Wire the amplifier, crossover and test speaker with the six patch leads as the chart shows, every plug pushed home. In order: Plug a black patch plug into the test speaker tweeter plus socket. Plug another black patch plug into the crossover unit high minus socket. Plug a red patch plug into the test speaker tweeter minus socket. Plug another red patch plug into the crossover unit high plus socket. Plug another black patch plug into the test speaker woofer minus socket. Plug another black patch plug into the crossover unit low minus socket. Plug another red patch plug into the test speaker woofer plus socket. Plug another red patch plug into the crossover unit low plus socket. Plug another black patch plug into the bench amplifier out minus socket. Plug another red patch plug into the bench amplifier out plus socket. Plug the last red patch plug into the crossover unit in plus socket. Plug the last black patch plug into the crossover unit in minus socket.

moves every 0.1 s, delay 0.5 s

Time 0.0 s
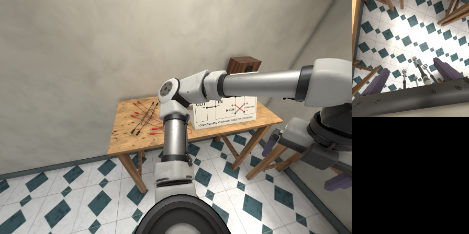C542 R572571283516599500569489429110e499551334 E507543

hold
R500498500
R500493500e500493500
R500486500e500486500
R500480500e500480500
R500475500e500476499
R500475500e501476499
R500476500e501477500
R500478500e500478500
R500479500e500478500
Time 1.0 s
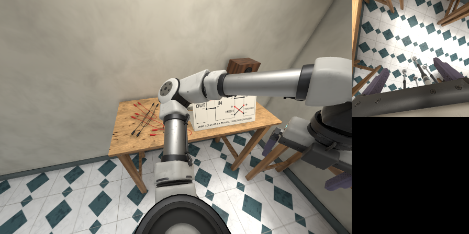C542 R572570283516599500569489429110e499552334 E507543

R500479500e500478500
R500478500e500478500
R500478500e500478500
R500478500e500478500
R500478500e500478500
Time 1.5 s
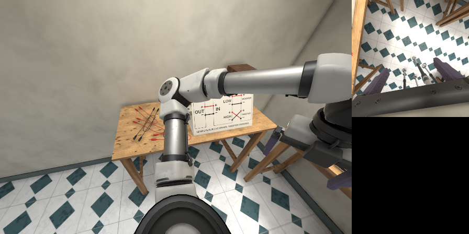C542 R572569283516599500569489429110e499550334 E507543

R500479500e500479500
R500482500e500481500
R500488500e500485501
R500495500
hold
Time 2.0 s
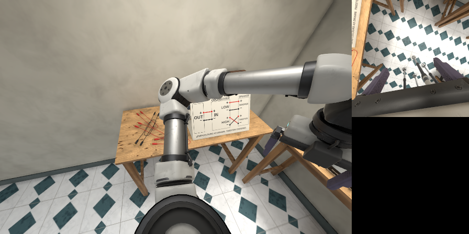C542 R572569283516599500569489429110e499551334 E507543

hold
hold
hold
hold
B503498500
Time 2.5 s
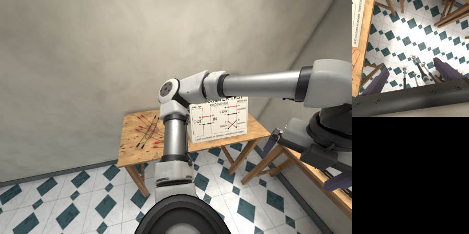C542 R572571283515599500569489429110e499551334 E507543

B507493500
B513488499
B518484499
B524479499
B528475499
B532471499
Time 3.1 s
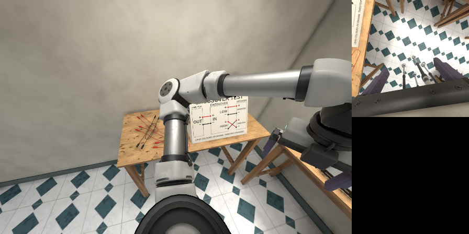C542 R572571283516599500569489429110e499551334 E507543

B536468498
B540464498
B543461498
B545459499
B547458498
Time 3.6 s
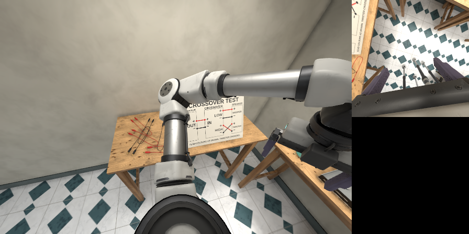C542 R572571283516599500569489429110e497551333 E507543

B549457498
B550456498
B550455498
B549455498
B549456498
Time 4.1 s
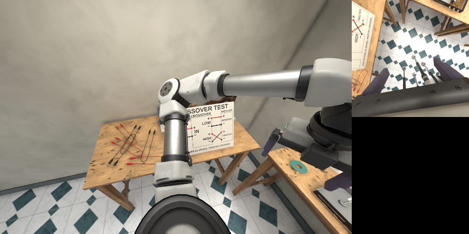C542 R572571283516599500569489429110e499551334 E507543

B547458498
B545460498
B542462498
B539465498
B536468498
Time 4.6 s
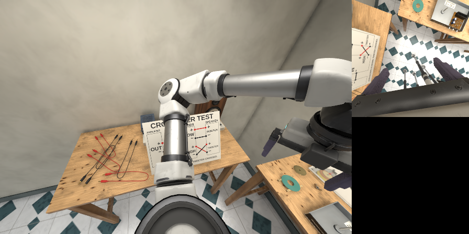C542 R572571283516599500569489429110e499551334 E507543

B532472499
B527476499
B522480499
B517484499
B512489500
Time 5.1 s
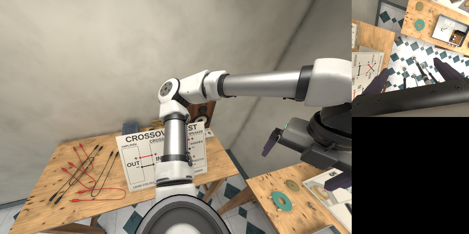C542 R572571283515599500569489429110e497551332 E507543

B507494500
R499499499
hold
hold
hold
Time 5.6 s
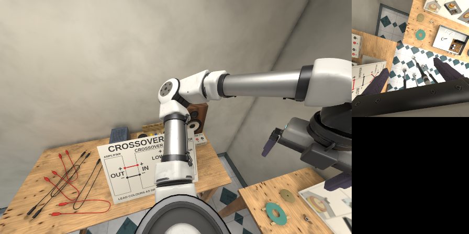C542 R572571283515599499569489429110e498551333 E507543

hold
R497493499500500497460e489491496
R494485496500499494460e478484493
R489472493500499489460e473488494
R485460491499499484500e472495495
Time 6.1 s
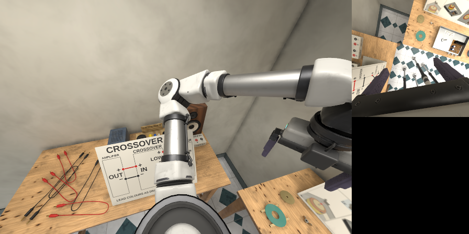C542 R572571283516599500569489429110e499551334 E507543

R481449490497498479460e471502496
R477443490496497476460e471507497
R474440490494498475460e473510497
R473440492492499476466e476511497
R470442494491500476500e478515498
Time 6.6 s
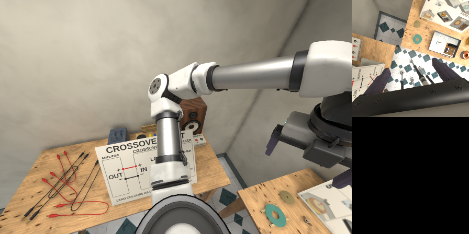C542 R568560280531595500568478430089e489546332 E507543

R467443495491501477500e482515499
R462445496491502478500e485514499
R458447496492504479500e487513499
R453451496493506480500e489513499
R449455495494508480500e490513499
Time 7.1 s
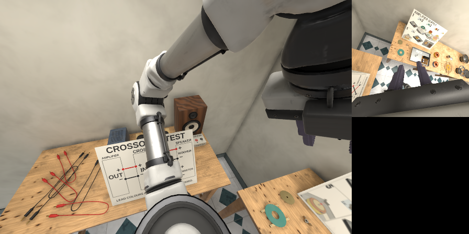C542 R556532275565575493555447435026e477550330 E507543

R446459493495510481500e493512500
R443464492496511482500e496511501
R440470490499512482500e498509501
R438476489501514482500e499508501
R436482487502515483500e502506502
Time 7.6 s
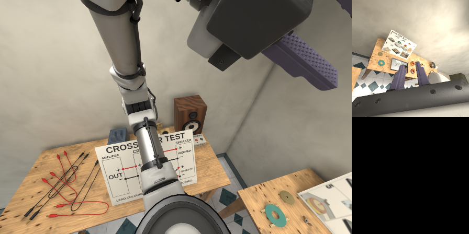C542 R530502272589539477520421442026e467558329 E507543

R435488485503516484500e505504503
R435495484505517484500e505504503
R440500485506516485500e506503503
R462501491505511490500e504502502
Re503499501
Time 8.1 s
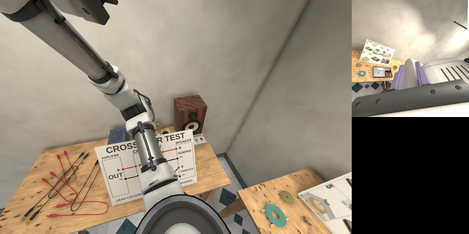C542 R498487266589510456481420443026e466562329 E507543

hold
R501500500
R496501499500501499500
R474506493503507494500
R451511487507513488500e507501503
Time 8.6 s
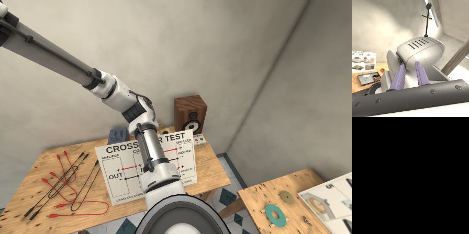C542 R474487260579497439453432444026e467564330 E507543

R439518486509517485500e510500504
R439523487510518484500e513500505
R441528488510518485500e513501505
R442532490510518485500e512499504
R443537493510519486500e512501504
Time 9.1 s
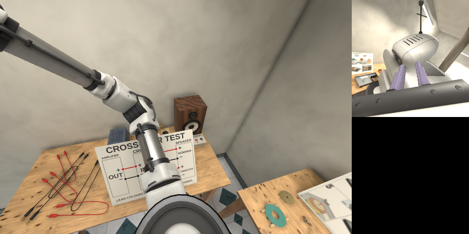C542 R467488258574494433446437445026e467564330 E507543

R445540496509519486500e512501504
R447543500509518487500e513500504
R448546502509518488500e511499503
R449548505509517489500e508498502
R451550507509517489500
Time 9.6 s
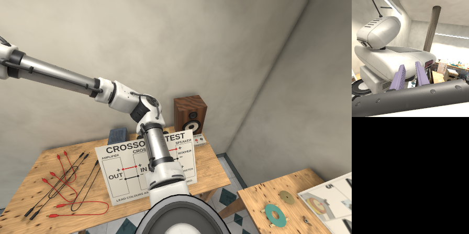C542 R435503252547490412416465458026e473564332 E507543

R452551509509517490500
R453553512509516491500e501498500
R455554515510515492500
R456555516510514492500
R457555517511513493500e490497497
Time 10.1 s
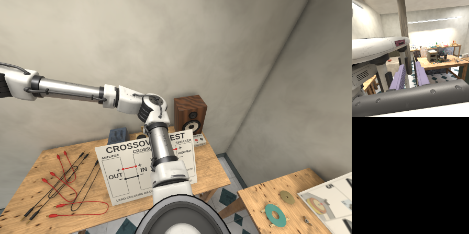C542 R408527253517498401402490484026e478565334 E507543

R457556519512512493500e489496496
R459556520513511494500e486496495
R460557521514510494500e482496493
R461557522515509495500e478495491
R462557523516508495500e474496489
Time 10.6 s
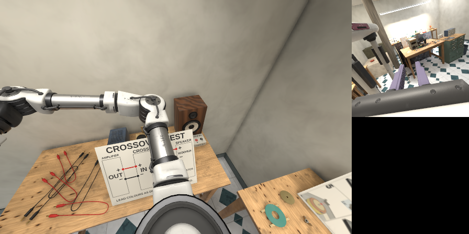C542 R382559261489516402401507513026e477565334 E507543

R463557524518506495500e470496486
R465557525519504496500e469499484
R467558524520503496500e465500481
R469559522521501496500
R473561517521498497500
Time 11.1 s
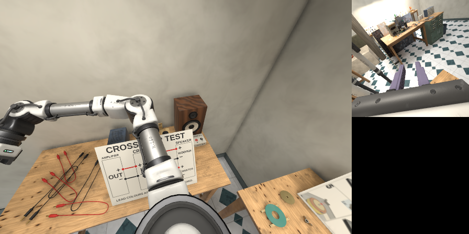C542 R363585272476539411405511530026e469564331 E507543

R477564512520496498500
R483565506517495499500
R488563500513495499500
R493556495508496499500
R495546492504498500500e488520488
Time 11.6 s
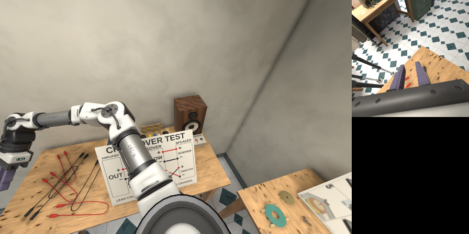C542 R345619286478571434407505537026e447566319 E507543

R497532494502499500500
R499519495
R499508498
R500503499
hold
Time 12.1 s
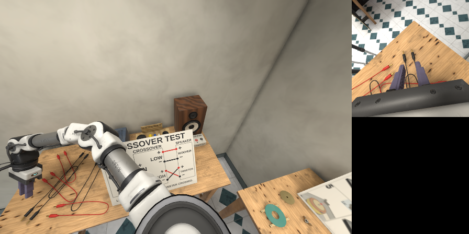C542 R339647287484583447405501530026e437577310 E507543

hold
hold
Re499493498
Re497487496
Re496485495
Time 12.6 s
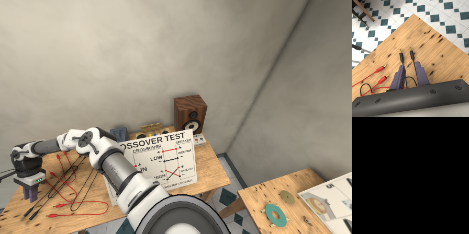C542 R338654285484584448404500530026e434581308 E507543

Re496487495
Re496487495
R500500500e496488494
Re495489494
hold
hold
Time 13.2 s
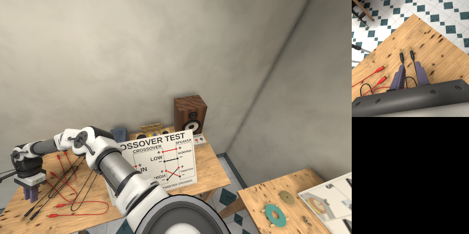C542 R338654285484584448404500530026e434578307 E507543

R499501500
R496506493
R493513486
R492518483500499500500
R493520483500498500500
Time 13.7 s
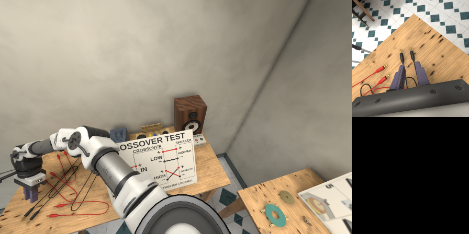C542 R338655285484584448404500529026e432575305 E507543

R494519486
R495518490
R496516494
R498513497
R500507498
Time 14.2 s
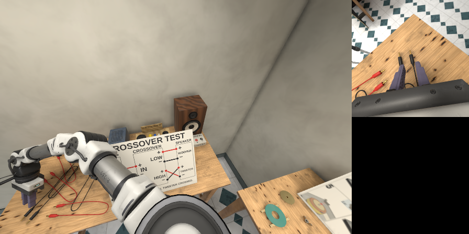C542 R336659280484584448404500529026e430579302 E507543

hold
hold
R500504498500500499475
R500502498
R500501498
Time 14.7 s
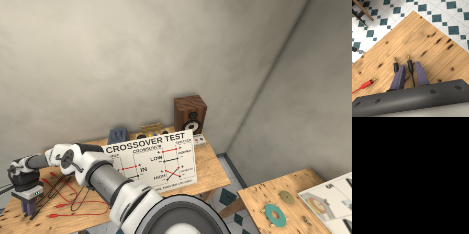C542 R333667276485584447404500528025e426586297 E507543

hold
hold
hold
hold
hold
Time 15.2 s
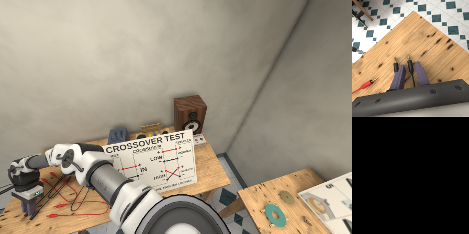C542 R333667276484584448404500528014e426586297 E507543

hold
R498500496500502500500
R496499491500504500500
R493497483500506500500
R491494476500507500500e497487497
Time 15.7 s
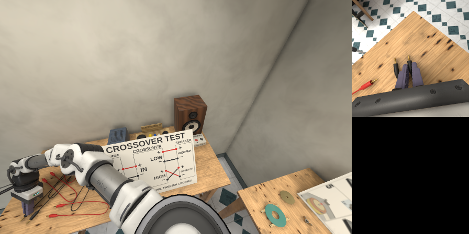C542 R333667275485584448404500528010e426586297 E507543

R488490467498508501500e494485494
R486487460497508502500
R486482453495507503500
R485475447492507503500
R485467444489507504500
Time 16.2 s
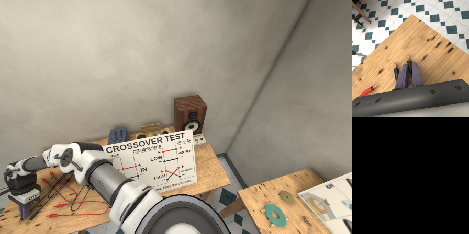C542 R332666272482584448406500533010e426584297 E507543

R486460443487508505500
R488453448486508505500e499483498
R491446455485507504500e501481500
R494440464485507505500
R497434474484507505500
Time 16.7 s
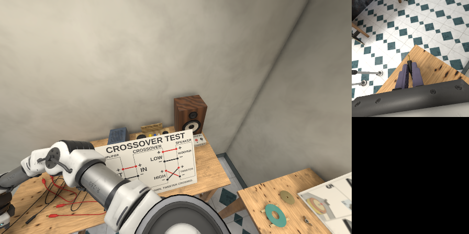C542 R325658249472579445411500545010e424577293 E507543

R500428484483507505500
R502425492483507505500
R505423500484506506500
R507421507483505506500e522487524
R510421514483504506500
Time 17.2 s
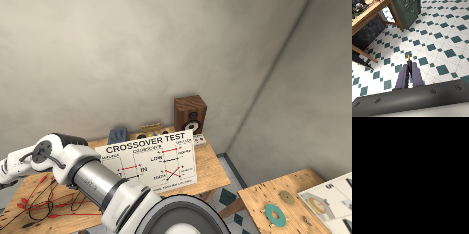C542 R319633223458560432418505557010e424568293 E507543

R513421519483503506500
R514421523483502506500
R516422525484502506500
R518425526485501505500
R520428527485501505500e521496516
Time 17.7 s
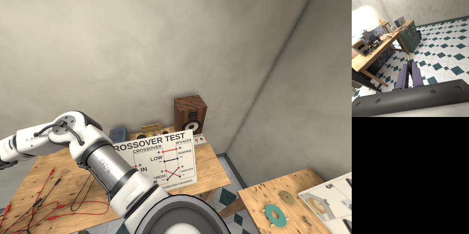C542 R321593220444534424424516563010e434559304 E507543

R524436528486500503500
R529444530488499502500
R535454531490499501500
R540463532492499499500
R546472531493498498500
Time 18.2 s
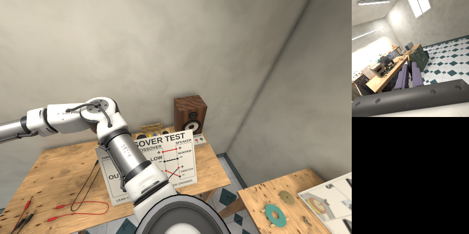C542 R329552231439505421425527560010e447556316 E507543

R547480528494498498500
R531490517496499498500
hold
R500501499500499500500
hold
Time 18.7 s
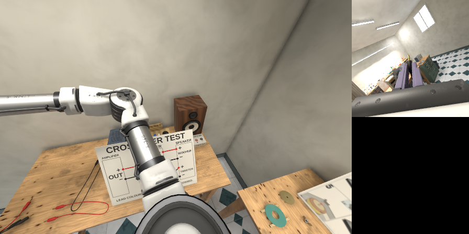C542 R348523249439487422424538553010e468553328 E507543

hold
hold
hold
hold
hold
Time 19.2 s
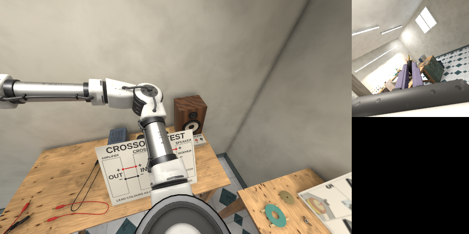C542 R358519255440485422425542550010e476554331 E507543

hold
hold
hold
hold
hold
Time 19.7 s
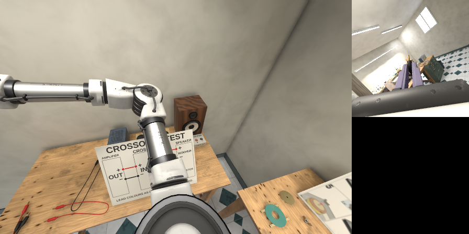C542 R358519255440485422424542550010e476554331 E507543

hold
hold
hold
hold
hold
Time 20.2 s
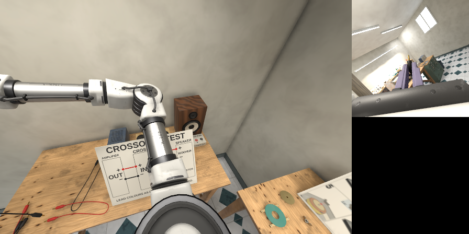C542 R358519255440485422424542550010e476554331 E507543

hold
hold
hold
hold
hold
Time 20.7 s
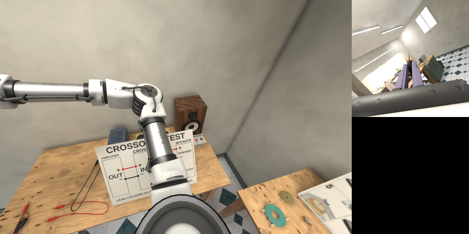C542 R358519255440485422424542550010e476554331 E507543

hold
hold
hold
hold
hold
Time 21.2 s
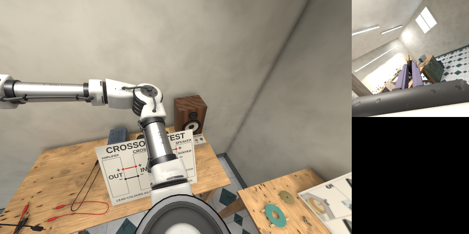C542 R358519255440485422424542550010e476554331 E507543

hold
hold
hold
hold
hold
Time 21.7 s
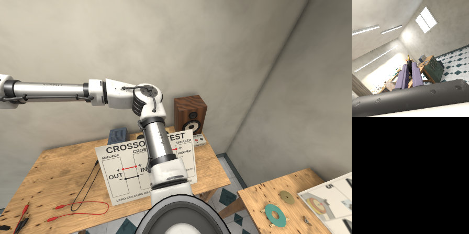C542 R358519255440485422424542550010e476554331 E507543

hold
hold
hold
hold
hold
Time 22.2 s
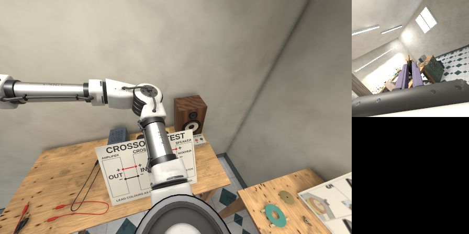C542 R358519255440485422424542550010e476554331 E507543

hold
hold
hold
hold
hold
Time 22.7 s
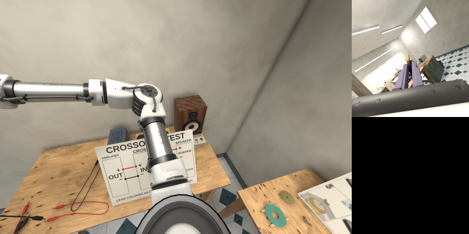C542 R358519255440485422424542550010e476554331 E507543

hold
hold
hold
hold
hold
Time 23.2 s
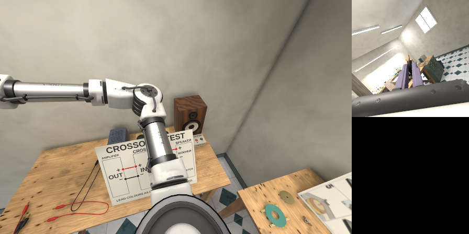C542 R358519255440485422424542550010e476554331 E507543

hold
hold
hold
hold
hold
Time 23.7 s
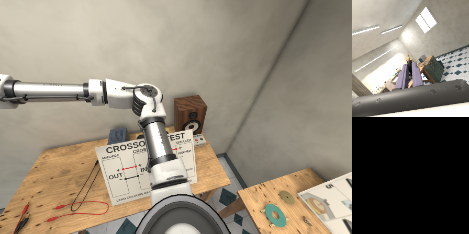C542 R358519255440485422424542550010e476554331 E507543

hold
hold
hold
hold
hold
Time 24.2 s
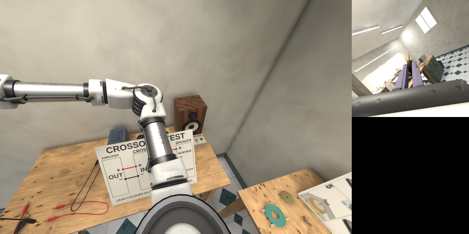C542 R358519255440485422424542550010e476554331 E507543

hold
hold
hold
hold
E501500
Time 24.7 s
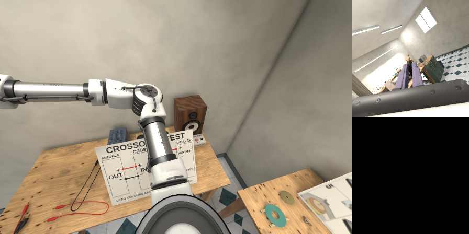C542 R358519255440485422424542550010e476554331 E507543

E515501
E541504
E576508
E608511
E631514
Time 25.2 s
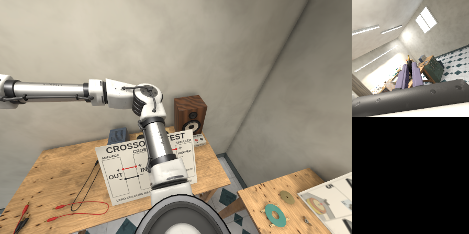C542 R358519255440485422424542550010e476554331 E507543

E642515
E638514
E621512
E590509
E554506
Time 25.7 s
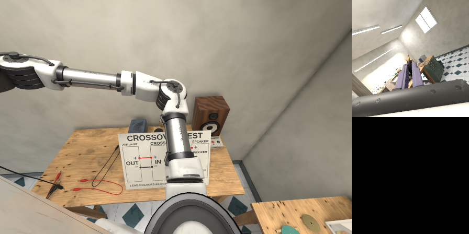C544 R374518299418485445444542572010e509553334 E526545

hold
hold
hold
hold
hold
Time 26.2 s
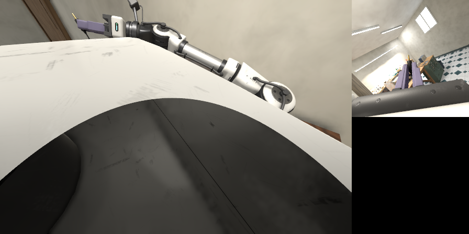C548 R440517362401485506499542591010e569552309 E563548

hold
hold
hold
E497500
E479500
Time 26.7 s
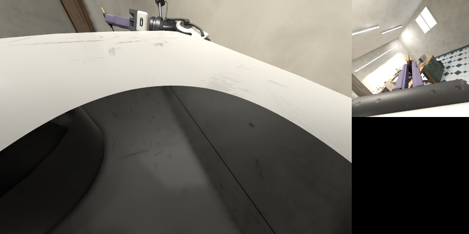C548 R447517365402485511504542591010e573552305 E566549

E449500
E415500
E390500
E382500
E392500
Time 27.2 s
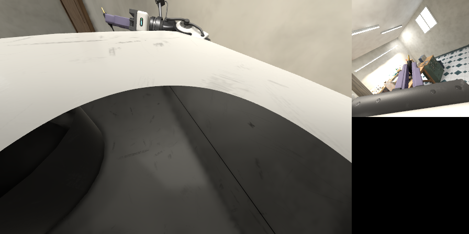C548 R447517365402485511504542591010e573552305 E566549

E420500
hold
hold
hold
hold
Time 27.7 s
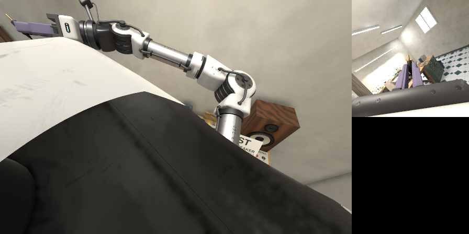C548 R397517332406485470466542584010e537552328 E542549

hold
hold
hold
hold
hold
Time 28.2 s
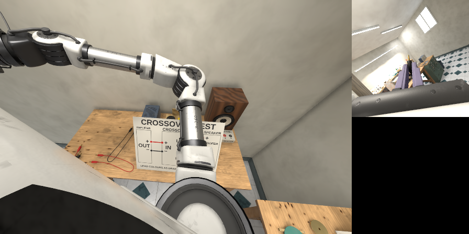C548 R374517300418485445445542572010e509552335 E526549

hold
hold
hold
hold
hold
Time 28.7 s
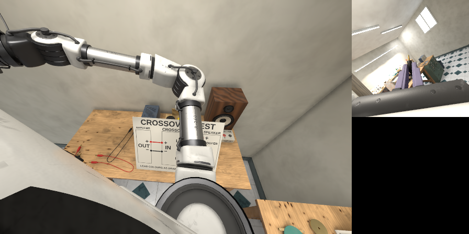C548 R374517300418485445444542572010e509552335 E526549

hold
hold
hold
hold
hold
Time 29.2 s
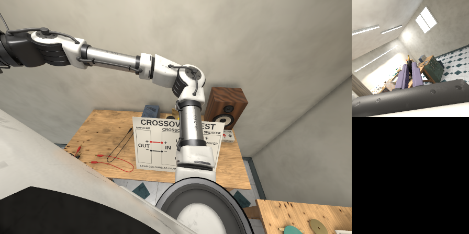C548 R374517300418485445444542572010e509552335 E526549

hold
hold
hold
hold
hold
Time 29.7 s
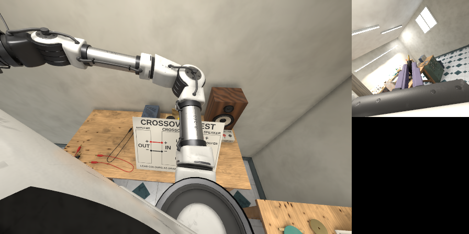C548 R374517300418485445444542572010e509552335 E526549

hold
hold
hold
hold
hold
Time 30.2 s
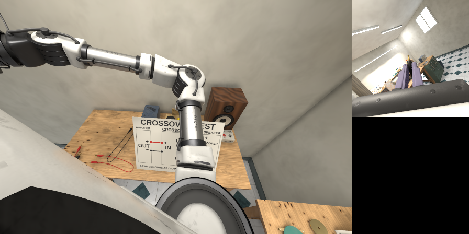C548 R374517300418485445444542572010e509552335 E526549

hold
hold
hold
hold
hold
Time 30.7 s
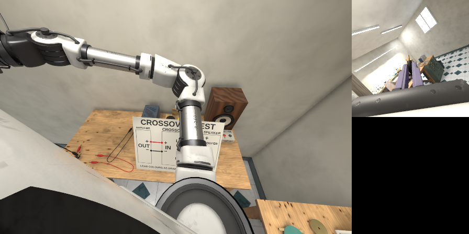C548 R374517300418485445444542572010e509552335 E526549

hold
hold
hold
hold
hold
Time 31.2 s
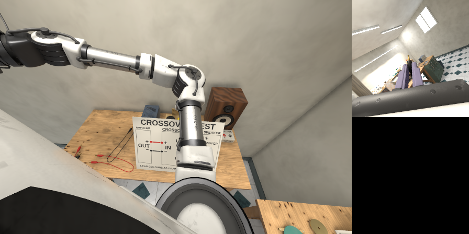C548 R374517300418485445444542572010e509552335 E526549

hold
hold
hold
hold
hold
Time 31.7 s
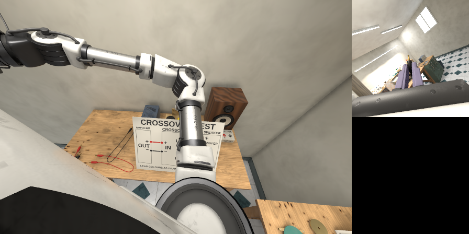C548 R374517300418485445444542572010e509552335 E526549

hold
hold
hold
hold
hold
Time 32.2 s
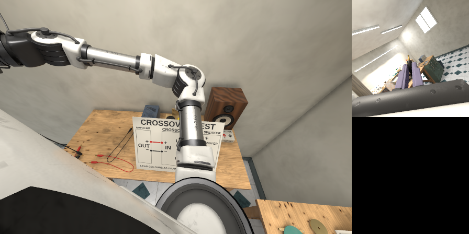C548 R374517300418485445444542572010e509552335 E526549

hold
hold
hold
hold
hold
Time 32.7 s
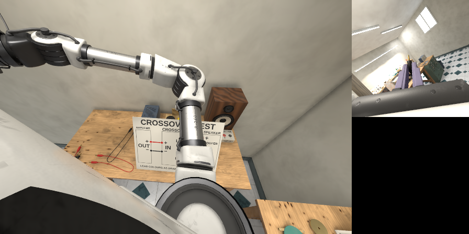C548 R374517300418485445444542572010e509552335 E526549

hold
hold
R505500500499499500500
R510500501498499499500
R518500502498498499500
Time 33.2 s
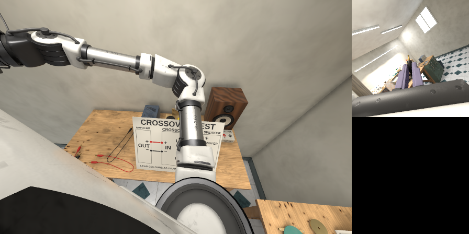C548 R374517300418485445444542572010e509552335 E526549

R526500501498498498500e524499498
R535501501497497497500e533499496
R543501500497497497500e541498493
R552501500497497496500
R559501499497498494500
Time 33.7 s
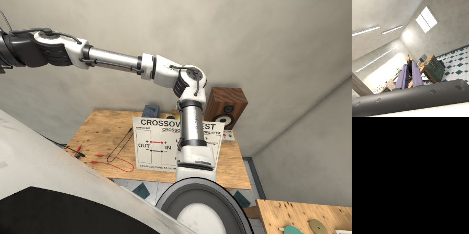C548 R376517300418485445444543571010e511552335 E526549

R566502498496498493500
R571503497496499493500
R573503497497500492500e568496458
R573503496497501490500e565493449
R572504496496502489500e561496442
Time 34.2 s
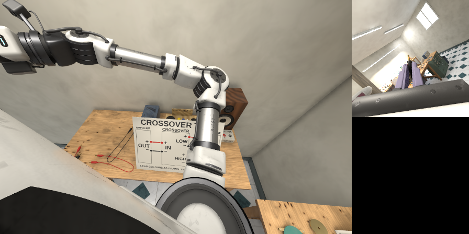C548 R395518301419486442444550566010e530552332 E526549

R572505496496504490500e556500436
R573505498495505490500e551502429
R574504498495506489500e543502425
R574504499494508489500e535506423
R574505500494510490500e527509423
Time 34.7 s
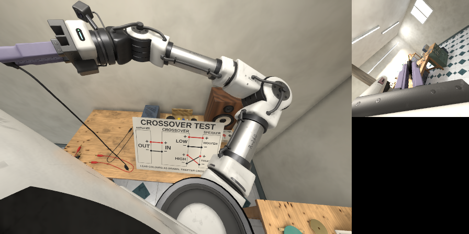C548 R432519300417494444453562562010e565551313 E526549

R575505501493511491500e519511424
R576505502492512492500e511512430
R577505503492513493500e504510437
R578504505491514494500e500509445
R577505510490514496500e497506457
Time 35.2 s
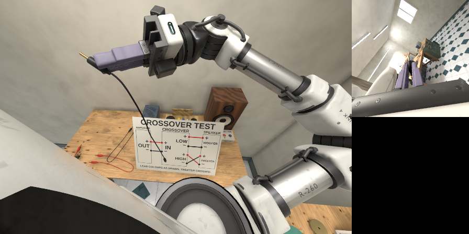C548 R471522300411505454473576560010e590552275 E526549

R575506516489515497500e496503469
R570507521488516498500e496499479
R565508523487516498500e496494486
R556509523487516498500e496490491
R548508523487515498500
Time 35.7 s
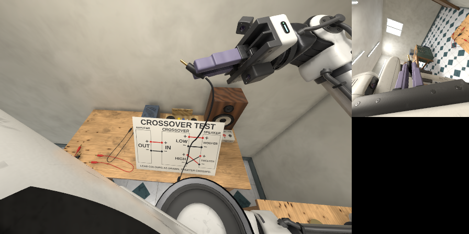C548 R511524301404512476497586551010e596558239 E526549

R539508523488514499500
R530508521488512499500
R521507517490510499500
R513505512492507499500
R507502506495504500500
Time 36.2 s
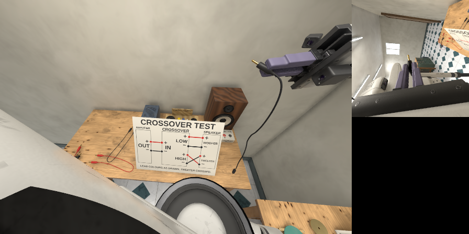C548 R549528312401513503513595527010e593556228 E526549

hold
hold
hold
hold
hold
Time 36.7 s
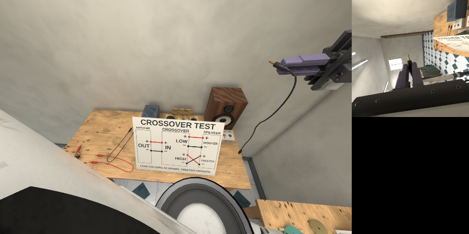C548 R561531320403516518518598507010e593553228 E526549

hold
hold
hold
hold
hold
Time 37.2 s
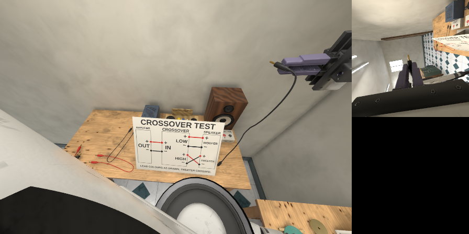C548 R562532321403516519518598505010e593553228 E526549

hold
hold
hold
hold
hold
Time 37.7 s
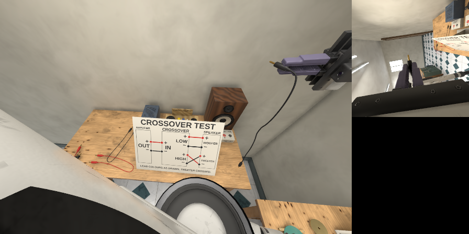C548 R562532321403516518518598505010e593553228 E526549

hold
hold
hold
hold
hold
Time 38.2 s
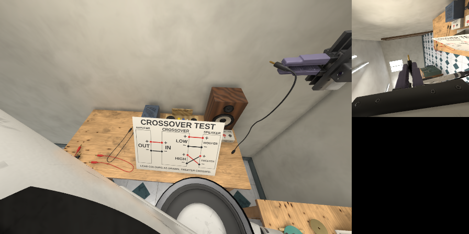C548 R562532321403516518518598505010e593553228 E526549

hold
hold
hold
hold
hold
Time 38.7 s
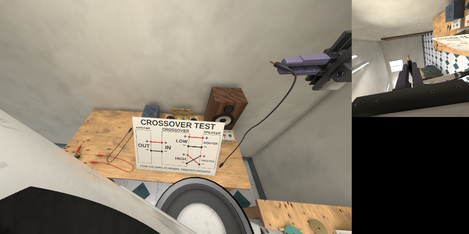C548 R562532321403516519518598505010e593553228 E526549

hold
hold
hold
hold
hold
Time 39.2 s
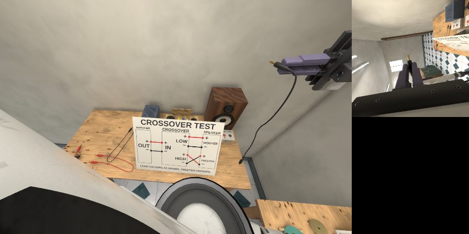C548 R562532321403516518518598505010e593553228 E526549

hold
hold
hold
hold
hold
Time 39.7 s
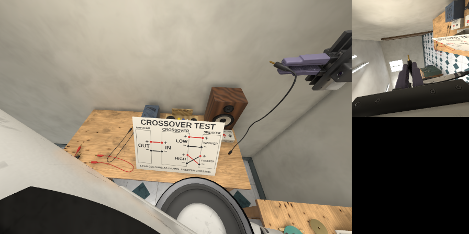C548 R562532321403516518518598505010e593553228 E526549

hold
hold
hold
hold
hold
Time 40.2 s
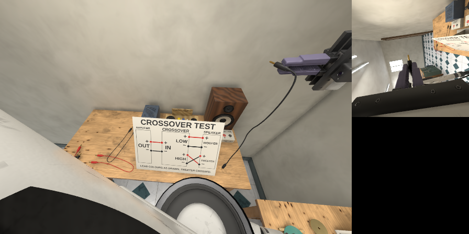C548 R562532321403516519518598505010e593553228 E526549

hold
hold
hold
hold
hold
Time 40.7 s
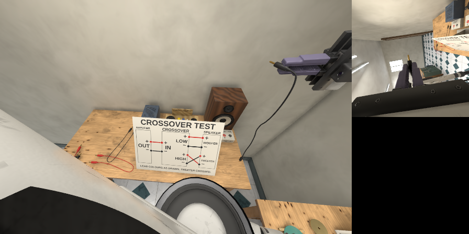C548 R562532321403516518518598505010e593553228 E526549

hold
hold
hold
hold
hold
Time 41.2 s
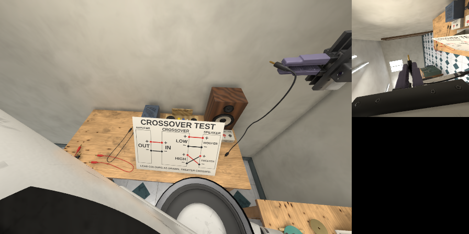C548 R562532321403516518518598505010e593553228 E526549

hold
hold
hold
hold
hold
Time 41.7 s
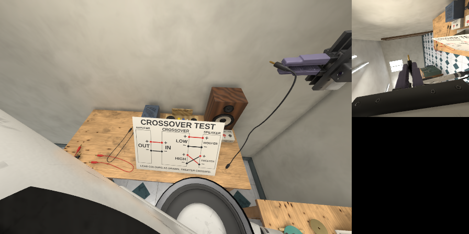C548 R562532321403516518518598505010e593553228 E526549

hold
hold
hold
hold
hold
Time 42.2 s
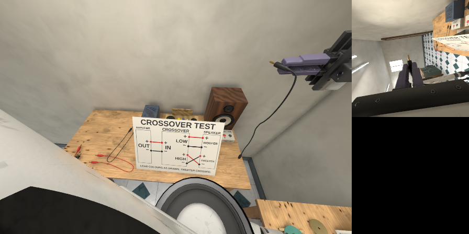C548 R562532321403516518518598505010e593553228 E526549

hold
hold
hold
hold
hold
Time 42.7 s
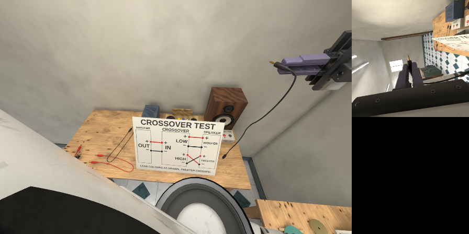C548 R562532321403516519518598505010e593553228 E526549

hold
hold
hold
hold
hold
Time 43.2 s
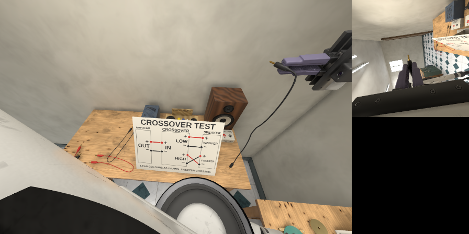C548 R562532321403516518518598505010e593553228 E526549

hold
hold
hold
hold
hold
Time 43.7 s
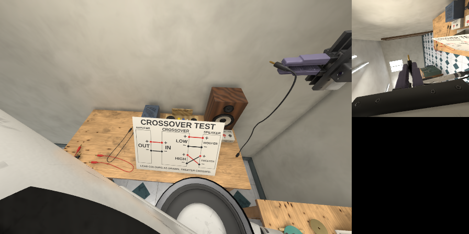C548 R562532321403516519518598505010e593553228 E526549

hold
hold
hold
hold
hold
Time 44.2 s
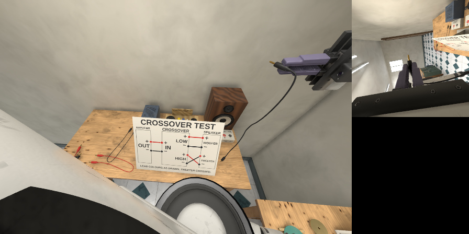C548 R562532321403516519518598505010e593553228 E526549

hold
hold
hold
hold
hold
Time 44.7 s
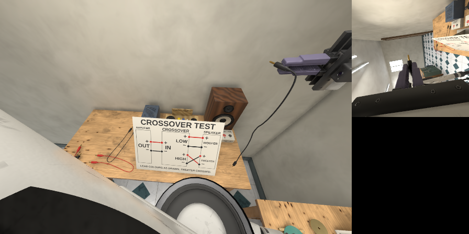C548 R562532321403516518518598505010e593553228 E526549

hold
hold
hold
hold
hold
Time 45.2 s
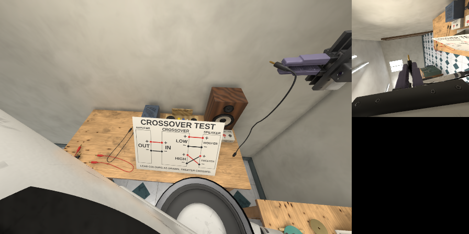C548 R562532321403516519518598505010e593553228 E526549

hold
hold
hold
hold
hold
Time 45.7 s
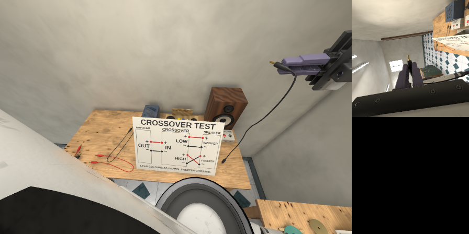C548 R562532321403516519518598505010e593553228 E526549

hold
hold
hold
hold
hold
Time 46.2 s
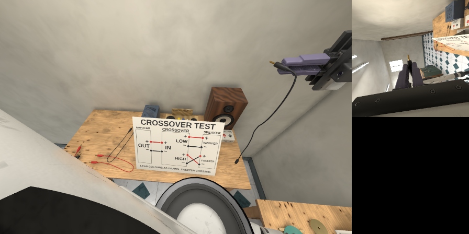C548 R562532321403516518518598505010e593553228 E526549

hold
hold
hold
hold
hold
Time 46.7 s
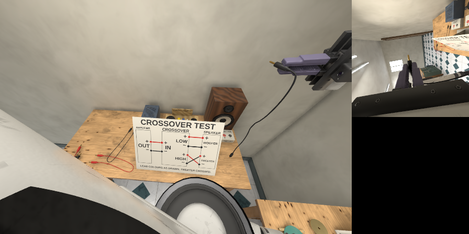C548 R562532321403516519518598505010e593553228 E526549

hold
hold
hold
hold
hold
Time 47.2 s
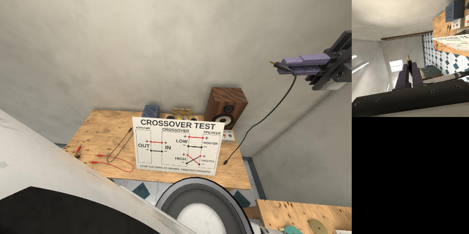C548 R562532321403516518518598505010e593553228 E526549

hold
hold
hold
hold
hold
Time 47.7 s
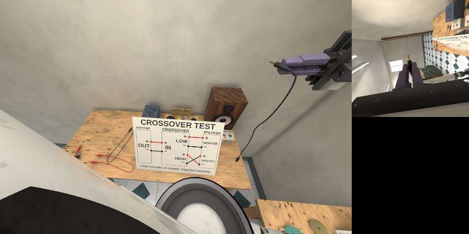C548 R562532321403516518518598505010e593553228 E526549

hold
hold
hold
hold
hold
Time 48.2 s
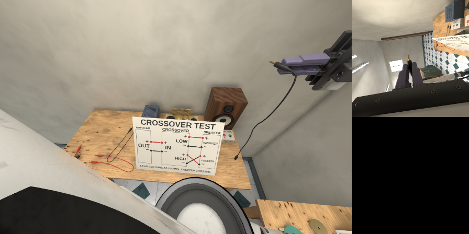C548 R562532321403516518518598505010e593553228 E526549

hold
hold
hold
hold
hold
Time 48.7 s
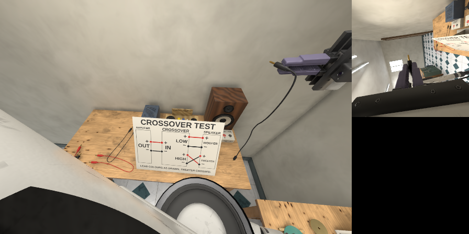C548 R562532321403516518518598505010e593553228 E526549

hold
hold
hold
hold
hold
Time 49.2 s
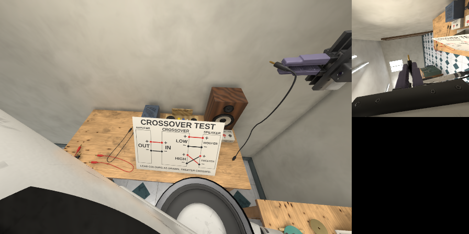C548 R562532321403516518518598505010e593553228 E526549

hold
hold
hold
hold
hold
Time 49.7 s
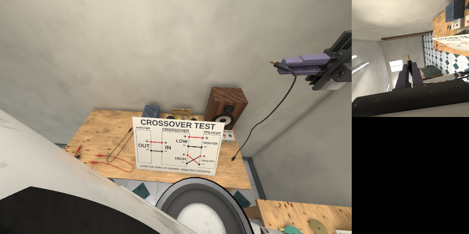C548 R562532321403516518518598505010e593553228 E526549

hold
hold
hold
hold
hold
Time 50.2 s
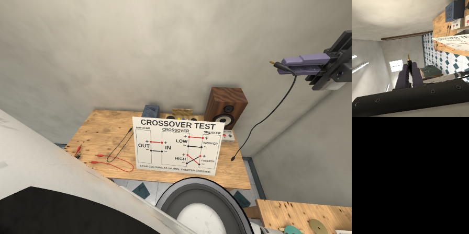C548 R562532321403516518518598505010e593553228 E526549

hold
hold
hold
R500506500497502500500e498497495
R501513501494503500500e497497492
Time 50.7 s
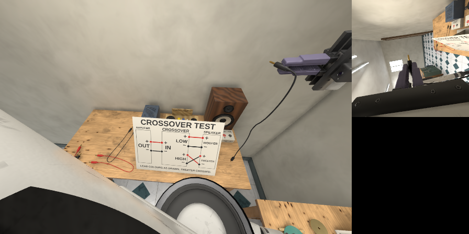C548 R562532321403516518518598505010e593553228 E526549

R502522501491504501500e498500491
R504530501489505500500e498503489
R507540501486507500500e497504486
R510548501484508501500e497504487
R514555501481509502500
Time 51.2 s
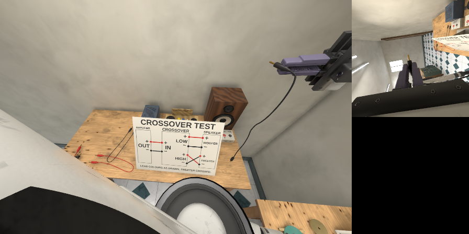C548 R562533321403517520518598502010e592552226 E526549

R519560502480510502500
R523561504479511502500e500505496
R525559507478513502500e500500500
R524556511477513502500
R524555515478513503500
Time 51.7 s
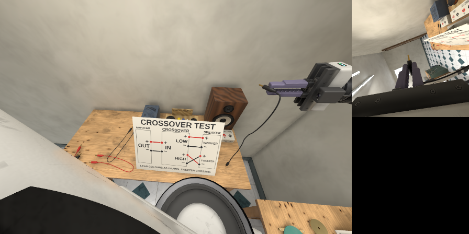C548 R565550321405520525515597480010e591554221 E526549

R522553520478514504500
R518551524477515504500
R512547528477514504500
R507545530478514504500e506499529
R501543532478514504500
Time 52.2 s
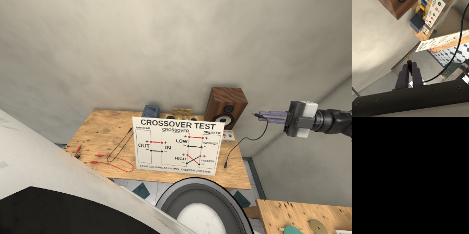C548 R576582324411528536502582443010e592556220 E526549

R496542531479513504500
R491542528480512504500
R487543525481512504500
R486541519482511504500
R487538514484510503500
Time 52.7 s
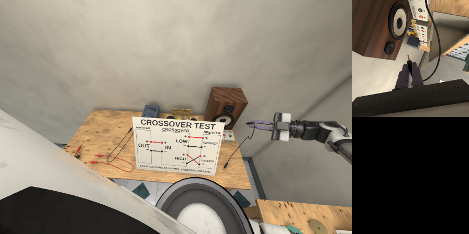C548 R585608336419537545479552417010e595559232 E526549

R489533508487509502500
R492527504489508501500
R495519501491506501500
R496512500494504501500
R498506499
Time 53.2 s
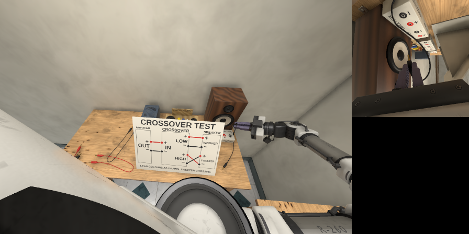C548 R580632350426549547455515412010e597561249 E526549

R500502499499501500500
hold
hold
R502505501
R504510501
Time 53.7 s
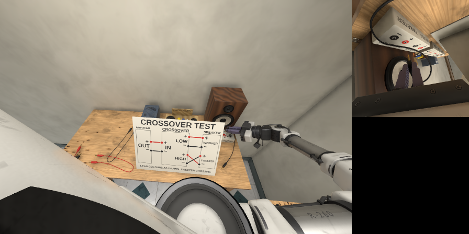C548 R576643352430554547445501417010e597562252 E526549

R504512500
R501511499
R500510500
R500508500
R500507500
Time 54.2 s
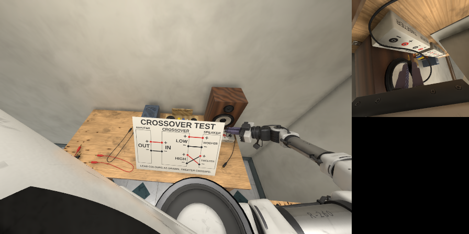C548 R577645352431555547444500417010e597563253 E526549

R500506500
R500505501
R500506501
R500507501
hold
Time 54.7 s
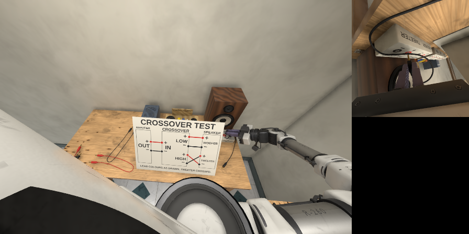C548 R577650352431555547444500417010e597566253 E526549

hold
hold
R500503501
R499505501
R499508501
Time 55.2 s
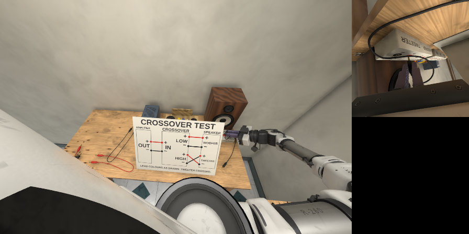C548 R578652352430554547444500417010e597569254 E526549

R499511502
R499512502
R498513502
Re500502506
hold
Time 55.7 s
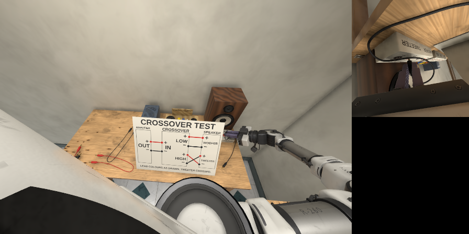C548 R578653352430555547444500417010e597569254 E526549

R499504501
R500501501
R501500500
hold
hold
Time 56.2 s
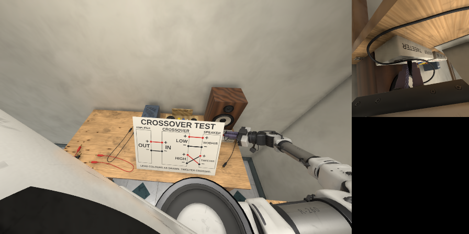C548 R577655352430554547444500417010e598571255 E526549

R500500500500500500512
hold
hold
hold
hold
hold
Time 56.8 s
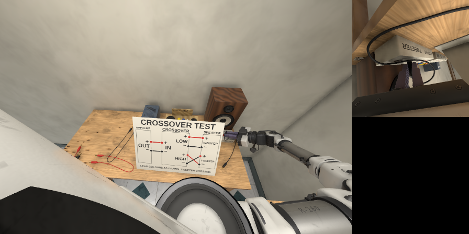C548 R577655352430555547444500417010e597570255 E526549

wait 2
R512490493
R524478485
R531460480
R528449480500500500504
R520458487501499499500
R511476494501497499500
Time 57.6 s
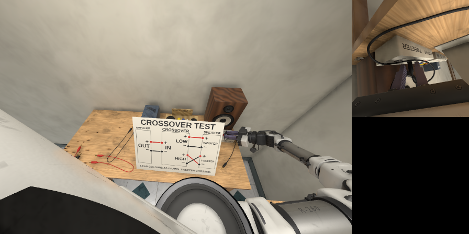C548 R577655352430555547444500417022e597570255 E526549

R510486499504493496500
R514489501507487492500
R520497503509481487500
R525506508510476482500
R529515512511474479500
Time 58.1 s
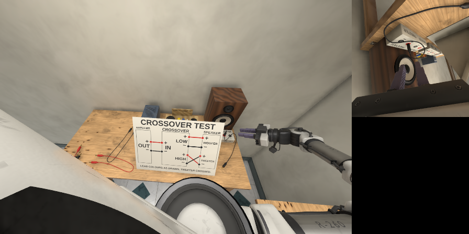C548 R590636343431555547444501417026e596558246 E526549

R532520513510473477500
R533522513509472477500e494513545
R532521514509470477500
R529519514510468478500
R527518512510466480500
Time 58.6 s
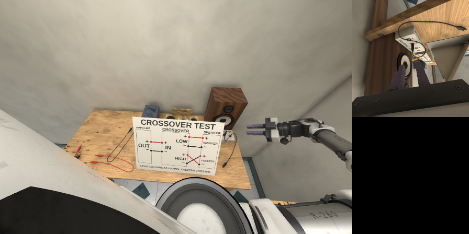C548 R599632345431563535471519406026e596559254 E526549

R524516509510463481500
R521514508510460483500
R518511505510458485500
R515510503509457487500
R514509501508456489500
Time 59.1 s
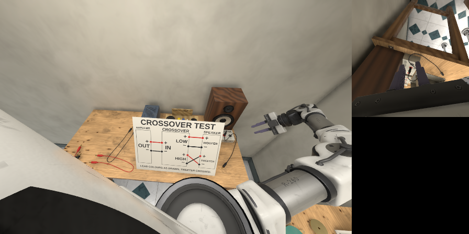C548 R618642352449585512540536416026e592569280 E526549

R512507499507455491500
R511505497506454493500
R510503495505454494500
R508502493503454496500
R507501491502454497500
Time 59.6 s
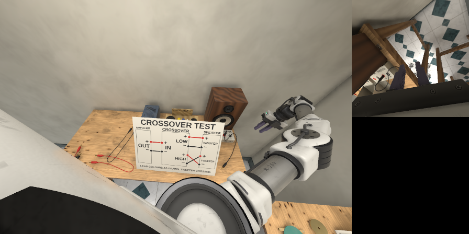C548 R627648355470595496593528474026e587574291 E526549

R505500489500453499500
R503499487499453501500
R499498485498454503500
R495497483497456505500
R490497481496457508500
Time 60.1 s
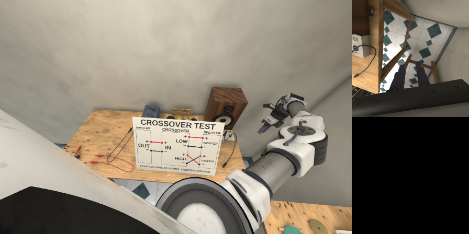C548 R633650353487598487586518548026e587572291 E526549

R485497480496459510500
R478498478497462513500
R473496477497465516500
R466496476496469520500
R460496476496474522500
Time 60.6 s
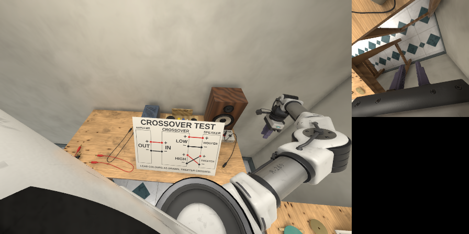C548 R633649345500597476513524596026e590565283 E526549

R455494477497480523500e504498483
R452493479497485525500e503500486
R450491481496491526500e504508492
R449492483493496526500e503513495
R453497487490502524500e501515505
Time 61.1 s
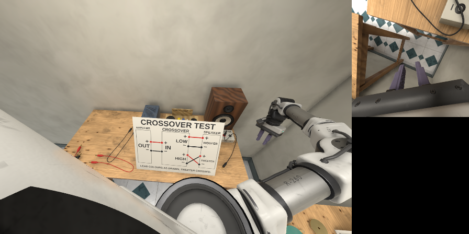C548 R619648333491594467446523581026e593562272 E526549

R459503491487506520500
R470511495487508514500
R480516498489507508500
R490516499493505504500
R496513500496502502500
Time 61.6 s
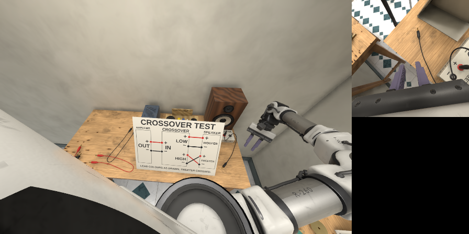C548 R593644322459580455426500567026e595565268 E526549

R499507500
R500503500
hold
hold
R494504494
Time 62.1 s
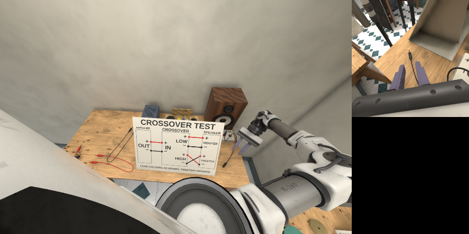C548 R581650320442562448433499575026e594574272 E526549

R487508488
R482512483500499500500
R481514482500498500500e503499488
R483516483500498500500
R485516485
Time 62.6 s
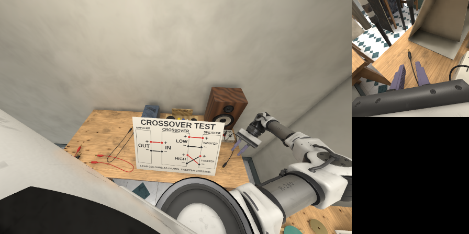C548 R581652320441561448434500575026e594576273 E526549

R487515487500499500500
R490514490
R493513494
R496511497
R499507498
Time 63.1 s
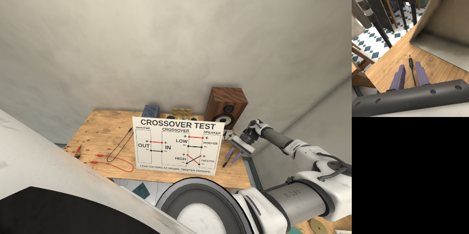C548 R572659311442561446432500573026e596576267 E526549

hold
hold
R499504498501500500474
R499502498
R499501498
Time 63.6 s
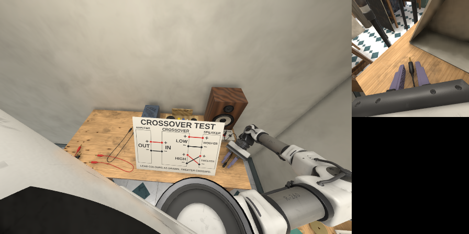C548 R569665308443561446431500573026e596579265 E526549

hold
R498501500500500500500
hold
hold
hold
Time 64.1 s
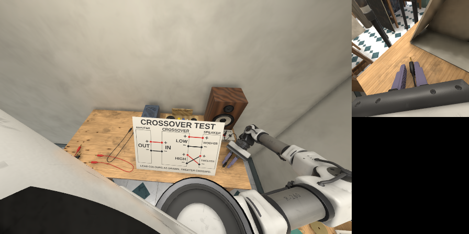C548 R569665307443561446431500573013e596579264 E526549

R500495500
R500487500501500500500
R501476501504498500500
R502468502508495501500e501474490
R504465504516491500500e501469482
R506466507523488499500
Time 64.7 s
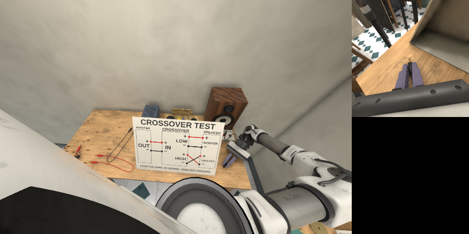C548 R568665307443561446431500572010e596579264 E526549

R509472512531487496500
R511479517536487492500
R514482522538490488500
R515481526537494486500e493485451
R515476529536498485500e491488454
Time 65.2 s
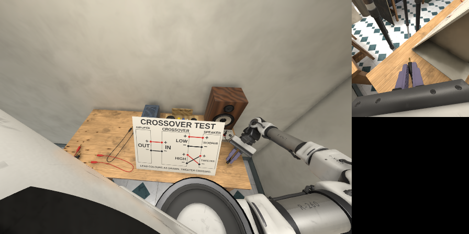C548 R569650308448570452424488564010e597568258 E526549

R513472531534501485500e490491457
R509465532532503486500
R505459531530504487500
R500454530528504490500
R495452530526505493500
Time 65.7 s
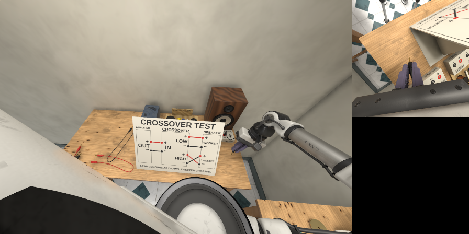C548 R576639320470595498410472534010e595558236 E526549

R489450529524505496500
R482450529522504499500
R474452529519504502500
R467456530516505506500
R462463531513505510500
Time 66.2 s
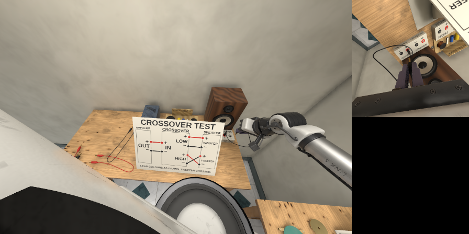C548 R578618336493586551406478524010e590554218 E526549

R457470532509505514500
R454480532505506518500
R453490531500507521500
R454502530495510522500
R456511528490512523500
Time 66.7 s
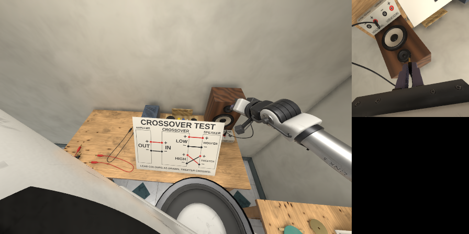C548 R563591353495561579410464523010e590550220 E526549

R461521524486515522500
R467529519482517521500
R473535514479520518500
R479539508477522515500
R486540502475524511500
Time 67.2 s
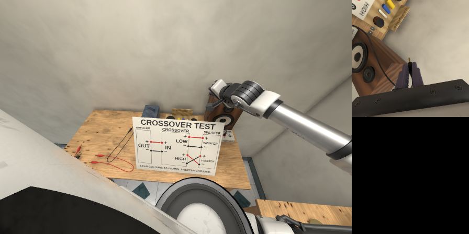C548 R540587368487559580430438534010e594551240 E526549

R491539496474526507500
R497537489473528503500
R502534484472529499500
R507529479473529494500e477494538
R509524476473528489500e479506538
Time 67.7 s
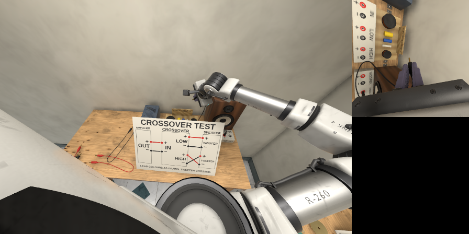C548 R525606376490582556476443579010e590550275 E526549

R511519473474527483500e475507540
R511515473476525478500e470502540
R510510477479520475500e466497538
R508507481483514476500e464494534
R506504488488509481500e470494525
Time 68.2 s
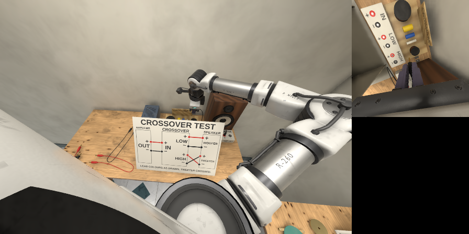C548 R527623367513599510524487596010e579548295 E526549

R504502493493505487500
R502501497497502493500
hold
hold
hold
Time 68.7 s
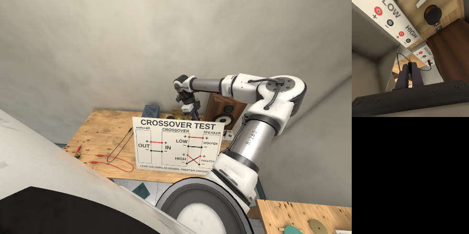C548 R532628357545585471553501585010e565547311 E526549

hold
hold
hold
hold
hold
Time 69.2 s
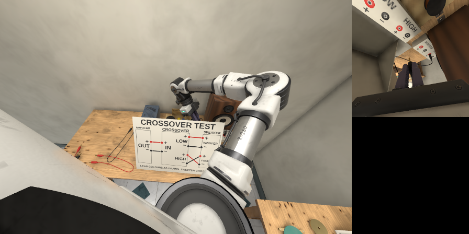C548 R532628356551579466555500583010e560547315 E526549

hold
hold
hold
hold
hold
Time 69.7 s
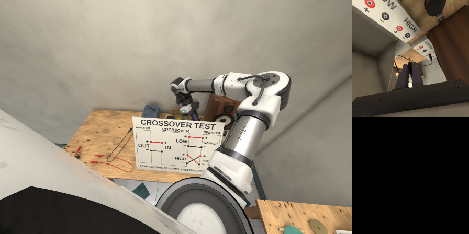C548 R532628356551579466555500583010e560547315 E526549

hold
R500502500
R501510500
R501520501
R501525502
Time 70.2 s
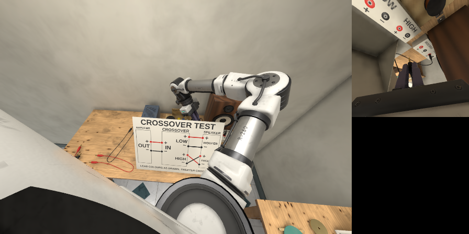C548 R532628356551579466555500583010e560547315 E526549

R501526502
R501525502
R501523502
R500514501
R500505501
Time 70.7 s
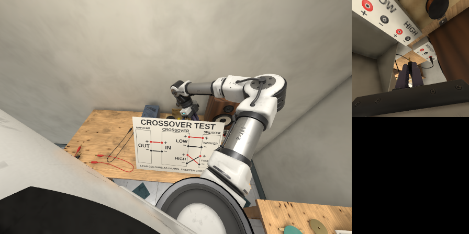C548 R533635356551579466555500583010e560551317 E526549

hold
hold
R501508500
R501515500
R500515500
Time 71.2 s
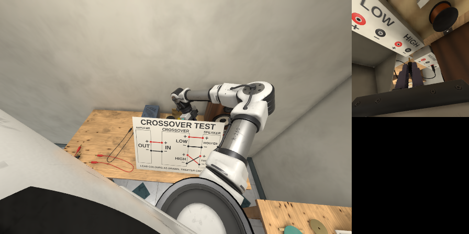C548 R533644357551579466555500583010e559557319 E526549

R499510500
R500507500
R500506500
R500506500
R500506500
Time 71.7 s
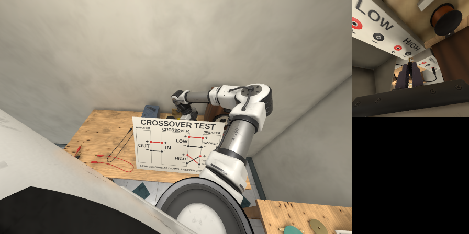C548 R533649357551579466555500583010e559559320 E526549

hold
hold
hold
R501504500
R501507500
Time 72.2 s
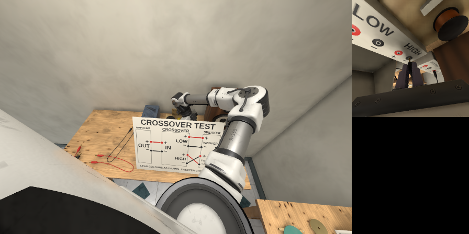C548 R533652357551579466555500583010e559561321 E526549

R502509500
R502509500
R502511499
R502511499
R503508499
R503507499
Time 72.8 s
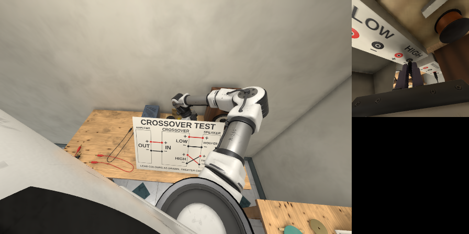C548 R533653357551579466555500583010e558563321 E526549

R502504500
R501500500
hold
hold
R501499500500500500512
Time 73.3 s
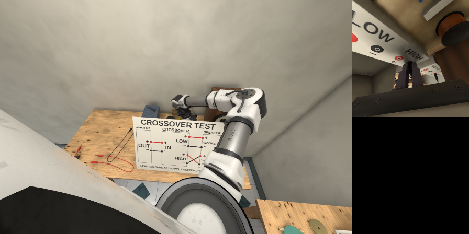C548 R533655357552579466555500583010e558564322 E526549

hold
hold
hold
hold
hold
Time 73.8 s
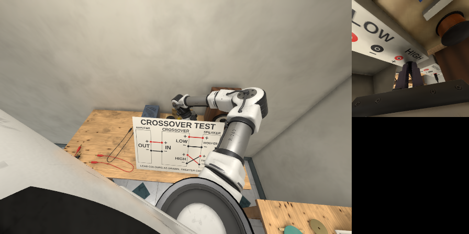C548 R533655357551579466555500583010e559563321 E526549

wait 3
R492487506
R483472512
R478458515
R479454514500500500504
R486463510
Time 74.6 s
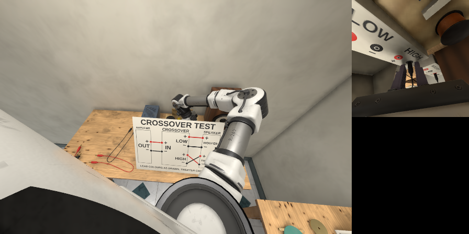C548 R533654357551579466555500583022e559563321 E526549

R490477505500500502500
R486483504502500506500
R478482505504500510500
R465484507506500515500
R454487509508500518500
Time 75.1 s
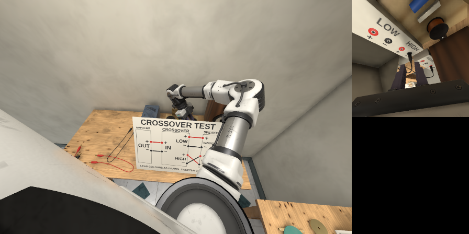C548 R525639362551579466555500583022e553556323 E526549

R445491510509501519500
R440492510508502518500
R438491509507503516500
R436491508506503514500
R435491507505504513500
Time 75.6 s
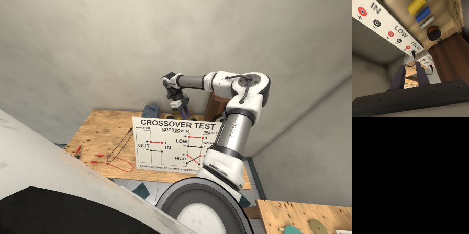C548 R512627366536589472555504584026e553551322 E526549

R434492505505504511500
R434493501505504508500
R434496498505504506500
R434499494505504505500
R434503489505505504500
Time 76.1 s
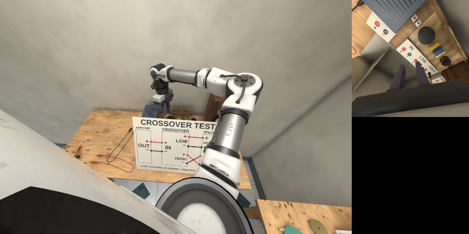C548 R479623371508598484556509582026e546554327 E526549

R436506484505505502500
R438509479506504501500
R440511474507503501500
R443513469508503501500
R446514465508502502500
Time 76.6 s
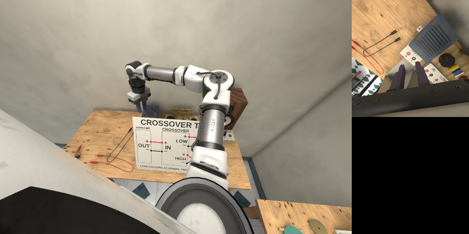C548 R444620370494600493561509579026e526555334 E526549

R448514461508501503500
R449513459507501505500
R450512457507500506500
R452510456507499507500
R452508455507499507500
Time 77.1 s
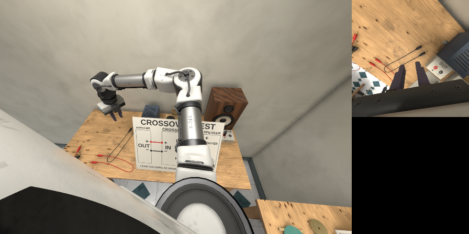C548 R412626356491599506566502575026e503554335 E526549

R452506456508499508500
R451505456508498510500
R451503457508498511500
R451502458509499511500
R452504462510500512500
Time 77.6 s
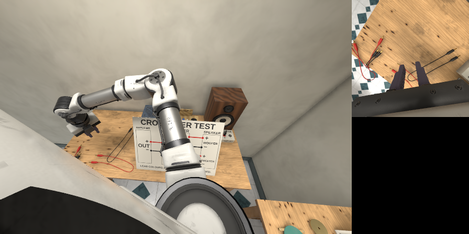C548 R385632334482597518566498576026e481555332 E526549

R455508466510501513500
R462517475510502512500
R470525484508502510500
R480531495505502507500
R488532501503502504500
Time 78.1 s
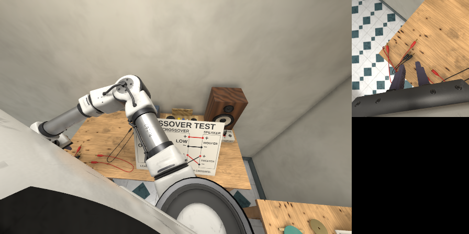C548 R362634313466589530564498577026e463556324 E526549

R494525504
R497517503
R499508502
hold
hold
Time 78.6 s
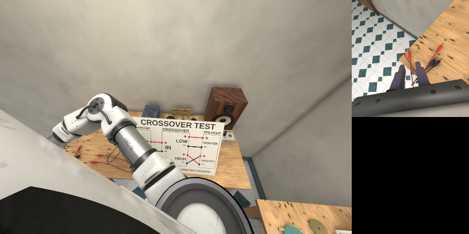C548 R343645301451575544566500575026e445568313 E526549

hold
R501501501500495500491
R503503502499491499500
R504504502498488498500
R503505501498486497500e511494509
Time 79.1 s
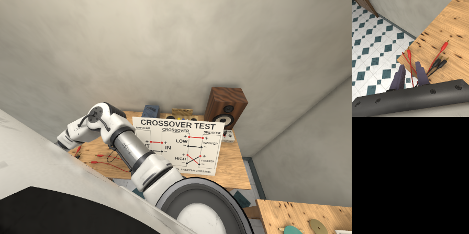C548 R341651301450574545567500575026e444571312 E526549

R502505501499485498500
R501506501499485498500
R502507500498485499500
R502509500498486499500
R502513500499490499500
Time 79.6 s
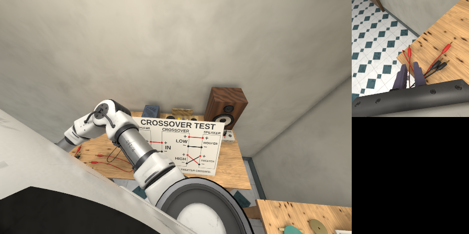C548 R342653302446576536556500583017e448571315 E526549

R501516500
R501516499500498500500
R501514499e497507500
R501512500e498504500
R500510500
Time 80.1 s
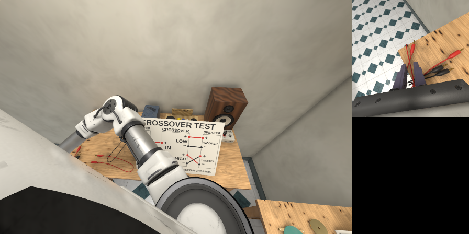C548 R343657302442579520532500595017e453570319 E526549

R500506500
hold
hold
hold
hold
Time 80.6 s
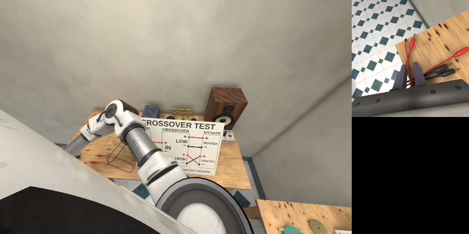C548 R344664302441579518529500596017e452574319 E526549

hold
hold
hold
R500502500499501500483
R500500500
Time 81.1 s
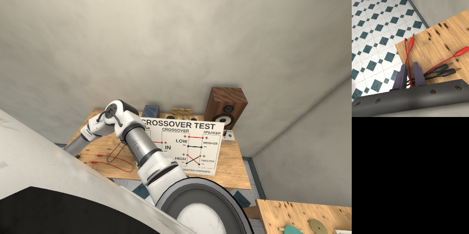C548 R344664302441579519529499596017e452575319 E526549

hold
hold
hold
R500500500
hold
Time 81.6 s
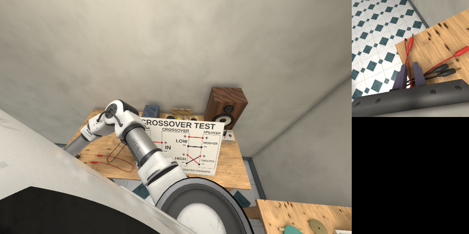C548 R344664302441579519530500595017e452575319 E526549

hold
hold
R500496501
R500491501
R500486502
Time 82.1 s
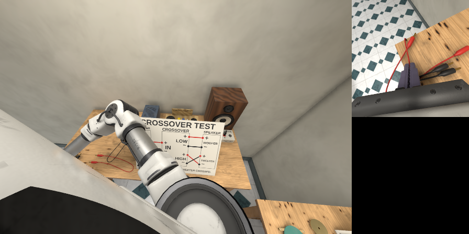C548 R344664302441579518530500595002e453575319 E526549

R500482502
R500476503
R500472503e504479501
R500468504e504475500
R501466504
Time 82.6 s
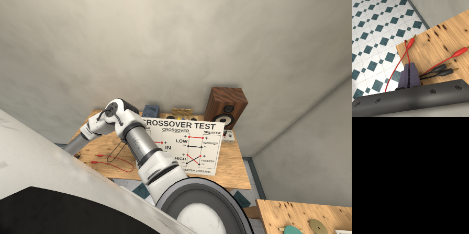C548 R344662302441579518530500595002e453574320 E526549

R501465504
R500467504500499500500
R500479502
hold
R500500500
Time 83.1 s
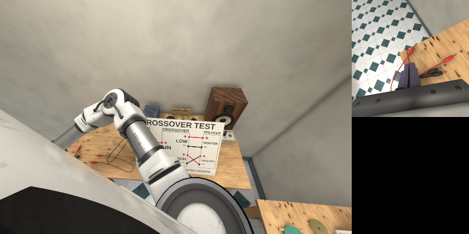C548 R344648304441579519530500595002e455564321 E526549

hold
hold
hold
hold
hold
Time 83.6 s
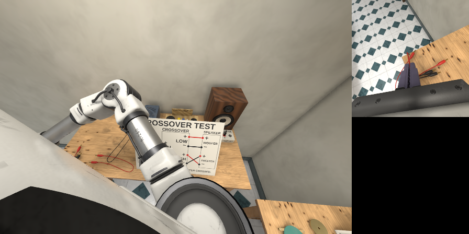C548 R344637305441579518530500596002e458557321 E526549

hold
hold
hold
hold
hold
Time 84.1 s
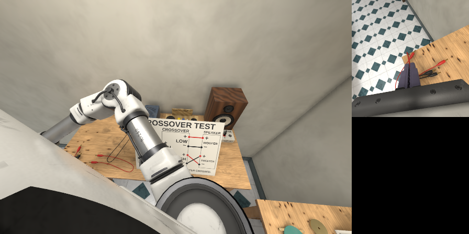C548 R344637305441579518530500595002e458557321 E526549

hold
R500496500
R501490499
R502480498e504484498
R503472498
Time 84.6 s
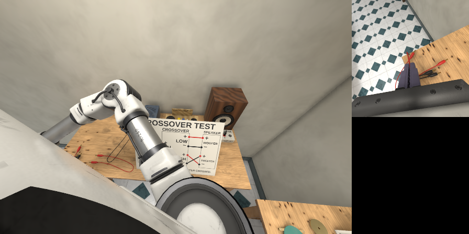C548 R344637305441579518530500595002e458557321 E526549

R503464497
R504461496e511490503
R504459497e512496506
R504459498e511499506
R503458498e508493502
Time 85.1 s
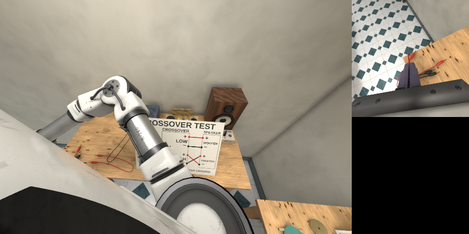C548 R345629305441579518530500595002e460551321 E526549

R502459498e506495501
R500457500e505498502
R500459501e503496500
R499458502e500497499
R499459501e499497498
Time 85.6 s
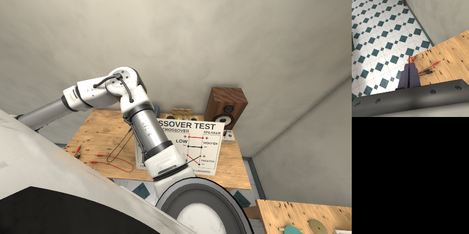C548 R347610303441579518530500595002e465548322 E526549

R499464501e499494497
R500469501500499500500e497495497
R500477500e497503500
R500486500500500500500e496505500
hold
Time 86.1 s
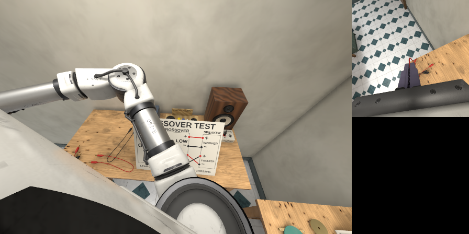C548 R347585303441579519530500595002e467545323 E526549

R499498500
hold
hold
hold
hold
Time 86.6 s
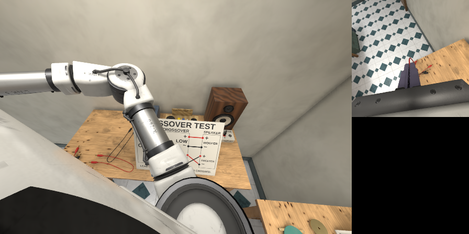C548 R347575303441579518530500595002e466545322 E526549

hold
hold
hold
hold
hold
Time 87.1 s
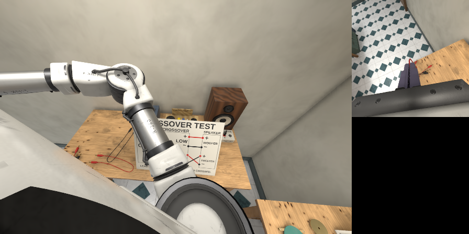C548 R347575303441579518530500595002e466545322 E526549

hold
hold
hold
hold
hold
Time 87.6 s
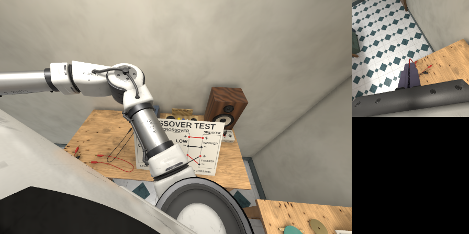C548 R347575303441579518530500595002e466545322 E526549

hold
R501501504499500500500
R503501509497501500500
R505502515495502501500
R506503520493503501500
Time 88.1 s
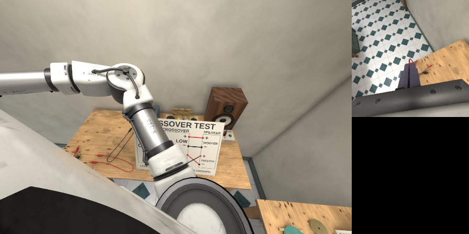C548 R347575303441579518530500595002e466545322 E526549

R508504529492504501500
R511504536492505501500
R515505543492506501500
R517505549492507501500
R519505553493508500500
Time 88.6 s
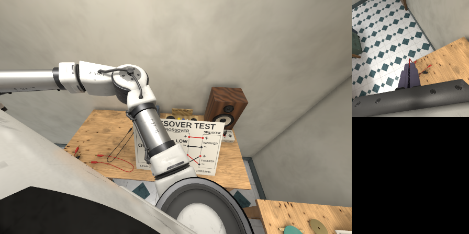C548 R348576308441579516532505595002e468547324 E526549

R520505555495508499500
R522504555498509497500
R524504556499509496500
R525504555500509496500
R525505555500509497500
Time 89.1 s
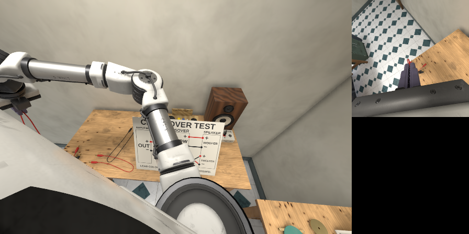C548 R357578333441580510543520588002e479554331 E526549

R526505554500510497500
R528504554501510496500
R529503553502510495500
R529504550502510495500
R527506545502511494500
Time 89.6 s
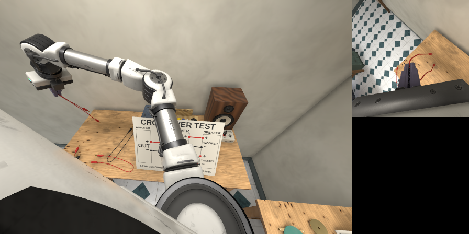C548 R369581362448584517558520579002e485555333 E526549

R524509540503511493500
R520513531503509493500
R516518523502508493500
R509523514501507494500
R502527504501506495500
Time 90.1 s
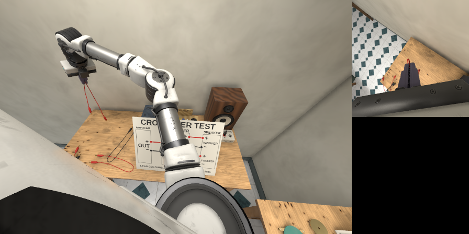C548 R384583389460587527573513567002e486554333 E526549

R495531494501504496500
R489534486
R484536480500501499500
R481537476e493518502
R479535473
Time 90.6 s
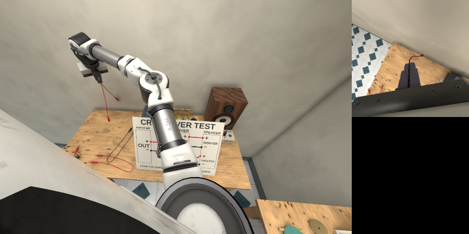C548 R391591400473590534582503557002e482555332 E526549

R478534472
R478533472
R477534471
R477534471
R478534472500500499500
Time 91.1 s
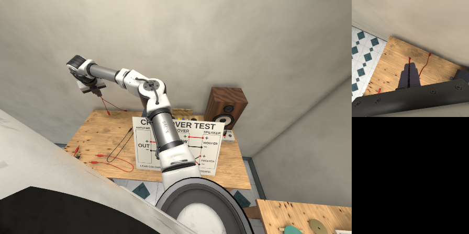C548 R382612390477591536584500555002e479564333 E526549

R477534472
R477534471
R478535472
R479535473
R481536475
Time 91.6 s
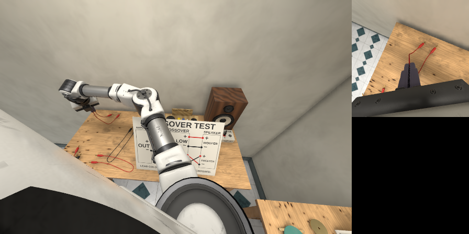C548 R371630375477591536584500555002e472572331 E526549

R482534477
R485532481
R487527484
R490522488
R493519491
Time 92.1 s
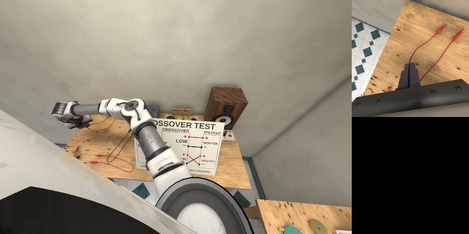C548 R359648360477591535583500555002e461581325 E526549

R496513495
R498509496
R499504498
hold
hold
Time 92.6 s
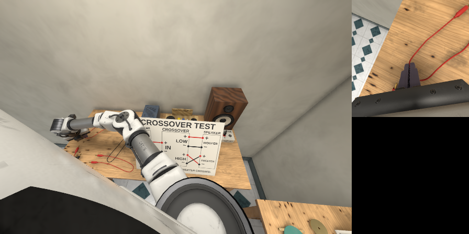C548 R353661353477591535583500555002e454587320 E526549

hold
R500501500500500500524
hold
hold
hold
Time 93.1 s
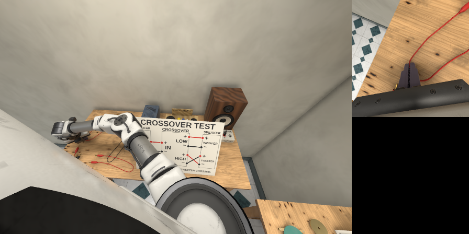C548 R352664351477591536583500555002e453590318 E526549

hold
hold
R501501502
hold
hold
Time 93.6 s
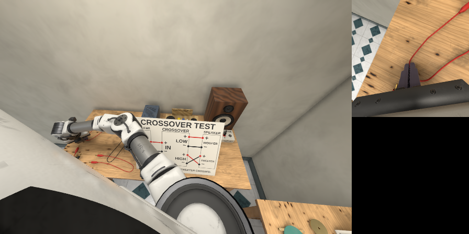C548 R352664351477590536583500555008e453590318 E526549

hold
hold
hold
R500495501
R500487501
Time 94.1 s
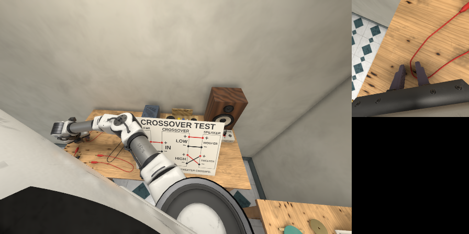C548 R352664351477591535583500555025e453590318 E526549

R501475499502498499500
R502467497506496498500
R504461493512491496500
R508460488516486494500
R514463482518481493500
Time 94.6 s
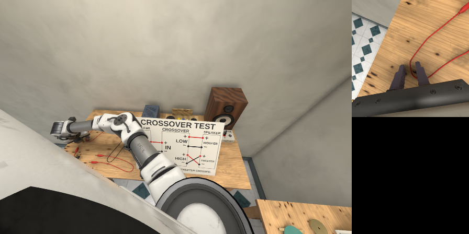C548 R352662351477591536583500555026e453588319 E526549

R521470477518477494500
R529479472513473497500
R534487469507472499500
R539492467500472500500
R541495465494473501500
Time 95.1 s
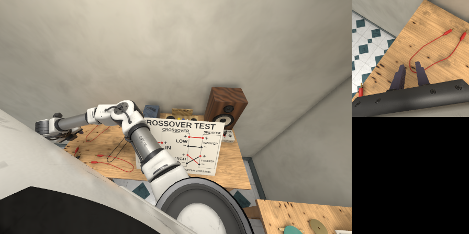C548 R356643346475583550570480568026e458574323 E526549

R544497464490477501500e559490514
R545499464487480500500e556490509
R546501467484485498500
R545505471484489496500
R536513477486492494500
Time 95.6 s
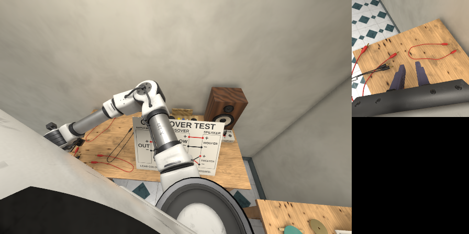C548 R374636329453578540530471591026e483563334 E526549

R524521484489495493500
R511528491493498494500
R502530497496499496500
R497524499e489512501
R497516500
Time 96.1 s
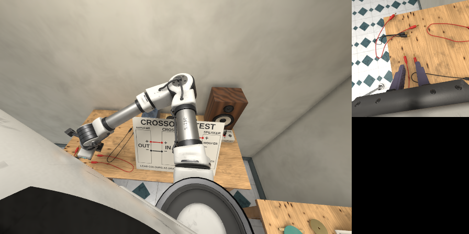C548 R397638313451587508505493600026e508560337 E526549

R498508500
hold
hold
hold
hold
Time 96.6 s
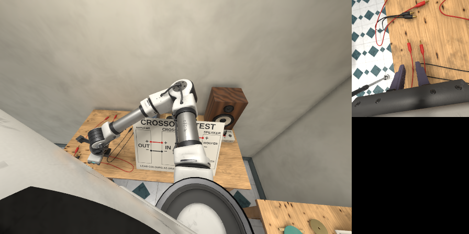C548 R400651311456590501502500600026e506566337 E526549

hold
Re494489498
Re491478497
Re490475496
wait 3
R492504501
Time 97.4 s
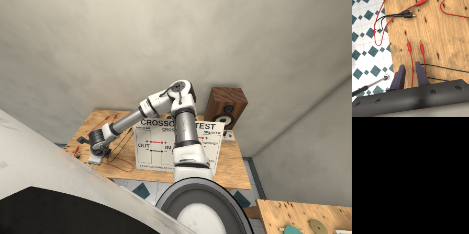C548 R399652311456590501502500600026e505565337 E526549

R483509501e483507500
R478513501e476510499
R478515502
R480515502500499500500
R482515501
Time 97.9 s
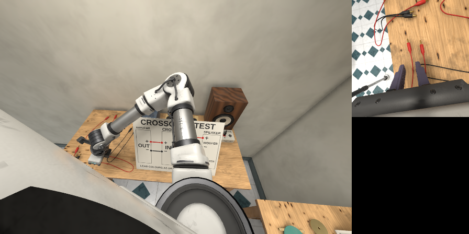C548 R399652311456590501502500600026e501560336 E526549

R485515501
R489514501
R493512501
R496510500
R498506500
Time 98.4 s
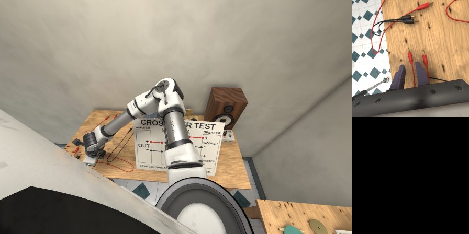C548 R388659312456590500501500600026e490566336 E526549

hold
hold
R499502500500500500475
R499501500
hold
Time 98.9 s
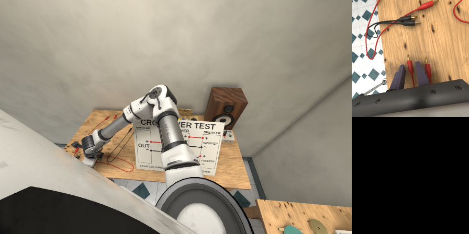C548 R384665312456590500501500600026e486571335 E526549

hold
hold
hold
hold
R499496499499498500500
R499491498499496499500
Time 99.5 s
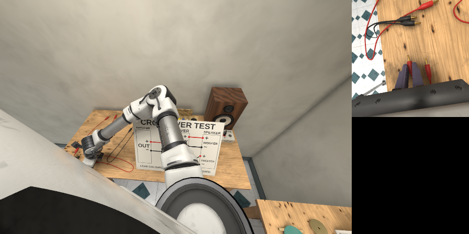C548 R384665313456590501501500600010e486571335 E526549

R497483499498496499500
R496475499498496499500e502483499
R495466501497496500500
R493457500495496501500
R491448501493497502500
R490441502493498503500
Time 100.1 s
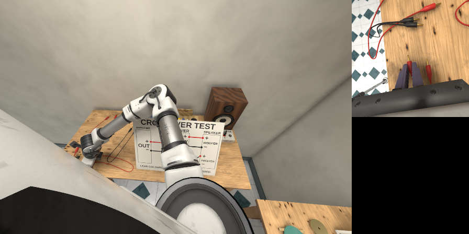C548 R383663312457590498498501600010e486570335 E526549

R489433503491498505500
R489427504489499506500
R490424504488500507500
R490423504488501508500
R491422504487502509500
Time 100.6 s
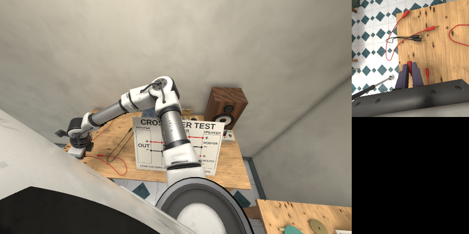C548 R379637312455589487492510599010e491560335 E526549

R493422505486502510500
R495422505485503510500
R497423506484504510500
R500425505485505509500
R503429503485505508500
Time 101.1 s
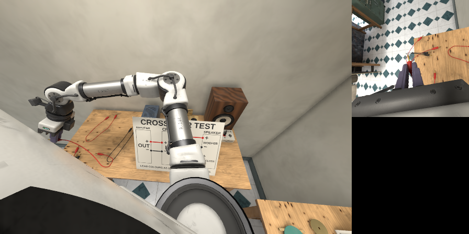C548 R374601314446579472490527596010e496557335 E526549

R509437498486504507500
R516446494487504505500
R525457490488504503500
R529466489489503502500
R520481493493501501500
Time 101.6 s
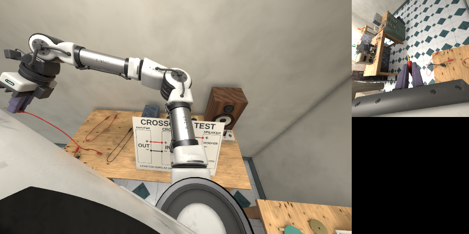C548 R373561316431559457489550586010e499555335 E526549

hold
hold
R499501500
hold
hold
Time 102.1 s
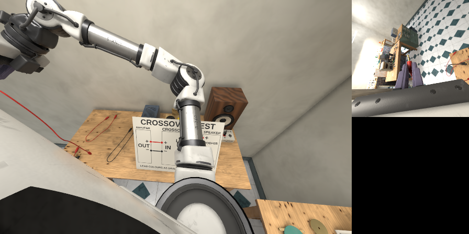C548 R383537312424544451490567574010e508551335 E526549

R500500500
hold
R503499499499501500500
R506499498
R511499497498501500500
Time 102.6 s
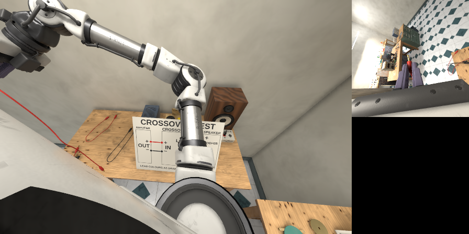C548 R384536312425543450490567573010e509551335 E526549

R516499496498501500500
R521499496497502499500
R526499496496503498500
R532499496496505498500
R537500496496506497500
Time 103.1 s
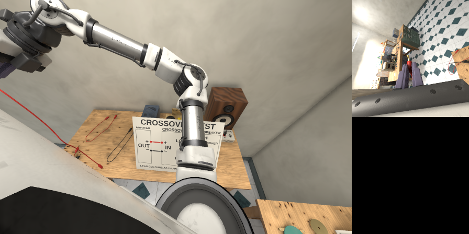C548 R387536311424542450491569572010e512551335 E526549

R543500496495506496500
R548500496494507495500
R553501496494508494500
R559501496494509494500
R565501496494510494500
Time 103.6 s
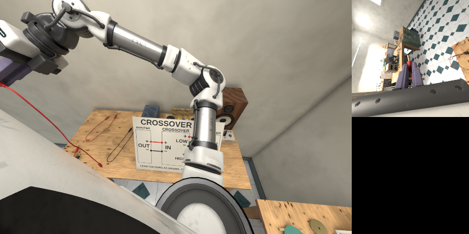C548 R399536309422541453497573569010e524552333 E526549

R571502496494512494500
R575502497494513495500
R577503497494514495500
R578503499494514496500
R579503500494515497500
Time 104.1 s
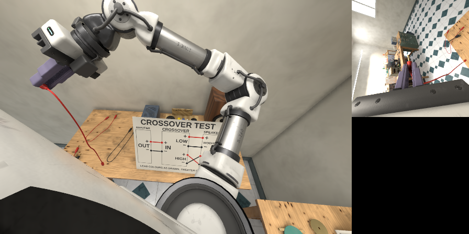C548 R427536307419544461514579559010e551553323 E526549

R580503501493516497500
R581503501493517497500
R580503503493518499500
R580503506494519500500
R579504509494519501500
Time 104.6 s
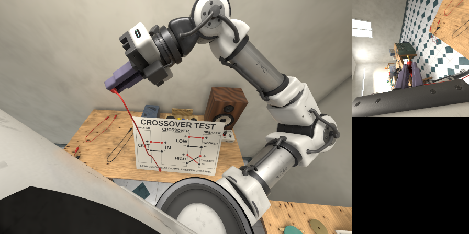C548 R471537307414546480535584542010e588565288 E526549

R577504510494519501500
R572504511493519502500
R568504511493519502500
R562505512493519502500
R557506511492518503500
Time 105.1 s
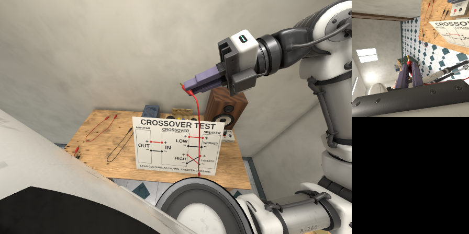C548 R513539309411546504546587517010e597580254 E526549

R551506511492517503500e497497476
R546506511492517502500e498492482
R538505510492515502500e498493485
R532506510492513502500
R526505510492512502500
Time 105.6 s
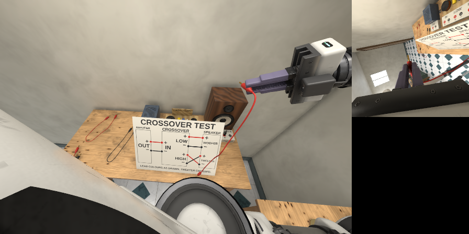C548 R548541315415544528543590490010e597584237 E526549

R521505509492511502500
R514504507493509502500
R509504505494507501500
R505502502496504500500
R502501500498501500500
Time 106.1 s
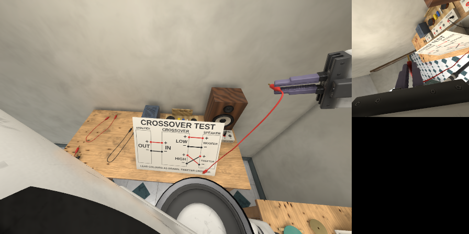C548 R567545320422546543533588466010e596581230 E526549

hold
hold
hold
hold
hold
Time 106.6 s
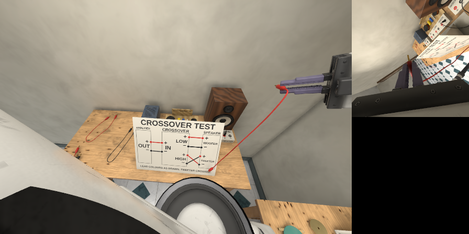C548 R572547322426548547528585455010e596578228 E526549

hold
hold
hold
hold
hold
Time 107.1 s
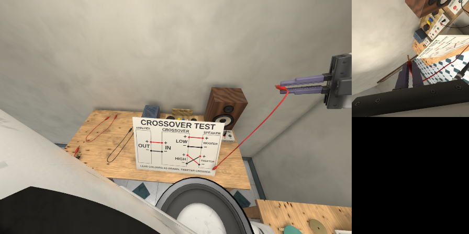C548 R572547322426548547527585455010e596578228 E526549

hold
hold
hold
hold
hold
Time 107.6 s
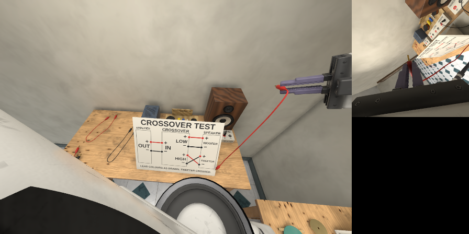C548 R572547322426548547527585455010e596578228 E526549

hold
hold
hold
hold
hold
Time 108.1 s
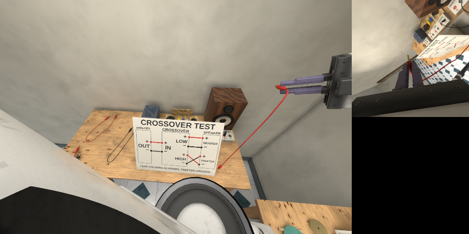C548 R572547322426548547527585455010e596578228 E526549

hold
hold
hold
hold
hold
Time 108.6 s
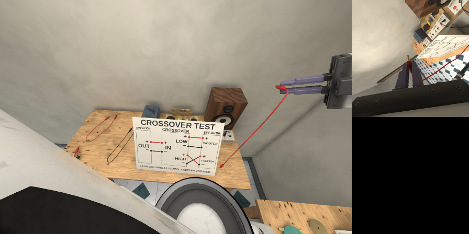C548 R572547322426548547527585455010e596578228 E526549

hold
hold
hold
hold
hold
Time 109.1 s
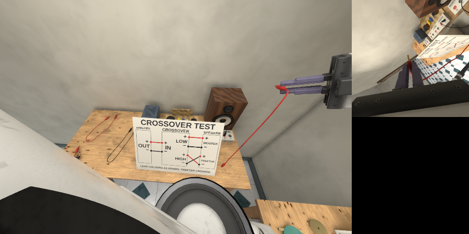C548 R572547322426548547527585455010e596578228 E526549

hold
hold
hold
hold
hold
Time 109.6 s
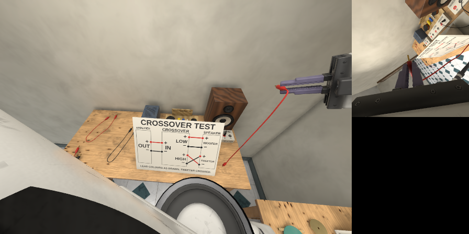C548 R572547322426548547527585455010e596578228 E526549

hold
hold
hold
hold
hold
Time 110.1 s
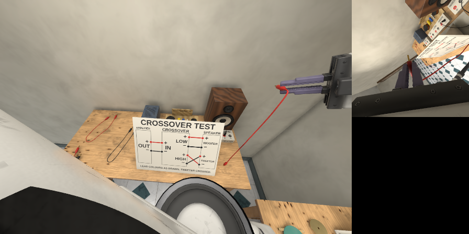C548 R572547322426548547527585455010e596578228 E526549

hold
hold
hold
hold
hold
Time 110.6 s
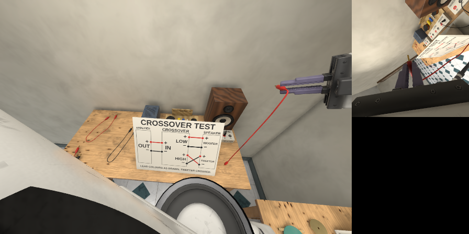C548 R572547322426548547527585455010e596578228 E526549

hold
hold
hold
hold
hold
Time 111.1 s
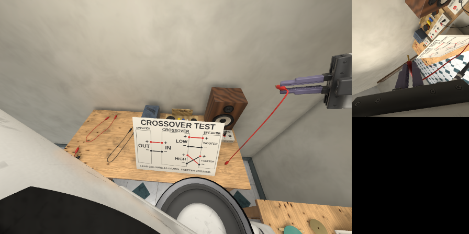C548 R572547322426548547527585455010e596578228 E526549

hold
hold
hold
hold
hold
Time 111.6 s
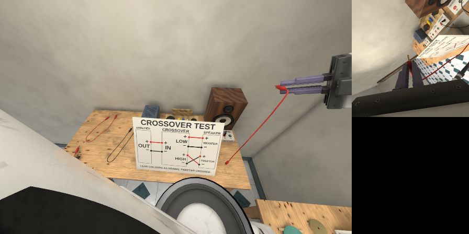C548 R572547322426548547527585455010e596578228 E526549

R500505500498501501500
R501512500496502501500
R502520499494503502500
R503526498493503502500
R506535498491504503500
R509542498489505504500
R512549498488506505500
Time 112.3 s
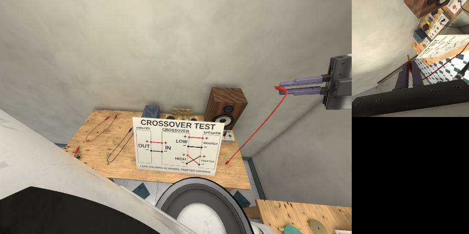C548 R572549322426549547526584453010e596579227 E526549

R516552498487507506500
R519552501486508506500
R522551504485508507500
R523548509485509507500
R523546514485509508500
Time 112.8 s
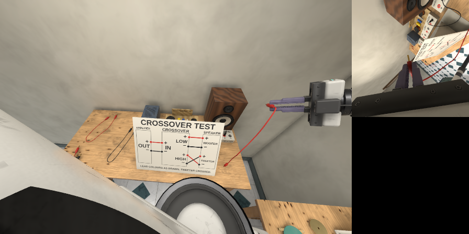C548 R576569321427552544516576437010e593587222 E526549

R521543519486509508500
R519541523486509508500
R515537527485509508500
R511535531485508509500
R506535533486507509500
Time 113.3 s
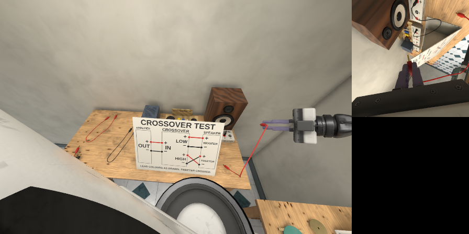C548 R587595324426553541495557418010e592594223 E526549

R501535533487507508500
R496535531488507508500
R491535527489506508500
R489534522490505508500
R489531517491504507500
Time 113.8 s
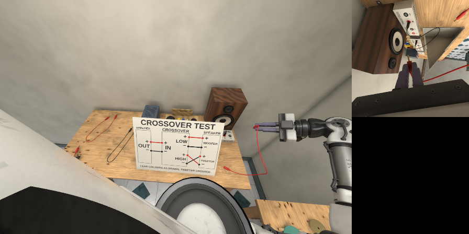C548 R594613336424551539477534409010e594595233 E526549

R489527511493503506500
R490522507495503505500
R493516503496502504500
R496510501497501504500
R497505500
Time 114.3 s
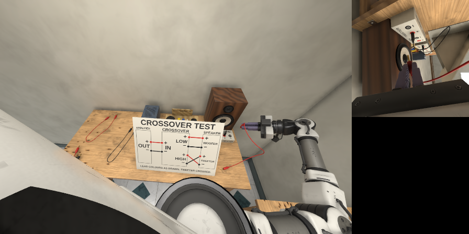C548 R591632350420548537464510407010e594601248 E526549

hold
hold
hold
hold
hold
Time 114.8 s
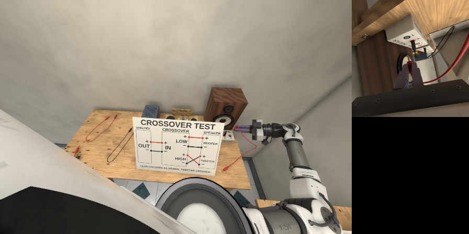C548 R587641353418544536460500408010e592606252 E526549

hold
R496513499
R493524499
R494523500
R498515500
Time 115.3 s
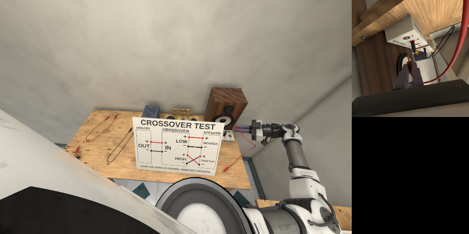C548 R587641353418544536460500408010e592606252 E526549

R500510500
R500508500
R500507500
R500507500
R500507500
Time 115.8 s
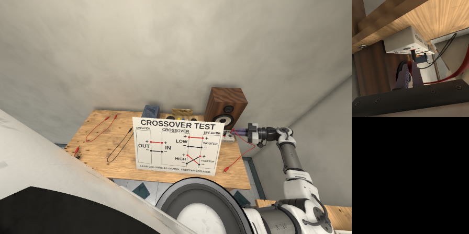C548 R585649353417543536460500408010e591610252 E526549

R499509500
R499510500
hold
hold
R499505501
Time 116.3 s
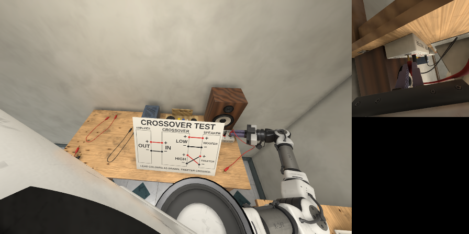C548 R585652353417543536460500408010e590612254 E526549

R500501500
R501499499
R503498498
R503499499
R502503500
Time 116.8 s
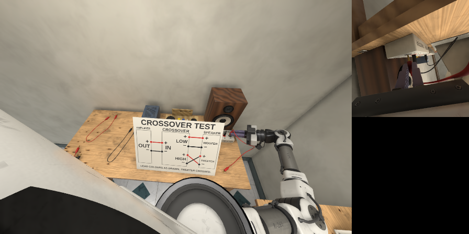C548 R585652353417542536460500408010e590612254 E526549

R500506500
R500506500
hold
hold
hold
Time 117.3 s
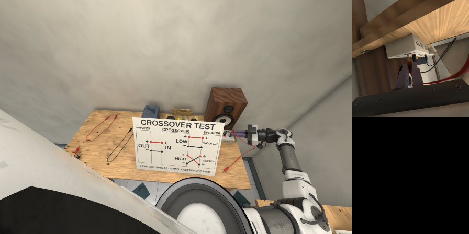C548 R586651352418544536460500408010e591611253 E526549

R500505501
R499508501
R499510501
R499510501
R499511502
R498511502
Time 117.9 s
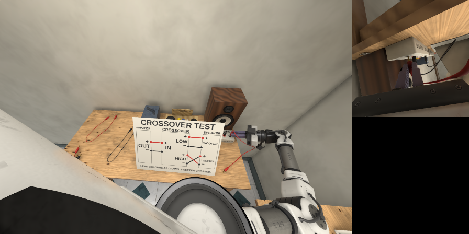C548 R586653352417543536460499408010e590611254 E526549

R498508502
hold
R499503502
R500500501
R500499501
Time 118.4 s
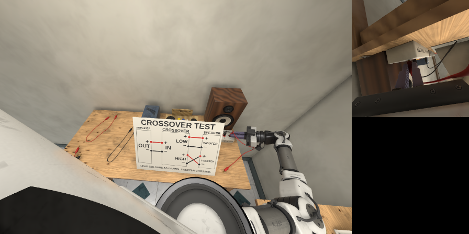C548 R586656352417543536460500408010e590613255 E526549

hold
hold
R500499501501500500512
hold
hold
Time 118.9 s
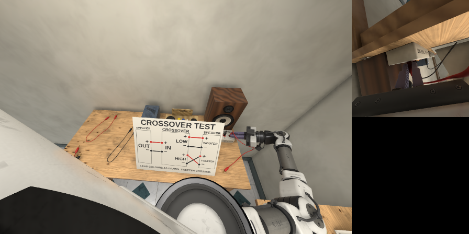C548 R586656352417544535460499408010e590612254 E526549

hold
hold
hold
hold
hold
R514492494
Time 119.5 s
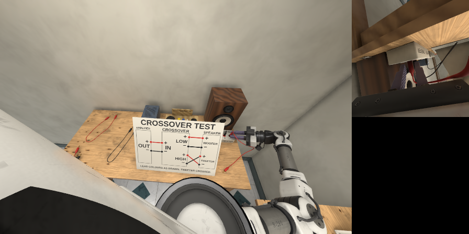C548 R586655352417544536460500408022e590612254 E526549

R528482487
R536461484
R533447485500500500504
R522454490
R511472495500499499500
R506478498501497495500
R506476498503495489500
R505478497506490480500
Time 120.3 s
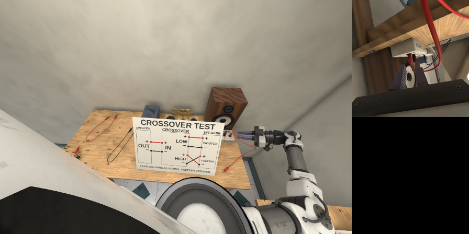C548 R595647348417544536460500408022e592607254 E526549

R505485498508485472500
R504494499509481466500
R504501500510478463500
R504504500510475462500
R504504499509472463500
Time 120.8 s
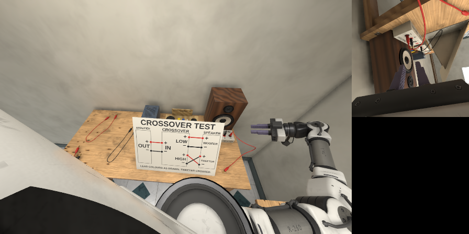C548 R603629345420550534463505407026e595596252 E526549

R504503498508469465500
R504502497507467467500
R504502496506466469500e500488487
R503501494505464471500
R502500494503462473500
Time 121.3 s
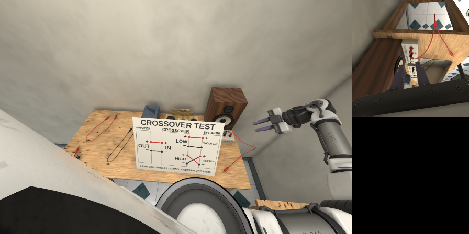C548 R605626344452585521511530405026e598581249 E526549

R502500493501461475500
R501499493500460477500
R499500492499459478500
R497500492498458479500
R496500492497457481500
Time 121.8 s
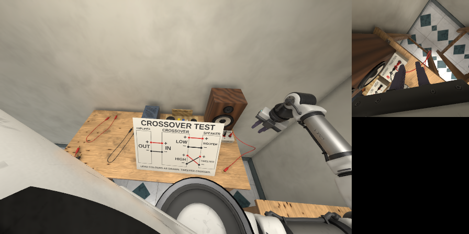C548 R607628342497598517577513438026e598574242 E526549

R495500492497457482500
R493500491497457483500
R490501491496457485500
R488500491495456486500
R487500491494456487500
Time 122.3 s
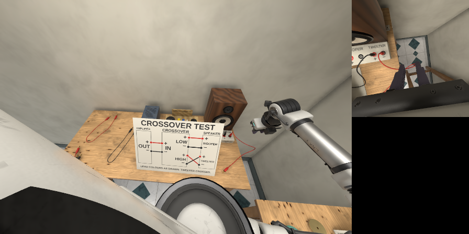C548 R607627338525593526594470515026e596568231 E526549

R487500490493457489500e493495484
R486500489490457492500e495494490
R485500487488458494500
R484499485485460498500
R482499482481462502500
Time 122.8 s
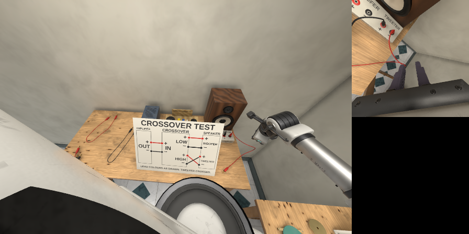C548 R603627334526589539550454573026e593565221 E526549

R481497480478465508500
R481496478475470514500
R481493478473477520500
R483492481472484524500
R487497486474492525500
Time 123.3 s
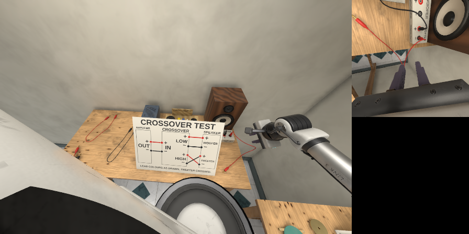C548 R595626327508594534478469592026e591559217 E526549

R491507490475498524500
R494520494479501522500e506525538
R497530497483502519500e503521535
R499539499487501515500e502527532
R499543500490500512500e500527529
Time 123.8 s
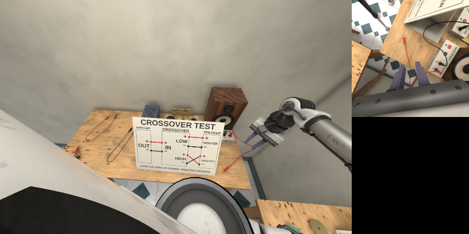C548 R586623316474596488440494579026e595557234 E526549

R499542500494500508500e499522524
R500536500496500505500e498517519
R500526500
R500517500
R500507500
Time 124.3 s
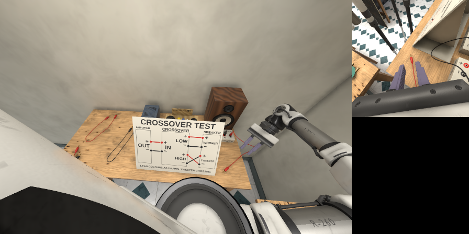C548 R583635313442570458441500581026e597568253 E526549

hold
hold
hold
R493504495
R486508489
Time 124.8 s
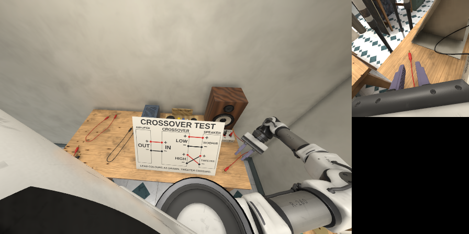C548 R583651313436561453441500581026e597578262 E526549

R482512485
R481514485
R482515486
R484515487500501500500
R487514490
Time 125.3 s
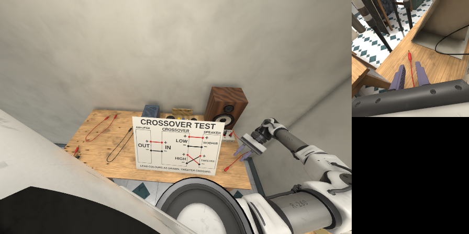C548 R580653311436562453441500581026e597578259 E526549

R490514492
R493513495
R496511497
R498506499
hold
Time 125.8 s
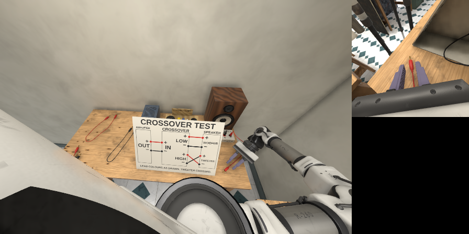C548 R572660304436562454441500581026e598580253 E526549

hold
R500502499500500500474
R500501499
hold
hold
hold
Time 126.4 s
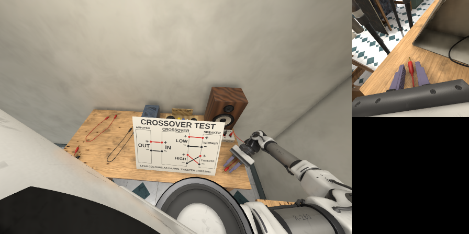C548 R569665302436561454441500581026e597583252 E526549

R498501501
hold
R499501501
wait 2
R499495501
R500487501501500500500
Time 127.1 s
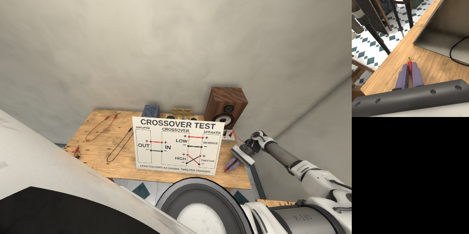C548 R569665302436562454441500581010e597583252 E526549

R501476501503497499500
R501467502506494499500
R502462506511490497500e500468492
R505461510517486495500
R507463518523483493500
R510466525526483491500
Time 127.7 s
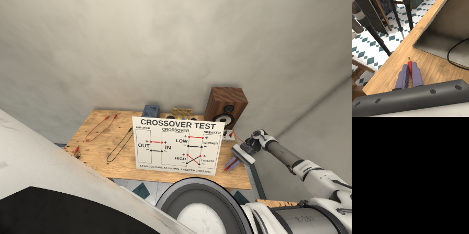C548 R569659302437563454440499580010e598580250 E526549

R512470532528487489500
R513471536529490488500
R511468537529493488500e496482480
R508466537529495488500
R504463537529497488500
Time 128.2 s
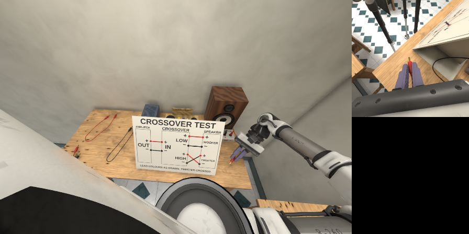C548 R572639310456582464421483558010e597563245 E526549

R498462536528498489500
R491459533527499490500
R484459531526500491500
R475460529525501493500
R467462527524501495500
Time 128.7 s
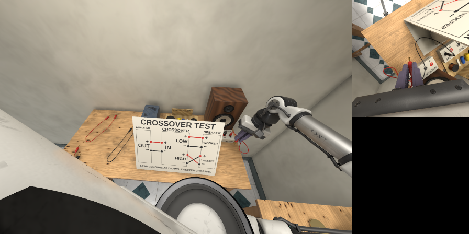C548 R577622330479597508409477536010e595556235 E526549

R459467526521501499500
R453473525518502503500
R450481526514504508500
R449489527509507513500
R451499529503510517500
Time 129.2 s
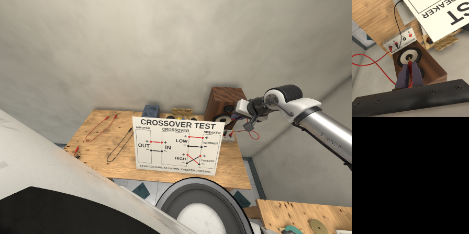C548 R568603345492587548406478525010e593553229 E526549

R456508529498514519500
R465517529492518520500
R472524527488521520500
R478530523483525518500e493503557
R484533519480527515500
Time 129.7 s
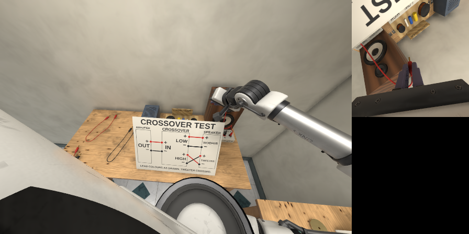C548 R542592359487571569412460525010e594551237 E526549

R489534512478529511500
R492534505476530507500
R495532497475531503500
R497529490474532499500
R498524482475532494500
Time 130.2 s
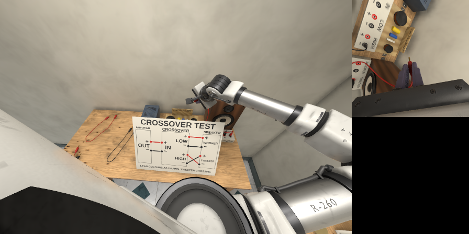C548 R526604373487579559446444563010e593551265 E526549

R499520477475531489500e470494541
R500515473477528482500e470506542
R500511473479525476500e466507542
R500507476483520474500
R500504481487515474500e459492533
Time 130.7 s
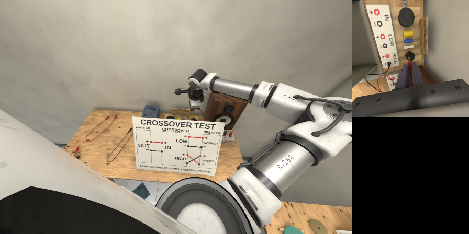C548 R523622371508598518503482598010e579547295 E526549

R501502488492509479500e466492524
R501501494496505486500
R501500497498502493500
hold
R500500500
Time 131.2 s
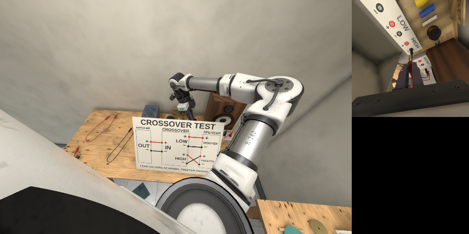C548 R523627359544586476543503590010e560547315 E526549

hold
hold
hold
R500511500
R500521501
R500526501
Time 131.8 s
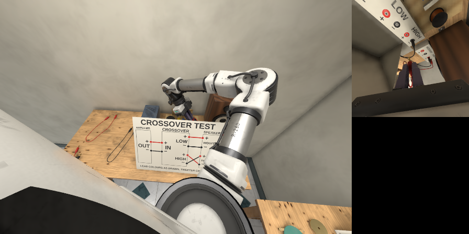C548 R523628357554579470548500588010e554547319 E526549

R501526501
R501525501
R501523502
R500515501
hold
hold
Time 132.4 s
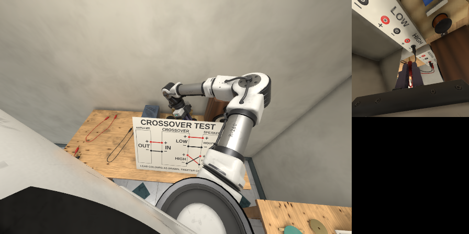C548 R524637357554579470548501588010e554553322 E526549

hold
R501508500
R501515499
R500515499
R500510500
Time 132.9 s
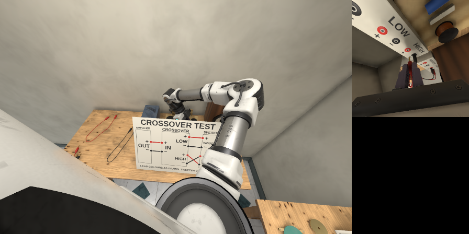C548 R524644358554579470548500588010e553557323 E526549

R500507500
R500506500
R500506500
R500506500
hold
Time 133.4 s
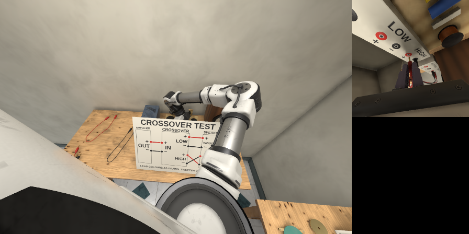C548 R524649358554579470548500588010e553559324 E526549

hold
hold
hold
R501504501
R502507500
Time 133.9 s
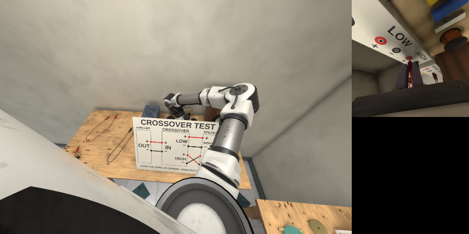C548 R524652358554579470548501588010e553561325 E526549

R502509500
R502509500501500500500
R502510500
R503511500
R503508500
R503507499
R502503500
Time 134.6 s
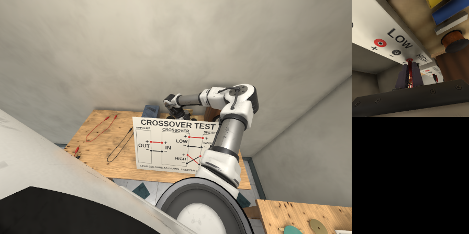C548 R524653358554579470548501588010e553562325 E526549

R501500501
R501499501
hold
hold
R501499501500500499512
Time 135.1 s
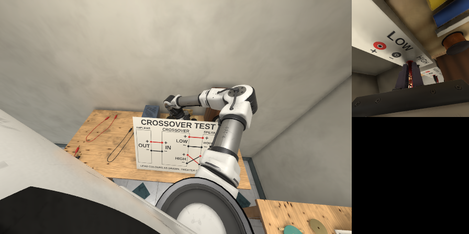C548 R524654358554579471548500588010e553563325 E526549

hold
hold
hold
hold
hold
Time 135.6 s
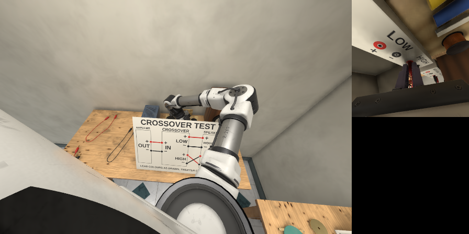C548 R524654357554579470548501588010e553563325 E526549

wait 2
R491486505
R482471510
R477458513
R479455512500500500504
R485464508500500501500
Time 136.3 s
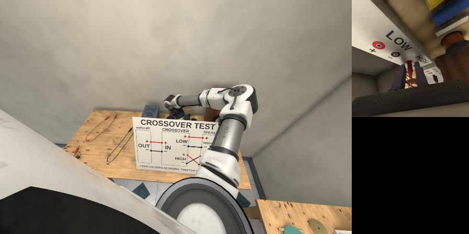C548 R524654358554579470548500588022e553563325 E526549

R490477505501501502500
R485482505503502505500
R475481507505504508500
R462483509506506512500
R451486509507507515500
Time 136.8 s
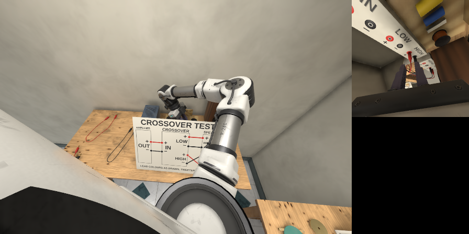C548 R516638362554579471548500588022e547556326 E526549

R442489508507508516500
R437490507505508515500
R434491504504508513500
R433492501503509510500
R433493498502510508500
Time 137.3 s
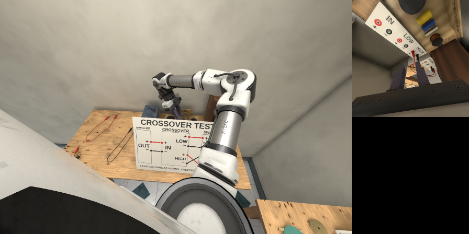C548 R504627366543587474553500585026e545551326 E526549

R434495494502510505500
R434499490502511502500
R435503486502512498500
R438508482504513495500
R441512477505513492500
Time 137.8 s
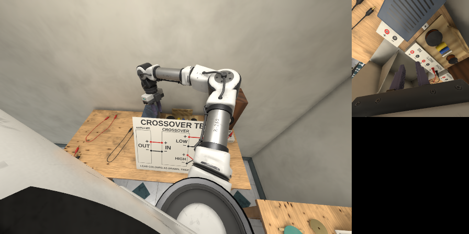C548 R471622369516596478564507577026e535553331 E526549

R444515473507514490500
R446517471509514489500
R449517469511514490500
R451517466513513491500
R452516464514513492500
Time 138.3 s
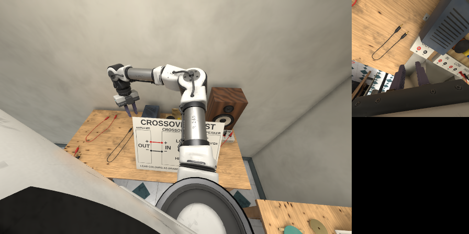C548 R436622363511597480578504562026e511555335 E526549

R452514462515512494500
R453512461517511497500
R453509460518511499500
R452506460518510501500
R453505460518509504500
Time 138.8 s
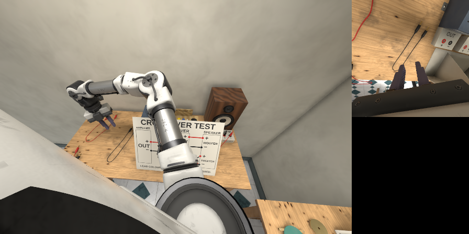C548 R405632345525597495591478536026e474556329 E526549

R454503460519509507500
R455500462521509508500
R458500465523510510500
R463503470524510511500
R473511480522510511500
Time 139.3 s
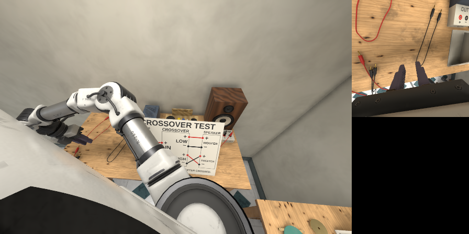C548 R379636324529594519595469509026e448558313 E526549

R482520488519508509500
R491527498513506506500e489524484
R497530503507503503500e495527495
R501525505503501501500
R501517503
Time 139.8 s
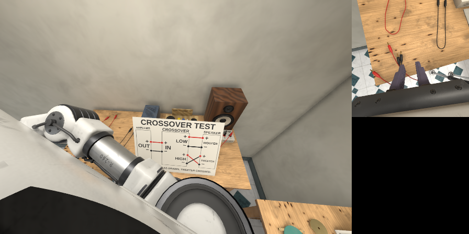C548 R358637305519584550598488483026e430561291 E526549

R500508502
R500503501
hold
hold
R502503508500500500487
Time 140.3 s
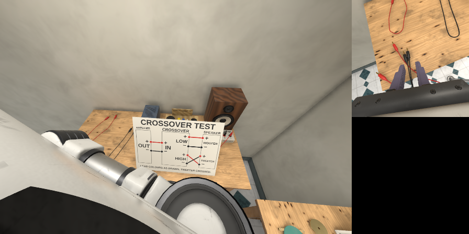C548 R354650305517577562597500475026e426571286 E526549

R504506517
R505509523
R505511524
R505512525
R505512525
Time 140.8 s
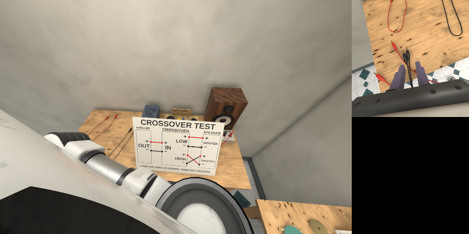C548 R354652305516577562597500475026e426572287 E526549

R504513522
R504513519500500501500e507514511
R503512515
R503512512
R501511508
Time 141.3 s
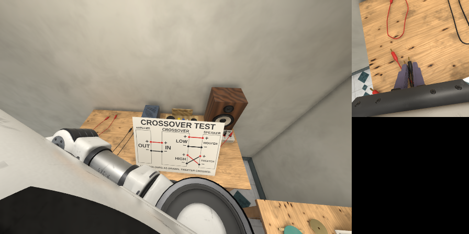C548 R357658319517576562597499475013e429575292 E526549

R501510504
hold
hold
R500504502499500500488
R500502503
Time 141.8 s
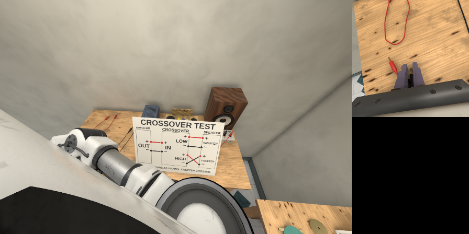C548 R358664327516576562597500475012e431581295 E526549

R500501503
hold
hold
hold
hold
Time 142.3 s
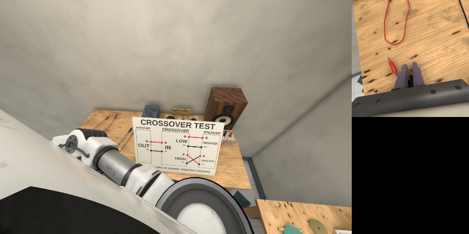C548 R358664327516577562597500475013e431581296 E526549

hold
hold
hold
R508499505500502499500
R515497510500504499500
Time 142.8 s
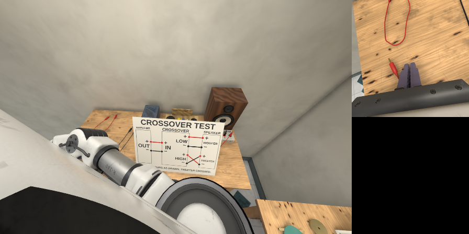C548 R359663327516577562597500475003e431581296 E526549

R518496514500505500500
R518498514500506500500
R515501512500505500500
R512503508500504500500
R507502505
R502501502
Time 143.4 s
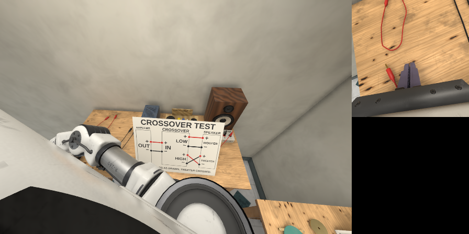C548 R363663330519577562596500471003e433580298 E526549

hold
hold
hold
R500500500500500500520
hold
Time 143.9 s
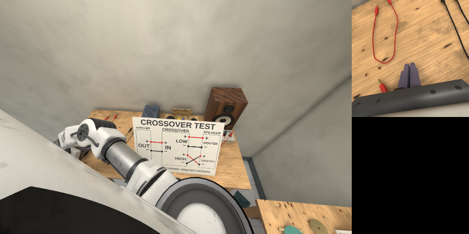C548 R369663335522577560594500465003e436579303 E526549

hold
hold
hold
hold
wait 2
R497499493
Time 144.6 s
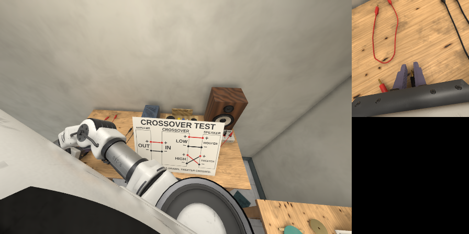C548 R369664335523577560594500465022e436579303 E526549

R495498486
R494499484
R495501486
R497505491
R498507496
R499507498
hold
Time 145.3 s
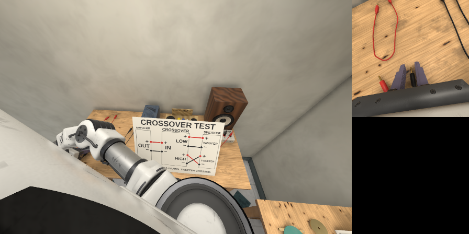C548 R368663332523577560594500465023e435579302 E526549

hold
R498504495
R497501492
R497501491
hold
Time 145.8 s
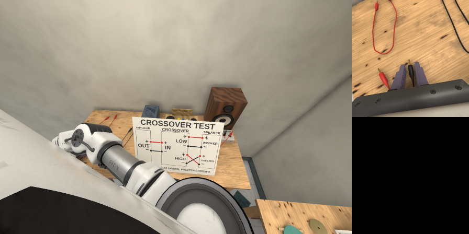C548 R366664329523576561593501464022e433580300 E526549

hold
hold
R500501500499499500478
hold
R500501500500500500500
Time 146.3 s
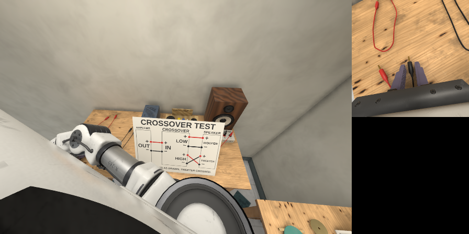C548 R365664326523576561593500465023e433580299 E526549

hold
R500501500
hold
hold
hold
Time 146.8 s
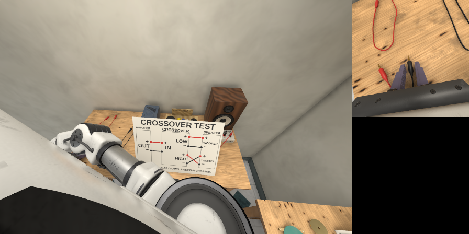C548 R365664326522577560594501465018e433579299 E526549

hold
hold
hold
R501499504500497500500
R501497507499494500500
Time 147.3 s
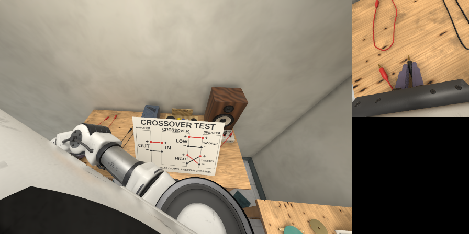C548 R365664326522577560594501465010e433580299 E526549

R502494514498492500500
R503491518497491500500
R505487524496489499500
R506484528495486499500
R507483532493484499500
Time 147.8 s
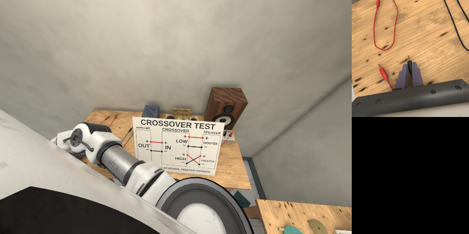C548 R365663327520577561595501468010e434579300 E526549

R508482534492483498500
R508481535492482498500
R508481535493482499500
R508480534493482500500e531486520
R508480533493482501500e531487518
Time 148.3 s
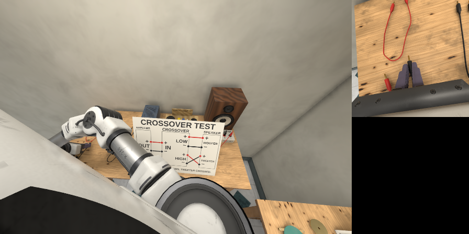C548 R368657338509581559599497488010e442572310 E526549

R507479532493482503500e532489517
R507478530493483504500
R506475526494485504500
R505472521495486505500
R503468514495487506500
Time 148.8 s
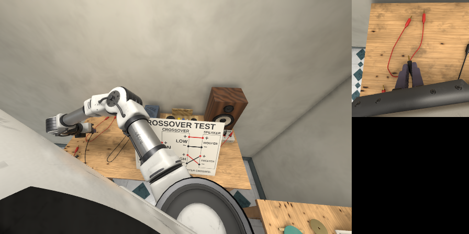C548 R372647357494588548597494522010e458563322 E526549

R501464508494487507500
R498460502494488508500
R495456498494488509500
R494454494494488510500
R495456493494490510500
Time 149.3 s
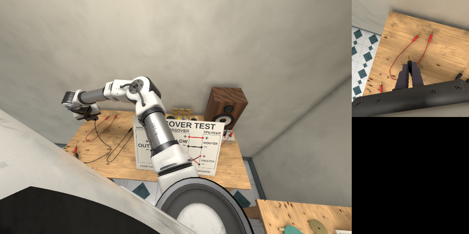C548 R376634370477591534587504548010e473559330 E526549

R497472495496494507500
hold
R499500500
hold
hold
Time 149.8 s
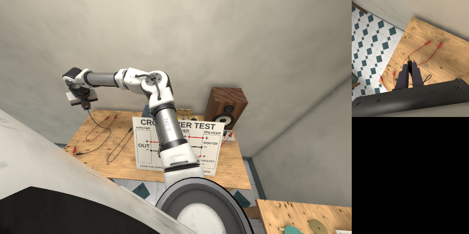C548 R374610369456588515571525566010e486555333 E526549

hold
hold
hold
R499497498499498501500
R497494495498496502500
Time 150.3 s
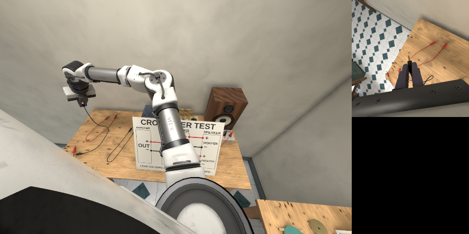C548 R373607369453587513569527567010e487555333 E526549

R496490492497495503500
R494486489496495504500
R492480486496494506500
R491476483496493507500
R490470480495492508500
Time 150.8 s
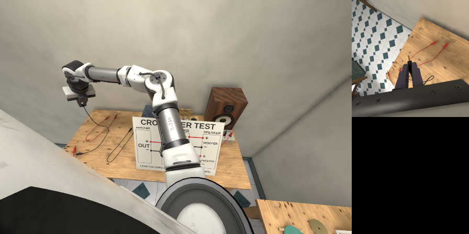C548 R373606368452587511568529568010e487556333 E526549

R489464478494492509500
R489458476494492510500
R489454474493491511500
R492451472492491511500
R495450470492492511500
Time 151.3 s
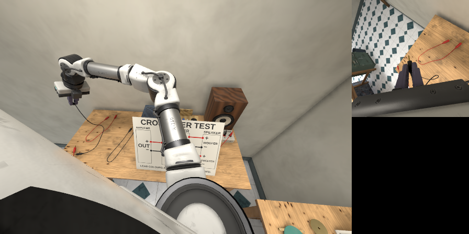C548 R368595360442582498555541573010e488556334 E526549

R499449467492493511500
R504449464491494511500
R510453463491495510500
R516457464491495508500
R522461466491496507500
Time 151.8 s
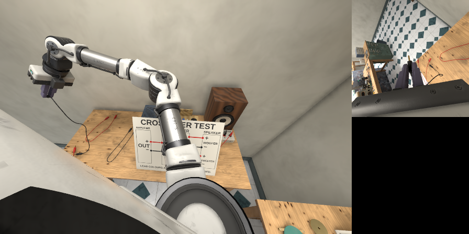C548 R364573347431570480537557573010e489556334 E526549

R528466468491498505500
R536472471491499504500
R543476474490500503500
R550482477490501502500
R555487479490503501500
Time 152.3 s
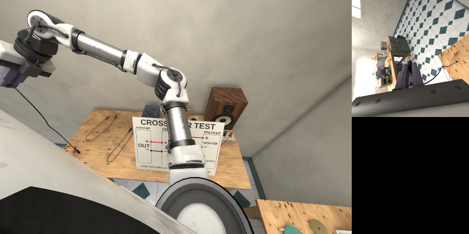C548 R369549328423553464519573566010e495554334 E526549

R560494481490504500500
R565498483490506499500
R569501486490508499500
R572502489490510498500
R575502493490511498500
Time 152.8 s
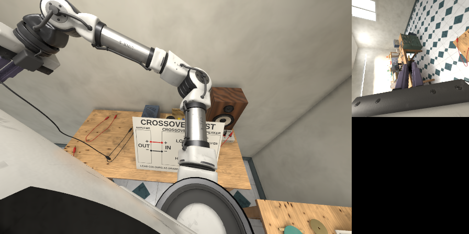C548 R390536314420541457514584553010e515554335 E526549

R576503497491513499500e570528454
R577504500491515499500
R579504501491516499500
R580503501491517499500
R580503502491519499500
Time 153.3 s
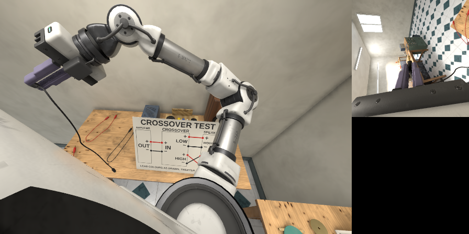C548 R426535306414534463522592534010e550561326 E526549

R581503502492520500500
R581503502493520501500e523535423
R581502504494521502500e513534428
R581502507494521502500e505528437
R579503509494521503500
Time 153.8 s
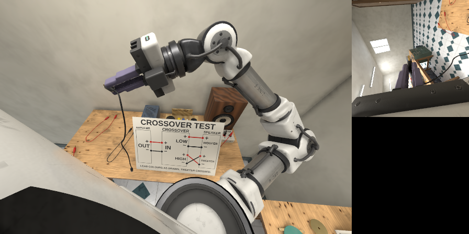C548 R467536306406530485529595510010e584576295 E526549

R577504511494521504500
R573504512494521505500
R568504511493520505500
R561505511492518505500
R556506511491517505500
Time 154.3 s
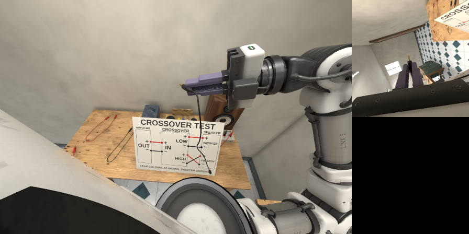C548 R509537309405526517525596488010e596594256 E526549

R549506511490516505500
R543506510490515505500
R537506509491514504500
R531506509491512504500
R524505509491511504500
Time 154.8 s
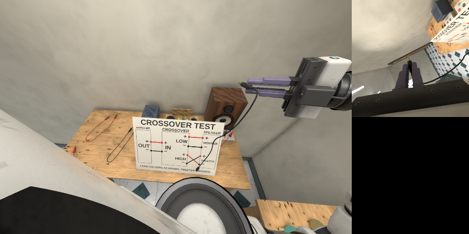C548 R548540315415522549507595468010e593601233 E526549

R519505509491510503500
R513505506492508502500
R509504504493507502500
R505502502
hold
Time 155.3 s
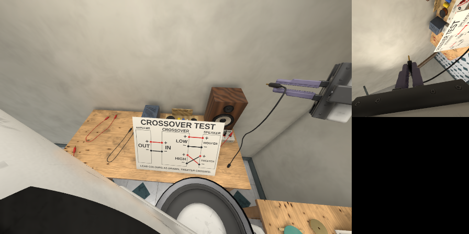C548 R566543319427525563490588453010e592597225 E526549

hold
hold
hold
hold
R499500500
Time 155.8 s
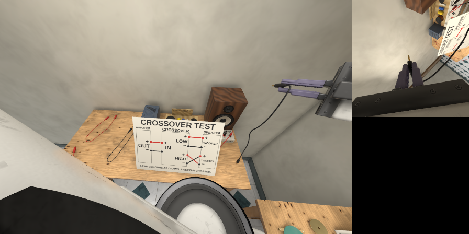C548 R571545321433530568482582446010e592594222 E526549

hold
hold
hold
hold
hold
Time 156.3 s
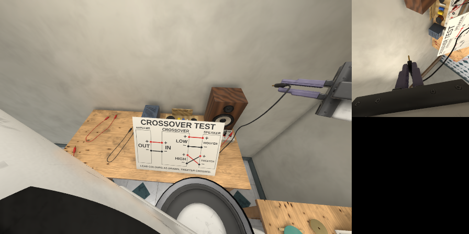C548 R570545321433530568482583446010e592594222 E526549

hold
hold
hold
hold
hold
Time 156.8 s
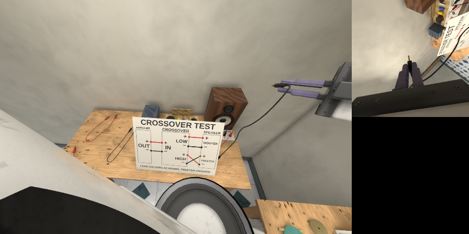C548 R570545321433530568482583446010e592594222 E526549

hold
hold
hold
hold
hold
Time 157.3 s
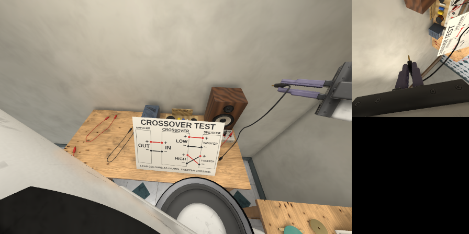C548 R570545321433530568482583446010e592594222 E526549

hold
hold
hold
hold
hold
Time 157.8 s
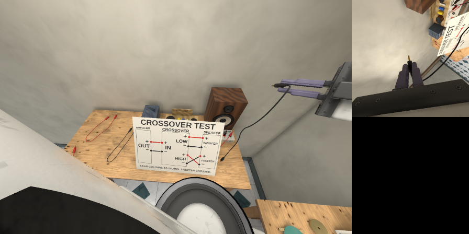C548 R570545321433530568482583446010e592594222 E526549

hold
hold
hold
hold
hold
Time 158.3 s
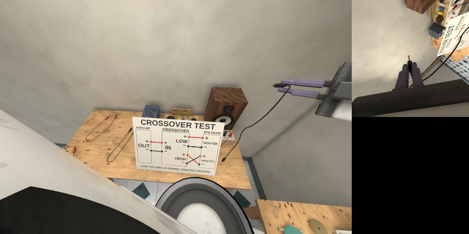C548 R570545321433530568482583446010e592594222 E526549

hold
hold
hold
hold
hold
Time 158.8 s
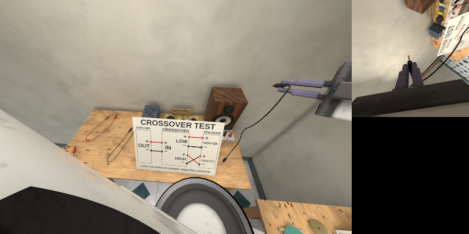C548 R570545321433530568482583446010e592594222 E526549

hold
hold
hold
hold
hold
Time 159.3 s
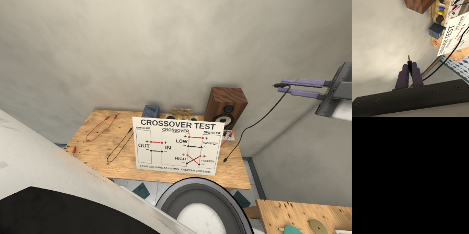C548 R570545321433530568482583446010e592594222 E526549

hold
hold
hold
hold
hold
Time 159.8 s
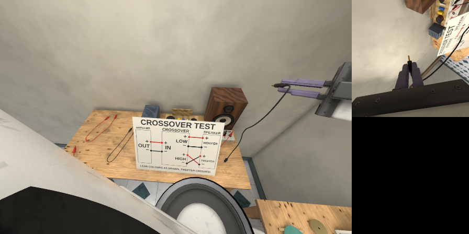C548 R570545321433530568482583446010e592594222 E526549

R502504500500503498500
R504509500500506496500
R505517499500509496500
R506525499500511495500
R510534499499514495500
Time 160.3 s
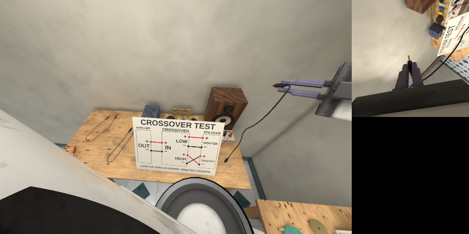C548 R570545321433530568482583446010e592594222 E526549

R514541499499516496500
R518547499500518498500
R522550500501519499500
R524550503502520501500
R524549506503519503500e468544490
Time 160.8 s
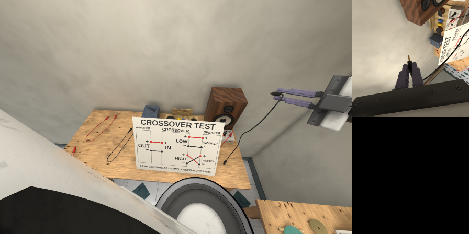C548 R574555321448535578480584449010e587599213 E526549

R521547512503518506500e469543498
R517546518503516509500
R510545524502514511500
R503543529501512512500
R494541535498509514500
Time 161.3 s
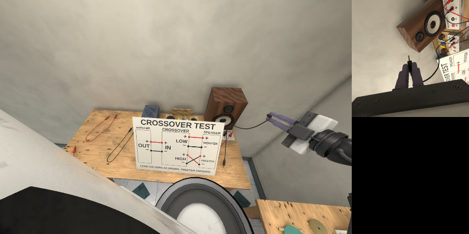C548 R584578322474533591466585460010e576615203 E526549

R487540537495506516500
R480539537492504518500
R475539534489502519500
R471541529486499519500
R470543524483497520500
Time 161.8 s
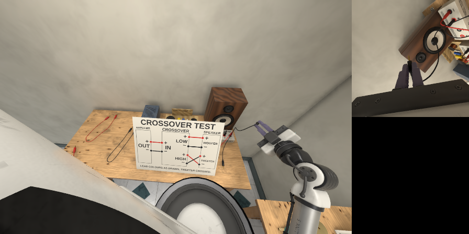C548 R589602333493526596443578475010e562635206 E526549

R472542518482495519500
R476540512481493518500
R482535505482492516500
R486529500483492513500
R490520497484492510500
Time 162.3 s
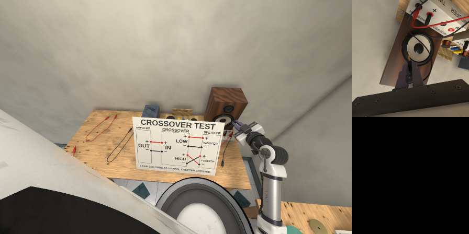C548 R577624351485540590420549465010e564640218 E526549

R494513496486493507500
R497506497491496504500
hold
hold
hold
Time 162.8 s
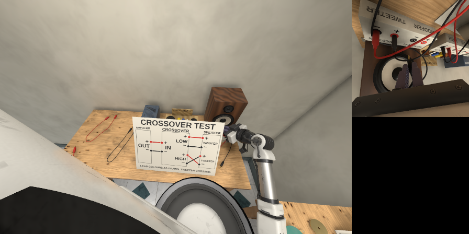C548 R566643355459561568417507444010e574634229 E526549

R499507499
R498514498
R499514499
R500510500
R501508500
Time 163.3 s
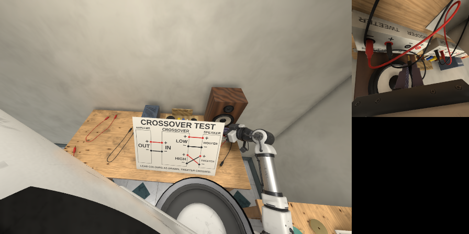C548 R565645354455565562419500441010e577631232 E526549

R500506500
R500506500
R500506500
hold
hold
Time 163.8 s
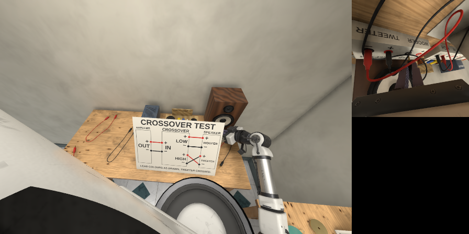C548 R564650353455564562419500441010e574634231 E526549

hold
R500505501e497505502
R499507501
R499510502
R499509502
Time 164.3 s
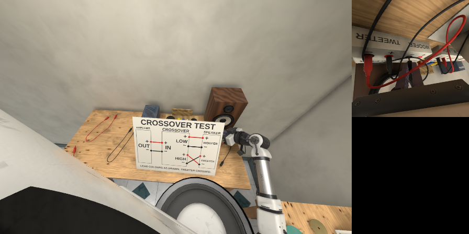C548 R565652353455564562419500441010e574635230 E526549

R499511502
R499511503
R498511503
R498507503
R499504502
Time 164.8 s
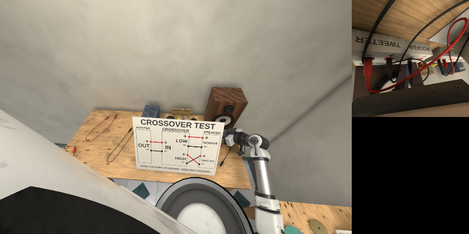C548 R565654353455564562419500441010e572636231 E526549

R500501501
R500500501
hold
hold
R500500501501500500512
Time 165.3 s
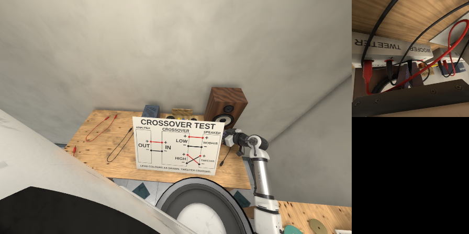C548 R565655354455564562419500441010e572637231 E526549

hold
hold
R500500500500500500500
hold
R500500500
hold
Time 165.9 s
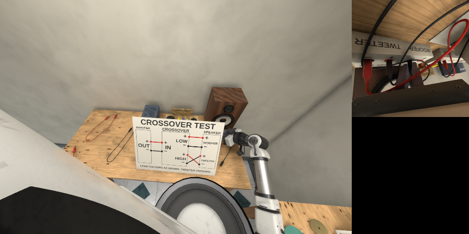C548 R564654353455564562419500441013e572636231 E526549

hold
hold
R500500500500500500478
hold
hold
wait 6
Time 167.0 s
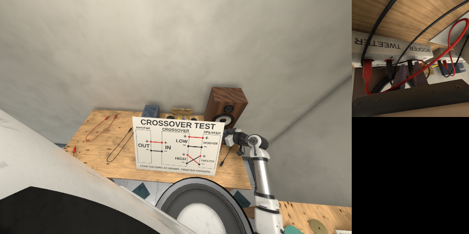C548 R564654353455564562419500441016e572636231 E526549

hold
R501501500
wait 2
R501498500
R501496500
R501493500
R501490500
R501489500
R501492499
R501497497
R500500493
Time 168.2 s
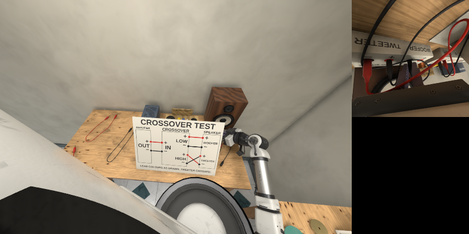C548 R564654353455565561419500441010e573635231 E526549

R500501491
R500500490
R501500490
R501500491
R501500495
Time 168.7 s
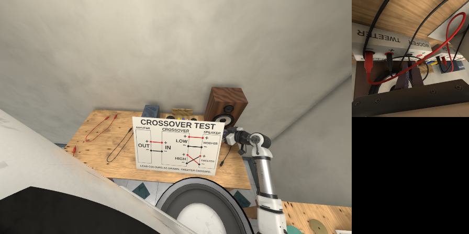C548 R565651353455564562419500441010e574635230 E526549

R500500499
R499499505
R499498510
R499497514
R499498514
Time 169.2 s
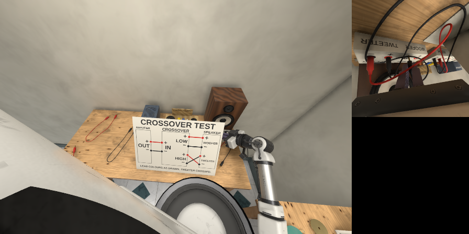C548 R565651348455564562419500441010e572635226 E526549

R499499509
hold
hold
hold
R500502500
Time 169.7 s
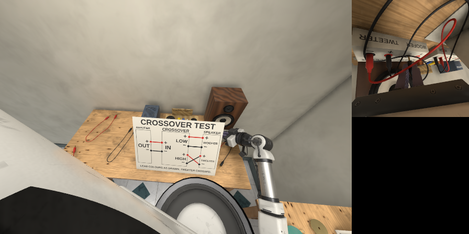C548 R565650352455564562419500441010e574634230 E526549

R500504500
R500505500
R500505500
R500506500
R500507500
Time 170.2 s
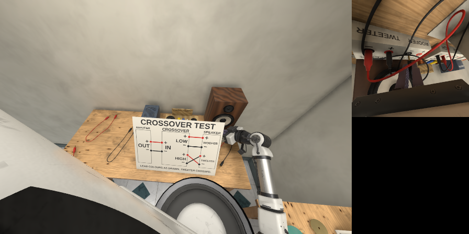C548 R565650354455564562419500441010e574634231 E526549

R500506500
hold
hold
hold
R501495500
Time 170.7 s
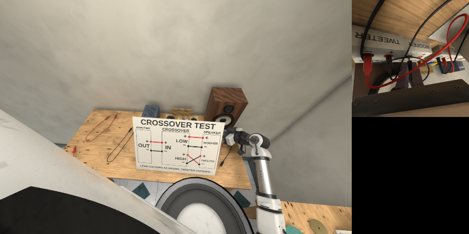C548 R565652354455564562419500441010e573635231 E526549

R501487500
R501477499
R501472499
R500466500
R500460500e513484507
R501453500e516480508
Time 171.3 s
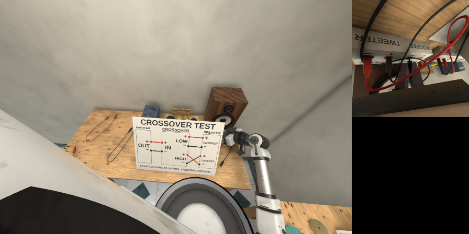C548 R564652353455564562419500441010e573635230 E526549

R503449499e518476508
R505447496e518473506
R507448491
R511450484
R514454477
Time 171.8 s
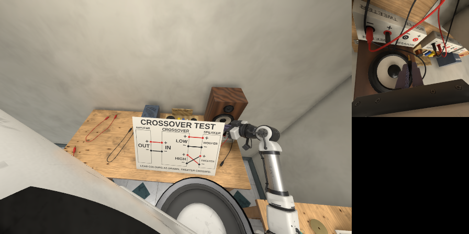C548 R565634353455564562419500441010e579628232 E526549

R515463469500499500500
R514474464
R512491463
R510504466
R506507479
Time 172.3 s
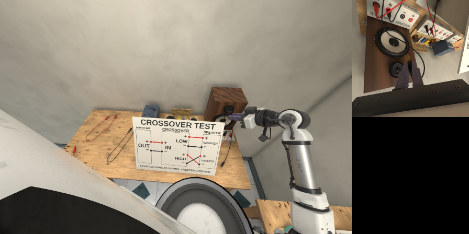C548 R570605347455564562419500441010e589612232 E526549

R502503492
hold
hold
hold
hold
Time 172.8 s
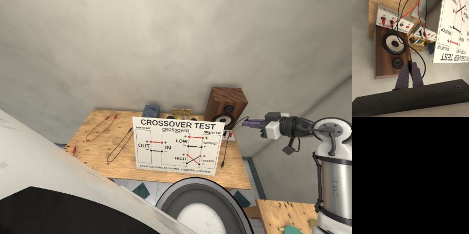C548 R576600330455564562419500441010e585612220 E526549

hold
hold
hold
R500505489500498500500
R500511477500496500500
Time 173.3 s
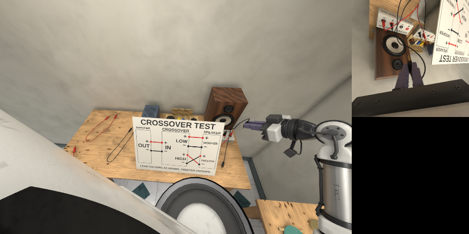C548 R576600330455564562419500441010e585612220 E526549

R499519470500495500500e482521484
R498526469500493500500e478525484
R497534476500493500500
R497538486500493500500
R497538496500493500500
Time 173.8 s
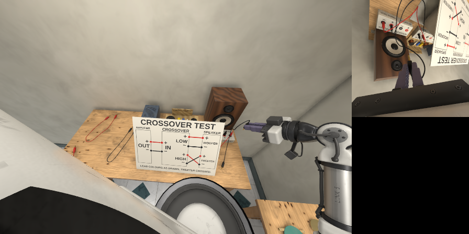C548 R576601327454564561420500439010e585613219 E526549

R497533503499495500500
R497525510499497500500
R497517513
R498509509
hold
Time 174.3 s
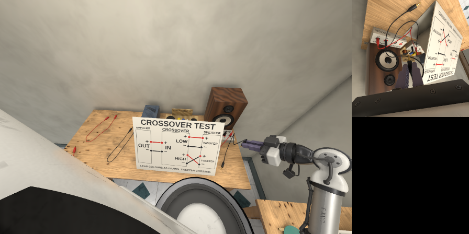C548 R574620315446564555429500430010e572627212 E526549

hold
hold
hold
R495507505500498500500
R490515511500496500500
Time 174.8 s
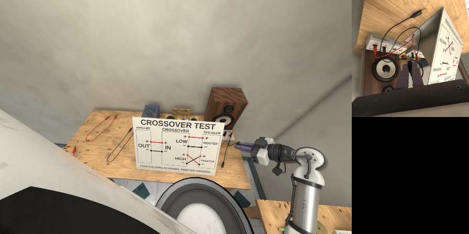C548 R573628319444564553431500428010e571630214 E526549

R486519518500496500500
R484517523500496500500
R484514529500496500500
R488510534
R493509537500499500500
R497509537e509500529
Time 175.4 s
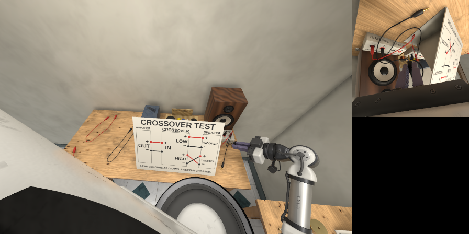C548 R571632322443564551434500425010e571631216 E526549

R499511536
R501513533
R503514527
R503514520
R502509511
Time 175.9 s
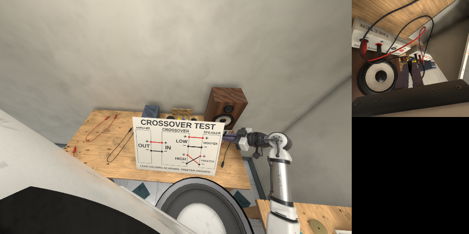C548 R564638339440564547438500422010e575632228 E526549

hold
hold
hold
R500500500
R500501500
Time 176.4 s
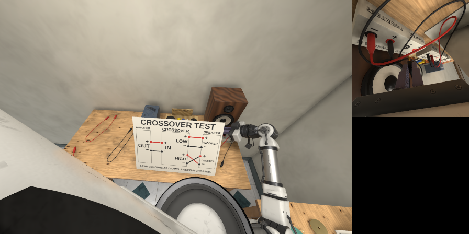C548 R565645353440564548438500422010e578631240 E526549

R499507501
R499513501
R499513500
R499509500
R499507500
R500506500
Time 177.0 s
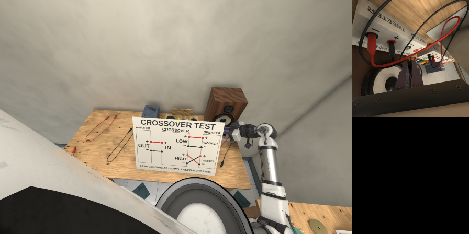C548 R565646354440564548437500422010e578632241 E526549

R501506500
R501506500
R500507500
R501504501
hold
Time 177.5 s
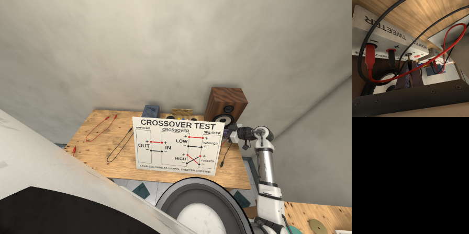C548 R564651354440564548437500422010e576634240 E526549

hold
R501499501
R501496501
R501494500
R501495498
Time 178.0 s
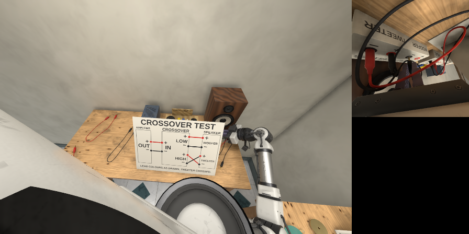C548 R564652354440564548438500422010e576634240 E526549

R500498492
R500500485
R500501482
R500500482
R500500488
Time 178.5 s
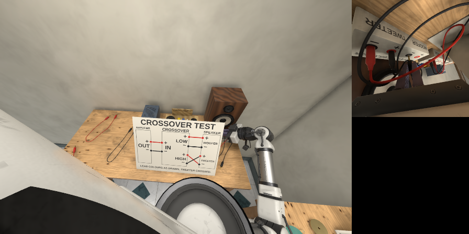C548 R565651354440564548437500422010e576634240 E526549

R501500493
hold
hold
hold
hold
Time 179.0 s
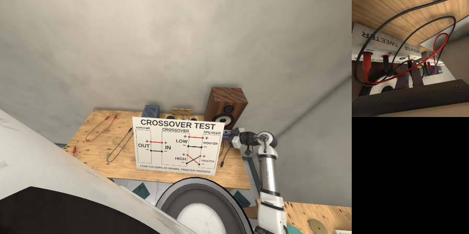C548 R565651345440564548437500422010e574635233 E526549

R500491500
R500481501e505495504
R500473502500498500500
R499471504500496500500
R499472509500495500500
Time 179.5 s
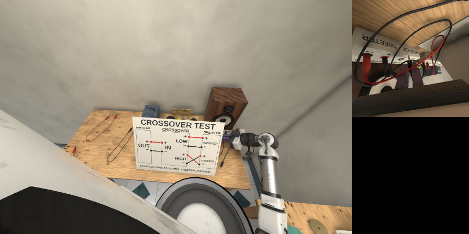C548 R565651345440564548437500422010e574635233 E526549

R500476513500495500500
R500484517500496500500
R500491519
R500496514501499501500
hold
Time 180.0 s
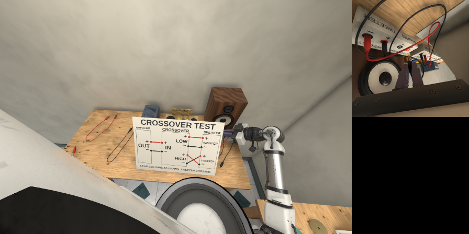C548 R565639346439565546440500420010e578631235 E526549

hold
hold
R500511500
R500522500
R500527500
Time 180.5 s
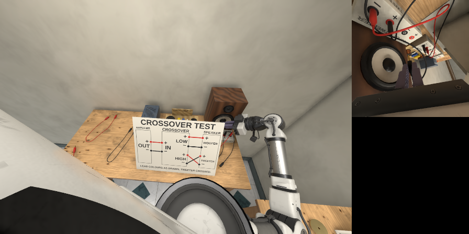C548 R565633354436564543445500417010e583624245 E526549

R501525500
R500520500
R500514500
R500507500
hold
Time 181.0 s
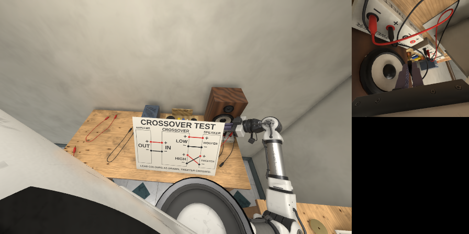C548 R565640354436564543445500417010e581627244 E526549

hold
hold
hold
R500505500
R499509500
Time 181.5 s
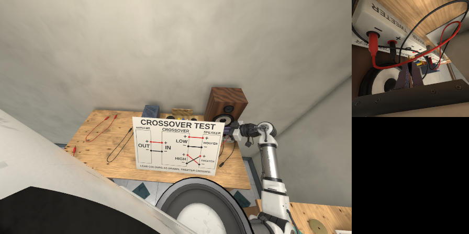C548 R565647354436564543445500417010e579630243 E526549

R499510500
R500508500
R500507500
R500506500
R500506500
R501506500
R501507501
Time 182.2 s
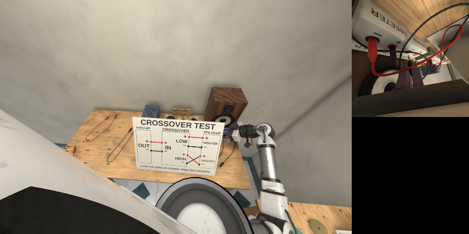C548 R564649354436564543445500417010e579631243 E526549

hold
hold
R500506501
R500508501
R500511502e495506501
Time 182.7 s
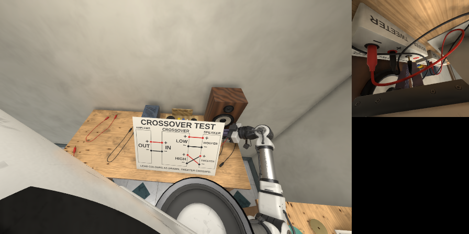C548 R565652354436564542445500417010e578632243 E526549

R500511502
R499512502
R499513502
R498512503
hold
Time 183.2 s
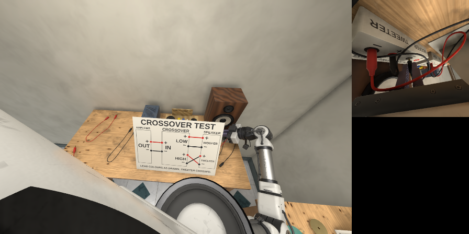C548 R564654354436564543445500417010e577633243 E526549

R499505502
R500501501
hold
R500500501
hold
hold
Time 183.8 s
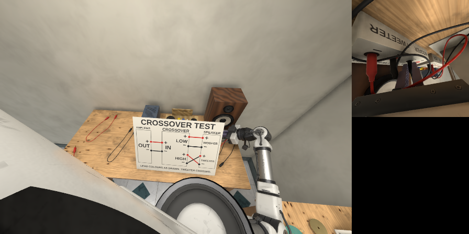C548 R564655354436564543445501417010e577634244 E526549

R500500501500500501512
hold
hold
R501501501
hold
hold
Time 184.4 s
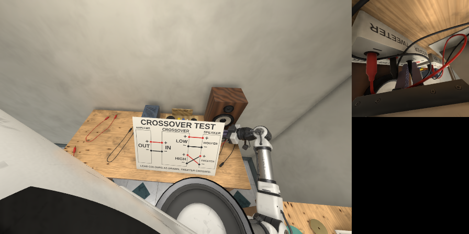C548 R564655354437565542445500417010e577633243 E526549

hold
R512491493
R523478486
R530460481
R529449481500501500505
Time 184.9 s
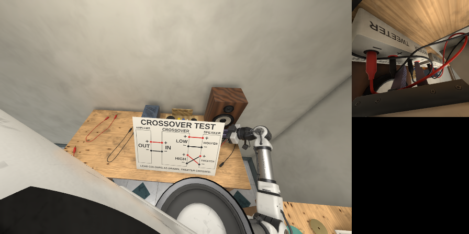C548 R564655354436564542445501417022e577633243 E526549

R519457487
R508472494500499499500
R504477497502497495500
R506474496503494489500e510484502
R507478496505490480500e512479502
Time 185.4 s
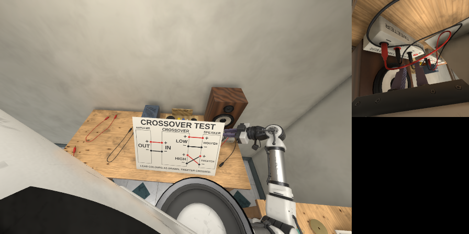C548 R573643348436564542445500417022e580629241 E526549

R508485498507486471500
R508495499509481464500
R509502500509479461500
R511506500509477460500
R513505500508475461500
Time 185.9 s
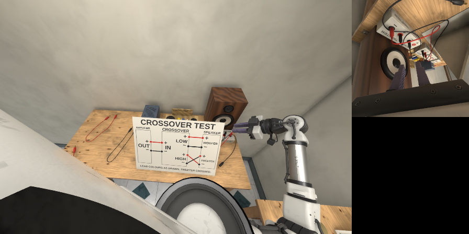C548 R579626345444572541452512413027e588616240 E526549

R514503500507473462500
R513502501505471463500
R512501500503469465500
R511500499502467467500
R510499498500465468500
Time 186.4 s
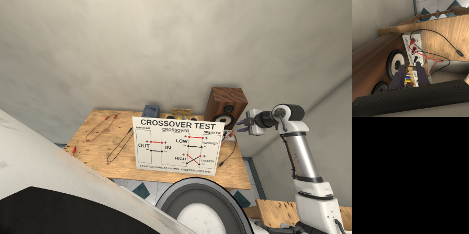C548 R584626344487591540510541410027e592606236 E526549

R509499498498464469500
R508499497497463470500
R507500496495462472500
R507500494494462473500
R506500494493461474500
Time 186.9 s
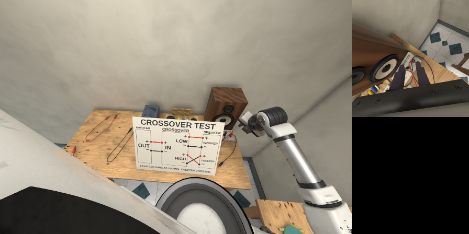C548 R590626344519586547578516440027e593598229 E526549

R504500492492460475500
R503500491492460476500e496471482
R501499491492459477500
R500499490491459478500
R498500490490460479500
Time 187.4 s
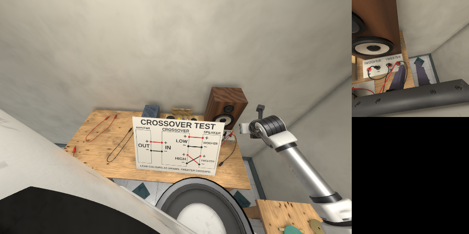C548 R594626342525579555594466505027e593587220 E526549

R496499490489460481500
R493500489487460483500
R490501487484460486500
R486502486481460491500
R484501485478461496500e506484525
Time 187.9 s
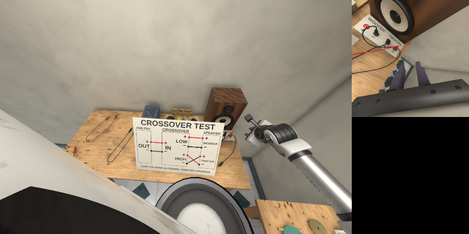C548 R595627337517579558552442563027e591575213 E526549

R482499484476464502500e508489533
R480496483474467508500
R479492483472472515500
R481491484470478520500
R485497487471486523500
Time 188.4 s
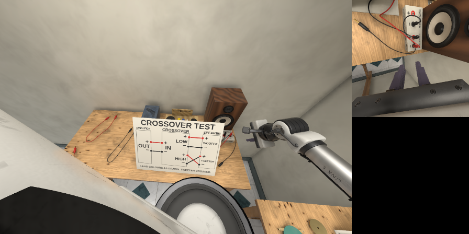C548 R590627330501592540480461590027e591561216 E526549

R489506491473492524500
R494519494477497522500
R497530497481499519500e502528540
R498539499486500515500e499523533
R499543500490500511500
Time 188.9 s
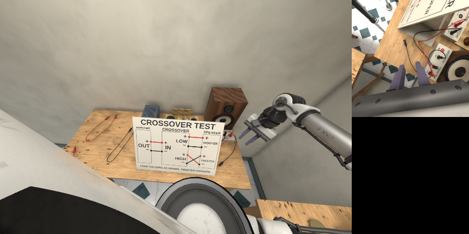C548 R580623321466592481440494580027e596558242 E526549

R500542500493500508500
R500537500496500505500
R499527500498500502500
R499517500
R500509500
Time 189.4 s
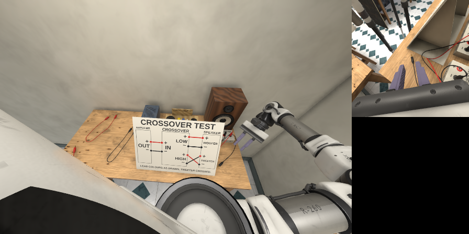C548 R578637320442568456439500579027e597568259 E526549

hold
R500500500500500500500
hold
R499500499
R493504495
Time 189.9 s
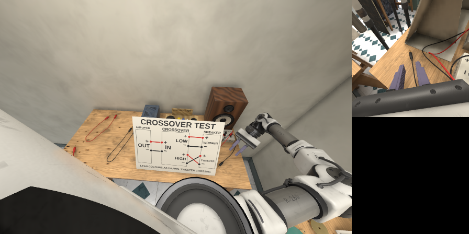C548 R578652319438562452439500579027e596582266 E526549

R487508490e502500492
R482511487e502501489
R480512486e502502487
R481514487
R484515488
R487514490
R490514492
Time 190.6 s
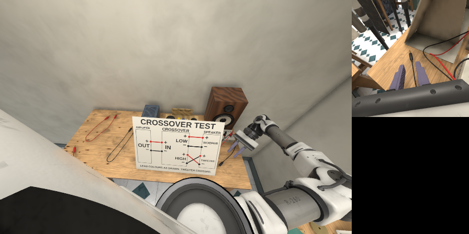C548 R574654317438561452439500579027e596582263 E526549

R493512495
R496510498
R498506499
hold
hold
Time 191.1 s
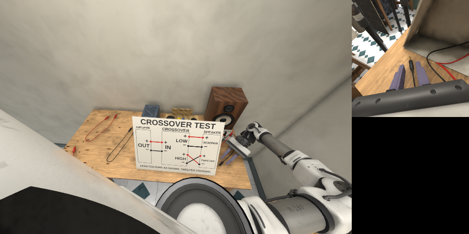C548 R566661311438561452439500579027e597585258 E526549

R499502500500500500474
R499501500
hold
hold
hold
hold
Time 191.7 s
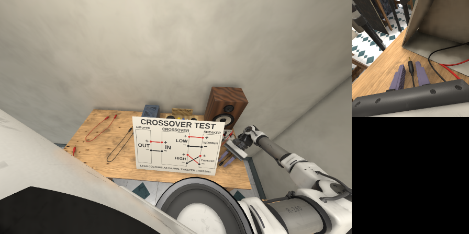C548 R564664309438561452439500579027e597587258 E526549

R500501500
hold
hold
R500495500
R500487500501500500500
R501475501503498500500
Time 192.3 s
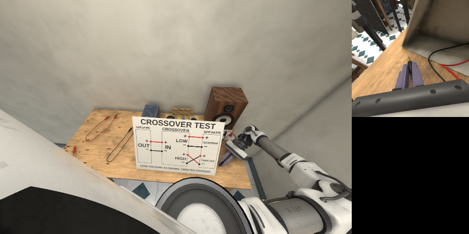C548 R564664309437561452439500579010e597587258 E526549

R502466503507496499500
R506461509513493498500
R510459515519490497500
R513461523523489495500e500471491
R515464530526489494500
R514465536527489492500
R512464539527491491500
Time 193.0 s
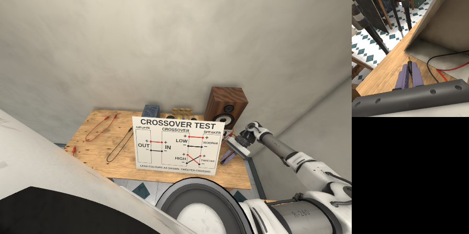C548 R564653310440566454436495576010e598578253 E526549

R506464539527491489500
R499464537527491489500
R490464535526491488500
R482464532526490487500e498483492
R473466528525490487500
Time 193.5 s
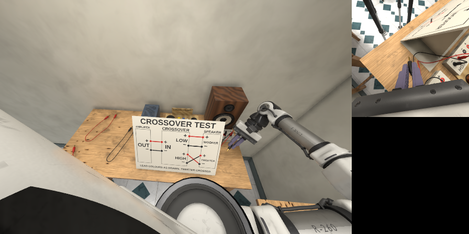C548 R571632326456587478420474554010e597565249 E526549

R465469525525492489500
R457474522523494492500
R454478519520496494500
R469487512513498497500
hold
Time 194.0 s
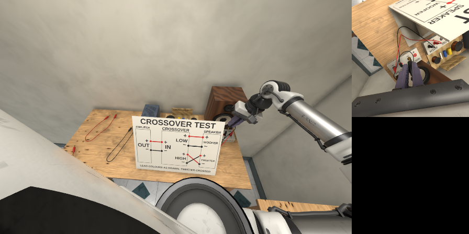C548 R566614344478596516406474524010e596558245 E526549

R500500500
hold
hold
hold
hold
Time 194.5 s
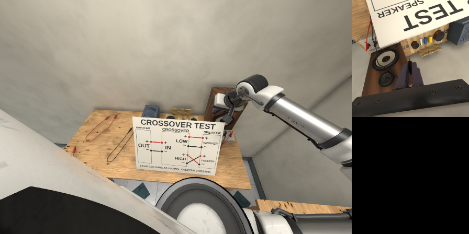C548 R548603354486588545402481508010e596555245 E526549

R479497510505504503500
R457494520510508506500
R451498525508514511500
R459504527503520516500
R470512529496526518500
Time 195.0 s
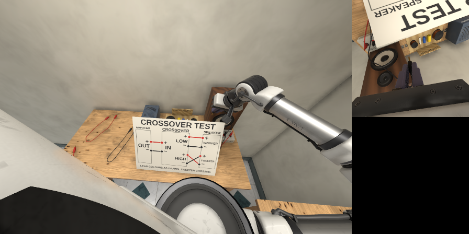C548 R548603354486588546402480508010e596556245 E526549

R478518529491529518500
R484523526486532517500
R487525521483534515500
R489527514481535511500
R490528507479535507500
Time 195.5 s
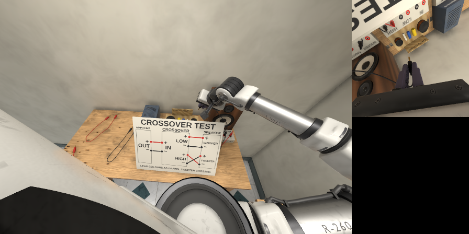C548 R530602363483581557410464524010e595554258 E526549

R490527498477535502500
R489525490476535498500
R487520482476533492500e468493543
R487515475477531487500
R488510471479528480500
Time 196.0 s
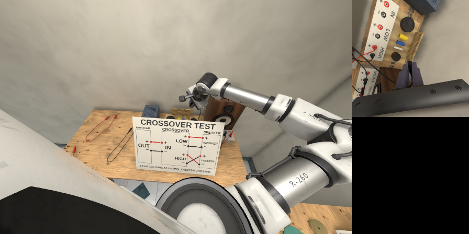C548 R521616376491591541458460582010e585554288 E526549

R490505471482526475500
R492501476487521473500
R495500482491516473500
R498500489494511478500
R499500494497507486500
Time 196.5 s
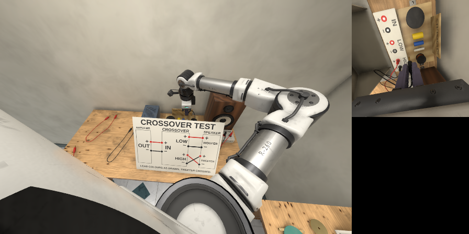C548 R515627369513599503510495599010e572551306 E526549

R500500498499503493500
hold
hold
R500511500
R501522500
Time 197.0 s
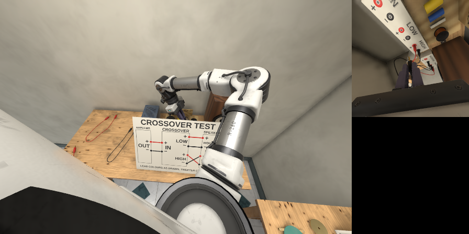C548 R512628358550582473545502589010e550547322 E526549

R501527501
R500526501
R500526501
R500524501
R500515500
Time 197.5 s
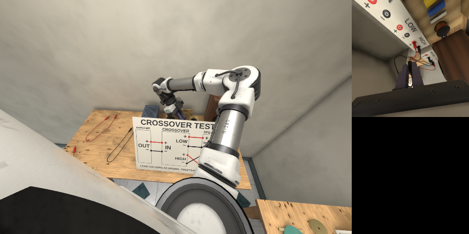C548 R512631358554579470548500588010e547550325 E526549

R500505500
hold
hold
R500506501
R500511502
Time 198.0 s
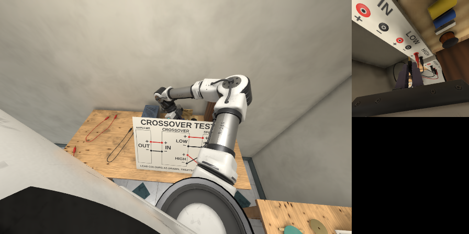C548 R512644358554579470548500588010e546557327 E526549

R500512501
R500509501
R500507500
R500506500
R500505500
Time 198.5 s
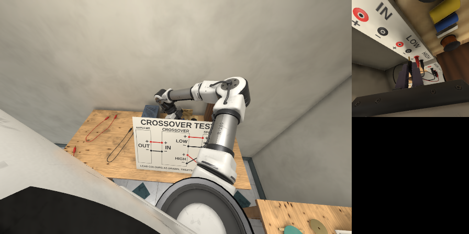C548 R512647358554579470548500588010e545559328 E526549

R500505500
R500505500
hold
hold
hold
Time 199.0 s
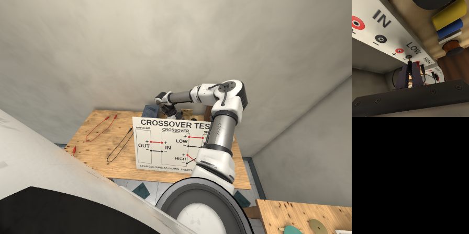C548 R512650359554579471548500588010e545561329 E526549

R500504500
R501506500
R502509499
R502509499
R502510499
R502511499
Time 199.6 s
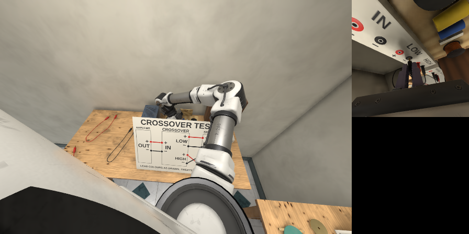C548 R513651359554579470548500588010e545562329 E526549

R503509499
R503506499
R502502500
R501499500
R501498500
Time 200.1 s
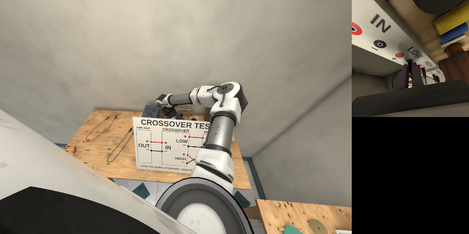C548 R513654359554579471548500588010e544564329 E526549

hold
hold
R501498500500500499512
hold
hold
hold
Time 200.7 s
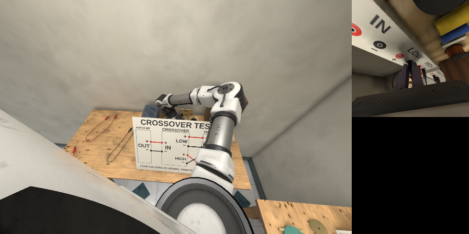C548 R513654358553579471548500588010e545563329 E526549

hold
hold
R491487505
R482471510
R477458513
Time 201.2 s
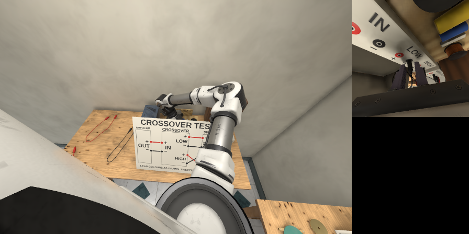C548 R513653358554579471548500588022e545563329 E526549

R478454512500500500504
R485464509500500501500
R491477505500501502500
R488482505502501506500
R479481507504502511500
R468482509506503517500
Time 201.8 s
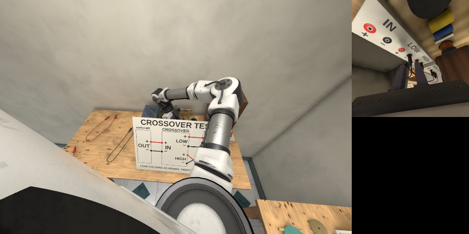C548 R507643362554579471548500588022e541558330 E526549

R458485510507505521500
R449488510507505521500
R443490509506506520500
R439491507506506518500
R438492505505506515500
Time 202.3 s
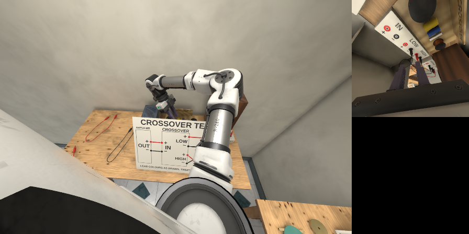C548 R496627366543586473549502587026e540551328 E526549

R436494500505505512500
R434498496505505510500
R435503491505505506500
R436508487505505503500
R438513482507505501500
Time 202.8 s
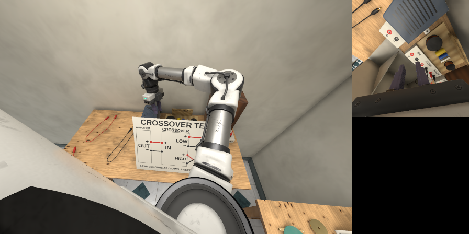C548 R468621371508598482555511583026e536554331 E526549

R441517478508505499500
R444519474509505499500
R445520471509506499500
R446519469509508500500
R447518468509509501500
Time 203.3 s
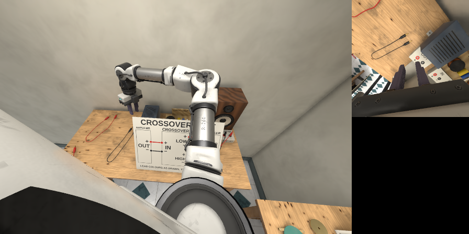C548 R436622367495599490560511579026e521555335 E526549

R448515466509509503500
R448512465509510504500
R448508464508510506500
R448505463508510507500
R449502462509510507500
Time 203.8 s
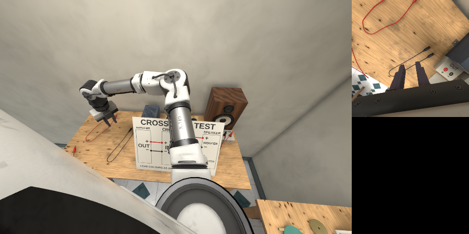C548 R406631353495600506569499573026e496556335 E526549

R450501463510510507500
R453501466512511508500
R459504470513512509500
R467511478513512508500
R476520487510511507500
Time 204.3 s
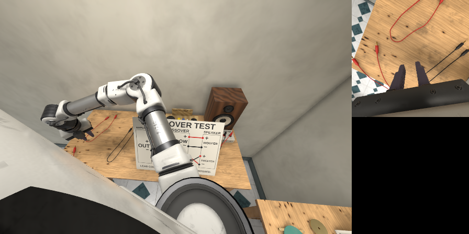C548 R375637332488596524582496557026e466556326 E526549

R486527496507508505500
R493529502504505502500
R497524504
R499516503
R500508502
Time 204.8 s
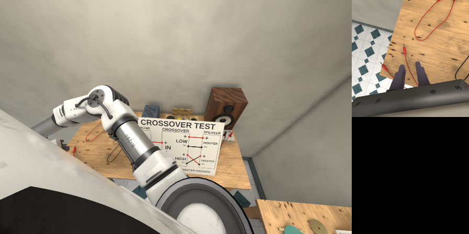C548 R355639318482588544591498541026e448558314 E526549

hold
hold
hold
R497503508
R493508516500499501500
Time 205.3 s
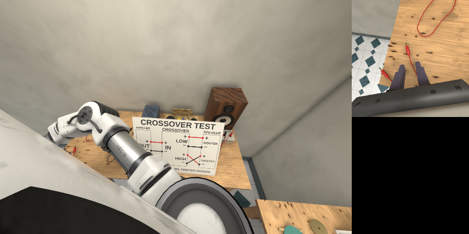C548 R351652318483584551594499533026e441567309 E526549

R492512520
R491514521500499500500
R491515520
R493515517
R495514514
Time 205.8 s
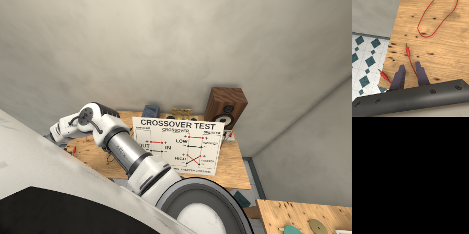C548 R349653321482584551594500534026e441569309 E526549

R495513511500499501500
R497512507
R498510504
R499506501
hold
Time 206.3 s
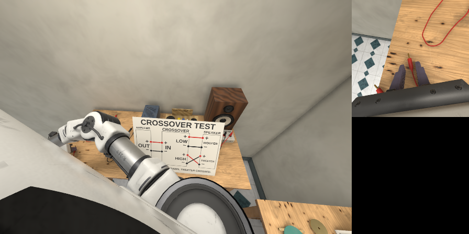C548 R345661331482584551594500534026e439577307 E526549

hold
R500503501500500500474
R500501501
hold
hold
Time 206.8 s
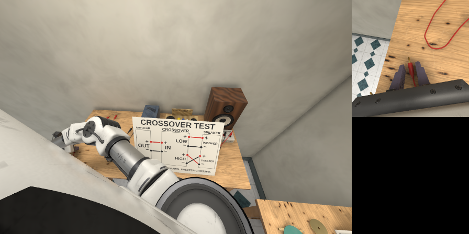C548 R344664333481584551594500535026e438580306 E526549

hold
hold
hold
hold
R500501500499500500510
R500501500499500500506
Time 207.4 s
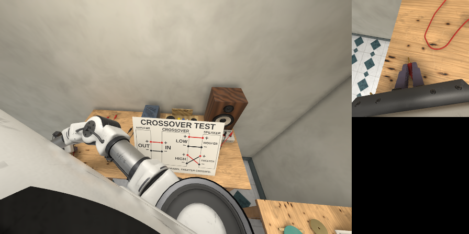C548 R344664333481584551594500535010e439580306 E526549

R500501500500500500500
hold
R501500499
R501500497
hold
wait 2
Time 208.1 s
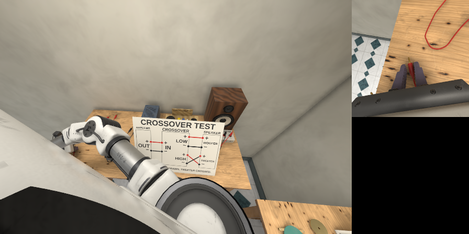C548 R344664333481584551594500535016e439580306 E526549

R500501499500500500484
hold
hold
hold
hold
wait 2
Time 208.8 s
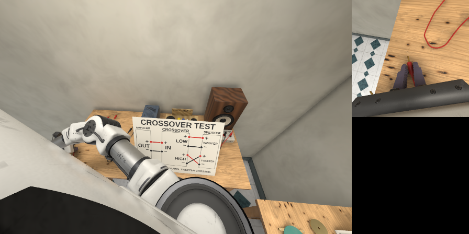C548 R345664332481584551594500535016e439579306 E526549

hold
R501498502501498500500
R502496504502495501500
R506493509503493500500
R510491512502492499500
R514489516500489499500
R517487519499487498500
R519485521498486497500e527481522
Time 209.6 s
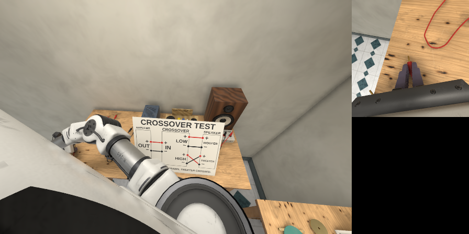C548 R345663332479583552592500538010e440578308 E526549

R520483521497485496500e529481521
R520480521496485497500e530481520
R518477519495485498500e533484519
R517473517495486499500e532486517
R515469515495487499500
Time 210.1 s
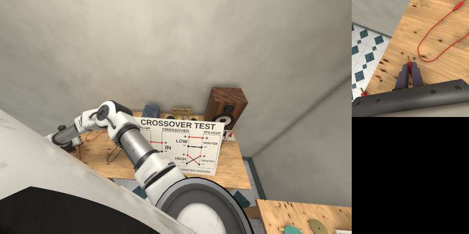C548 R352658340472583548584497554010e448572316 E526549

R513465513494488501500
R511464511494488502500
R509462509494490503500
R507460505493491503500
R505458501492492504500
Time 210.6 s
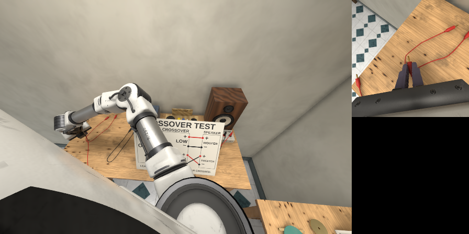C548 R362644351465588532565498576010e468561328 E526549

R503457498492492505500
R500456496491493506500
R498455493490494507500
R498454491490494509500
R498453492490495510500
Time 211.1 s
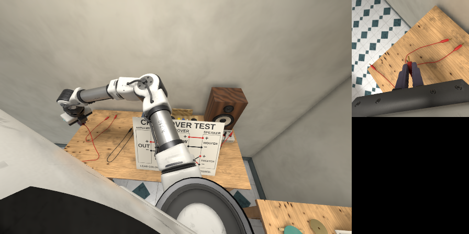C548 R367624354456589515550511586010e481557332 E526549

R498450491489495511500
R498448490488496512500
R499445490487497513500
R499442489487498514500
R499440488487498514500
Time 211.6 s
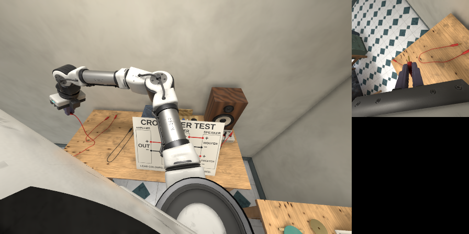C548 R367602351445584496539529587010e487556334 E526549

R499439488487499514500
R500438488488500514500
R501439487489500512500
R505444484491500510500
R507452483492501508500
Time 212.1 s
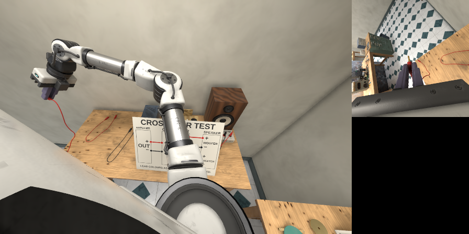C548 R366573345429566476524555580010e492557335 E526549

R506471489495501505500
R502490496
hold
R499501500
hold
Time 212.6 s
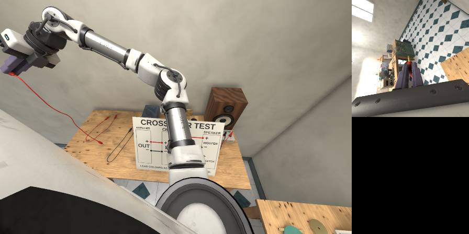C548 R368540337416542465509575566010e496554335 E526549

hold
hold
hold
hold
hold
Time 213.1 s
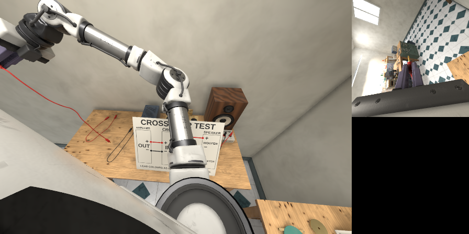C548 R368538336416540464508576565010e496554335 E526549

hold
hold
hold
hold
hold
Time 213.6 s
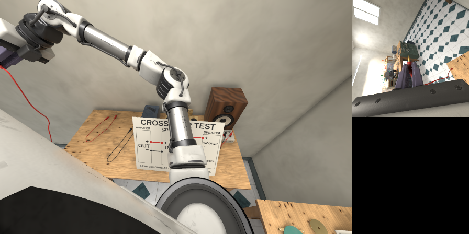C548 R368538336416540464508576565010e496553335 E526549

hold
hold
hold
hold
hold
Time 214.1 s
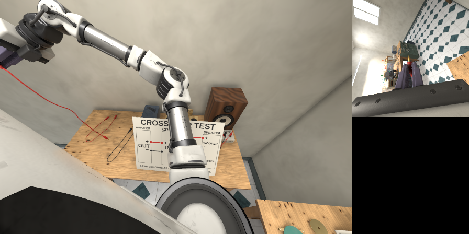C548 R368538336416540464508576565010e496553335 E526549

hold
hold
hold
hold
hold
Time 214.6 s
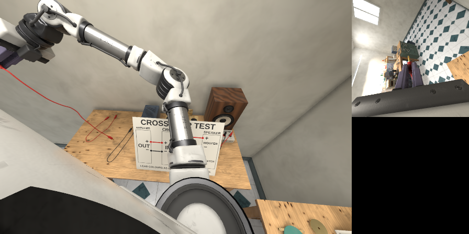C548 R368538336416540464508576565010e496553335 E526549

hold
hold
hold
hold
hold
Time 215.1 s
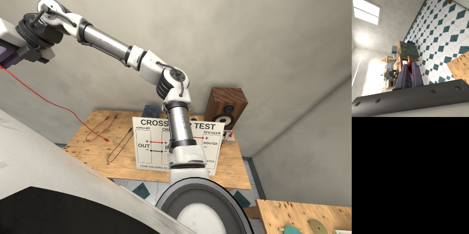C548 R368538336416540464508576565010e496553335 E526549

hold
hold
hold
hold
hold
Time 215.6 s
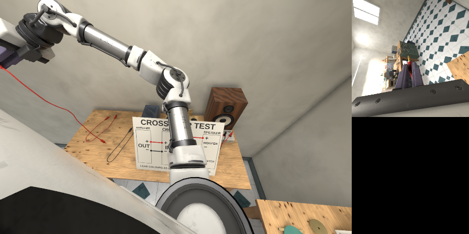C548 R368538336416540464508576565010e496553335 E526549

hold
hold
hold
hold
hold
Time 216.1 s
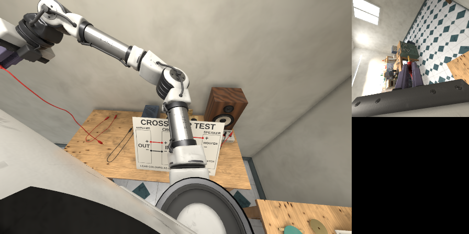C548 R368538336416540464508576565010e496553335 E526549

hold
hold
hold
hold
hold
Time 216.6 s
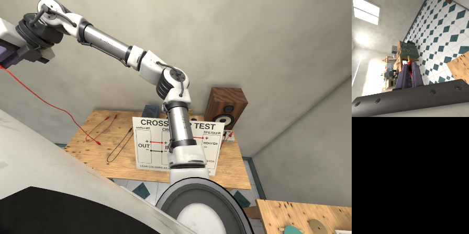C548 R368538336416540464508576565010e496553335 E526549

hold
hold
hold
hold
hold
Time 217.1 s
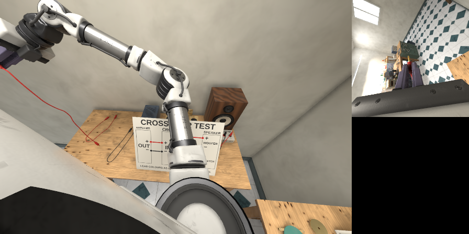C548 R368538336416540464508576565010e496553335 E526549

hold
hold
hold
hold
hold
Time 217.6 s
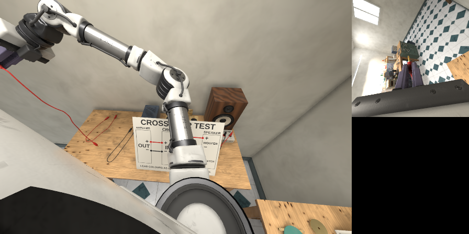C548 R368538336416540464508576565010e496553335 E526549

hold
hold
hold
hold
R502499498
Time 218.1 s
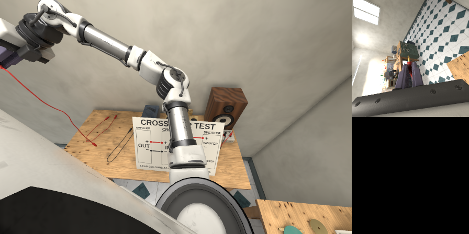C548 R368538336416540464508576565010e496553335 E526549

R504499495499500501500
R507498491498501501500
R510497487
R514496484498501500500
R518496482496501500500
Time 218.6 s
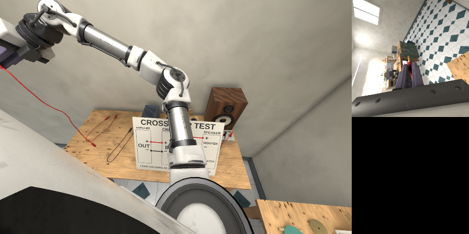C548 R368538336416540464508576565010e496553335 E526549

R523496482495501500500
R527497482495501499500
R532498481495502499500
R538498480494502499500
R544497481493503498500
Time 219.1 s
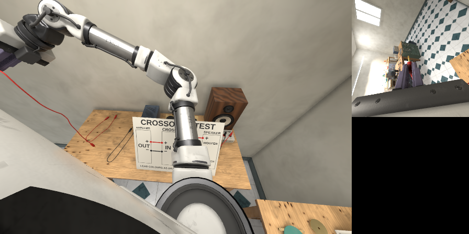C548 R374536329414537464509579561010e506553335 E526549

R548497481493504498500
R554498481493505498500
R559499481493507497500
R564499484493508497500
R567500486493509497500
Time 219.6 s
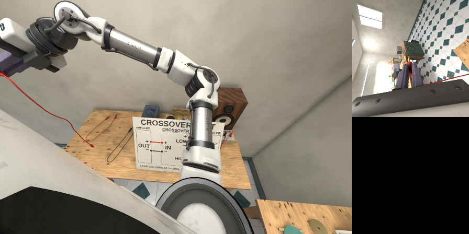C548 R393535319413535464513584552010e526553333 E526549

R571501490492511497500
R573502493492513497500
R576502497493514497500
R578503500493515497500
R579503501493517498500
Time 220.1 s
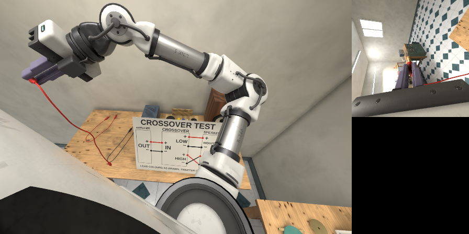C548 R421534311411534471521589540010e551553323 E526549

R580503501494519498500
R581503500494520498500
R582502500494520499500e517534426
R582502500494520499500
R582503501494520500500
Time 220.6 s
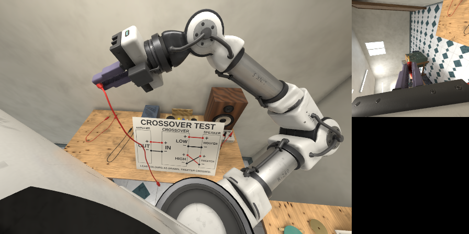C548 R464536309407536494534592517010e589566285 E526549

R581504501495519500500
R579503501495519500500
R574503502495520501500
R569504501495520501500
R564504501495519501500
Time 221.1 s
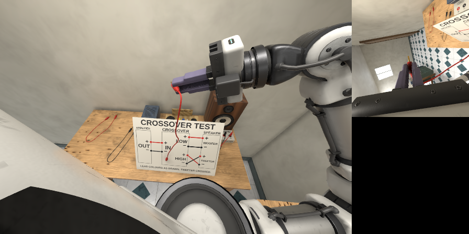C548 R503537309410537521537593496010e597580253 E526549

R560504501494519502500
R553505501494518502500
R547505500493517502500
R540505500493515502500
R535505500492513502500
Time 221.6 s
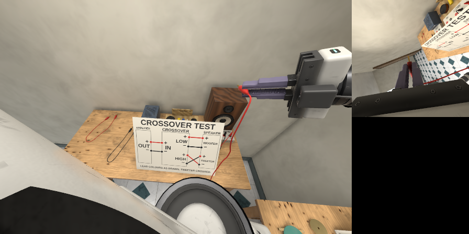C548 R541539309421539548530592475010e595588227 E526549

R528506500492512502500
R522505500492510502500
R515505500492509502500
R510504500493507503500
R505502500496504502500
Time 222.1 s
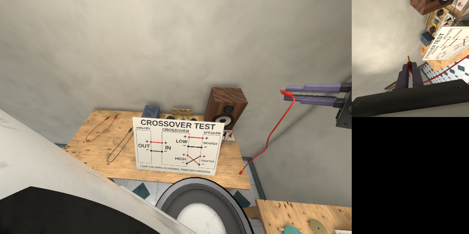C548 R568542309438544565515588456010e591586214 E526549

R502501500
hold
hold
hold
hold
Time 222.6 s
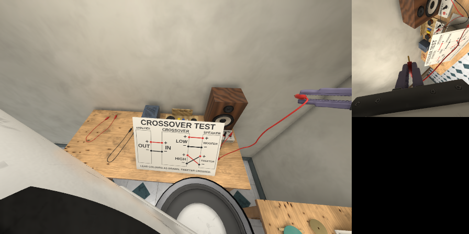C548 R576544309446549568504582444010e589582210 E526549

hold
hold
hold
hold
hold
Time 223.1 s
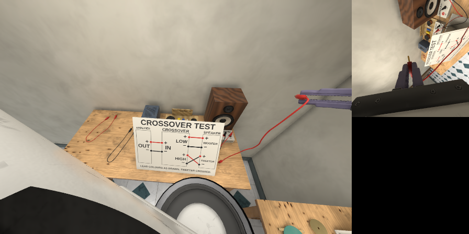C548 R576545309446550568505582443010e589582209 E526549

hold
hold
hold
hold
hold
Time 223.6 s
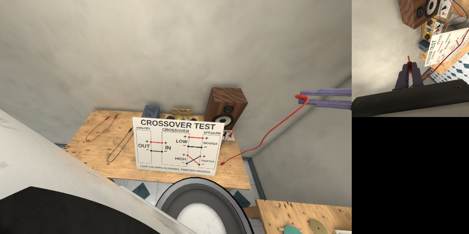C548 R576545309446549568505582444010e589582209 E526549

hold
hold
hold
hold
hold
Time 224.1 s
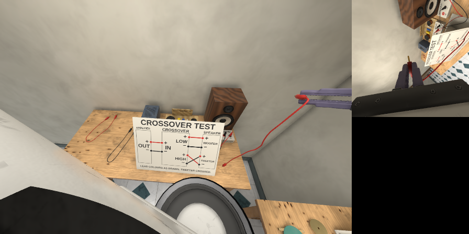C548 R576545309446549568505582444010e589582209 E526549

hold
hold
hold
hold
hold
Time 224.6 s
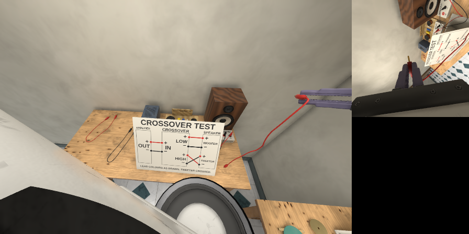C548 R576545309446549568505582444010e589582209 E526549

hold
hold
hold
hold
hold
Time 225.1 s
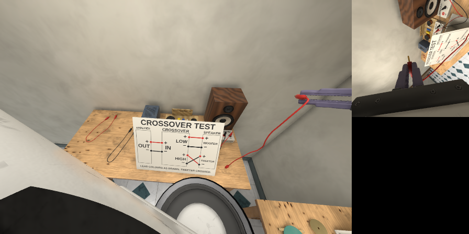C548 R576545309446549568505582444010e589582210 E526549

hold
hold
hold
hold
hold
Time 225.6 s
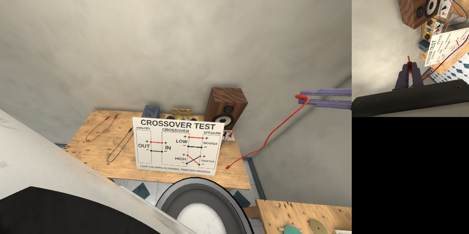C548 R576545309446549568505582444010e589582210 E526549

hold
hold
hold
hold
hold
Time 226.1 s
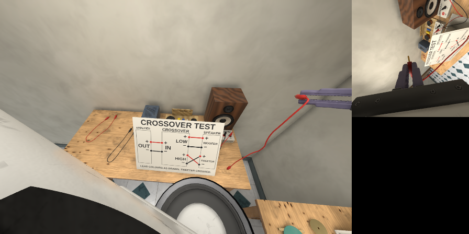C548 R576545309446549568505582444010e589582210 E526549

hold
hold
hold
hold
hold
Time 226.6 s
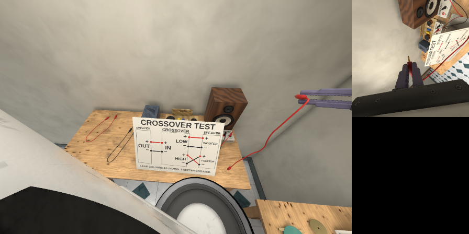C548 R576545309446549568505582444010e589582210 E526549

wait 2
R500505499498501501500
R501511499497503502500
R501521498495504503500
R502529498494505504500
R504539498492506505500
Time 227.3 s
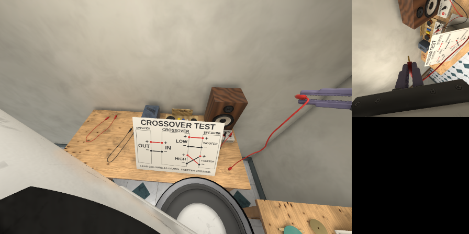C548 R576545309446549568505582444010e589582210 E526549

R507546497491507506500
R512553497490507507500
R515557498490508508500
R516556502489509508500
R517553507489510509500
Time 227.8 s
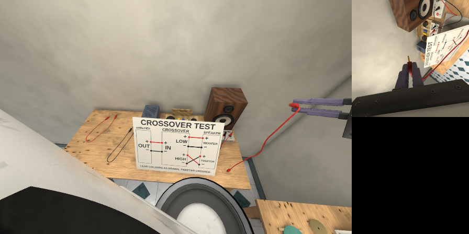C548 R577555308447552567496578437010e586587205 E526549

R515550514489510509500
R511547521490509510500
R505542528490509510500
R500538534490509510500
R493534539491509511500
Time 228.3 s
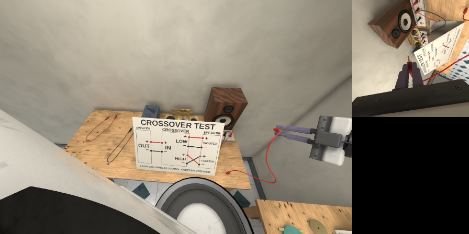C548 R583581308449556565478565427010e581598200 E526549

R487531542491509511500e510509524
R481529544492509511500
R476527543492508511500
R471526541493508510500
R467525538494507510500
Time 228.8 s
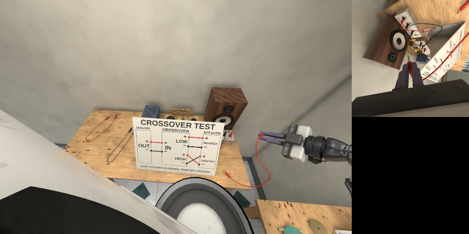C548 R587607322449559563453542422010e584603208 E526549

R466524533494507510500
R467522527494506509500
R471519520495505508500e500511514
R476516514496505507500
R483512508497505505500
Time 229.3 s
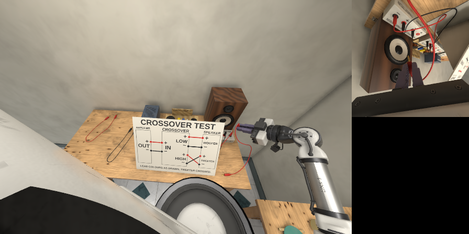C548 R576620342447558562437522426010e587606219 E526549

R489507503497504504500
R495503501
hold
R500500500
hold
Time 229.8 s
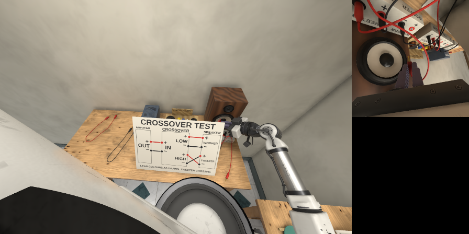C548 R559632355445555563427503432010e588611229 E526549

R499501500
R498509500
R496518500
R496522500
R498522499
R499520498
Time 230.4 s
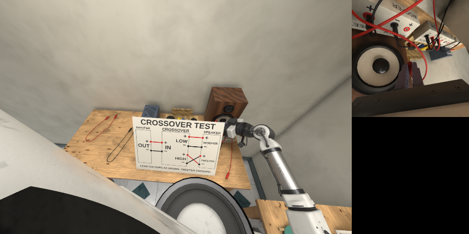C548 R557633356445555563425500434010e588611229 E526549

R500516497
R500509498
hold
hold
hold
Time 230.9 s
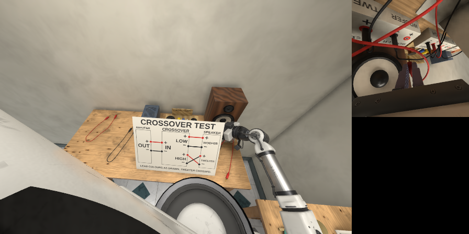C548 R556643355445555563425500434010e586616228 E526549

R500506498
R500511497e494508497
R500512498
R500511499
R501509500
R502508501
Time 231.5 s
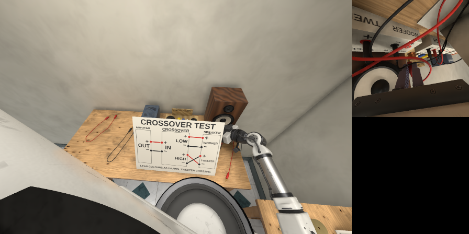C548 R556646355445555563425500434010e585617227 E526549

R502507501
R501507501
R501506501
hold
hold
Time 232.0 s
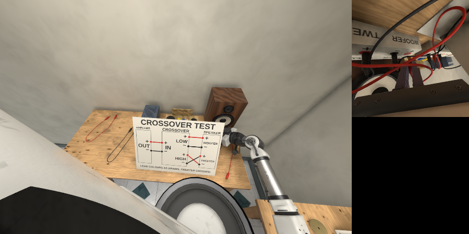C548 R555651354445555563425500434010e583620226 E526549

hold
R501500501
R501496501
R500495501
R499498502
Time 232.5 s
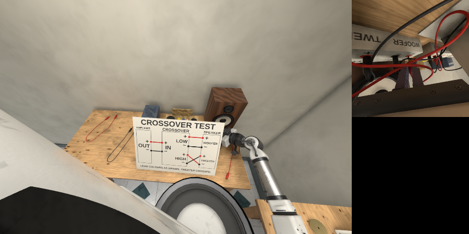C548 R556652354445554563425501434010e583621226 E526549

R500502502
R501504502
R501505501
R500506501
R500505500
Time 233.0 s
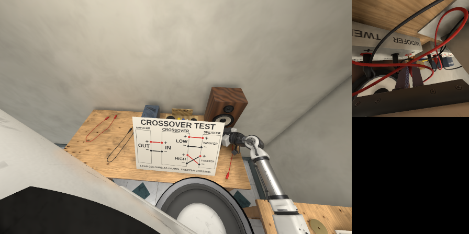C548 R555651354445555563425500434010e583620226 E526549

hold
hold
hold
R500505501
R500507501
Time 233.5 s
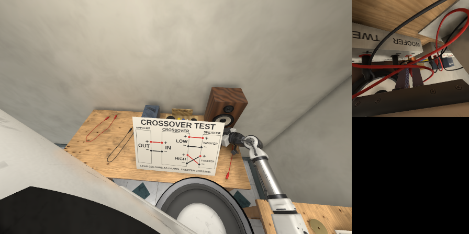C548 R555652354445555563425500434010e583621227 E526549

R500507501
hold
hold
hold
hold
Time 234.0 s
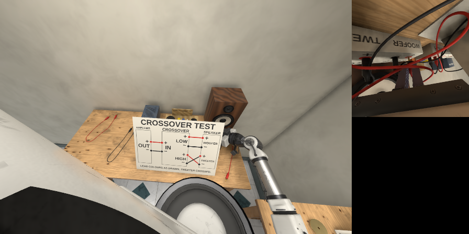C548 R555653354445555563425500434010e583621227 E526549

R500503502
R499506502
R499509502
R499511502
R499511503
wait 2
R499502502
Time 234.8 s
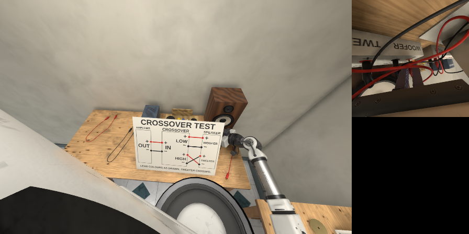C548 R555655354445554563425501434010e582622227 E526549

R500499502
R500498501
hold
hold
R500498501501500501510
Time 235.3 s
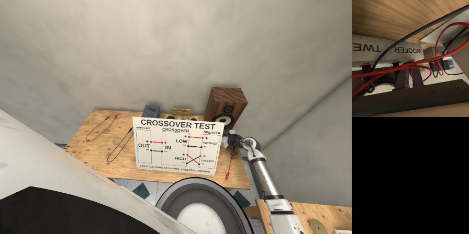C548 R555656354445555563425500434010e582622227 E526549

R500498501501500501508
hold
hold
hold
hold
hold
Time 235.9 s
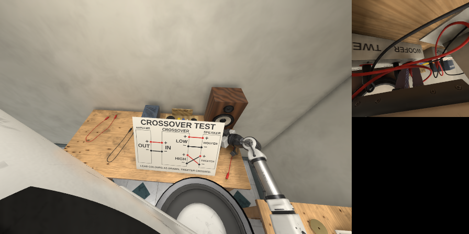C548 R555656354445555562425500434010e582621227 E526549

hold
hold
hold
R506496496
R510491491
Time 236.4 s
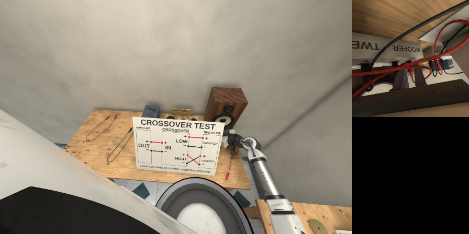C548 R555655354445555563425500434017e582622227 E526549

R515486486e499495487
R517481483e499494485
R516479484
R512480487
R506488493
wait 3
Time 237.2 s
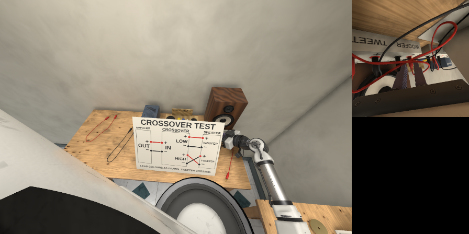C548 R560649348445555563425500434018e582618220 E526549

R500492499500500500508
R501483497
R503471496500499498500
R505463495501498496500
R506462495504495490500e508480498
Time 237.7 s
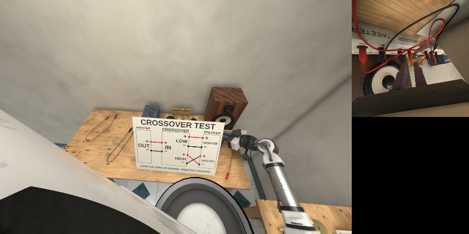C548 R563645346445555563425500434018e583617219 E526549

R507467495507492482500e507480498
R509479495509487473500e507481499
R511491496512483467500e505484497
R513499496513481463500
R515502496513480462500
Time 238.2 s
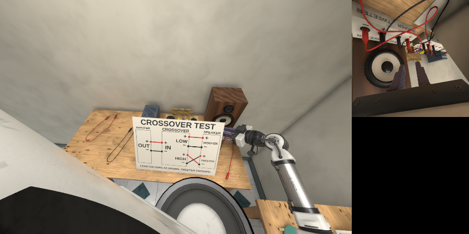C548 R565629344447557562427507432026e586608218 E526549

R516503494511479462500
R516504494510478462500
R515503493508476462500
R514503492506474463500
R512502491504473464500
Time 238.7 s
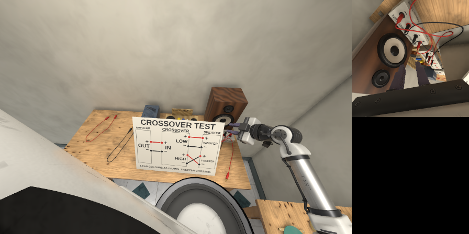C548 R570624342464570562464551422026e588601216 E526549

R511502491503472464500
R509501491501470465500
R508501491499468466500
R506501491498467467500
R504501490497466469500
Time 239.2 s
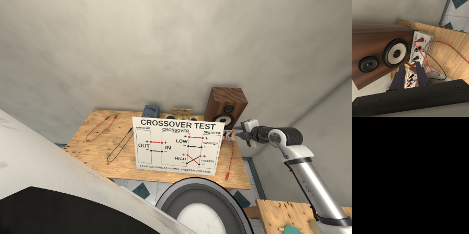C548 R579625337489577562547559435026e588593211 E526549

R502501490496465470500
R501500491496464471500
R500500491496463472500
R500500490495462473500
R498500490494461475500
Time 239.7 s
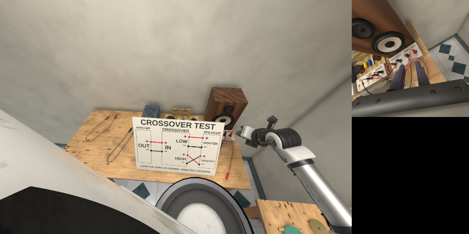C548 R582626333501581559595517474026e588586208 E526549

R497499491494461476500
R496499491494460477500
R496500490493459479500
R495500488491459481500
R494500486490458483500
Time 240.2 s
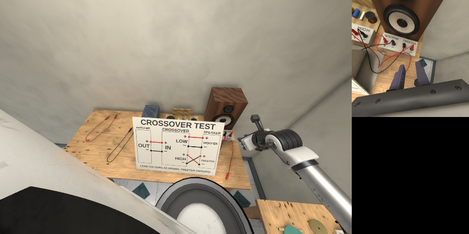C548 R582626327505584554581465547026e587573205 E526549

R493501484488458487500
R492501482486459490500
R491500480484459493500
R491500477481460497500
R490498475479463502500
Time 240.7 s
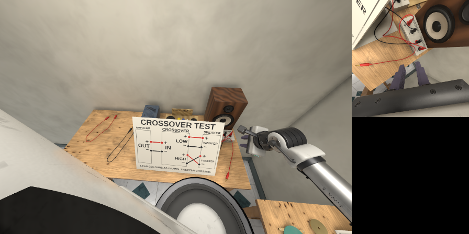C548 R580626321501590543511457590026e587563206 E526549

R490495475476466507500
R490493476473470511500
R491493479471474515500
R493499483471480517500
R495507488472486517500e510509551
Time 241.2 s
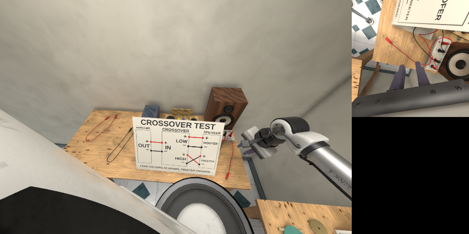C548 R576626311490599514448483584026e589558212 E526549

R497520493475493516500e507510550
R498530497479497513500e504512548
R499539499483499510500e502514543
R499543500487499507500e502524535
R500541500492500505500e501527526
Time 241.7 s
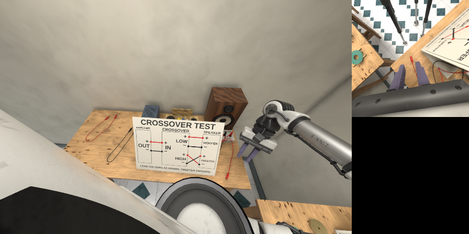C548 R572624300473587459416500555026e594555233 E526549

R500536500495500503500e501528515
R500526500e500519510
R499516500e500510505
R500508500
hold
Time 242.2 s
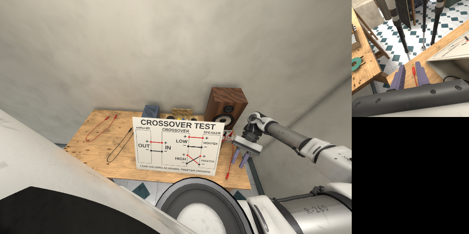C548 R571642299460562432414500551026e596563257 E526549

R500501500500500500500
hold
R499501499
R497507495
R496514491500501500500
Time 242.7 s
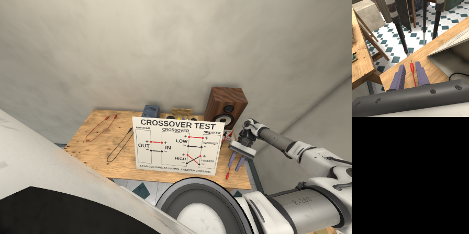C548 R571652299459559431414500551026e597571262 E526549

R495518490
R495519491500501500500
R496518493
R497517495
R499514497
R499511498
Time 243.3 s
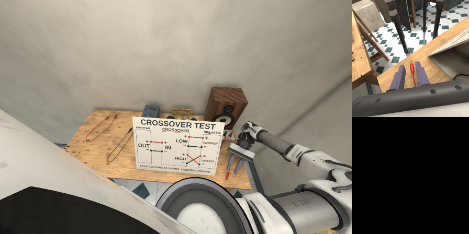C548 R570656296458559431414500552026e597573261 E526549

hold
R499503500
hold
hold
R500502500501501500474
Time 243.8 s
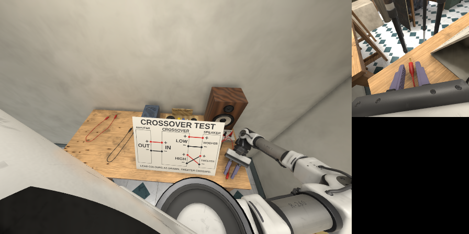C548 R568665293458559431415500552026e597579259 E526549

R500501500
hold
hold
hold
hold
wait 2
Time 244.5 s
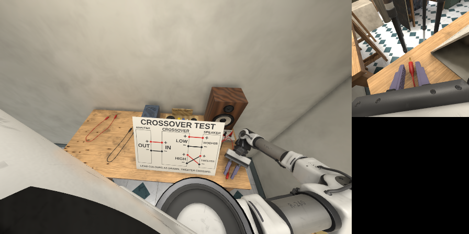C548 R569665293458559431415500553025e597579259 E526549

R499494500
R499487500
R501478501504498501500
R502472503509497501500
R503471506519496500500
R505475511527495499500e499471461
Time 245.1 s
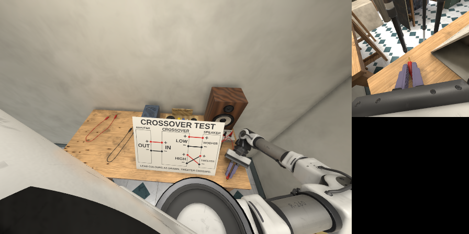C548 R568664293458559431415500553010e597579259 E526549

R508482517535496497500
R510488523539497494500
R512488529539501490500
R513485533538505488500
R513479536536507488500
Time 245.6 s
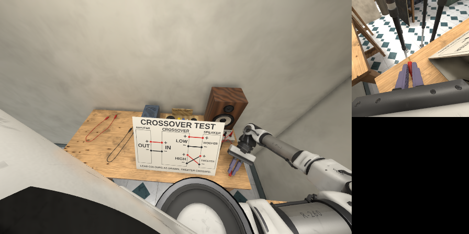C548 R569653295460568439413492548010e598570251 E526549

R511473537533508489500
R509466538530509490500
R507461537528510492500
R503456536525510494500
R498453536523509496500
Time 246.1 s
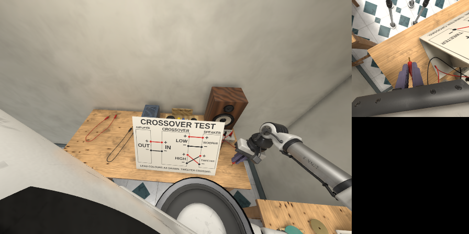C548 R574645308473596494409477534010e594563224 E526549

R493450536522508499500
R488450535520508501500
R482450534517508504500
R476452534515507507500
R471456535512507510500
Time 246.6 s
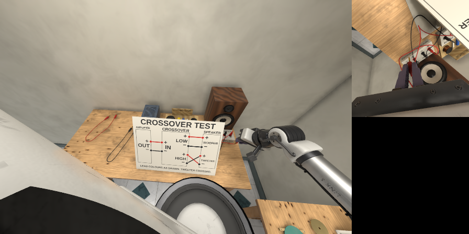C548 R578623329494586551410473535010e588564209 E526549

R466461534510508513500
R461469533506509517500e513500541
R457477532503509521500
R456488530498510524500
R456498527494511526500
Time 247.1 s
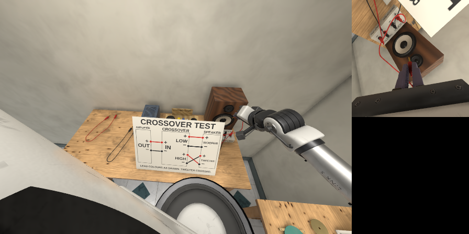C548 R570599346499567574416458536010e590563214 E526549

R457508524490513526500
R459517520486514526500
R463525516482515524500
R467531512479516522500
R470535507476517519500
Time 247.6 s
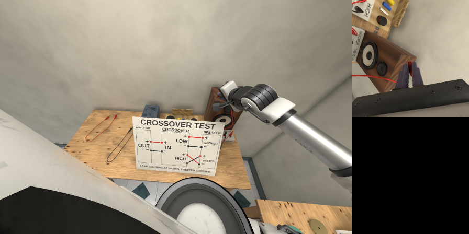C548 R547585365490559580446429546010e597562242 E526549

R472537503474518516500
R474537498471518511500
R475537494470518507500
R476535490468519503500
R478532486467519499500
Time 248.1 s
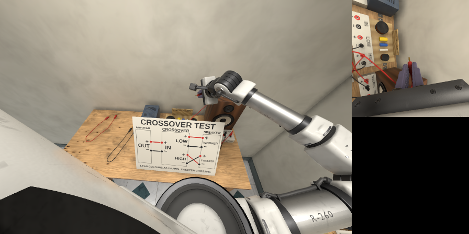C548 R528595373482573566490432572010e595562264 E526549

R479527483467519492500
R480522480468518486500e458491553
R482516480471516478500e450490553
R485513481474514472500
R489508485480511470500
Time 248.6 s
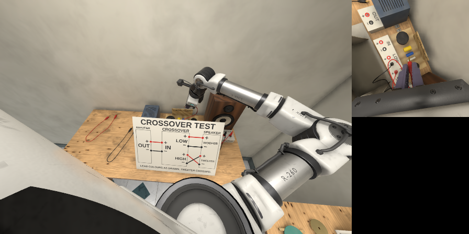C548 R513616371484596522533484593010e583558294 E526549

R493505489485508471500
R496503493491505477500
R498502497496502484500e471495514
R500501499499501492500
hold
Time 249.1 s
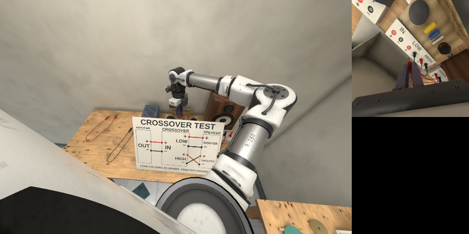C548 R504626361518594471562512578010e557554320 E526549

hold
hold
R500511500
R500522500
R501527501
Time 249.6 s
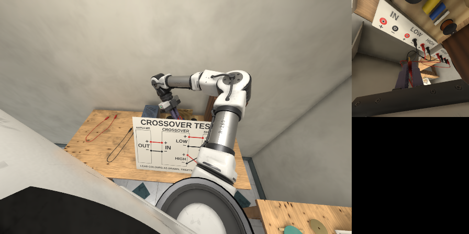C548 R503627359543581459569500572010e544552327 E526549

R501527501
R500527500
R500524501
R500515501
hold
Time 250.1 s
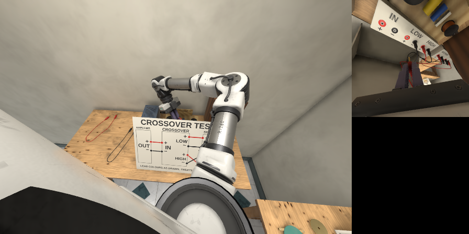C548 R503633359543581459569500572010e543556328 E526549

R500501500500500500500
hold
R500501500
R501507500
R501513500
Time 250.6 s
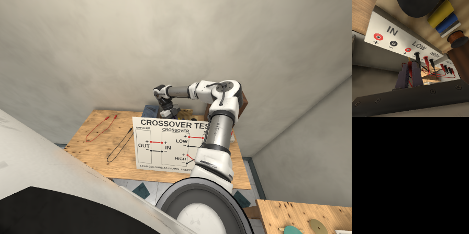C548 R503644359543581459569500572010e543562330 E526549

R500514500
R500510500
R500507499
R500506499
R500506500
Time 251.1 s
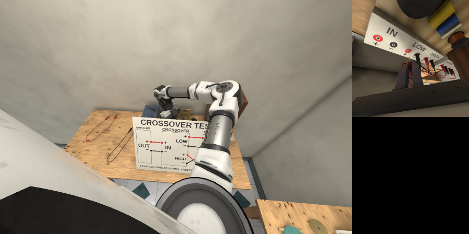C548 R504646359543581459569500572010e542564330 E526549

R500506500
hold
hold
hold
R501504500
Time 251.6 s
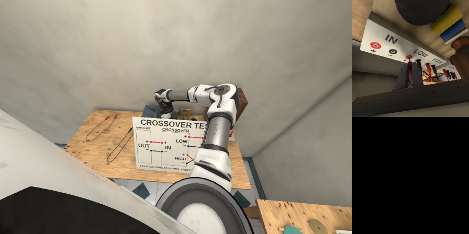C548 R504651359543581459569500572010e542566331 E526549

R501507499
R502509499
R502510499
R502511499
R502512498
R503510498
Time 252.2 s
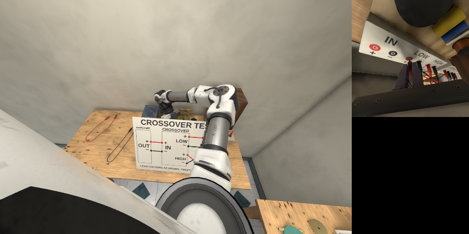C548 R504652359543581459569500572010e542567331 E526549

R503507498
R502504499
R501500499
hold
hold
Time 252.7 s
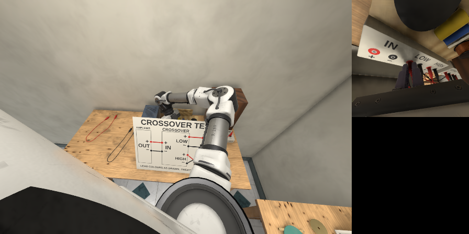C548 R504655359543581459569500572010e542568331 E526549

R501500499500500500512
hold
hold
hold
R501500500
hold
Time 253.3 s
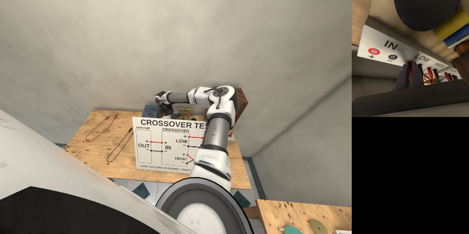C548 R504654359542581460569500572010e542568331 E526549

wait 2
R493485507
R486470514
R481458518500500500500e481478504
R483455516499500500504e477469503
R488464511e481472501
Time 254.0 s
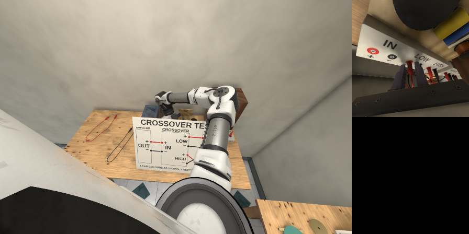C548 R504654359543581460569500572022e542568331 E526549

R494477504
R497483497
R497481493
R497481490
R497483489
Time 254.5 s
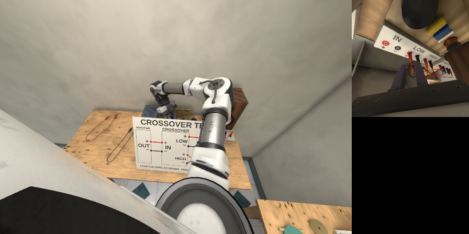C548 R498639365542581459569500572022e535559332 E526549

R498489490
R500495492
R500498495500500500500
hold
hold
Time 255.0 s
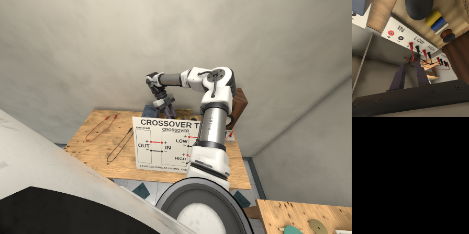C548 R495627364542581459569500572026e534551331 E526549

hold
B500500503
B500500510
B500500521
B500500533
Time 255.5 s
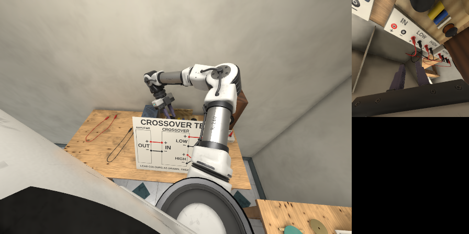C548 R495624360542581459569500572026e535548329 E526549

B500500543
B500500552
B500500561
B500500568
B500500572
B500500575
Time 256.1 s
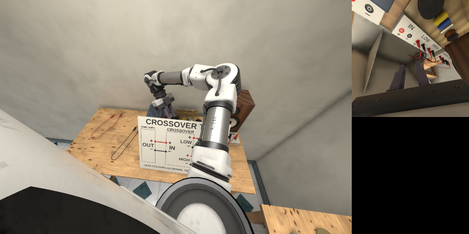C548 R494624360542581459569500572026e535548329 E526549

B500500578
B500500578
B500500576
B500500572
B500500567
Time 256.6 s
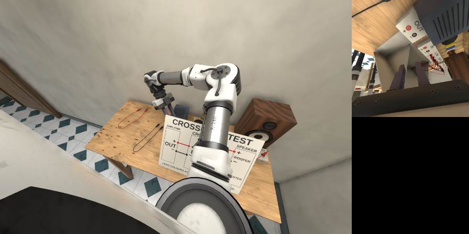C548 R495624360542581459569500572026e531548331 E526549

B500500560
B500500552
B500500543
B500500533
B500500521
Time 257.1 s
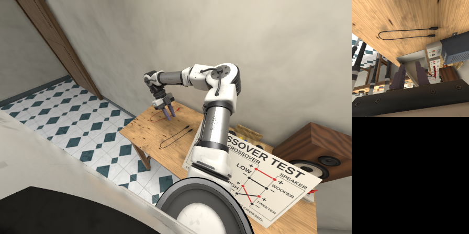C548 R495624360543581459569500572026e532548330 E526549

B500500510
hold
hold
hold
hold
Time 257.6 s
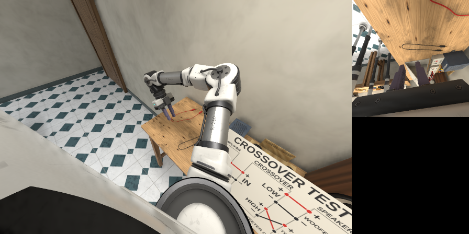C548 R495624360543581459569500572026e535548329 E526549

R497498505501501503500
R494495512503502507500
R490492522505505512500
R487489531506508517500
R486487540507510522500
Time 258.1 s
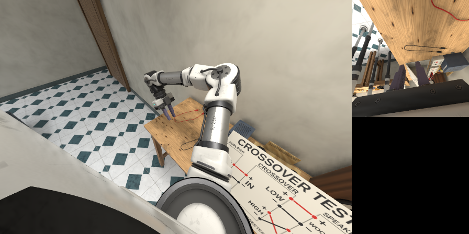C548 R495624360542581459569500572026e535548329 E526549

R487485546508512526500
R491485550508515527500
R493486550507516528500
R495487550506517529500
R496486549506517530500
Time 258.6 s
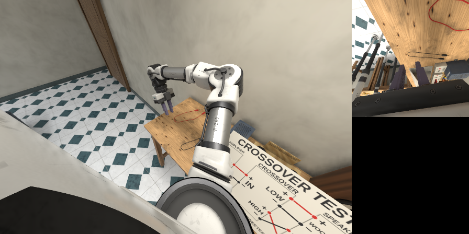C548 R490621369526589462573508568026e538549329 E526549

R495485547505517532500
R495484546504518533500
R494484544502518533500
R494482542502517534500
R493481540501516536500
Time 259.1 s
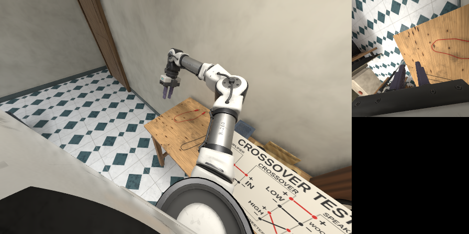C548 R485613394472592474578538550026e544558329 E526549

R494480538500516537500
R494480536499516537500
R496479533497516538500
R498480531496515540500
R501481529495514542500
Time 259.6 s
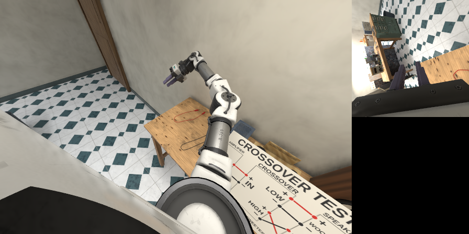C548 R482605417420560496556576532026e544575330 E526549

R503483526494514543500
R506485523493513543500
R510488520493511544500
R513491517493510545500
R515495513492509546500
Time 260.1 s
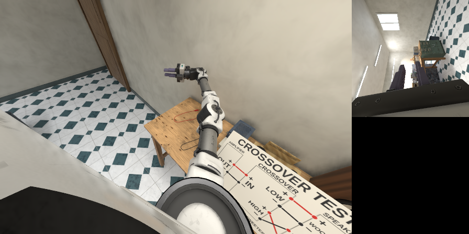C548 R480594435402497521502598520026e534591333 E526549

R518497510493508547500
R520499506494506547500
R520501502496505547500
R523504499497505547500
R522506496498505547500
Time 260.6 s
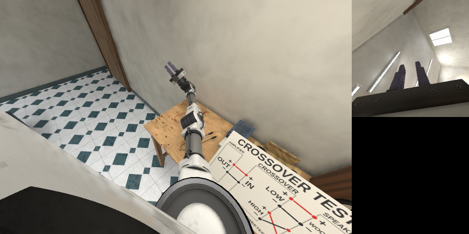C548 R483586447437435543435574516026e517603333 E526549

R523508492500505547500
R522509489502505546500
R522510486504505546500
R521511484505505545500e476500494
R520512481507506544500e479500494
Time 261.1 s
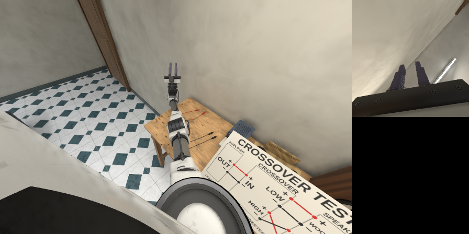C548 R494585450508417555402503520026e500611331 E526549

R519513478508507544500e478499494
R517514476509508543500e478498492
R516514474510508542500e479498493
R515515471511508541500e481501493
R514515469511509540500
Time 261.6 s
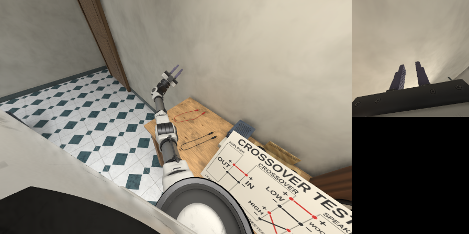C548 R507590443575455549439425525026e484613326 E526549

R513516467512510538500
R511516468512510533500
R507511479508507520500
R502504492502503508500
hold
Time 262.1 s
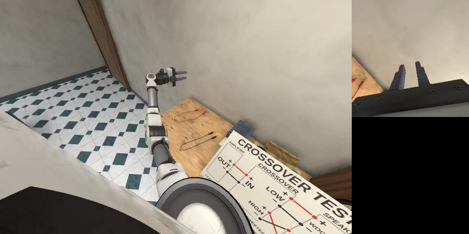C548 R517598430592515535512401512026e474614322 E526549

hold
R506507484506505512500
R512515467512511524500
R516519457515514527500
R516520455514514525500
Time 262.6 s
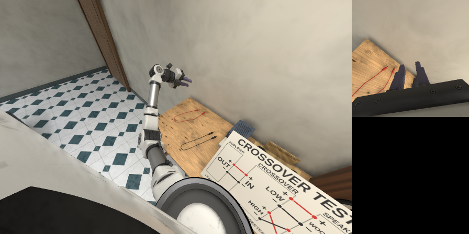C548 R521604419583547530550413496026e469615319 E526549

R517521453514515521500
R518521451514516518500e497523481
R520521449513518516500
R521522448513519513500
R521522448512519510500
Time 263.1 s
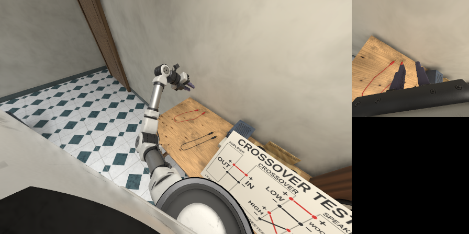C548 R526610406569566528572435475026e465620314 E526549

R521522449512520509500
R519524452512522510500
R516528457511522510500
R513533466508520509500
R510538477506516508500
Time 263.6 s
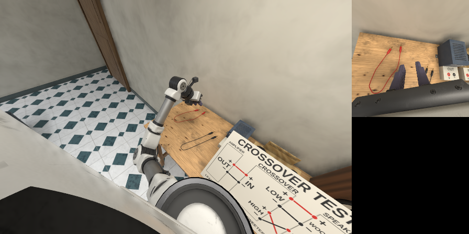C548 R535621382556578529575467443026e464630305 E526549

R508538488504510506500
R507535495502505504500
R505527499e508511488
R504517501500501500500e507508492
R502508501
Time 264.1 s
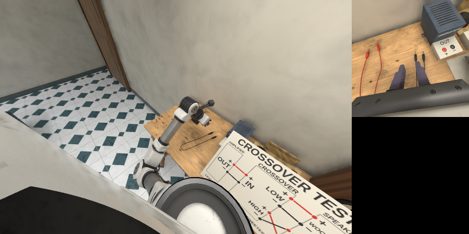C548 R544635359552582526552493415026e465642291 E526549

hold
hold
R500500500
R501501500
R507504499
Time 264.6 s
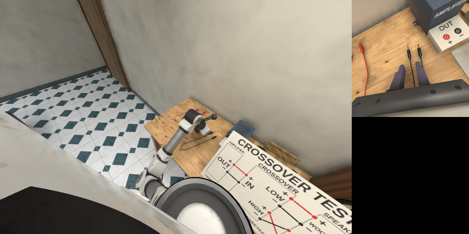C548 R548651356549584524544500410026e468649284 E526549

R515508497
R520512496500501500500
R521514496
R519515496
R516515497
R513514497500501500500
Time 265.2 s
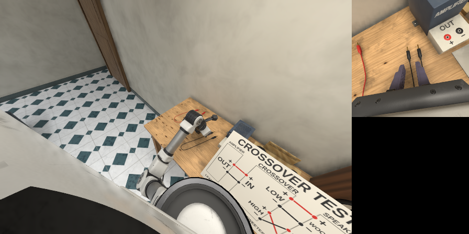C548 R550653356549584524544500410026e469649283 E526549

R510513498
R507512499
R504510499
R501505500
R501505500
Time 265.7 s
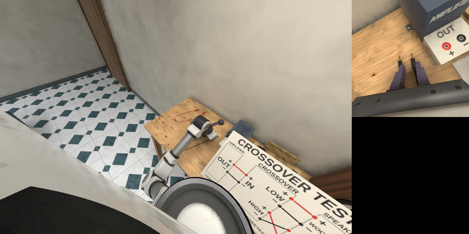C548 R559661354549584523543500410026e473651283 E526549

hold
hold
R501503500500500501474
R501501500
hold
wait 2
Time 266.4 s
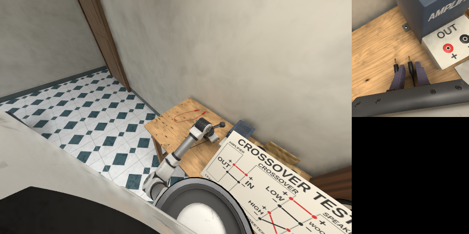C548 R562664354550584523542500409026e475653282 E526549

hold
hold
hold
R500495500
R500488500499500499500e502498505
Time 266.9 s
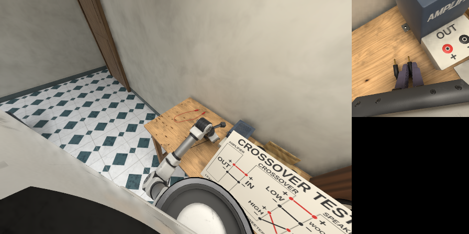C548 R562664354549584523542500409010e475652282 E526549

R499477500497499496500
R499470499495497493500
R498465497490495487500
R496464494483494482500
R496465492476492479500
R497468490471491478500
R499470489466490481500
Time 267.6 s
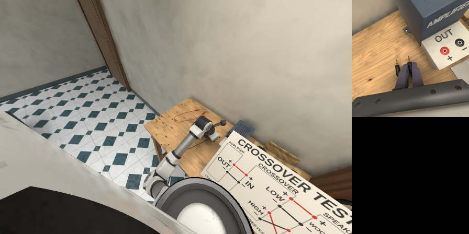C548 R562657354552583521543496410010e475651285 E526549

R501472489463490485500
R504474490461490491500
R507476491460489496500
R510479492459487502500
R511483493459486507500
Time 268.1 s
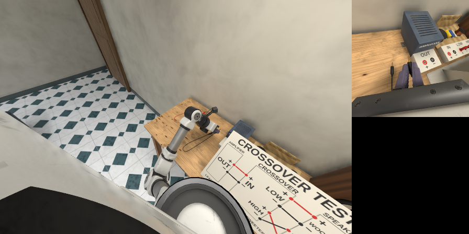C548 R560641350574567504546454424010e476652285 E526549

R512487494460485512500
R513491493461484515500
R514496491462483518500
R516500488463483520500
R519503484465483520500
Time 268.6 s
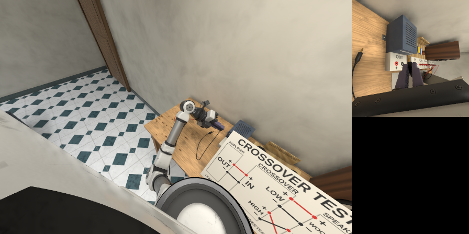C548 R563626345584549477548413493010e477647293 E526549

R520505482467483519500
R519507482471484516500
R516507484476485513500
R511506488483488509500
R506504492490492505500
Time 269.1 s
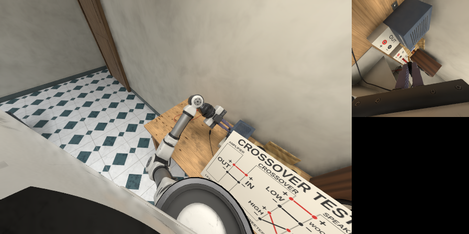C548 R570623341578552466561444556010e477642301 E526549

R503502496495496502500
R501500499
hold
hold
hold
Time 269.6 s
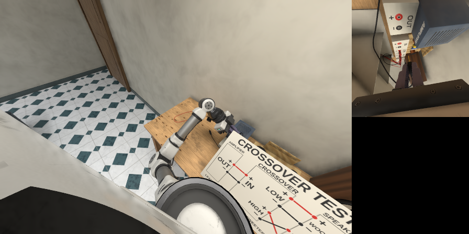C548 R579626332574554461548497587010e480643301 E526549

R500511500
R501522499
R501527499
R501526499
R501526499
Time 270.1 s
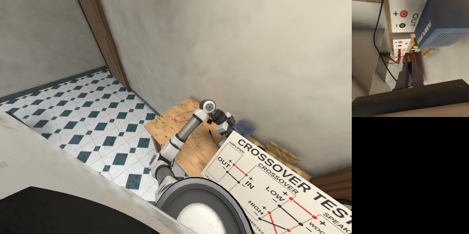C548 R580627331575554461547500588010e481643301 E526549

R501525499
R501516499500500501500
hold
hold
hold
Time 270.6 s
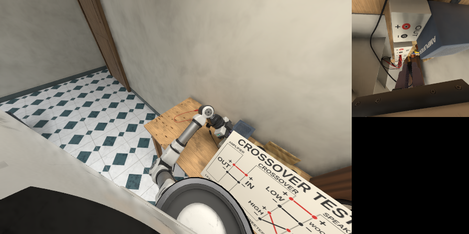C548 R580638331575554461547500589010e482649294 E526549

R500507500
R501514500
R501514500
R500510500
R500507500
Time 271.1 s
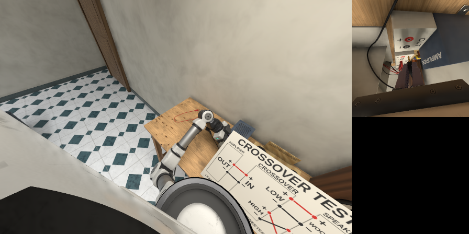C548 R581644331574554461546500589010e482650292 E526549

R500506500
R500506500
R500506499
R501506499
hold
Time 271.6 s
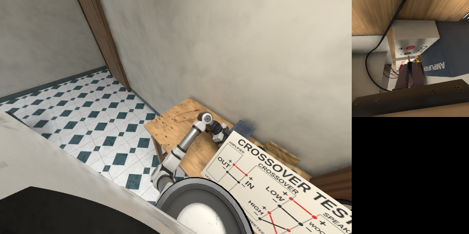C548 R581649331574554461546500589010e483652290 E526549

hold
hold
hold
R501504500
R501507500
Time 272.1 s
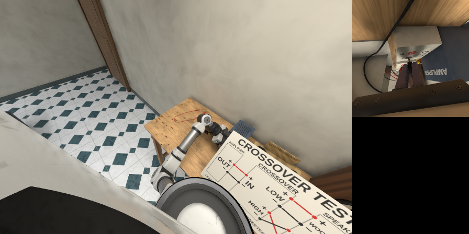C548 R581651331575554461546500589010e483652289 E526549

R501509499
R501510499
R502511499
R502511499
R503508499
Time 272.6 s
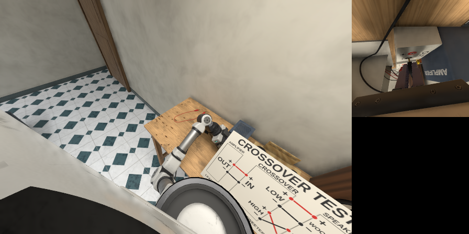C548 R580652331574554461546500589010e483653288 E526549

R503507498
R502504499
R501501499
R501500500
hold
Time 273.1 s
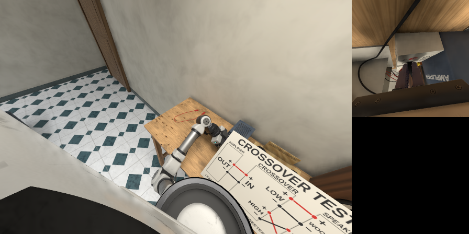C548 R581654331575553461546500589010e484653287 E526549

hold
R501500499500500500512
hold
hold
hold
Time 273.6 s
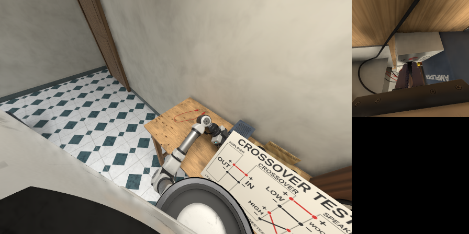C548 R580654331574554461546500589010e484653287 E526549

hold
hold
hold
hold
R487490507
R474478515
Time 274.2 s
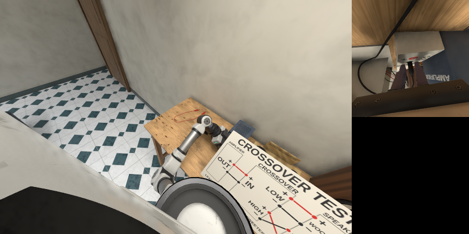C548 R581654331574554461546500589022e484653287 E526549

R467460519
R470450517500500500504
R480459511501500500500
R490475507502501498500
R494483509508502496500
R492483515515502494500
R491487522523504493500
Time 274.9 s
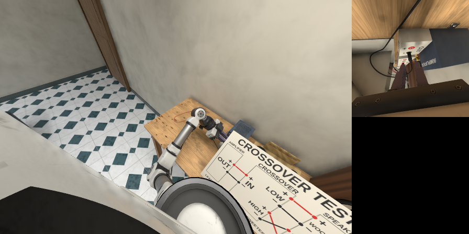C548 R570641336574554461546500589022e479649292 E526549

R490493529529507493500
R488500535532510495500
R485505539533511498500
R483507539532514500500
R481507539532516502500
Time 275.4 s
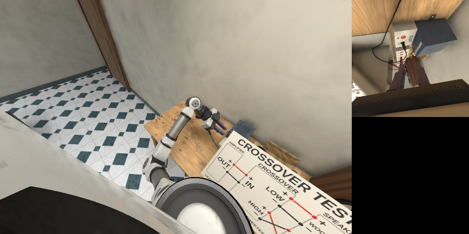C548 R564628343577556468548483586026e473642298 E526549

R479507538531518504500
R478506536531519505500
R478505535531521505500
R478505534530522505500
R477505535529523505500
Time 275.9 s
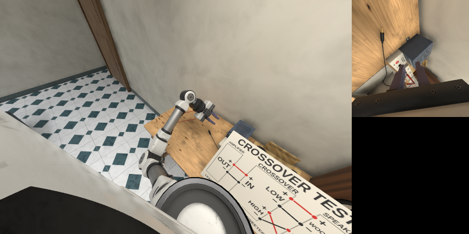C548 R557629362575565487561439550026e470637302 E526549

R477505535529523504500e497489507
R477505536529523504500
R477505536528523505500
R476503536527523505500
R476503536527523505500
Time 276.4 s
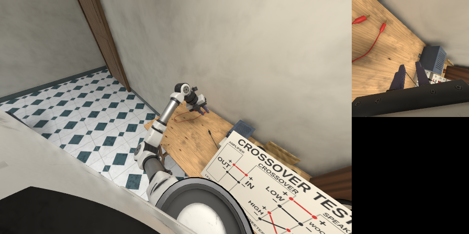C548 R544632382566575501574436480026e465626310 E526549

R477504533527524504500
R481507528525524504500
R487514522521521503500
R494522515516516502500
R501528509510510501500
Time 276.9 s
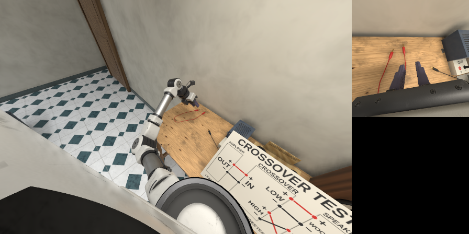C548 R531634402563577514557466425026e464619314 E526549

R505530504505505501500
R505524502
R503515501
R501507500500500500500
hold
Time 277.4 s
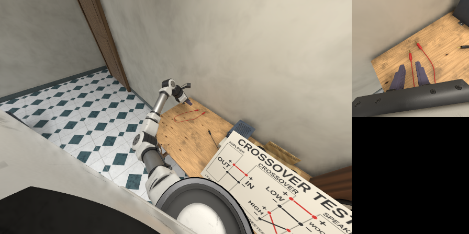C548 R525643412564574519530498405026e465618315 E526549

R500500500
hold
R502501500
R508505502
R515509504
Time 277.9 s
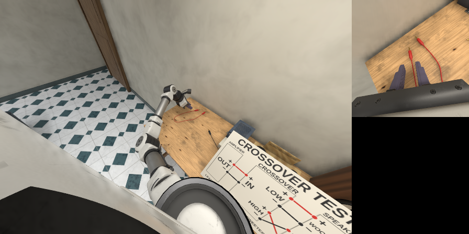C548 R527650413564574519528500404026e467620315 E526549

R519513505
R520515506
R519516505
R516516505500499500500
R512515504
R510514503
R506512502
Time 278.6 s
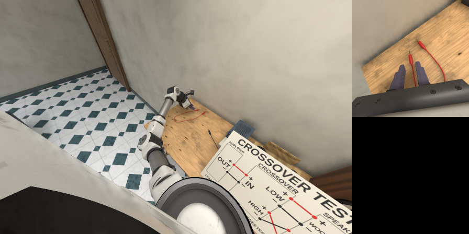C548 R534655415564574519528500404026e472621317 E526549

R504510501
R502508500
hold
R502508500
hold
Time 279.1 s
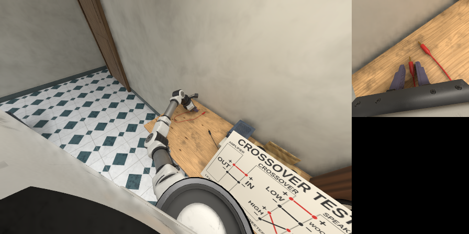C548 R540662417564574519529499404026e477622319 E526549

R502507500499500501475
R503505500
R503502500
R502501500
R502501500
hold
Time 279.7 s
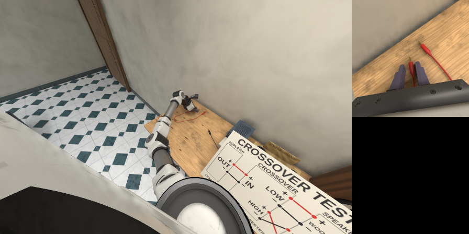C548 R541663417564574520529500404026e477622319 E526549

hold
hold
hold
R500495500
R500488500
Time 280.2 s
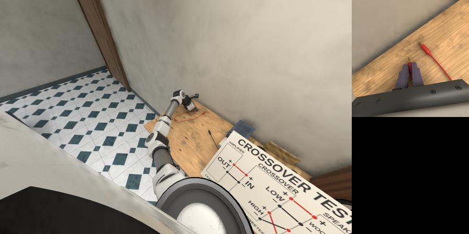C548 R541663417564575519529500404010e477622319 E526549

R501477499498498499500e497497501
R502469496494495498500
R504467490488491496500
R507467483482488495500
R511473474477485495500
R514478468473484495500
R516483463471484495500
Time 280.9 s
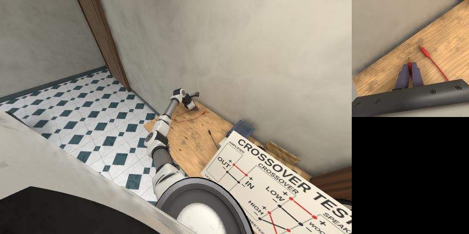C548 R541658417564574519530499405010e477621319 E526549

R518486460470484497500
R518488459470484499500
R518488460470484500500
R517488460470483501500
R517489461470482503500
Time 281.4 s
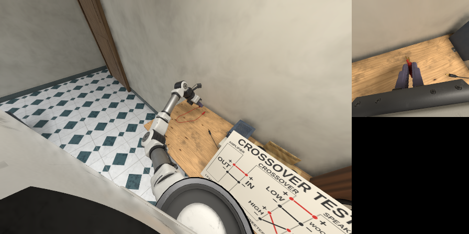C548 R547641404568573506551460424010e473620319 E526549

R517490461470482504500
R517489461470482505500
R517489461471481507500
R517489460471482508500
R516490459472483509500e505509495
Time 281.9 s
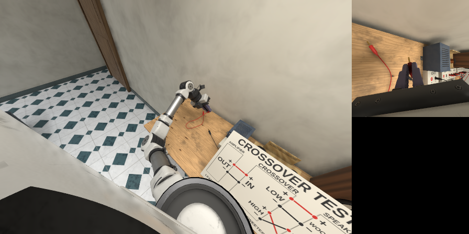C548 R555635385570571489565431467010e473623316 E526549

R516491459473483510500
R516492459473482511500
R516494460473482512500
R513499465475483513500
R511507472478484513500
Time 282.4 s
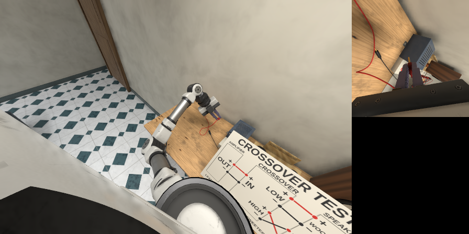C548 R564630364569568475573437528010e473627314 E526549

R507518481483486510500
R504528488488490508500
R501533495493494505500
R501533498
R500525500
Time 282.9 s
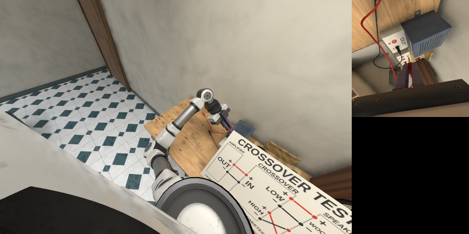C548 R573627342564567462563482575010e476632311 E526549

R500516500
R500508500500500500500
hold
hold
hold
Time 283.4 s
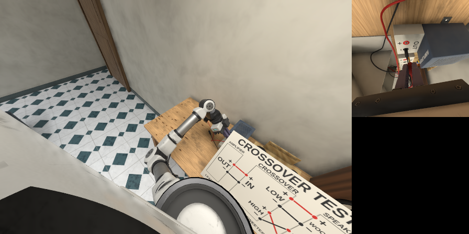C548 R575641337563566460554500584010e476638305 E526549

hold
hold
hold
R499505501
R499509501
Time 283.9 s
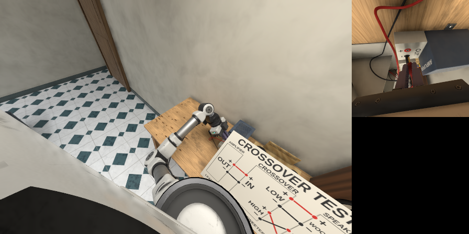C548 R575645337563566460554500584010e476639303 E526549

R499510500
R500508500
R500507500
R500506500
R500506500
R500506500
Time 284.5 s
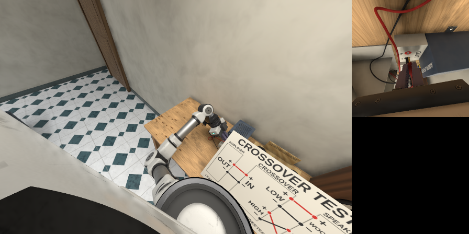C548 R574648337563566460554500584010e476640302 E526549

hold
R500503500
hold
hold
hold
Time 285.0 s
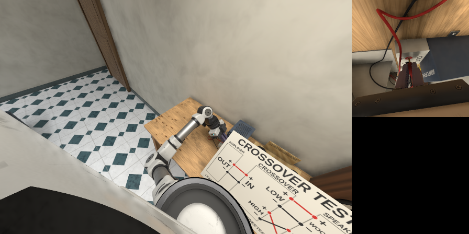C548 R574651338563566460554500584010e476641301 E526549

R500505500
R500507499
R501509499
R501510499
R501511499
R502511499
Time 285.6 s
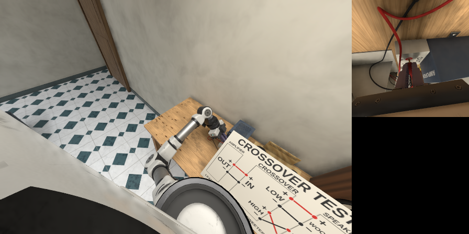C548 R574651338563566460554500584010e477642301 E526549

R502508498
R502507498
R501504499
R501500499
R500500499
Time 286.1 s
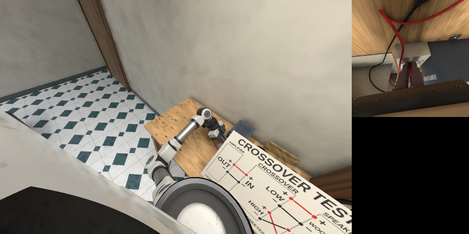C548 R574654338564566460554499584010e477643300 E526549

hold
hold
R500500499500500500512
hold
hold
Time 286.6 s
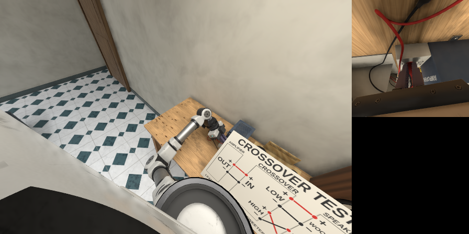C548 R574654338564566460554500584010e477642300 E526549

hold
hold
hold
R490488508e498495505
R479474515e493488510
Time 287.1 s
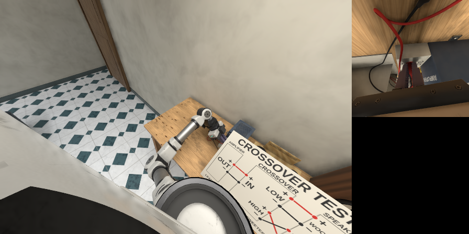C548 R574654337563566460553499584022e476643300 E526549

R473460518
R474452517500500500504
R482461512499500500500
R492475508498498500500
R500481510496494502500
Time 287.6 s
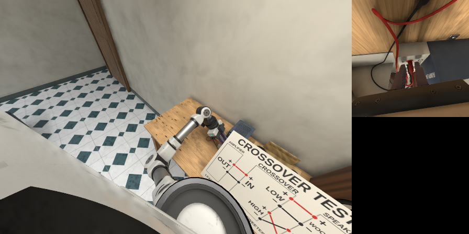C548 R571650339563566460554500584022e476642300 E526549

R504480515495490504500
R509482523496485508500
R513487530497482513500
R516494534503482520500
R516500536510484524500
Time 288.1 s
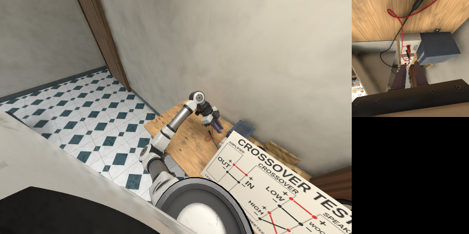C548 R562631347564566461550503587026e471631309 E526549

R513505534518489526500
R508508532523495527500
R503510529528501527500e519463520
R499511526530507527500e518470515
R495511523529514526500e514471512
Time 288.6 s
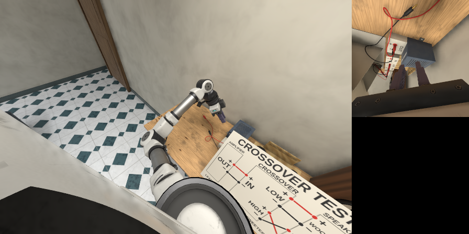C548 R569625362552583480521511597026e475614322 E526549

R491510521526520527500e510472509
R487509518521524528500
R485508515516526528500
R483509513510526529500
R482511511505524529500
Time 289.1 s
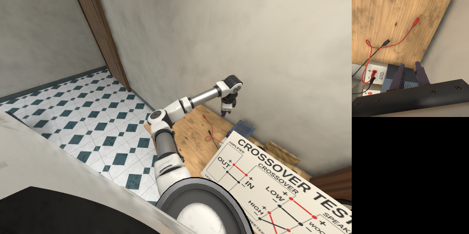C548 R571630376512597519525478594026e482598331 E526549

R484517510501520524500
R487524508499514519500
R491528507499508512500
R495528506499504506500
R497523504
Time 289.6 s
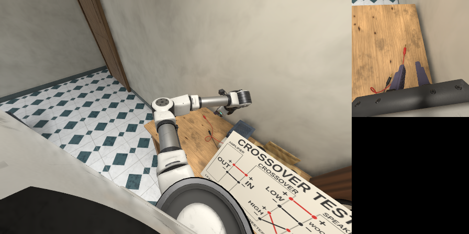C548 R563636385479583551578483560026e487582335 E526549

R498516502
R499507501
R500502500
hold
hold
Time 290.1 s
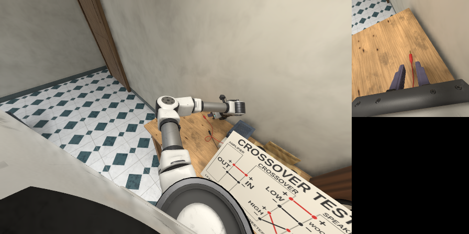C548 R559648388470579554588500548026e490583336 E526549

R496506507500501500500
R492513514500503500500
R490518517500504500500
R491519517500504500500
R492518514500503500500
R494517511500502500500
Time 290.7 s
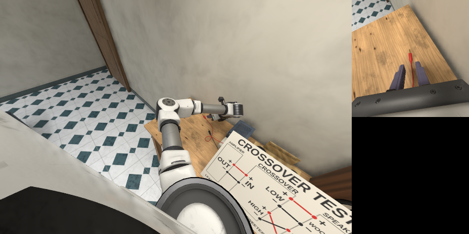C548 R558651389471579554588500548026e490585336 E526549

R497515507
R499513503
R499507501
hold
hold
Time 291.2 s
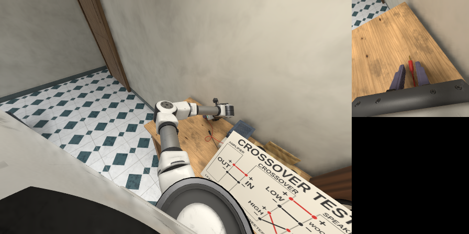C548 R553661398474579555590500543026e488589335 E526549

R500502500500500500474
R500501501
hold
hold
hold
hold
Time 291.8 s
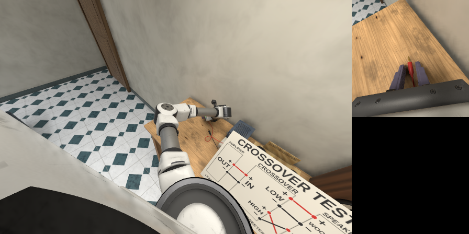C548 R553664399474579556591500542026e488591335 E526549

hold
hold
R500496501498508500500
R502491502495517500500
R504490503494526499500
R506494503494532499500
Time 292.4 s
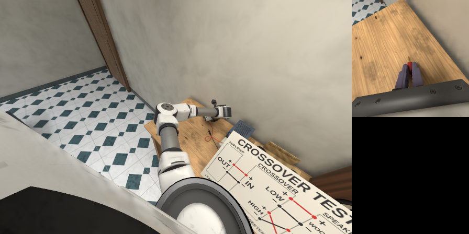C548 R553664399474579556591500542010e488591335 E526549

R506497504495536499500
R506499504497537498500
R506500504500537497500
R506502503502535497500
R505503502503532497500
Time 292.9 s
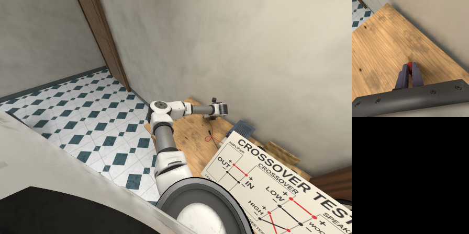C548 R555661400494583556600501509010e479586333 E526549

R504505502503528497500
R504507502504521498500
R503508502503514498510
R502506501502507499503
R500503500502502499500
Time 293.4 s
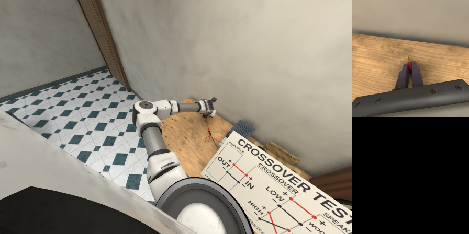C548 R558661402531582548585499448010e468583328 E526549

R501502499505501496500
R501501499508500491500
R500501500510500489500
R501501500510500489500
R502501499511500489500
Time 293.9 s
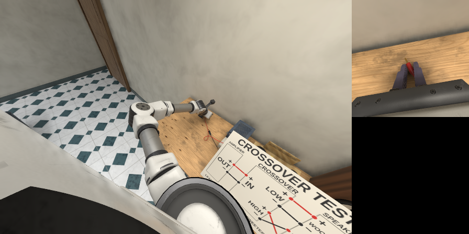C548 R559663403544578545571500430019e466584327 E526549

R502501499510500489500
R501502500506500493500e495526486
R501503501
R501504501
hold
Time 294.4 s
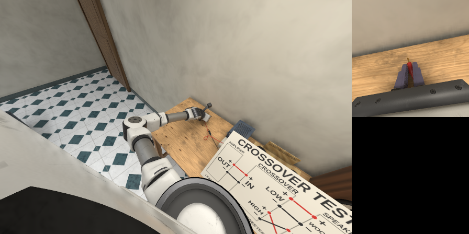C548 R559663402557560557571500429013e457601318 E526549

hold
R501503501500499501494
R501502501500499501494
R501501501500500500494
R501501501500500500490
hold
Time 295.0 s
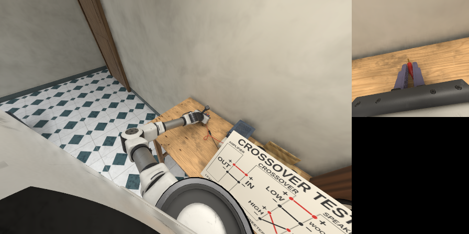C548 R559662402560553560571500429013e455607314 E526549

hold
hold
hold
hold
R500495500
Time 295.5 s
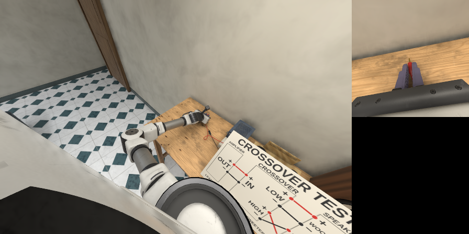C548 R559662402560553560571500430010e455608314 E526549

R500488500499500501500
R501477498498500502500e497474509
R504469494496500504500
R509465487493502508500
R515464479491504511500
R521466470489506514500
R525470463488508515500
R527472458488510515500
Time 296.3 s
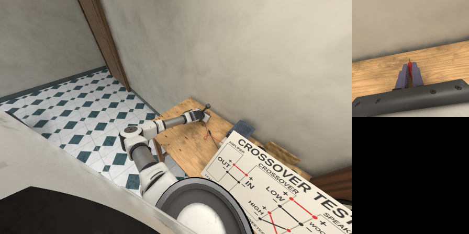C548 R559657402559554560571500430010e454603315 E526549

R526473456488512514500
R525474455487514514500
R525476454487515513500
R525480453487517512500
R524484452486518511500
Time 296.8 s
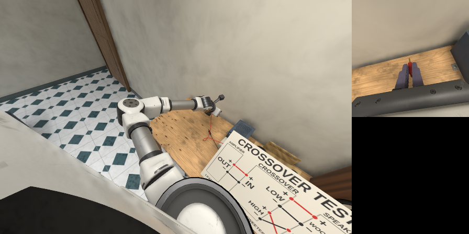C548 R570638387549576542564502423010e463567326 E526549

R523489452486519512500
R523493451488519512500
R521498450490520514500
R519500450492520516500
R516502451495520518500
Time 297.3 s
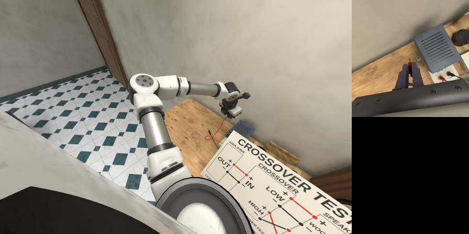C548 R583626362536592512541496409010e478555331 E526549

R513502453499520521500
R510502457504520524500
R508502461508519526500
R505505469512518525500
R503510476514516523500
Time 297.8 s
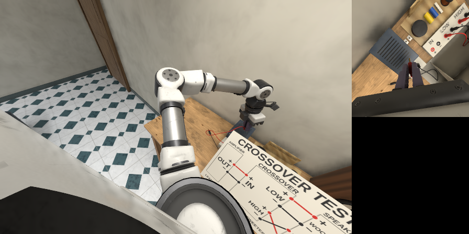C548 R593624338514598486512485402010e497554335 E526549

R501519485512513518500
R501528491509509513500
R500533496505504507500
R500533498
R499525500
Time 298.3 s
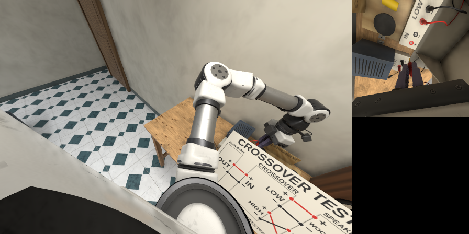C548 R598626315464593501480493402010e537548328 E526549

R499516500500501500500
R500508500
hold
hold
hold
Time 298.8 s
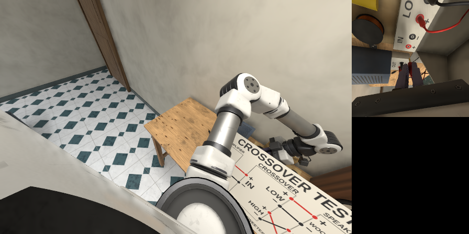C548 R598641312450585515470500404010e549556326 E526549

R500506499
R499512498
R499512498
R499509500
R500507500
R500506500
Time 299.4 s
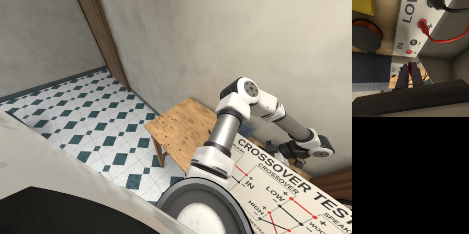C548 R598644312450585516469500405010e549557326 E526549

R500506500
R499506500
hold
R499503500
hold
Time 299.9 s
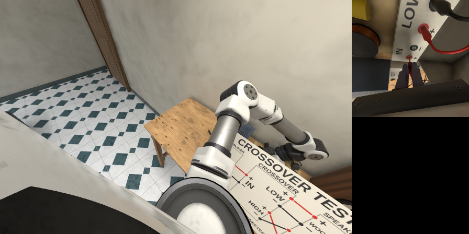C548 R598649311450585516469500405010e550560326 E526549

hold
hold
R499504500
R498506500
R498508500
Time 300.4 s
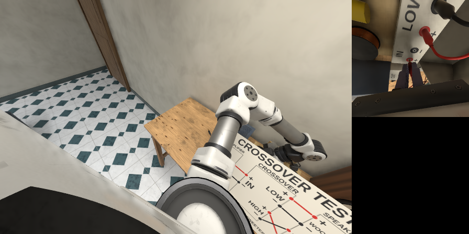C548 R598651312450585516469500405010e551561326 E526549

R498510500
R497511500
R497512501
hold
R496508501
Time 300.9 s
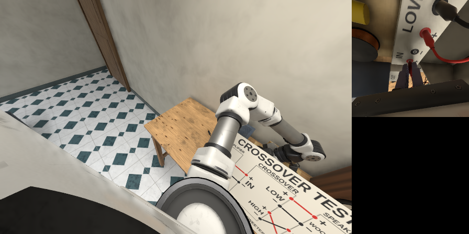C548 R598652312450585516469500405010e551562326 E526549

R497505500
R498501500
hold
hold
R498501500500500500512
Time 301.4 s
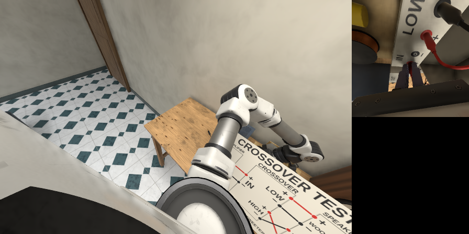C548 R599654312450585517469500405010e552563326 E526549

hold
hold
hold
hold
hold
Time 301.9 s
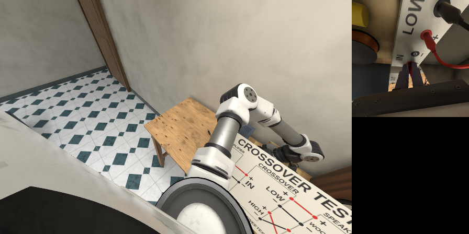C548 R598653311450585516469500405010e551563326 E526549

hold
hold
hold
hold
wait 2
R509485498
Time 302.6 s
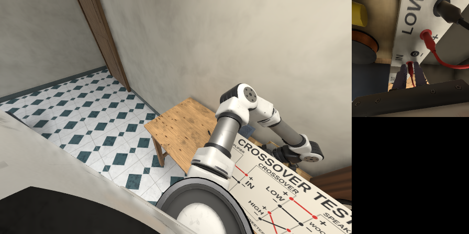C548 R598654311450585516469500405022e551563326 E526549

R518469495
R522457493
R521455493500499500504
R514465496499499500500
R507478498498500499500
R503483501494499494500
R502483504489497488500
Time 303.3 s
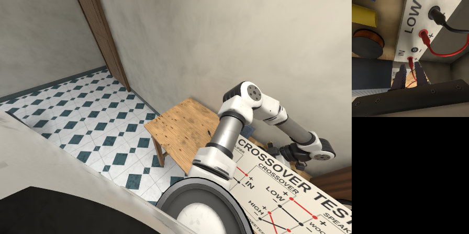C548 R602645310450585516469500405022e552560324 E526549

R499486512486495480500
R495491520486494473500
R490496530492492469500
R487497537498489468500
R483496541504484471500
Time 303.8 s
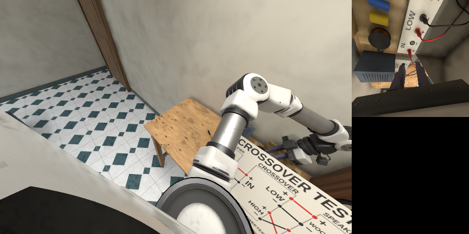C548 R608630309455589510471496404026e552552323 E526549

R481496543507479475500
R479496543507475480500
R478496542506471484500
R475496540504468487500
R473497537501466489500
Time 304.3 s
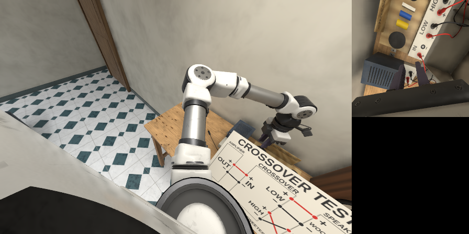C548 R603625325509600497486498401026e509551335 E526549

R470500533498465492500
R468503529496464494500
R466506522494463496500
R465508516493463498500
R464511508491463500500
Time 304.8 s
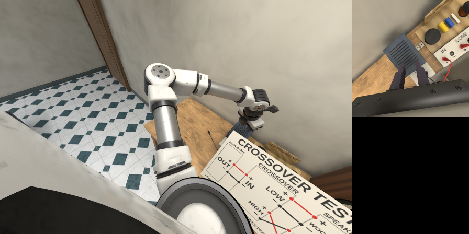C548 R590623347533593518540504408026e483549331 E526549

R464515502489462502500
R468518495487463504500
R472521491488465506500
R479528490489470507500
R486533493492477507500
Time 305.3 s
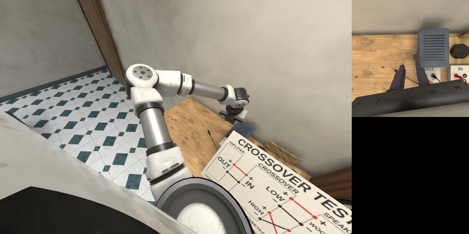C548 R574626357525593527585493447026e474548327 E526549

R492535497495486505500
R496533500497493503500
R498526501499497501500
R500517501
R500508500
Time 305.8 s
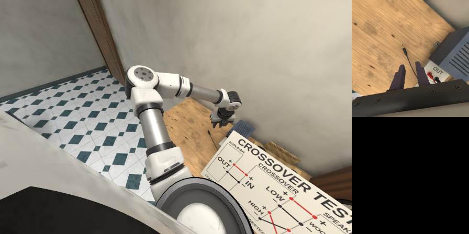C548 R559640354501599514599497511026e475551328 E526549

hold
R500500500
hold
R500501501
R498507507
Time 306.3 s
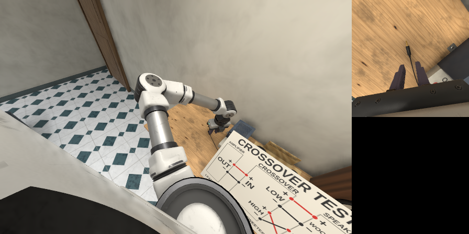C548 R558652354498599512598500518026e478557331 E526549

R497513513
R497518515
R497519513500501500500
R498518510
R498517508
R499514505
R499511503
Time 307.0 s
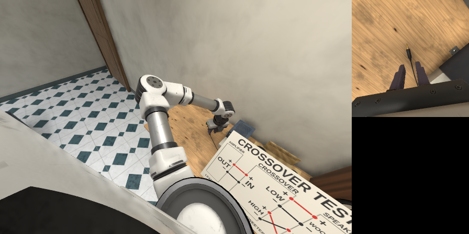C548 R557655358498599512598500518026e479561332 E526549

R500506501
hold
R500503500
hold
R500503500500500500474
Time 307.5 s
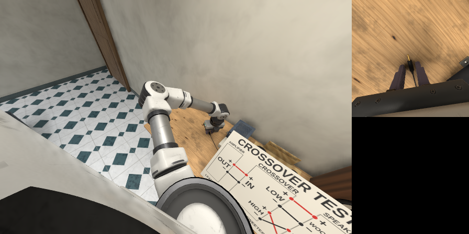C548 R556664362498599511599500517026e480566333 E526549

R500502500
R500501500
hold
hold
hold
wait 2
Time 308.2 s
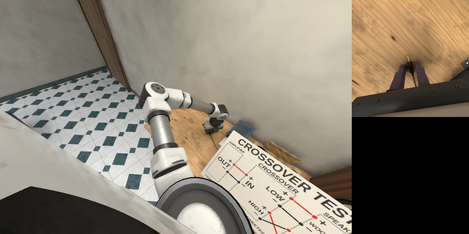C548 R556665363499599512599499517015e480566333 E526549

hold
R499496505499507501500
R499491510499516501500
R500490513499525500500
R500494514498531500500
R500497516498534500500
R500499516499535499500
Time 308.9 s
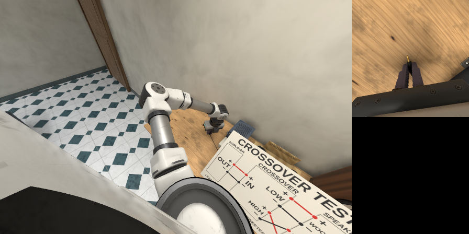C548 R556665363499599512599499517010e480566333 E526549

R499500516500535499500
R499501516500534499500
R500503514501531499500
R500505512501527499500
R500507510501521500500
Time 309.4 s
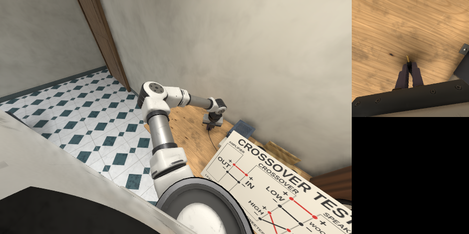C548 R556661370503600509594500465010e478566333 E526549

R500509507500514500510
R500507503500507500503
R500502502501502499500
R500500500505500493500
R501500500508500486500
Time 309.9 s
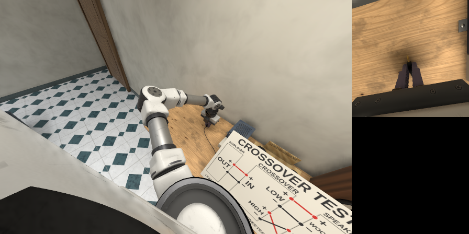C548 R555662378509599507561500421010e477571333 E526549

R501500501510500483500
R502500500511500482500
R502500500511500482500
R502500500511500483500
R502500500510500483500
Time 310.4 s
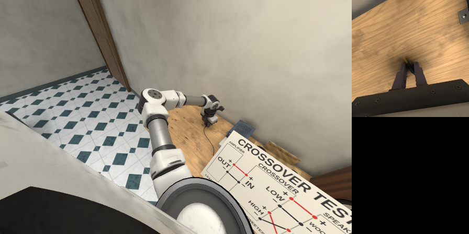C548 R555664379516598510554500416013e472573331 E526549

R502500500510500482500
R501499500511500482500
R501499499511500483500
R502499499511500483500
R501500500510500484500
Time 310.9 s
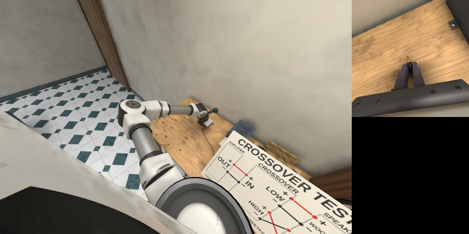C548 R556663379545584529553500416013e455581321 E526549

R500501500506500489500
R500503500
hold
hold
R500502500499500501494
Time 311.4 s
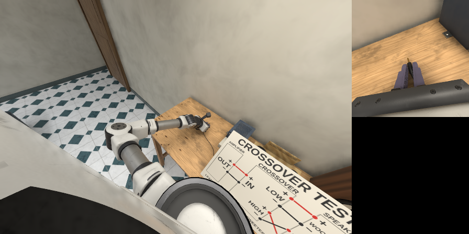C548 R556663379568559543553500415013e444601307 E526549

R500502500499500501494
R500501500500500501494
R500501500500500501495
R500501501499500501495
R500501501499500501495
hold
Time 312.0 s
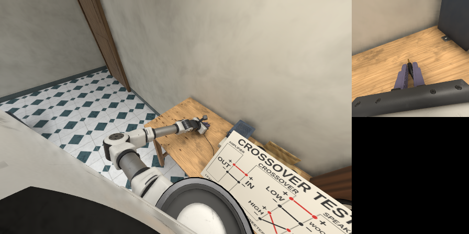C548 R556663379572552545553500415013e443603305 E526549

hold
R500495500
R500488500
R502475499498500502500
R505465497496500504500
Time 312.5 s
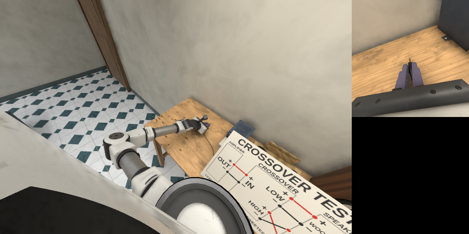C548 R556663379572553545553500415010e443603305 E526549

R511458491493501509500e506452520
R518455485490502512500e513438526
R526456477488505514500e526433530
R532460471487507515500
R535465466488510516500
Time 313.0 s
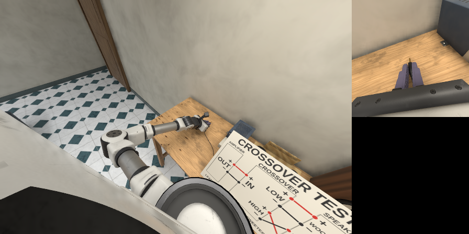C548 R557653379570557544554499416010e442596307 E526549

R535470462488512516500
R534476458488515515500
R533482456487517514500
R532489453487519514500
R530495452488520515500
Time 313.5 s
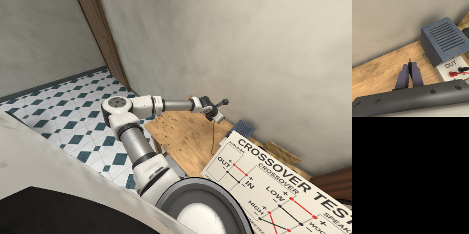C548 R571632366556580523546494411010e456565321 E526549

R528501451490521516500
R526505452492521517500
R523507453496521519500
R521507454500522522500
R518504457506522524500
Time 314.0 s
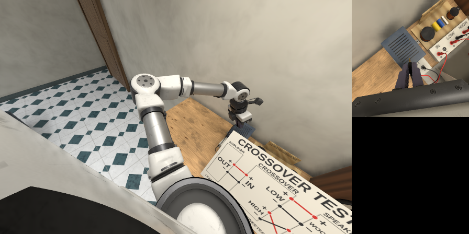C548 R587623344537593492522483404010e475557330 E526549

R515503462511521526500
R510502470517520525500
R507505477520519524500
R505514485519515519500
R503524491515511513500
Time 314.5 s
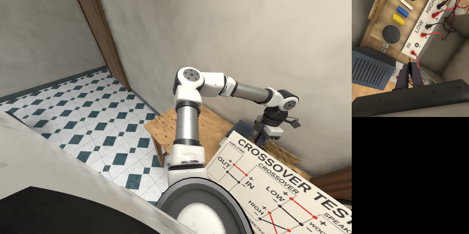C548 R600626319496597478491477403010e509554335 E526549

R501532497508506507500
R500534499503503503500
R500528499
R500518499
R500508500
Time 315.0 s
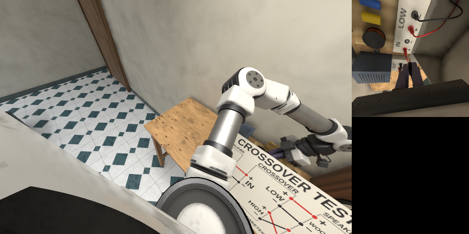C548 R604631306454588514465497406010e548549324 E526549

R500503500
hold
hold
R500505499
R500510499
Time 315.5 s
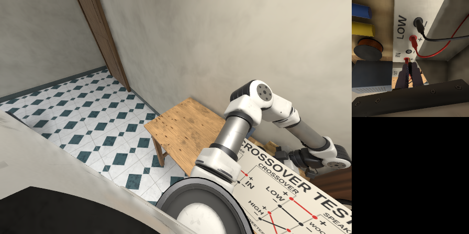C548 R604644305451585520461500408010e557557321 E526549

R500511499
R500509500
R500507500
R500506500
R500506500
R500506500
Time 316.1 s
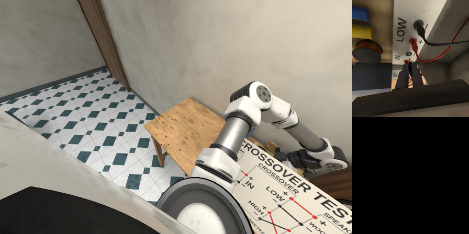C548 R604647305451585520461500408010e557559321 E526549

hold
hold
hold
R499505500
R498507501
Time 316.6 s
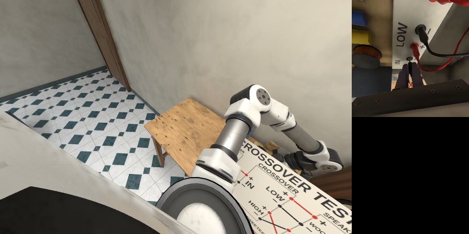C548 R604650305451585520462500408010e558561321 E526549

R498509501
R498510501
R498511501
R497511501
R497508501
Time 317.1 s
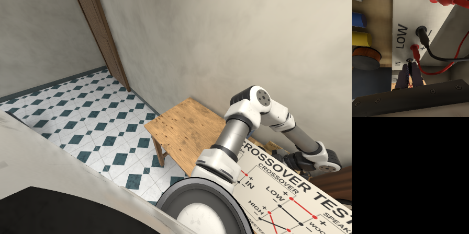C548 R604652305451585520461500408010e558561321 E526549

hold
R498504501
R499501501
R499500500
hold
hold
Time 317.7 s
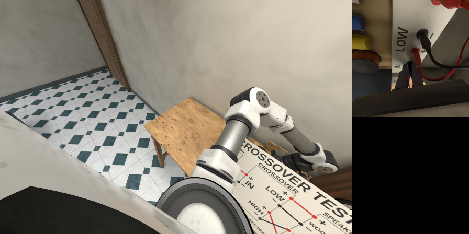C548 R605654305451585521461500408010e559563321 E526549

R499500501500500500512
hold
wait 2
R499500500
hold
hold
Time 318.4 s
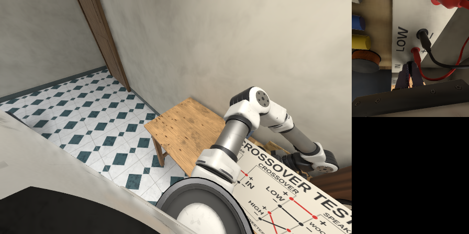C548 R604653305451585520461500408010e558562321 E526549

hold
R509485497
R517469493
R522458491
R520456491500500501540
R514465495500500501540
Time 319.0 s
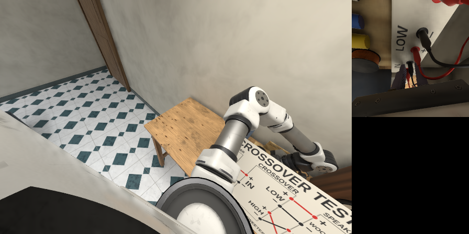C548 R604654305451585520462500408022e558562321 E526549

R507478497500500500540
R503484499500500500540
R503483499500500500540
R503485499500500500540
R502488499500500500540
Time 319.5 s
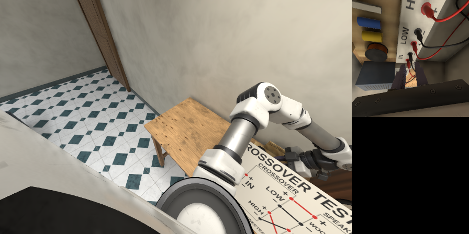C548 R612636301451585520461500408022e562554317 E526549

R501494499500500500540
R501498500500499500540
R500500500500500500540
R500500500500500500538
hold
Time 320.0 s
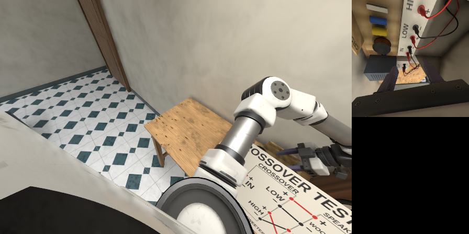C548 R614627301451585520461500408062e561551316 E526549

hold
hold
hold
hold
hold
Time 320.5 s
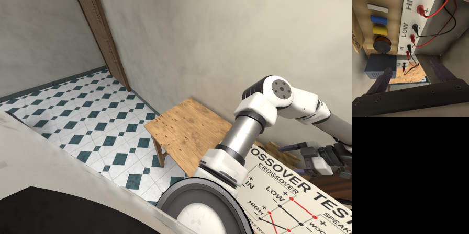C548 R615626300451585520461500408101e561550315 E526549

hold
hold
hold
hold
hold
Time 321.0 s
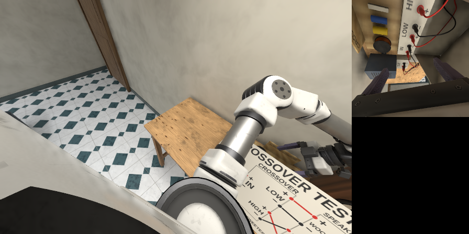C548 R615626300451585520462500408110e561550315 E526549

hold
hold
hold
hold
hold
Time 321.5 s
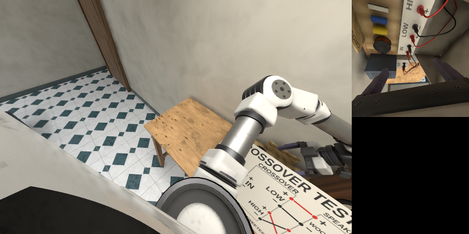C548 R615626300451585520462500408110e561550315 E526549

done
